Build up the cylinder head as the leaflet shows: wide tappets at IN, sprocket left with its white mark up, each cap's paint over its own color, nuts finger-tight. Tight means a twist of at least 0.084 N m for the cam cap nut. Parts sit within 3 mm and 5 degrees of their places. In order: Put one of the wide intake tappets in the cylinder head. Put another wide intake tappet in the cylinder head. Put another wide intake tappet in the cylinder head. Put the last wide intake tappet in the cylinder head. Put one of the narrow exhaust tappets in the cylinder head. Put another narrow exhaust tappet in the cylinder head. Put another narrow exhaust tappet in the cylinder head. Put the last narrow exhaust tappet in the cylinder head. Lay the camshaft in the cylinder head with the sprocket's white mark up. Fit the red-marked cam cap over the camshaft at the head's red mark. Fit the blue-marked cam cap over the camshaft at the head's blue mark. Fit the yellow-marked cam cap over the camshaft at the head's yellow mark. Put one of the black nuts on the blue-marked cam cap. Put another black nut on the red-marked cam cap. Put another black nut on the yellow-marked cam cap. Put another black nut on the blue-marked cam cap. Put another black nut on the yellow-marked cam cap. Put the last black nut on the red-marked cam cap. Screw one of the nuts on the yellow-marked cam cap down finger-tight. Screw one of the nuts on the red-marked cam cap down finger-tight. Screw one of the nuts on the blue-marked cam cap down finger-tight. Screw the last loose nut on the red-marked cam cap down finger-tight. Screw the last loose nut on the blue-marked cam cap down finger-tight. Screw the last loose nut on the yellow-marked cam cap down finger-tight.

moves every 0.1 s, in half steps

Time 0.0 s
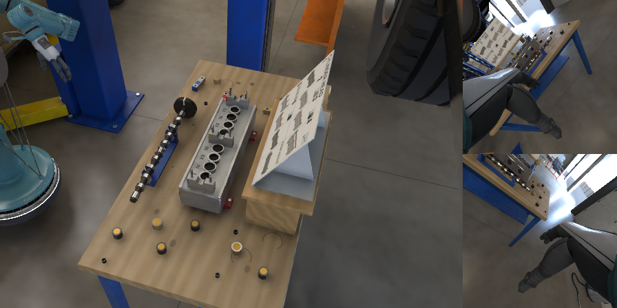C548 R293747474500600500585500448096t515488623i521606624m504606625e213738472 L340740571500600500415500552096t515512623i521394624m504394625e333734641

hold
B502500501
B509501503
B517502505
B526503508
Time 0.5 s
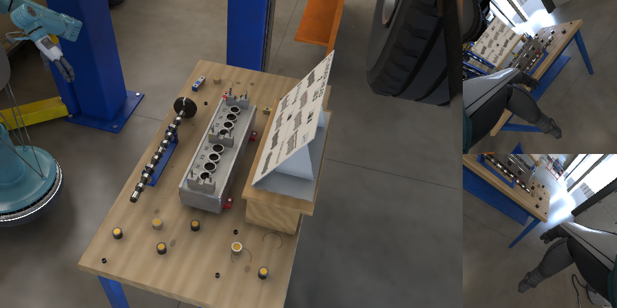C548 R299747473500600500586500449096t515488623i521606624m504606625e217738470 L345740570500600500414500551096t515512623i521394624m504394625e336734640

B534504510
B542505513
B548506515
B554506516
B558507518
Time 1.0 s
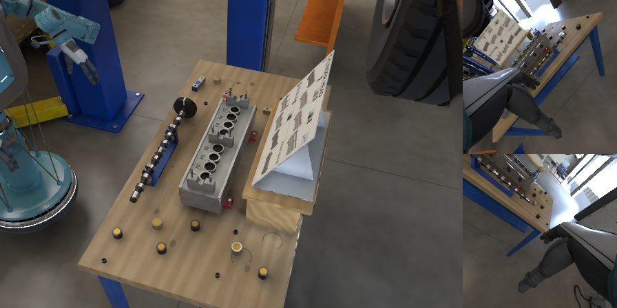C548 R329747467500600500589500454096t515488623i521606624m504606625e245738460 L370740566500600500412500547096t515512623i521394624m504394625e356734636

B562508519
B566508520
B568508521
B569508522
B568509521
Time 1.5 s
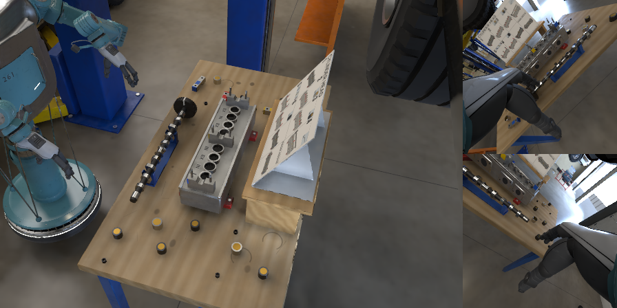C548 R373747461500600500592500461096t515488623i521606624m504606625e289738448 L406740563500600500408500539096t515512623i521394624m504394625e386734632

B567509520
B564508520
B561507519
B557507518
B552506516
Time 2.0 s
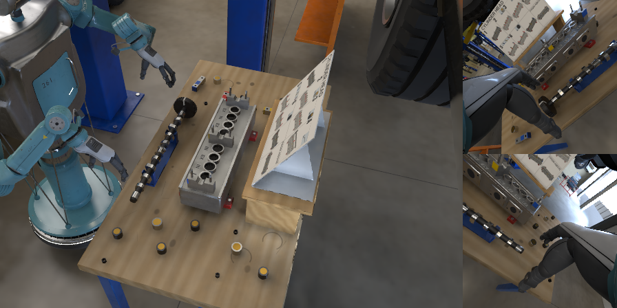C548 R410747459500600500594500467096t515488623i521606624m504606625e332738440 L437740563500600500406500533096t515512623i521394624m504394625e415734631

B545505514
B538505512
B531504510
B523502507
B514501504
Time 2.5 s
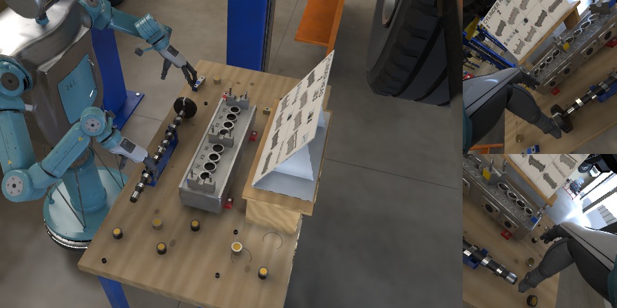C548 R435747459500600500596500471096t515488623i521606624m504606625e357738436 L457740564500600500404500529096t515512623i521394624m504394625e431734631

B506501502
hold
hold
hold
hold
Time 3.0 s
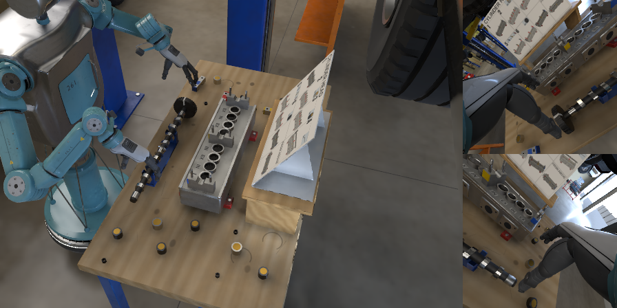C548 R436747459500600500596500472096t515488623i521606624m504606625e359738436 L457740565500600500404500529096t515512623i521394624m504394625e432734631

hold
hold
hold
Li501500500m501500500
Li502500500
Li502500500m502500500
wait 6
Ri501500500m501500500
Ri502500500
Ri502500500m502500500
hold
hold
hold
hold
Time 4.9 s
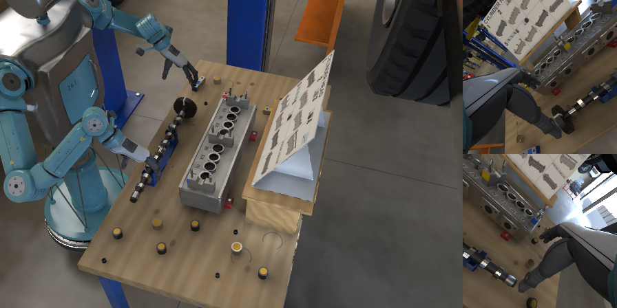C548 R436747459500600500596500472096t515488623i523605624m506606625e359738436 L457740565500600500404500529096t515512623i523394624m506394625e432734631

R500488500t500502501i500495501m500498500 L500488500t500498501i501505501m500502500e509484502
R503480494t500507501i500489501m500492500 L503478506500498500500t500493501i501511501m500508500e515470514
R512506478t500512501i501486501m500488500 L515490530500492500500t500488501i500514501m500512500e506462544
R522544458t500513501i501488500m500488500 L529512557500484500500t500487501i500512500m500512500e489460577
R527574446i500489500m500488500 L542532576500478500500i500511500m500512500e472456599
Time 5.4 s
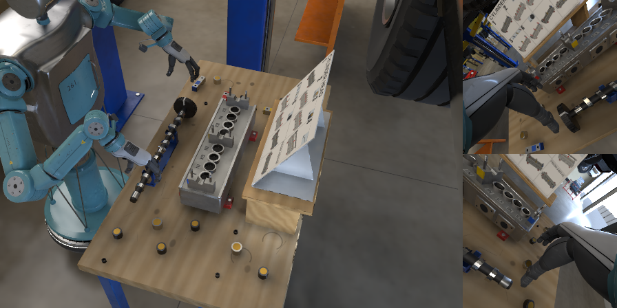C548 R438749455500600500596500472079t515499626i524590626m506594625e358738436 L460738571500600500403500523079t515501626i524410626m506406625e433727639

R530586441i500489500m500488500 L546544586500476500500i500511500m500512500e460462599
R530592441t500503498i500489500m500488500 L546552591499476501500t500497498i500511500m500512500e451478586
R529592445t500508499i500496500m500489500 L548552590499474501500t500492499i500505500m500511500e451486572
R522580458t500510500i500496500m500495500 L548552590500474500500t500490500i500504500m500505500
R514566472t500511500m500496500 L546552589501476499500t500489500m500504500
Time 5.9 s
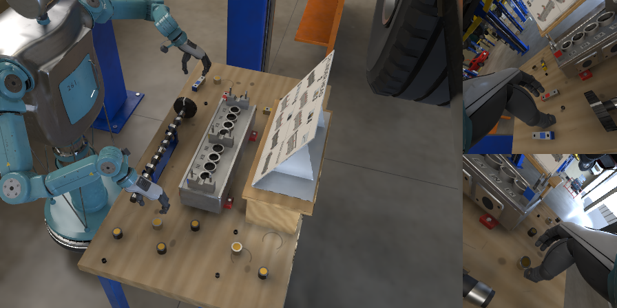C548 R446771441500600500596500472053t515510624i524578626m506578625e353742437 L472751594499600500400499501053t515490624i524422626m506422625e421720660

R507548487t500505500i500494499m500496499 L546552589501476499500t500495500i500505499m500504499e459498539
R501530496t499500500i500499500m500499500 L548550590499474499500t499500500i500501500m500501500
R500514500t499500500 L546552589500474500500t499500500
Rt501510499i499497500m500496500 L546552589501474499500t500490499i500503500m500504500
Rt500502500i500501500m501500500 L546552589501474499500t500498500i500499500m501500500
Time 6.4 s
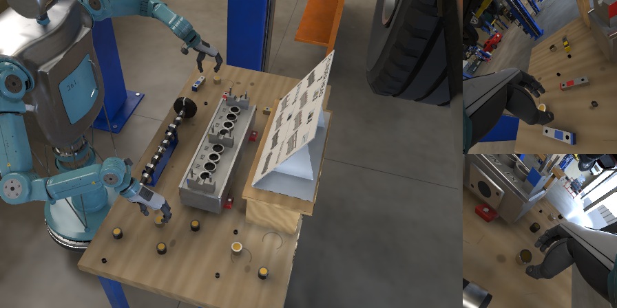C548 R447778439500600500596500472045t515515624i524575626m506576625e352744439 L483763615499600500402499480045t515485624i524425626m506424625e413719668

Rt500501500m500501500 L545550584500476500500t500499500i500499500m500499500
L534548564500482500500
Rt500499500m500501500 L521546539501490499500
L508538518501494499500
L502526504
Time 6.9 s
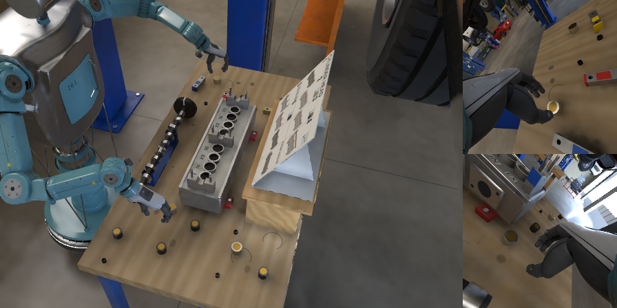C548 R447778439500600500596500472043t515518624i524576625m506576625e352744439 L492776631499600500406499465042t515482624i524425625m506424625e411721668

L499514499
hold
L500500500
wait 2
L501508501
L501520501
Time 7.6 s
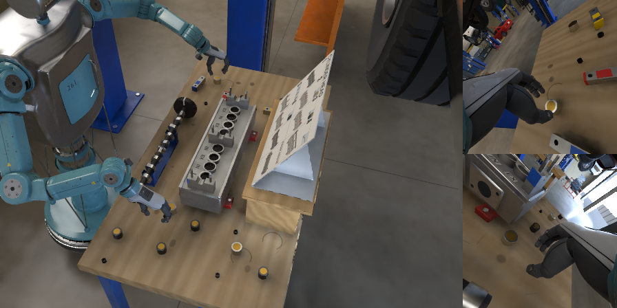C548 R447778439500600500596500472043t515518624i524576625m507576625e352744439 L492779631500600500407500464042t515482624i524425625m506424625e411722668

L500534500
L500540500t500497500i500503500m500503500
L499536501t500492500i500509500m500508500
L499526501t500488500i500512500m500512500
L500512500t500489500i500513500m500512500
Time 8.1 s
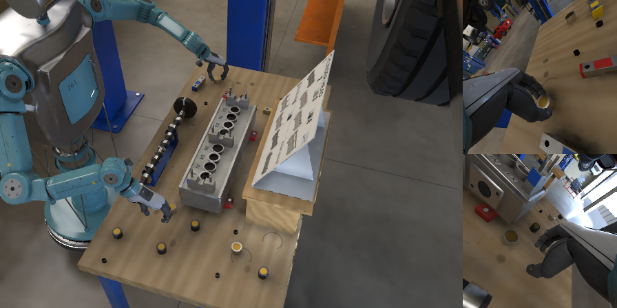C548 R447778439500600500596500472043t515518624i524576625m507576625e352744439 L492787632500600500407500464030t515476625i524432626m506431625e411726666

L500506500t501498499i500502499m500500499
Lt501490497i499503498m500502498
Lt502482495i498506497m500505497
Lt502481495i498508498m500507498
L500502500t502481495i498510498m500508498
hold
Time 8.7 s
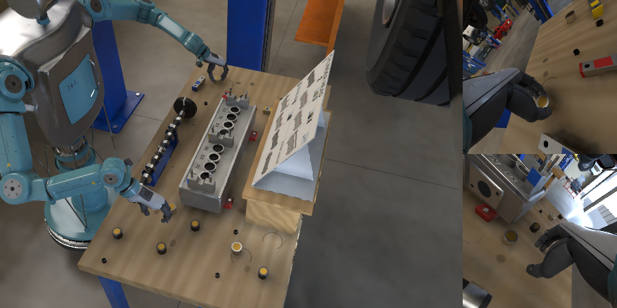C548 R447778439500600500596500472043t515518624i524576625m507576625e352744439 L492788632500600500407500464027t515475624i524433625m506433625e411726666

R500494500 L500494500
R500484500 L500482500
R504474504500506500500 L500456500
R507474510500514500500 L501428501e505464515
R511482518500524500500 L500404500
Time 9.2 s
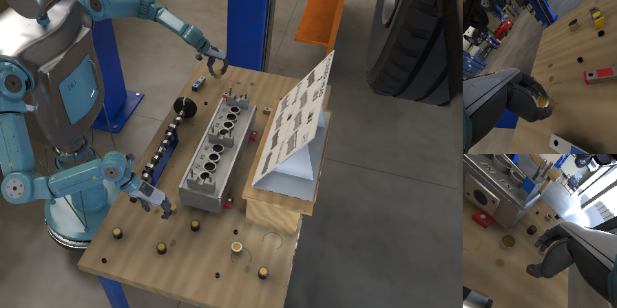C548 R448774441500600500594500465043t515518624i524576625m507576625e354744439 L492777632500600500407500464027t515475624i524433626m506433625e411722668

R514490521500532500500 L501392499
R515496525500536500500 L501388490
R518498525500536500500 L502390474
R518500525500536500500 L504402452500506500500
R518502525499538501500 L505420426500514500500
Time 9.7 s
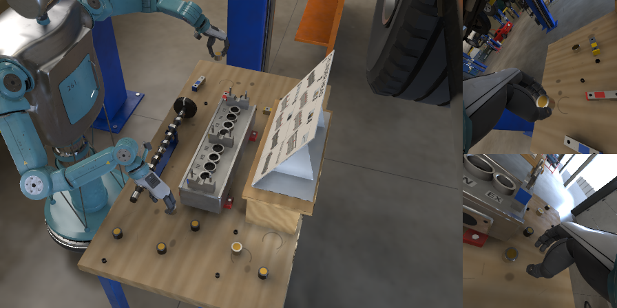C548 R452773447500600500578500437043t515518624i524576625m507576625e363747446 L493750625500600500406500467027t515475624i524433626m506433625e416716667

R517502526499538501500 L506442405500520500500
R517500526500536500500 L508464393500520500500
R517500526500536500500 L509478386500520500500e556512430
R517500523500536500500 L508482385500520500500
R514508521500530500500 L508482385500520500500
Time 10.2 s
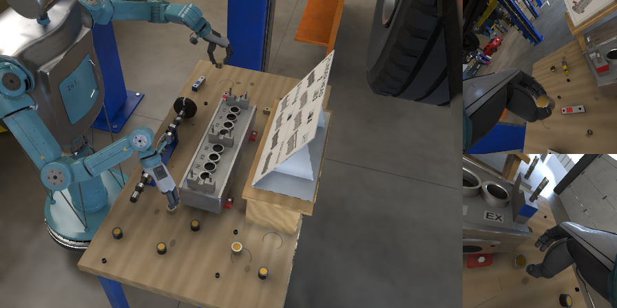C548 R456773453500600500553500415043t515518624i524576625m507576625e374749457 L495741596500600500401500485027t515475624i524433626m506433625e430719651

R509520514500518500500 L508486385499518501500
R505526507499510501500 L508484385500518500500
R501524501 L506484386499520499500
R500516500 L508484388499520499500
L508484388500518500500
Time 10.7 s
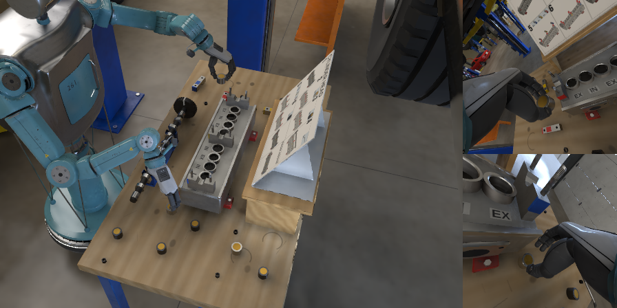C548 R457778455499600500547500412043t515518624i524576625m507576625e377750461 L497737567500600500400500502027t515475624i524433626m506433625e440719628

R500502500 L508482385500518500500e523476413
L508484385499520499500
L506484386499520499500
L506484386499518499500
L508486385499520499500
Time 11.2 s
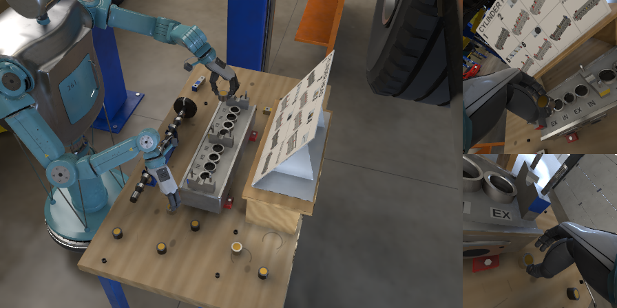C548 R457778455499600500547500412043t515518624i524576625m507576625e376750461 L499733537500600500402500518027t515475624i524433626m506432625e444713604

L509494386499522499500
L506522405499518499500
L504564436499510499500
L503588467
L502586489
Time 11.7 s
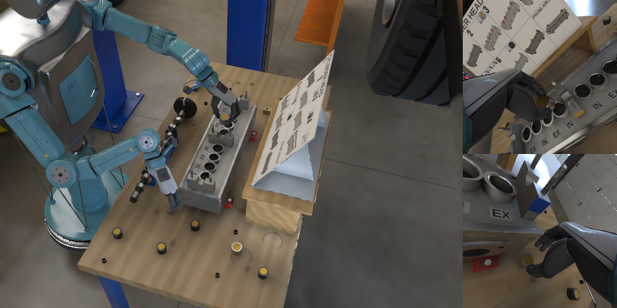C548 R457778455500600500547500412043t515518624i524576625m507576625e376750461 L501745518500600500404500529027t515475624i524433626m506432625e441712587

L500566497
L500542500e497516506
L501522501
hold
L499502501
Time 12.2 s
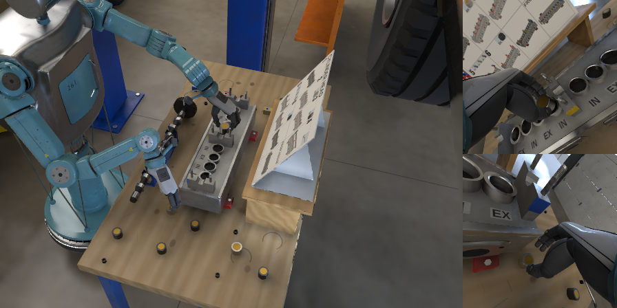C548 R457778455500600500547500412043t515518624i524576625m507576625e376750461 L501753518500600500404500529027t515475624i524433626m506432625e440717588

hold
L500500500
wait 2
R500510500 L500504500
R499520499 L500510500499500499500
R499534499 L501516501
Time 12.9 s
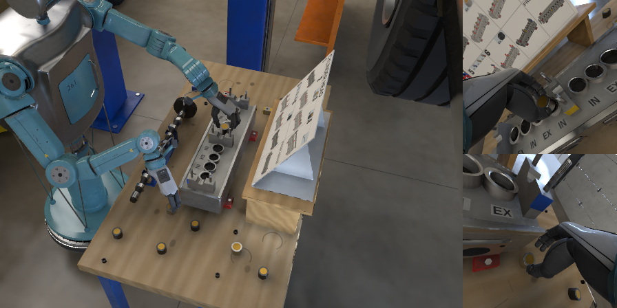C548 R457780455499600500547500412043t515518624i524576625m507576625e376751461 L501754518500600499404501529027t515475624i524433626m506432625e440718588

R499540499t500503500i500497500m500497500 L501518501
R497536500t500508500i500491500m500492500 L500520500
R500526500t500512500i500488500m500488500 L500518500
R500514500t500511500i500487500m500488500 L500510500
Rt500502499i500499499m500500499
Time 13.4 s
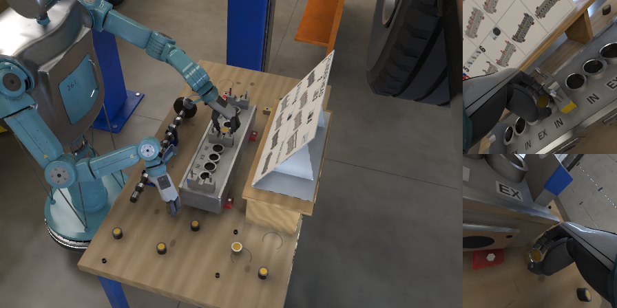C548 R457787454500600500547500412029t515523625i525567626m507567626e374752462 L501759519501600499404501529027t515475624i524433626m506433625e439720588

Rt502510497i499497498m500498498
Rt502518495i498494497m499495497
Rt502518495i498492498m499493497
Rt502518495i498490497m500492497 L500500500
Ri499490498
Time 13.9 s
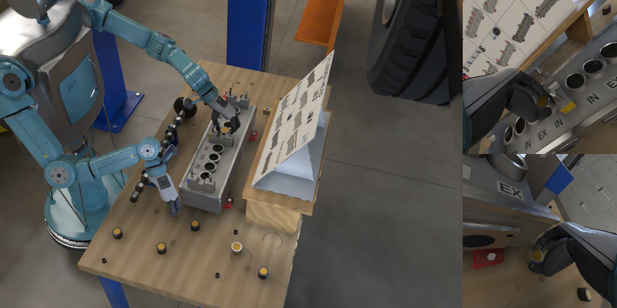C548 R457788454500600500547500412028t515525624i524568625m506568625e374753462 L501759518501600499404501529027t515475624i524433626m506433625e439720588

R500496500 Lt501491498i500505499m500504499
R500482500e502494491 Lt500501500i500501500m500501500
R500456500t502515497i498491498m500494499e508486486 Li500499500m500499500
R500428500t501512497i498493498m500495499 L500498500t500501500i499498500m500498500
R503404500t502513497i498492498m500494498 L500492500t500501500i500497500m500497500
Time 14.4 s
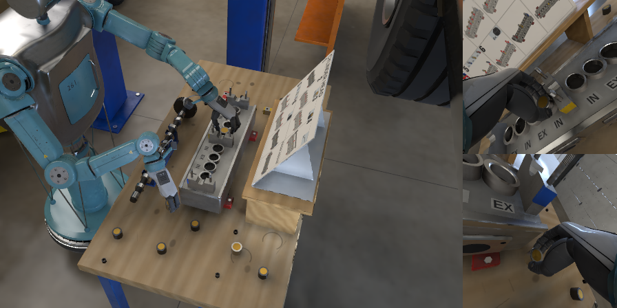C548 R457779454500600500547500412028t515525624i524568626m507568625e376750460 L501759518501600499404501529031t515477624i524431626m506431626e439720589

R500390500t502515497i499491498m500493498 L500478500t500502500i500497500m500497500
R500392500t502517495i499490497m500492497 L502466510t500505500i500494500m500495500
R501408501t502518495 L508458524t500503500
R504418504500498500500e530446468 L511456535
R512416514e528392422 L516458550
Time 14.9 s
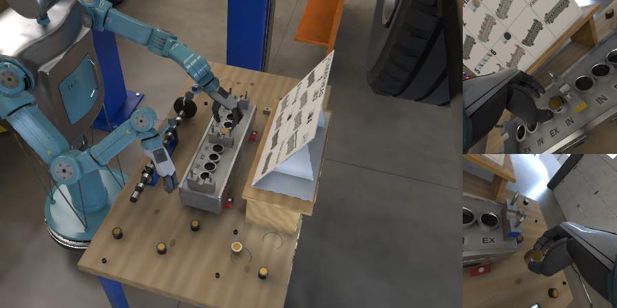C548 R457754455500600500548500412028t515525624i524568625m507567625e384741456 L502750523501600499404501529041t515481624i524425626m506426626e441717592

R519412520e535356418 L525462577i500500499
R525422529501496501500e536376455 L530466598
R536446541501480501500e531428493 L533470606
R545474552501466501500 L533470606
R552496559501460499500 L533468606
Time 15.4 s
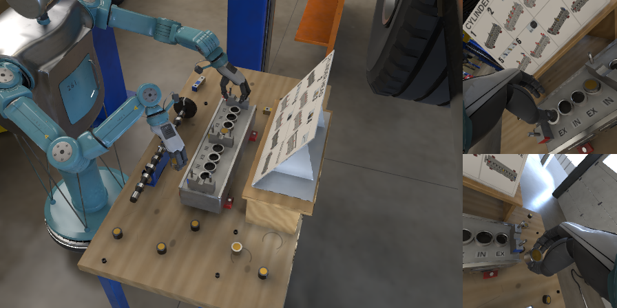C548 R465738464499600500559500419028t515525624i524568625m507567625e393716448 L509741547501600499404501529041t515481624i524425625m506425626e444715610

R560510568501460499500 L533472606
R564520575501460499500 L534482608e496486570
R569524579500460500500 L531506602
R569526579500460500500 L528542591
R569528579501460499500 L520572567
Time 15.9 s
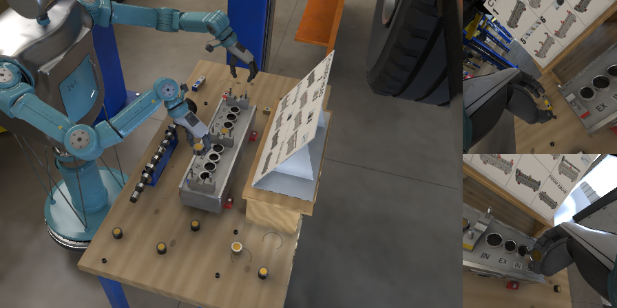C548 R481743483499600500584501446028t515525624i524568625m507567625e401716460 L517741573501600499404501529041t515481624i524425625m506425626e442715627

R569528579500460497500 L512590538
R561528570500464497500 L505582515
R545532552500472497500e517494543 L502560504
R528534531501482499500 L500534500
R513528512
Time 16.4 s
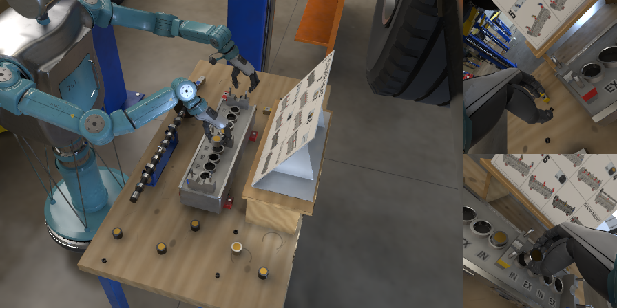C548 R494750498499600499595500470028t515525624i524568625m507567625e407714473 L519757578501600499404501529041t515481624i524425625m506425626e439722630

R504522504 L500504500
R500510500
hold
R499500499
hold
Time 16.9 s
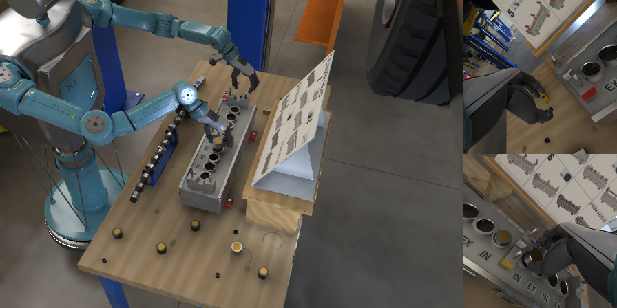C548 R495753499500600500596500471028t515525624i524568625m507567625e407715474 L519758578501600499404501529041t515481624i524425625m506425626e439722630

hold
hold
R501504499501500499500
R500510497503500500500
R500516497
R500518500
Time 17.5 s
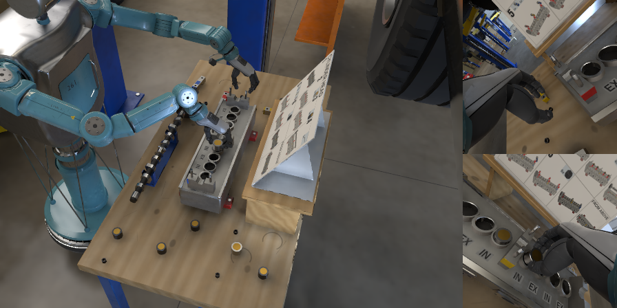C548 R495756499500600501596501471028t515525624i524568625m507567625e406717473 L519758578501600499404501529041t515481624i524425625m506425626e439722630

R499518501
R500518500
R500512500
hold
hold
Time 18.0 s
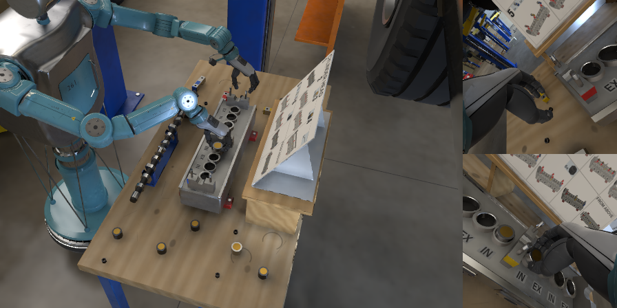C548 R495759499500600501596501471028t515525624i524568625m507567625e406718474 L519758578501600499404501529041t515481624i524425625m506425626e439722630

hold
Rt501509498i499495499m500496499 L499488501
R500498500t499500500i500499500m500499500 L502474507
Rt500499500i500501500m500501500 L511464535
R500496500t500499500i500502500m500502500 L521464566
R500486500t500499500i500502500m500502500 L528466591
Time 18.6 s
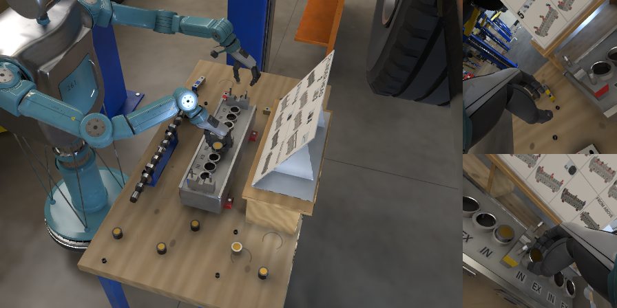C548 R495759499500600501596501471031t515523624i525569626m507569625e406718474 L520753583501600499404501529041t515481624i524425625m506425626e439719633

R498472496t500498500i500503500m500503500 L530468601
R493452478t500496500i500505500m500505500 L533468603501500501500
R487436458i499504500 L533468603
R482424440 L530468598
R479420432 L526474587
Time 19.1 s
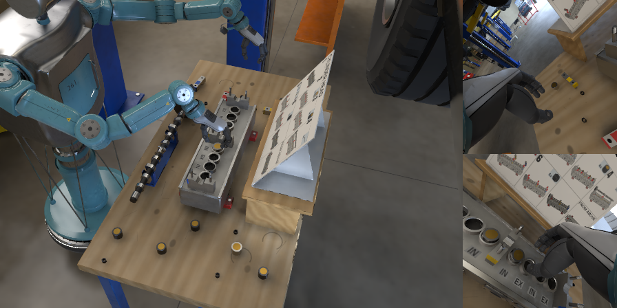C548 R493745491500600501596500471041t515519624i524575626m507574625e405714467 L529744612500600499404500529041t515481624i524425625m506425626e439712639

R477418430e485460448 L520482564
R479418429 L513488539
R480422433 L505494518
R480434441
R487452458
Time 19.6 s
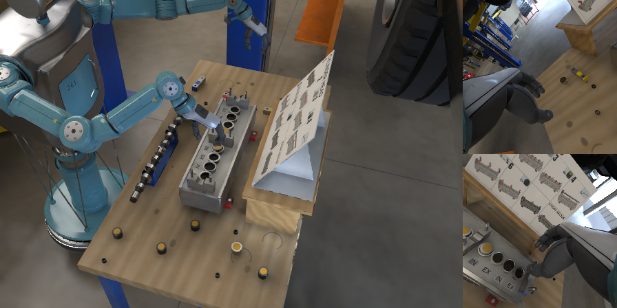C548 R487725474500600501596500471041t515519624i524575626m507575625e401704455 L532741621500600499404500529041t515481624i524425625m506425626e440708639

R492468473
R498486487
R500496494
R500500500
hold
hold
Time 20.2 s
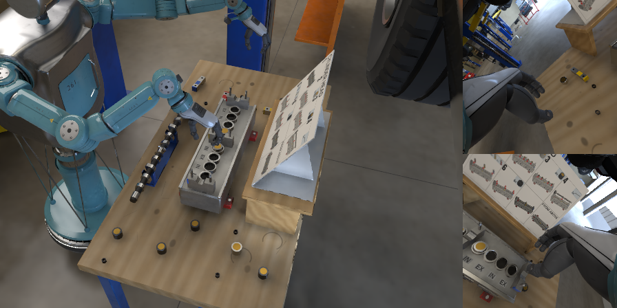C548 R486721470500600501596501471041t515519624i524575626m507575625e400702454 L532741621500600500404500529041t515481624i524425625m506425626e440708639

B502498500
B508491500
B518482500
L503500494 B527472500
B535465501
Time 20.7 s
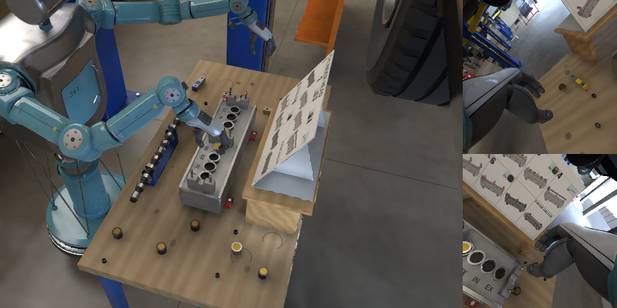C548 R492721459500600501596500471041t515519624i524575626m507575625e405702445 L538741610500600500404500529041t515481624i524425625m506425626e444708630

B540460501
B542457501
B543457501
B541459501
B537462500
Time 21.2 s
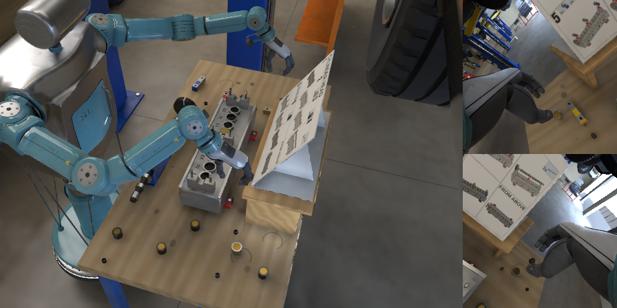C548 R507721433500600501596501472041t515519624i524575626m507575625e421702417 L552741585500600500404500528041t515481624i524425625m506425626e459708602

B531468500
B524476500
B515485500
B506494500
hold
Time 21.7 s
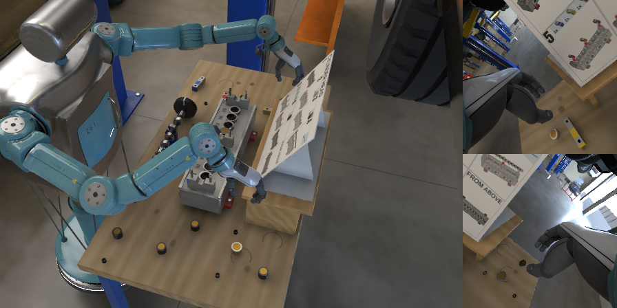C548 R515721419500600501596501472041t515519624i524575626m507575625e428702402 L559741570500600500404500528041t515481624i524425625m506425626e467708587

hold
hold
hold
hold
hold
L500502500
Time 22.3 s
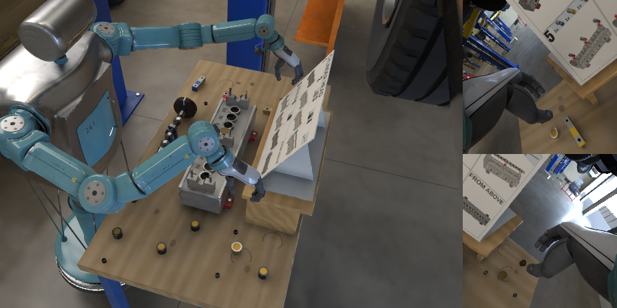C548 R514721420500600501596500472041t515519624i524575626m507575625e428702403 L559741571500600500404500528041t515481624i524425625m506425626e467708588

R501510499e504518504 L501510499e503514497
R503526500e509542505 L501526499e504536496
R503544500e512562505 L501542499e507556498
R503554500e513570504 L503554500e506564500
R500552500e511566502 L500552500501500501500e506562503
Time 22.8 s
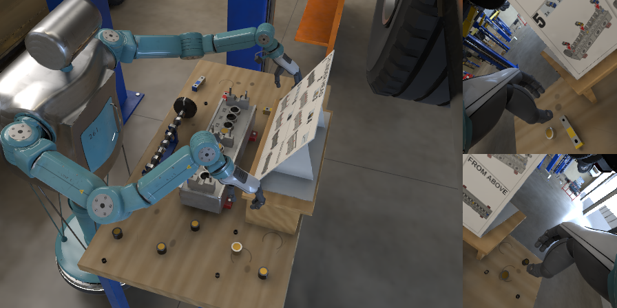C548 R515731419500600501596501472041t515519624i524575626m507575625e430714404 L559751571500600500404500528041t515481624i524425625m506425626e468718587

R500544500501500501500e511560500 L500546500e506556503
R500542500e514556499 L500540500e506554505
R500542500e513556498 L500542500e506556505
R500540500e513556498 L500540500e506556505
R500540500e514556499 L500540500e506556505
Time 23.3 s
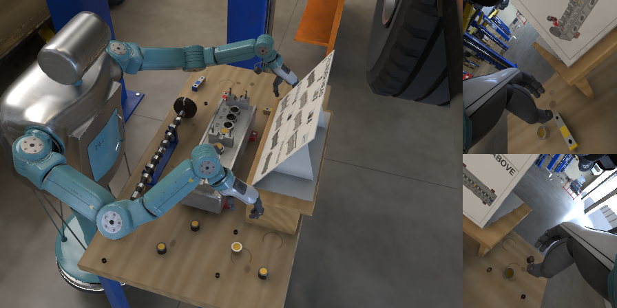C548 R515741419499600502596501472041t515519624i524575626m507575625e433729403 L559761570500600500404499528041t515481624i524425625m506425626e469733588

R500540500e514558499 L499540501e506556505
R500538500e514558499 L500540500e506556505
R499536501e516558501 L500534500e506556505
R497528500499500499500e519554503 L500526500499500499500e509554505
Re516536506 L499512501e506536503
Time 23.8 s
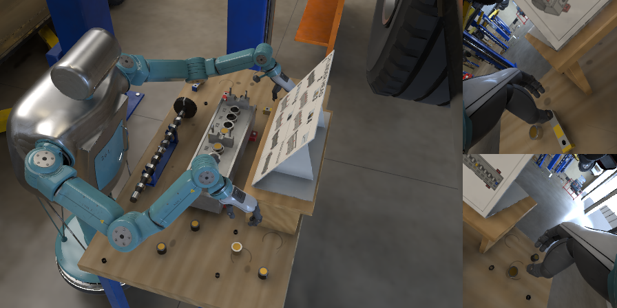C548 R514751419500600502596500472041t515519624i524575626m507575625e437744403 L559771571500600500404500528041t515481624i524425625m506425626e471748590

R499498501 Le503514500
hold
hold
hold
hold
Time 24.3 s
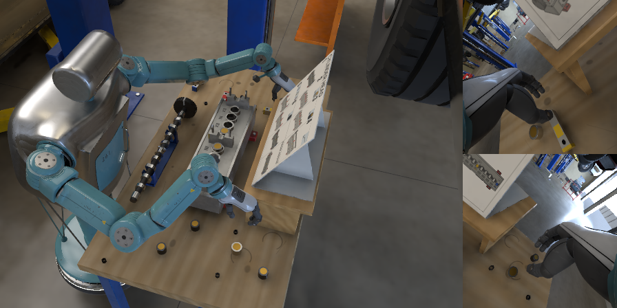C548 R514750420500600501596500472041t515519624i524575626m507575625e438746404 L559770571500600500404500528041t515481624i524425625m506425626e471749590

R500492500t500499500i500501500m500501500 L500490500t500501500m500499500
R499488499 L499478504500498500500
R497506497 L504480522500490500500
R494538495499500501500 L507490542500480500500
R493568493 L513508560500472500500
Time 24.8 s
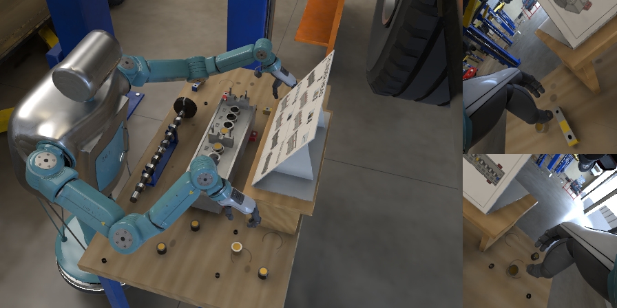C548 R513753419500600501596501472043t515518624i524576626m507576625e437747403 L560767577500600500402500519042t515482624i524425625m506424626e472747591

R493588493 L514522573500466500500
R491594492499502499500 L516528577500464500500
R491588495 L514528573500466500500
R494570497 L509532552500474500500
R497554497 L504536531503484500500
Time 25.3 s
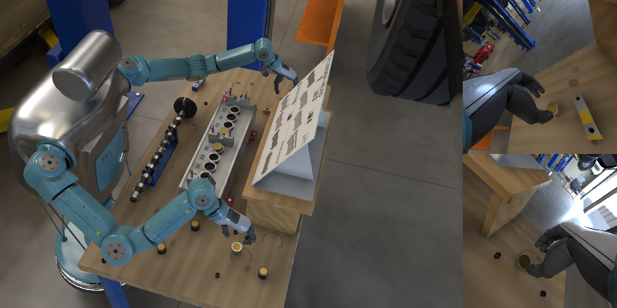C548 R512774417500600500596500471043t515518624i524576626m507576625e429761402 L563775594500600499400500491042t515482624i524425625m506424626e470747593

R499536499 L502532513503494500500
R500524500 L502522504
L500514500
R500504500
hold
hold
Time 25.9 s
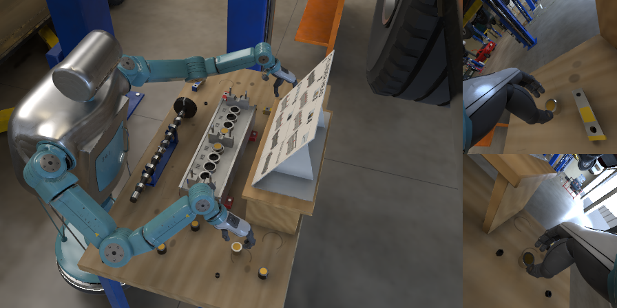C548 R511779417500600500596500471043t515518624i524576626m507576625e427764402 L563779595500600500400500490042t515482624i524425625m506424626e470749593

R500510500 L500508500
R501520501 L500518500
R501532501 L500532500
R501538501t500503500i500497500m500497500 L499540501t501497500i500502500m500504499
R500536500t500509500i500491500m500491500 L499536501t501491500i500507500m500509499
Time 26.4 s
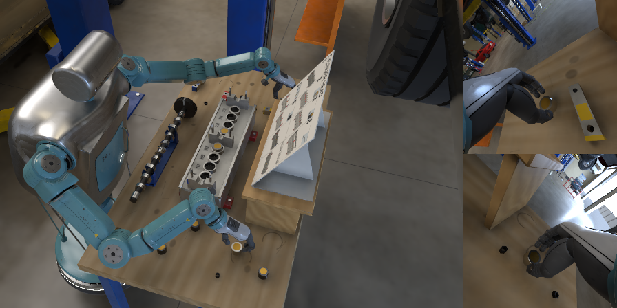C548 R512786418500600500596500471039t515520624i524574626m507574625e426766402 L563785595500600500400500490039t515480624i524426625m506427625e469751593

R501526499t500512500i500488500m500488500 L500526500t500488500i500511500m500512500
R500514500t500511500i500487500m500488500 L500514500t500489500i500511500m500511500
R500506500499500501500t500502499i500499499m499499499 Lt500499500i500505501m500501500
Rt501510497i499498498m499497497 Lt501492498i499500499m500502498
Rt502518494i498495497m499494496 Lt501484495i499503498m500505497
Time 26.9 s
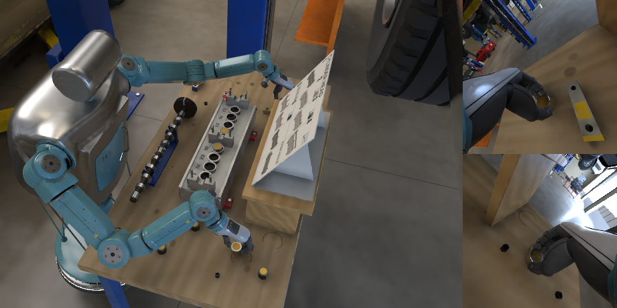C548 R512788417500600500596500471029t515524624i524567625m506568625e425767403 L563787595500600500400500490029t515476625i524432626m506432625e468752592

Rt502519495i499493498m500493497 Lt502480494i499506497m499508497
R500504500i499491498m500492497 Li499507498
Li499509498m500510497
L500496500t501482495
L500484500
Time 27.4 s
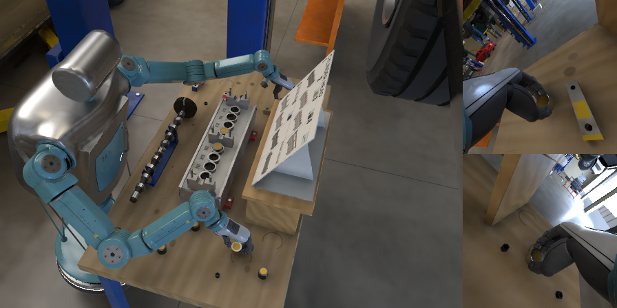C548 R512788417500600499596500471027t515525624i524567625m506568625e425767403 L563787595500600500400500490027t516474624i524432625m507432625e468752593

L501460499
L500432500
L500408500
L497394497
L488394486500502500500
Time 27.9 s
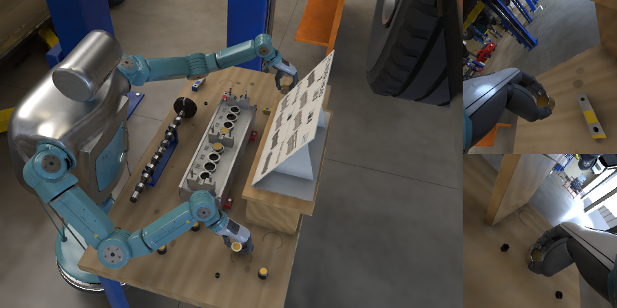C548 R512788417500600499596500471027t515525624i524567625m506568625e425767403 L562766594500600500400500490027t516474624i525432625m507432625e471745593

L473400473500506500500
L456412457500512500500
L441428443499516501500
L433444434499518501500
L429454429499520501500e488504516
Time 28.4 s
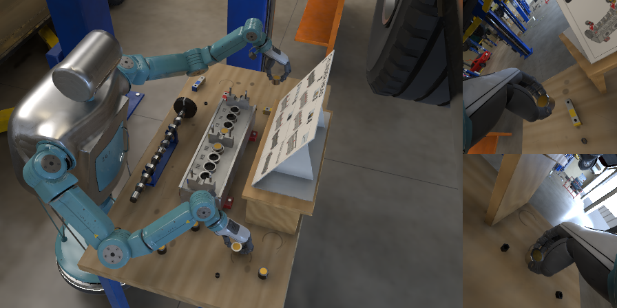C548 R512788417500600500596500471027t515525624i524567625m506568625e425767403 L551748583501600500400501501027t516474624i525432625m507432625e470742596

L426458430499520501500
L425456428500520503500e493494513
L426458427500522503500e494478519
L426456427499522501500e491464524
L426456427499520501500e493456523
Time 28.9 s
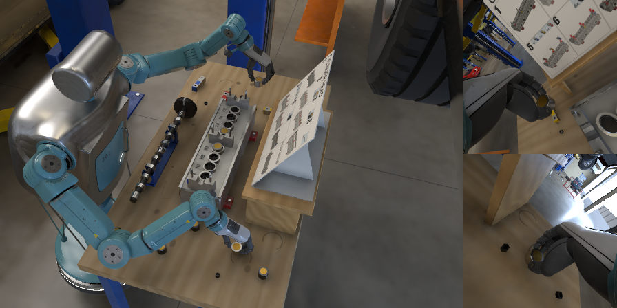C548 R512788417500600500596500471027t515525624i524567625m506568625e425767403 L530735562501600501402501521027t515474624i525432625m507432625e468739601

L426456427499520501500e496450516
L426460427497520503500e498450511
L425462425497522503500e500448506
L429486429499520501500e495458512
L439526439499518501500e487482518
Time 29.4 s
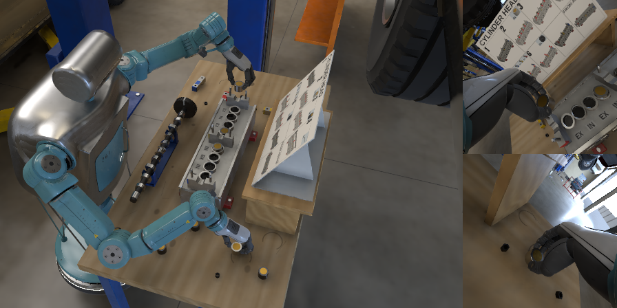C548 R512788417500600500596500471027t515525624i524567625m506568625e425767403 L511728544501600501407501537027t515474624i525432625m507432625e467726604

L456568457497512503500e478512524
L478594477e469530534
Rt500518495m500492498 L493598493e467536533
L499584499e474534522
L499560499
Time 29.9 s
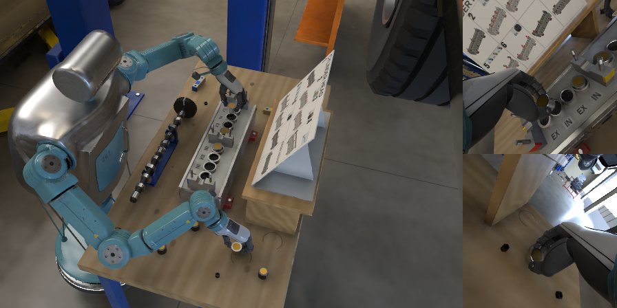C548 R512788417500600500596500471027t514525624i524567625m506568625e425767403 L507748540500600500409500541027t515474624i525432625m507432625e460732610

L501538499
L501520499
L500510500
hold
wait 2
L500502500501500499500
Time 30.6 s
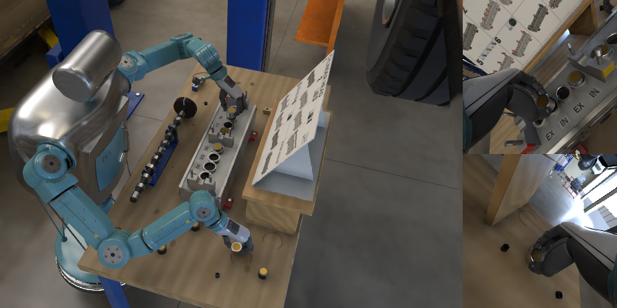C548 R512788417500600499596500471027t514525624i524567625m506568625e425768403 L507754540500600500409500541027t515474624i525432625m507432625e458734612

Rt502518496i498491498 L500506500503500497500t502482495i498509498m499511496
L500508500
L500510500501500499500
L500514500
L500516500
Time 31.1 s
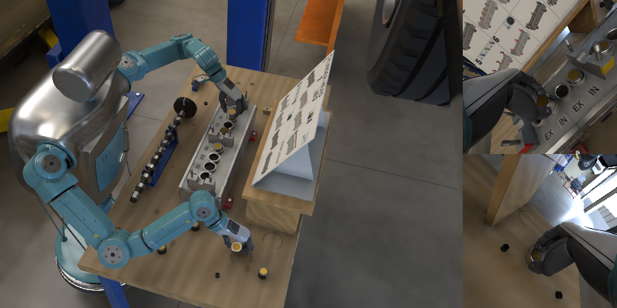C548 R512788417500600499596500471028t514525624i524567625m506568625e425767403 L507756540501600501409501541027t516474624i524432625m506432625e458735612

L500516500
L500518500
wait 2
L500500500
hold
Rt503518495
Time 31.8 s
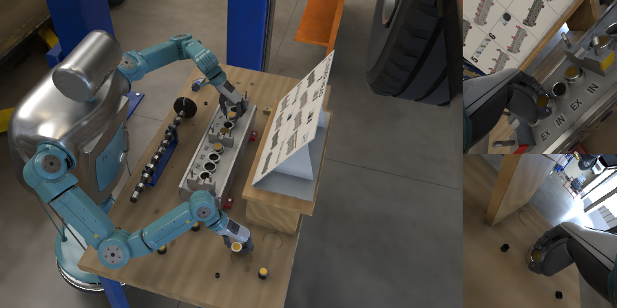C548 R512788417500600500596500471028t514525624i524567625m506568625e425767403 L507759540502600501409501541027t516474624i524432625m506432625e457735613

R500498500 Lt501491498i499505499m500505498
R500486500 Lt499500500i500501500m500501500
R500462500 Lt500501500i500499500m500499500
R500434500 L500498500t500501500i500498500m500498500
R500412500 L500494500t500501500i500498500m500498500
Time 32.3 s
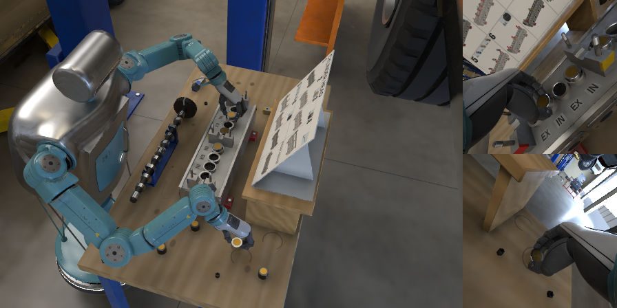C548 R512778417500600500596500471028t515525624i524568625m506568625e427764402 L507759540501600501409501541032t516477624i524430626m506430625e457735613

R500398503 L500488500t500502500i500497500m500497500
R496392510 L500476500t500505500i500496500m500495500
R491394522e534440504 L500464500m500496500
R486404542 L500464500t499503500
R480418560 L500472500
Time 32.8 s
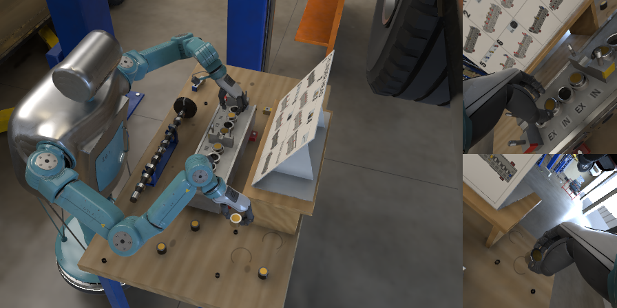C548 R509752424500600500596500471028t515525624i524568625m506568625e436751404 L507751540502600501409501541041t516481624i524426626m506425625e459734611

R472432578e529460524 L500482500
R467446586e523454513 L500492500
R464456592e522444509
R464460595e519432506
R466462596e517420508
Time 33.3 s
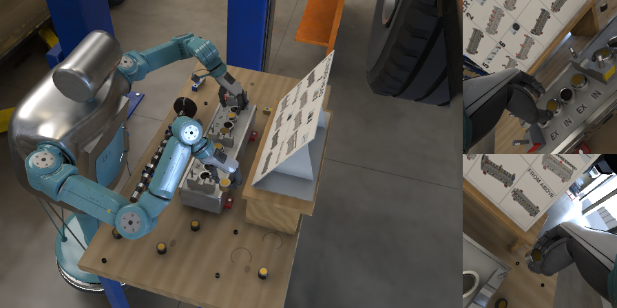C548 R501739447500600499596500471028t515525624i524568625m506568625e442737408 L507750540502600501409501541041t515481624i524426626m506425625e460733610

R464462595e516414515
R464462595e514416526
R464460595e513420539
R466476593e510432542
R468508588e507446536
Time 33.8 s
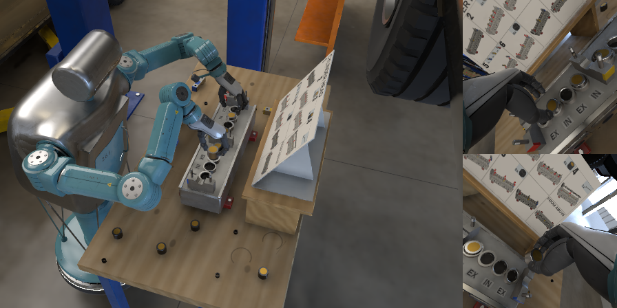C548 R491732472500600499596500471028t515525624i524568625m506568625e446716416 L507750540502600501409501541041t515481624i524426626m506425625e460733611

R476544568e502464521
R487578535e495484493
R495588512e492492479
R499580499e492496479
R500556500e497504489
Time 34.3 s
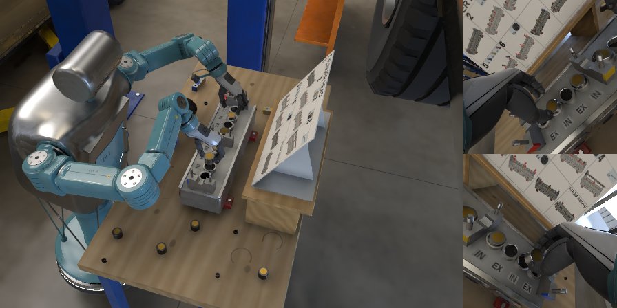C548 R489750478499600499596500471028t515525624i524568625m506568625e445711416 L507750540502600501409501541041t515481624i524426626m506425625e460733610

R500534500
R500518500
hold
R500502500
hold
hold
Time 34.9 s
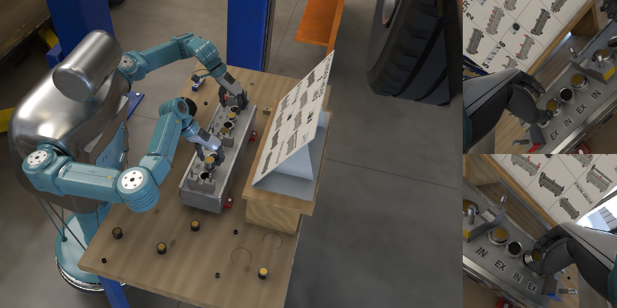C548 R489754478499600500596500471028t515525624i524568625m506568625e445713415 L507750540502600501409501541041t515481624i524426626m506425625e460733611

hold
R500502500501500499500
R500504500504500498500
R500508500
R500510500
R500514500
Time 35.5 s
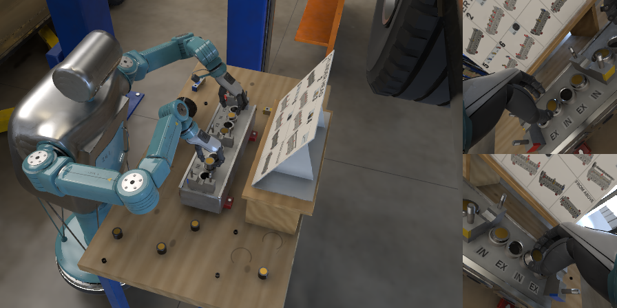C548 R489755478500600502596500471028t515525624i524568625m506568625e445714414 L507750540502600501409501541041t515481624i524426626m506425625e460733611

R500516500
R500516500
R500514500
R500510500
hold
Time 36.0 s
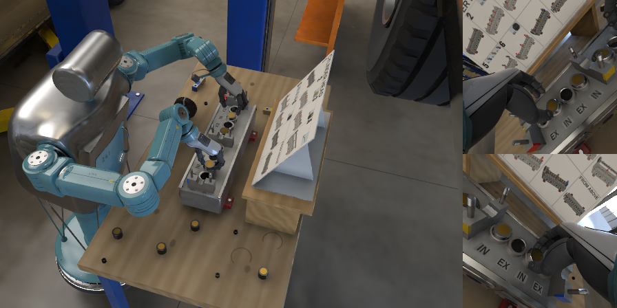C548 R489759478500600502596500471028t515525624i524568625m506568625e445716414 L507750540502600501409501541041t515481624i524426626m506425625e460733611

hold
Rt500509498i499495499m500496499
Rt499500500i500499500m500500501
R500500500t500499500i500501500m500501500
Rt500499500i500502500m500502500
Rt500499500i500503500m500503500
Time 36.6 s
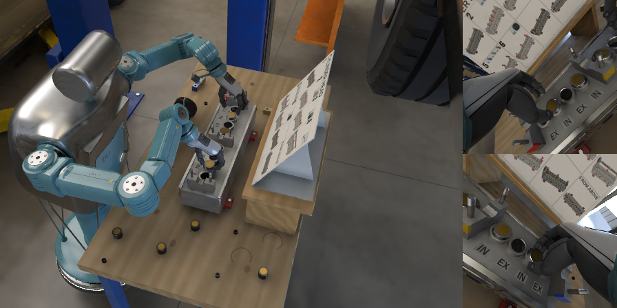C548 R489759478500600501596500471031t515523624i524569626m506569625e445716414 L507750540501600501409501541041t515481624i524426626m506425625e460733611

Rt500498500i500503500m500503500
Rt500496500i500505500m500506500
hold
Rm500503500
hold
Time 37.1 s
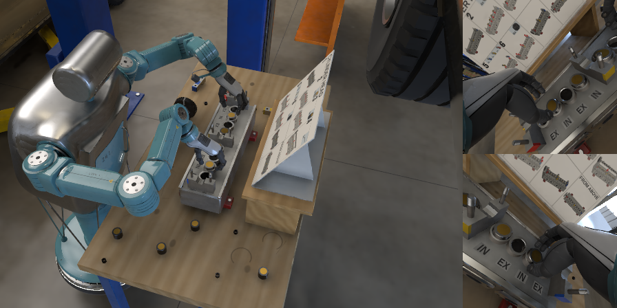C548 R489759478500600502596500471041t515519624i524575626m506575625e445716414 L507750540502600501409501541041t515481624i524426626m506425625e460733611

Rm500499500
hold
R500492500
R500480500
R499460501 L500494500t500499500i500501500m500501500
R499434501e492446503 L500482500
R501410499t500501500i500499500e485422505 L498460493
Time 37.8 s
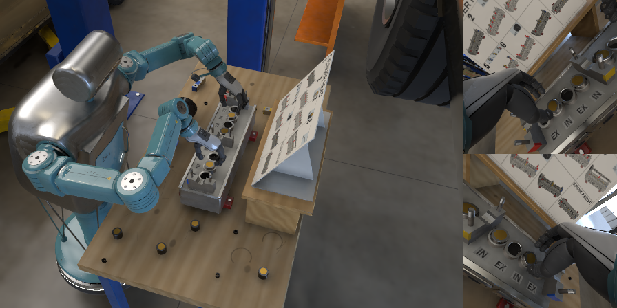C548 R489751479500600502596500471041t515519624i524575626m506574625e445711415 L507748540502600501409501541040t515481624i524426626m506426625e460733610

R504396493e479420502 L493438480
R513400477e473426494 L487436455
R525414452500502500500e471444481 L478454423500498500500e558472431
R538440429500504500500e473472467 L473476402500496500500e553458427
R546474412500504500500 L470492394500496500500e545448430
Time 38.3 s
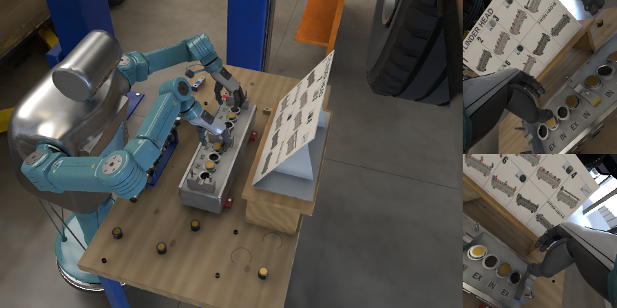C548 R493728470500600502595500470040t515520624i524574626m506574625e438695412 L503736525501600501408501540039t515480624i524427626m506426625e472726596

R550502404500504500500 L468498392500496500500e539446425
R548520403500504500500 L467502394499496501500e533446419
R548526403499506499500 L467502394499496501500e527448414
R550530404499506499500e491536462 L467502394497496500500e521452406
R550530404e493538469 L468502392499496499500e516452403
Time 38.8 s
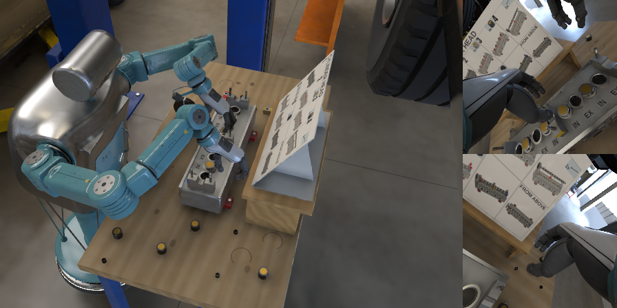C548 R506732445500600501594500466040t515520624i524574626m506574625e435701400 L494736497501600501407500536039t515480624i524427626m506426625e481712574

R550530404500504500500 L470502394500496500500e507454401
R548528403499506499500 L470500394499496501500e501466395
R548530406 L467502394e497480397
R550530404499504499500 L467504394497498500500e486472397
R550528404499504499500 L468502392499496499500e476466402
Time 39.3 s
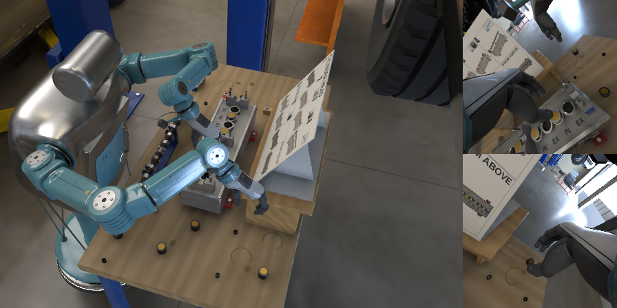C548 R518739422500600501593501463040t515520624i524574626m506574625e434708395 L487737472500600501406499533039t515480624i524427626m506426625e481703547

R547532407499506499500 L469504395499496499500e469474398
R546544412 L469512395497496500500e464488397
R541562426499504499500 L472532404497496500500e464494412
R530584443 L475556415e467506424
R518598468 L480578439500498500500
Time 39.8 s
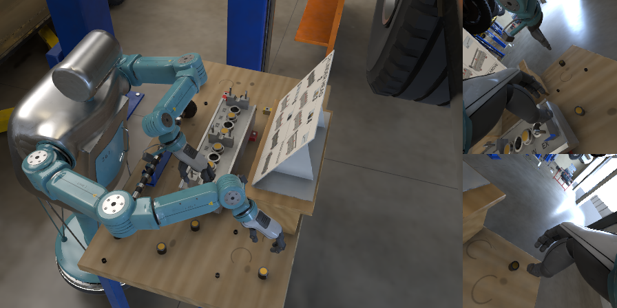C548 R530753399500600500591500459040t515520624i524574626m506574625e437716397 L479743443500600500404500529039t515480624i524427626m506426625e472699522

R509608487 L490598464
R504596498 L496608483497500500500e511570483
R499580501500500500500 L498610496e515582492
R499558501 L499598501e513582498
R500538500 L500580500e508576500
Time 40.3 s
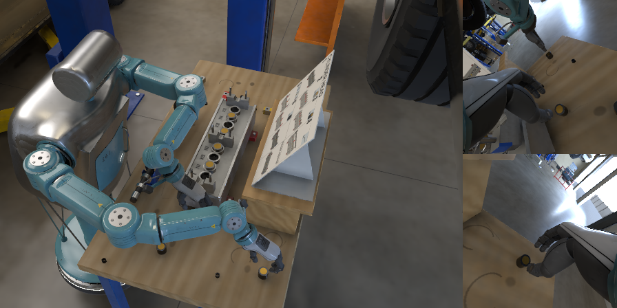C548 R531776397500600500591500459040t515520624i524574626m506574625e437727396 L477769438500600500404500529039t515480624i524427626m506426625e473717516

R501520501 L500558500e504560501
L500538500
L500520500
hold
hold
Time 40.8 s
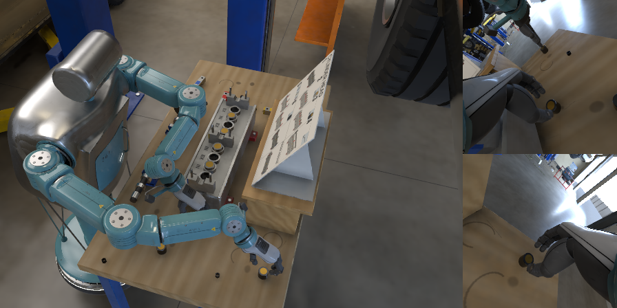C548 R532779397500600500591500459040t515520624i524574626m506574625e437729397 L477778438500600500404500529039t515480624i524427626m506426625e473726516

hold
R500508500 L499508501
R500518500 L499520501e500524500
R500532500 L500534500e499542501
R500540500t500503500i500496500m500497500 L501540501t500497500i500504500m500503500e497540500
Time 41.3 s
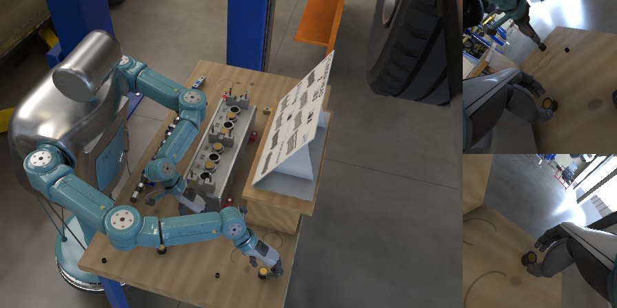C548 R532783397500600500591500459039t515520624i524574626m506574625e437730397 L477783438500600500404500529039t515480624i524427626m506426625e473730516

R499536501t500509500i500491500m500492500 L500534500t500491500i500509500m500509500e497532500
R500526500t500512500i500487500m500488500 L500526500t500488500i500513500m500512500e497526500
R500514500t500512500i500487500m500488500 L500514500t500488500i500513500m500512500e497516500
R500506500t501502499i500498499m500499499 Lt500498499i499502499m500501499
Rt502510497i499497498m500498498 Lt501490496i498503497m500503497
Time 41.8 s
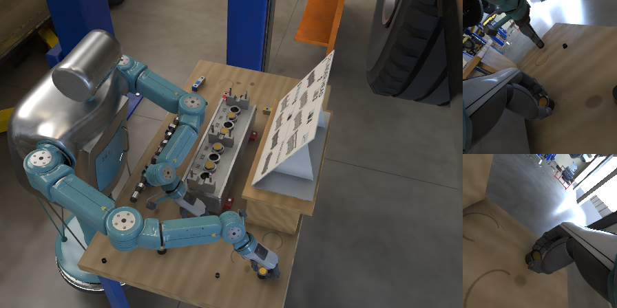C548 R532788397500600500591500459025t515525625i525565626m506566626e437733398 L477787438500600500404500529025t515475625i524436626m506434626e473735516

Rt502518494i498494497m500495497 Lt502482494i498506497m500506496
Rt502519494i498492497m500493497 Lt502481494i499509497m500508497
Rt502519494i498489497m499492497 L500502500
hold
L500494500
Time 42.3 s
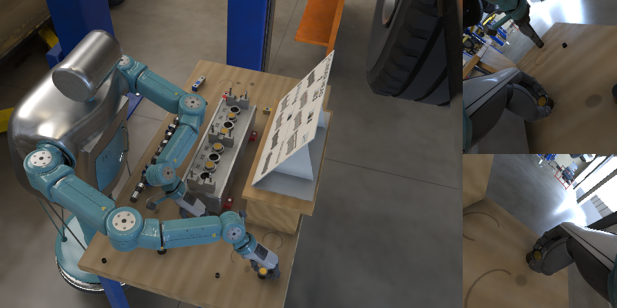C548 R532788397500600500591500459023t515528624i524565626m506566625e437733398 L477788438500600500404500529023t515473624i525435625m506434625e473735517

L500484500
L501460499
L501432499
L501408499e504446498
L500396500e501416499
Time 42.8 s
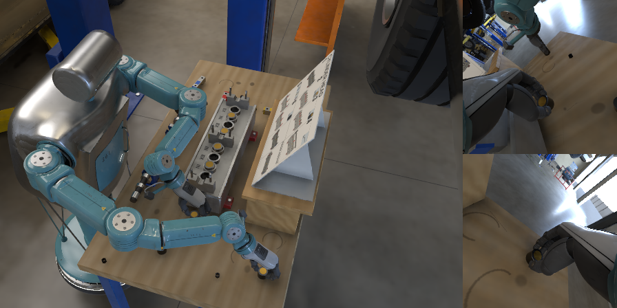C548 R532788397500600500591500459023t515528624i524565626m506566625e437733397 L478772438500600500404500529023t515473624i525435625m506434625e473729516

L501390501e497394503
L502388504e490386507
L505392515e488390519
L508396532e494410536
Re500500500 L517410556e502424557
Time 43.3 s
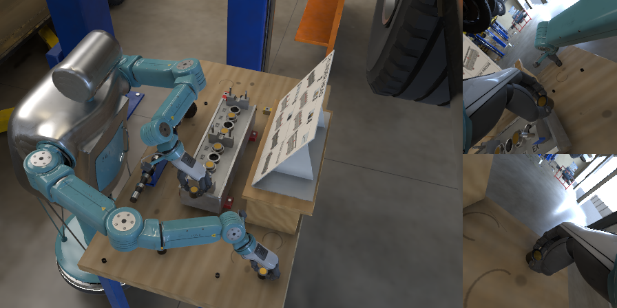C548 R532788397500600500591500459023t515528624i524565626m506566625e437733398 L479744443500600500404500529023t515473624i525435625m506434625e472702521

L522428577e511436580
L525448591e517456588
L528466599e521478598
L525504585
L518554557
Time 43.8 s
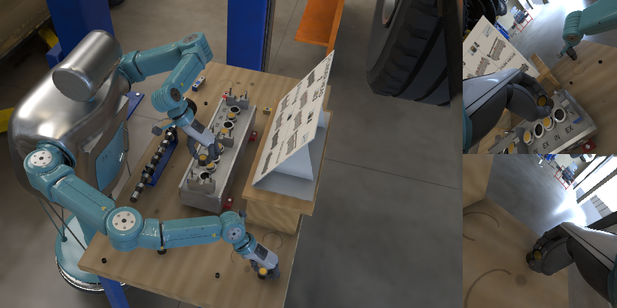C548 R532788397500600500591500459023t515528624i524565626m506566625e437733397 L485737465500600499404501529023t515473624i525435625m506434625e476693543

L510582528
L503580511
L500560503
L500540500
L500520497
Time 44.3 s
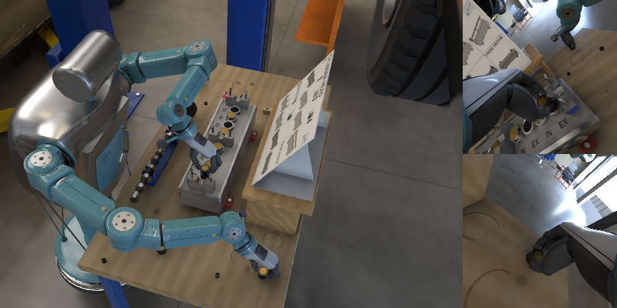C548 R532788397500600500591500459023t515528624i524565626m506566625e437733397 L485753468500600500404500529023t515473624i525435625m506434625e480702546

L501508499
L500504500
L500502500
hold
hold
L500504500
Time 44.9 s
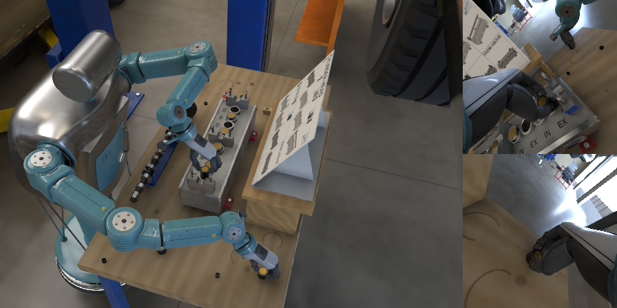C548 R532788397500600500591500459023t515528624i524565626m506566625e437733397 L485754468500600500404500529023t515473624i525435625m506434625e480702546

L500510500501500499500
L500516500
L500518500
L500520500
L500518500e500502497
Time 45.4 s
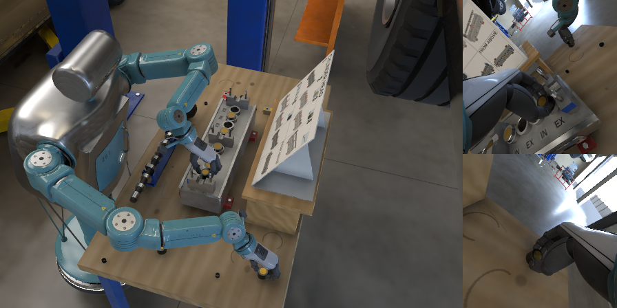C548 R532788397500600500591500459023t515528624i524565626m506566625e437733397 L485758468501600500404500529023t516472624i525435625m506434625e481704546

L500512500
Rt501518495m501492498
hold
hold
Lt501492498i499505499m500505498
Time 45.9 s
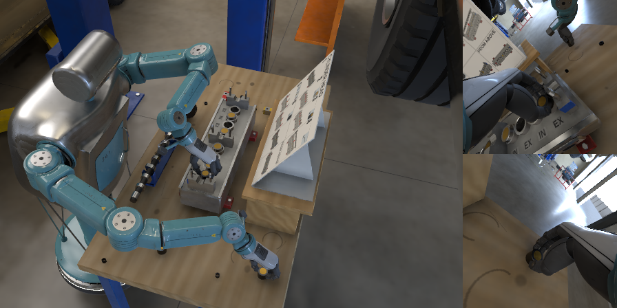C548 R532788397500600500591500459023t515527624i524565626m507566625e437733398 L485759468501600500404501529023t516472624i525435625m506434625e481704545

L500500500t501500500i500501500m500501500
Lt500501500i500499500m500499500
Lt500501500i500498500m500498500
Lt500501500i500498500m500498500
Lt500502500i500497500m500497500
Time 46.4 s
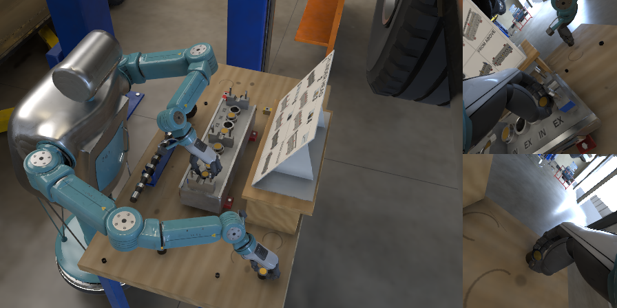C548 R532788397500600500591500459023t515527624i524565626m507566625e437733398 L485759468501600500404500529028t516475624i525432626m506431625e481704545

Lt499505500i499495500m500495500
Lt499504500m500495500
Lm500497500
Lm500499500
Lm500501500
hold
L501492501
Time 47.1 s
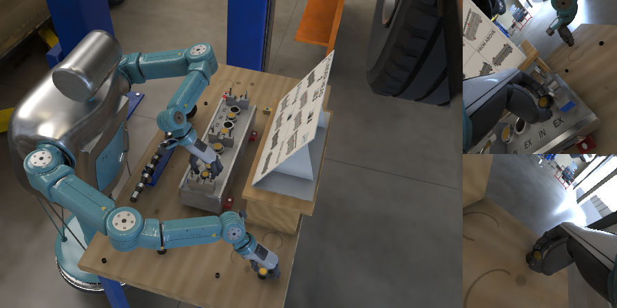C548 R532788397500600500591500459023t515527624i524565626m507566625e437733398 L485759468501600500404500529037t515479624i524427626m506427625e481704545

L501478501
L502464518
L505456548
L508450578
L510446593e493476599
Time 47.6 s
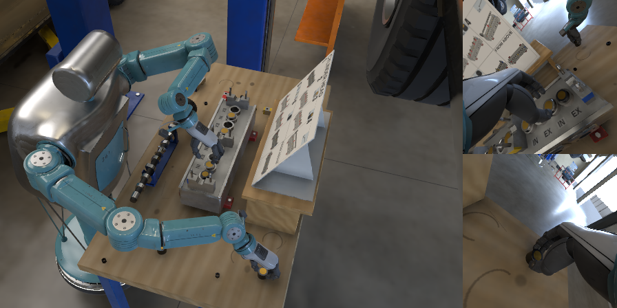C548 R532788397500600500591500459023t515527624i524565626m507566625e437733397 L486748479501600500404501529037t515479624i524427626m506427625e480700555

L511448600e483480604
L512448603e478488610
L512446603e471492603
L512446603e463496602
L510448601
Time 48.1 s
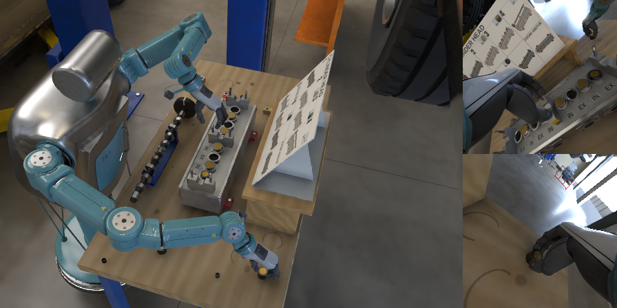C548 R532788397500600500591500459023t514527624i524565626m507566625e437733398 L489734506501600500404501529037t515479624i524427626m506427625e473697583

L510448601
L510448599
L511452592
Rt503519495m499492497 L509462573
L506474549
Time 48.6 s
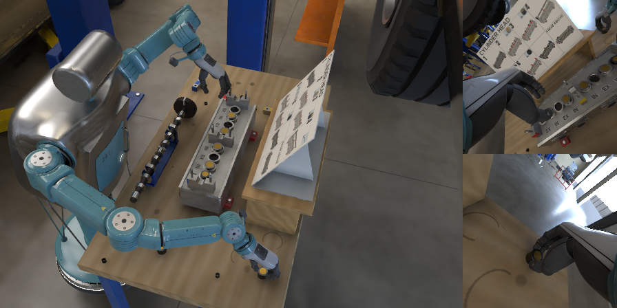C548 R532788397500600500591500459023t515527624i524565626m506566625e437733397 L491722529501600500404501529037t515479624i524427626m506427625e462701603

R500496500 L504486528
R500482500
R500456500
R500426500
R500402500
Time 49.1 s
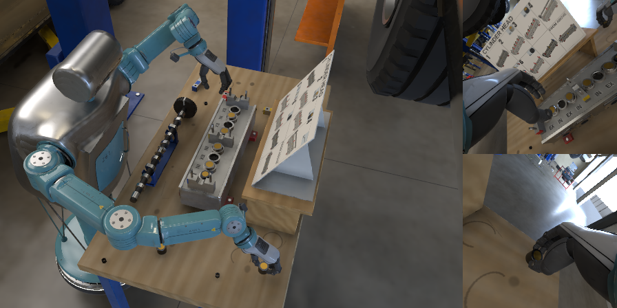C548 R531777397500600500591500459023t515527624i524565626m506566625e437729396 L491721531501600500404501529037t515479624i524427626m506427625e460702605

R500388500e503442503 L500500500
R500384500e503438508
R501382501e506438517
R500384503
R499384507
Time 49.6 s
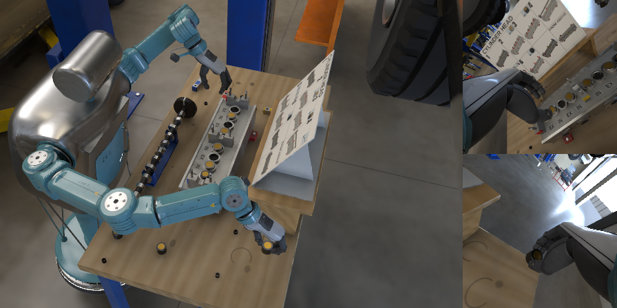C548 R532750397500600500591500459023t515527624i524565626m506566625e438714399 L491721531501600500404501529037t515479624i524427626m506427625e460702605

R491388519
R483396539
R476416562500498500500
R465438582500496500500
R459464595499496501500e487476493
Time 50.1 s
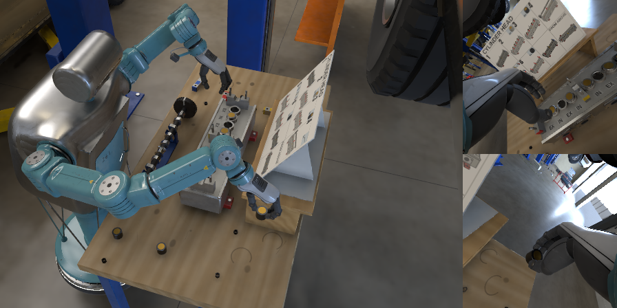C548 R525725412500600500592500461023t515527624i524565626m506566625e437703403 L491721531501600500404501529037t515479624i524427626m506427625e460701605

R455482602499496501500e488480495
R455494608501496501500e496486502
R455496608501496501500e498486509
R455500608501494501500
R452498608
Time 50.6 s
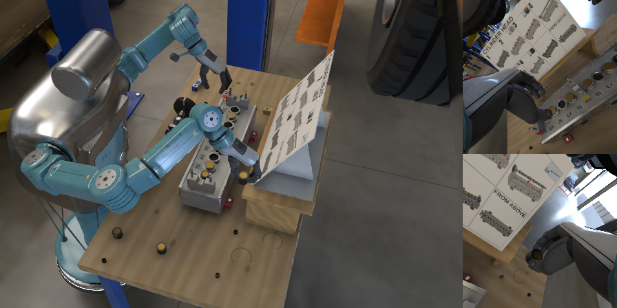C548 R514723437500600500593500464023t515527624i524565626m506566625e436698404 L491721531501600500404501529037t515479624i524427626m506427625e460701606

R454500607501496501500
R457498607500496500500
R455496608500494500500
R454496607e512478552
R455500605500496503500 Le497500503
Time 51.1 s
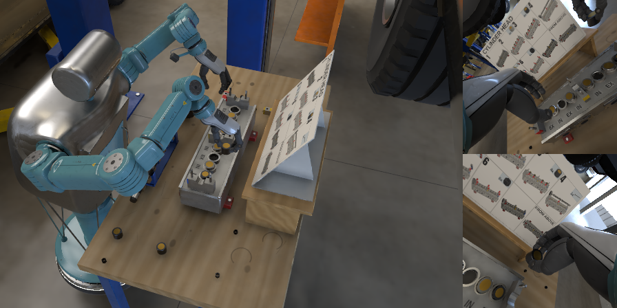C548 R501723468500600500595500468023t515527624i524565626m506566625e439695414 L491721531501600500404501529037t515479624i524427626m506427625e460701605

R455504605500496503500
R458520600500494500500
R464554584
R478584556501498501500
R488602527t501519494
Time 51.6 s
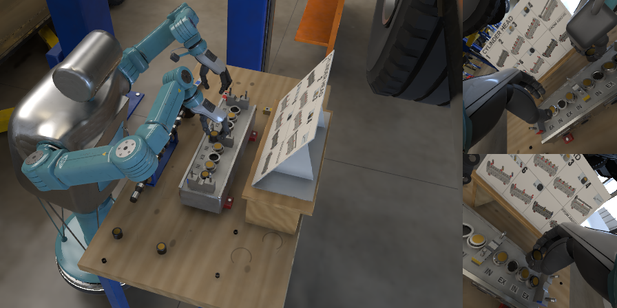C548 R492735488500600500596500471023t515527624i524565626m506566625e444696427 L491721531501600500404501529037t515479624i524427626m506427625e460701606

R495602509
R499588501e511540491
R500566500
R500540500
R500522500
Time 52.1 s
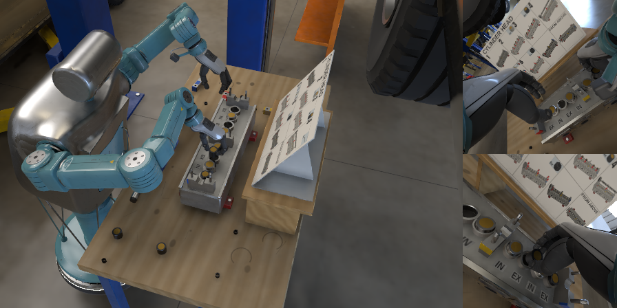C548 R492753489499600500596501471023t515528624i524565626m506566625e447706426 L491721531501600500404501529037t515479624i524427626m506427625e460701606

R501508499
hold
hold
R500500500
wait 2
R500504500501500499500
R499510501
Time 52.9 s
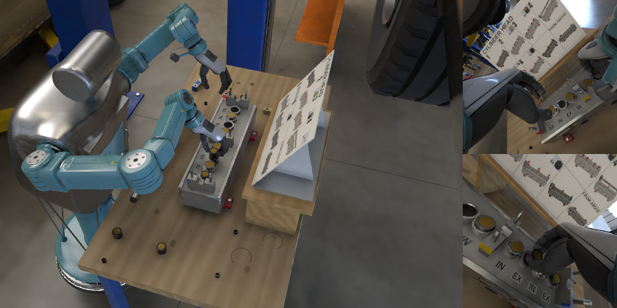C548 R492754489500600500596500471023t515528624i524565626m506566625e447707425 L491721531501600500404501529037t515479624i524427626m506427625e460701606

R499516501501500499500
R501518501
R501518501
R500518500
hold
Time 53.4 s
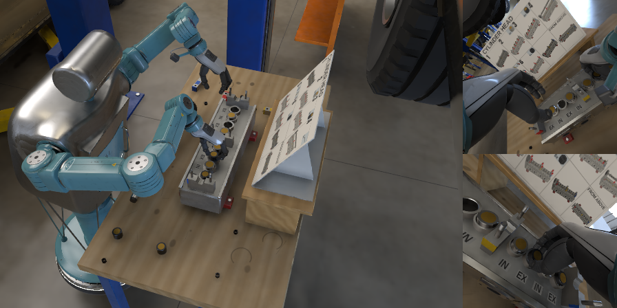C548 R492759489501600501596500471023t515528624i524565626m506566625e447710425 L491721531501600500404501529037t515479624i524427626m506427625e460701606

R500504500
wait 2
Rt501509498i499494499m500496499
Rt501500500i500499500m500499500
Rt500499500i500501500m500501500
Rt500499500i500502500m500502500
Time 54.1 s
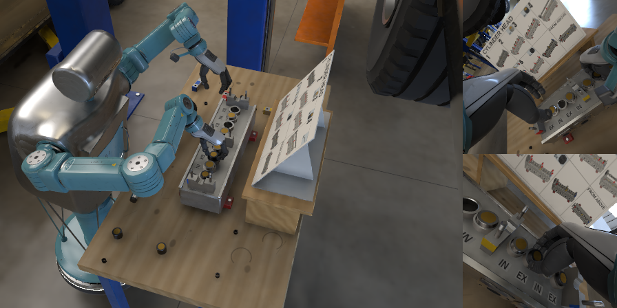C548 R492759489501600501596500471026t514525625i524565626m506567625e447710425 L491721531501600500404501529037t515479624i524427626m506427625e460701606

Rt500499500i500503500m500503500
Rt500498500i500504500m500503500
Rt500495500i500508500m500506500
Rt501496500m500507500
Ri500503500m500507501
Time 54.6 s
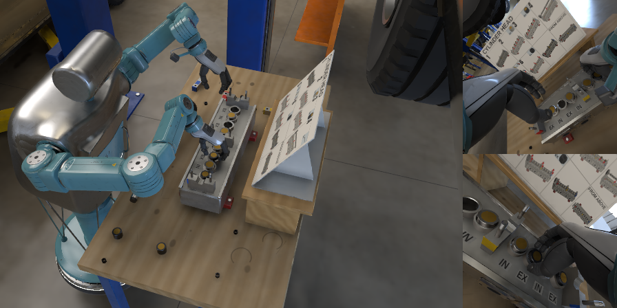C548 R492759489500600501596500471038t515521625i524574626m506574625e448710425 L491721531501600500404501529037t515479624i524427626m506427625e460701606

Rm500502500
R500498500m500498500
hold
R500490500
R500480500
R498460496 L497502494500502500500t500501501i500499500m500499500
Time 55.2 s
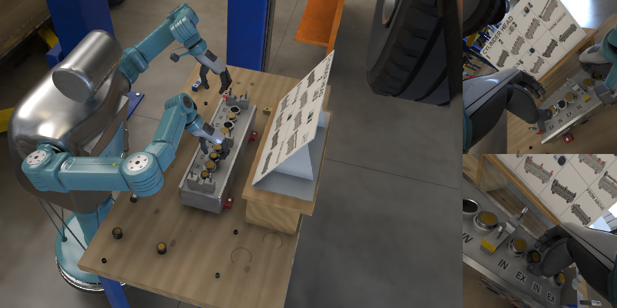C548 R492757489500600501596500471038t515520625i524573626m506573625e447709425 L491721531501600500404501529037t515479624i524427626m506427625e460701606

R495434487e488462489 L489506485500506500500
R492420468e480454471 L475516469500514500500t500501500
R483420444 L460528449500524500500
R477438422 L449536431500530500500
R470464405 L440540421499536501500
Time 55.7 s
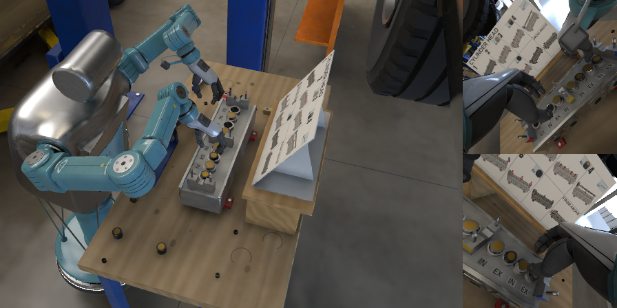C548 R489740481501600501596500471038t515520625i524573626m506573625e442700415 L485725523501600500409501541039t515480624i524426626m506426625e463700602

R467488397 L436542416499538501500
R466500392e446510402 L436544416499538501500
R467506391e438510405 L437544415500538500500
R467506391 L436544416500538500500e534490428
R468508392 L437544418499538501500
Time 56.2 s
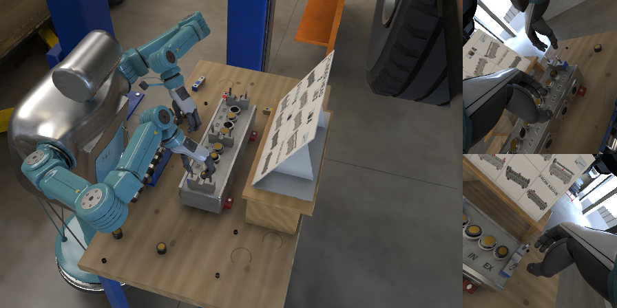C548 R480739450501600501596500471038t515520625i524573626m506573625e427703390 L467738499501600500430501571039t515480624i524426626m506426625e473698586

R467504394 L437542418499538501500
R467506394 L436544416499538501500
R468508392 L437544415500538500500
R467520397 L437542415500538500500
R469540404 L436542416499538501500e511516402
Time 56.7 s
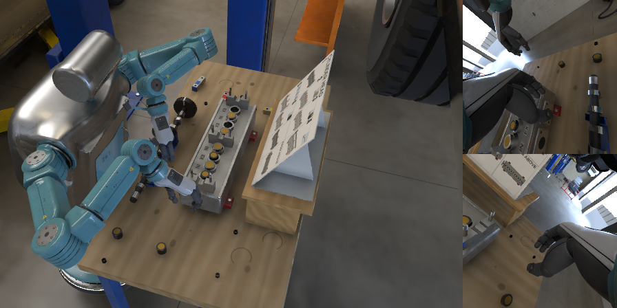C548 R472741423501600501596500471038t515520625i524573626m506573625e405711372 L451749477501600500458500591039t515480624i524426626m506426625e480701561

R477560422 L436544416499536501500
R485576448e440534477 L438544416499536501500
R492570473 L438544416499538501500
R497552489 L437542418500538500500
R500530497 L437544418499538499500
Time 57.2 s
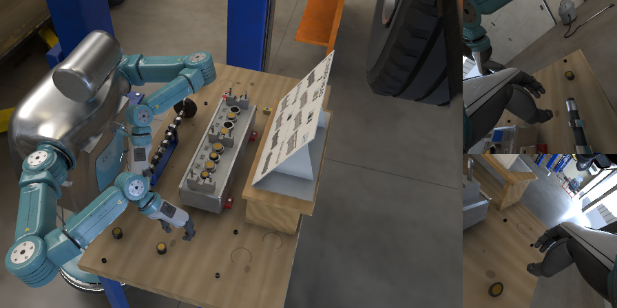C548 R468757410500600501596500471038t515520625i524573626m506573625e392719366 L434760455500600501491499600039t515480624i524426626m506426625e479707535

L438544416497538500500
L438542416499538501500e467532415
L438542416499536501500e460530417
L449542429497532500500e462542429
L467544450499522499500e474556454
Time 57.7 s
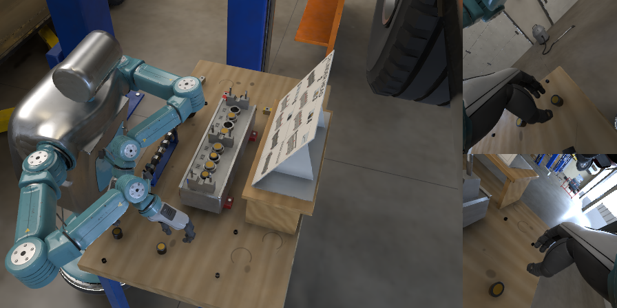C548 R468758410500600501596500471038t515520625i524573626m506573625e391720366 L418772434500600501523499597039t515480624i524426626m506426625e471717513

R500500500 L483540474499512499500e486556477
L494532489e497546494
L500520497e500530500
hold
hold
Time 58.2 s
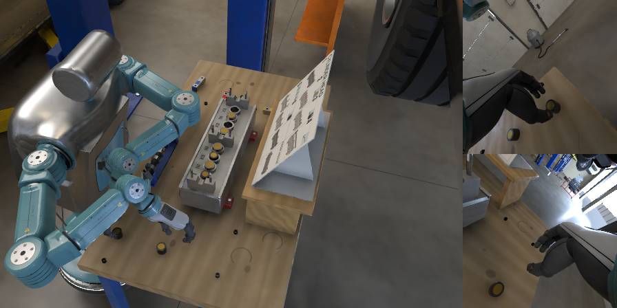C548 R468759410500600501596500471038t515520625i524573626m506573625e391720366 L415778430500600500529500596039t515480624i524426626m506426625e469726509

hold
L500508500
L500520500e500528503
L500532500e499550504
L503540500t500497500i500504500m500503500e497558506
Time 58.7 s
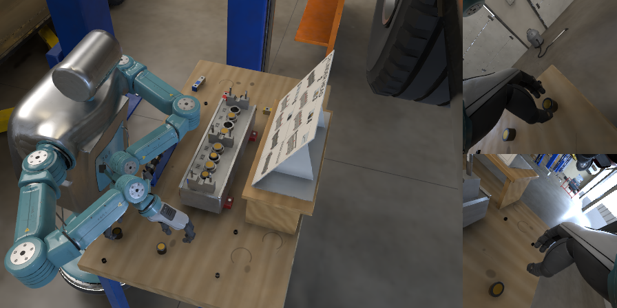C548 R468759410500600501596500471038t515520625i524573626m506573625e391720366 L416783430500600500529500596039t515480624i524427626m506426625e469732510

L503536500t500492500i500509500m500509500e496548504
L500526500t500488500i500513500m500512500e496536504
L500514500t500489500i500513500m500513500
L500506500t501498499i499502499m500501499
L501506501501500501500t502490497i498503498m500503497
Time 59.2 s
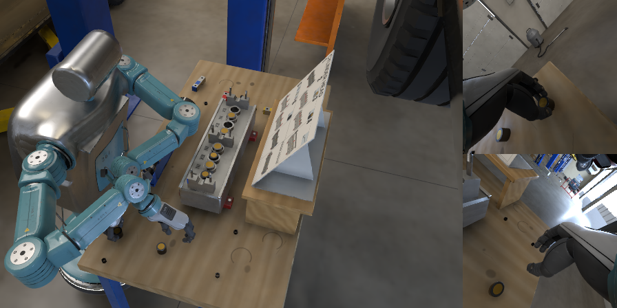C548 R468758410501600501596500471038t515520625i524573626m506573625e391720366 L416787430500600500529500596025t515475625i524436626m506435626e468739510

L500506503t502483495i498506497m500506496
Lt502481495i499508497m500508497
L500502500i499510497m499509497
Lt502482495
R500496500 L500496500
R500486500 L501484501m500509497
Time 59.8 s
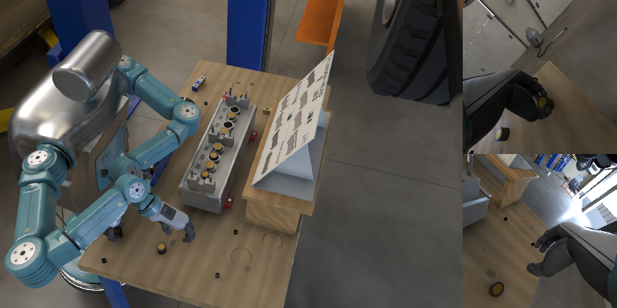C548 R468758410500600501596500471038t515520625i524573626m506573625e391720366 L416787430500600500529500596023t515474624i525436625m506435625e468739511

R497476489 L509466508500494500500
R490470469 L523450519500484500500
R484470450 L540438531500474500500
R480474441 L550432540500466500500e533444538
R484482447 L554432544500462500500e533422544
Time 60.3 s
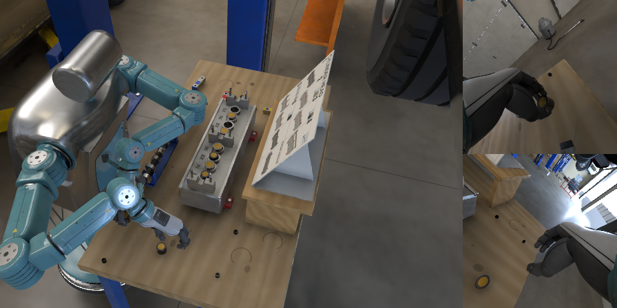C548 R465751400501600501596500471038t515520625i524573626m506573625e384719365 L424773437500600500508500600023t515474624i525436625m506435625e473731516

R488488462 L556432546500462500500e526402546
R495492479 L554434544500464500500e518394549
R497498492 L550440540501466499500e510412545
L541452532501472499500e507444539
L526466522501482501500
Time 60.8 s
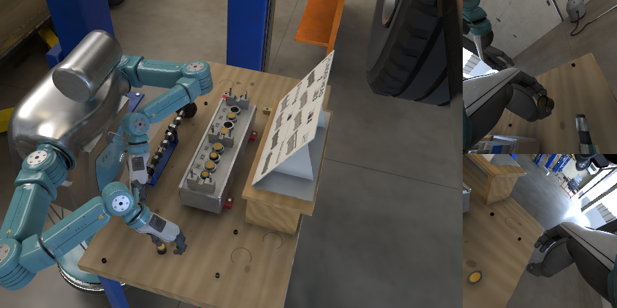C548 R463750396501600501596500471038t515520625i524573626m506573625e379719364 L437758448500600500479500598023t515474624i525436625m506435625e478710529

L515482511501490501500
L507492504
hold
hold
hold
B499503500
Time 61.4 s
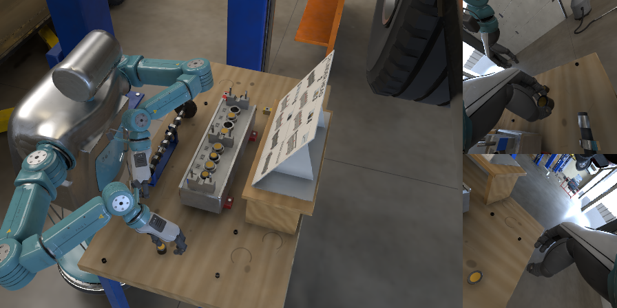C548 R464750396501600501596500471038t515520625i524573626m506573625e379719365 L438756449500600500476500597023t515474624i525436625m506435625e478708530

B495509500
B491518500
B486527500
B482536500
B478543500
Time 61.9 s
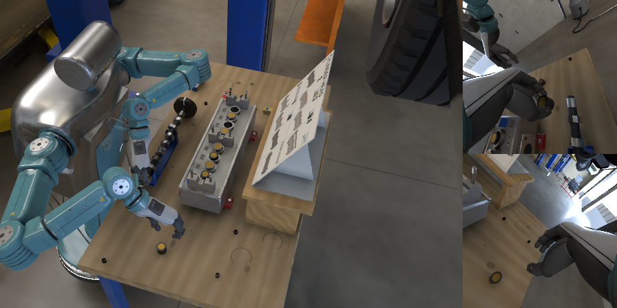C548 R461750411501600501596500471038t515520625i524573626m506573625e377719377 L435756463500600500476500597023t515474624i525436625m506435625e476708543

B475550501
B472554501
B471557500
B470559500
B470559500
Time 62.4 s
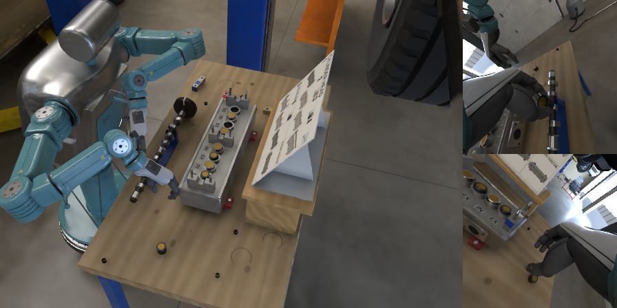C548 R454750445501600501596500471038t515520625i524573626m506573625e371719410 L429756498500600500476500597023t515474624i525436625m506435625e469708576

B471558500
B472555501
R501500499 B474551501
B477545500
B481538500
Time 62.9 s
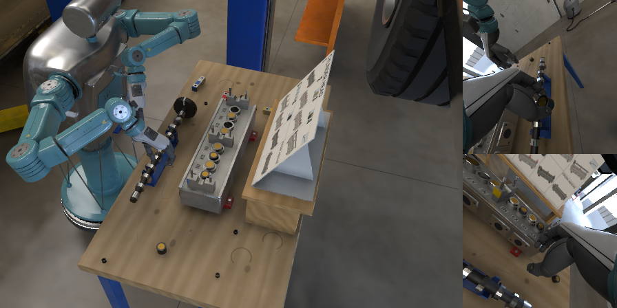C548 R449750477501600501596500471038t515520625i524573626m506573625e365719443 L423756529500600500476500597023t515474624i525436625m506435625e463708609

B485530500
B489521500
B494512500
hold
hold
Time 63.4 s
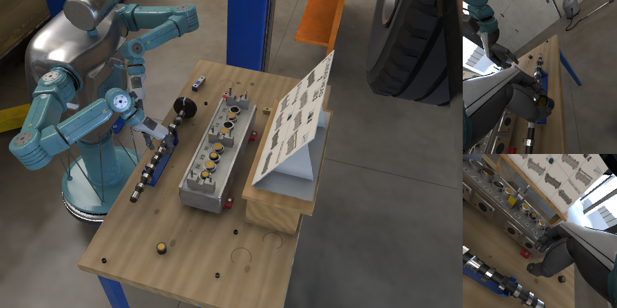C548 R447750486501600501596500471038t515520625i524573626m506573625e363719454 L421756538500600500476500597023t515474624i525436625m506435625e461708620

hold
hold
hold
hold
R500488500t500499500m500501500 L500488500
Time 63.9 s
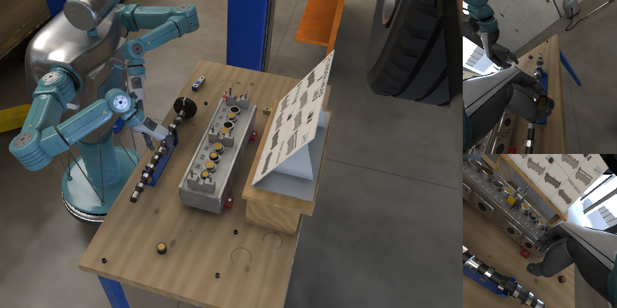C548 R447750485501600501596500471038t515520625i524573626m506573625e363719454 L422756538500600500476500597023t515474624i525436625m506435625e461708620

R501476493 L504476501500498500500
R503486464 L529472504500490500500
R504508430 L556474507500482500500
R506528408 L581484509500474500500
R507538398 L597492513500468500500
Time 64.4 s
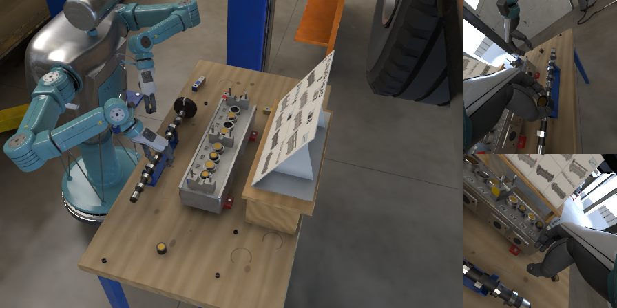C548 R448750470500600501596500471039t515520625i524573626m506574625e359720453 L434750539499600500462500593023t515474624i525436625m506435625e462706625

R507544395 L605498515500464500500e509498538
R507546395 L608496515501462499500
R505546394 L607496514501464499500
R507546392 L607498514500464500500
R508544393 L607498514499464499500
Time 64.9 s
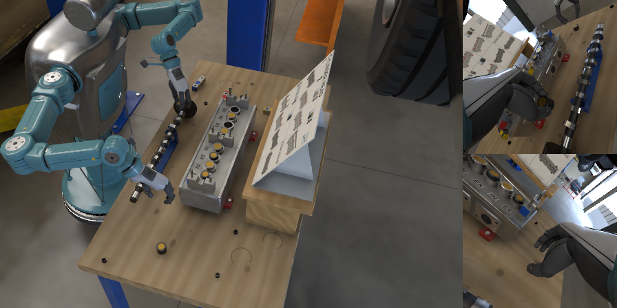C548 R450762442500600501596500471039t515520625i524573626m506574625e355723453 L462750544499600500434499575023t515474624i525436625m506435625e464707633

R508544396497500500500 L607496514500464497500e502500513
R507544398 L605496512500464497500e500498506
R507544401 L607496514501464499500e499496499
R505544423 L607496514500464500500e498498490
R504544452 L605496515499464499500
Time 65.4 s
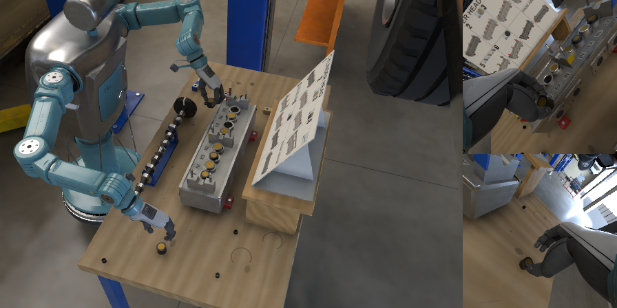C548 R452774419500600500596500471039t515520625i524573626m506574625e363726453 L490749547499600500413499550023t515474624i525436625m506435625e464707633

R502536477 L604498514500464497500
R501526493 L597500513501466499500
R500514500 L574510508501474499500
L548518506499484499500
L523522502
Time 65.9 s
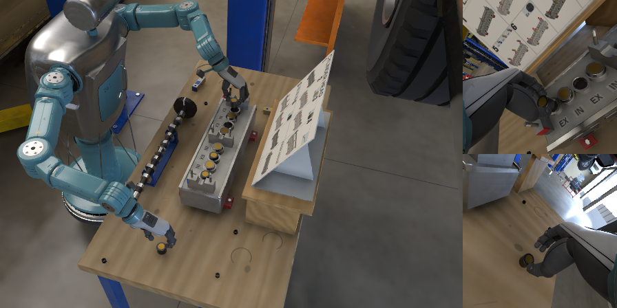C548 R452779417500600500596500471039t515520625i524573626m506574625e365728454 L510751550499600500404499529023t515474624i525436625m506435625e464709627

L507518501
L500512500
hold
hold
hold
R500508500 L500506497
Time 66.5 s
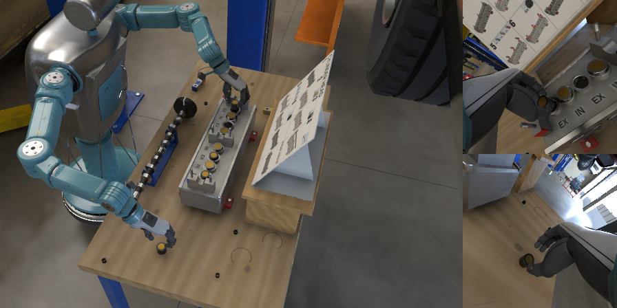C548 R452779417500600500596500471039t515520625i524573626m506574625e364728454 L510753550500600500404500529023t515474624i525436625m506435625e464711628

R500520500 L500512497501500501500
R500534500e503502500 L500516497
R500540500t500503500i500496500m500497500 L500516500
R500534500t500509500i500490500m500492500 L500518500e501502499
R499528499t500512500i500487500m500488500 L500518500
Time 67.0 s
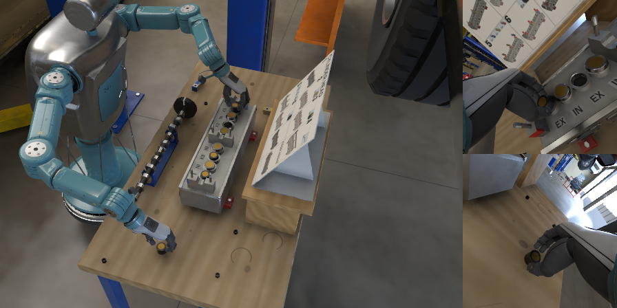C548 R452786417500600500596500471032t515523625i524569626m506571625e365729454 L510757550499600501404499529023t515474624i525436625m506435625e464712627

Rt500512500i500488500m500488500
R500506500t500503499i499497499m500499499 L500504500
Rt501510497i498496498m500497498
Rt502518494i498494497m500494496
Rt502520494i499492497m500492497
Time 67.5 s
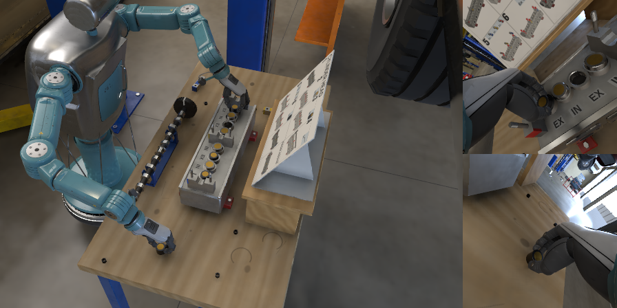C548 R452788417500600500596500471024t515526625i524564626m506566625e365729454 L510759550499600500404499529023t515474624i525436625m506435625e464713627

Rt502520494i499490497m500491497
Ri498489497
R500494500m499490497 Lt501490498i499505499m500504499
R500482500i498490497 Lt500501500i500501500m500501500
R501458499 L500498500i500499500m500499500
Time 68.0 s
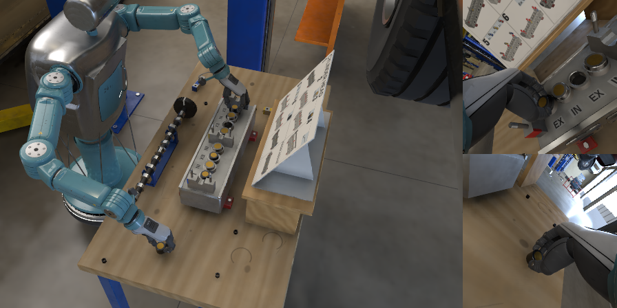C548 R452785417500600500596500471023t515527624i524563626m506566625e365729454 L510759550499600500404499529026t515476624i525436626m506434626e464713627

R500430500 Lt500501500i500498500m500498500
R500406500 L500494500t500501500i500497500m500498500
R500392500 L500484500t500502500i500497500m500497500
R500386500 L500464500t500505500i500494500m500495500
R500386503 L500444500t500503500i499495500
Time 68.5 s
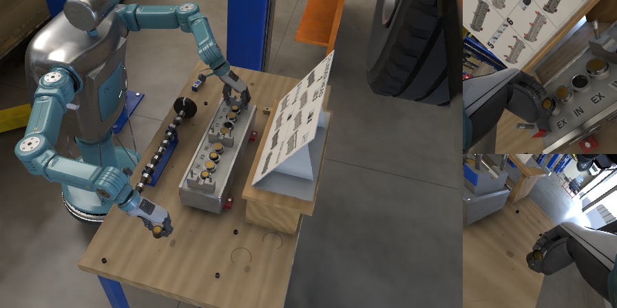C548 R452760417500600500596500471023t515527624i524563626m506566626e365724454 L510753550499600500404499529035t515479624i525430626m506429626e464711627

R505388510e521462503 L498426509
R509392522 L497416521
R520402543 L495432547
R531422567 L495470574e509482573
R542446585 L493510591e511498597
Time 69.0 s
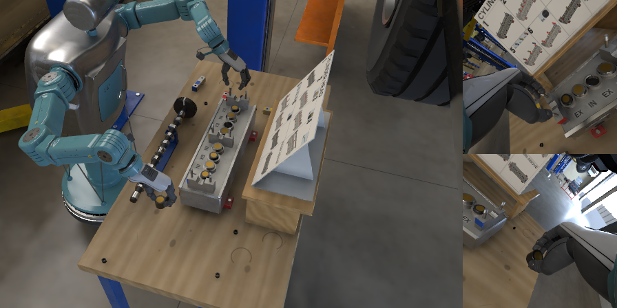C548 R457735428500600500596500471023t515527624i524563626m506566626e371715455 L509739561500600500404500529037t515479624i524428626m506427626e464703635

R545468596 L491536592
R547486600 L491542584500500500500
R547494603e533488508 L492542574
R548498604e539484511 L495534558
R548498604e542484514 L496522540
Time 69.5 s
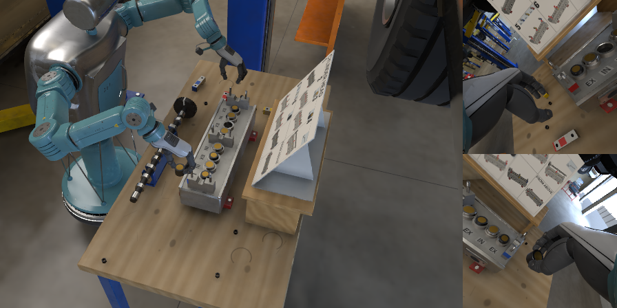C548 R468732452500600500596500471023t515527624i524563626m506566626e378712457 L507748579500600500404500529037t515479624i524428626m506427626e464708657

R548500601e545486516 L498514520
R548498601 L499504507
R547494603
R548498604 L500500500
R548498604t501519494
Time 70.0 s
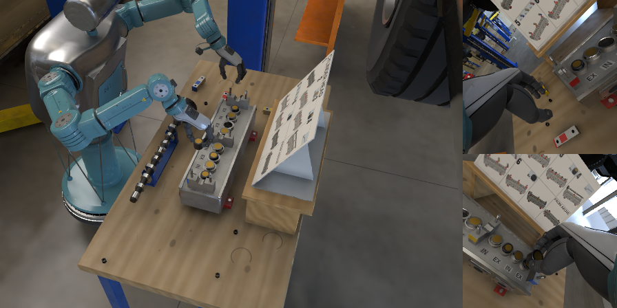C548 R482732481500600500596500471023t515527624i524563626m506566626e392708463 L507750582500600500404500529037t515479624i524428626m506427626e464709660

R548498604
R547496603e562476548
R547498603
R547496603
R548498604
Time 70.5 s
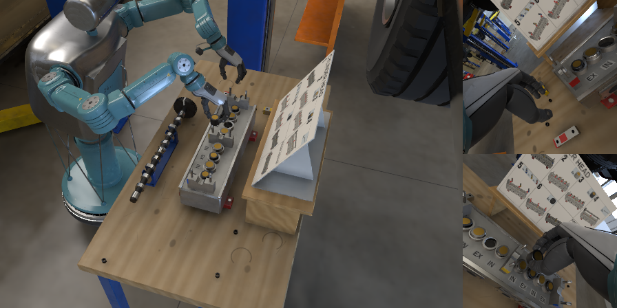C548 R494731508500600500596500471023t515527624i524563626m506566626e409704477 L507750582500600500404500529037t515479624i524428626m506427626e464709660

R548502601
R547512600
R539538582e544506559
R525572553e525522529
R512588525 L500500500
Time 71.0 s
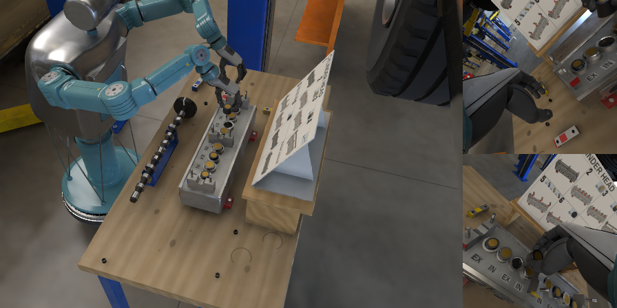C548 R503741529500600500596500471023t515527624i524563626m506566626e422705492 L507750582500600500404500529037t515479624i524428626m506427626e464709660

R503584508
R500562503
R500538500
R500520500
hold
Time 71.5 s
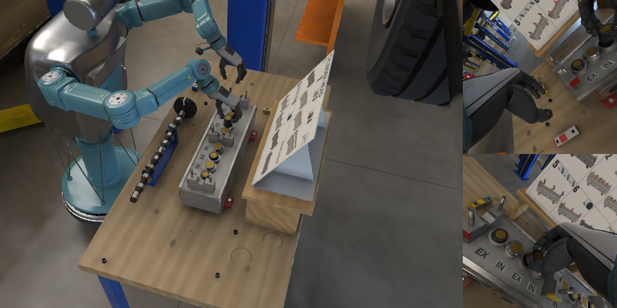C548 R504753529500600500596500471023t515527624i524563626m506566626e422712491 L507750582500600500404500529037t515479624i524428626m506427626e464709660

R500502500
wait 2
R501504501
R502510504500500497500
R500516503
R500518500
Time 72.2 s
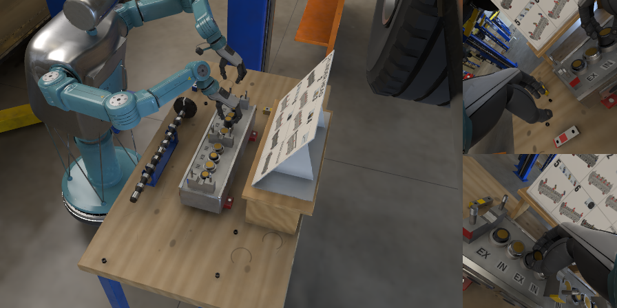C548 R504755530501600500596499471023t515527624i524563626m506566626e422713491 L507750582500600500404500529037t515479624i524428626m506427626e464709660

R500520500
R500518500
R500510500
hold
hold
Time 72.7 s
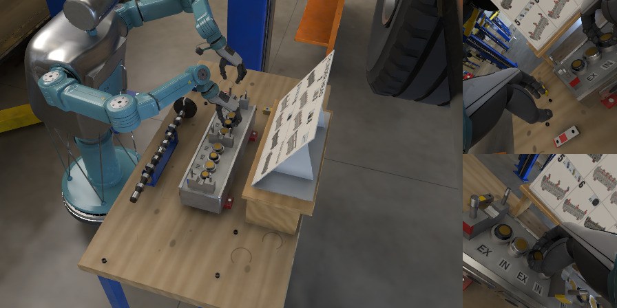C548 R504759530501600500596499472023t515527624i524563626m506566626e423715490 L507750582500600500404500529037t515479624i524428626m506427626e464709660

R500500500t500514496i499492498m500492497
Rt500505499i500497499m500497499
Rt500499500i500501500m500501500
Ri500502500m500501500
Rt500499500i499502500m500502500
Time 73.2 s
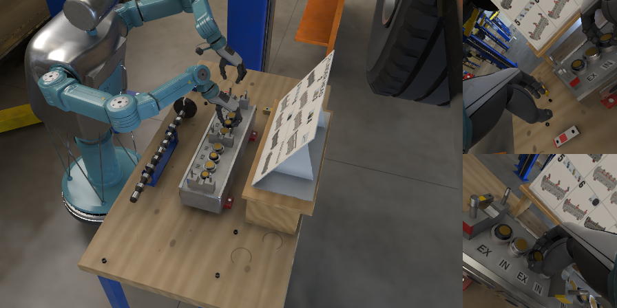C548 R504759530501600500596499471027t515525624i525565626m506568626e423715490 L507750582500600500404500529037t515479624i524428626m506427626e464709660

Rt500498500i500502500m500502500
Rt500495500i500507500m500506500
Rt500495500i500507500
Rt500497500m500502500
hold
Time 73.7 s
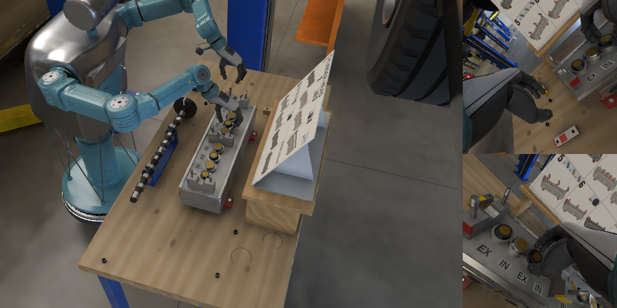C548 R504759530501600500596499471038t515521624i524572626m506574626e423715490 L507750582500600500404500529037t515479624i524428626m506427626e464709660

hold
R500498500
R500496500
R500490500
R500484500
R500470500
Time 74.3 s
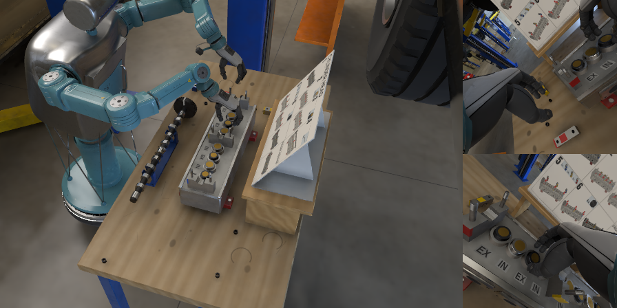C548 R504756530501600500596499471038t514520624i524573626m506573626e422715490 L507750582500600500404500529037t515479624i524428626m506427626e464709660

R500462500
R500466500
R500476500
hold
R500496500
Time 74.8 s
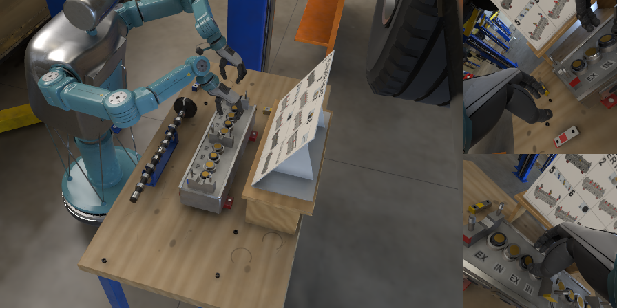C548 R504750530501600500596499471038t514520624i524573626m506573626e422711491 L507750582500600500404500529037t515479624i524428626m506427626e464709660

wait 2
Li500498500m500500499
Lt500508501i498490501m499509495
Lt500519501i496481501m499525477
Lt501524500i494474499m500526462
Lt501524498i495478497m501517460
Li495487497m501506476
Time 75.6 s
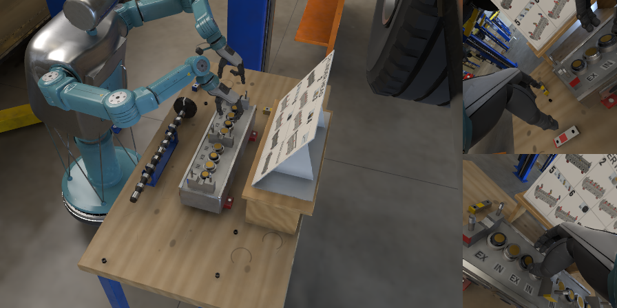C548 R504750530501600500596499471038t514520624i524573626m506573626e422711491 L507750582500600500404500529062t515504625i518400625m506456587e464709660

Lt500508498m501500488
Lm500500495
hold
Ri500502500m500499499 Lm500500499
Rt500493501i498510501m500490493
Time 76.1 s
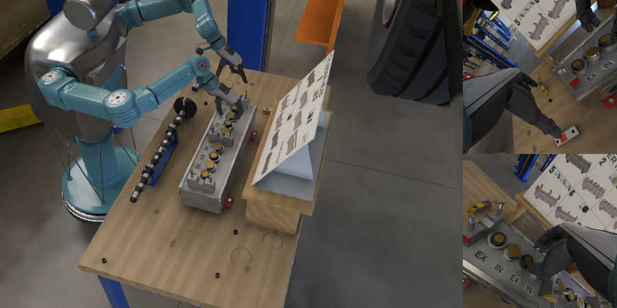C548 R504750530501600500596499471038t514520624i524574626m506572625e422711491 L507750582500600500404500529072t515512623i515394624m506457575e464709660

Rt500481501i496521501m499475477
Rt501474500i495526499m500475463
Rt501478499i494521497m501484461
Rt501485497i495511497m501494476
Rt500493498m500500488
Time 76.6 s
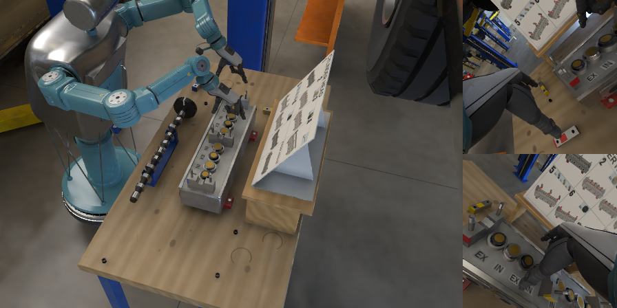C548 R504750530501600500596499471069t516490624i516604624m506543578e422711491 L507750582500600500404500529072t515512623i515394624m506457574e464709660

Rm500500495
hold
R500492500t500508501i499495501e500488503 L500492500t500490501i500505501
R500480500t500511501i499489501 L500480500t500485502i500511502
R491460495t500512501i500488501 L496460496t500486501i500512501
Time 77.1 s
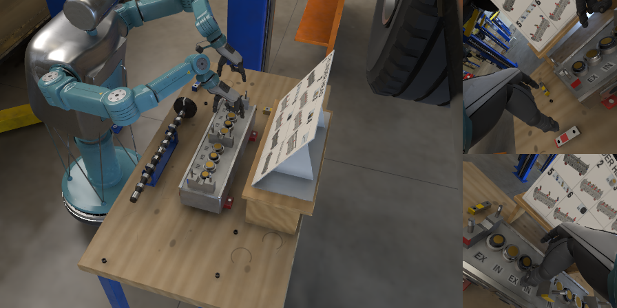C548 R504747530501600500596499471058t515497624i515596625m506543575e422710492 L507747582500600500404500529056t515501625i515403625m506457574e464708660

R478440485t500512500i500488500 L485438489t500489500i500513500
R457442466t500512500i500488500 L462436476t500490500i500511500
R431468448t500512500i500488500 L436458457t500489500i500512500
R415496436t500512500i500488500e434498421 L418492444t500489500i500512500e498474460
R411512432500500503500t500511500i500489500 L413522442t500490500i500511500
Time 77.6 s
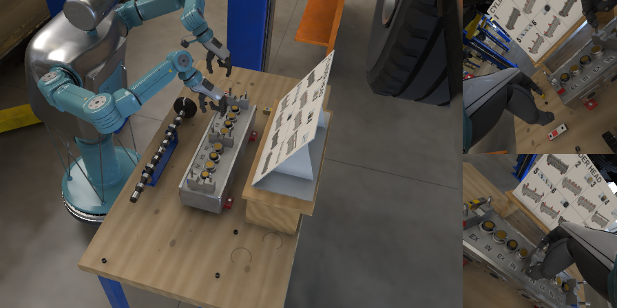C548 R489738518502600500596498471030t515515625i515577625m506543575e412706479 L493737572500600500404500529030t515484625i515423625m506457574e463701653

R411518432i500495500 L411538443i500505500
R411520432t500502500i500497500 L414542443t500498500i500504500
R409520430t500498500i500499500 L413542442500500500500t500501500
R409520430t500503499i500494499m500500499 L413542442t500496499i500507499m500500499
R408520432t500502500i500499500m500501500e396520451 L413542442t500498500i500501500m499500500e491500424
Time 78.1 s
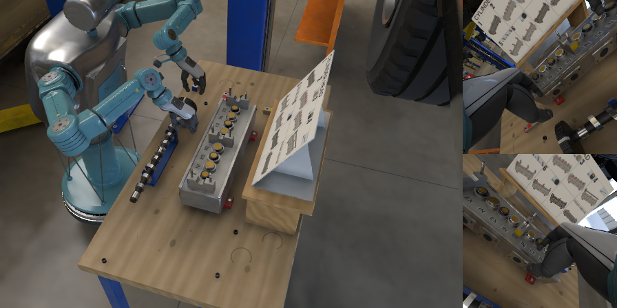C548 R465743500501600500596499472022t515520624i515571625m506543574e389711461 L470748557500600500404500529021t515479624i515430625m506457574e464702638

R408522432t500505499i500496499m500500499e392520461 L413542442t500499500i500499500m500500501
R411520432t500500501i500502500m500500501e390524469 L418550447m500500501
R411518432t500499500e386524479 L433566458
R411520432 L456572471
R412522433 L478568485
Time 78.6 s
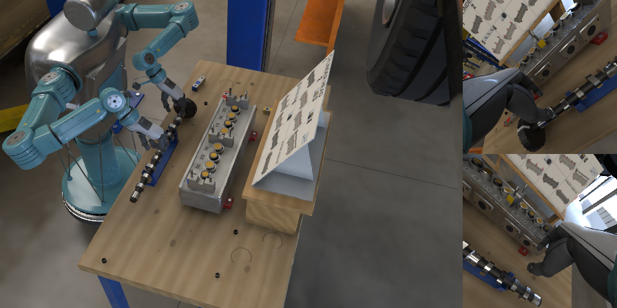C548 R442749482501600500596499472022t515521624i515572625m506543575e359718454 L453764546500600501404500529022t515479625i515428625m506457575e461706620

R422542443500500503500 L494556495
R443568459 L500538500
R468582476 L501522501
R485578489
R497560497
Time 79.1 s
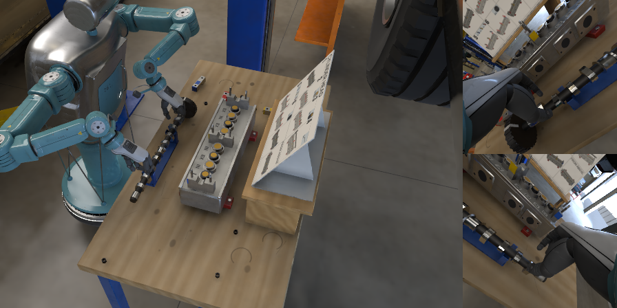C548 R431766474500600500596500472022t515521624i515572625m506543575e339724456 L453771546500600500404500529022t515479625i515428625m506457575e461711618

R500538500
R500520500
R500508500
hold
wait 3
R501500499
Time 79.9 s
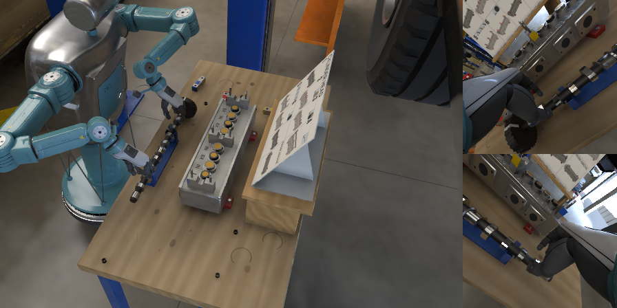C548 R431770474500600500596500472022t515521624i515572625m506543575e339724456 L453771546500600500404500529022t515479625i515428625m506457575e461711618

hold
hold
hold
R500510500 L500510500
R500524500 L500524500
R500538500 L500538500
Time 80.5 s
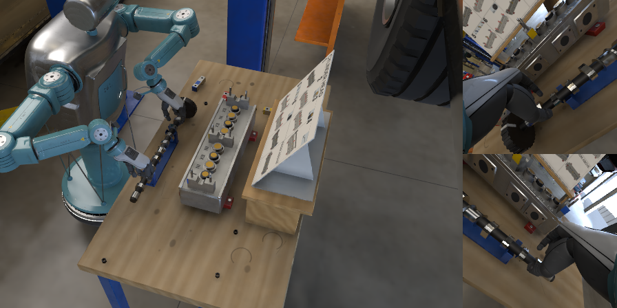C548 R431773474500600500596500472022t515521624i515572625m506543575e339724456 L453774546500600500404500529022t515479625i515428625m506457575e461712618

R500546500t500503500i500499500 L500546500t500496500i500502500
R501542501t500508500i500493500 L500540500t500494500i500505500
R501530501t500512500i500490500 L500530500t500494500
R500516500t500511500i500490500 L500516500t500495500i500505500e498502496
Ri500492500 Lt500495500i500505500
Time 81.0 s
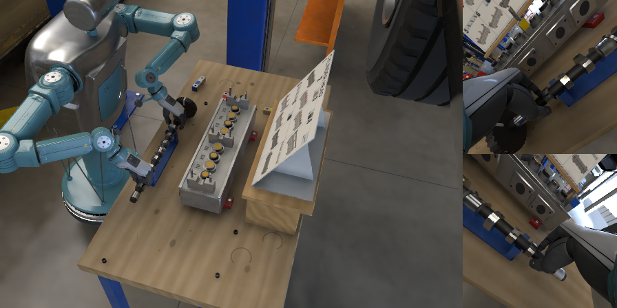C548 R431781474500600500596500472007t515531625i515563625m506543575e339725456 L453781546500600500404500529012t515472625i515433625m506457574e462717616

Rt501504498i501496498m500500499 L499504501500498500500t500495500i500505500
Rt501514495i502487495m500500497 Lt500495500i500505500
Rt502524490i504478490 Lt500495500i500505500
Rt502524490m500500497 Lt499500500i500505500
Rt502525490i504477490m500500497 Lt500501499i501505500
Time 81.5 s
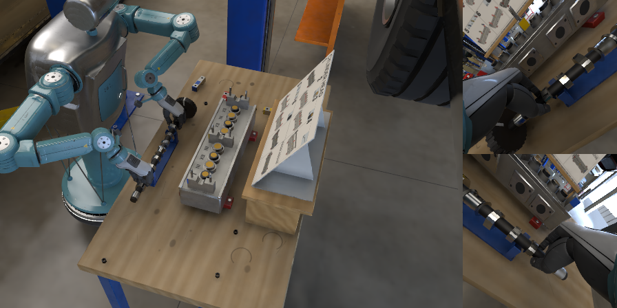C548 R431781474500600500596500471002t516535623i516560624m506544571e339725456 L453782546501600500404501528005t515468625i516440626m506457574e461717616

Rm500500497 Lt500493498i501505498
Rt502521492m500500497 Lt501481494i502514494m500500497
Rm500500497 Lt503472490i504523490
R500490503 L501494501i504523490m500500497
R500484503t503520491i499479490m500500497 L501486501t503472488i505525488m500500497
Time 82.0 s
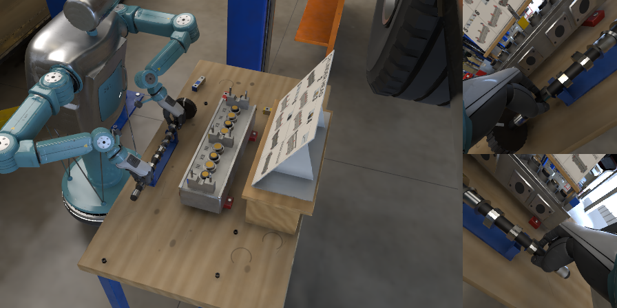C548 R431780474500600500596500471000t516538622i521557623m506544566e339725456 L453782546500600501404500528000t516465624i517443625m506456571e461717616

R501480501 L503478500m500500497
R501476501t503520491m500500497 L501470499m500500497
R499472499 L501458499m500500497
R497464500 L500450500
R499442499t505520491i503481491m500501499 L500420500m500500497
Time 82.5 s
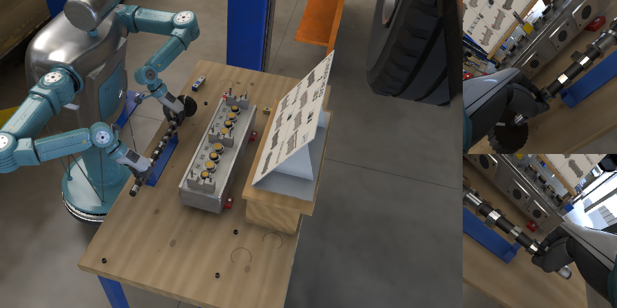C548 R432774474500600500596500472000t515539622i517556623m506544563e339725456 L453777546500600501404500528001t516465624i516442625m506456567e461715617

R499424499 L499402501
R497410500 L500392500m500500497e493446513
R499406501 L499396501e492448512
R506404500 L504396501e491448513
R511406500 L511396500e491452516
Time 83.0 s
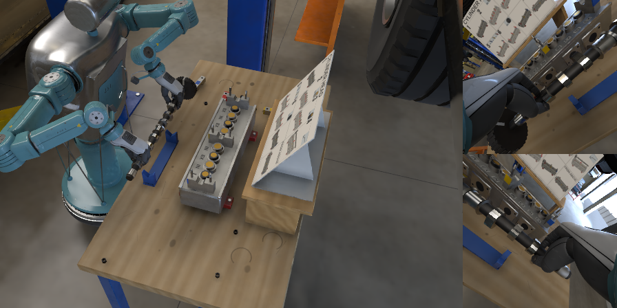C548 R433752474500600500596500472000t516539622i517556623m506545562e342723455 L454753546500600501404500528000t516465624i516442625m506456563e460704619

R528412499 L528402499e491454519
R547422499 L547412499e494462522
R565442500e580472495 L565434500e504480522
R579458499e581468501 L581450501e505490521
R585476499 L585468499e505500518
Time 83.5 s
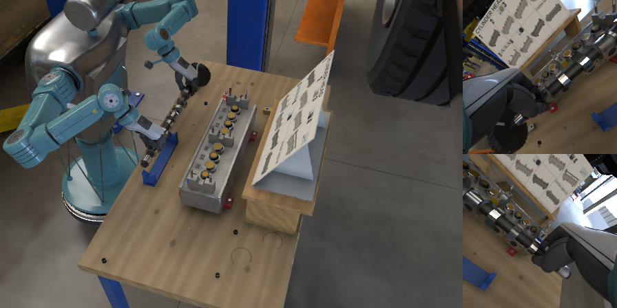C548 R448737474500600500596500472000t516539622i517556623m506545562e360716454 L469738545500600501404500528000t515464624i516442625m506456563e459697624

R588488499 L589478500e503500511
R589496500 L591484499e503504508
R588496499 L591484499e503508500
R588496499 L588486499e501508496
R589496498 L589488498499502499500
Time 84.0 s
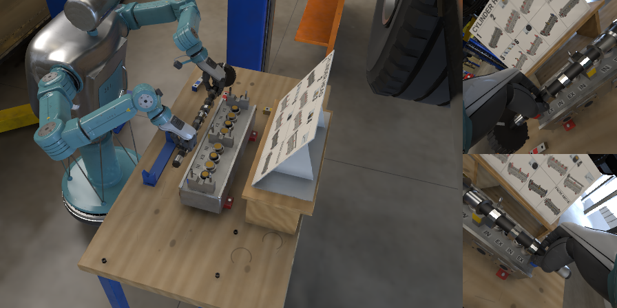C548 R470737473499600500596501472000t516539622i517556623m506545562e381712458 L491738545499600501404499528000t515464624i516442625m506456563e461700625

R586496498 L586486498
R575502498 L576490500
R554514498 L555504499
R530528497 L531516499
R510534498 L508524500
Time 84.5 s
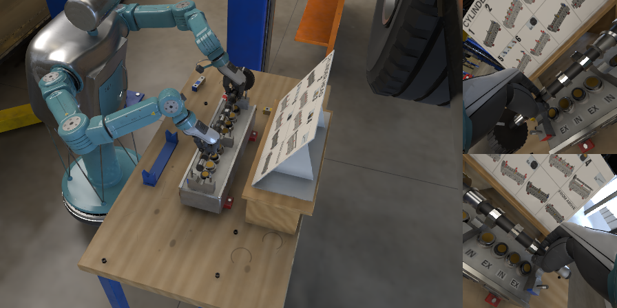C548 R488742473499600500596501472000t516539622i517556623m506545562e395712464 L509743545499600501404499529000t515464624i516442625m506456563e461705621

R500536500 L499526499
R494532500 L496522499
R494526500 L496514499e503510506
R494512500e494502497 L496500502e503502506
R496500502e496496499 Le500496503
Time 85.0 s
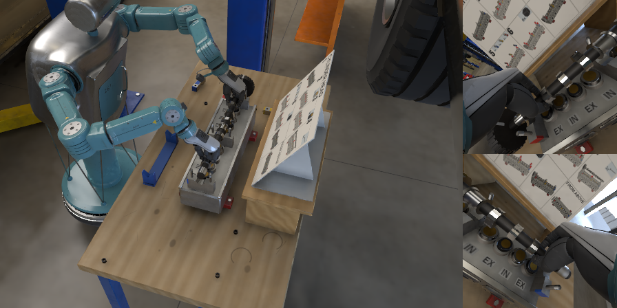C548 R488750473500600500596500472000t516539622i517556623m506545562e394716463 L509751545500600501404499529000t515464624i516442625m506456563e462710622

Rt505519492i503480491e497496500 L496482502
hold
hold
R493498502498500496500 L493486502498500496500
R487500502498500493500 L490490502497500492500
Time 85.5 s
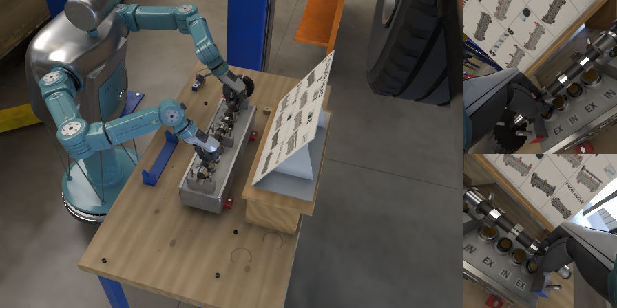C548 R487750473501600499596498472000t517539622i517556623m506545562e394716463 L509751545501600500404501529000t515464624i516442625m506456563e462710622

R487504502 L490494502
R493510502 L493498502
R499516501 L497498503e500500506
R497516500 L496498502e500500503
R496512502 L496494502
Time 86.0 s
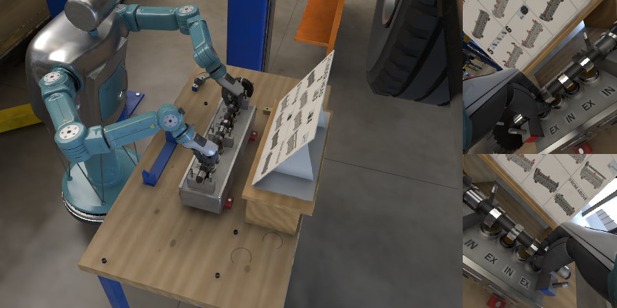C548 R487755473503600499596497472000t517539622i517555623m506545562e392718461 L508755545503600499404503529000t515464624i516442625m506456563e463711624

R496510502 L496492502
R496506502
R496502502
R496498502 L496484502
L496488502
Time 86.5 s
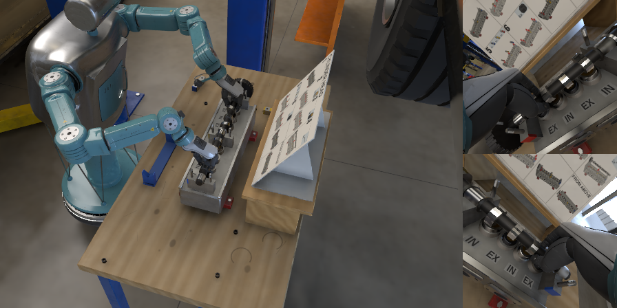C548 R487757473503600499596497472000t517539622i517555623m506545562e391719461 L508756545503600499404503529000t515464624i516442625m506456563e463712624

R496496502 L496490502e500498500
R496496502 L496492502e500496500
Le500496500
hold
hold
L496484502
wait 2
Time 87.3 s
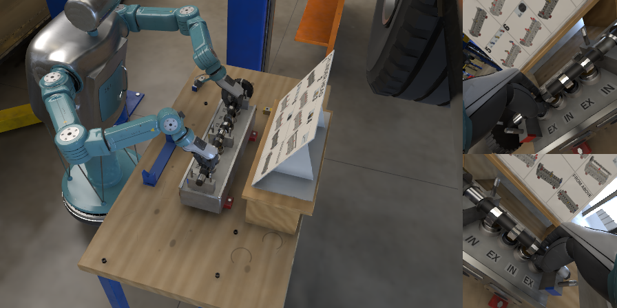C548 R487758473503600499596497472000t517540622i517555623m506545562e391720461 L508756545503600499404503529000t515464624i516442625m506456563e463712624

hold
L496482502
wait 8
R496496502t502511496i501489496 L496498502t502485494i503515494
Rt500501500i500499500 L496502502t500499500i500502500
R497496500t500499500i500501500 L497502500t500501500i500499500
Rt501499500 L497504500t500502500i499499500
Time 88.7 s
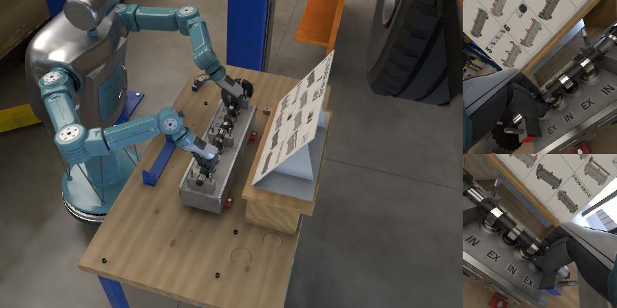C548 R486758473503600499596497472000t517538622i517558624m506545562e391720461 L508756545504600499404504529003t515466624i516440626m506456563e463713624

Rt501498500i501500499 Lt500501499i500499499
Rt500498500i500501500 Lt500502500i500498500
Rt499488501i499509501m500500502 Lt500508500i500493499m500501503
Rt499485502i499515501m500498507 Lt500513501i499487500m500501507
Rt499487502i499514501m500498508 Li499490500m500500508
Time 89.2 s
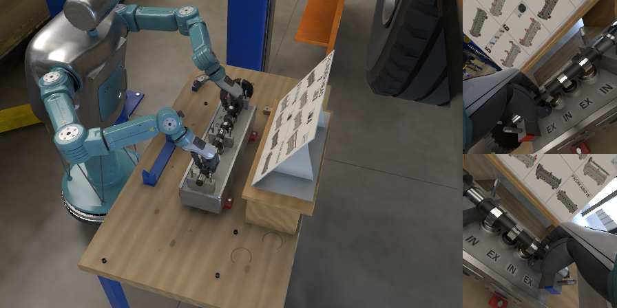C548 R486757473503600499596497472017t516526624i516570625m506544567e391720461 L508757545503600499404504529018t515476624i515429625m506457568e464713624

Rt499493501i499506501m500499508 Lm500500506
Rt499497500m500499505 Li500499500m500499506
Rm500500505 Lm500499506
Rm500501504 Lm500498506
Rt500499500m500501505 L503502503m500498505
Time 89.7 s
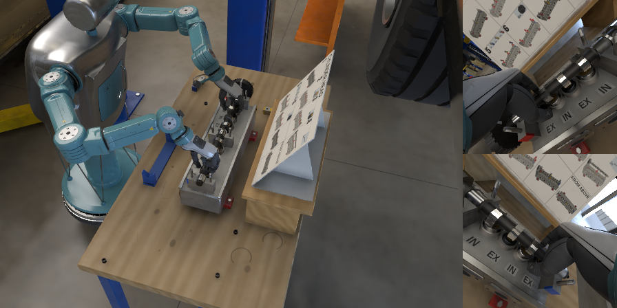C548 R486757473503600499596496472022t515521624i515574626m507543573e391720461 L507756544504600499404504529023t515480625i515427625m506456576e463713623

Rm499501505
R500504497m499501504 Lm499499502
R500500497 L504502504
R500490497m500502503
R499472501m500502502 L503494503
R495448509m500501500 L503482503m500499500
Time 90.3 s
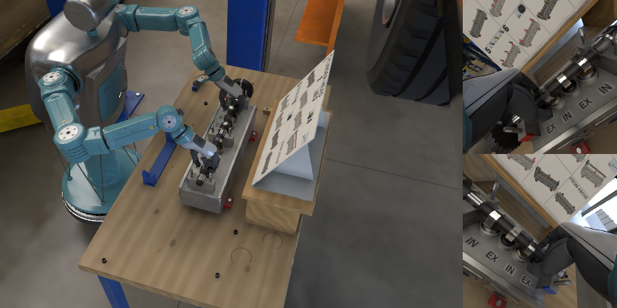C548 R486754473503600499596497472024t515521624i515574626m506544577e392719461 L508756545504600499404504529024t515480625i515427625m506456578e463713623

R484438526m500500498 L502462507m500500499
R467446551 L498438514
R453468569m500499498 L495428523500504500500t500505500i500495500m500500498
R445496577 L494440530500516500500t500510500i500490500m500501498
R447516576e484496494 L496460534500526500500t500515500i500485500
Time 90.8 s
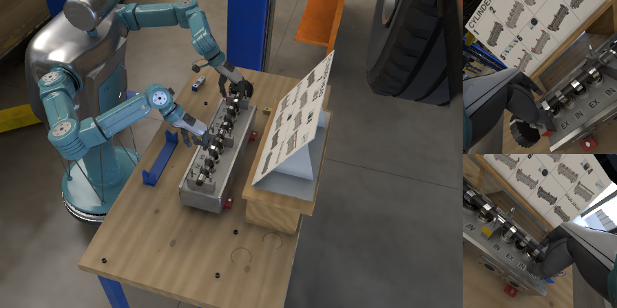C548 R477744486504600499596496472023t515521624i515574626m506544575e389715460 L507742549504600499406504533031t515484625i515422625m506456576e463707628

R454524571 L497476533501534501500t500517500i500484500m500501499e508492553
R461520557 L496484531501538501500t500518500i500483500e507498555
R473514538 L494488533501538501500t500517498i500487499
R485508522 L494492536501538501500i500490498
R495504509500500500500 L496496540501538501500
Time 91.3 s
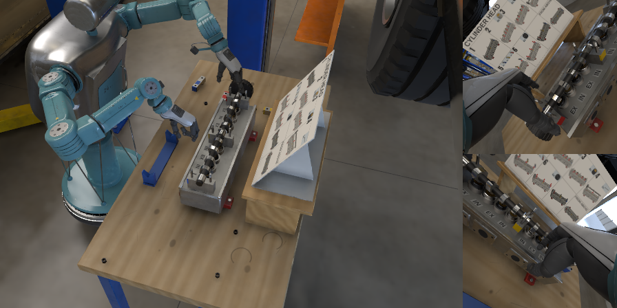C548 R468748499503600499596497472023t515521624i515574626m506544574e387715460 L506738558503600499421503562067t515510624i515399625m506457575e465707642

L495498541500540503500
R500500500 L493500546501540501500
L493502546500538500500
L493500546500538500500
L493500543501538501500
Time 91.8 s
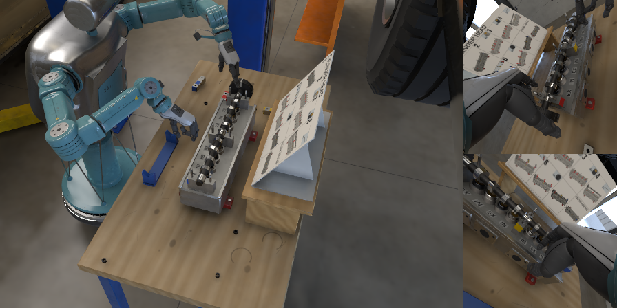C548 R468749499503600499596496472023t515521624i515574626m506544574e388715460 L504738568503600499445503583071t515512623i515395624m506457575e466712655

L493500543501538501500
L495502544501538501500
L493502546501538501500e496508529
L493504543501540501500
L495504541501540501500
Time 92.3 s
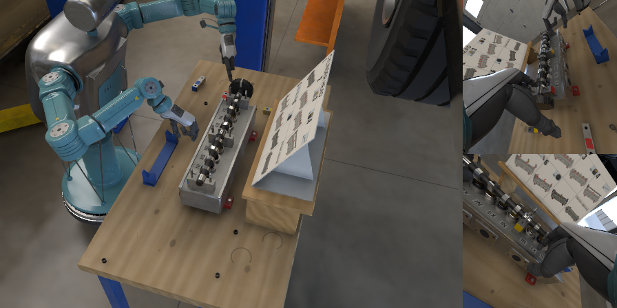C548 R468749499503600499596496472023t515521624i515574626m506544574e388715460 L502738580502600499476502597071t515512623i515395624m506457575e465715663

L496508537501538501500
L494510536501538501500
L494512533501538501500
L497516530501538501500
L497524530501536501500
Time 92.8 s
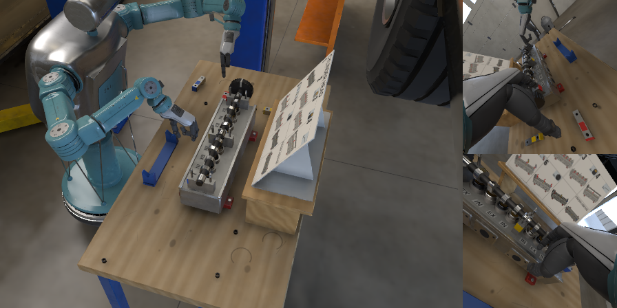C548 R468748499503600499596496472023t515521624i515574626m506544574e388715460 L501741590501600499515501599071t515512623i515395624m506457575e465719664

L494542536503528500500
L494562536503518500500
L496588529e490538532
L498604517e490544529
L499608507e491548519
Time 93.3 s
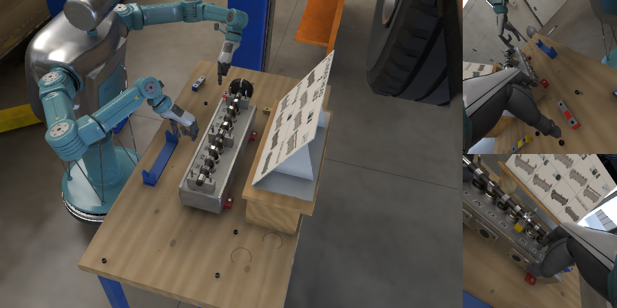C548 R468748499503600499596496472023t515521624i515574626m506544574e388715460 L500759597500600500529500596071t515512623i515395624m506457575e463728669

L500600500e493544510
L500582500
L500560500
L500538500
L500522500
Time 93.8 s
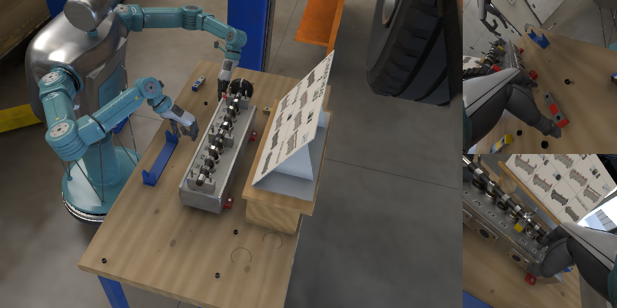C548 R468748499503600499596496472023t515521624i515574626m506544574e388715460 L500779598500600500529500596071t515512623i515395624m506457575e462737671

L500510500
hold
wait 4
R500500503
hold
hold
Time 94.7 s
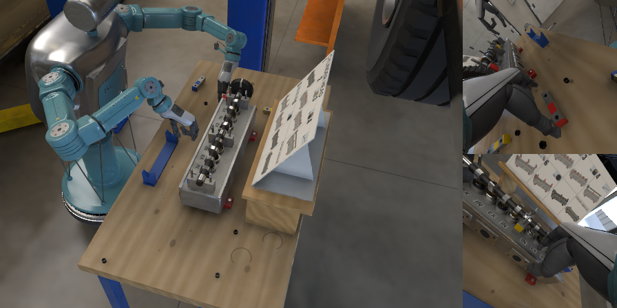C548 R468749500503600499596496472023t515521624i515574626m506544574e388715460 L500780598500600500529500596071t515512623i515395624m506457575e462737671

hold
L500510500
L499520501
L499532501
L499540501t500492502i500503501
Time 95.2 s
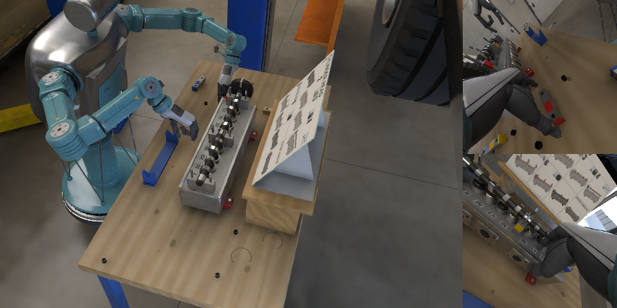C548 R468749500503600499596496472023t515521624i515574626m506544574e388715460 L499785598500600500529500596071t515511623i515395624m506457575e461739671

L499538501t500487502i500508502
L500526500t500485501i500511501
L500514500i500512501
Lt500498501i500503501m500500499
Lt501491502i501509503m501500497
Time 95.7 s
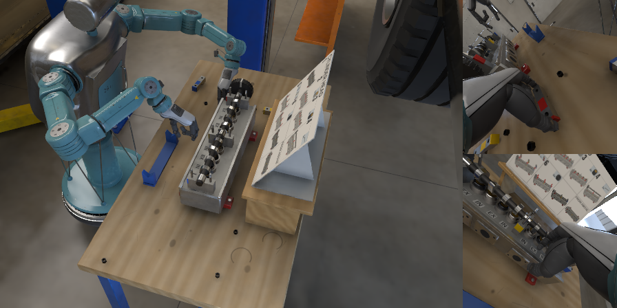C548 R468748500503600499596496472023t515521624i515574626m506544574e388715460 L499789598500600500529500596058t515502624i515402625m506457574e461742671

Lt501482502i501517503
Lt501481502i501519503m500500497
Lt500481501i500518502m500500497
Lm500500497
L500496500m500500497
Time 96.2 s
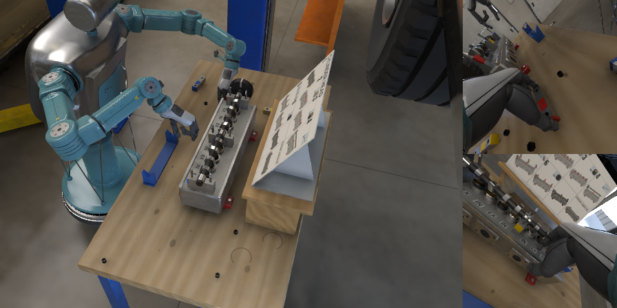C548 R468749500503600499596496472023t515521624i515574626m506544574e388715460 L499789598500600500529500596057t515502625i515404626m506456569e461742671

L500484500t501481501m500500497
L500458500
L500428500m500500497
R499500499 L500406500e507454501
L500394500m500500497e507448498
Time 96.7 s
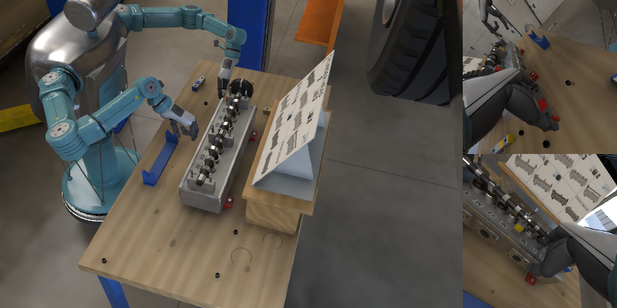C548 R468749499503600499596496472023t515521624i515574626m506544574e388715460 L499773598501600500529499596057t515502625i515404626m506456565e462736671

L500388500e507450493
L499386499e508448488
L501388493t500481501m500499499e509446478
L506390481e510442466
L510408474500494500500
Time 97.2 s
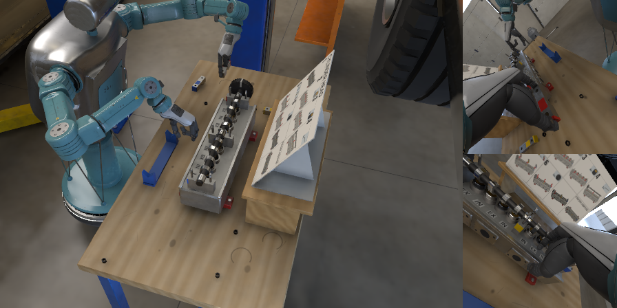C548 R468749499503600499596496472023t515521624i515574626m506544574e388715460 L500744595500600500529500596057t515502625i515404626m506455563e464722666

L510438471500482500500
L512462473500472500500
L509476476500464500500
L507486477500462500500
L506488478499462499500
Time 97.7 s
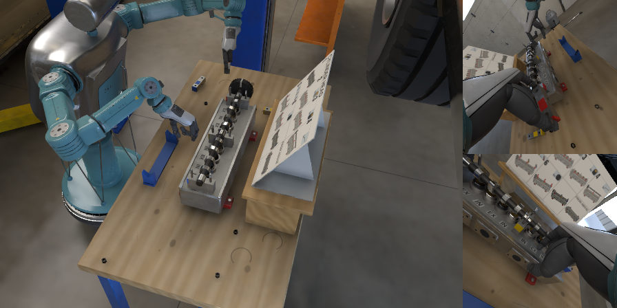C548 R468749499503600499596496472023t515521624i515574626m506544574e388715460 L502736589500600501501499600057t515502625i515404626m506455563e465716663

L509490478499462499500
L509490476500460500500
L509492473500460500500
L510492471499462499500
L510496471499462499500e500480489
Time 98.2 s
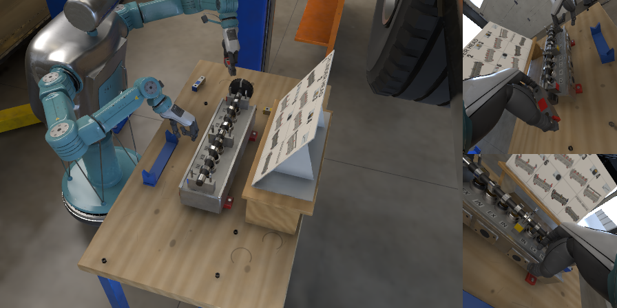C548 R468749499503600499596496472023t515521624i515574626m506544574e388715460 L505734582500600500466500594057t515502625i515404626m506455563e464713662

L511496470500462500500
L510496468500462500500
L511500467500460500500
L511498467499460499500
L511498467499462499500
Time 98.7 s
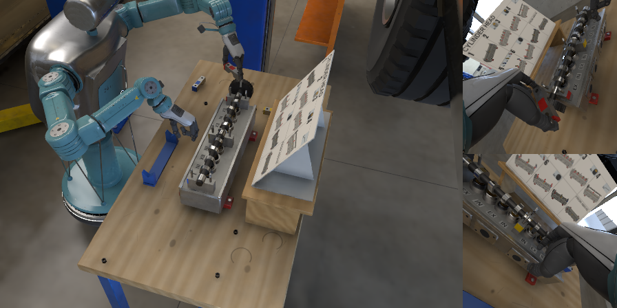C548 R468749499503600499596496472023t515521624i515574626m506544574e388715460 L508734575500600500438500579057t515502625i515404626m506455563e465708656

L510498468499462499500
L511498467501460499500
L511498467501460499500
L511498467500462500500
L510498468499462499500e495480449
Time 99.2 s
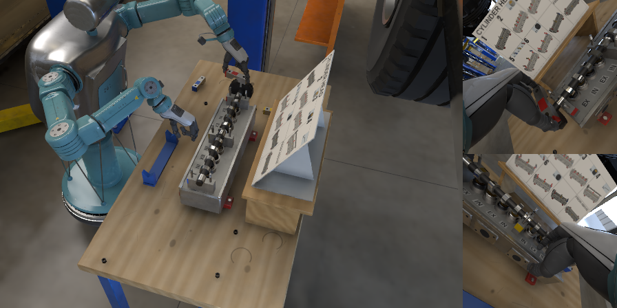C548 R468749499503600499596496472023t515521624i515574626m506544574e388715460 L511733565500600500413500550057t515502625i515404626m506455563e465704645

L510500468499462499500e493480445
L510504471501466499500e491488451
L508514480500476500500e496498463
L505520488500486500500
L501522496
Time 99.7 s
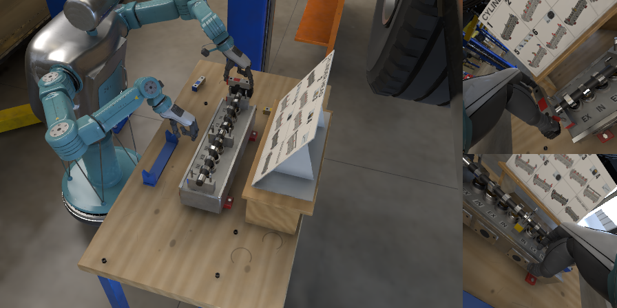C548 R468748499503600499596496472023t515521624i515574626m506544574e388715460 L513736560500600500404500528057t515502625i515404626m506455563e463702634

L500518500
L500510500
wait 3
L500500500
L499502499
L497506500
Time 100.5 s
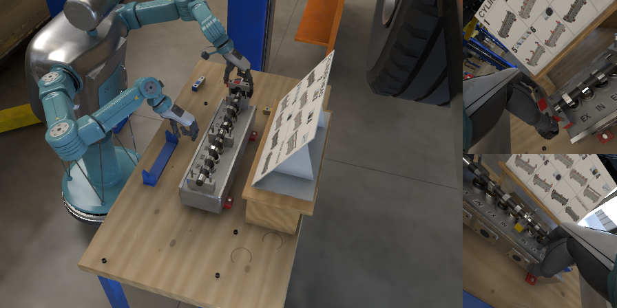C548 R468749499503600499596496472023t515521624i515574626m506544574e388715460 L513739560500600500404500529057t515502625i515404626m506455563e464704634

L497506500
L500506500
L500506500
L500506500
L500504500
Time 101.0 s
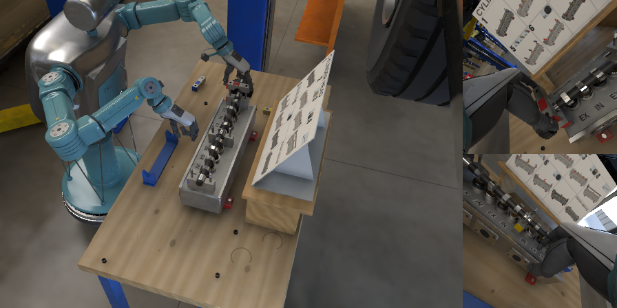C548 R468749499503600499596496472023t515521624i515574626m506544574e388715460 L513740560500600500404500529057t515502625i515404626m506455563e464704635

L500506500
L500510500
L500512500
L500510500
L500510500
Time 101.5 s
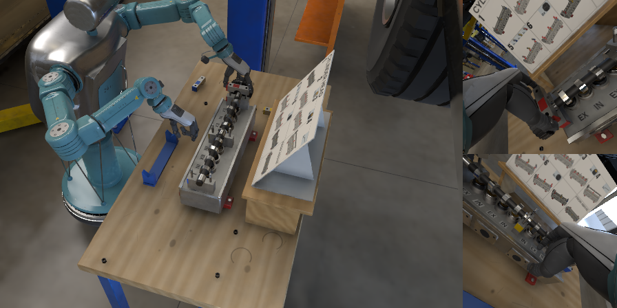C548 R468749499503600499596496472023t515521624i515574626m506544574e388715460 L513743559500600500404500529057t515502625i515404626m506455563e464706635

L500512500
L500512500
L500512500
L500512500
L500512500
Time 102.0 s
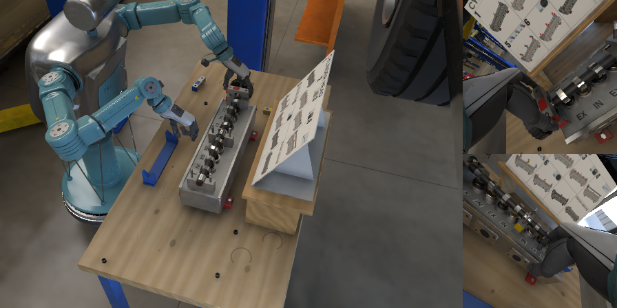C548 R468749499503600499596496472023t515521624i515574626m506544574e388715460 L513746559500600500404500529057t515502625i515404626m506455563e465707635

L500510500
L500510500
L500512500
L500512500
L500510500
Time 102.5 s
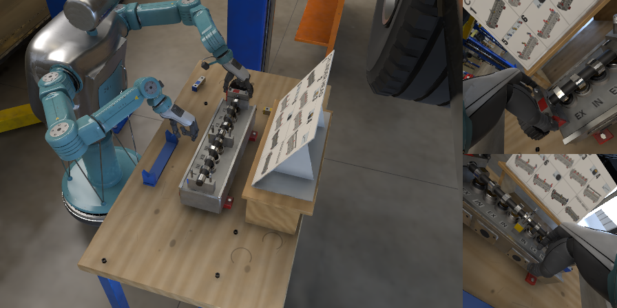C548 R468749499503600499596496472023t515521624i515574626m506544574e388715460 L513749560500600500404500529057t515502625i515404626m506455563e465709636

hold
Lt499480501i501516502
hold
hold
R501488501t500495500i500505499 Lt500490501i500508501
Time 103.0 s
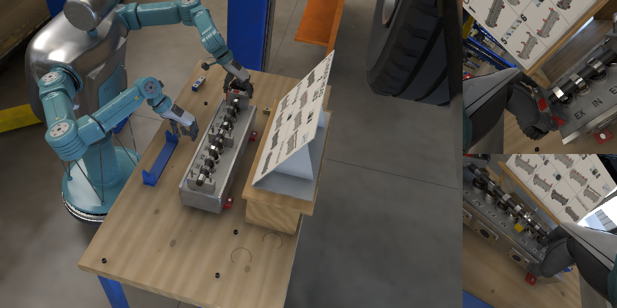C548 R468749499503600499596496472023t515521624i515574626m506544574e388715460 L513750559500600500404500529057t514502625i515403626m506455563e465709636

R502478507t500489500i500510499 L500500500t501500500i499500500
R500480533500490500500t500484500i500515500 Lt501501500i500499500
R500494562500480500500t500482500i500517500 L500496500t501502500i500499500
R504508588500470500500t500482500i500514501 L500488500t500502500i500499500
R504520602500466503500t500486499i500513499 L502476504t500502500i500499500
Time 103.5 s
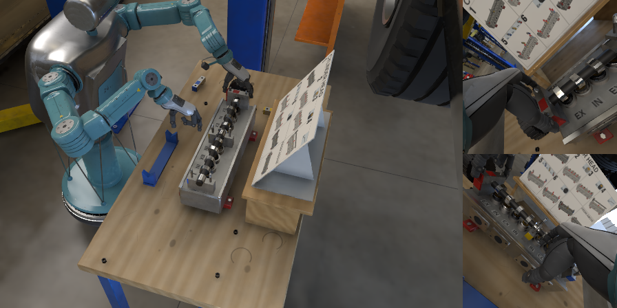C548 R468746508504600499598496481051t515502625i515592626m506544574e393713463 L513749560500600500404500529062t515504625i515400626m506455563e465709636

R503526609500466503500t500490499i500510498e552502529 L507460522t500505499i500496499m500501504
R503528609500466500500e552500535 L513452545m500502507e497474536
R503528609500464500500e553502537 L521466571t500504499m500502507e500482559
R503528609501464501500t500499500 L528486591m500500506e500498576
R506528609501464501500 L533500603m500499505e499506584
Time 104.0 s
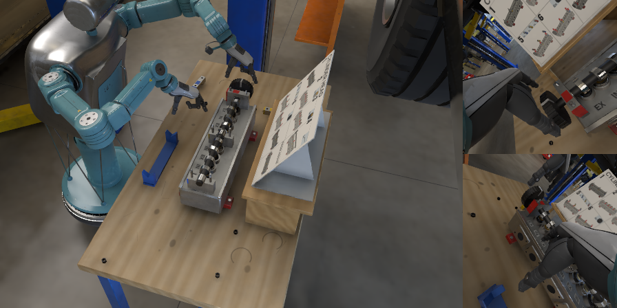C548 R469753539502600500599498516071t515488623i515605624m506544574e407714472 L517740573500600500404500529068t515510623i515396624m506458571e465705647

R506526609500464500500 L533500603i500499500
R505528607500466500500 L531500602
R503528606500466500500 L531500602
R503528609501464501500 L533502603
R503526609501464501500e545512569 L531500602
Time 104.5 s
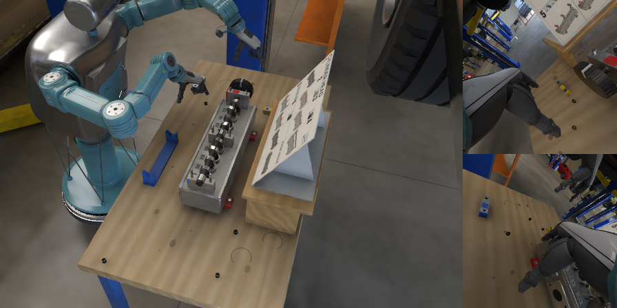C548 R470760568501600500589499546071t515488623i515605624m506544574e422718488 L525741600500600500404500529069t515511623i515397625m506456574e462709667

R503526609500464500500e543510575 L528500594
R503526606500466500500e539514576 L525500582
R505528607500466500500e535520581 L518502560
R505528607501466501500e529520584 L513500536
R503528609501464501500 L505500515
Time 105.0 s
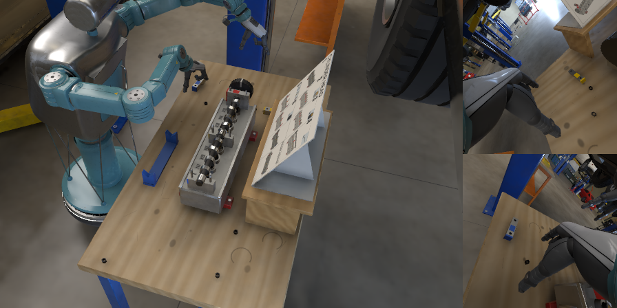C548 R471767596500600500570500571071t515488623i515605624m506544574e431722509 L531741619500600500404500529069t515511623i515397625m506456574e459711677

R505526607501464499500 L502500504
R503526606501466499500
R503526600500468500500 L500500500
R502530578500476500500
R502534548501484499500
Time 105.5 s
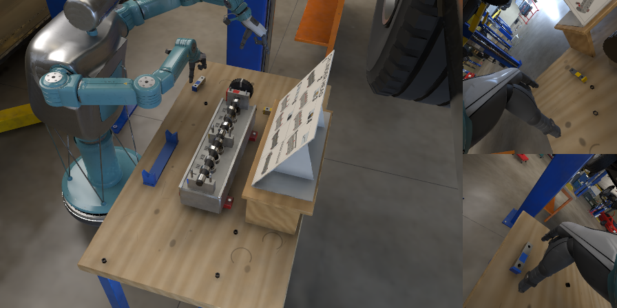C548 R471775622500600499546501589071t515488623i515605624m506544574e434728534 L531741620500600500404500529069t515511623i515397625m506456574e459711677

R501532520
R502524504
R500514500
R500506500500500500500
R500500500
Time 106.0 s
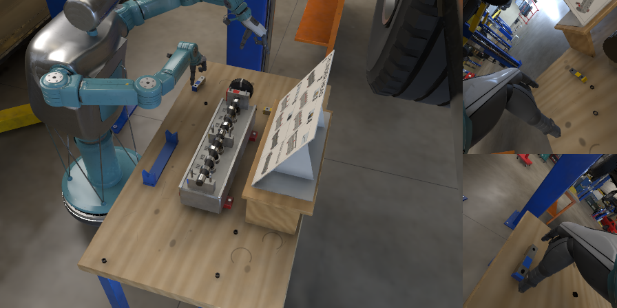C548 R471780625500600500544500590071t515488623i515605624m506544574e433732536 L531741619500600500404500529069t515511623i515397625m506456574e459711677

hold
hold
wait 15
R500510500e500498500
R497520500
R496532502
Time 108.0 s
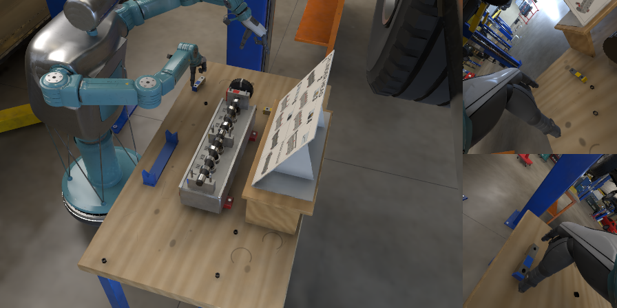C548 R471782625500600500544500590071t515488623i515605624m506544574e433732536 L531741619500600500404500529069t515511623i515397625m506456574e459711677

R494540500t500504501i500493501
R497536500t500510501i500487501
R500526500t500513501i500486501
Rt500512501i500499501
Rt500504502i500495501
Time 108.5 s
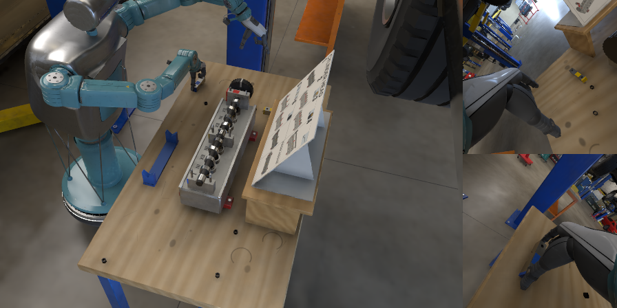C548 R470788625500600500544500590061t515494624i515596625m506544574e433736537 L531740619500600500404500529069t515511623i515397625m506456574e459711677

R500508500t501509503i501486502m500500497
Rt500512502i501476501
Rt500517503i501478501m500500497
R500504497m500500497
Rt501518503m500500497
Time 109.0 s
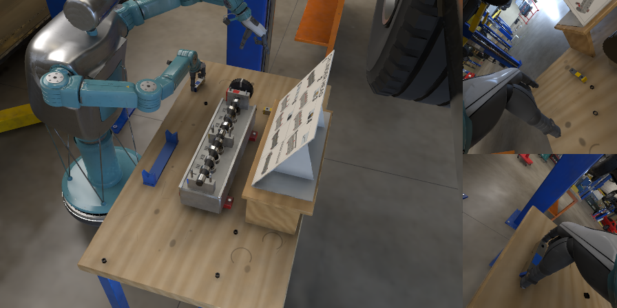C548 R470789625500600500544500590060t514494625i515594626m506544570e433736537 L531741619500600500404500529069t515511623i515397625m506456574e459711677

Rm500500497
Rm500500497
hold
Rm501500497
hold
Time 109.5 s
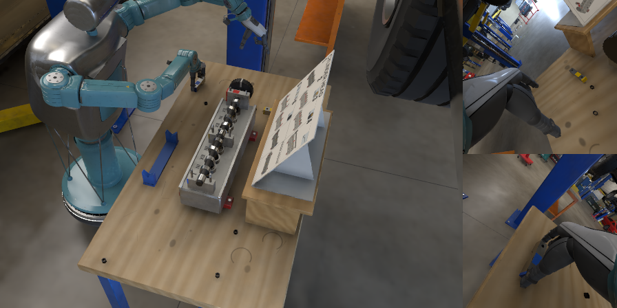C548 R470789625500600500544500590059t515494625i515594626m506544565e433736537 L531741619500600500404500529069t515511623i515397625m506456574e459711677

Rm500500497
hold
R501498499
R501484499m500501499
R501458499
R500426500
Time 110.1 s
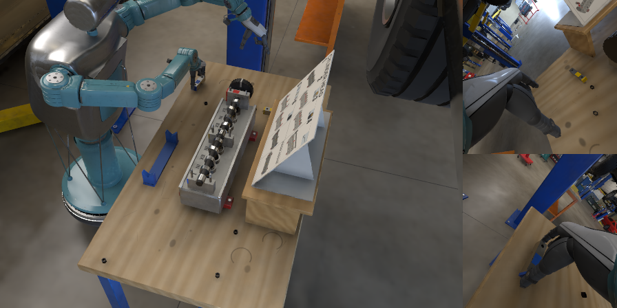C548 R471785625500600500544500590060t515494625i515594626m506545563e433734536 L531741619500600500404500529069t515511623i515397625m506456574e459711677

R500404494e505444491
R501392482e505426483
R502400459500506500500e501422460
R505422429500518500500e497436432
R507446403501528501500e492454411
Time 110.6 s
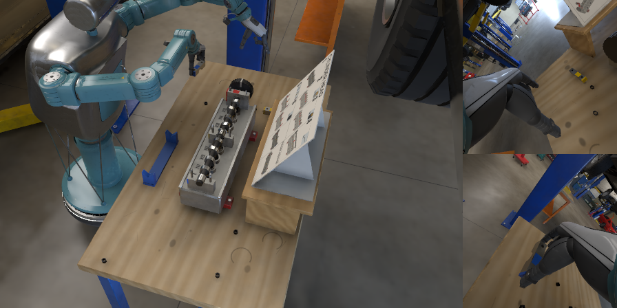C548 R471761616501600500549500587060t515494625i515594626m506545563e434718528 L531741620500600500404500529069t515511623i515397625m506456574e459711677

R508464391501530501500
R506472386499528501500
R506476386499528501500
R508474388500528500500
R508474388499528501500
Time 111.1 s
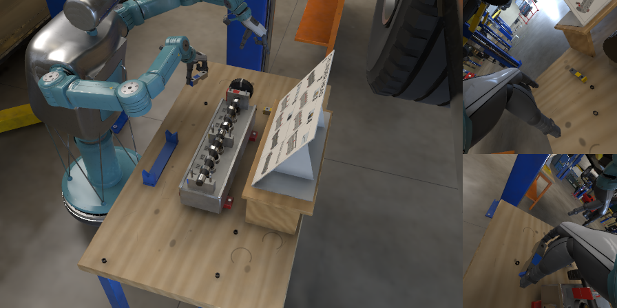C548 R473754590500600500568499573060t515494625i515594626m506545563e428712503 L531741619500600500404500529069t515511623i515397625m506456574e458711677

R508474388499526501500
R508476385499526501500
R508476385499528501500
R508474388500528500500
R508474388500528500500
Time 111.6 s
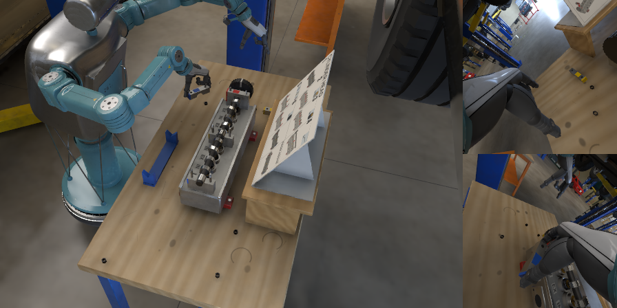C548 R475746557500600501585499552060t515494625i515594626m506545563e417711483 L531741619500600500404500529069t515511623i515397625m506456574e458711677

R506474386499528501500e450492446
R506474386499528501500e450490451
R508476388499528501500e450490457
R508476388500528500500
R508474388500526500500
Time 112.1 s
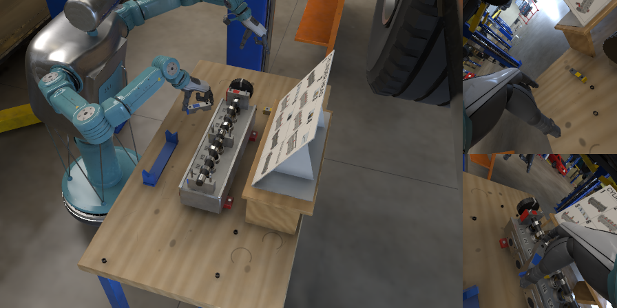C548 R478740528500600501596500529060t515494625i515594626m506545563e404709471 L531741619500600500404500529069t515511623i515397625m506456574e459711677

R506474386499526501500
R509474386497528500500
R508474388499528499500e464490480
R506474386500528500500
R506474386500528500500
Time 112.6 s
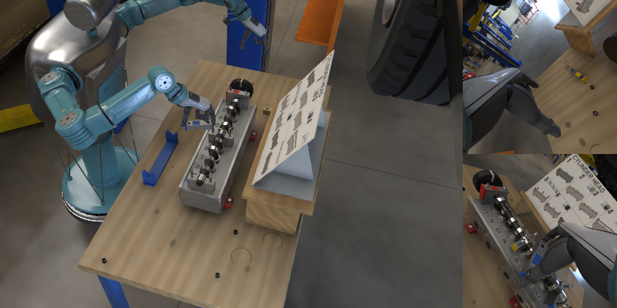C548 R480733498500600501600500505060t515494625i515594626m506545563e394708464 L531741619500600500404500529069t515511623i515397625m506456574e458711677

R508476388499528501500
R508474388497528500500
R508474388499528499500
R507484389499526499500
R505500396500526500500e497492500
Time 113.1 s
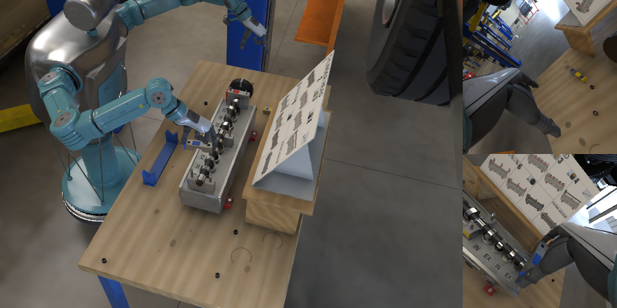C548 R482727469500600501598500480060t515494625i515594626m506545563e392708463 L531741619500600500404500529069t515511623i515397625m506456574e458711677

R507524422499520501500e496504499
R504548460499510499500e490520491
R501556490
R500542500
R500520503
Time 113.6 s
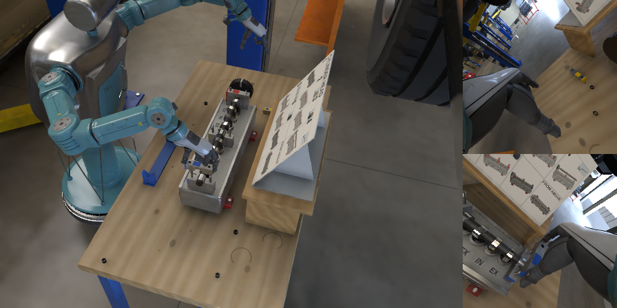C548 R483737458500600500596500471060t515494625i515594626m506545563e390711462 L531741619500600500404500529069t515511623i515397625m506456574e459711677

R500508500
hold
R500502500
hold
hold
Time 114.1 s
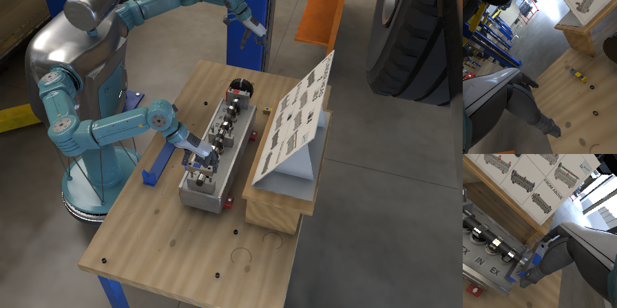C548 R483739458500600500596500471060t515494625i515594626m506545563e390712461 L531741619500600500404500529069t515511623i515397625m506456574e459711677

hold
hold
hold
R500498500
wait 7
Rt499517502
hold
hold
hold
hold
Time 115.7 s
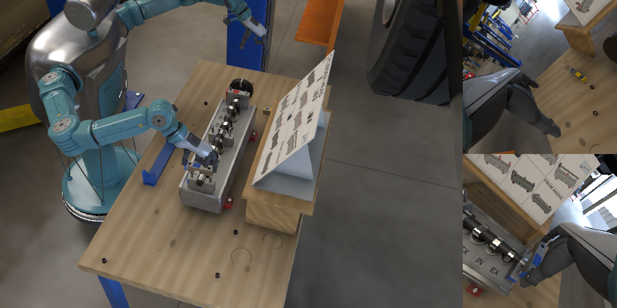C548 R483738458500600500596500471059t514495625i515593626m506545563e390712461 L531741619500600500404500529069t515511623i515397625m506456574e459711677

hold
hold
Rt501517503
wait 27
R503500503497502500500
R506500503496502502500
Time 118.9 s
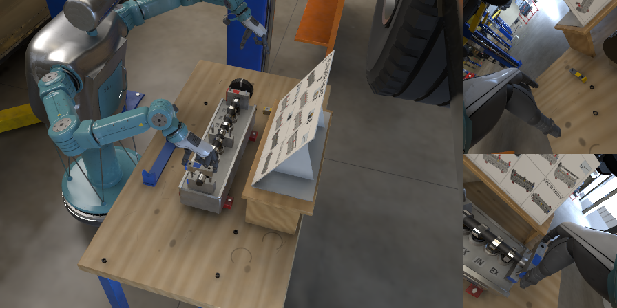C548 R483739458500600499596500471060t515494625i515593626m506545563e390712462 L531741619500600500404500529069t515511623i515397625m506456574e459711677

R506500503
hold
hold
Rt502518503
hold
hold
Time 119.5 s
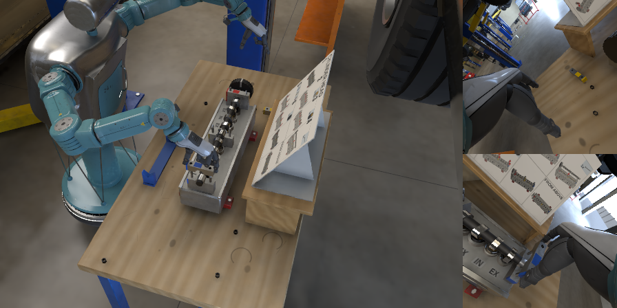C548 R484739458500600499596500471060t516494625i515593626m506545563e391711462 L531741619500600500404500529069t515511623i515397625m506456574e459711677

hold
hold
hold
hold
hold
hold
Rt499518503
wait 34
R500500500500498500500
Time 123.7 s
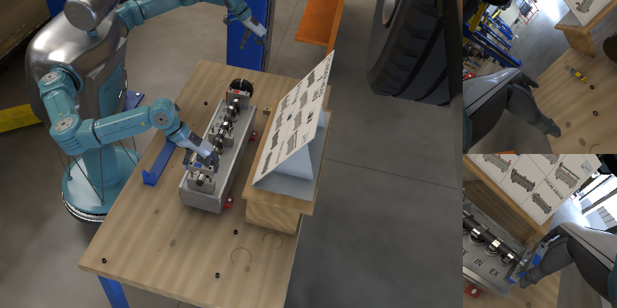C548 R484739458500600499596500471060t515494625i515593626m506545563e391711462 L531741619500600500404500529069t515511623i515397625m506456574e459711677

R500502500
R500504500
R500506500
R500506500
R500506500
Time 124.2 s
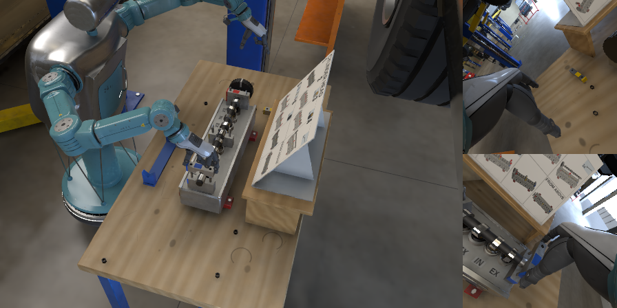C548 R484740458500600499596500471060t515494625i515593626m506545563e391712462 L531741619500600500404500529069t515511623i515397625m506456574e459711677

R500506500
R500508500
R500510500
R500510500
R500510500
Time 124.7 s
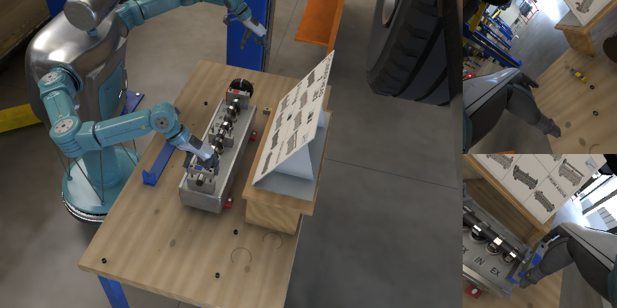C548 R484742458500600499596500471060t515494625i515593626m506545563e391713462 L531741619500600500404500529069t515511623i515397625m506456574e459711677

R500512500
R500512500
R499512501
R500512500
R500512500
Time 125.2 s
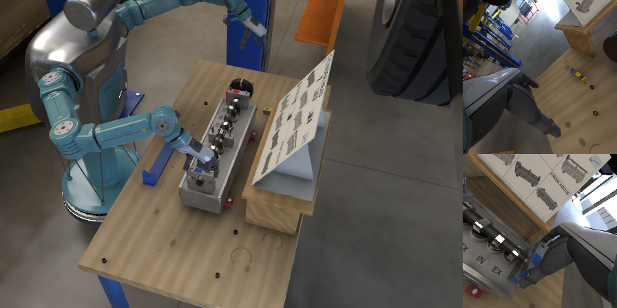C548 R484745459500600498596500471060t515494625i515593626m506545563e390714461 L531741619500600500404500529069t515511623i515397625m506456574e459711677

R500510500
R500510500
R500512500
R500512500
R499512501
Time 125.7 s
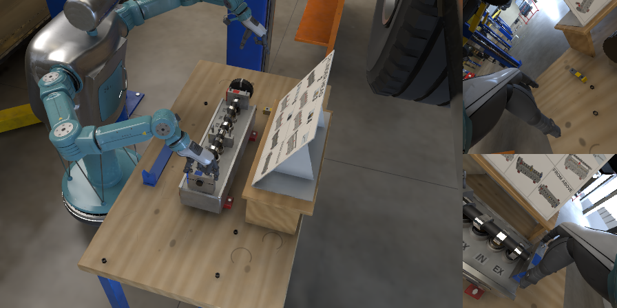C548 R484748458500600499596500471060t515494625i515593626m506545563e390716461 L531741619500600500404500529069t515511623i515397625m506456574e459711677

hold
R500502500
R500500500
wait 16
Rt500512503i501486501 L500492500
Rt500504501i500496501 L496486502
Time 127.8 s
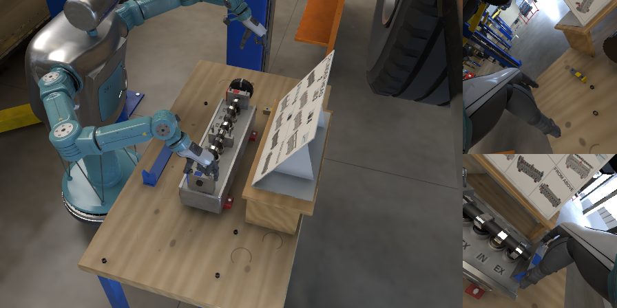C548 R484749459500600499596500471061t515493625i515593626m506545563e390716461 L531740619500600500404500529069t515511623i515397625m506456574e459711677

R500498500t500499500i500501500 L482484505
R500496500i500501500 L465492511
R501488499500500500500t500499500i500501500 L454502515
R498480493t500498499i500502500 L451512515
R492478473i500506499m500499502 L462514512
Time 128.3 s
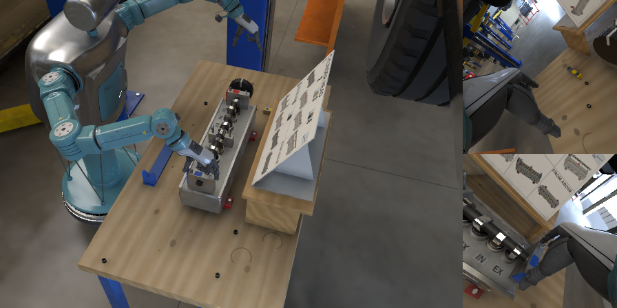C548 R483747458499600499596500472065t515491624i515596626m506545563e390715461 L522739622501600500404501529069t515511623i515397625m506456574e455711684

R484484450t500498500i500508499m500499506 L476510508
R480498436 L489504503
R480510436m500500506
R487520458m500500506
R495522482m500500505
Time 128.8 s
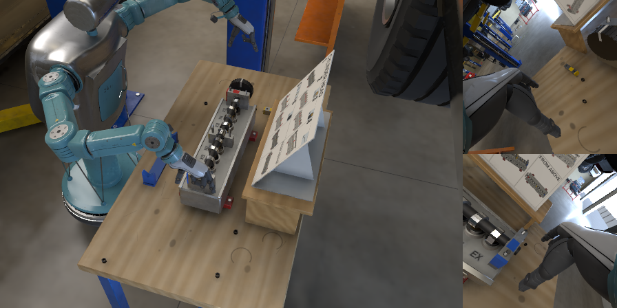C548 R479746445499600499596500471070t515489623i515604624m506544570e387716459 L519741623500600500404500529069t515511623i515397625m506456574e453712687

R498514496
hold
hold
hold
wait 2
B506501492
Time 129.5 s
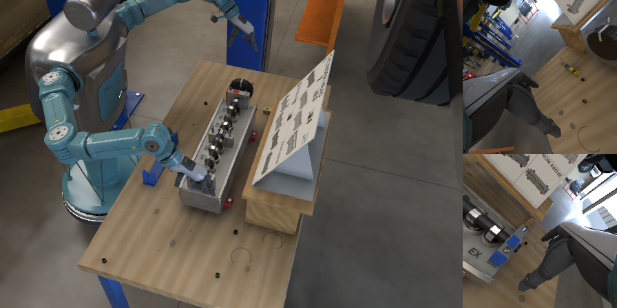C548 R479749444499600499596500471070t515489623i515604624m506544574e386717459 L519741623500600500404500529069t515511623i515397625m506456574e453712687

B518502477
B531504459
B541505446
B546505441
B544504443
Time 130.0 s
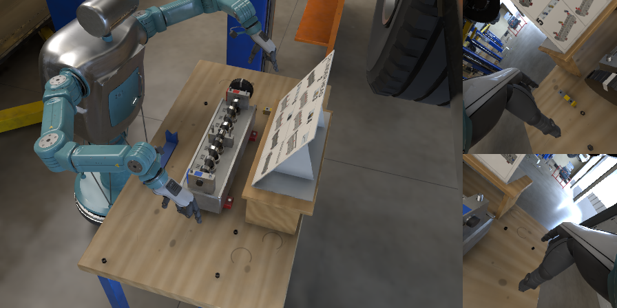C548 R471749422499600499590500457070t515489623i515604624m506544574e382717451 L538741592500600500410500543069t515511623i515397625m506456574e483712665

B537503452
B525503467
B511502485
hold
hold
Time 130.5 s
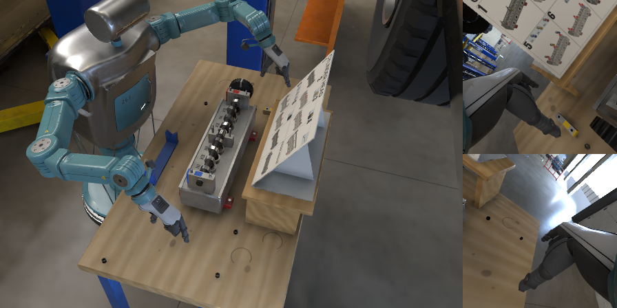C548 R463749408499600499585500448070t515489623i515604624m506544574e378717446 L548740570500600500415500553069t515511623i515397625m506456574e502712648

hold
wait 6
Ri500501500
hold
Rt500499500i500501500
hold
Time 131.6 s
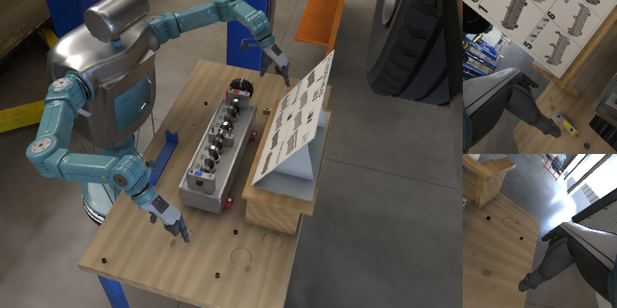C548 R463749408499600499585500448071t515489623i515605624m506544574e378717446 L548741570500600500415500553069t515511623i515397625m506456574e501712649

hold
hold
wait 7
R500488500t500503501i500492501 L500488500t500493501i500505501
R494478500500498500500t500509501i500486501 L500478500500502500500t500487501i500510501
R476488500500488500500t500512501i500485497 L500484503500512500500t500486501i500511500
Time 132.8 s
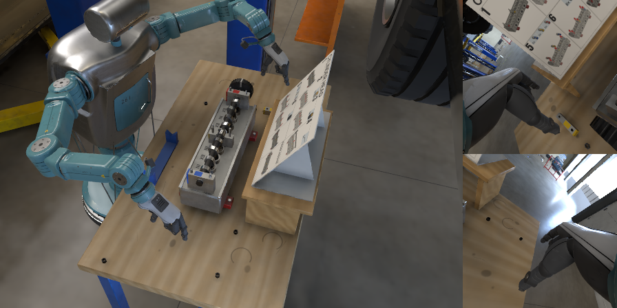C548 R463747408499600499585500448063t515492624i515596625m506544574e378717446 L548738570500600500415500553059t515504624i515403626m506456574e501711648

R456510498500476500500t500511500i500487490 L499502507500524500500t500488500
R442534498500466500500t500509496i501487483 L499522510500532500500t500489500i500508499
R433548499503462500500t500510490i501489486 L500534511500536500500t500488500i500511500
R429554497503460500500t501512483i501490493 L500540511500538500500t500489500i500512500
R428554499501460499500t501510486i501490499 L499542510500540500500t500490500i500512500
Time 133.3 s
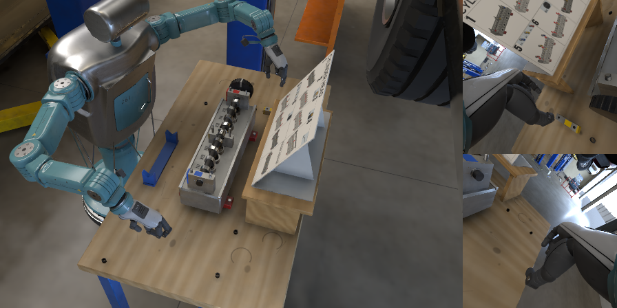C548 R448755407499600499597500475033t516511615i516575608m506544574e364722446 L548744573500600500433500574032t515485625i515420625m506456574e500716653

R428554499500460500500t501511492i501495500 L500542508500540500500t501500500i500501500
R428554499501460501500t501510497i501495500 L500542511499538501500t501497499i501505499
R429554497501460501500t501510499 L500540511499538501500t500500499i500503500
R429554497503460500500t499499499i500497499 L499540510500538500500t500496500i500504500
R429554497500460500500t500496500i500499500 L499540510500538500500t500499500i500501500
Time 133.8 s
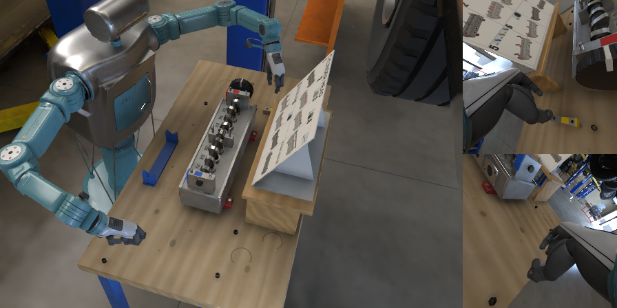C548 R430769407500600500599500510015t517525606i518566608m506544574e352726447 L548755575500600500463500593023t515480624i515427625m506456574e500722655

R429554497500460500500t500501500 L500542511500540500500t500492499i500508499m500500499e504512493
R428554499501460501500 L500542511500540500500t500499500i500501500m500500501
R431554499501462501500t501504500 L500542508500538500500t500497500i500503500m499500500
R445552498500468500500t500501499i500498499 L500542508500538500500t500501501i500498501m500500501
R463546499500478500500t501504498i501494498m500500498 L500540511500538500500
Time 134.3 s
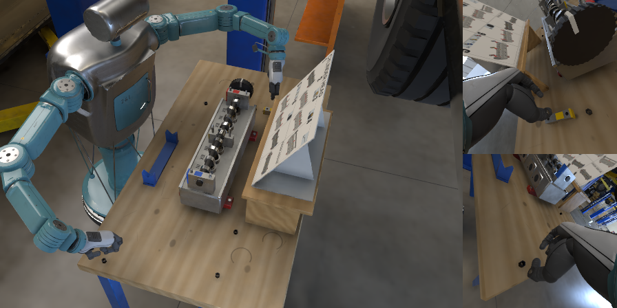C548 R412783406500600500591500543014t517526606i518566608m506544574e349729448 L548765578500600500497500600018t515476624i516431625m506457574e501726652

R482536499501488501500t500501500i500499500m500500501 L500540511500538500500
R494524500t500503500i500498500m500500499 L499542510500538500500
R500516500t500500501i499503501m500500501 L499542507500528500500
R500512500m500500501 L499540504501516499500
L500532503
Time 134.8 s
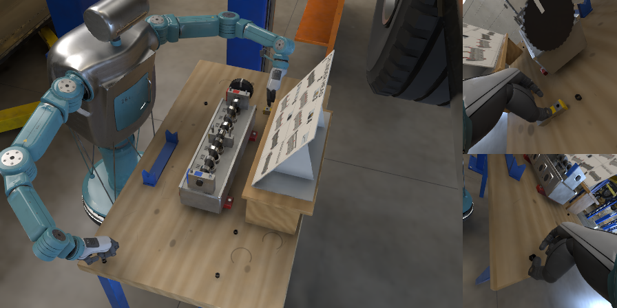C548 R410789406500600500588500547011t517528606i518565607m506543574e350731448 L548776580500600500524500597019t515477625i515429626m506457574e502731648

L501526501500502500500
hold
hold
L499500499
hold
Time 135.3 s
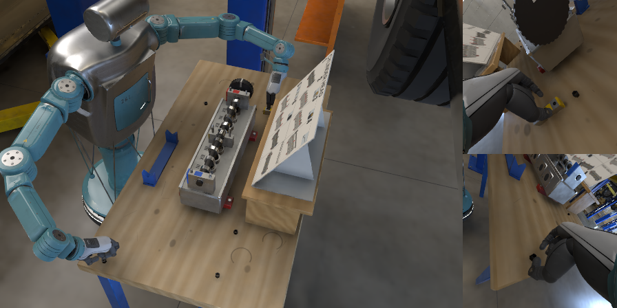C548 R410789406500600500588500547012t517528606i517566608m506543574e350731448 L548779580500600499525500597019t515477625i515429626m506457574e502732647

hold
hold
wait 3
L500508503
L500520503
L502532504
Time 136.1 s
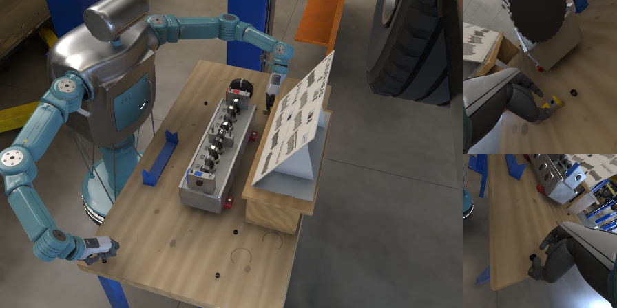C548 R410789406500600500588500547012t517528606i517566608m506543574e350731448 L548782581500600500525500597019t515477625i515429626m506457574e502733647

L500540503t500496500i500504500e500508500
L500536503t500494500i500507500
L501526501t500494500
R500500500 L500514500t500495500i500507500
Lt500495500i500502500
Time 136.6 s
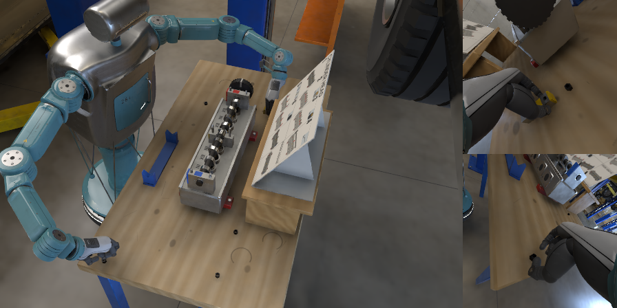C548 R410789406500600500588500547012t517528606i517566608m506543574e350731448 L548789581500600500525500597009t515471625i515436626m506457574e502735647

Lt500498499i500505499
Lt500491497i501511496m500500498
Lt501484495i503518494m500500497
Lt501481494i503519493m500500497
Lt502481494m500500497
L500492500m500500497
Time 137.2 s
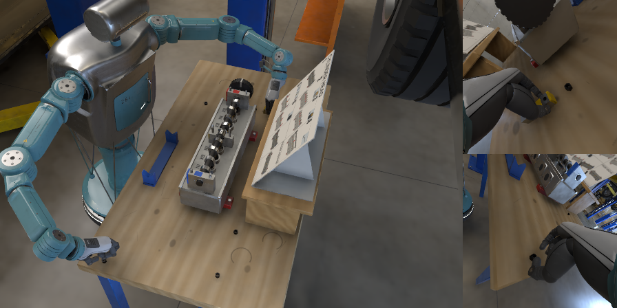C548 R410790406500600500588500547012t517528606i517566608m506543574e350731448 L548789581500600500525500597007t515470624i515439625m507456571e502735647

L500480500m500500497
L500456500m500500497
L500430500
L500408500m500500497
L500394500
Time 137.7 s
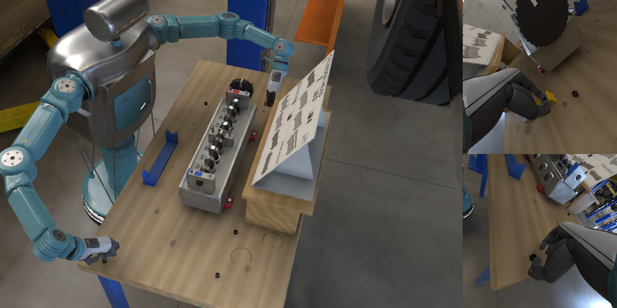C548 R410790406500600500588500547012t517528606i517566608m506543574e350731448 L548778581500600499525500597007t515470624i515439625m507456567e502731648

L500388500m500500497
L499388499e507448487
L494388492
L485390481m500499498
L473402464
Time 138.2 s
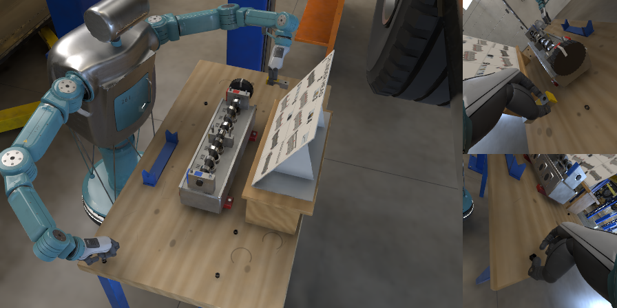C548 R410790406500600500588500547012t517528606i517566608m506543574e350731448 L546746579500600499525501597008t515470624i515439625m507456563e504719645

L457422444501502499500
L443446429500502497500
L434468418e502482477
L430486414500502497500e502486474
L430494411e503492467
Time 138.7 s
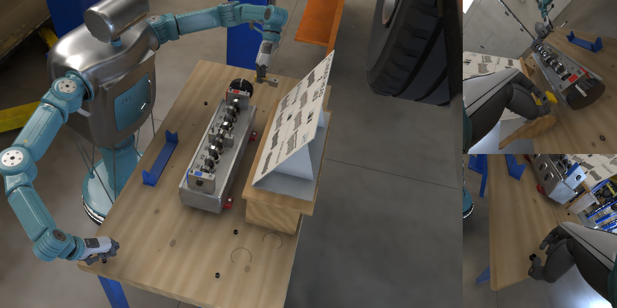C548 R410789406500600500588500547012t517528606i517566608m506543574e350731448 L532734561502600500526499596008t515470624i515439625m507455562e504712637

L430498411497502497500e504492463
L431500412
L431498412497500497500
L430498411
L430498411498502496500e496480436
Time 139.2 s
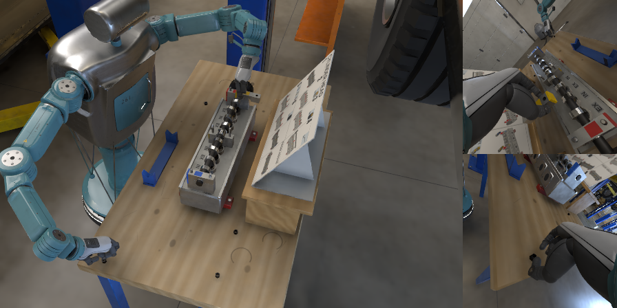C548 R410790406500600500588500547012t517528606i517566608m506543574e350731448 L514733537504600499527500596008t515470624i515439625m507455562e505710625

L428498413
L430498414
L431498412497502497500
L440504423
L454514444e487492452
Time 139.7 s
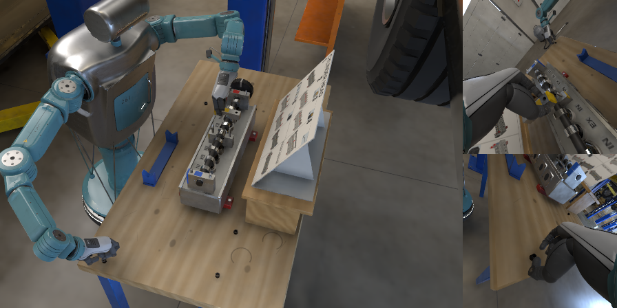C548 R410790406500600500588500547012t517528606i517566608m506543574e350731448 L498733517507600498529500596008t515470624i515439625m507455562e502706606

L473522467499500499500
L488522486
L497516497
L501508501
hold
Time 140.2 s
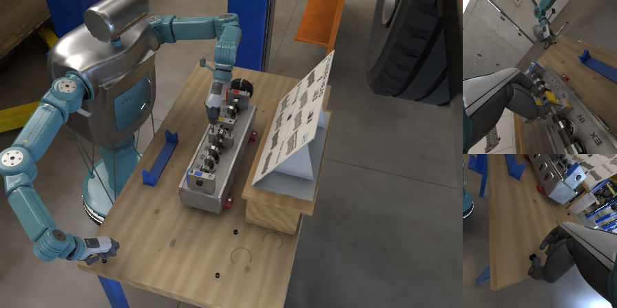C548 R410790406500600500588500547012t517528606i517566608m506543574e350731448 L493738510507600498529500596008t515470624i515439625m507455562e502707603

L500500500
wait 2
L500500500
L500502500500498500500
L499504499500496500500
L499506499499496499500
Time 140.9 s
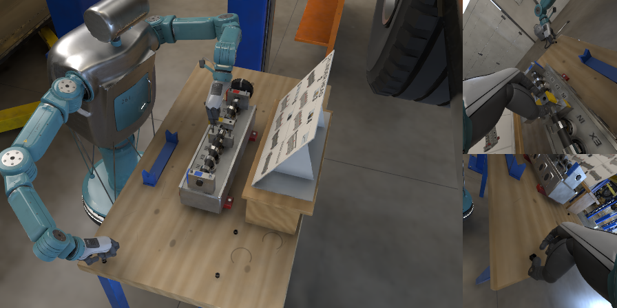C548 R410790406500600500588500547012t517528606i517566608m506543574e350731448 L493739510507600498527500596008t515470624i515439625m507455562e502707603

L497504500
L500504500
L500506500
L500506500
L500506500
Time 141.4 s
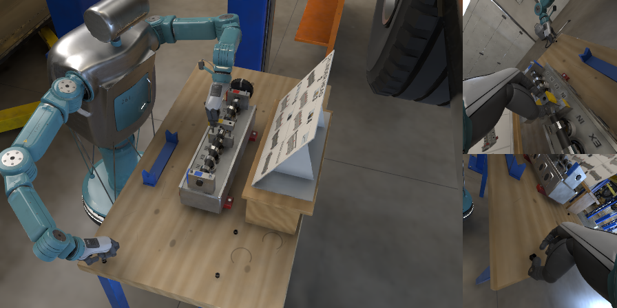C548 R410790406500600500588500547012t517528606i517566608m506543574e350731448 L493740510508600497526501596008t515470624i515439625m507455562e502708604

L500506500
L500508500
L500508500
L500510500
L500512500
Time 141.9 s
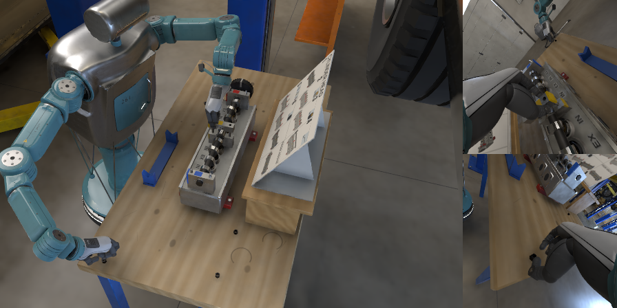C548 R410790406500600500588500547012t517528606i517566608m506543574e350731448 L493743510508600497527501596008t515470624i515439625m507455562e502709604

L500512500
L500512500
L500512500
L500512500
L500510500
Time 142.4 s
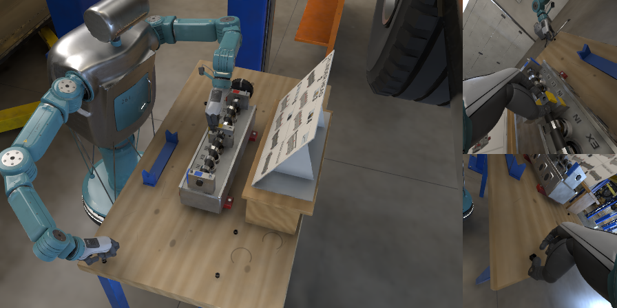C548 R410790406500600500588500547012t517528606i517566608m506543574e350731448 L493746510508600497527501596008t515470624i515439625m507455562e503711604

L500510500
L500512500
L500512500
L500512500
L500510500
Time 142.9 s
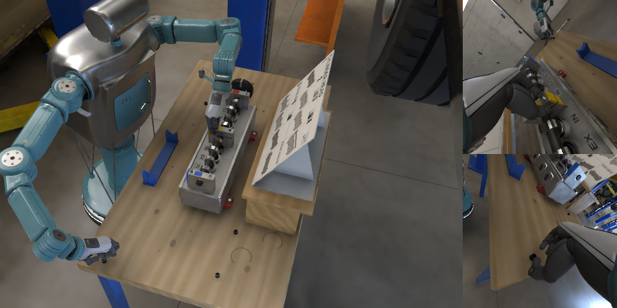C548 R410790406500600500588500547012t517528606i517566608m506543574e350731448 L493749510508600497527501596008t515470624i515439625m507455562e503713604

L500508500
L500504500
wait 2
R499508499
R499514499
R499522499
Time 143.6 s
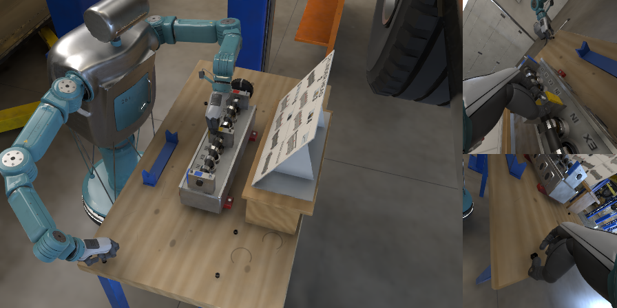C548 R409791406500600500588500547012t517528606i517566608m506543574e350732448 L493750510508600497526501596008t515470624i515439625m507455562e503713604

R500524500
R500520500
R500514500
hold
hold
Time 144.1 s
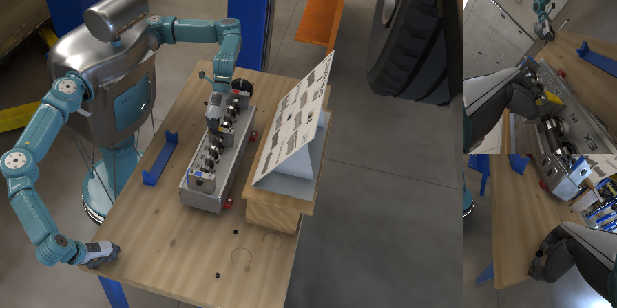C548 R409795406500600500588500547012t517528606i517566608m506543574e351733448 L493750510508600497527501596008t515470624i515439625m507455562e503713604

hold
Rt500505500i500495500
hold
Ri500495500
Rt500502500i500495500
Ri501495500
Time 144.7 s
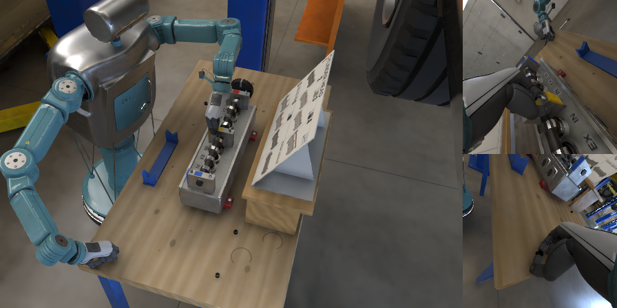C548 R409795406500600500588500547004t517533606i518561608m506543574e351733448 L493750510508600497527501596008t515470624i515439625m507455562e503713604

Rt500502500i501495500
Rt500499499i500499499
Rt500502498i500498498m500500497
Rt501503498
Rt501504498i501496498m500500497
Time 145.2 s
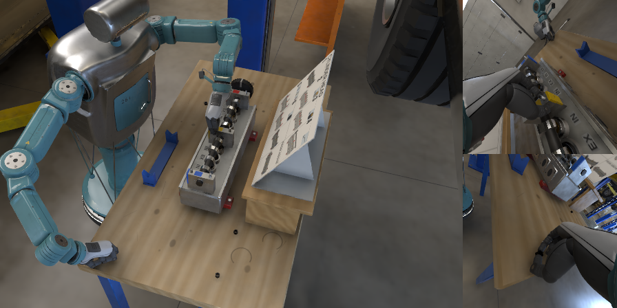C548 R409795406500600500588500547002t518533606i518558608m506544572e351733448 L493750510508600497527501596008t515470624i515439625m507455562e503713604

Rm500500497
Rt500503499i501495498m500500497
Rm500500497
Rm500500497 L500502500t501486496i502513496
R500492500 Lt501495499i501505499
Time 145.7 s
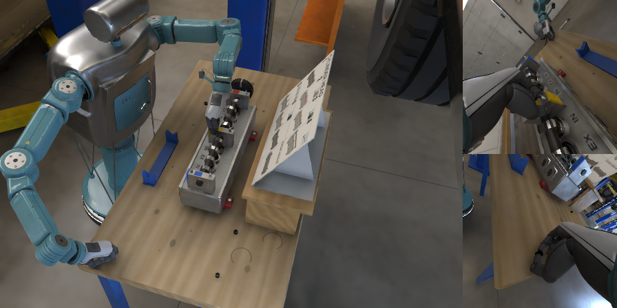C548 R409795406500600500588500547002t518534606i519558608m507544567e351733448 L493750510508600497527501596008t515470624i515439625m507455562e503713604

R500482500m500500497 L500500500t500501500i500499500
R500460500e490480502 Lt500501500i500499500
R503440503499502499500 L500498500t500502500i500499500
R522426517500504500500m500501498 L500488500t500502500i500498500
R543422534500506500500 L500474503t500503500i500497500
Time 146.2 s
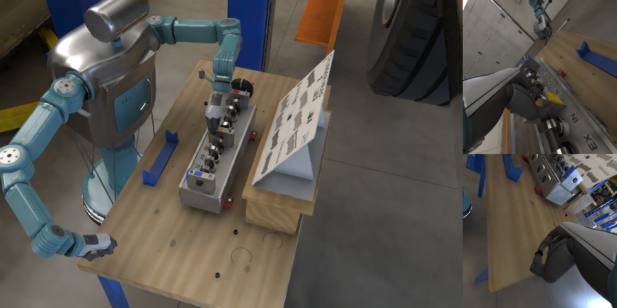C548 R410786406500600500589500546002t518534606i519558608m507544565e348729448 L493749510508600497527501596012t515472624i515436626m507455562e503713604

R562432548500508500500 L499452513e496470507
R572444558500512500500 L498440528t500501500i500497500m500501504e498462523
R578450563500512500500 L491460560m500502507
R581452563501512499500 L488496584m500502507
R582450564501512499500 L492530580m500500503
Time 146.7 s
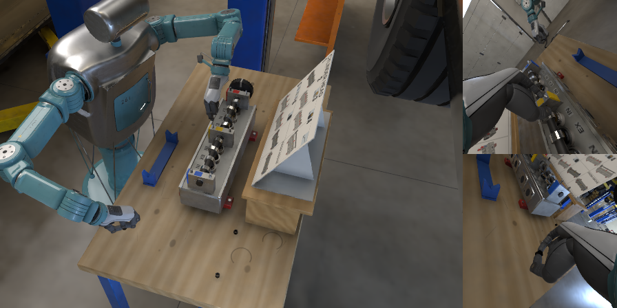C548 R429768422500600500593500537002t518534606i519558608m507545563e349726448 L491740521508600497526501596015t515474624i515432626m507457569e504708615

R579450565501512499500 L493550558501500501500m500500502
R579452562500510500500 L496550531m500500502
R579452562500510500500e549484491 L498536514
R579450562501512499500e553480492 L499520504m499500502
R578450563501512499500e556480495 Lm499500502
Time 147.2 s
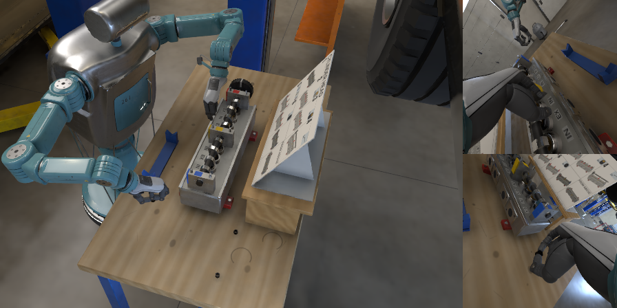C548 R450755439500600500596500528002t518534606i519558608m507545563e360723446 L490749530508600497526500596015t515474624i515432626m507457571e506713623

R578452563500512500500 Lm500500502
R579452562500512500500 Lm500499502
R579452562501512499500
R575456560501512499500
R559474548500508500500
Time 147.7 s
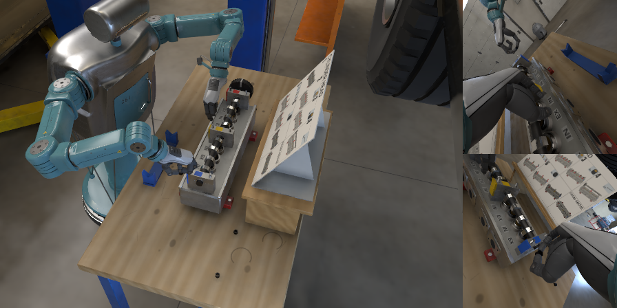C548 R470743455500600501599500517002t518534606i519558608m507545563e379718446 L490750530508600498526500596015t515474624i515432626m506457574e506713623

R541494535499506499500
R522510517
R509514505
R500512500
hold
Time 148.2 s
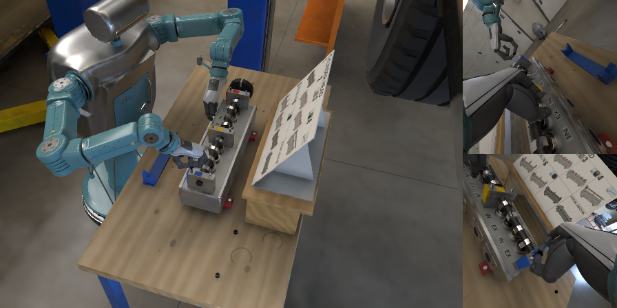C548 R476744460500600500599500514002t518534606i519558608m507545563e384717447 L490750530508600498526500596015t515474624i515432626m506457574e506713623

hold
R500500500
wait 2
R500504500e497494500
R500508500
R499508501
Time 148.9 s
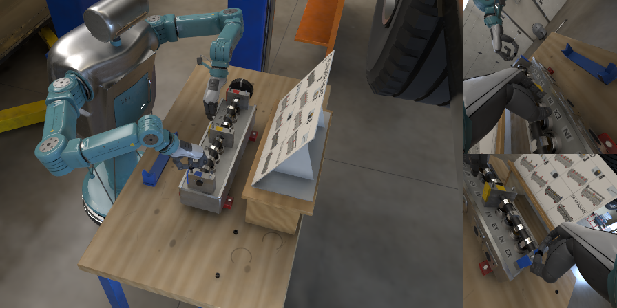C548 R476745460500600500599500515002t518534606i519558608m507545563e384717447 L490750530508600498526500596015t515474624i515432626m506457574e506713623

R499510501
R500512500
R500514500
R500514500
R500512500
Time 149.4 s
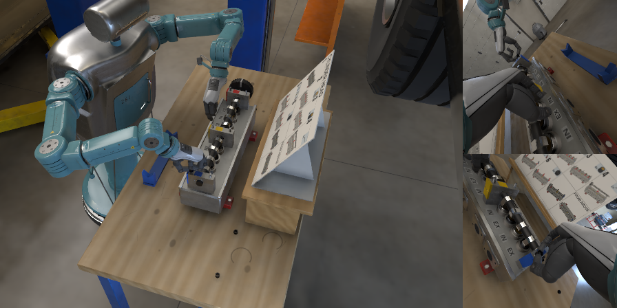C548 R476748460500600500599500515003t518534606i519558608m507545563e383718447 L490750530508600498526500596015t515474624i515432626m506457574e506713623

hold
hold
L500488500
L500480506
L496484531
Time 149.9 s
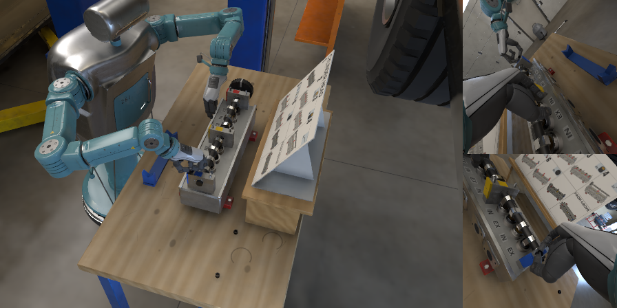C548 R476749460501600500599499515003t518534606i519558608m507545563e383719447 L490747530508600498526500596015t515474624i515432626m506457574e506712623

L491498560
L489508577
L491514575
L493512558e491506560
L494508536e493500537
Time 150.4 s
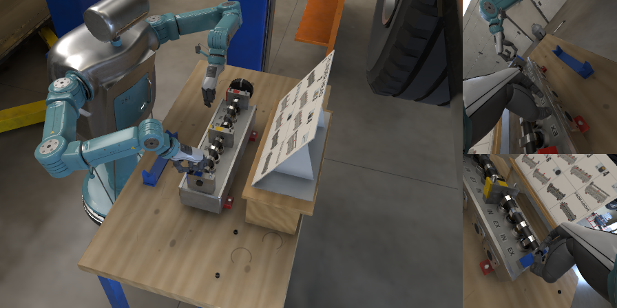C548 R476749460501600500599499514003t518534606i519558608m507545563e383719447 L488749547508600497526501596015t515474624i515432626m506457574e504714640

L496504516
hold
hold
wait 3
Lt500504501i499495501
Lt500515502i499483502
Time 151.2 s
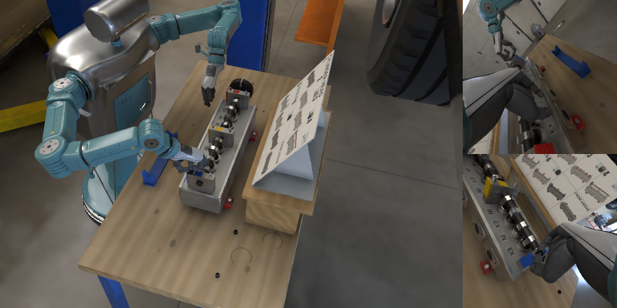C548 R476749460500600500599500514003t518534606i519558608m507545563e383719447 L487749549508600498526500596019t515477625i515428627m506457574e504714642

Lt500528501i500472500
Lt500531498i500473498
Lt501523496i501480496
Lt500512497
hold
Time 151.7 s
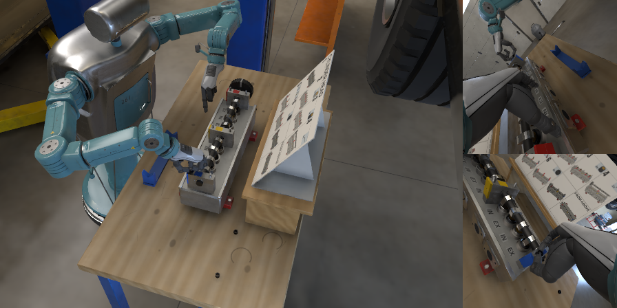C548 R476749460500600500599500515003t518534606i519558608m507545563e383719447 L487749549508600498526500596071t515512623i515395624m506457574e504714642

hold
Rt500502499i501496498 L501488501t500493501i500503501
Rt500501500i500499500 L503472503t500488502i499508502
R500500500t500499500i500501500 L512448508500498500500t500487501i500511501
R500498500t500498500i500501500 L521436516500494500500t500489498i500512500
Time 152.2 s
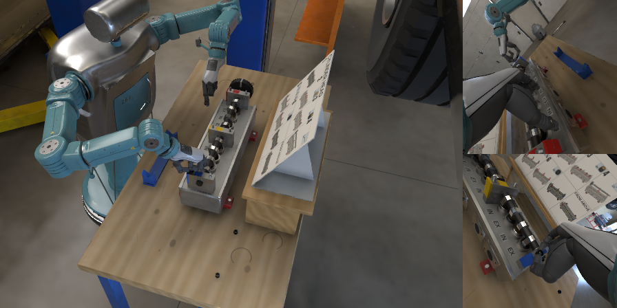C548 R476749460500600500599500514004t518533606i519559608m507545563e383719447 L489742550508600498525500597054t515499625i515405626m506457574e503712642

R500488500t500497501i500502500 L529448521499480501500t500490492i500511494
R497476494t500497501i500503500 L534470525499468501500t500488484i500512486
R483466474500500500500t500496500i499506499m500500502 L538486529500462503500t501490485i501511484
R470468450t500498499m500499506 L543494534500460503500t501491490i501510489e485490537
R463492439i499503500m500498507 L545502536500460503500t501489495i501510495
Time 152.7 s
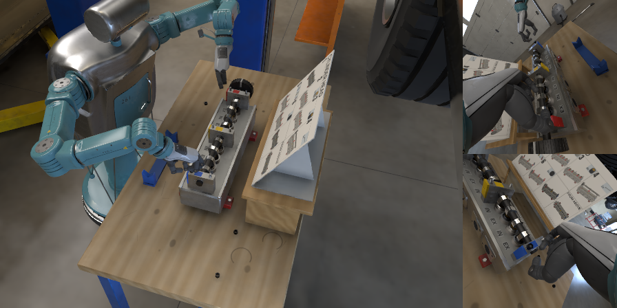C548 R472742453500600500599500514011t518529606i518565607m507544567e381717447 L498736558506600499496501600027t516482607i516425608m506457574e500709650

R465520446m500499507 L548504539499460501500t501490499i501509499
R479534467m500500505 L550506540499460501500t501494500
R492530488 L551504539499462501500t500497500
R499518499m500501502 L550504537500462503500t499503499i500502499
L548504539500460503500t499503500i500502500
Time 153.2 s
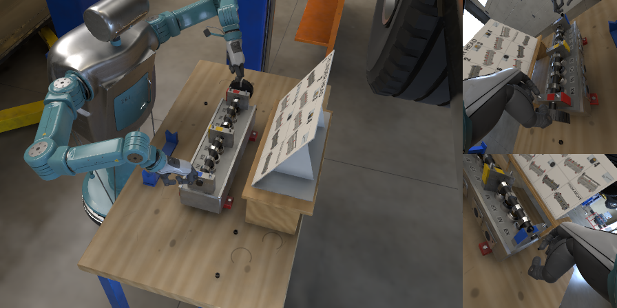C548 R468749447500600500599500515011t518529606i517566608m507544574e376720446 L511737568504600500461502592016t516476606i517432607m506457574e497711659

L548504539501460501500t500498500
L548506539500460500500t501496500
L547508535499462501500t500499499i500502499
L544512535500462503500t501497498i501506498m500500498
L541516532500460503500t500501500i500501500m500500501
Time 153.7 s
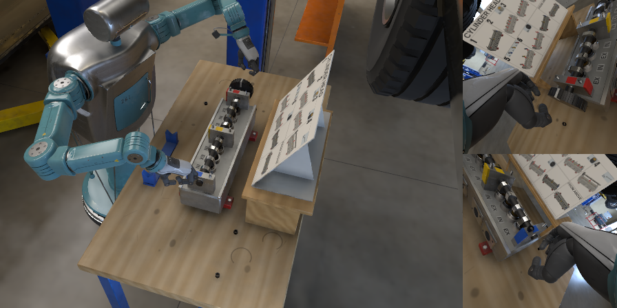C548 R468749447500600500599500514011t518529606i517566608m507544574e376720446 L523739578501600500431501573011t517473605i518437607m506457573e494713664

L538520529499460501500t500497499i500503499m500500499
L534526525499462501500t500500501i499497501m500500501
L529534524500464500500i500498501
L532560524500478500500e493516513
L534588525500492500500i500499500e488524522
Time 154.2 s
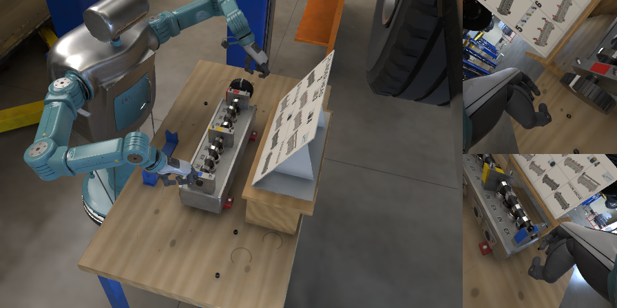C548 R468749447500600500599500514011t518529606i517566608m507544574e376720446 L531748584500600500414500551012t517472606i518434608m506457574e493716666

R501500501 L523606519e488528522
L510612509
L500612503
L499610501500500500500
L500596500
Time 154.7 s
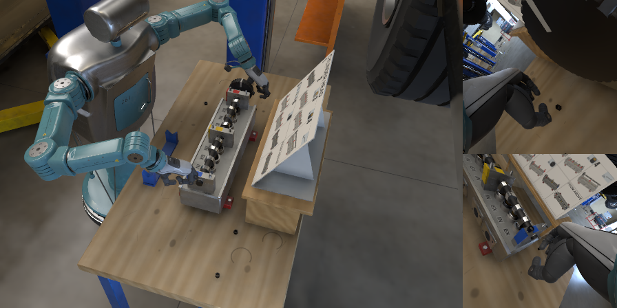C548 R468749447500600500599500514011t518529606i517566608m507544574e376720446 L534779587500600500414500551012t517472606i518434608m506457574e492724669

L500576500
L500550500
L500528500
L500516500
L500512500
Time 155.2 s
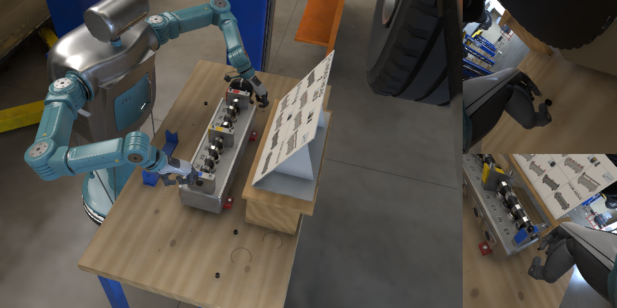C548 R468749447500600500599500514011t518529606i517566608m507544574e376720446 L534789587500600500414500551012t517472606i518434608m506457574e492727668

hold
hold
hold
L499506499500498500500
L497514497
L497522497
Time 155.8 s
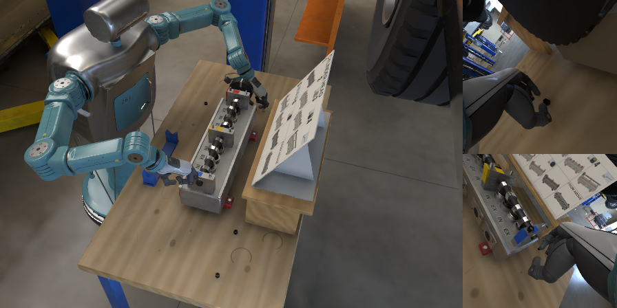C548 R468749447500600500599500514011t518529606i517566608m507544574e376720446 L534791586500600500413500550012t517472606i518434608m506457574e492728668

L499524499
L499520501
L500514500
hold
hold
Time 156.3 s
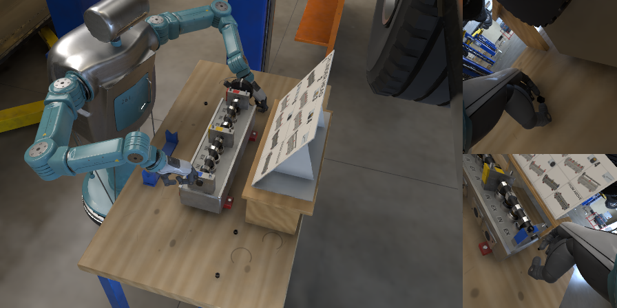C548 R468749447500600500599500514011t518529606i517566608m507544574e376720446 L534795586500600500413500550012t517472606i518434608m506457574e493729667

hold
Lt500495500i500505500
hold
Li501505500
Li501505500
Lt500499500i500505500
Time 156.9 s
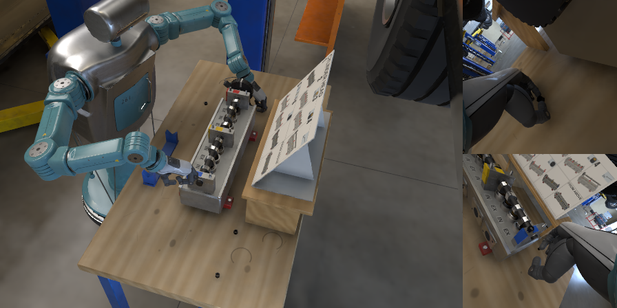C548 R468749447500600500599500514011t518529606i517566608m507544574e376720446 L534795586500600500413500550004t517467606i518440608m506457574e493729667

Lt500498500i500505500
Lt501501500i500501500
Lt501499498i501502498m500500499
Lt501497498i501503498m500500497
hold
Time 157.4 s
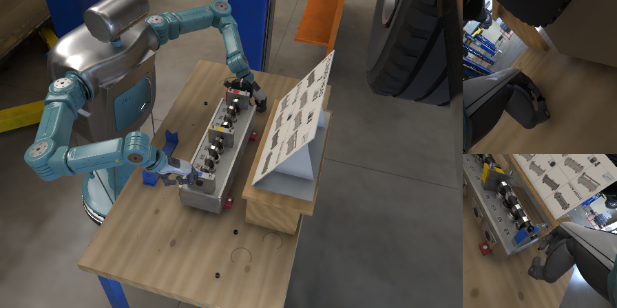C548 R468749447500600500599500514011t518529606i517566608m507544574e376720446 L534795586500600500413500550003t518467606i519442607m506457573e493729667

Lt500496499i500504499m500500497
Lm500500497
Lm500500497
Lm500500497
hold
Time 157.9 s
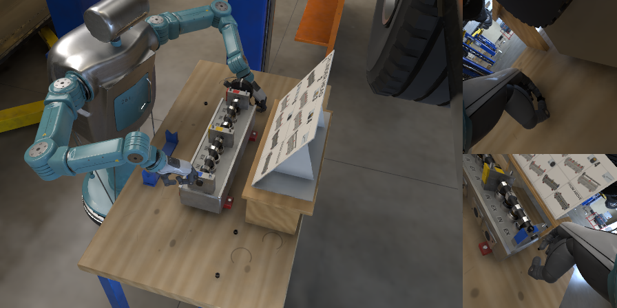C548 R468749447500600500599500514011t518529606i517566608m507544574e376720446 L534795586500600500413500550002t518466606i518442608m506457567e493729667

Li501505498m500500497
hold
L500500500m500500497
L500492500
L500480500
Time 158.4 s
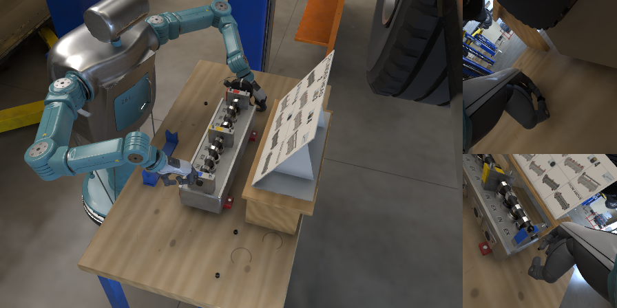C548 R468749447500600500599500514011t518529606i517566608m507544574e376720446 L534795586500600500413500550002t518466606i519443608m506457564e493729667

L500456500m500499499
L500434500e496474507
L500408500
L499392499
L500386500
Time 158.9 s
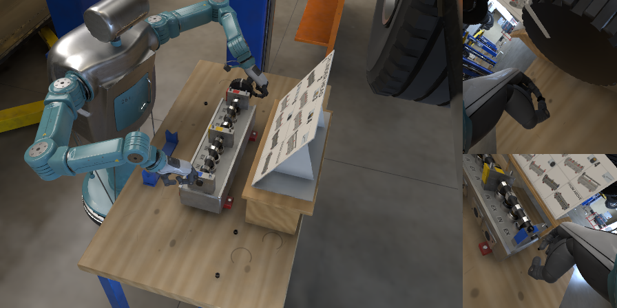C548 R468749447500600500599500514011t518529606i517566608m507544574e376720446 L534776586500600500413500550002t518466606i519443608m506456563e492723669

L500384497
L497386489
L489392474e516456471
L477410449500508500500e523456454
L467430424500518500500
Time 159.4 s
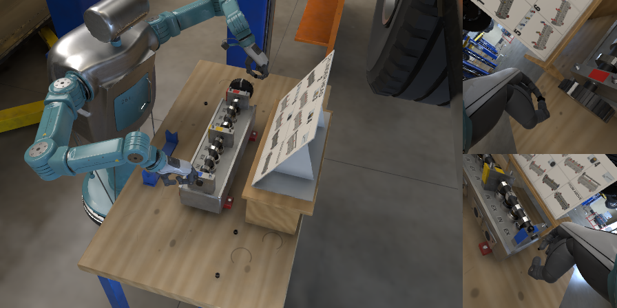C548 R468749447500600500599500514011t518529606i517566608m507544574e376720446 L531747581500600500414500552002t518466606i519443608m506456563e494714664

L459456406501524501500
L459472403500522500500
L464492418500518500500
L472508442500512500500
L485518470500506500500
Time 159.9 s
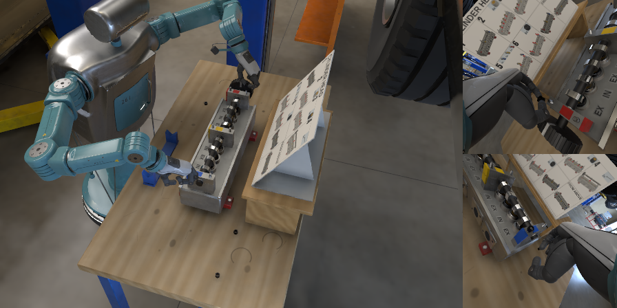C548 R468749447500600500599500514011t518529606i517566608m507544574e376720446 L521742558500600501425499566002t518466606i519443608m506456563e501709647

L495520490e501502499
L500514500
L501506501
hold
hold
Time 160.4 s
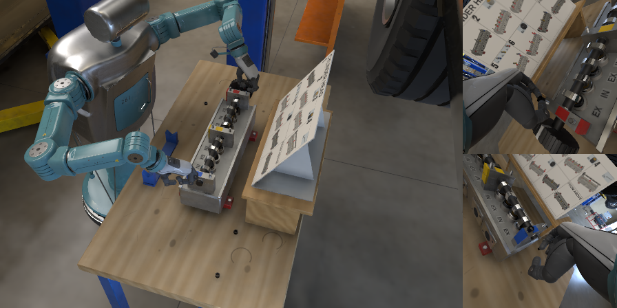C548 R468749447500600500599500514011t518529606i517566608m507544574e376720446 L521745558500600500425500566002t518466606i519443608m506456563e502710646

L500500500
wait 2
L500504500
L500508500
L500512500
L500512500
L500514500
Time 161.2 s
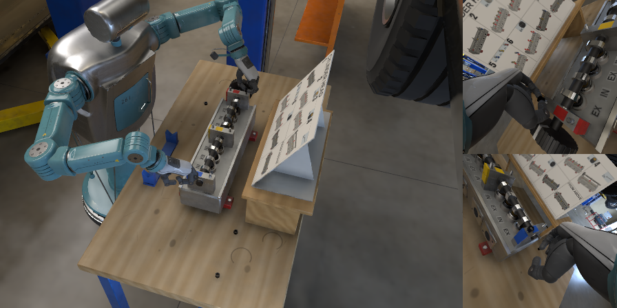C548 R468749447500600500599500514011t518529606i517566608m507544574e376720446 L521747558500600500425500566002t518466606i519443608m506456563e502711646

L501514501
L501510501
L500504500
Lt499497499i501505497m500499500
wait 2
Lt500498499i501503498
Lt501500500i500500501m500501500
L500500500t500501500i500499500
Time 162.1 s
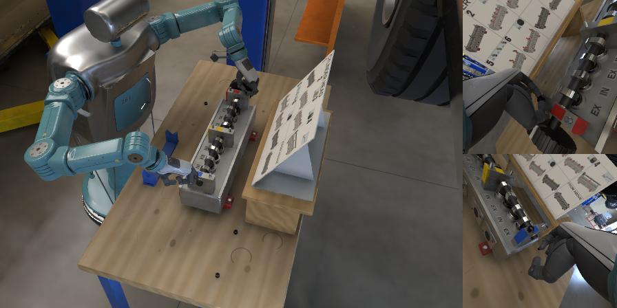C548 R468749447500600500599500514011t518529606i517566608m507544574e376720446 L521749558500600500425500566003t518467607i519443608m506455563e502711647

Lt500502500i499498500
Lt500503501i500498500
Lt500504501i500497500
Lt499504501i499494500m500501504
Lt500501499m500501507
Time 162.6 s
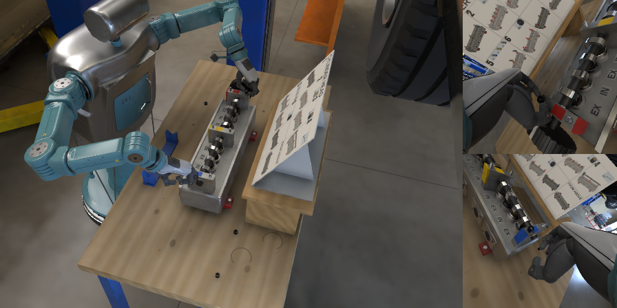C548 R468749447500600500599500514011t518529606i517566608m507544574e376720446 L521749558500600500425500566011t517472608i518437608m506456565e502711647

Lm500501507
Lm500500506
Lm500500504
Lm500499503
L500494500
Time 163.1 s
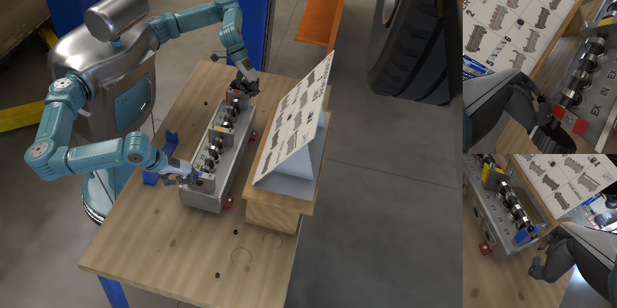C548 R468749447500600500599500514011t518529606i517566608m507544574e376720446 L521749558500600500425500566011t518471606i517435608m506457573e502711647

L500488500
L500476500
L500464500
L500462500
L500470500
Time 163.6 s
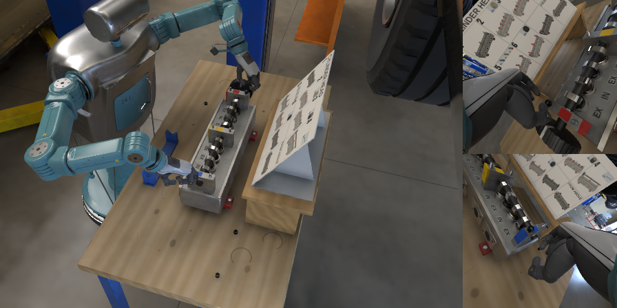C548 R468749447500600500599500514011t518529606i517566608m507544574e376720446 L521741558500600500425500566011t518471606i517434608m506456574e502709646

L500484500
hold
hold
hold
B500497503
B500490510
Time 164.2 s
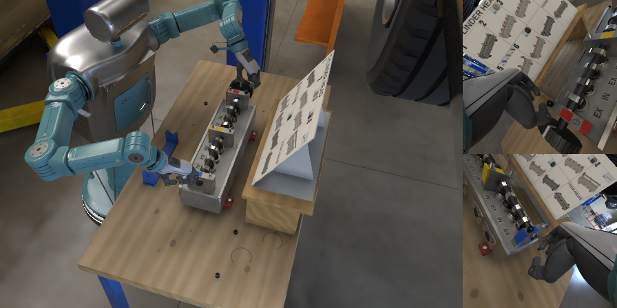C548 R468749447500600500599500515011t518529606i517566608m507544574e376720445 L521740558500600500425500566011t518471606i517434608m506456574e501708646

B500479520
B501467530
B502457539
B503449547
B504443553
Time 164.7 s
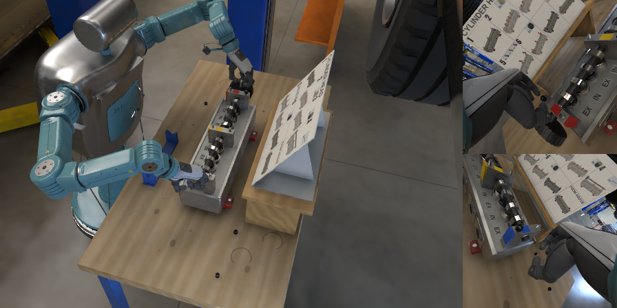C548 R477749442500600500596500529011t518529606i517566608m507544574e385720430 L514740560500600500416500554011t518471606i517434608m506456574e484708644

B505438558
B505436560
B505435561
B505437559
B504440556
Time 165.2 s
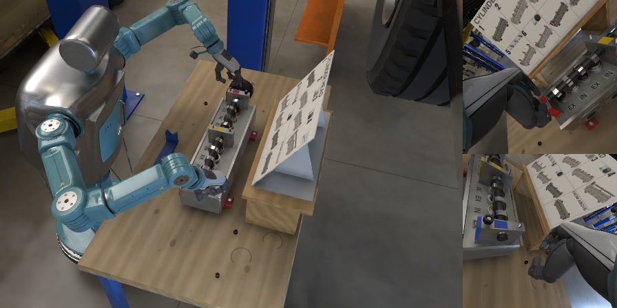C548 R494749437500600500587500550011t518529606i517566608m507544574e407720404 L503740559500600500406500534011t518471606i517434608m506456574e455708635

B503446551
B503453545
B503462537
L501500501 B502471527
B500482517
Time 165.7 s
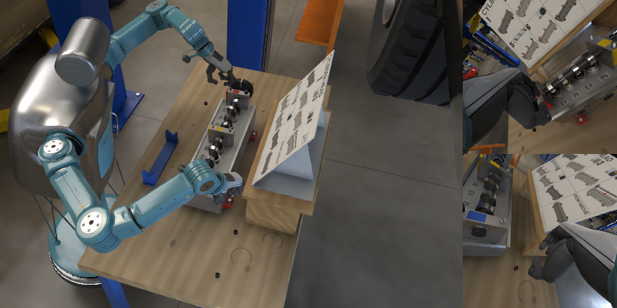C548 R504749436500600500579500561011t518529606i517566608m507544574e425720389 L496740558500600500402500521011t518471606i517434608m506456574e436708625

hold
hold
hold
hold
hold
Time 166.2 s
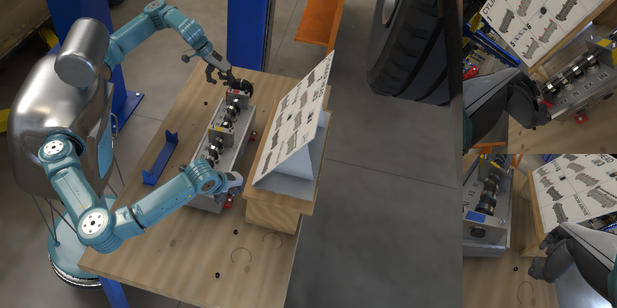C548 R505749436500600500578500562011t518529606i517566608m507544574e426720389 L496740559500600500402500520011t518471606i517434608m506456574e435708625

hold
hold
R500490500t500499501 L500488500t500501500
R498480496500502500500 L497476503500502500500
R496490483500510500500 L495484512500512500500
R493512464500520500500 L492506520500524500500
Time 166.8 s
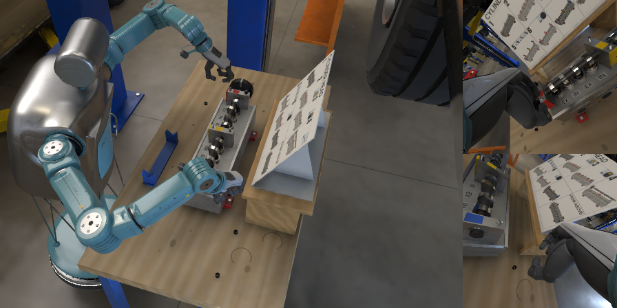C548 R504747433500600500581500558012t518528607i517566608m507544574e425720388 L495737560500600500403500525012t518472606i517434608m506456574e434707625

R491538448500528500500 L490528529500534500500
R489556438500534500500 L487538532500538500500
R487566434500536500500 L486544533500540500500
R487568431500536500500 L486544533499540501500
R487568434500536500500 L486544536499538501500
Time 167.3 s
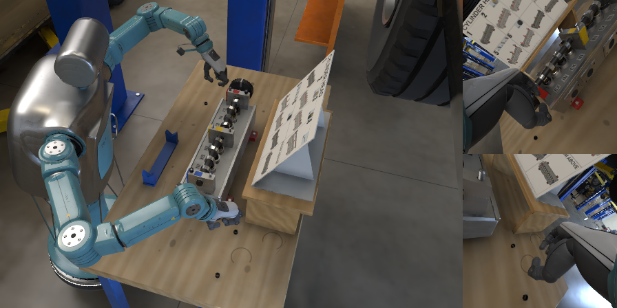C548 R501762417500600500595500531012t518528607i517566608m507544574e414724381 L491747568500600500418500557012t518472606i517434608m506456574e425716633

R487568434500536500500 L486544536500538500500
R487566434500536500500 L487544535500540500500
R487566434500536500500 L487544535500540500500
R487566434499536501500 L487544535500540500500
R489564438499534501500 L486544533500540500500
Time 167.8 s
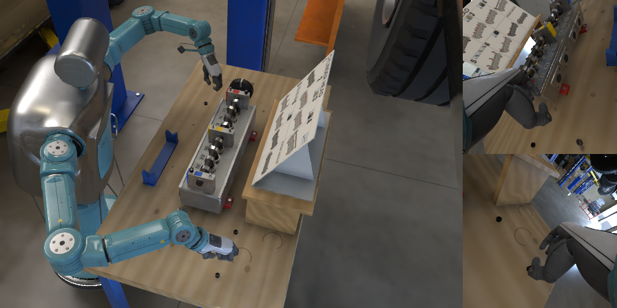C548 R498779400500600500600500499012t518528607i517566608m507544574e405728378 L488759577500600500443500582012t518472606i517434608m506456574e418722638

R492556455499524499500 L486546533500540500500
R495546473499514499500 L486546533501540501500e494508503
R497532489 L487544535501540501500
R500520497500502500500 L487542535500540500500
R501514501 L487544535500540500500
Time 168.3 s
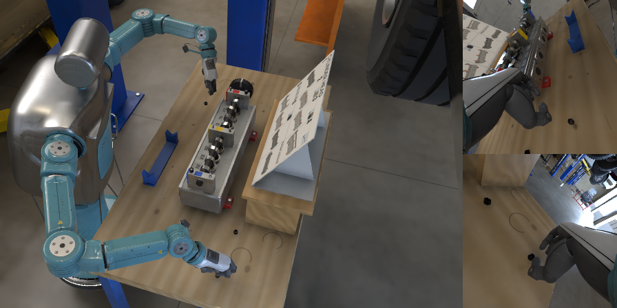C548 R497788395500600500599500489012t518528607i517566608m507544574e404730378 L485769585500600500472500596012t518472606i517434608m506456574e417725639

R500510503e500494500 L487544535500540500500
L487546532500540500500
R500500500 L488548527500536500500
L491554519501524501500
L495558512
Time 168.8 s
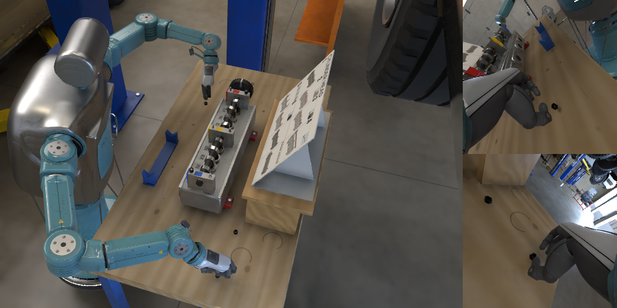C548 R497790395500600500599500489012t518528607i517566608m507544574e404730378 L481782593500600500503500600012t518472606i517434608m506456574e419729638

L499546504
L501528501
L500516500
L500512500
hold
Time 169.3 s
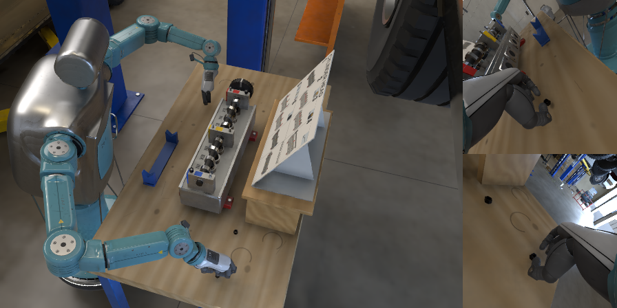C548 R497790395500600500599500489012t518528607i517566608m507544574e404730378 L481790593499600500503500600012t518472606i517434608m506456574e419732637

hold
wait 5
L503500500
hold
L500500500
hold
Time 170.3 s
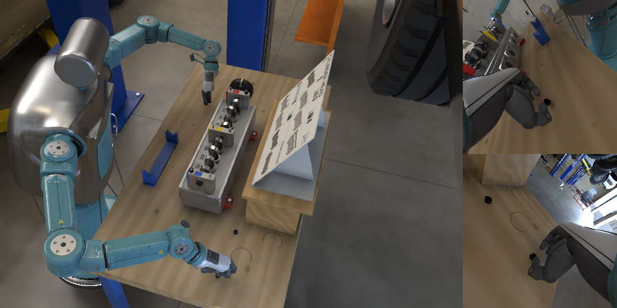C548 R497790395500600500599500489012t518528607i517566608m507544574e404730378 L481790593500600500503500600012t518472606i517434608m506456574e419732637

hold
R500506500 L500506500
R500514500 L497514500500502500500
R499522501 L497522500
R497524500 L499524501
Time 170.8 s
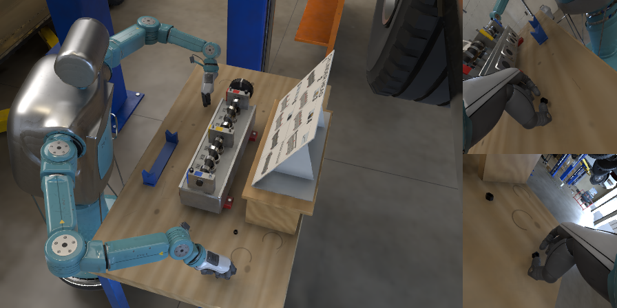C548 R497793395500600500599500489012t518528607i517566608m507544574e404730378 L481793593500600500504500600012t518472606i517434608m506456574e419733637

R499520499 L500520500
R500514500 L500514500
R500508500
L500502500
Ri500501500 Li500499500
Rt500506500i501495500 Lt500495500i501505500
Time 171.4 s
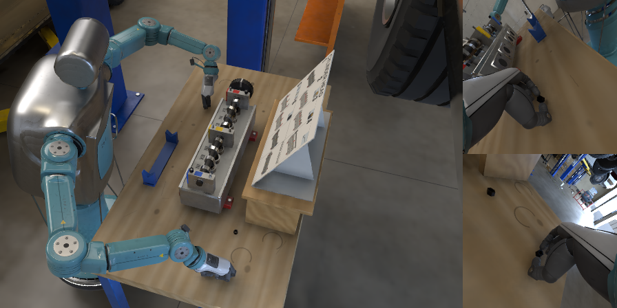C548 R497795395500600500599500489012t518528607i517566608m507544574e404731378 L481795593500600500504500600012t518472606i517434608m506456574e420734637

hold
Li501505500
Ri500495500 Lt500498500i500505500
Ri500495500 Li500505500
Ri500499500 Li500503500
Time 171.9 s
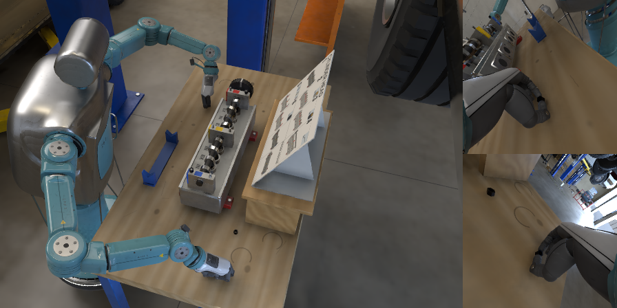C548 R497795395500600500599500489003t518533607i518558608m507544574e404731378 L481795593500600500504500600003t518467607i518442608m506456574e420734637

Rt500499499i500499499 Lt500500499i500501499
Rt500502498i500497498m500500497 Lt501498498i501503498m500500497
Rt500502498
Rt501504498i501496498m500500497 Lt500496498i501505498m500500497
Rm500500497 Lm500500497
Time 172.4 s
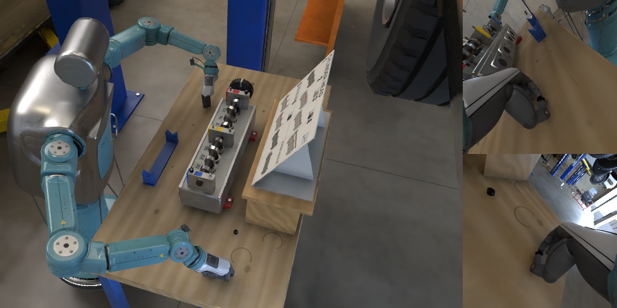C548 R497795395500600500599500489002t518534606i518558607m507544571e404731378 L481795593500600500504500600002t518466606i519442608m506456570e420734637

Rt500504499m500500497 Lm500500497
Ri501496499m500500497 Lm500500497
R500498500m500500497 Lt500497499m500500497
R500492500i500495498m500500497
R500482503 Lm500500497
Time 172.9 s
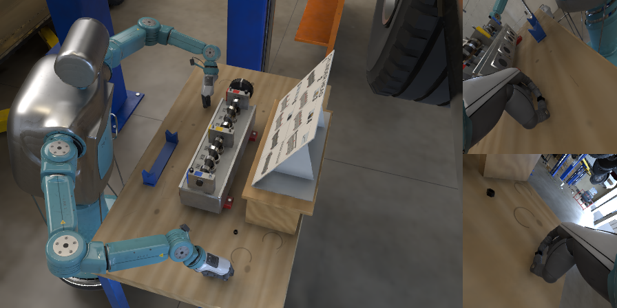C548 R497795395500600500599500489002t518534606i519558608m507544566e404731378 L481795593500600500504500600002t518466606i519442608m507456566e420734637

R499466513m500500497
R498450526500498500500
R495438550500494500500 Lm500499498
R493432572500490500500
R492430585500490500500
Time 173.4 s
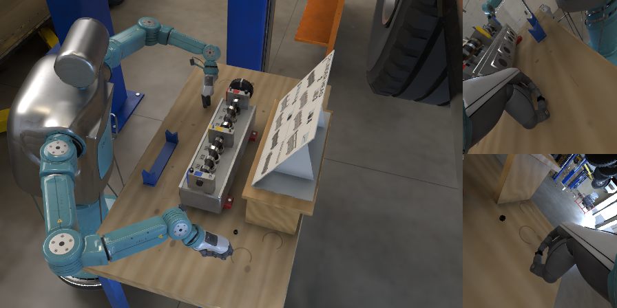C548 R496780407501600500600499494002t518534606i518558608m507544563e404728378 L481795593500600500504500600003t518466606i519442608m507455563e420734637

R491430587499490501500
R492428585501490501500
R492428585501488501500e533480511
R492430585500488500500e540476515
R492430585500490500500 Le499494501
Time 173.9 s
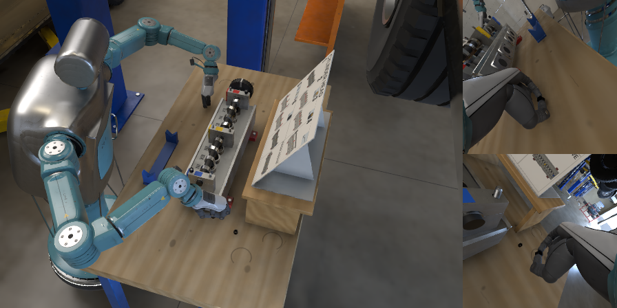C548 R493761429501600500600499504002t518534606i518558608m507544563e412724381 L481795593500600500504500600003t518466606i519442608m507455563e420734637

R492430585501490501500
R490428585501490501500
R491430584499490501500
R494434581500490500500
R494456565500492500500
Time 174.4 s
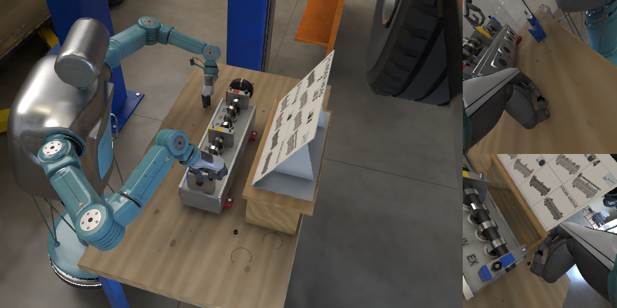C548 R491743451500600500599500512002t518534606i518558608m507544563e426717389 L481795593500600500504500600003t518466606i519442608m507455563e420733637

R495482547500494500500
R498504523
R500512508
R500512500
hold
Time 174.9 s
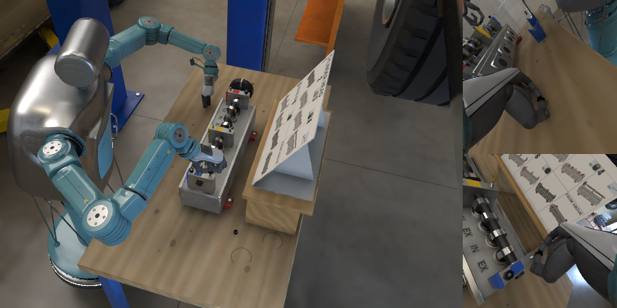C548 R491744455500600500599500514002t518534606i518558608m507544563e430716392 L481795593500600500504500600003t518466606i519442608m507455563e420733637

hold
R500502500
hold
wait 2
R500502500
R500506500
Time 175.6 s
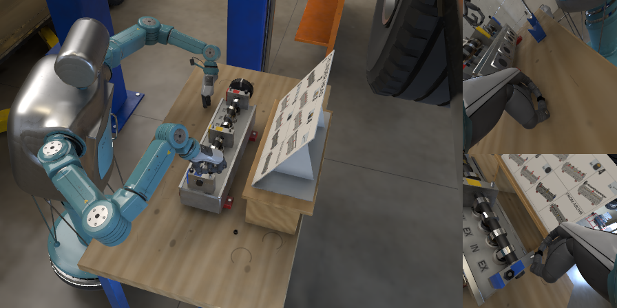C548 R491745455500600500599500514002t518534606i518558608m507544563e429717392 L481795593500600500504500600003t518466606i519442608m507455563e420733637

R501510501
R501510501
R500510500
R500512500
R500512500
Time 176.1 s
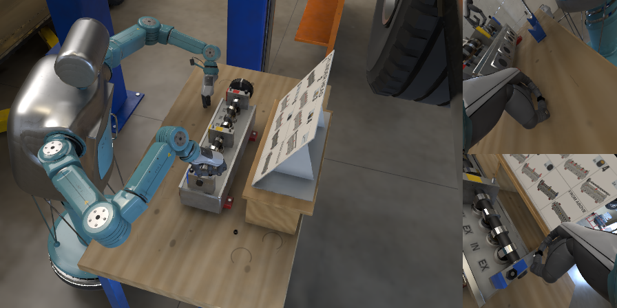C548 R491748455500600500599500514002t518534606i518558608m507544563e429718391 L481795593500600500504500600003t518466606i519442608m507455563e420733637

R500512500
hold
hold
hold
Rt500502500i500497499 L500492500
Rt499500500i500499500 L500482500
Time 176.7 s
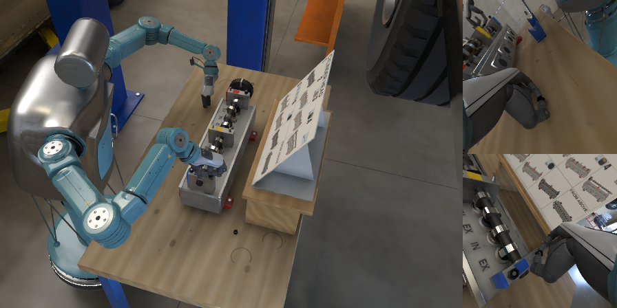C548 R491749455500600500599500514002t518534606i518558608m507544563e429719391 L481795593500600500504500600003t518466606i519442608m507455563e420733637

R500500500t500499500i500501500 L500460500
R500498500t500498500i500502500 L500440497
R501488499t500497500i500503500 L502418486500496500500
R504480496t500497500i499503500 L506408467500492500500
R516482477500496500500t500496500i499505500m500499504 L509420440500482500500
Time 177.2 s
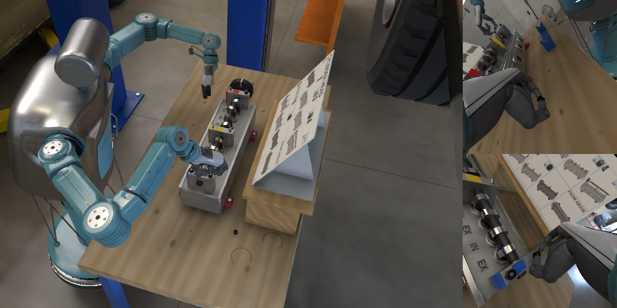C548 R491746455500600500599500514007t518530607i518561608m507544563e429718391 L482778590500600500501500600003t518466606i519442608m507455563e419729637

R532494453500494500500t500499500m500500506 L510440415500472500500e515478492
R547510431501492501500t500499500i500504500m500500506 L511450402500468500500e522478488
R553524421500490500500m500500506 L511452399499468499500e530478482
R555538420500488500500m500500505 L513454398499468499500
R552550426500488500500 L513456398497468500500
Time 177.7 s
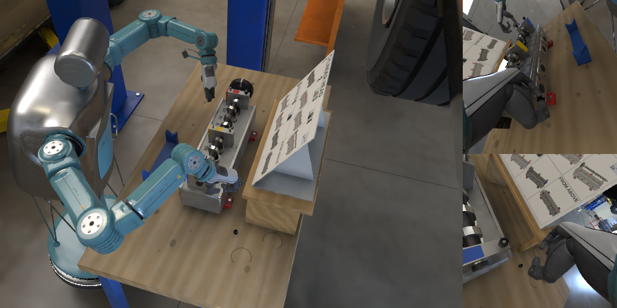C548 R502750439499600500597501522012t518528607i518566608m507543572e425721388 L485764566500600501475499597003t518466606i519442608m507455563e426723633

R544566437501492499500e488522492 L511456399499468501500
R532582453500496497500e490524493 L511454399500468500500
R519596471499498499500e491530495 L511454399499468499500
R509604487e494534497 L513456398499468499500
R504604498 L514454399499468499500
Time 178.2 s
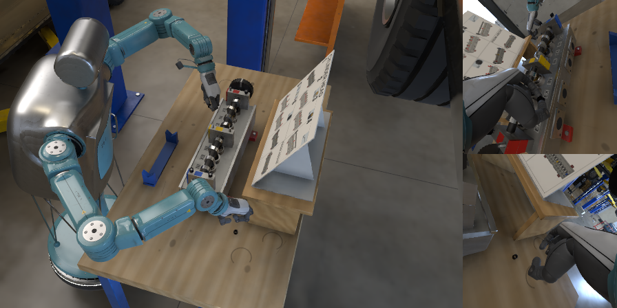C548 R510772428499600500596501527012t518528607i518566608m507544574e424728387 L488752539500600501449499586003t518466606i519442608m507455563e440715621

R500596506 L511454399500468500500
R504570520 L510454400500468500500e542448419
R508540532 L511458405499470499500e536450414
R508520527 L509476425499476499500i501506497e525468431
R505512513 L508498447499482499500e516484453
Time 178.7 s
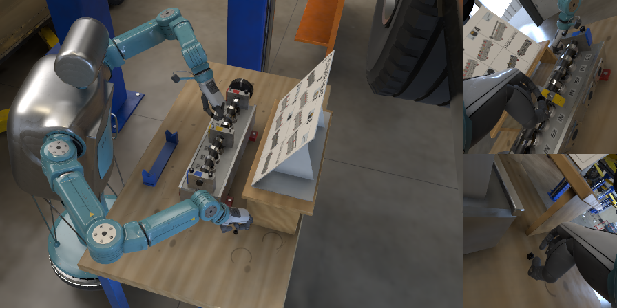C548 R511788433500600500596500527012t518528607i518566608m507544574e426734389 L491742515500600501428499569003t518466606i519443608m507455563e450703600

R502512504 L505512474
R500510503 L501516490
L500512500
L499506501
hold
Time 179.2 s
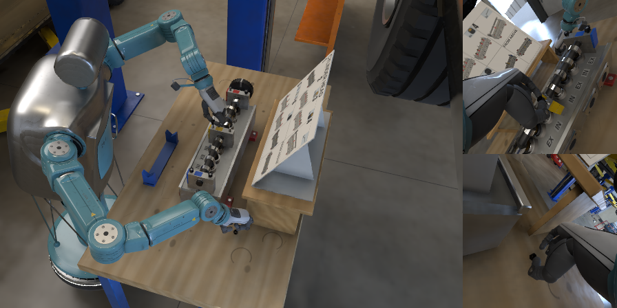C548 R512790433500600500596500527012t518528607i518566608m507544574e426735390 L492744511500600500425500566003t518466606i519443608m507455563e452703597

hold
hold
R499508499 L500504500
R499514499 L499510499
R500522500 L499512499
R499524501 L500512500
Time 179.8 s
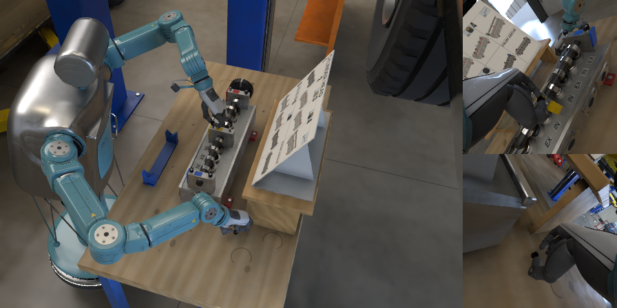C548 R511792433500600500596500526012t518528607i518566608m507544574e426736390 L491746511500600500425500566003t518466606i519443608m507455563e452704597

R499522501 L501514501
R500514500 L500516500
R500506500 L500510500
R500502500 L500504500
hold
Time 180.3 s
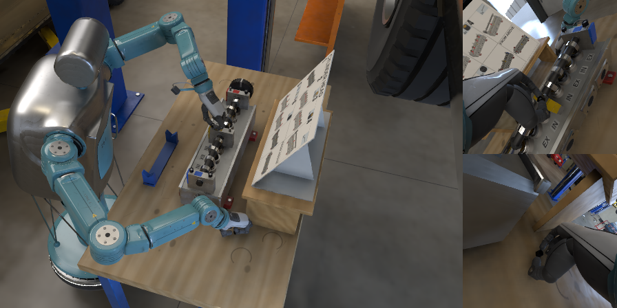C548 R511795433500600500596500527012t518528607i518566608m507544574e426737390 L491749511500600500425500567003t518467607i519443608m507455563e452705598

Rt500503500i500497500
Rt500505500i500495500
Ri500495500
Ri501495500
Ri501495500
Rt500502500i501495500
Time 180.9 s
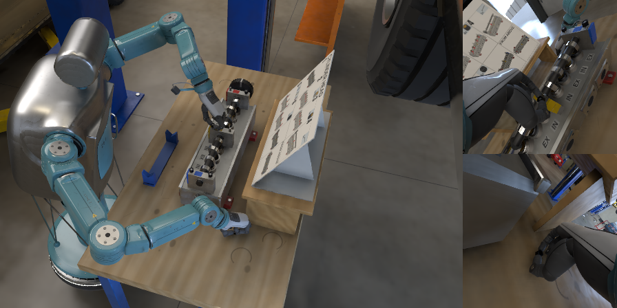C548 R511795433500600500596500527004t518533607i519559608m507544574e426737390 L491749511500600500425500567003t518467607i519443608m507455563e452706598

Rt500498499i500499499
Rt500501498i500498498m500500499
Rt500503498i500497498m500500497
hold
Rt501504499i501496499m500500497
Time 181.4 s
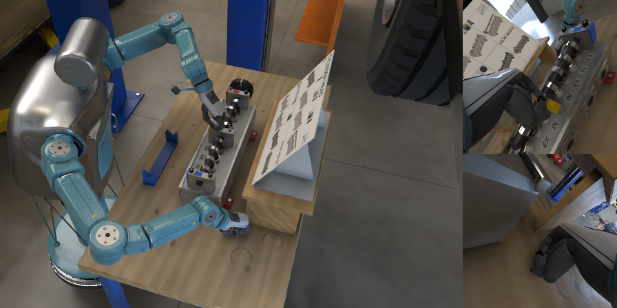C548 R511795433500600500596500527002t518533606i518558608m507544571e426737390 L491749511500600500425500567003t518467607i519443608m507455563e452706598

Rm500500497
Ri501495498m500500497
Rm500500497
R500498500 Lt500499499i500503498
R500490497t500504498m500500497 L500502500t499500500i500501500
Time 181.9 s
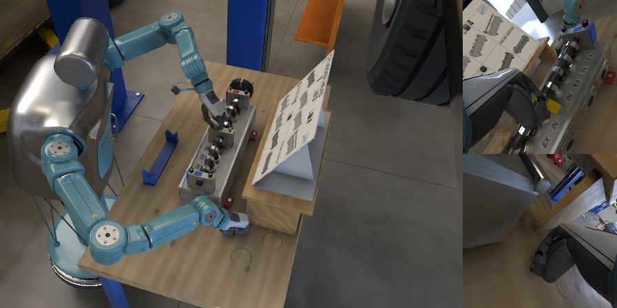C548 R511795433500600500596500527002t518533606i519557608m507544567e426737390 L491749511500600500425500567003t518467607i518443608m507455563e452706598

R497482489 L500500500t500501500i500499500
R492478473m500500497 Lt500502500i500498500
R492464471 L500492500t500503501i500497500
R495442479 L501480501t500504501i500497500
R498418493m500501499e494466492 L507472520500498500500t500504500i499494500m500501504
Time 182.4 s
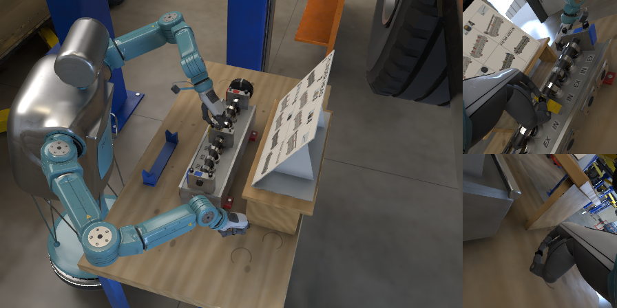C548 R510787428500600500596500527002t518534606i519557608m507544563e423734387 L491747511500600500425500567008t518470607i518440608m507455563e452705598

R499402499e497460494 L515472552500496500500t500501499m500501506
R500392500e501460499 L525478582500494500500t499501499i499496500m500500506
R500390500 L531488599500492500500m500500506
R501390501 L534494608500490500500m500500505
R500390506 L535496610500490500500m500501504e464512560
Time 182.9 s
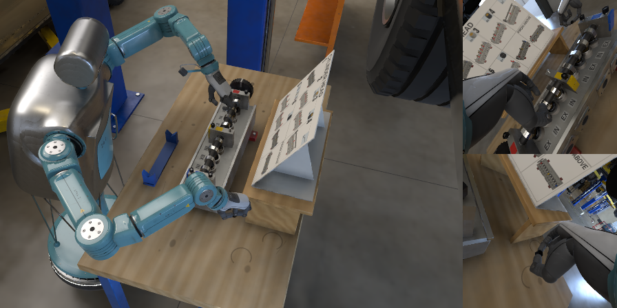C548 R510759428500600500596500526003t518534606i519557608m507545563e424724387 L498742532500600500421500562013t517472606i517434608m507456572e445706611

R499392516 L535496610500492500500e463512555
R499398531 L535496610501492501500e465510547
R497416557500502500500 L535496610501490501500m500500501e466514543
R498438582500504500500 L535496610500490500500e469512537
R496466599500506500500 L535496610500492500500e472510531
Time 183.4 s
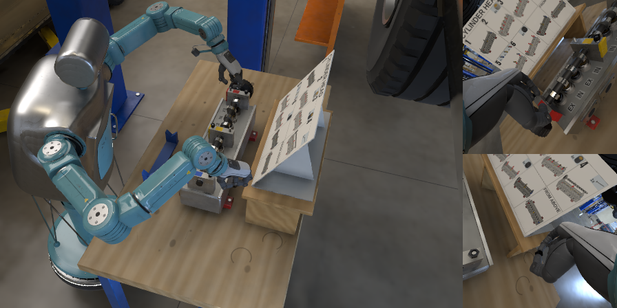C548 R509736439500600500597500525003t518534606i519558608m507545563e431715393 L506741561500600500417500555012t517473606i517434608m507457574e436709624

R496490608500506500500 L535496610500492500500
R495504609500504500500 L536496609500490500500
R495510609500504500500e542484552 L536498609501490499500
R496512611500506500500 L534508608503490500500
R495510609 L531524605501490501500
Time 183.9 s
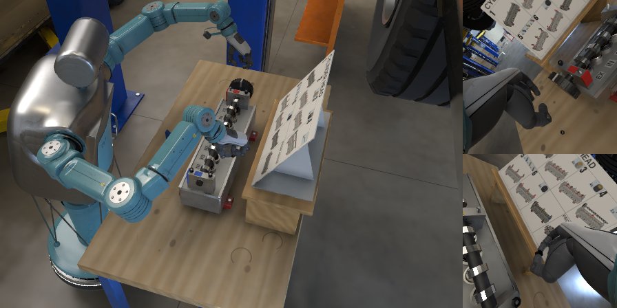C548 R508736468500600500598500520003t518534606i519558608m507545563e442710407 L515741590500600500413500548012t517473606i517434608m507457574e431712628

R495512609500504500500 L528552591500490500500
R496512611500506500500 L523580570
R496512611e535486581 L513598545e492534512
R495510609501504499500 L507608522e491534510
R495514591501504499500 L502612507e493538507
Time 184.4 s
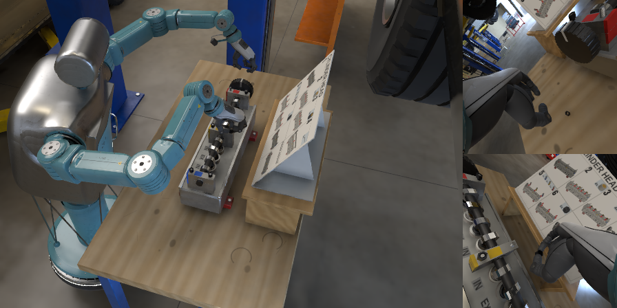C548 R506739496500600500599500516003t518534606i519558608m507545563e452707427 L520761606500600500410500545012t517473606i517434608m507457574e430720631

R496522567 L500614500e500540503
R497528538500502500500 L500606500e500536500
R501524517 L500590500
R499516504 L500562500
L499538499
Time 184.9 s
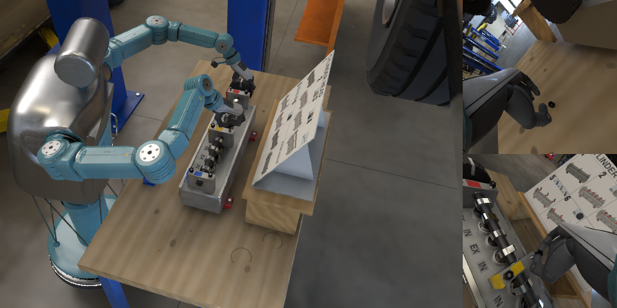C548 R506744506500600500599500515003t518534606i519558608m507545563e455709435 L520786606500600500410500545012t517473606i517434608m507457574e430729631

R500504497 L500520500
Rt500503499i501495497 L500514500
L500508500
L500504500
hold
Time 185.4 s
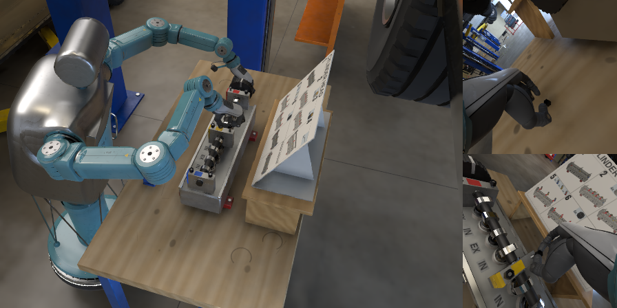C548 R506745506500600500599500515003t518534606i519557608m507545563e455709435 L520790606500600500410500545012t517473606i517434608m507457574e430731630

hold
R501504501 L500506500
R503508500 L499514499
R501512501 L497522500
R500512500 L497524500
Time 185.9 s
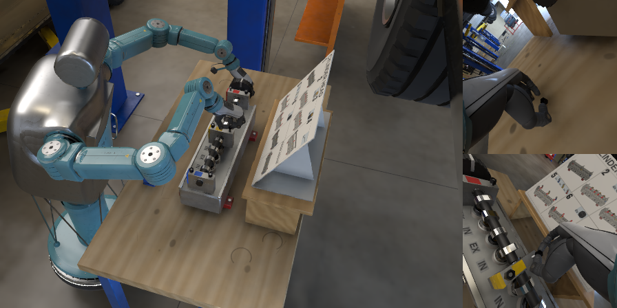C548 R506746506500600500599500515003t518534606i519557608m507545563e455710435 L520793606500600500410500545012t517473606i517434608m507457574e430732630

R500514500 L500520500
R500516500 L500514500
R500512500
L500502500
hold
Lt501497500i501503500
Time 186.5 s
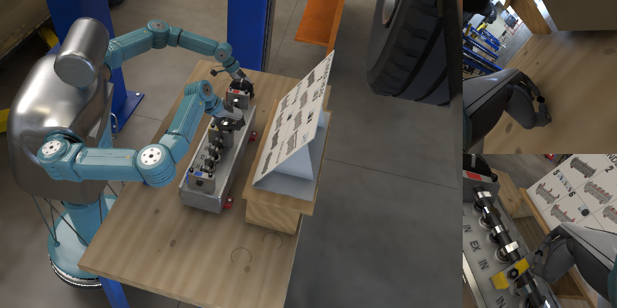C548 R506749506500600500599500515003t518533607i519557608m507545563e455712435 L520795606500600500410500545012t517473606i517434608m507457574e430733630

Lt501495500i501505500
hold
Lt500497500i500505500
Li500505500
Lt500498500i500505500
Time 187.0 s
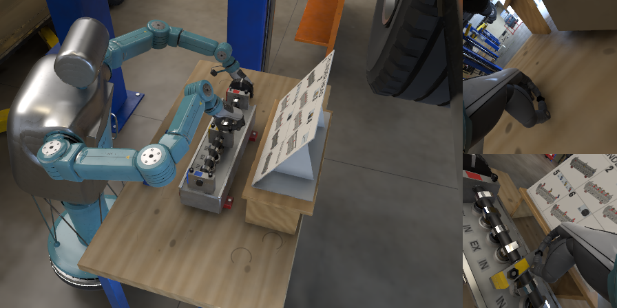C548 R506749506500600500599500515003t518533607i519557608m507545563e455712435 L520795606500600500410500545004t518467606i518441608m507457574e430733630

Lt500499500i500501500
Lt500500499i500501499m500500499
Lt501498498i501503498m500500497
hold
Lt501496499i501504499m500500497
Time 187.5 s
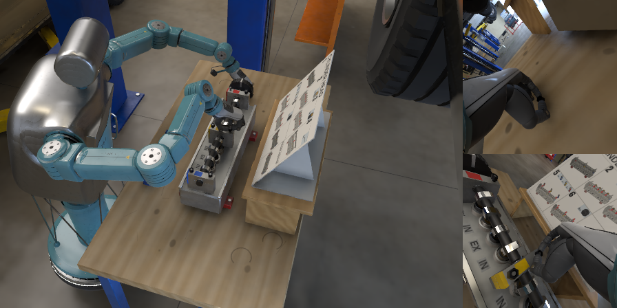C548 R506749506500600500599500515003t518533607i519557608m507545563e455712435 L520795606500600500410500545002t518467606i519442607m507457572e430733630

Lt500497499m500500497
Lm500500497
Lt499496498i500505498m500500497
Lm500500497
hold
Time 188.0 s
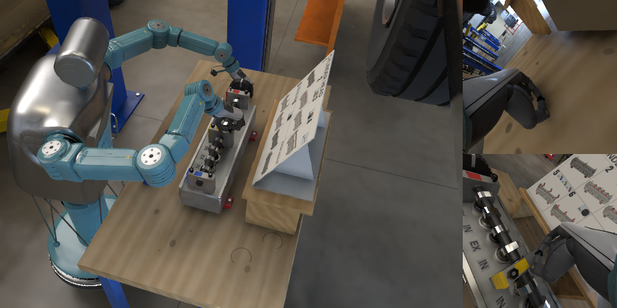C548 R506749506500600500599500515003t518533607i519557608m507545563e455712435 L520795606500600500410500545002t518466606i518442608m507457567e430733630

Lm500500497
hold
Rt500502499i500497499 L500496500
R500500500t500499500i500499500 L500490500m500499498
Ri500501500 L503474500
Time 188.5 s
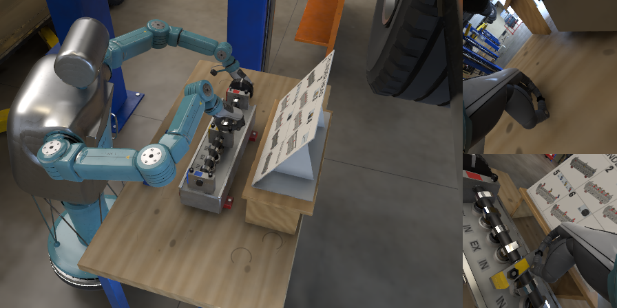C548 R506749506500600500599500515003t518533607i519557608m507545563e455712435 L520795606500600500410500545002t517466606i518442608m507457564e430733630

Rt500498500i500502500 L501454499
R500494500t500497501i500503500 L500430500
R500486500t500497501i500503500 L500410500e495462506
R500476500t499497500i499506500m500499504 L499398499e496456504
R500466500t499499499m500499506 L498392496
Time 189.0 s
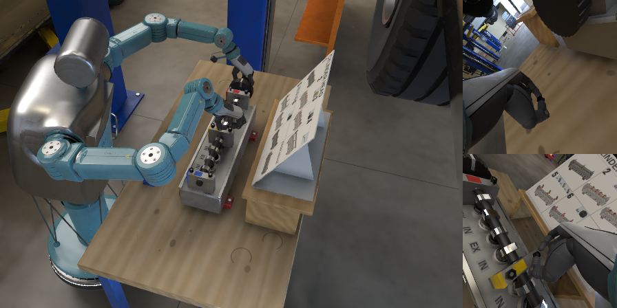C548 R506746506500600500599500515009t518529607i518562608m507544564e455710435 L520775606500600500410500545002t517466606i518442608m507456563e429725631

R500462500i499503500m500500506 L497394489
R500470500m499500506 L493398475
R500482500m499500505 L487406455500504500500t501497499m500499500
Rm500500504 L482416437501510501500
Rm500500502 L478432423501516501500e514468485
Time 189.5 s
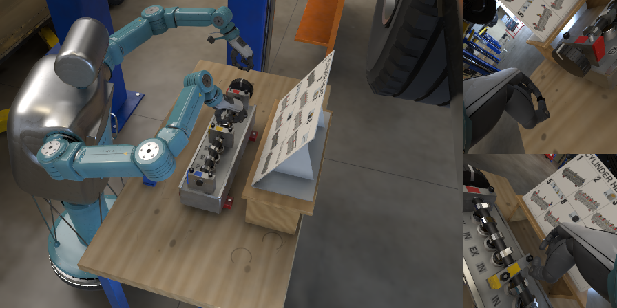C548 R506740506500600500599500515011t517529607i517565608m506544572e454707436 L518752599500600500411500546003t518466606i518442608m507455563e430717630

L474446413500520500500e514472485
Rm500500501 L471458408500520500500e515476484
L469464404499518501500
L470470402499518501500
L470474402499518501500
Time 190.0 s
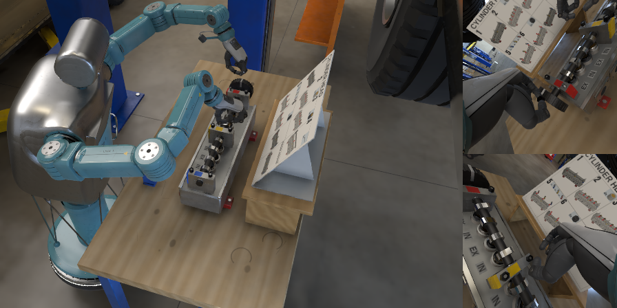C548 R506740506500600500599500515011t517529607i517565608m506544574e454707436 L510738573500600500421500561003t518466606i518443608m507455563e434711626

L475496423500514500500
L485526457
L495542485
L500536497e499510504
L500520500e496502504
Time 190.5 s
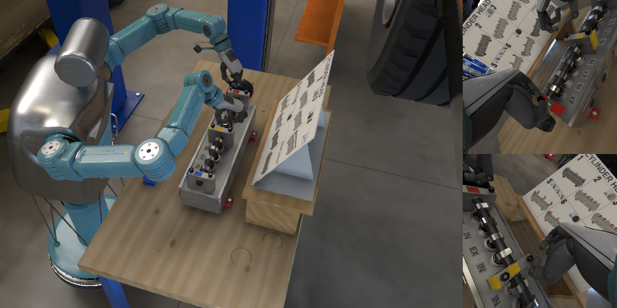C548 R506740506500600500599500515011t517529607i517565608m506544574e454707436 L507743562500600501425500566003t518466606i518443608m507455563e436712624

hold
L501502501
hold
hold
hold
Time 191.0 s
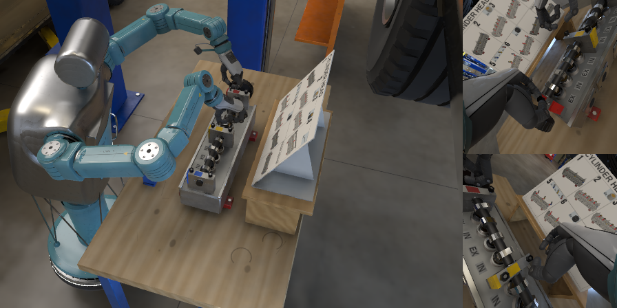C548 R506740506500600500599500515011t517529607i517565608m506544574e454707436 L507744562500600500425500566003t518466606i518443608m507455563e436712624

L500504500
L500510500
L500512500
L500514500
L500514500
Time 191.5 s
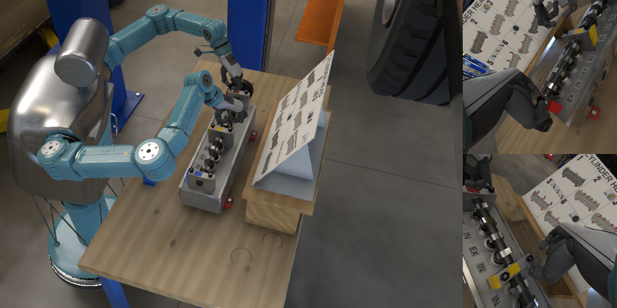C548 R506740506500600500599500515011t517529607i517565608m506544574e454707436 L507747562500600500425500566003t518466606i518443608m507455563e436713624

L500516500
L500510500
hold
L500502500
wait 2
R501490499t500502499i500498499 Lt500498499i501503498
R501486496t501504499i501496499m500500498 Lt500500501i500501500
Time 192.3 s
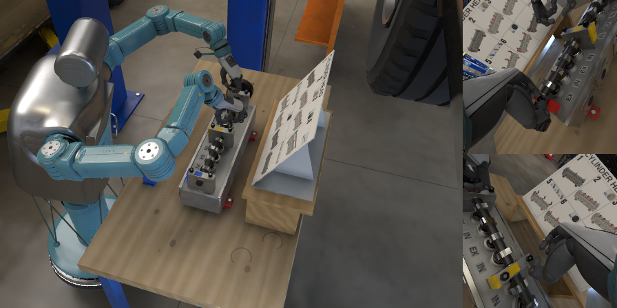C548 R506739506500600500599500515010t517529606i517565608m506544574e454707436 L507749562500600500425500566003t518467607i518443608m507455563e436714625

R501508487500492500500t500501500i500499500m499500500 L500500500t500501500i500499500
R503538479500484500500t500502499i500498499m500500499
R505550480500486500500t500499500i500501500m500500501 L506502505t500501500i500499500
R502546489 L510502512t500502500i500498500
R501534496500498500500t500499501i500501501 L513504515t500505500i500496500
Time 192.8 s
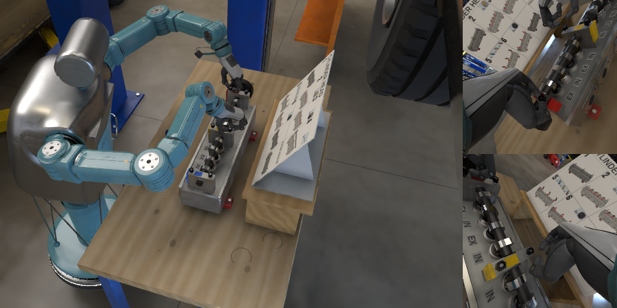C548 R507747502500600500597500523008t518531606i518563607m506543574e454712430 L508749564500600500425500566006t518469607i518441608m507455563e436714625

R501522499e498504493 L512504514t500503500i499495500m500501502
R500510500 Lt499500500m500501505
Lm500500506
L501500501m500500506
Lm500500506
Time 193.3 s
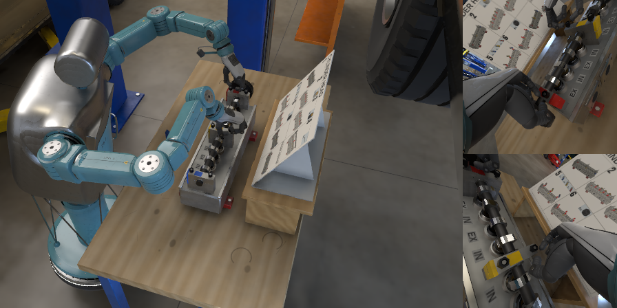C548 R507749502500600500597500523008t517531606i518564608m506543574e454713430 L509749565500600500425500566010t517471607i518436608m507456569e436714625

L500500500m500501505
hold
hold
R511500515 L482500502
R517500529 L463500502
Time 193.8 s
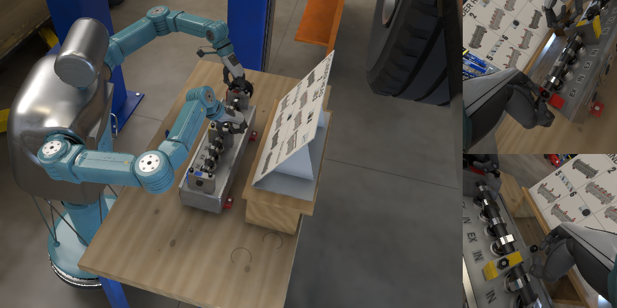C548 R507749503500600500597500523008t517531606i518564608m506543574e454713431 L508749565500600500425500566009t517470607i518436608m507457574e435715625

R506500538 L464500489
R487500537 L478500471
R471500528 L497502462i501506498
R464500513 L522500474i501504498
R475502480t503501499 L535502491i500501499
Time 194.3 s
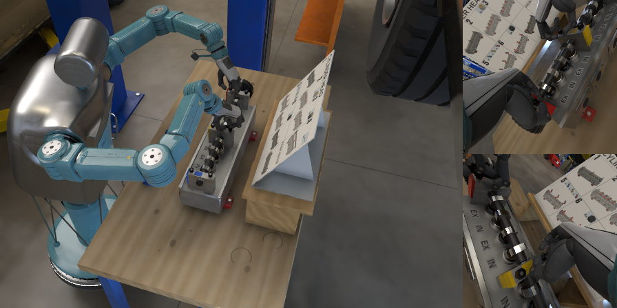C548 R504749510500600500597500523009t517530607i518564608m506543574e455713435 L505749560500600500425500566009t517470607i518437608m507457574e436714624

R490500461t501500500 L534500507e512496487
R513500465 L521500530t499498499
R534504469i500495498 L507500539t497496498
R535502491i500494498 L481502523t498496498
R526498522 L464498510t500499499
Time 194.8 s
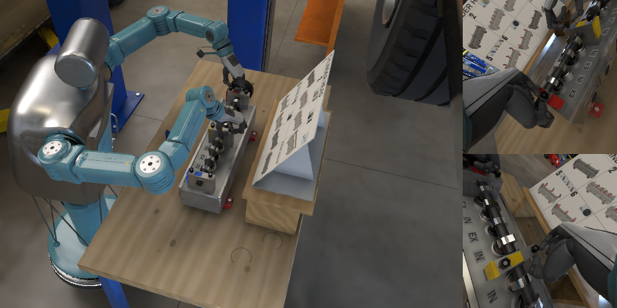C548 R507750503500600500597500523009t518530607i518564608m506543574e454714431 L508749565500600500425500566008t517470606i518437607m507457574e435715626

R507500539i499500500 L467498492
R489500536 L479500470i500501500
R471500525t504503499e500490508 L497502462i501505499
R466502507t504504498 L520502472i501504499
R474502478t501502499 L534502490i500501500
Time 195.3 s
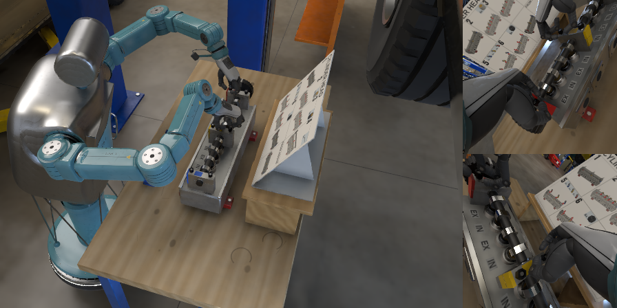C548 R504750509500600500597500523009t518530607i518564608m506543574e455712435 L505749560500600500425500566008t518470606i518437608m507457574e436714624

R490500461 L534500510
R513500465t499500500 L523498532t499499500
R534502466t499499500i500495498 L507500539
R538502491i501493498 L484502523t495497499e477500522
R528498523i500498499 L465500511t499499500e471496525
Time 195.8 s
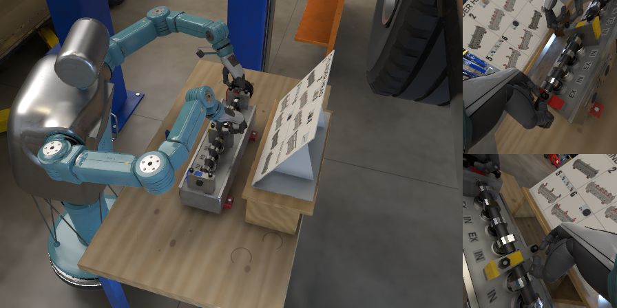C548 R507749503500600500597500523008t517530606i518564608m506543574e454713431 L508749565500600501425500566008t517470606i518437608m507457574e435715625

R507500539 L466500490
R487500537 L478500471
R470500527t504502499 L497502462i501505498
R464502513t505503499 L520502475
R475502480t503501499 L535502491
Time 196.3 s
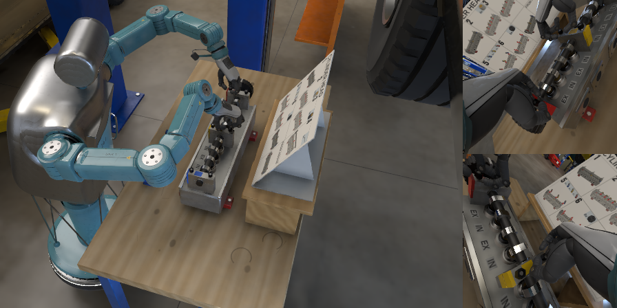C548 R504749509500600500597500523008t517530606i518563607m506543574e455713435 L505749560500600500425500566008t517470606i518437608m507457574e436714624

R490500461t501500500 L534500507
R513500465e492496473 L521500530
R533502467i500495499 L506500538
R535500491 L481498523t498496498
R526500522 L465498511t500499499
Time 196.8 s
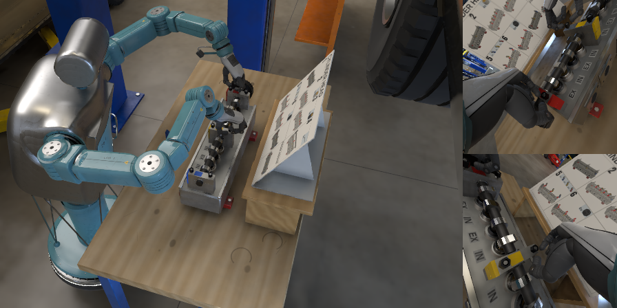C548 R506749503500600500597500523009t518530606i518564608m506543574e454713431 L509749565500600500425500566008t518470607i518437608m507457574e435715625

R509500538 L467500492
R487500537i500501500 L479502470i500501500
R470500527 L495502461
R464502510t505503499 L519502474i501503499e524492476
R475502480 L535502491e519490479
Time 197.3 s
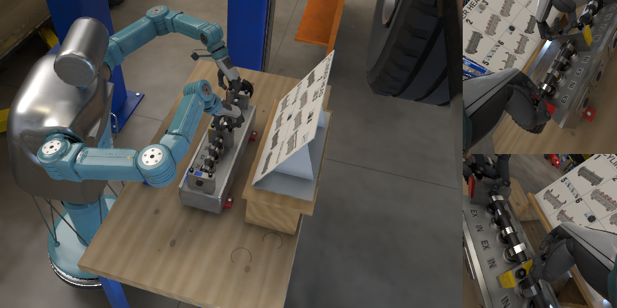C548 R503750509500600500597500523009t517530606i518564608m506543574e455713435 L505749560500600500425500566008t518469606i518436608m507457574e436714624

R491500462t500501500i500499500 L536498508e512498487
R513498465i500499500 L521498530e497504503
R533502470i500494498 L507502539t495497499
R535502494i500493497 L483500525t496497499
R526498522i500498499 L465498511t499499500
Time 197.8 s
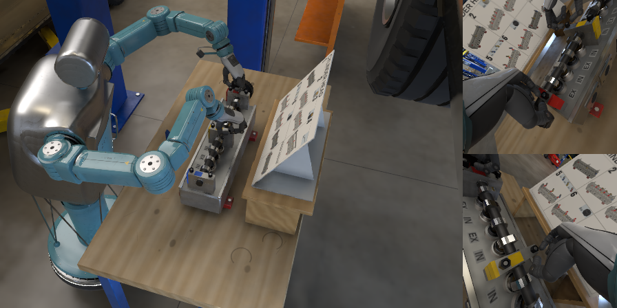C548 R507749503500600500597500523008t517531606i518563608m506543574e454713431 L508749565500600500425500566008t517470606i518437608m507457574e435714626

R507500536 L467500492
R490502537i500501500 L479502470i500501499
R473502527 L495502461i501505498
R465500511t505503498e497492492 L519502474
R474500481t503501499e492492471 L535502491i500501500
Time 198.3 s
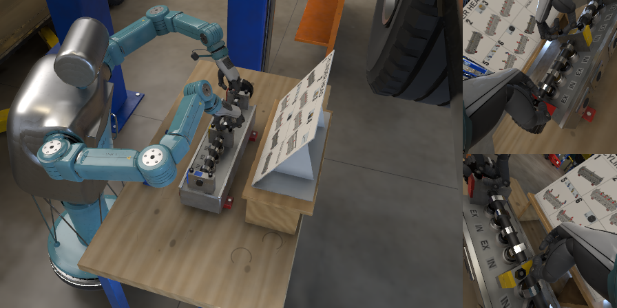C548 R505749509500600500597500523009t517530607i518564607m506543574e455713435 L504749560500600500425500566008t517469606i518436608m507457574e436714624

R488500462t501500500 L534500510
R513500463i500499500 L521498530
R537504463 L509500538
R543504477t499500500i499495499 L483500522
R528500517 L464498507
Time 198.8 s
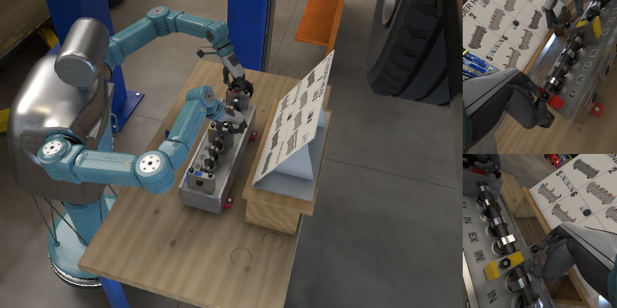C548 R507750503500600500597500523008t518530606i518564608m506543574e454713431 L508749565500600500425500566008t517470607i518437608m507457574e435715625

R506498541i500499500 L466500493
R489500539 L478502471e497488500
R471500525t504503499 L495504461e512488487
R465500509t505504498 L520502472
R475502480t502502499 L535502491
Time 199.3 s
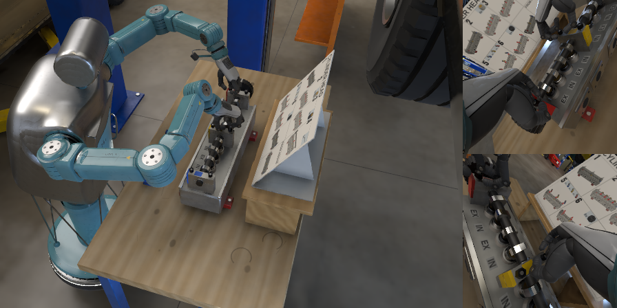C548 R503750509500600500597500523008t517530607i518563608m506543574e455713435 L505750560500600500425500566008t517470607i518437608m507457574e436713624

R491500462t501500500 L536498508
R513500463t500499500 L521498530t499499499
R534502460e495498482 L512500538t496497498
R535500462 L501502520
Ri499498499 L497498506
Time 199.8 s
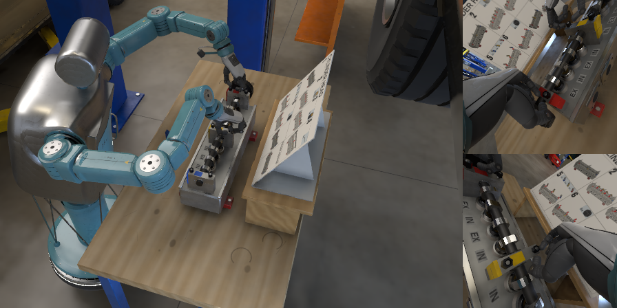C548 R506750502500600500597500523008t518530606i518564608m506543574e454713430 L509749565500600500425500566008t517470606i518437608m507457574e436715625

Ri499500500
R500502503
hold
hold
R512500514 L482500502
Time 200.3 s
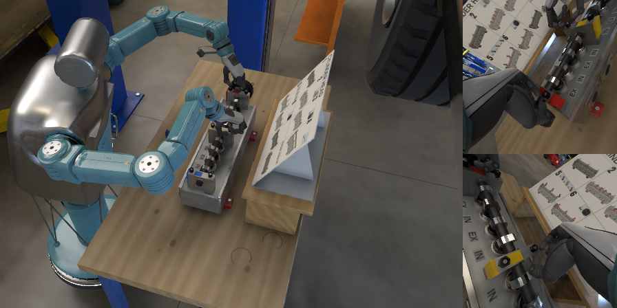C548 R506749502500600500597500523008t518530606i518564608m506543574e454713430 L509749565500600500425500566008t517469606i518437608m507457574e436715625

R520500529 L466500501500502500500
R509500538 L465500487
R487498537 L477500468
R470498530t504502499 L495502461
R465500511t505503499 L520502475
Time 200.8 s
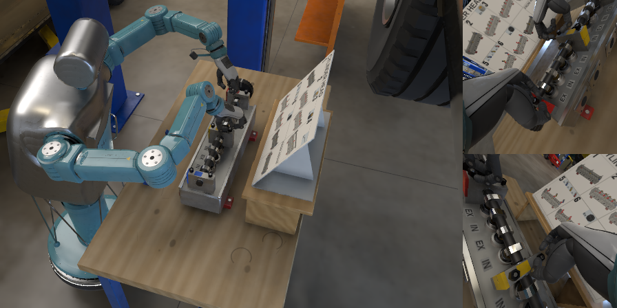C548 R505749509500600500597500523009t516530607i518564608m506543574e455713435 L503749561500600501425500567008t517469606i518436608m507457574e435714626

R475502480t502501499 L536502493
R490500461 L536500508500502500500
R513500463t500499500i500499499 L522500529e499500501
R537502463 L507500536e482496516
R544502475i500495498 L483500522
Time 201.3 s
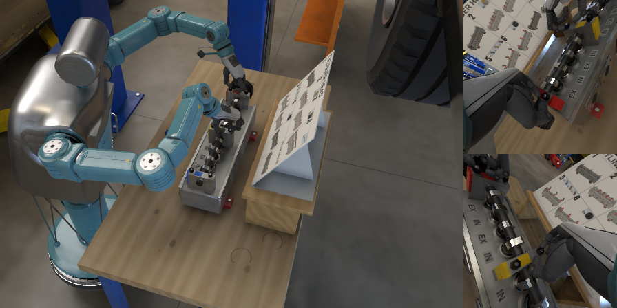C548 R504749506500600499597500524010t518530606i518567609m506543574e454714431 L509750564500600500426500567009t518471607i518437608m507457574e436714624

R528498517 L464498510
R507500539i500499500e507492534 L466502493500502500500
R489500539 L478502471
R471500525t504503499i500501501 L495504461
R465500509t504504498i500501500 L519502474
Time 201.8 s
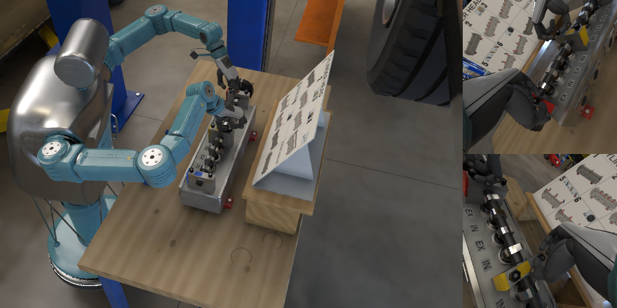C548 R505749509500600500597500523009t517529607i518563608m506543574e455713436 L503749561500600501427500568008t517470606i518436608m507457574e435714626

R474500478t501502499 L535502491
R491498462 L534500507
R514500464t500499500 L524500530
R537504463i500496499 L510502539
R542504478i499494498 L484500523500502500500t497497499
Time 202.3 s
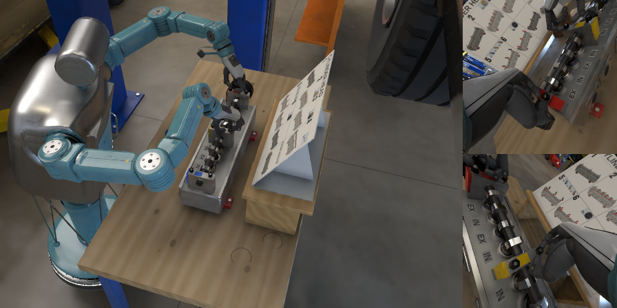C548 R505750504500600499597500523009t518530606i518565608m506543574e454713430 L509750565500600500426500568009t518470606i518437608m507457574e437715624

R528498517i499497499 L464496510t500499500
R507498539i499500500 L464500494
R489500539 L476502473
R473502527t504503498e500492508 L495504461t500501500e514490485
R466500507t504504498e497492492 L520502472500502500500i501504498
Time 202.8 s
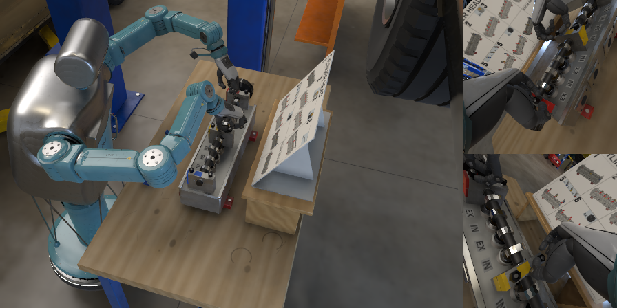C548 R505749509500600500597500523010t517529607i518564608m506543574e455713436 L503749561500600500427500568008t518469606i518436608m507457574e435715626

R474500478t501502499e493498472 L535500489i500501500
R490500464e491500465 L534500507500502500500
R514502461t499499500 L524500530i500499500
R535504462 L510502539t495497499
R542504478i500494498 L484500523t496497498
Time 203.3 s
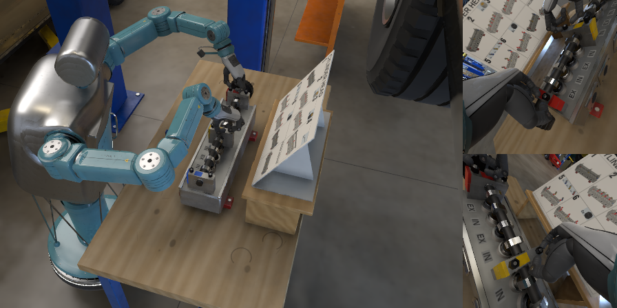C548 R505750504500600499597500523009t518530606i517565608m506543574e454713430 L509750565500600500428500569009t518471607i518436607m507457574e437715624

R528498520i500497499 L464498510500502500500t499499499
R507498539i500499500 L464500494
R490502537 L476502473
R473502527t504503498 L497502465i501506499
R465500509t505504498 L520502472i500504499
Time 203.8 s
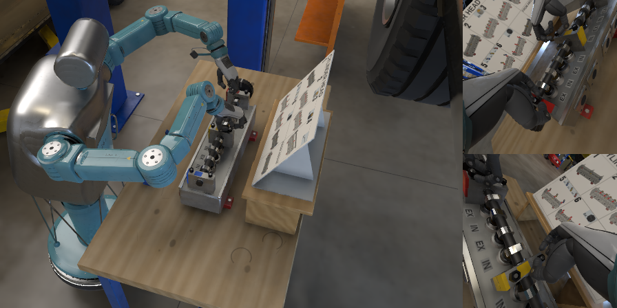C548 R506749508500600500597500523010t515528607i518563608m506543574e455713436 L503749561500600500428500570009t517469606i518435608m507457574e435715626

R474500478t502502499 L535502489i500501500
R490500461t501500500 L536500508500502500500
R514502461t500499500i500499499 L524500530t499498500
R539502463e497498486 L510502539e485498513
R549502477e500496506 L486502525t497497499
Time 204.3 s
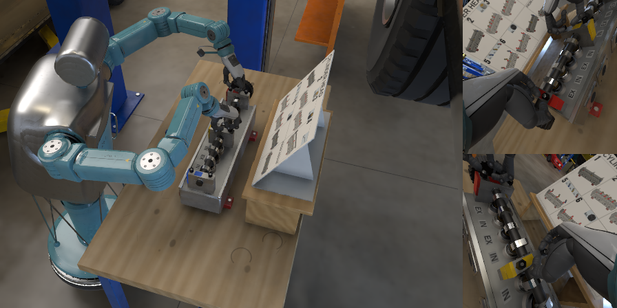C548 R503750508500600500596500526006t518530606i520559606m506543574e455713432 L509750565500600500429500570009t518470607i518437608m507457574e437715624

R543496488 L466498507t499499499
R514500518 L467498483
R492502536t499502500 L475502471500502500500t500501500
R476502527t501503499 L497502468
R468502506t502503498 L520500472500502500500i500503499
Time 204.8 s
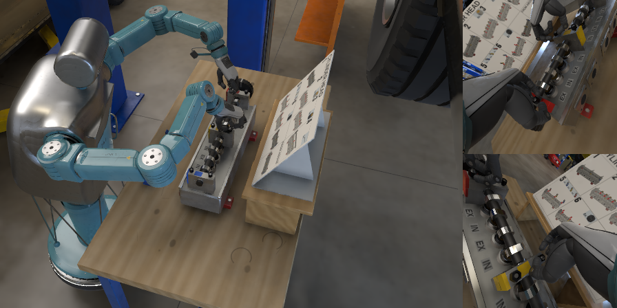C548 R505749509500600500597500523009t517530607i518563607m506543574e455713435 L503749561501600500429500571008t517470606i518436608m507457574e435715626

R474500478t501501499 L533500487
R490500464 L534500507
R514502461i500499500 L525500529500500500500i500499500
R537502463 L512502538t495497499
R547502475i499499500 L486502525t497497499
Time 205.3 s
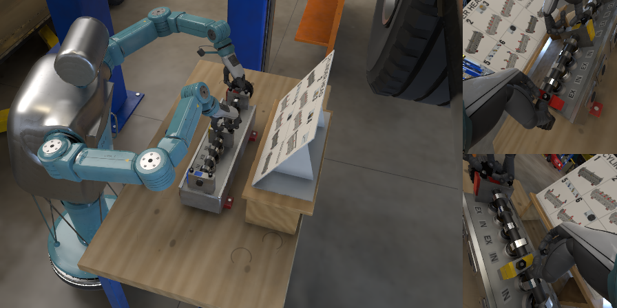C548 R502749508500600500597500526007t518531606i519562607m506543574e455714432 L509749564500600500430500571010t518471607i518436608m507457574e437715624

R546498488i498503501 L466500507t499499500
R514500521i499501500e505492527 L465500485
R492500539 L475502474i500502500
R472500531 L499502469t501500500i501505499e512490487
R466500510t504502498 L521500471
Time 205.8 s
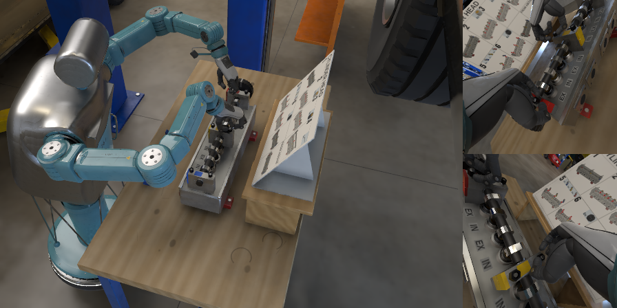C548 R506749508500600500597500523009t516529607i518563607m506543574e455712435 L503749561500600500430500571009t517469607i517435608m507457574e435715626

R475500480 L533500487i500501500
R490500464 L534500507
R513500463t500500501 L524500530t498499499
R534504460 L513502539t495497498
R530504468i499493498 L504502522t496497498i500499499
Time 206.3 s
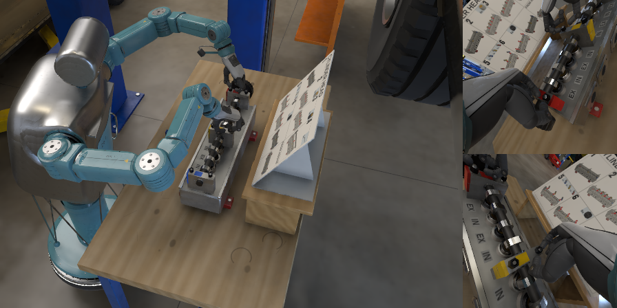C548 R505750503500600499597500523009t518530607i518565608m506543574e454713430 L509749564500600500430500571009t518471607i518437608m507457574e437715624

Ri500497499 Lt499499500
Ri500499500
Ri500501500
hold
R506500508
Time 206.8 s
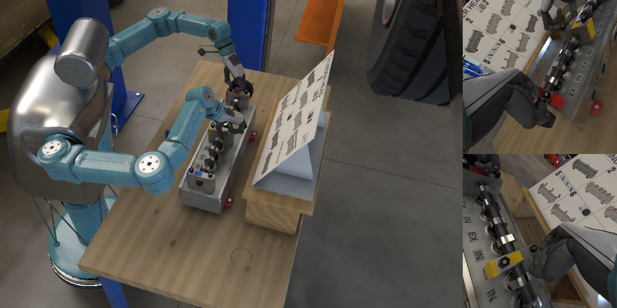C548 R506749502500600500597500523008t518531607i518564608m506543574e454713430 L509749565500600500430500571008t517470607i518436607m507457574e437715624

R518500522
R515500530
R499500537500502500500
R482502535t503502498
R468502520t504503497
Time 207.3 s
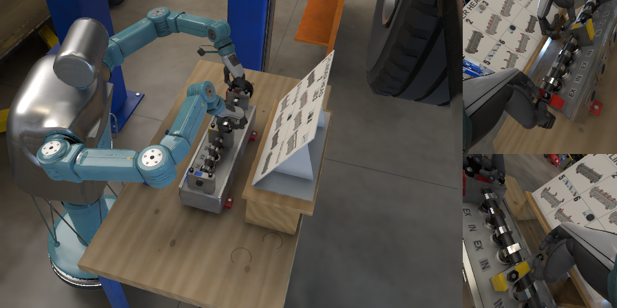C548 R506749509500600500597500522010t516529608i518564608m506543574e455713436 L509749565500600500430500571008t517470607i518436607m507457574e437715624

R468500490500502500500
R480498465e491494465
R501498463
R525502461t500500501i500497499
R534502472499504501500i500494499
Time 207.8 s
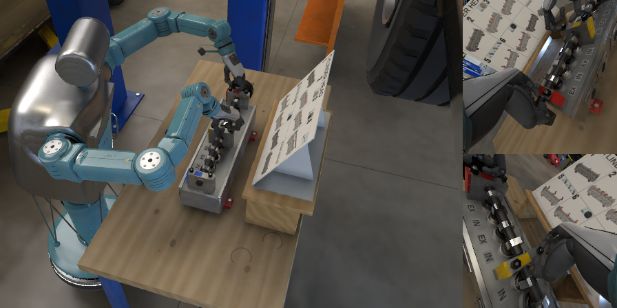C548 R504749504500600500598500522009t518531606i518566608m506543574e454713431 L509749566500600500430500571008t517470607i518436607m507457574e437716624

R531500507i500496499
R521500533500502500500t499500500i499499500
R500502538
R479500535501502499500t504502499i500501500
R464502524t505503498 L500502503
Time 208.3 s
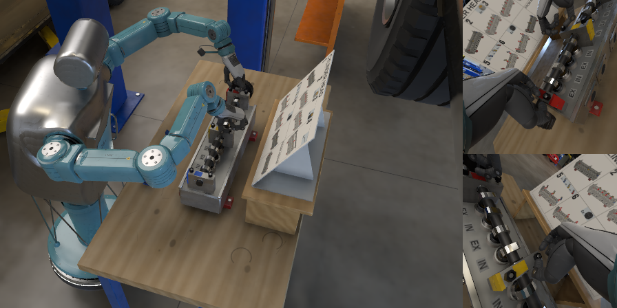C548 R507749507499600500598501520010t512529608i518563608m506543574e455713436 L509749564500600500430500571008t517470607i518436607m507457574e437716624

R469500496t505503498
R479500467500502500500t502501500
R500500462t501499500e492494471
R525502461499504501500
R538502467t499499500i499496499
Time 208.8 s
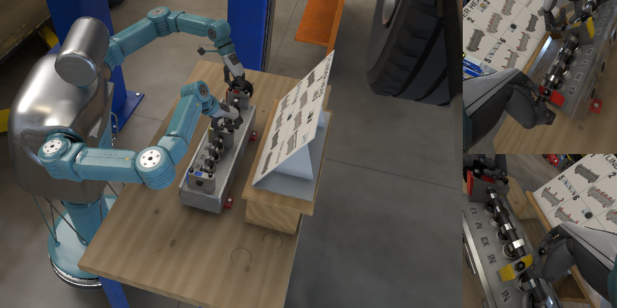C548 R504749505500600500598500520010t518530606i518567609m506543574e454712431 L509749566500600500430500571008t517470607i518436607m507457574e436715625

R534502499
R521500530500502500500
R500500541
R479500535501502499500i500501500
R463500526t506502499
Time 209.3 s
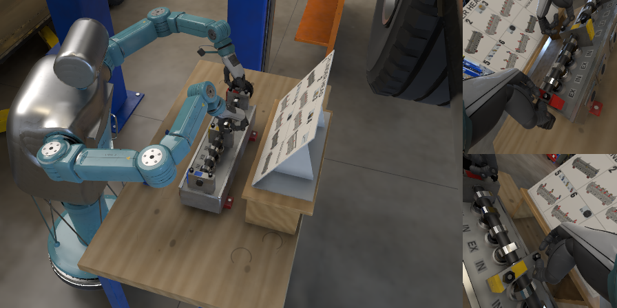C548 R507749507500600501598500518010t512529607i518563608m506543574e455712436 L509749564500600500430500571008t517470607i518436607m507457574e437715624

R466500501499502499500t506503499
R479500470t503501500
R500500462t501500500i500499500
R522502461499504501500
R537502466i499496499
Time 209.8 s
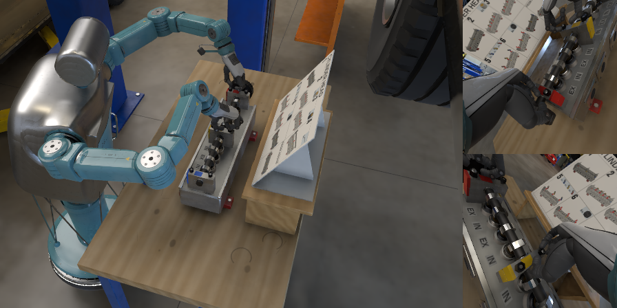C548 R504749505501600500598500517009t518531606i518567609m506543574e455713432 L509749566500600500430500571008t517470607i518436607m507457574e436715625

R534502499i499495498
R521500530i500499500
R500500541e507492536
R480500536e502488521
R464502527
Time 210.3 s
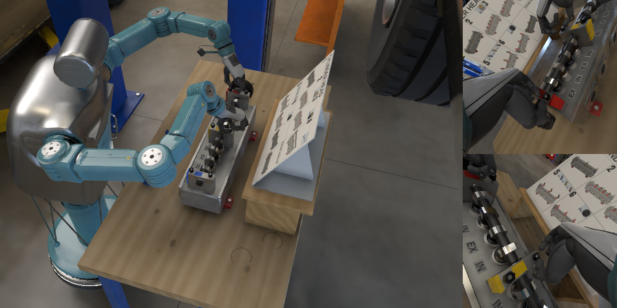C548 R507749507500600501599500516009t512529607i518563608m506543574e455712436 L509749564500600500430500571008t517470607i518436607m507457574e437715624

R468502503t506502499
R479500470t502500500
R498498460t501500500
R522502461t499500500
R531502458t499500500
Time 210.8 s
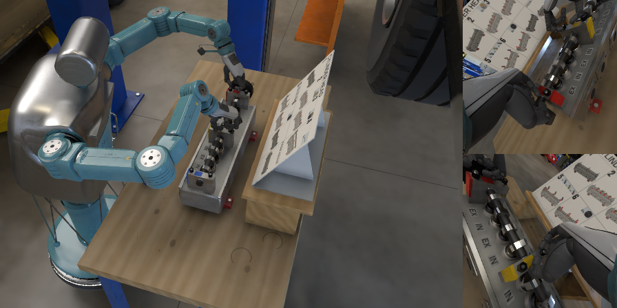C548 R503749507500600501598499519009t518530606i519566609m506543574e455712433 L509749567500600500430500571008t517470607i518436607m507457574e436715625

R522502464i499497498
hold
Ri499500500
R500500500
R503500500
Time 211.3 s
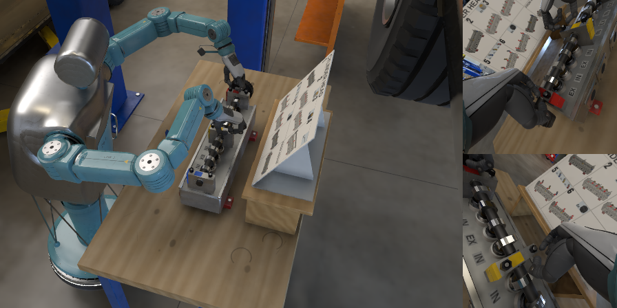C548 R506749502500600500599500516008t517531606i518564608m506543574e454713430 L509749565500600500430500571008t517470607i518436607m507457574e437715624

R513500512
R521500527
R510500534
R492500539
R474502531500500500500
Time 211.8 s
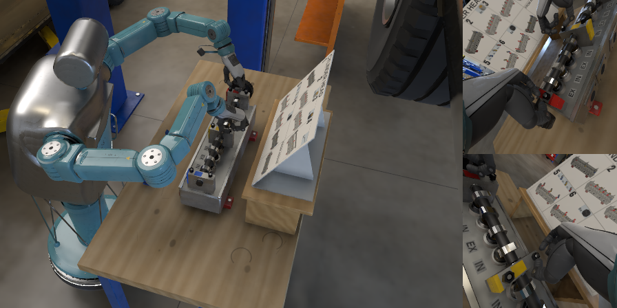C548 R507749507500600500599500516010t513529608i518564608m506543574e455713436 L509749565500600500430500571008t517470607i518436607m507457574e437715624

R467502513t505503498
R471500481t502501499
R486498462e491496465
R511500461i500499499e492496471
R529502456
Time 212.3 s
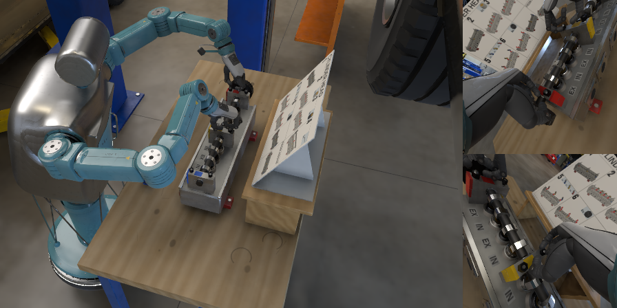C548 R503749507500600500598500518010t518531606i518568609m506543574e455712433 L509750567500600500430500571008t517470607i518436607m507457574e436715625

R527502462i500495498
Rt499500500
Ri500499500
hold
hold
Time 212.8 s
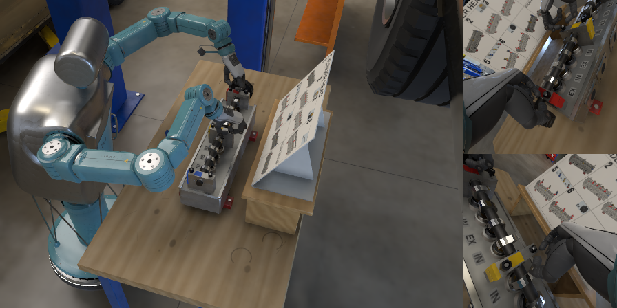C548 R506749502500600500599500516008t517531606i518563608m506543574e454712431 L509749565500600500430500571008t517470607i518436607m507457574e437715624

R498500514t500498500i500501500 L490500491t500501500
R496500529500494500500 L479500481500496500500
R497500524500464500500 L482500484500470500500
R499502510500432500500 L493502493500446500500
R503502500501414501500 L499500499499456499500
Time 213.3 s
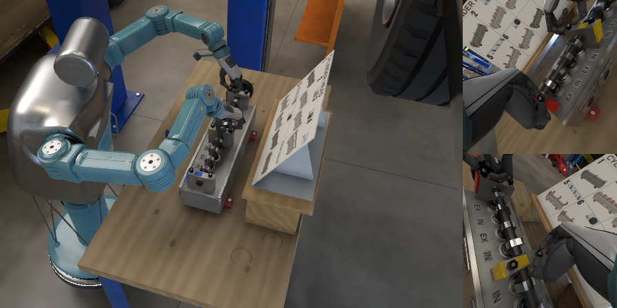C548 R505749506500600499592500540010t517529606i518564608m506543574e454715431 L506750563500600500417500556009t517470607i518436607m507457574e435714625

R503500500501410501500
R503500503501410499500
R501500501501410499500
R501500501500410500500
R500500503500416500500
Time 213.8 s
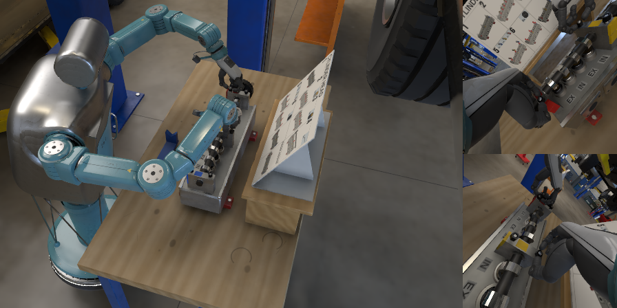C548 R506749507500600500535500594010t517529606i518564608m506543574e455722432 L506749563500600500413501549009t517470607i518436607m507457574e435714626

R500502503500446500500e507496534
R500500500500478500500 Le497490500
hold
Rt500502500i500497500 L500498500t500497500i500502501
Rt500505500i500495500 Lt500495500i500504501
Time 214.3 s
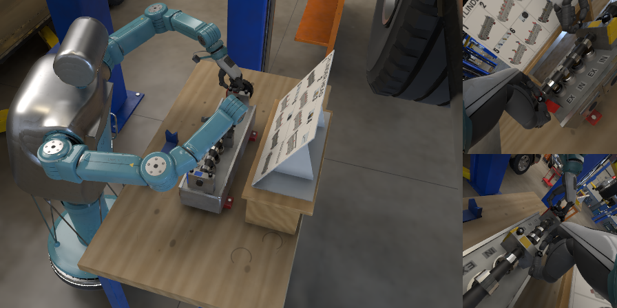C548 R506749507500600500511500599009t517529606i518564608m506543574e456721436 L506749563500600500413501550008t517470607i518436608m507457574e434712626

Li501505500
Ri500495500 Li501506500
Rt500501500i500495500 Lt501503500i501505500
Rt500497500i500497500 Lt501500498i500503498
Rt501503498i501495497m500500499 Lt501493496i501507495m500500497
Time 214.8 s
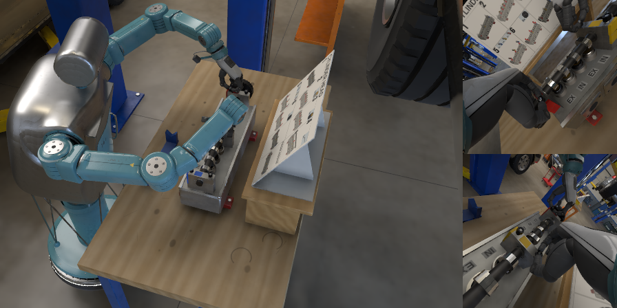C548 R506749507500600500512500599004t517532606i518558609m506543574e456721436 L506749563500600500413501550004t518468606i518442609m507457574e434712626

Rt501510495i502491494m500500497 Lt501487493i502512491
Rt502514493i503487491m500500497 Lt502487493i503513491m500500497
Rm500500497 Lt501486493i503515491m500500497
R499500499500506500500t501514493i503484491m500500497 L499500499500506500500t501486493m500500497
R499500499500534500500m500500497 L499500499501534501500m500500497
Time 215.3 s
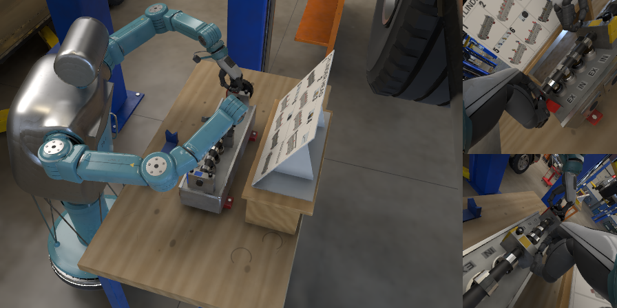C548 R506749507500600500512500599002t518534606i518558608m506543570e456721436 L506749563501600500413501550001t519465606i519442608m507456570e434713626

R499500499499564499500m500500497 L500500497501564501500m500500497
R498502496500578500500m500500497 L498500496501580501500
R497502497500582500500 L498500496500584500500i502516490m500500497
R497502497500584500500t502514492i502485490m500500497 L498500496499584501500
R497502497500584500500 L497500497499580501500
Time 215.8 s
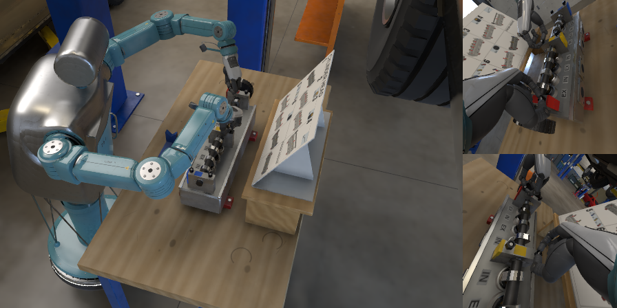C548 R506749507500600500571500571001t518534606i519558609m506544565e454717428 L507749562500600500463500593001t519465606i520442608m507456565e441717620

R497502497500584500500 L497500497500552500500i502516490m500499498
R496502496500584500500m500501499
R494502497500584500500
R494502497499584499500e508474553
R494502497499584499500 Le497494503
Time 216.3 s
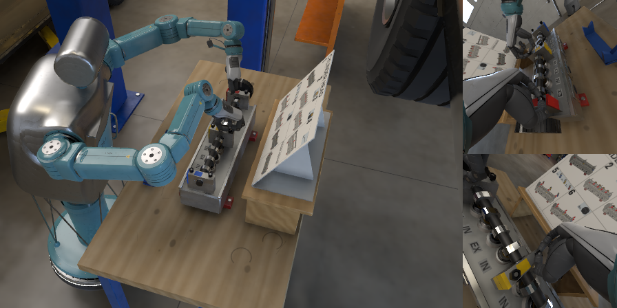C548 R506749506500600500600500504002t516535606i519558609m506544563e455711437 L507749562500600499485501599002t518465606i518442608m507455563e444718616

R494502497500580500500
R494502497499552501500
hold
hold
R496502496500502500500
hold
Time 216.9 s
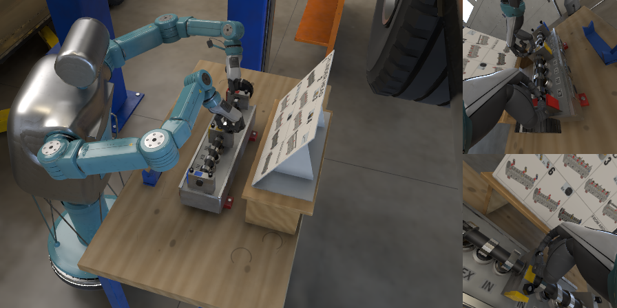C548 R505749507500600500595500468002t514534606i519559609m506545563e456709446 L507749562500600500485500599002t518465606i518442608m507455563e444717616

hold
Lt501490495i502512493
Lt500496498i501504498
Lt500501500i500499500
Rt507514492m500501499 Lt500502500
Lt500502500i500498500
Lt500503500i500498499
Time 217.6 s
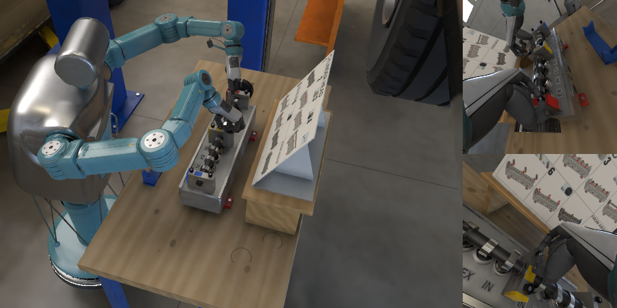C548 R505749507501600500595499468003t515534606i519559609m506545562e456709446 L507750562500600500485500599004t518467606i518440609m507455563e444717616

Lt499505502i499494500m500500502
Lt499503500i499495499m500501506
L499498499t500502500
Lm499500506
Lm499500506
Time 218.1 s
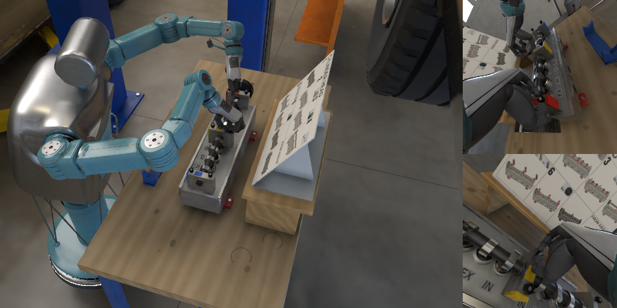C548 R505749507501600500595500468003t516534606i519559609m506545562e456709446 L507749562500600500485500599011t517471606i517434608m507456569e444717616

hold
Lm500500503
Lt500499500i500501500
L500498500500496500500
L499500501500468500500
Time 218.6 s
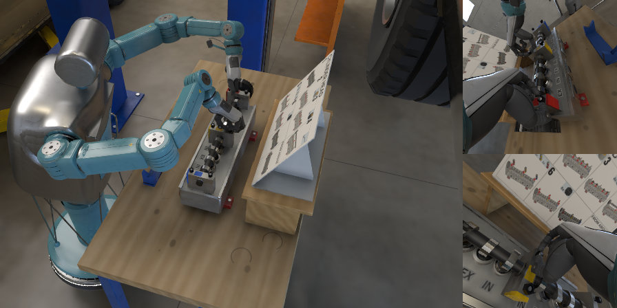C548 R505749507501600500595500468003t516534606i519559609m506545562e456709446 L507749562500600500482500598010t518471606i517435608m506456574e444717616

L499500501500438500500
L499500501500420500500
L497500500500418500500
L497498500500418500500e473478524
L497498500500418500500
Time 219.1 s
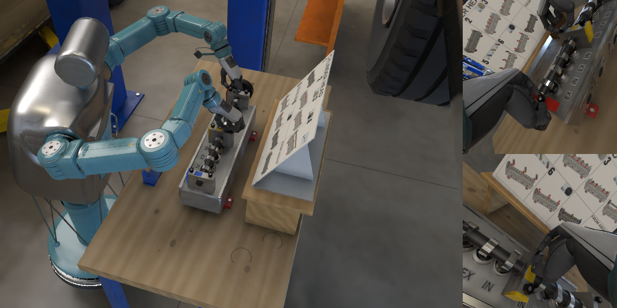C548 R505749507501600500595500468003t516534606i519559609m506545562e456709446 L506750563499600501422499563010t518470606i517435608m506456574e436714625

L497498500499418499500
L497498500499422499500e502474491
Rt506515492 L499498499499450499500
L500498497500480500500
R496502496499502501500
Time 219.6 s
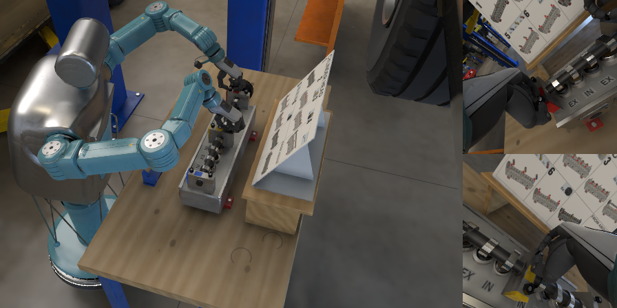C548 R505749507501600500595500468003t517534606i519559609m506545562e456709446 L506750563500600500403500523010t518470606i517435608m506456574e435710624

Lt500498500i500503500
Lt500496500i501505500
hold
Lt500497500i501505500
Lt500503500i500505500
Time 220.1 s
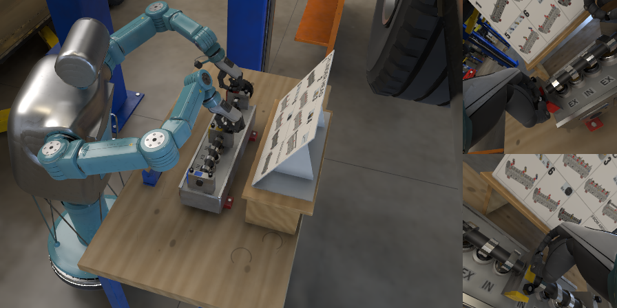C548 R505749507500600500595500467003t517534606i519559609m506545562e456709446 L506749563500600500403500523004t518467607i518440608m506456574e435710624

Li500505500
Lt500499499i500502499
Lt501491496i502507495m500500498
L497500500500506500500t502486493i503511492m500500497
L499500499500532500500i502512493m500500497
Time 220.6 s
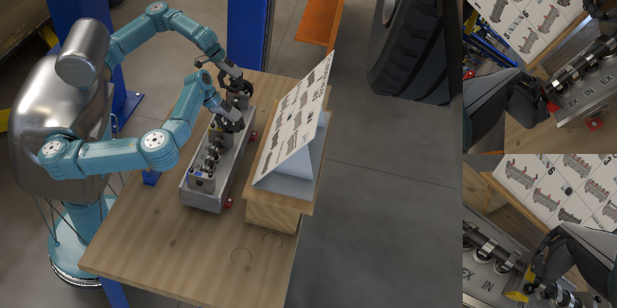C548 R505749507500600500595500467003t517534606i519559609m506545562e456709446 L506750563500600500404500527002t518466605i522443607m506456572e435710624

L498500496500562500500t501488494i500513492m500500497
Rt506514493i503484489 L498500496500580500500t501489495i499512493m500500497
L500500497500584500500t501489494i500513492m500500497
L500500497500582500500t501488493m500500497
L499500499500582500500m500500497
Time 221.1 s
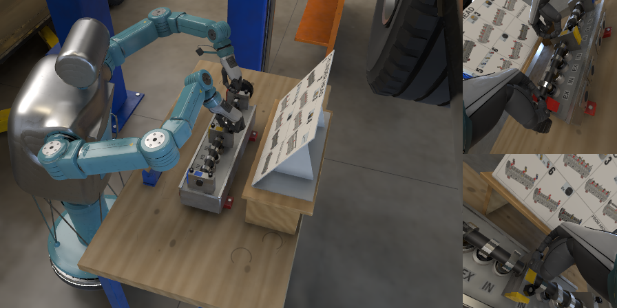C548 R506749507500600500594500467000t524540604i518558608m506545562e456709446 L506750562499600500444500583002t519466606i518442608m506456567e437715624

R493500493t498510494 L499500499500582500500m500500497e534510463
Rt495504498i503486491 L499500499501578499500
L499498499501550499500m500499498
Rt495505499i503484491 L499498499500520500500
Rt495505498
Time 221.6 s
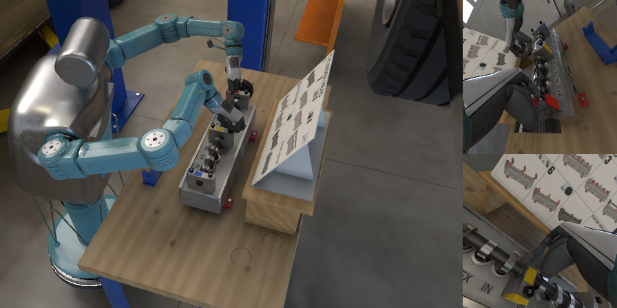C548 R506749507500600500594500467000t524546601i519556608m506545562e456708446 L507750562500600499486501599002t519466606i518442608m506455564e444717616

Ri503483490
Rt495506497i503482489
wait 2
Lt500494497i502507496
Lt500500499i500501500
Lt500501500i500499500
L497498500t500502500i499498500
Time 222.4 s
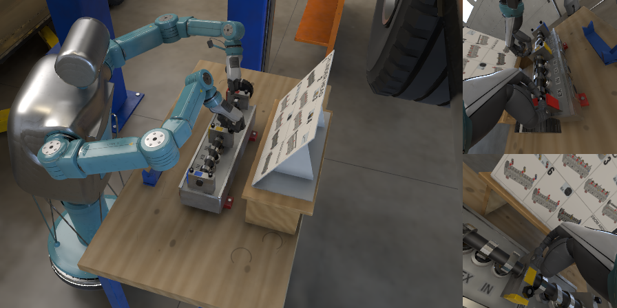C548 R506749507500600500594500467000t524546603i519556609m506545562e456708446 L507750562500600500485500599003t519467606i518441608m506455564e444717616

Lt500503501i500498500
Rt496507495i504481488 Lt500504501i500497500
Lt499503500i499494499m500501504
Li499495500m500500506
Lt498501500m500500506
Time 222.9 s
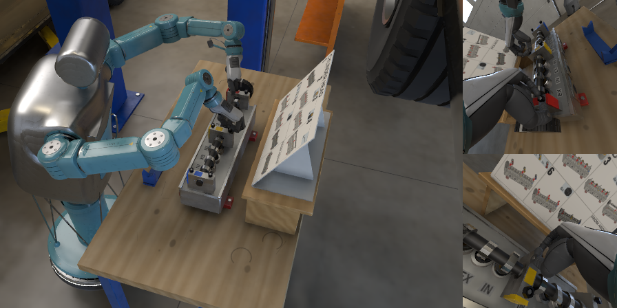C548 R506749507501600500594500467000t524546603i518556609m506545562e456708446 L507750562500600500485500599010t519471606i518435608m506456567e444717616

Lm500500506
hold
Li500501500
Lt500499500m500500502
hold
L497498500501482499500
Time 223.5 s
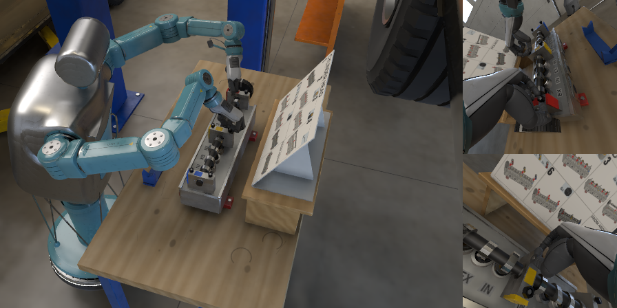C548 R506749507501600500594500467000t524546603i518556609m506545562e456708446 L507750562500600500485500599010t517471606i517435608m506456574e444717616

L497498500501452499500
L497498500500430500500
L497498500500422500500e462482538
L496498502500420500500
L496498502499420499500
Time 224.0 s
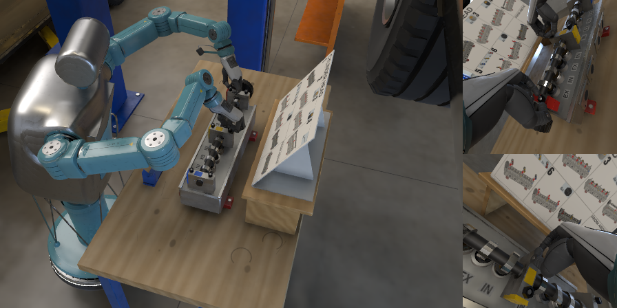C548 R506749507501600500594500467000t524546603i518556609m506545562e456708446 L507750563499600501434499575010t517471606i518435608m506456574e436714624

L496498499499420499500
L496498499500420500500
L496498499500436500500e500476494
L496498499500466497500
hold
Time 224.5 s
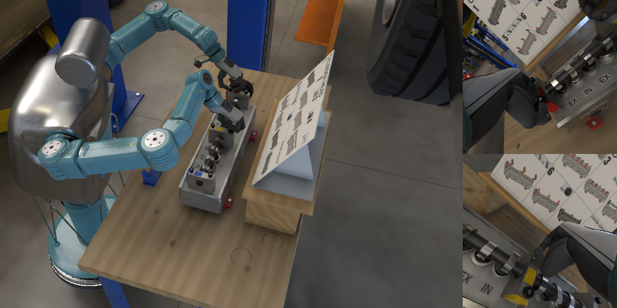C548 R506749507501600500594500467000t524546603i518556610m506545562e456708446 L506750563500600500404500527010t517471606i518435608m506456574e435709625

L499498499500500500500
Lt500496500i501505500
hold
Li500505500
Lt500501499i500501499
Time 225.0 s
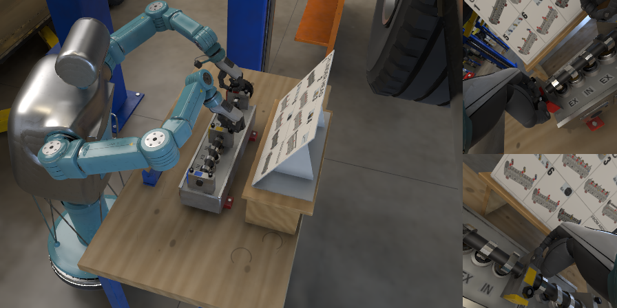C548 R506749507501600500594500467000t524546603i518556610m506545562e456708446 L506750563500600500404500527005t517468607i518439608m506456574e435709625

Lt501496497i501504497m500500498
Lt501491495i502509495m500500497
Lt501487493i502512493m500500497
Lt501488494i502510494m500500497
Lt502485493i503513494m500500497
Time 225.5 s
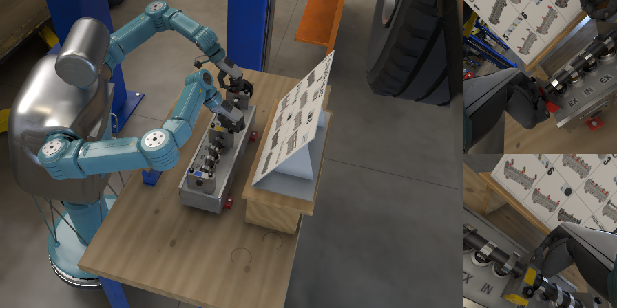C548 R506749507501600500594500467000t524546603i518556610m506545562e456708446 L506750563500600500404500527002t518466605i519442606m506456571e435709625

Lm500500497
L497498497500518500500i503513493m500500497
L497500497501550501500m500500497
L498500496501574501500
L498500496500584500500m500500497
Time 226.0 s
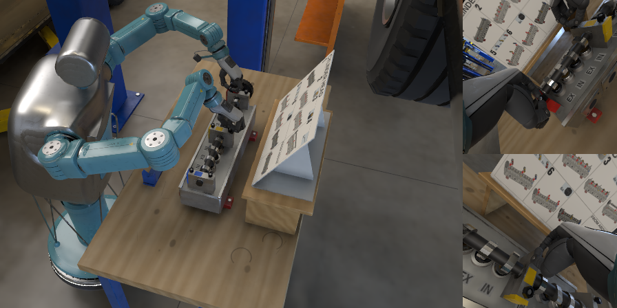C548 R506749507501600500594500467000t524546603i518556610m506545562e456708446 L507750563500600500416500554002t519466606i518443607m506456566e435712625

L498500496500586500500
L497500494500586500500
L496500496500568500500t499486492m500499498
L493500496500536500500
Rt496508495
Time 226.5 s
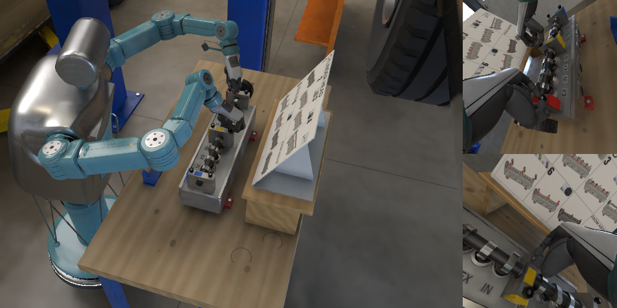C548 R506749507500600500594500467000t524546603i518555609m506545562e456708446 L508749563501600499462501592002t519466606i518442608m506455563e440717621

hold
hold
R496498499500500500500 L496496499500500500500
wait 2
Rt496509494i504482487
R499498499 L499498499500500500500i503514491
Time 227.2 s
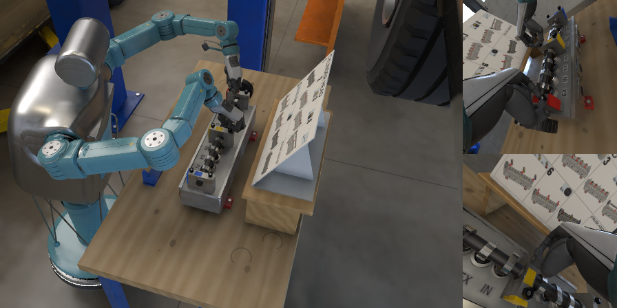C548 R507749507501600500594500467000t524545604i519554610m506545562e456708447 L508749563501600499462502593002t519465606i518442608m506455562e440717620

hold
Rt496510493
Ri504483488
L497498500
R491502498t497508494i503486490m500499501 L496498499t500493497i502507496
R486504498t496499498i501496495m500501503 L493498499503500500500t500501500i500501500
R484506496t494489502i499508499m500499509 L491500498504500501500i500499500
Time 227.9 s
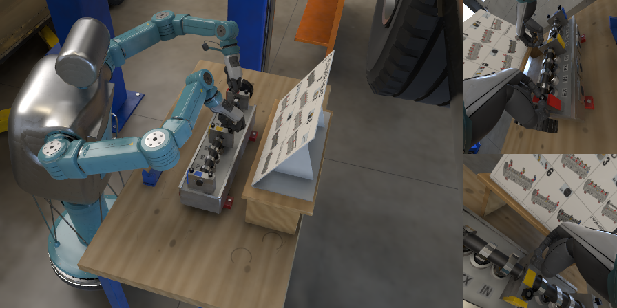C548 R507749507501600501594499467000t523544604i519554608m506545564e456708446 L508749563501600499462501593003t518466606i519442608m506455562e440717621

Rt494484502i499512500m500499507 Lt500502500i499498500
Rt494485502i499511500 L493498499t500503501i499498500
R495504493499500501500t493485503m500500502 Lt501504501i500498499
Rt497494502i500502500m500499504 Lt500505501i500495499m500501504
Rt500499501i500499500 Lt499502499m500501506
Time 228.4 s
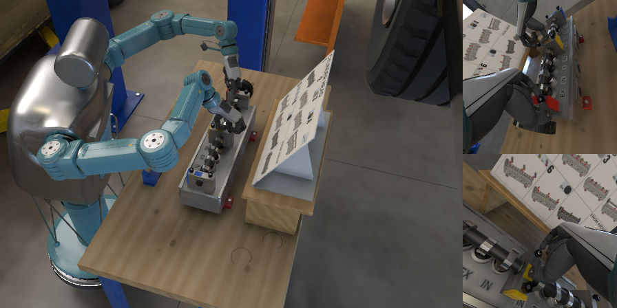C548 R505749506500600500594500467013t517527607i518566608m506543573e456709446 L506749562500600500462500593011t519471607i518436608m506456565e440716620

R499500501 Lm500500507
Li499500500m500500506
Rt500501500 Lm500500505
Lm500501504
R501492499 L500494500m500500502
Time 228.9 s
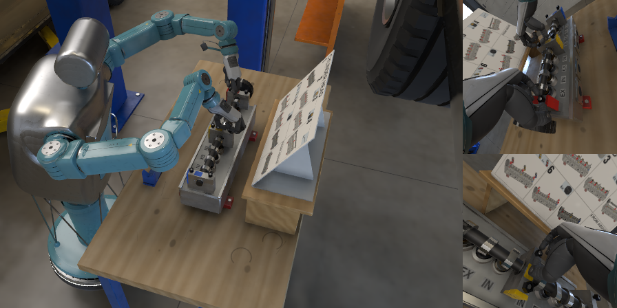C548 R505749506500600500594500467010t518529607i518565608m506543574e456709446 L506749562500600500462500593011t518471606i517435608m506456573e440716621

R500482497 L500480500m500500501
R493478480500494500500 L504470498500496500500m500500501
R488482451500486500500 L511468500500488500500
R482488421500476500500 L514474499500478500500
R476494405500472500500e471504381 L513486498500470500500
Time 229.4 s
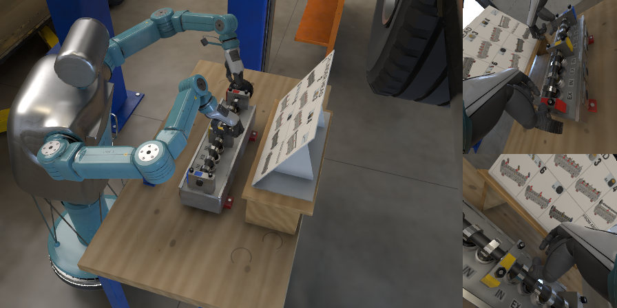C548 R502745495501600500598499479010t517529607i518565608m506543574e454708434 L509742562500600500452500588010t518471606i517435608m506457574e441714619

R471496398501470501500 L507496498500464500500
R473496396500468503500 L506498500500462500500
R474498395499468501500t500501500i500499500 L508498500500462500500
R474500395499468501500t500503499i500497499m500501499 L510500501500462500500
R473498396500470500500t500501500i500499500m500501500e424518403 L508498500500462500500e492482503
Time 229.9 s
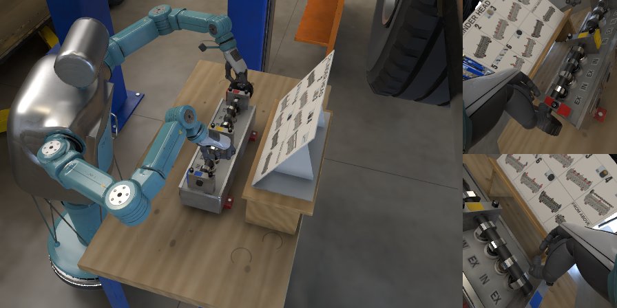C548 R495744467500600500600500507008t518531606i518563607m506543573e441712404 L511742562500600500425500567010t518471606i517435608m506457574e439711621

R474498398501470501500t500503499i500497499m500500499e418514414 L508500500500460500500
R478504415501476501500t500499500i500500501m500500501e429520432 L511500500501460499500
R486518444499484501500t500499500e454518461 L511504500501462499500
R495526473499492501500 L511504500500462500500
R498522490 L510502501499462499500
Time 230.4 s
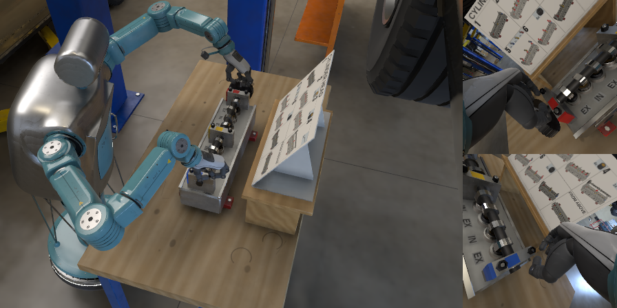C548 R491748452500600500597500523008t518530606i518563608m506544574e426717389 L513742562500600500407500537010t518471606i517435608m506457574e438707620

R500516497 L511502500500462500500
L514504499500462500500
L513504501500460500500
L510502501500460500500
L511502500501462499500t500499500i500501500
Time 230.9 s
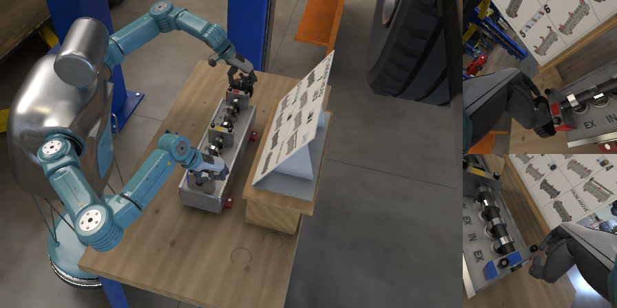C548 R491749451500600500597500523009t517530606i518563608m506544574e425717388 L516743562500600500400500502010t518471606i517435608m506457574e441705616

L513504498501462499500t500497499i500503499m500500498
L511504500500462500500t500499500i500501500m500499500e514484472
L510502498500462500500t500497499i500503499m500500499
L508508500500468500500t500500501i500500501m500500501
L506520500500480500500
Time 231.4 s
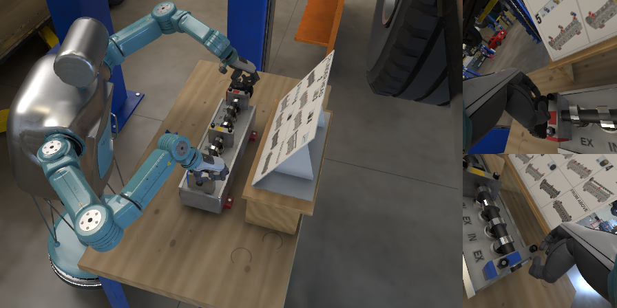C548 R491749451500600500597500522009t517530606i518563608m506544574e425717388 L519744562500600500404500473007t518468606i518437607m507457573e445702609

L504526501500490500500
R499500501500498500500 L501524501
L500516500
hold
hold
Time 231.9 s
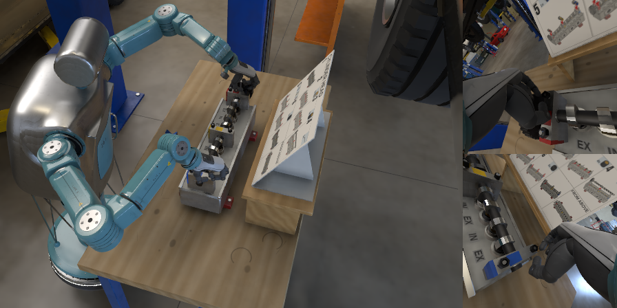C548 R491749452500600500597500523009t517530606i518563608m506544574e425717388 L519749562500600500405500469008t518469607i518437608m507457574e446704609

hold
R512502514 L489500485
R518502528 L482500470
R507502536 L494500462
R487500537 L515500465500500500500i500500499
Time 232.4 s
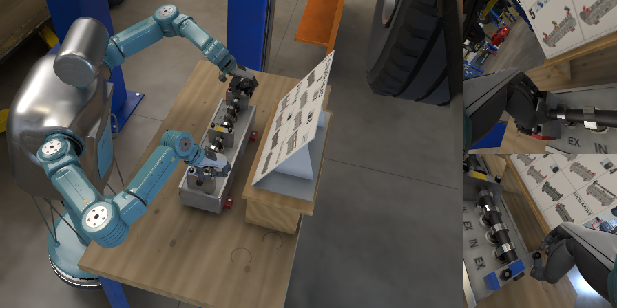C548 R492749456500600500597500523010t513529607i518563608m506544574e429717391 L518749557500600500405500468010t518469607i517432610m507457574e447704607

R471500528 L532502477i501504498
R466500507t505503499 L537502504i501504498
R474500478t502501500 L525500526e497496503
R489500465t500501500 L506498535e490498520
R513500465t499500500 L486500536e483502533
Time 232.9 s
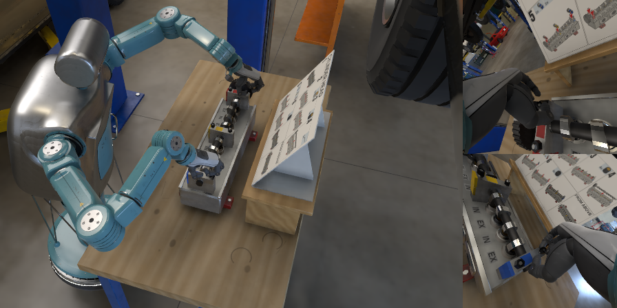C548 R487749456501600501597499524010t518531607i518568609m506544574e426718389 L523749558500600499405500469011t522473608i518437607m507457574e449704604

R531502469 L470502530e482502535
R534500499i500495498 L466502507t494494497e487494520
R529500524 L474502478t498497498e497492500
R510500534i500500499 L494498465t500500499
R489500536 L515500465t501501500
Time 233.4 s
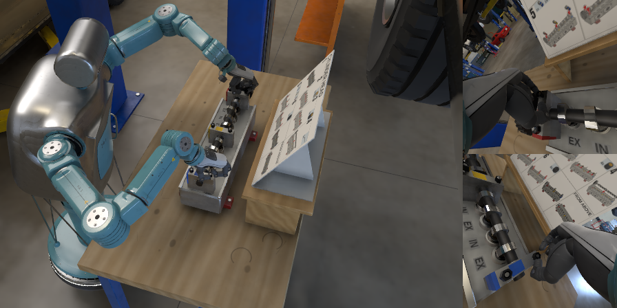C548 R493749456500600500597500523010t513528607i518563607m506544574e429718391 L518749557500600500405500468010t517469606i517433609m507457574e447703607

R471500528t505503499 L530502476
R466500507 L537502501t500500501
R474500478 L525500526
R489500465t499500500e469500477 L506498535
R513502463t499499500i500499500e483496489 L486500536
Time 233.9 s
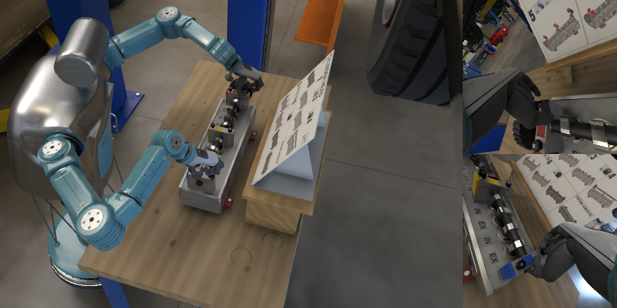C548 R487749456501600500597499525011t518531606i518569609m506544574e426718389 L523749559500600499405500469012t522474608i518437607m507457574e449704604

R532504462i499496500 L471502528t495496498
R535502494i500494499 L469502504t495494497
R528500523 L474502478t499498499
R509500535i500500499 L494500465
R489500536t502502500i500501500 L514500464t501501500
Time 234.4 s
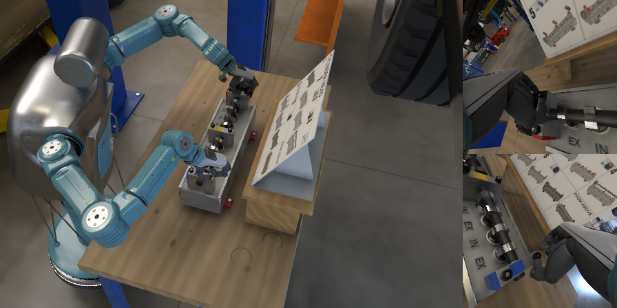C548 R492749456500600500597500523011t514528607i518563607m506544574e429717391 L518749557500600500405500468009t517469606i517433609m507457574e447704607

R473500527t504503499 L530500476
R468500506t504504498 L537502501
R474500478t501502499 L527500524
R487500464t499500500 L506498535e490498520
R513500463t500499501 L485500537t499499500e480494533
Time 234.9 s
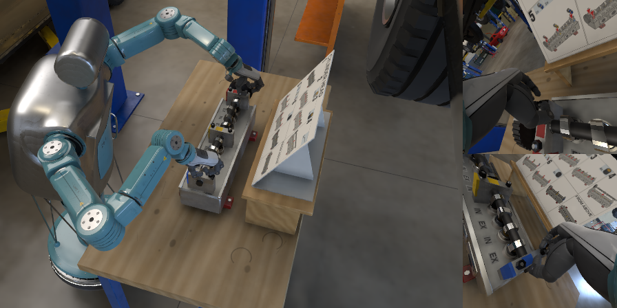C548 R487749455501600500597499524010t518531606i518569609m506544574e426718389 L523749559500600499405500469011t524473608i518437607m507457574e449704604

R532502462i500495499 L470502530
R534502496i500494498 L469500507t494496498
R528502526i500498499 L474502481t497498499
R511502535 L494500465t499499500
R489500536t501502499i500501500 L514500464
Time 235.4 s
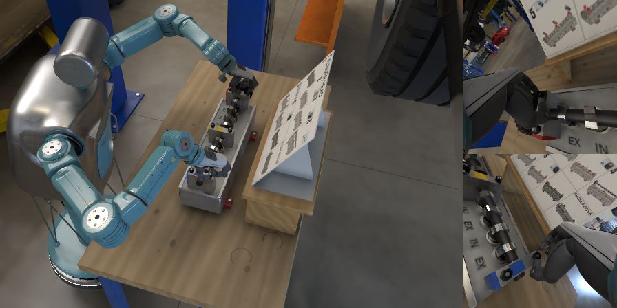C548 R492749456500600500597500523011t515527608i518563607m506544574e429718391 L518749557500600500405500468010t517469606i517433609m507457574e447704607

R473500527 L530502476t501500500
R468500503t503504498 L537502501
R472498477t501501499 L525498523i500501500
R489500465e469498477 L506498535
R514502464t499499500 L486500536e482494532
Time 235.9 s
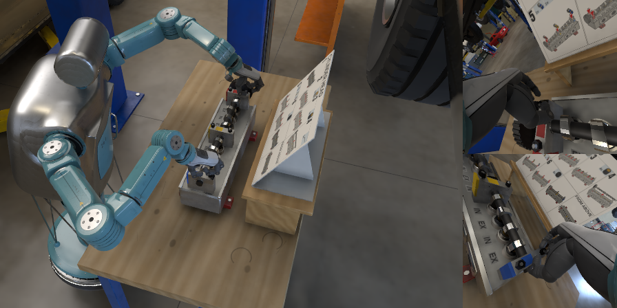C548 R488749455501600500597499524011t518531606i518569609m506544574e426718389 L523749559500600499405500469011t524473608i518437608m507457574e449705604

R531504463i499495499 L472502531
R534500496i500494498 L468502508
R529500524 L474502481t497498498
R511500535i499500500 L496500463t499500499
R489500536t502502500i500501501 L515500463
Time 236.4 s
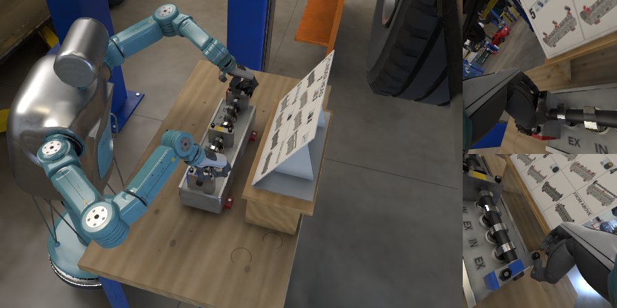C548 R493749456500600500597501523011t512528608i518563607m506544574e429717391 L518749557500600500405500468010t517469606i517433609m507457574e447703607

R473502529t506503499 L530502476
R466500507t505504498 L536502503t501500501
R472500480t502502499 L525500526
R487500464t499500500 L506498535
R513500463 L486500536
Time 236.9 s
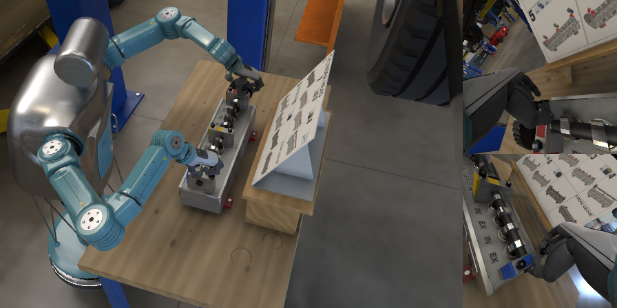C548 R487749456501600500597499525011t518531606i519569610m506544574e426718389 L523749559500600499405500469012t523474608i518437608m507457574e449705604

R534502463 L471502528t495496498
R535502494i500494497 L469500504t494495497e487494520
R529500524i500498499 L474500478e497486497
R509500535 L493500466t500499500e510490477
R489500536 L514500464t501500501
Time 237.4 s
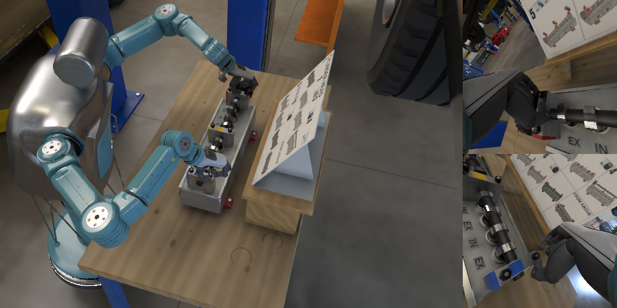C548 R492749456500600500597500523011t512528608i518563608m506544574e429717391 L518749557500600500405500468009t517469606i517433609m507457574e447703607

R473502529t506503498 L530502476
R466502507t506503498 L537502501
R472500477t502501499 L525500526
R487500464 L506500535
R513500463t499500501 L486500536t499499499
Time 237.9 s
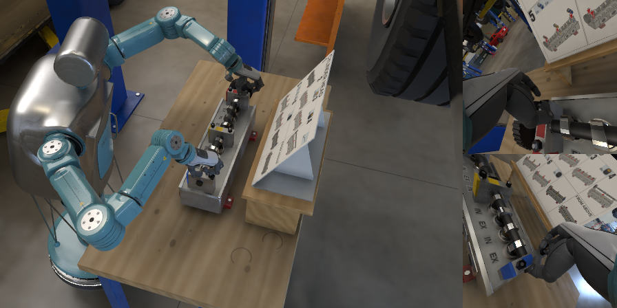C548 R487749456501600501597499525011t519531606i519568609m506544574e426718389 L523749559500600499405500469011t524473608i518437608m507457574e449704604

R531502460 L473502532
R524504476t499500500i500494498 L480502522t494496497
Ri500498499 L490500507t497498498
Lt499500500
hold
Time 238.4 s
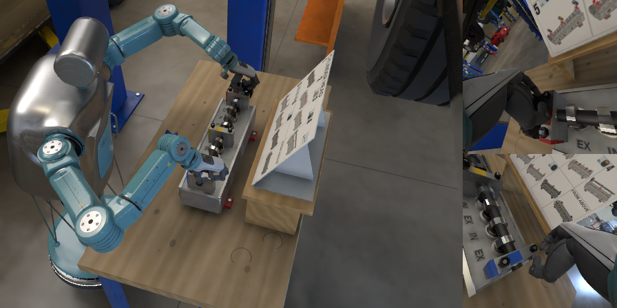C548 R491749451500600500597500523008t518531606i518563607m506544574e425719388 L519749562500600500405500468008t517469606i518437608m507457574e446705609

Ri500501500 Lt501500501
hold
R503500503 L499500499
R512500514e513492509 L489500485
R520500526500502500500e525488520 L483500471e505492491
R509498535 L496500463e510490477
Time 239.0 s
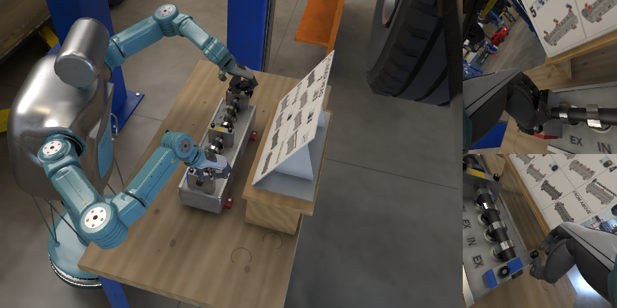C548 R493749454500600500597500522010t514529607i518564607m506544574e428717390 L517749559500600500405500468009t518469607i517435609m507457574e447704608

R489498539 L515500465
R472500531t506501499 L532502477
R462500514t508502498 L536502503
R472500483t504501499 L525502529
R487500464500502500500t501500500 L506500535
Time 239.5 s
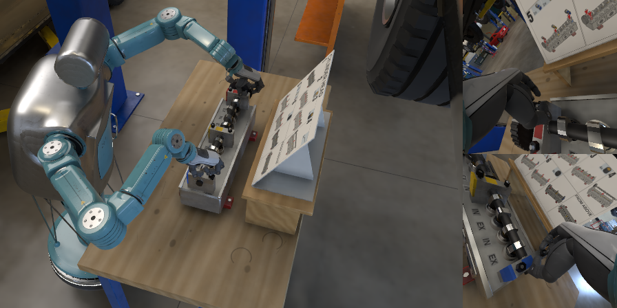C548 R487749457500600500597499523009t518530606i518564608m506544574e427717390 L523749557500600500405499469009t519470607i518437608m507457574e449704603

R511502464 L486500536
R532504462t499500500i499496499 L472502531t495498498
R535504491t499500500i499494498 L469500507t494496497
R531498523i500498500 L474500478t497498498
R510500536500502500500 L494500465t499500500e509490478
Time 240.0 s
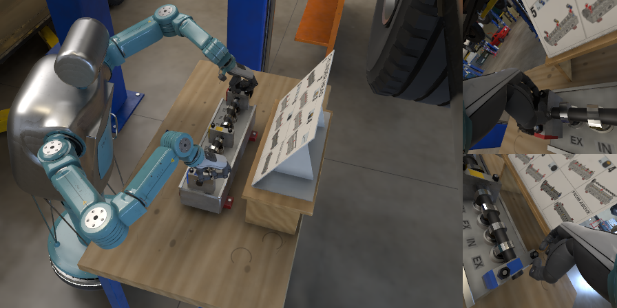C548 R493749454500600500598500521011t514528607i518563608m506544574e428718390 L517749559500600500405500468009t517469606i517435609m507457574e447704608

R490500537 L515500465t500500501
R473502529t506503499 L530502476
R466502507t506504498 L536504503
R472500480t502502499 L525500526
R487498464500502500500t500500499 L506498535
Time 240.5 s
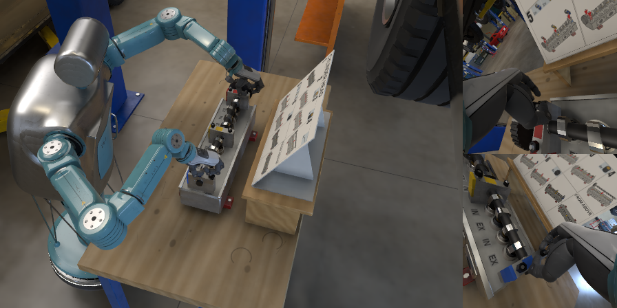C548 R487749457501600501598499522009t519531606i518566609m506544574e427717390 L523749557500600500405500469010t520472608i518437608m507457574e449704603

R513500463t499499500 L486500536t499499499
R531502463 L472500531t495497498
R534502496i500494498 L469500507t495496497
R529500524i500498499 L475500480t498498498e499492499
R510502534500502500500i500500499e525490520 L494500465t500499500e510490477
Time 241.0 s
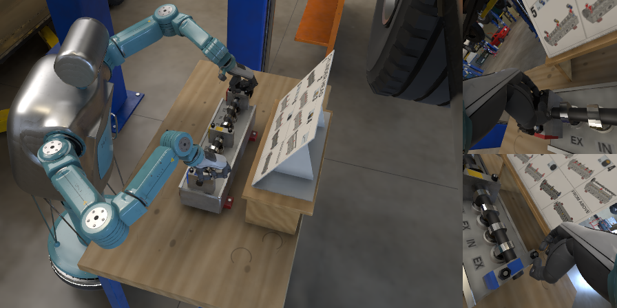C548 R493749454500600500598500520010t514528607i518563607m506544574e428718391 L517749559500600500405500468009t517469606i517435608m507457574e446704608

R490502537i500501500 L514502464t500500501e516494468
R474502531t506502499 L530504476
R468500508t506503498 L537504501
R472498480t502501499 L527498524
R487500464t499500500 L506498535
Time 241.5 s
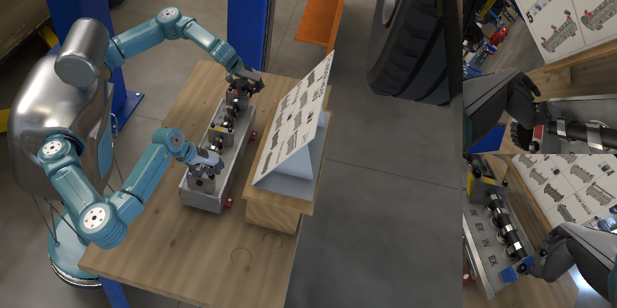C548 R487749457501600501598499521009t519531606i518566608m506544574e427717390 L524749557500600500405500469010t520471608i518437608m507457574e449704603

R511502461499502501500 L485500537t499499499
R529504462i499496499 L470502532t495497498
R534502496i500494498 L468502508t494496497
R531498526i500498499 L474502481t497498498
R513500533500502500500 L494500465t499500500
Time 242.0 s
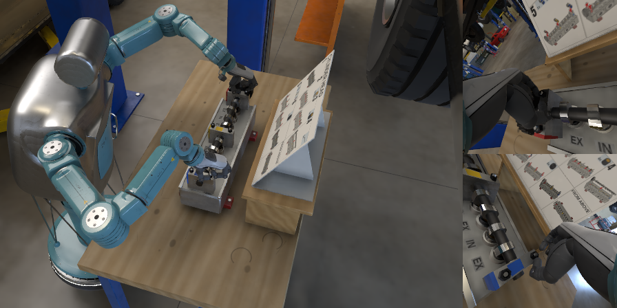C548 R493749454499600500598501519011t514528608i518563607m506544574e428718391 L517749559500600500405500468009t517469606i517435608m507457574e447704608

R490500537i500501500 L515498463
R473502529t506503498e503490503 L531502475e514494464
R466500507t506504498 L536502503
R472500480t502502499 L525498526
R487500467500502500500t499500500 L506500535
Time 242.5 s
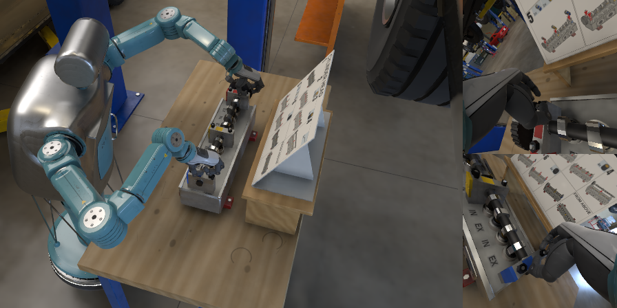C548 R487749457500600501598499519009t519531606i518566608m506544574e428717390 L523749557500600499405500469010t520471608i518437608m507457574e449704603

R513502463t499499500 L487502537t499499499
R531502460i499496499 L472504531
R534502493i500494499 L466502510t494496498
R529500524i500498500 L472500483t496497498
R511502535 L494500465t499499500
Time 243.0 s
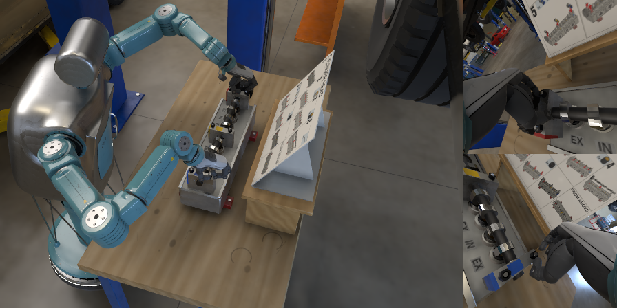C548 R493749454499600500598501517010t514528607i518563608m506544574e428717391 L517749559500600500405500468008t517469606i517435608m507457574e446704608

R490500537501502499500i500501500 L517500464
R474502531t506502499 L531502475
R466500510t506503498 L536502503
R471498481 L524500524t500501500
R486498465t500501500 L506500535e490500520
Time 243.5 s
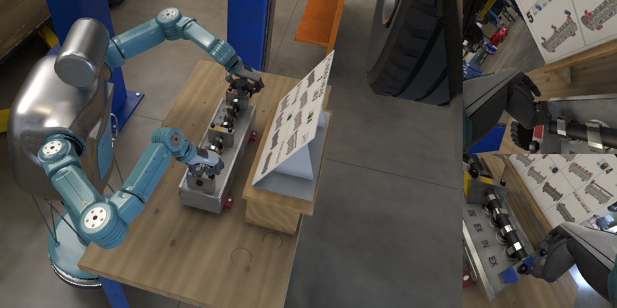C548 R487749457501600501598499518009t519531606i518566608m506544574e428717390 L523749557500600499405500469010t521471607i518437608m507457574e450705603

R513502463499502501500t499500501 L487500537e482496532
R531502460i500496499 L472502531e478494536
R534502493i499494498 L468502508t492496497
R531500523 L474502481
R513500533i499500500e525492520 L494500465t500499500
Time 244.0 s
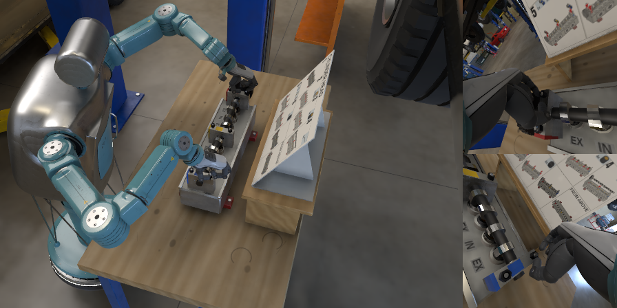C548 R493749454499600500599501516010t515528607i518563607m506544574e429718391 L518749560500600500405500468008t517470606i518437608m507457574e446703608

R492500536t502502499e518488516 L514500464
R474502531t506504498i500501500 L530502476
R468502508t505504497 L536502503
R471500481t501502499 L525500526
R486498465t499500500 L506500535
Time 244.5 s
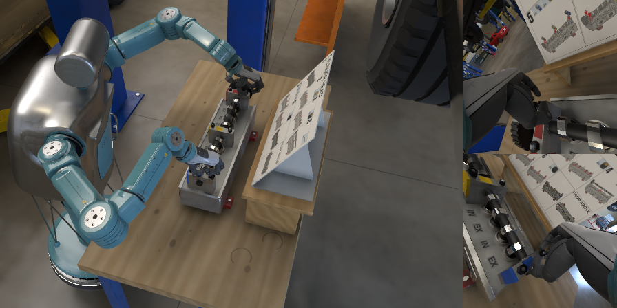C548 R487749457500600501598499517009t518531606i518567608m506544574e428717390 L523749557500600499405500469010t521471607i518437608m507457574e449704603

R510502463 L486502536
R527504459i499495499 L472504534
R519502482i500494498 L477502525t492496498
R510500498i500498500 Lt496498498
Lt499500500
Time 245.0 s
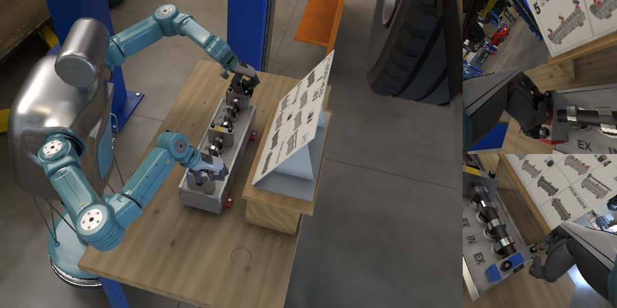C548 R491749452500600500599500517008t517531606i518563608m506544574e426718389 L519749562500600500405500468007t517469606i518437608m507457574e446705609

L499500499
hold
R499498510t500499500i500501500 L503500494t501501500i500499500
R498500523 L507500477
R498500526500480500500t500499500 L509502473500486500500
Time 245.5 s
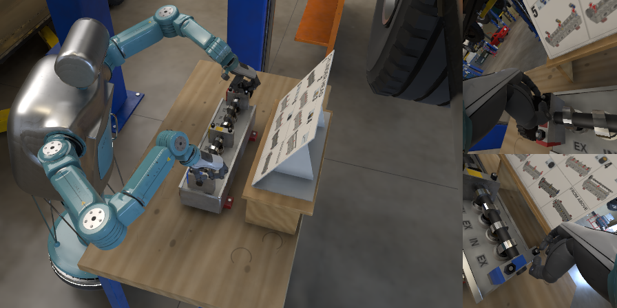C548 R491749454500600500599500516009t517530606i518564608m506544574e427717390 L520749560500600500405500468009t518470606i518436608m507457574e447705607

R499502516500444500500 L504502484500460500500e521488454
R500502503500418500500 L500500494501454499500e517488458
R501500501500408500500 L499498499501474499500
R503500503500406500500 L500502503500492500500
R503500503501406499500
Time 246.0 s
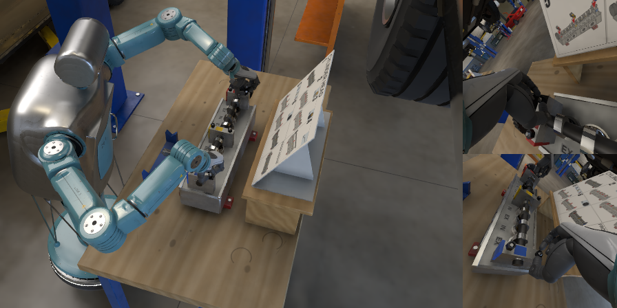C548 R491749456500600499560501580009t517530606i518564608m506544574e427721389 L520749559500600500416500446009t518470606i518436608m507457574e450703600

R501500501503426500500 L500500500
R500500500501462499500
R499500501500488500500
Re500492500
Rt500505500i500495500 Lt500495500i500505500
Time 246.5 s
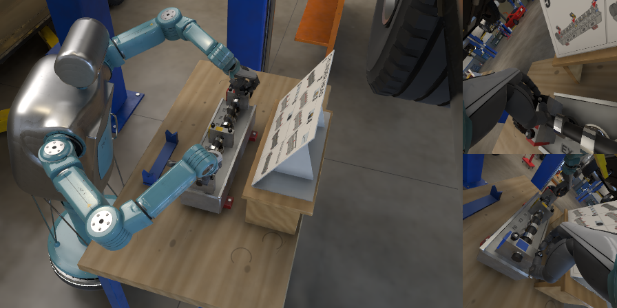C548 R491749456500600501538500592009t517530606i518564608m506544574e430722392 L520749558500600500416500446009t518470606i518436608m507457574e450703600

hold
Ri501495500 Li501505500
Rt501497500i501495500 Lt500502500i501505500
Ri501495500 Li501505500
Rt500501499i500497498 Lt500499499i500502499
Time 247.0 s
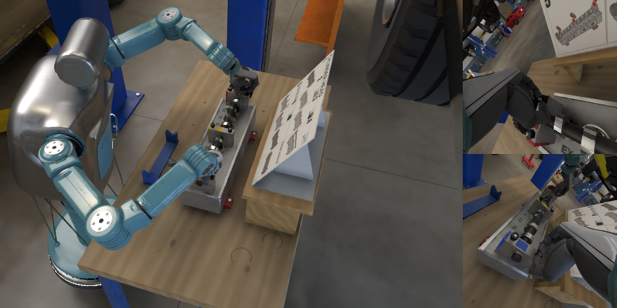C548 R491749456500600501538500592005t518531606i519557609m506544574e430722392 L521749559500600500416500446004t518469607i519443608m507457574e450703600

Rt500509496i501493495m500500497 Lt501491496i501506496m500500498
Rt501515493i502488491 Lt501488494i501508494m500500497
Ri503487491m500500497 Lt501492496i501506496m500500497
Rt502515493i502485491m500500497 Lt501491496i502509495m500500497
R499500499500518500500i500485491m500500497 L501500499500516500500t501489495i502511494m500500497
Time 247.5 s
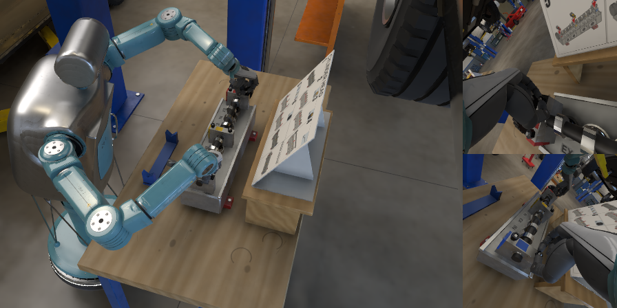C548 R491749456500600500538500592002t517534606i519557608m506544570e430722391 L520749559500600500416500446002t518466606i518443608m507457571e450703600

R500500497499550499500m500500497 L503500500500544500500m500500497
R500502497497572500500t502515492m500500497 L503500500500566500500t501488494i503512493m500500497e477506549
R500502497500580500500 L503500500500572500500t501487493i503513492m500500497
R498502496500580500500m500500497 L501500499500574503500t501485492i503514491m500500497
R498502496500580500500 L501502499500574503500i502515491m500500497
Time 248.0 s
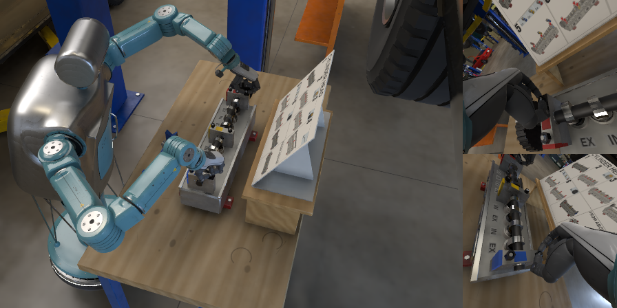C548 R491749456500600499586500550002t517534606i518558608m506544565e426719388 L521749558500600500400500504002t518466606i518443608m507456565e446706611

R498502496500582500500 L501502499500574500500m500499498
R497502494501582499500m500501498e521480519 L501502499500574500500t501484491m500499498
R496500496500582500500 L501502499500574500500i503515490
R496500496500582500500 L501502499500572500500
R496502496500566500500 L501502499500558500500
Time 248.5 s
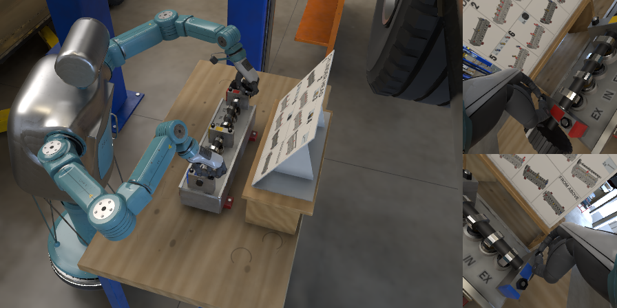C548 R491749456501600500598500482002t514534606i518558609m506545563e432715394 L522749558500600500422500563002t520466606i519443608m507455563e445713614

R496502496500536500500 L499500499500530500500
R495502493499512501500 L499500499
R495502493
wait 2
R499500499500500500500
Rt507515491 Lt499485492
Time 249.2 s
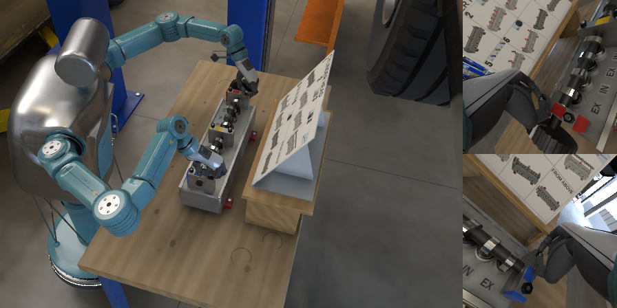C548 R491749456501600500597499474003t514534606i518558609m506545563e435714397 L522749558501600500427500568002t520466606i519443608m507455563e446714613

hold
hold
R500500500500500500500
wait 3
R499500499t505511495i502488493 Lt499489495i502512493
R497500497499502501500t502503498i501496498 Lt499497498i500504498
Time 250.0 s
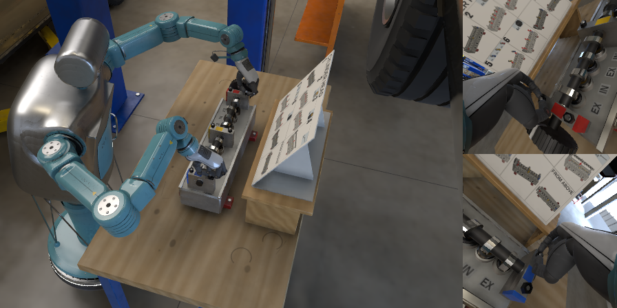C548 R491749456501600501597499475003t514534606i518558609m506545563e435714397 L522749558501600500427500568002t520466607i520443608m507455563e446714613

R495500493499504501500t500499500i500501500 Lt500501500i499500500
Rt500498500 Lt500502500i499499500
Rt500497501i500502500 Lt500503501i500498500
Rt500497500i500502499 Lt500503501i500497500
Rt500494501i499507499m500499502 Lt499505501i499492499m500501502
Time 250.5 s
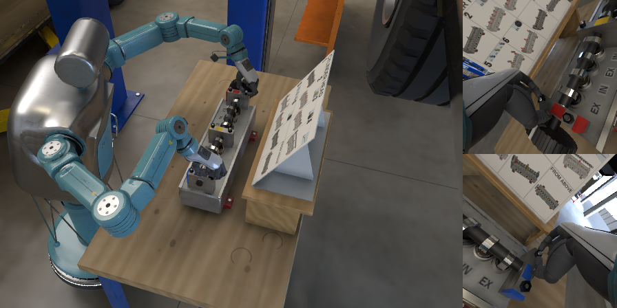C548 R490749455501600500596499473006t515531607i518561610m506545563e435714397 L521749558500600500427500569006t520469607i519441609m507455563e446714613

Rt501497500i499507499m500499506 Lt498503499i499494499m500501506
Rt502499500i499503499m500498507 Lt498501499m500501508
Rt502501499i500500499m500499507 Lt499499499
Rm500500505 Lt499499500m500500505
Rt501501500i500499500 L500498500
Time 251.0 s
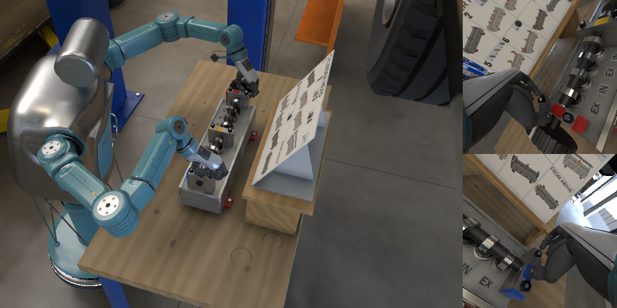C548 R490749455501600500596499473011t516528606i517566608m506543572e435714397 L521749558500600500427500569011t518472606i518434608m507457572e446714613

R500496500m500501502 L500496500m499500503
R500488500 L499484499
R497476500 L492476488
R489468500500494500500 L476478461
R483468501499486501500 L456488433
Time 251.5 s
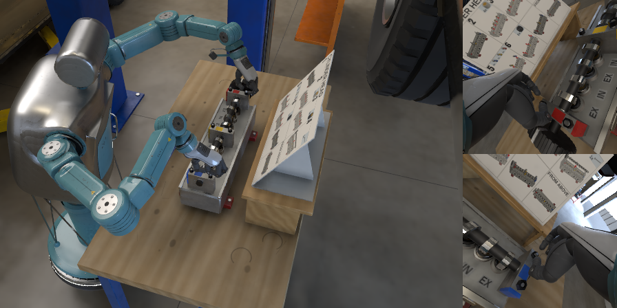C548 R490746455501600500596499474011t517529607i517566608m507544574e434712397 L520746556500600500427500569011t517471607i518434608m506457574e446712613

R480478501499476501500 L444494413500498500500
R480488501500468500500 L441496405t500499500e508476480
R477500501501464501500 L438496402500498500500t500497499i500502499m500500499
R476504500501464501500 L436496401500498500500t500498500i500502500m500499500
R475506501500464500500t500502499i500497499 L438498402499498501500t500498499i500502499m500500499
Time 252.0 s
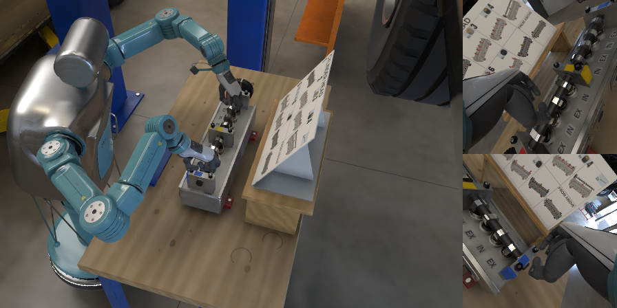C548 R483742456500600500600500502011t517529607i517565608m507544574e428713391 L504744530501600500426500567008t518470606i518436607m506457574e448707607

R473506503500464500500t500501500i500498500 L442502409499498501500t500496498i500505498m501500497
R475506501500466500500t501502499i501497499 L456512433t500500499i500501500m501500500
R477510501501468501500t500499500i500500501 L471522457500498500500t500499500i500502500m500500499e510494474
R485520502501478501500t501500500i500501500 L488524481t500503501i500498501m500500502e505500488
R492526500500488500500i500501500 L497518494t500502501e503504497
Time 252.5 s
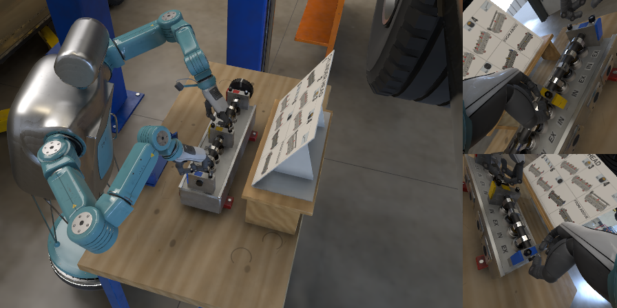C548 R477745456500600500596500530009t518530606i518564608m507544574e422717386 L494748515500600500425500566006t518468605i518438607m506457573e451705600

R497524500500496500500 L500510500
R497518500
R500508500
Rt499500500
hold
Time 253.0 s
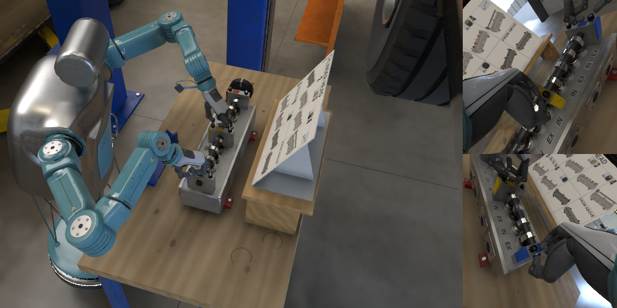C548 R477749456500600500595500531009t518530606i518564608m507544574e421719385 L494749515500600500425500566008t517470606i518436607m507457574e451706600

hold
R508502515e515492511 L482502502
R513504531e528488520 L465502500
R500502538e529490521 L465502487
R482500535 L478502471
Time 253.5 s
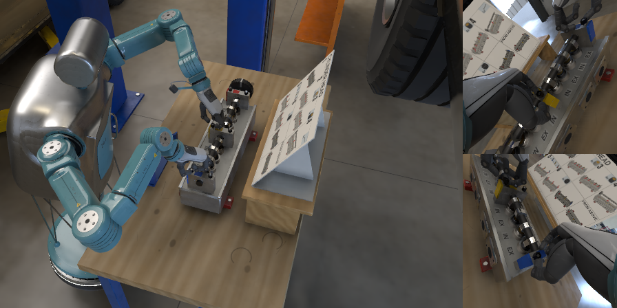C548 R477749461500600500595500531010t513529607i518564608m507544574e424717388 L489749513500600500425500566010t517470606i517432609m507457574e451704601

R469500525t505501499 L494502462
R466500504t505502499 L519500471i500504499
R475500474t502501500 L534500490i500501500
R493500461t500501500 L534500510
R516500468t499500500 L524500530
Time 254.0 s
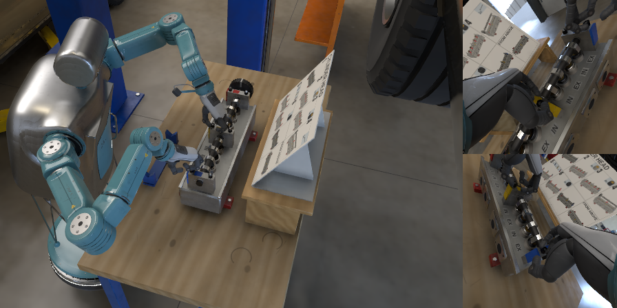C548 R471749460500600500595499532010t519531606i519567609m507544574e421717386 L492749510500600500425500566011t521472607i518437608m507457574e453705595

R536502470i499496499 L510502539t496497499
R538504491i499494498 L484502523t497497498
R525500523 L464498510t499499499
R506498538i500499500 L467498492
R487500535 L478502471t500501501e505486480
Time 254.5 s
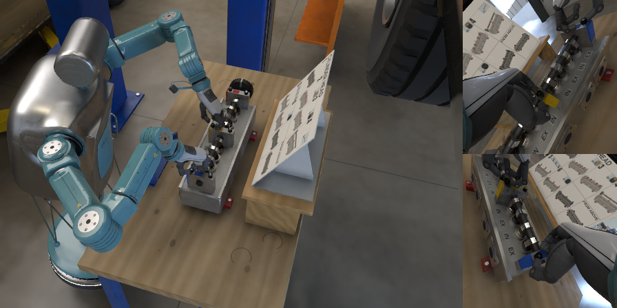C548 R477749461500600500595501531011t516527608i518563608m507544574e425718388 L489749513501600500425501566010t517469606i517432609m507457574e451706601

R471500520 L495502461
R465498500t502503498 L519500471i501505499
R473498476t501501500 L534500490i500501500
R493500464 L534500510
R517502464 L523500532t499498499
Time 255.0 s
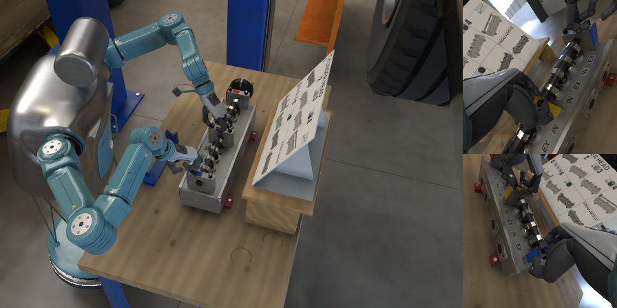C548 R471749461500600500594500533009t518531607i519566609m507544574e421718386 L493749511500600500425500566011t521473608i518437608m507457574e453705595

R537502469t499500500e491498495 L510502539t496496498
R542502484 L484502523
R526498519 L464498507t500499500
R506498538 L466498490
R486502536 L479502473
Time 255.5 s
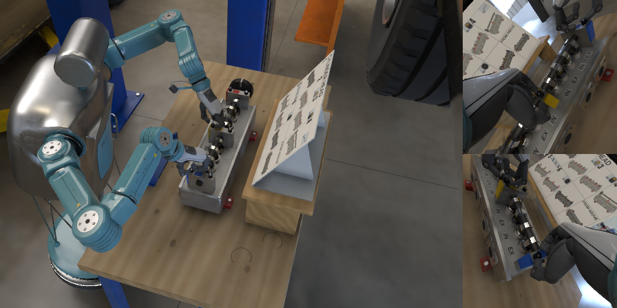C548 R477749461500600500595501531011t514528608i518563608m507544574e424717388 L489749513500600500425500566010t517469607i517432609m507457574e451705601

R471500522t504503499 L495502461
R465498500t503503498 L519500471i501504498
R475500474t501501499 L534500490i500501499
R493502464 L534500510e501502499
R517502464 L524500530t499499499e492500520
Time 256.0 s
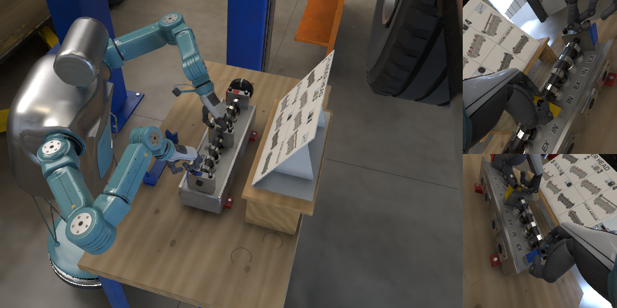C548 R471749461500600500595499533008t518531606i519564608m507544574e421718386 L492749510500600500425500566011t521472608i518437607m507457574e453705595

R538502467i499500500 L510502539t496497498
R547502481 L484504523t497497498
R545498492 L466502504t499499500
R523500505i498507503 L471502481
R491500530i499501500 L479500470
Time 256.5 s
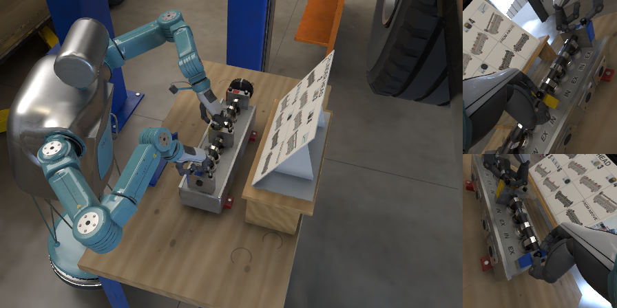C548 R477749460500600500595500531010t517529607i518564608m507544574e424718388 L490749514501600500425500566009t517469606i517433608m507457574e451705601

R473500524 L496500463t501500500
R467500500 L520500469i501504499
R475500474 L533500487i500501500
R493500464 L534500510
R517500467 L523500532e492498520
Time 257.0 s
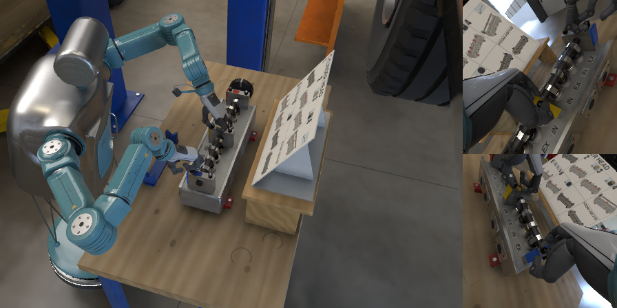C548 R471749461500600500595499532010t518531606i518568609m507544574e421718386 L492749509500600500425500566011t522472608i518437608m507457574e453706595

R537502469i500495499e491496495 L510502542t495497498
R536504493i501493498e512494508 L486502528t495497498
R525498523 L465498511t499499499
R503500538t500500501i500500499 L466498490
R486502536i500501500 L479502470
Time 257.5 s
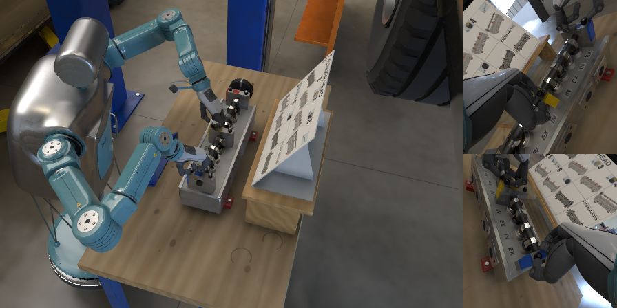C548 R478749460500600500595501531011t515528607i518563607m507544574e424717388 L490749514501600500425501566009t517469606i517433609m507457574e451704601

R473500521t503503499 L494502459
R466498499t502503498 L517500470t500501501i501505499
R475500474t500501499 L534500490i500502500
R493500464 L536502511i500501500
R517502464 L524500530i500499500
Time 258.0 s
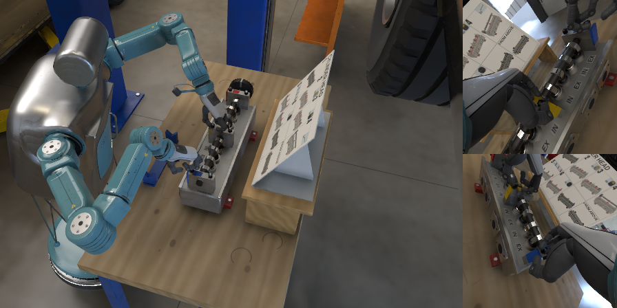C548 R471749461500600500595500533008t518531606i519564608m507544574e421718386 L492749510500600500425500566010t521472608i518437608m507457574e453705595

R538502467 L512502538t496497499
R547502481i498501500 L484504523t498497498
R546498494i497506502 L468502506t500499499
R526498505i496508504 L471502481
R491500527t500501500i499502501 L479500467
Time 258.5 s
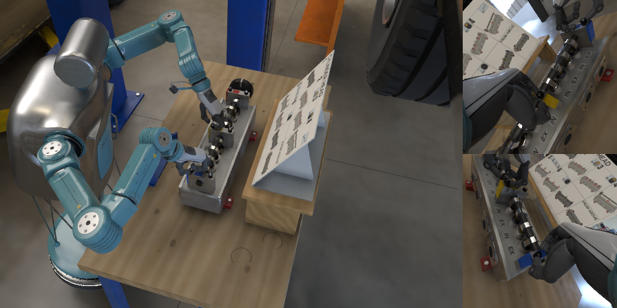C548 R477749461500600500595500531010t517529607i517565608m507544574e425718388 L489749513500600500425500566010t517469606i517433609m507457574e451706601

R474500522 L496500463i501503499
R466502501i500499499 L519500471i501504498e510492468
R475500477 L534500490i500501499
R493500464e464500478 L534500510
R517500467e475498486 L524500533
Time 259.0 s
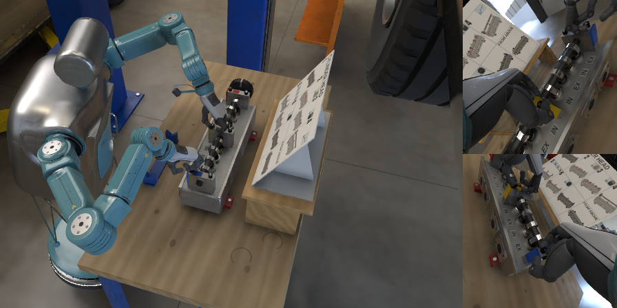C548 R472749460501600500595499533011t518530607i518569609m507544574e421718386 L493749510500600500425500567011t524472607i518437607m507457574e453705595

R534500466i500495499 L513502542
R525502479i500492498 L504502525t494497499i500500501
Ri500497499 Lt498499500
R501500501i500500499
Ri500501500 L501500501t501500500
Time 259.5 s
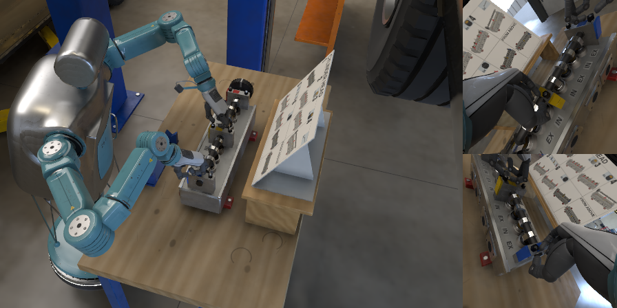C548 R476749456500600500595500531008t518531607i518563607m507544574e420718385 L494749515500600500425500566008t517469607i518436608m507457574e451706600

hold
R506498508 L490500502
R515498522 L473500503
R513500533 L466500496
R496500537 L472500477
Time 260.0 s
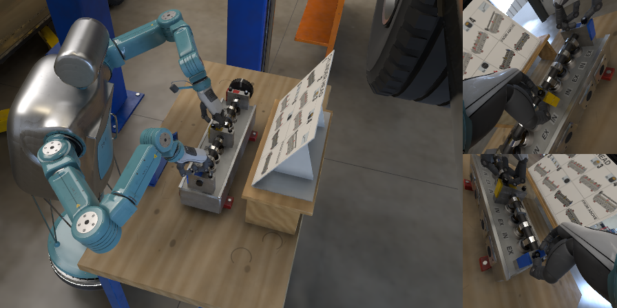C548 R478749460500600500595501531010t514529608i518563607m507544574e424717387 L490749514501600500425500566010t518469606i517433609m507457574e451705601

R477500531 L486500462i500502499
R467500516t504502498 L507502463i501505498
R468500487 L529500480
R482500467 L535500500
R503500464 L529500521
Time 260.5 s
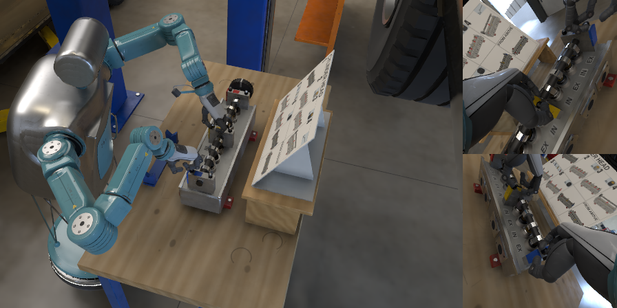C548 R471749461500600500595500533009t518531606i519565608m507544574e422718386 L492749510500600500425500566012t522473608i518437608m507457574e453705595

R530502465t499500500 L519502539t497497499i500499500e489500530
R546502474 L497502533t496495498
R548498487 L471500514
R537498498i497507503 L467502492t499500500
R502502524 L473502473t500501500
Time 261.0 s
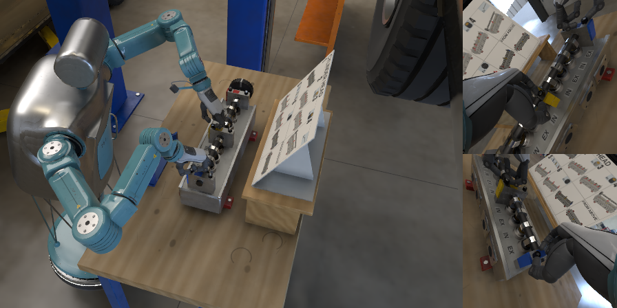C548 R477749460500600500595500531010t517529607i518564608m507544574e424718388 L490749514501600500425500566009t517469606i517433609m507457574e451705601

R481500529 L484500464i500502499
R468502514t502502499 L510502466i501505498
R468502487i500499500 L530502479
R482500467 L535500500i500501500
R504500466 L528498523t500499500
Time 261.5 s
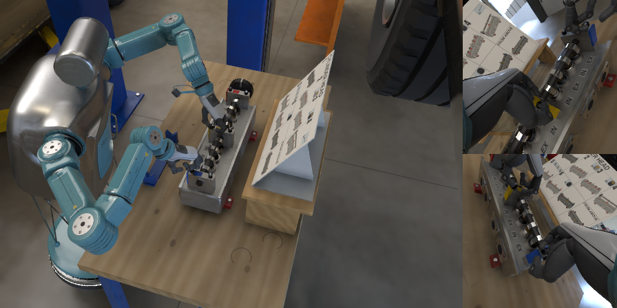C548 R471749461500600500595499533009t518531606i518565609m507544574e422718386 L492749509500600500425500566011t522473608i518437607m507457574e453705595

R530502465e484498491 L519500539t497497499
R544502473i499498499 L500502533t495496498
R548498487 L474502514t499498499e486490528
R537496498i498507502 L467500492t500499500e492486509
R501500525 L473502473t501500500
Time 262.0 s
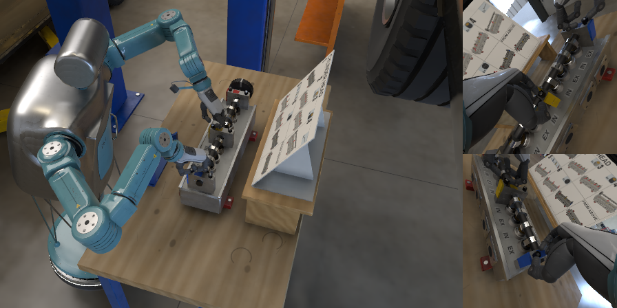C548 R477749460500600500595500531010t518528607i518563608m507544574e424717387 L490749514501600500425501566009t517469606i517433609m507457574e451705601

R480500528t499502499 L484502464
R468502511 L507502466t500501500
R470500486i500499500 L527500479
R483498468 L535500500
R504500466 L529500521
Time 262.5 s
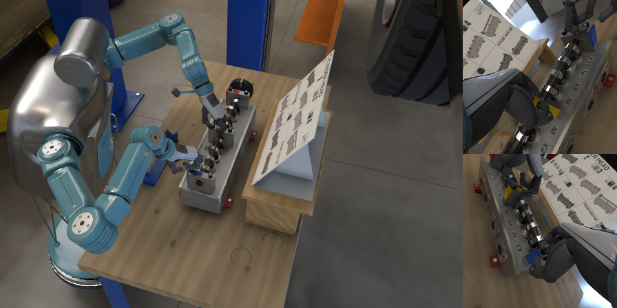C548 R471749461500600500595500533009t517530606i519565608m507544574e422717386 L492749509500600500425500567011t522473607i518436608m507457574e453705595

R528502463 L519502539
R544502473 L500504535t495496498
R549500488 L472502515t498498499
R537498498i497506502 L467500492t500499500
R502502524i498503501 L475502471e502486486
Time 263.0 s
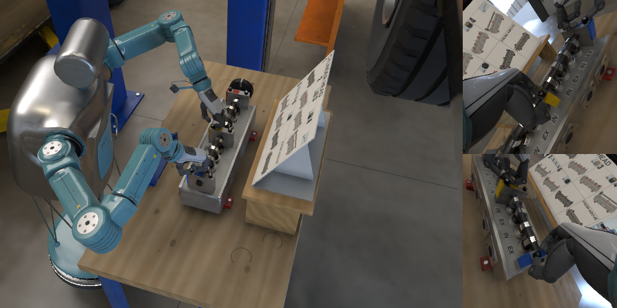C548 R477749459500600499595500532010t518529607i518563607m507544574e424718388 L490749515501600500425500566009t517469606i517435608m507457574e451706601

R481500529i500501500 L484502464
R467500513 L507500466
R468500487 L527500479
R483500468 L537500498
R504500466 L529500521
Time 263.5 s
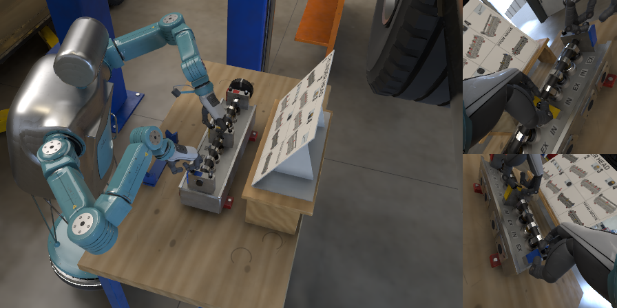C548 R471749461500600500595500533009t517530606i519565608m507544574e422718386 L492749509500600500425500567010t523472608i518436608m507457574e453705595

R530502465i499499500 L519502539
R546502474i499498500 L502504537
R549500488 L475502515t497498499
R537496498i497507503e522490515 L467500492t499500500
R502500524 L473502473e502486486
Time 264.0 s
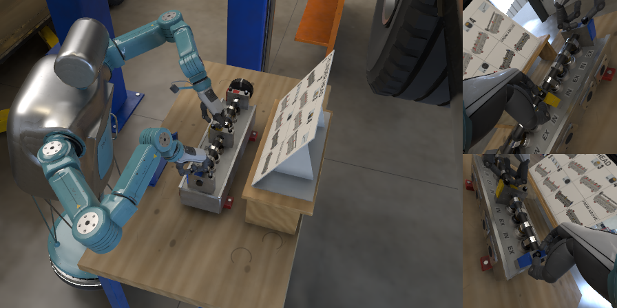C548 R477749460500600500595500531010t517528607i518563608m507544574e424718388 L490749514501600500425501566010t517469606i517433609m507457574e451706601

R480500528 L484502464
R467500513i500500499 L507500466
R468500487i500499500 L527500479
R483500468 L535500500
R506502464 L529500521
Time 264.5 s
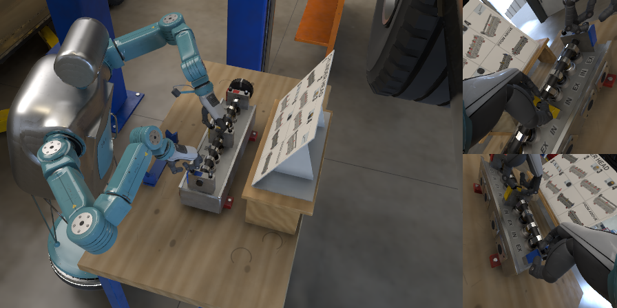C548 R471749461501600500595499533009t517530606i518565608m507544574e422717386 L492749509500600500425500567010t522472608i518436608m507457574e453705595

R531502463 L519502539t497498499
R544504473i499499499 L502502537t495497498
R548500487 L474502514
R537498498i497508503 L467500492
R504502522 L475502471
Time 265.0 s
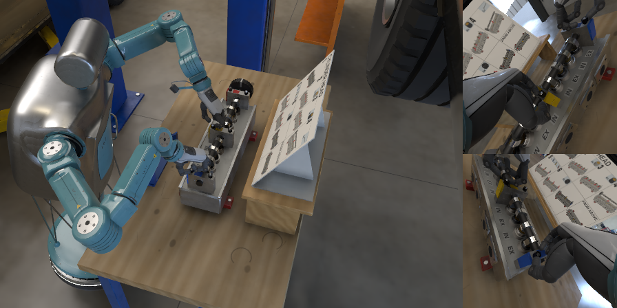C548 R477749460500600499595500532010t518529607i518563607m507544574e424718388 L490749515501600500425500566009t517469606i517435608m507457574e451706601

R480500528i500501500 L484502464
R468500511 L507502466
R470500486 L527500479e510498471
R483500468 L537498498e502498491
R504500466 L529498521
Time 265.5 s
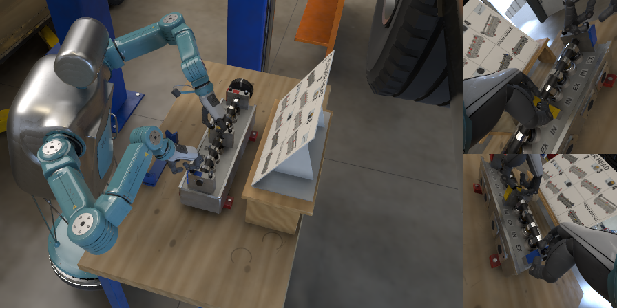C548 R471749461500600500595500533010t517530606i519566608m507544574e422718386 L492749509500600500425500567011t522473608i518436608m507457574e453705595

R528502463i499497499 L519502539
R540502466i499497500 L510504534t495496498
R532500465 L500502511
Ri497505502
R504504493501500501500t500501500i497506502 Lt501500500 B500500500
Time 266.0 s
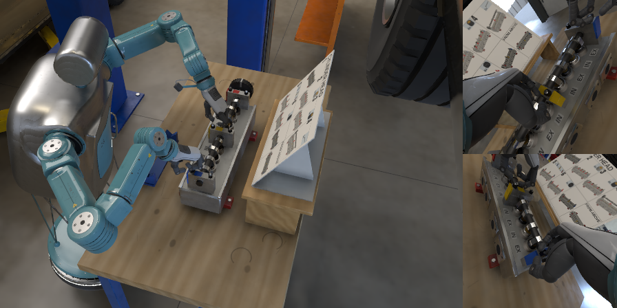C548 R473749461500600500594500535005t517531606i520558606m507544574e422719386 L493749516500600499425501566008t517469606i518437608m507457574e451706600

Ri497506503 L505504491
Ri496507503
R505502488
Ri497506503
R507504490i497506503
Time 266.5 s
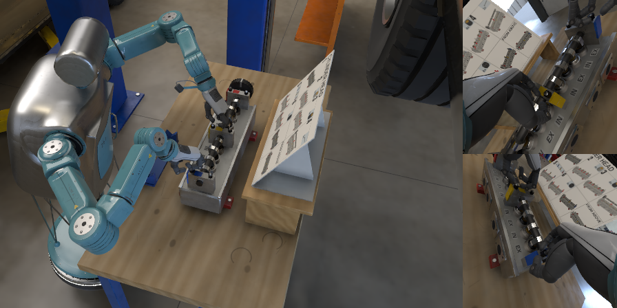C548 R473750461499600500594501535008t517532606i517565608m507544574e422719386 L494749515500600500425500566008t518469606i518437608m507457574e451706600

R504504493
Ri498501501
R501502501500502500500t500496500i497504500
R509500502499508499500 L500500500
R513500501499508499500
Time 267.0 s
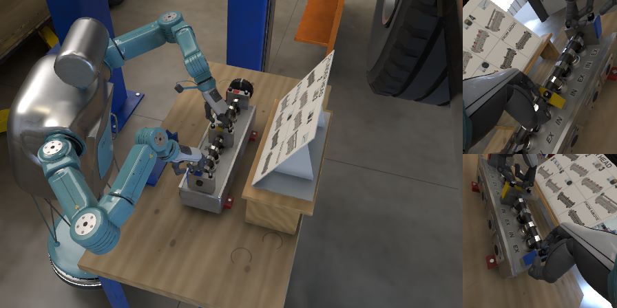C548 R475750461500600500595500532014t517528606i517570609m507544574e423719387 L494749515500600500425500566008t518469606i518437608m507457574e451706600

R511498497i498500499
R509500487500502500500i500497499
R508500480i501496499
R507500477i500499499
R506500478t500503499i500498498m500500499
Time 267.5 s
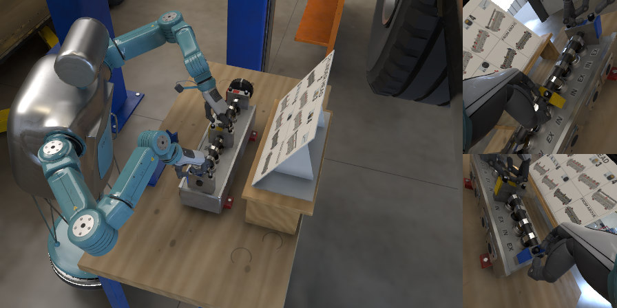C548 R477749457500600500595500531013t517527606i517567608m507544574e422719386 L494749515500600500425500566008t518469606i518437608m507457574e451706600

R505502483t500501500i500498500m499500500
R505502488t500499500i500499500
R503502494t500501500i500497500m500500499
Rt500500501i500499500m500500501
Rt500501500m500500501
Rt500503499i500497499m500500499
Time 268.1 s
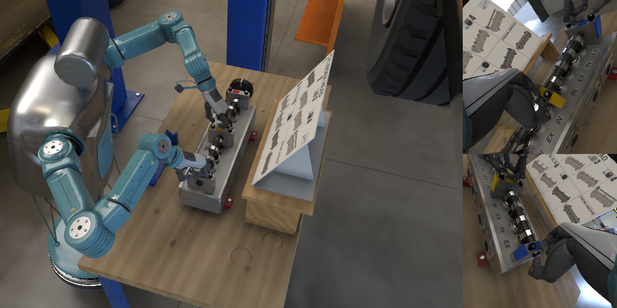C548 R478750455500600500595500531009t517530606i518564607m506543574e420720385 L494749515500600500425500566008t518469606i518437608m507457574e451706600

Rt500500499i500499500m500500501
R501500501t500502499i500498499m500500499
R508498518t500499500i500500501m500500501
R514498535t500502500i500498499m500500499
R503498544t500500501i500500501m500500501
R486498539
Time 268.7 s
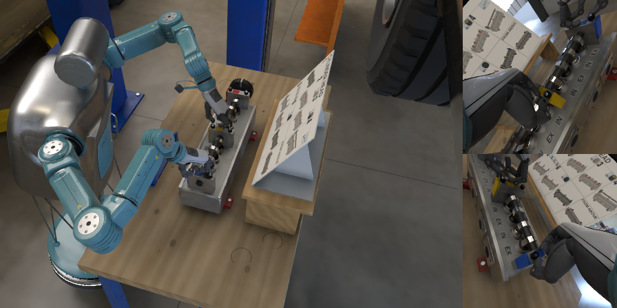C548 R479750459500600499595500530008t513530606i518563607m506543573e425719388 L494749515500600500425500566008t518469606i518437608m507457574e451706600

R469498528
R461500513t506501500
R474500484t505501499e469492480
R490500461t502500500e462498476
R513500465t500499500
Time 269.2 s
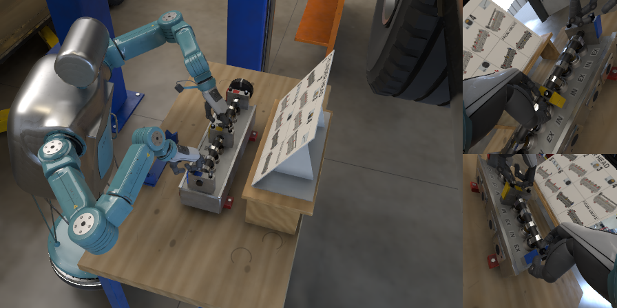C548 R473749460500600500595499531010t518531606i518568610m506543574e421718386 L494749515500600500425500566008t518469606i518437608m507457574e451706600

R530502473t499500500i500495498
R534500499i500496498
R528500523
R509500535
R487500537
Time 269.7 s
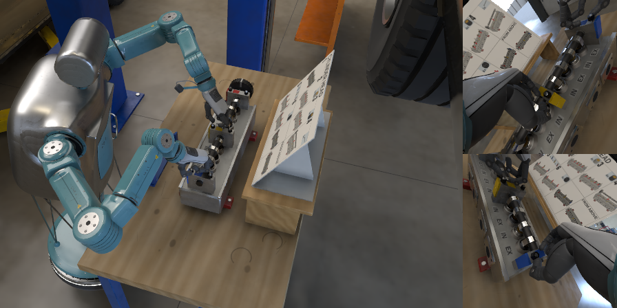C548 R479750459499600500595501530010t514528607i518563608m506543574e425719388 L494749515500600500425500566008t518469606i518437608m507457574e451706600

R471500525i500501500
R465498509t505504499i500501500
R474498478t503502499i500500501
R488500462t501500500i500499500
R513502465
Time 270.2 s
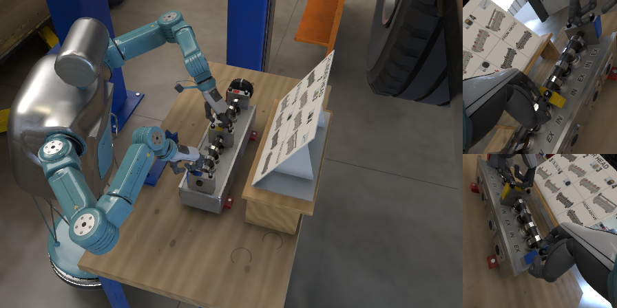C548 R473749460501600500595499531010t518531606i518568610m506543574e422719386 L494749515500600500425500566008t518469606i518437608m507457574e451706600

R530504473
R534502499i500495498
R528500523i500499500e529492519
R509500535
R486498536
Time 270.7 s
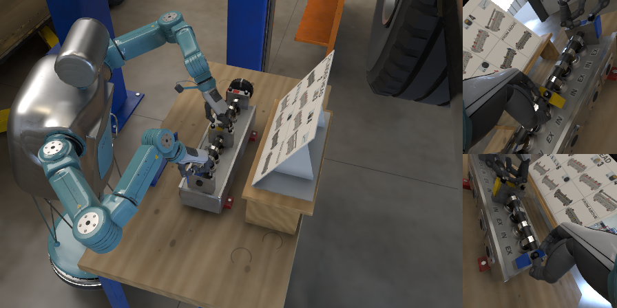C548 R479749459500600500595501530010t515529607i518563608m506543574e425718388 L494749515500600500425500566008t518469606i518437608m507457574e451706600

R470500527
R465500511t505503498
R475500480t502502499
R490500461t500501500
R513500463
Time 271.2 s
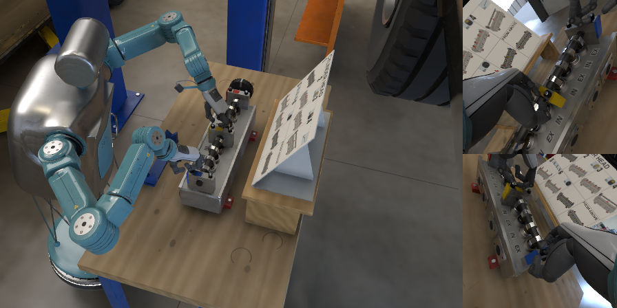C548 R473749460501600500595499531010t518531606i518568610m506543574e422719386 L494749515500600500425500566008t518469606i518437608m507457574e451706600

R530504470t499499500i500495498
R534502499i500495498
R529500524i500499499
R509500535
R486500536
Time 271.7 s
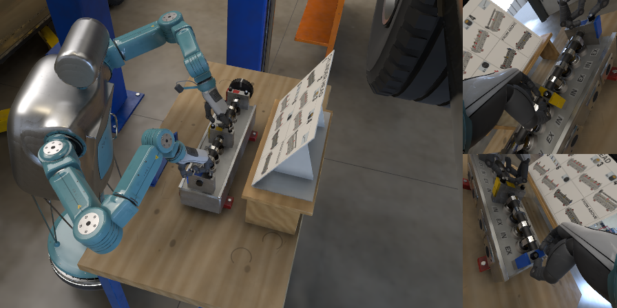C548 R479749459500600500595500530009t513529607i518563607m506543574e425719388 L494749515500600500425500566008t518469606i518437608m507457574e451706600

R470500527t505502499
R462498512t506502499
R474500481t504502499
R488500462t501500500e461498475
R514500464
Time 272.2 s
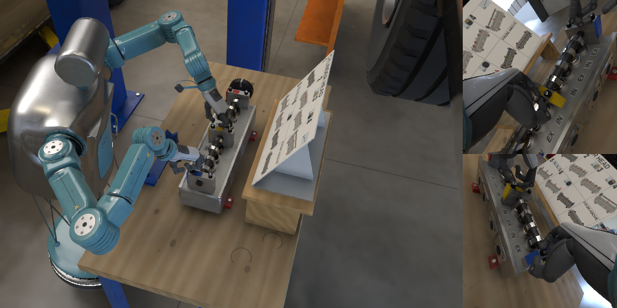C548 R472749461500600501595500532009t518531606i518566608m506543574e422719386 L494749515500600500425500566008t518469606i518437608m507457574e451706600

R530502465
R525502482i500495499
Ri500498500
R501500501i500499500
Ri500501500
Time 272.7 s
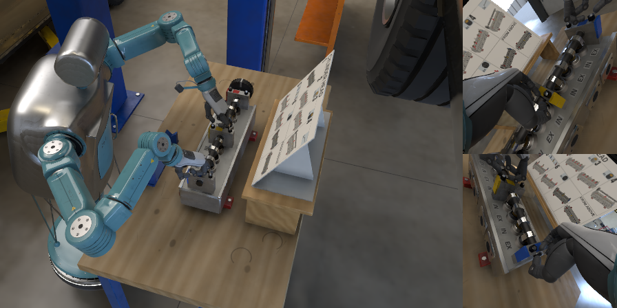C548 R477749456500600500595500531008t518530606i518563608m506543574e420719385 L494749515500600500425500566008t518469606i518437608m507457574e451706600

hold
R505500507
R516500521500502500500
R514500532500504500500
R497500536500504500500
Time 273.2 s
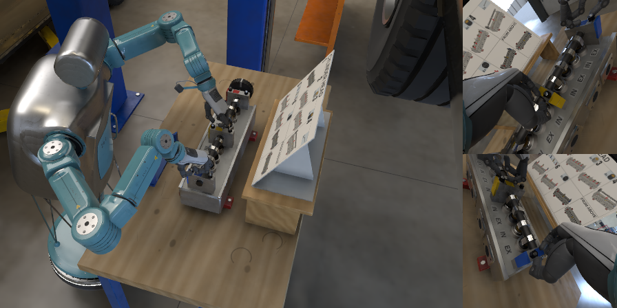C548 R479749459500600500596500529009t515530607i518564608m506543574e424719388 L494749515500600500425500566008t518469606i518437608m507457574e451706600

R477500534501504499500
R464500524t505501499
R465498503500504500500t509501499
R480500471t503501500
R500502462500504500500t501500500
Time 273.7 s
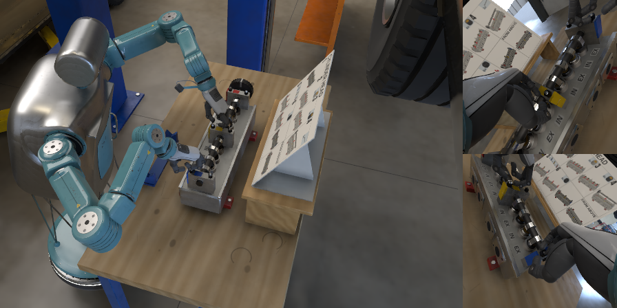C548 R473749461500600501596499527009t519531606i518566608m506543574e423718387 L494749515500600500425500566008t518469606i518437608m507457574e451706600

R521502462499506501500t499500500i500497499
R530502482
R533500508500504500500i500497499
R522502529500504500500i500499500
R502500537500504500500e531488523
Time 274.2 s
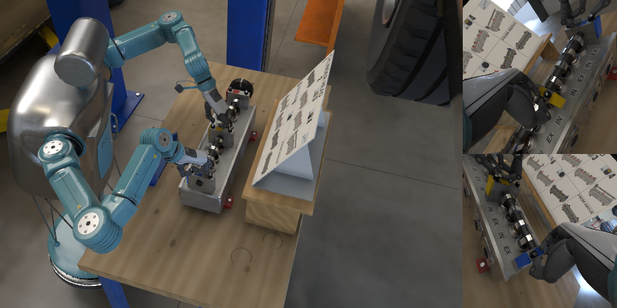C548 R479749458499600500597501523009t515529607i518563607m506543574e425719388 L494749515500600500425500566008t518469606i518437608m507457574e451706600

R482500535501504499500
R466500526500504500500t505501499
R465500506t507502499
R478500474500504500500t504501499
R497500462500504500500t502500500
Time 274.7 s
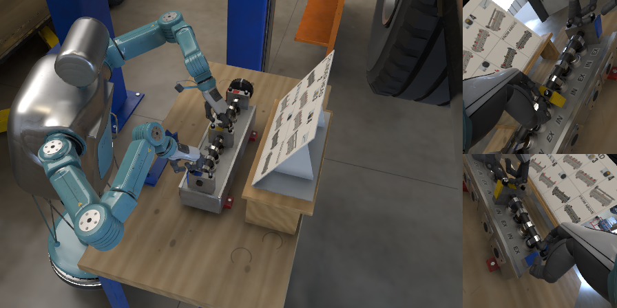C548 R473749461500600501598500520009t517531606i518566608m506543574e424718388 L494749515500600500425500566008t518469606i518437608m507457574e451706600

R518502460497506500500
R529502478500506500500t499499500
R534500507
R525500529500504500500
R503500535500504500500
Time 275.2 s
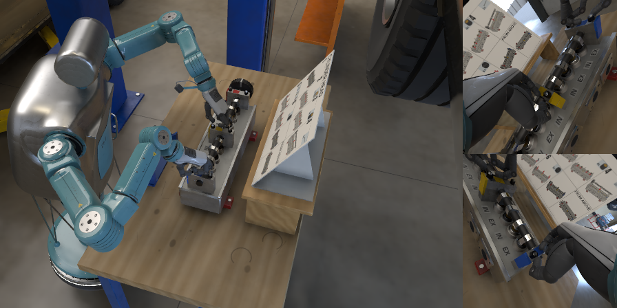C548 R479749458499600500599501516010t514529607i518563608m506543574e426718389 L494749515500600500425500566008t518469606i518437608m507457574e451706600

R485500535501504499500t504502500
R467500527t505503499
R466498504499504499500t506503499
R475500474
R494500462500504500500t501500500
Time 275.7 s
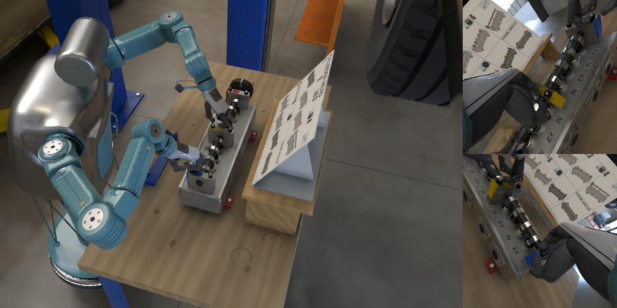C548 R473749462501600500599499513008t517531606i518564608m506543574e426718389 L494749515500600500425500566008t518469606i518437608m507457574e451706600

R517502458499506501500e475502483
R527502476t500499500e494498497
R534500504500502500500e518494513
R527500527
R507500536
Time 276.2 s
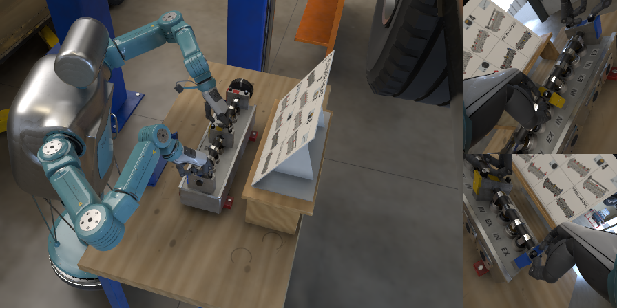C548 R478750458500600500599500510010t515528607i518563608m506543574e426717389 L494749515500600500425500566008t518469606i518437608m507457574e451706600

R486500536
R469500528t505503499
R466500504t506504498
R475500474t503502499
R494500462t501500500
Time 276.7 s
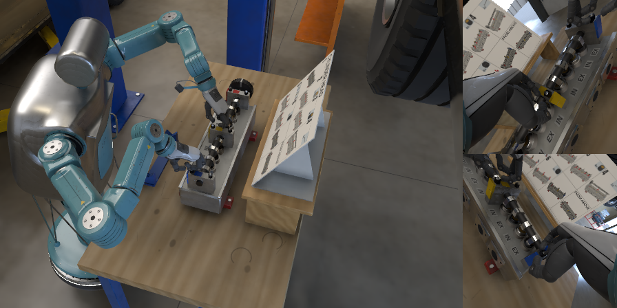C548 R473749461501600501599499511009t518531606i518566609m506543574e426717389 L494749515500600500425500566008t518469606i518437608m507457574e451706600

R515502460
R521502471
Ri500498499
hold
R501500501
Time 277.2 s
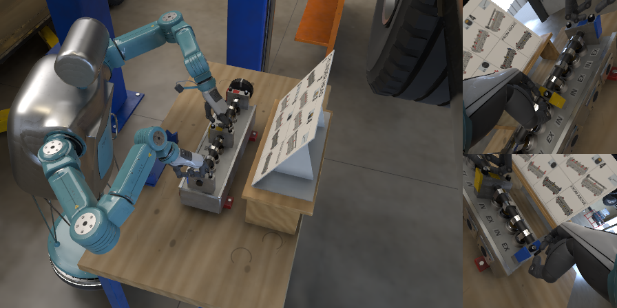C548 R476750455500600500599500511008t518531606i518563607m506543574e423718387 L494749515500600500425500566008t518469606i518437608m507457574e451706600

hold
Rt500499500i500501500 L499500499t500501500i500499500
R498500514 L490502488
R497500527500496500500 L481502477500496500500
R500500524500464500500 L484502482500464500500
R500502511501426501500 L491502495500426500500
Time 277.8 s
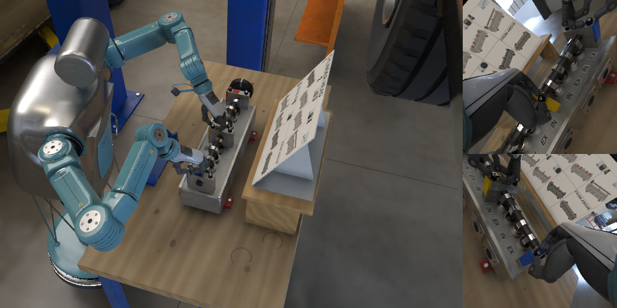C548 R476750460500600500598500520009t518530606i518564608m506543574e425718388 L491750512500600500419500558009t518470606i518436608m507457574e452704597

R500500500501406501500 L496500499500406500500e506460440
R501500499500400500500 L499500499500400500500
R504500501501400499500 L499500501501400499500
R503500503503404500500e517508511 L499502501501404499500e505478412
R501500501503436500500 L499500499501436499500
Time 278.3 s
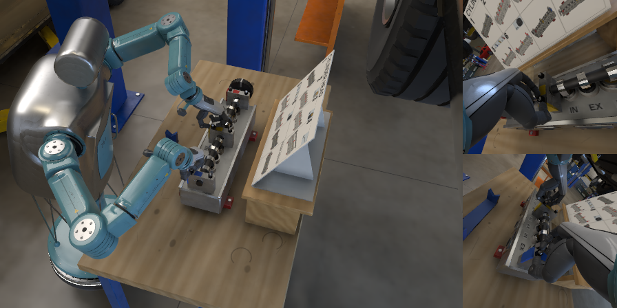C548 R476750460499600500555500583009t518530606i518564608m506543574e422722386 L490750512500600500401500485009t518470606i518436608m507457574e454696579

R500498500501474499500 L500500500501474499500
L499500501
R500500500t500502500i500498500 L499500501500500500500t500498500i500502500
Rt499505500i500495500 L500500500t500495500i501505500
hold
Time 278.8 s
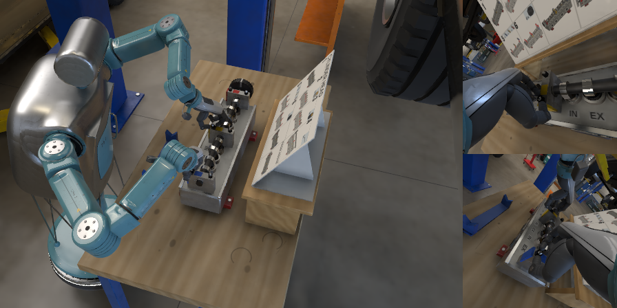C548 R476750460500600501538499593006t518532606i518562608m506543574e423723387 L490750512500600500406500465006t518468606i518438608m507457574e454696575

Rt500503500i501495500 Li501505500
Ri500495500 Lt500503500i500505500
Rt501502498i501496498m500500499 Lt500501499i500501499
Rt501508495i502491494m500500497 Lt501494496i501506496m500500498
Rt501513492i503487491m500500497 Lt501488494i502511493m500500497
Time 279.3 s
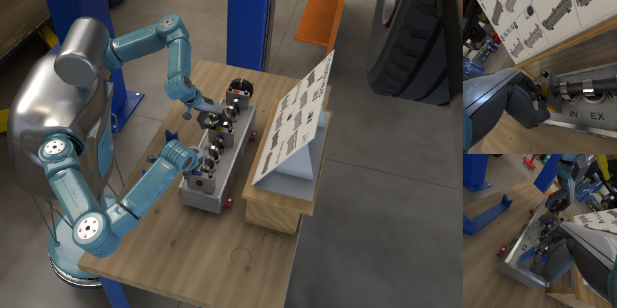C548 R476750460500600501538500592002t518535605i519559607m506543572e423723387 L490750512500600500406500465002t518466605i519442607m507457573e454696575

Rt501512493m500500497 Lt501487493i502513492m500500497
Rt502514493i503485492m500500497 Lt501486493i503514492m500500497
R500500500500502500500m500500497 L500500497500504500500t501486493i502515492m500500497
R499500499500528500500m500500497 L501500499500530500500m500500497
R500502497499560501500m500500497 L501500501500560500500m500500497
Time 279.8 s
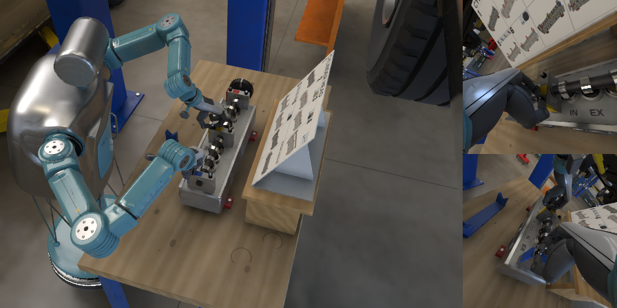C548 R476749460500600500550500587001t517535606i518558608m506543567e422722386 L490750512500600500402500479001t518466606i518442608m507457568e454696578

R500502497499580501500 L501502501500580500500
R498502496500584500500m500500497 L501502499501584501500i503515490m500500497e492518574
R497502497500584500500 L501502499501584501500
R497502497500584500500 L501502499500584503500
R499502499500584500500m500501499 L500502497499586501500m500499498
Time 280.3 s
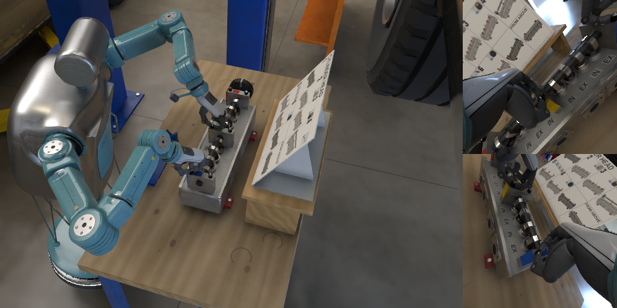C548 R476750460500600500593500537001t518535606i518558608m506543564e422719386 L491750512500600500410500544001t519466606i519442608m507457565e452702594

R499500499500582500500e544476532 L500502497499586501500
R499500499500582500500 L498502496500586500500
R497500500500584500500 L497502497500582500500
R497500500500584500500e552454559 L499502499500554500500
R499500501500582500500e539428561 L500502500499524501500
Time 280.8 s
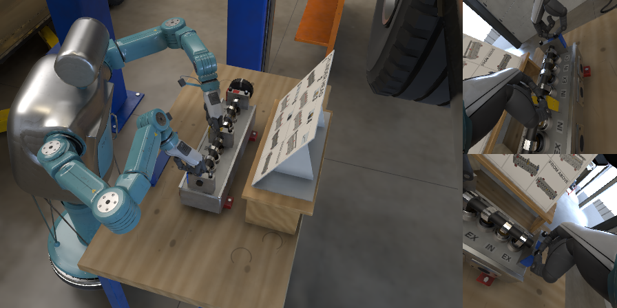C548 R475750460500600500590500457002t518534606i518558608m506544563e435712398 L491750511501600500459500591003t521466606i519442609m507456563e453711599

R499500501500582500500e531414564
R499500501500580500500e520416564
R499500501500554500500
Re504478520
R500500500
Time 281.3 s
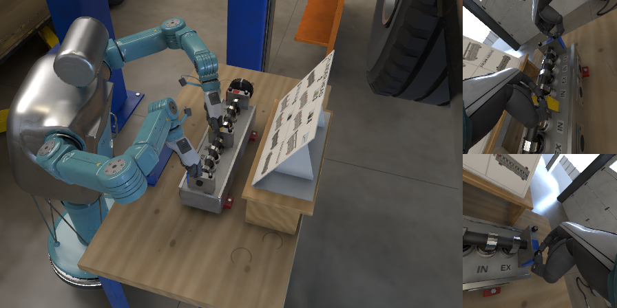C548 R475750460500600500562500421002t516535606i518558608m506544563e439696410 L491750511500600499460501592003t521466606i519442609m507456563e453712599

hold
hold
Rt503512494i502488493m500501499 Lt498488494i501513492m500499500
Rt501505498i501495498m500501500 Lt499495498i500505497m500499500
Rt500499500i500501500m500499500e496488504 Lt500501500i498499500m500501500
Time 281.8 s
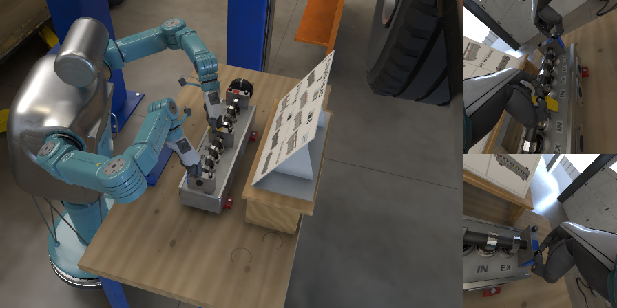C548 R475750460500600500562500422002t516534606i518558608m506545563e439696410 L491750511500600499460500592002t520466606i522443608m507455563e453712599

Rm500499501 Lt501502500i497497500m500501500
R500500500t500498501i500502500 Lt501503500i499497500
R500500500500502500500t500497501i500502500 Lt500503501i499497500
Rt500494501i499506500m500500501 Lt500505500i499493500m500500501
Rt501495500m500499505 Lt498503500i498493500m500501506
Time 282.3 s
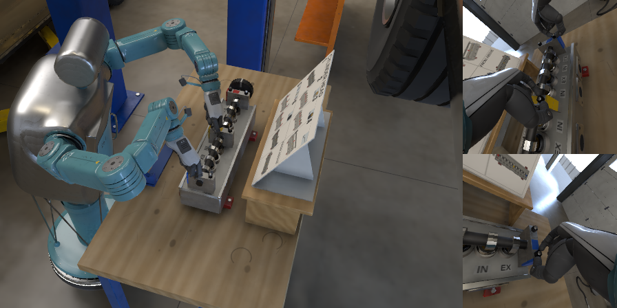C548 R475749460500600500561500421010t516529607i518563608m506544564e439694410 L491750511500600500460500592010t521471606i519436608m507456564e453712599

Rt501498499i499504499m500499507
Rt501501499i500501499m500500506 Lt498500500i499499500m500500506
Rm500501505 L500498500t498499500i499501500m500500506
Rt501501500 Li500502500
R500498500t501500500m500500503e494488500
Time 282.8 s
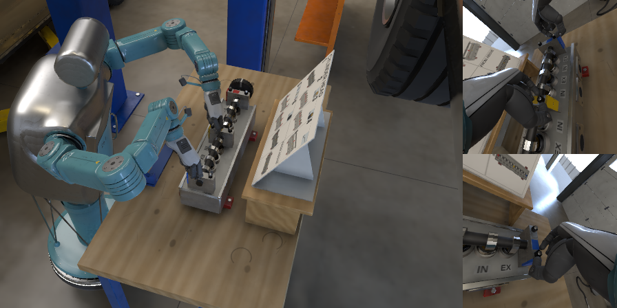C548 R475750460500600500561500421011t517529606i517565608m506544573e439694410 L491750511500600500460500592010t518471606i518435608m507457573e453712599

Rt501500500i500499500e492482500 Lt500498499i500502499
R500500500500496500500e490482499 L500500500501494499500t500499500i500501500
R501502499500470500500e478488480 L500502500501464499500
R501502499500440500500 L499502501500428500500t500501500
R501500499500422500500 L497500503500406500500t500501500e491444486
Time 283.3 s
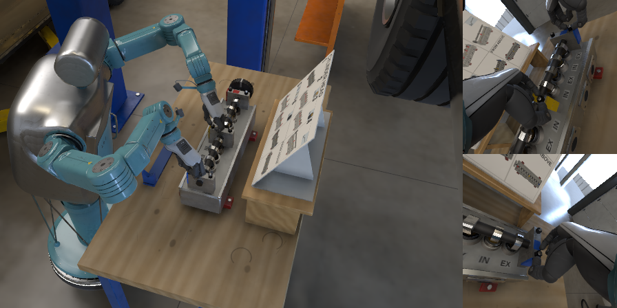C548 R475750460500600500581500441010t518529606i518565608m506543574e434692407 L491750512500600500432500573009t518470606i518436608m507457574e452708599

R501500499500418500500 L499500501500400500500
R503502497500416500500 L500500500499428499500i500499500
R503502500501416501500 L500500500499468499500
R503500500501416501500
R503498500500418500500
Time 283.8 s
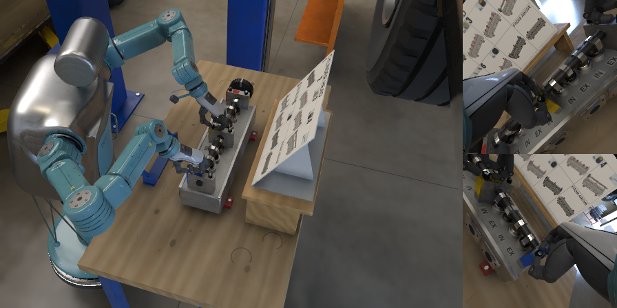C548 R476750460499600500599501513010t518529606i518565608m506543574e422702390 L491750512501600500408501540010t518471606i518435608m507457574e452701594

R501500499501442499500
hold
L500500500
R500500500500500500500t500501500i500498500 Lt500499500i500501500
Rt500505500i501495500 Lt500495500i500505500
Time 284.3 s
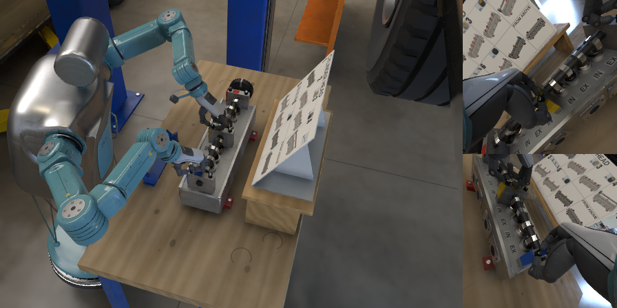C548 R476750460500600500595500531010t518529606i518564608m506543574e418706387 L491750512500600500408500540010t518471606i518435608m507457574e452701594

R500500500
Ri501495500 Li500505500
Rt500502500i500495500 Lt500498500i501505500
Rt500497500i500495500 Lt500503500i501505500
Rt500502498i500496498m500500499 Lt500501499i500501499
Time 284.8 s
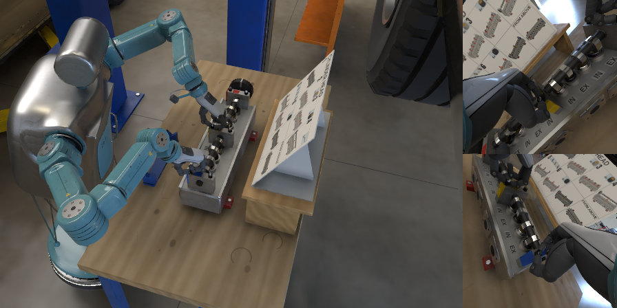C548 R476749460500600500595500531004t518532607i518558609m506543574e418706387 L491750512500600500408501540004t518468606i519442608m507457574e452701594

Rt501509495i502492494m500500497 Lt501494496i501506496m500500498
Rt502514492i503487491 Lt501487494i502511493m500500497
Rm500500497 Lt502487493i503513492m500500497
Rt501514493i503485491m500500497 Lt501487493i503515491m500500497
Rm500500497 Lt501486493m500500497
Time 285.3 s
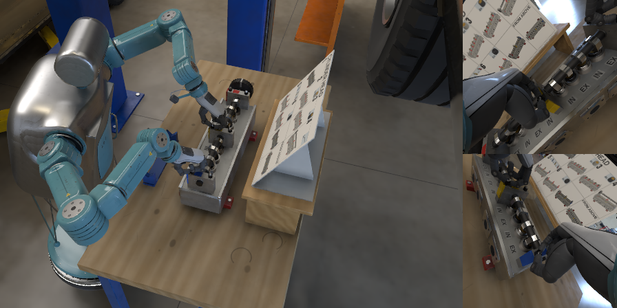C548 R476750460500600500595500531002t518534606i519558608m506543570e418706387 L491750512500600500408501540002t518466606i519442608m507457570e452701594

R500500500500502500500m500500497 L500500500500502500500m500500497
R497500500500526500500m500500497 L499500499500522500500m500500497
R497500500499556501500e528468529 L499502499501548501500
R497500500499576501500t502514492m500500497 L500502497501566501500m500500497
R497500500500580500500 L500502497500570500500
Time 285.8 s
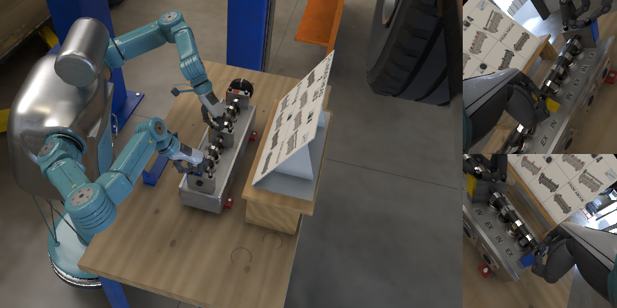C548 R476749460500600500600500491002t515534606i519558608m506544565e423701391 L491750512500600500428500569001t518466606i519442608m507457565e452704597

R499502499500556500500 L499502499499570501500
R499502499m500501498 L499502499499568501500m500499498
R499502499500506500500 L497502497500548500500e506518497
L497502497500522500500
hold
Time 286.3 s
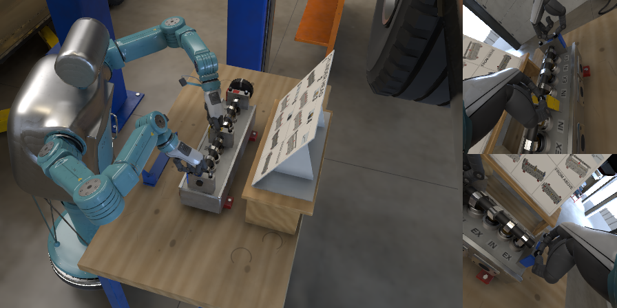C548 R475749459500600501597500474002t514534606i519558609m506545563e427698396 L492750511501600499460501592002t520466606i519442608m507456563e453711599

hold
Rt506515492i503484490 L500500500500500500500
hold
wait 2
Rt505514493i503485491 Lt499486493m500499500
Rt503507497i502493496 L499500499t499493497i501508496
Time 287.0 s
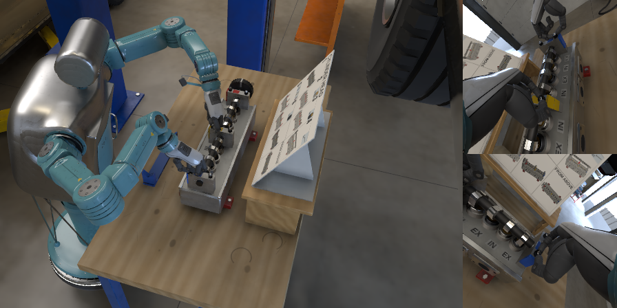C548 R475749459500600501597500474002t515534606i518558608m506545563e427698396 L492750511501600499459501591003t520466606i519442608m507456563e453711599

R499500501t499500500i500499500 L497500500501502501500t500501500i500501500m500501500
R500500503t499499500i499501500 L496500499i500499500m500501500
Rt500498500i499502500 Lt500502500i500498500
Rt501497501i500502500 Lt500503501i500497500
Rt501496500i500503500 Lt500504500i500497500
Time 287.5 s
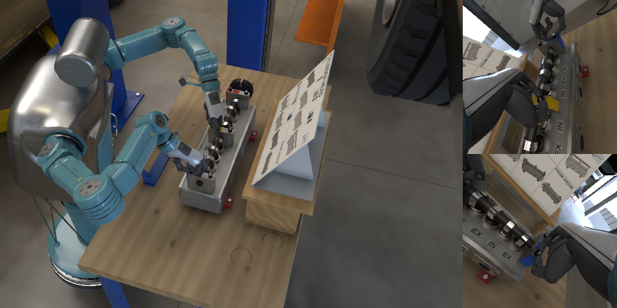C548 R475749459500600501596500474006t515532607i518560609m506545563e428698396 L491749511500600500460500592006t520469607i518439609m507456563e453711599

Rt501495501i499506499m500499505 Lt499503500i500494499m500501505
Rt501498499i499505499m500500506 Lt498501499i499494499m500501507
Rt502500499m500500506 Li499497499m499500508
Rm500500506 Li499500500m499499506
Ri500499500m500499505 Lt499500500
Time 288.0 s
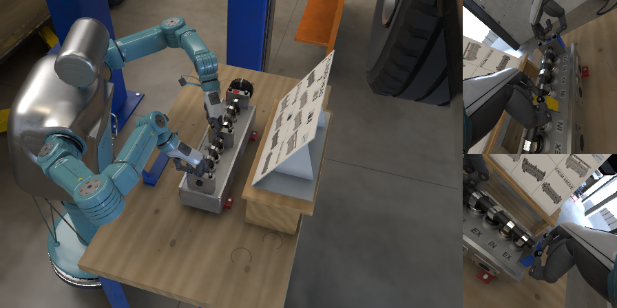C548 R475749459500600500596500474011t517529606i517566608m506544570e428698396 L491750511500600500460500592011t518471606i517434608m506457572e453711599

Ri500499500 Li500501500m500500502
R500492500m500500502 L501492501m500500502
R500482500t500499501i500501500 L501482501
R498462493t499493502i499506500 L503466514
R495440482t499489501i499512500 L510452534
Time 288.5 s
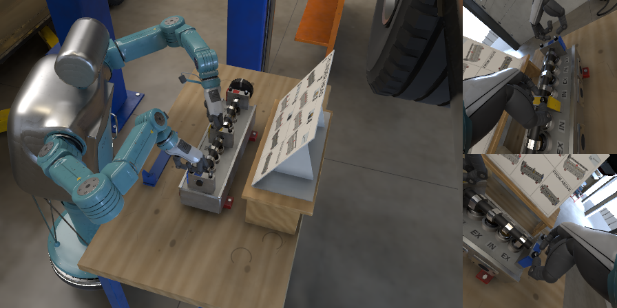C548 R475747459500600500596500474012t517528606i517566608m506543574e427697396 L491747512500600500460500592011t518471606i517434608m506457574e453709599

R492428471t499490501i499512501 L517446559
R491430462t499492501i499508501 L523450578
R493444464 L528456591e476488541
R493462475 L528456594t500501500i500499500
R497478486 L528454594t499507502i499494500
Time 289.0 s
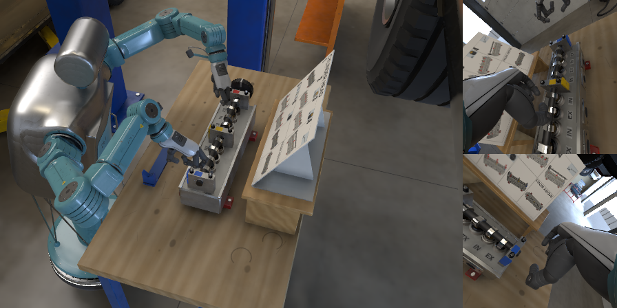C548 R473730451500600501596500474032t516515608i516579609m506543574e419695391 L497733532500600499460501592011t518471606i517434608m506457574e447706608

L528456594t499512501i499489500
L528458588t498513503i498489501
L523460578t499508501
L518470560
L512480541
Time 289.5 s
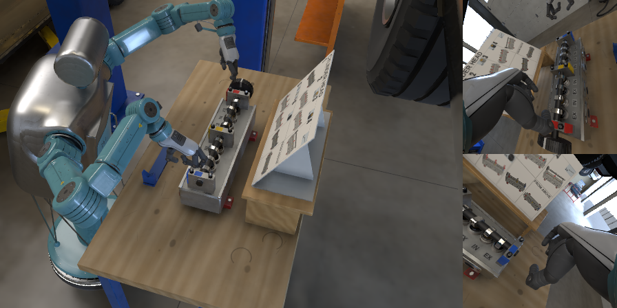C548 R473729450500600501596500474032t516515608i516579609m506543574e418694391 L503723554500600499460501592032t516485609i516421609m506456574e444705613

L507490522i500499500
hold
hold
hold
L500500500
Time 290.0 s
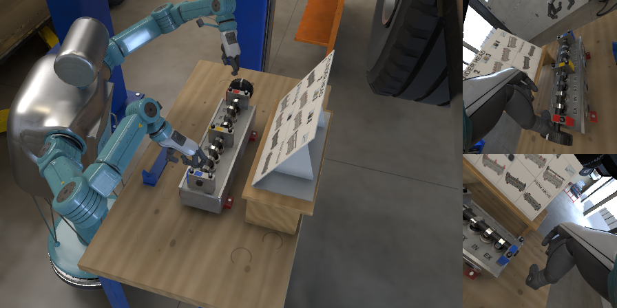C548 R473729450500600500596500474032t516515608i516579609m506543574e418694391 L504721556500600500460500592032t516486609i516421609m506456574e443705613

hold
hold
hold
hold
hold
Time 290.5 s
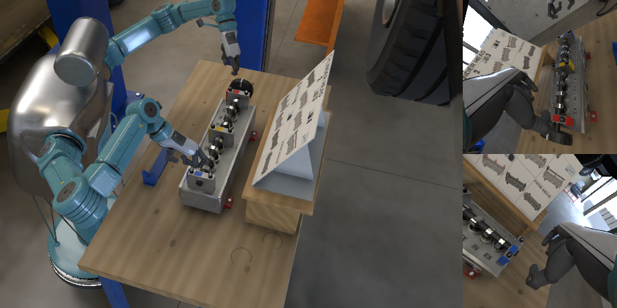C548 R473729450500600500596500474032t516515608i516579609m506543574e419694391 L504721557500600500460500592032t516486609i516421609m506456574e443705613

done
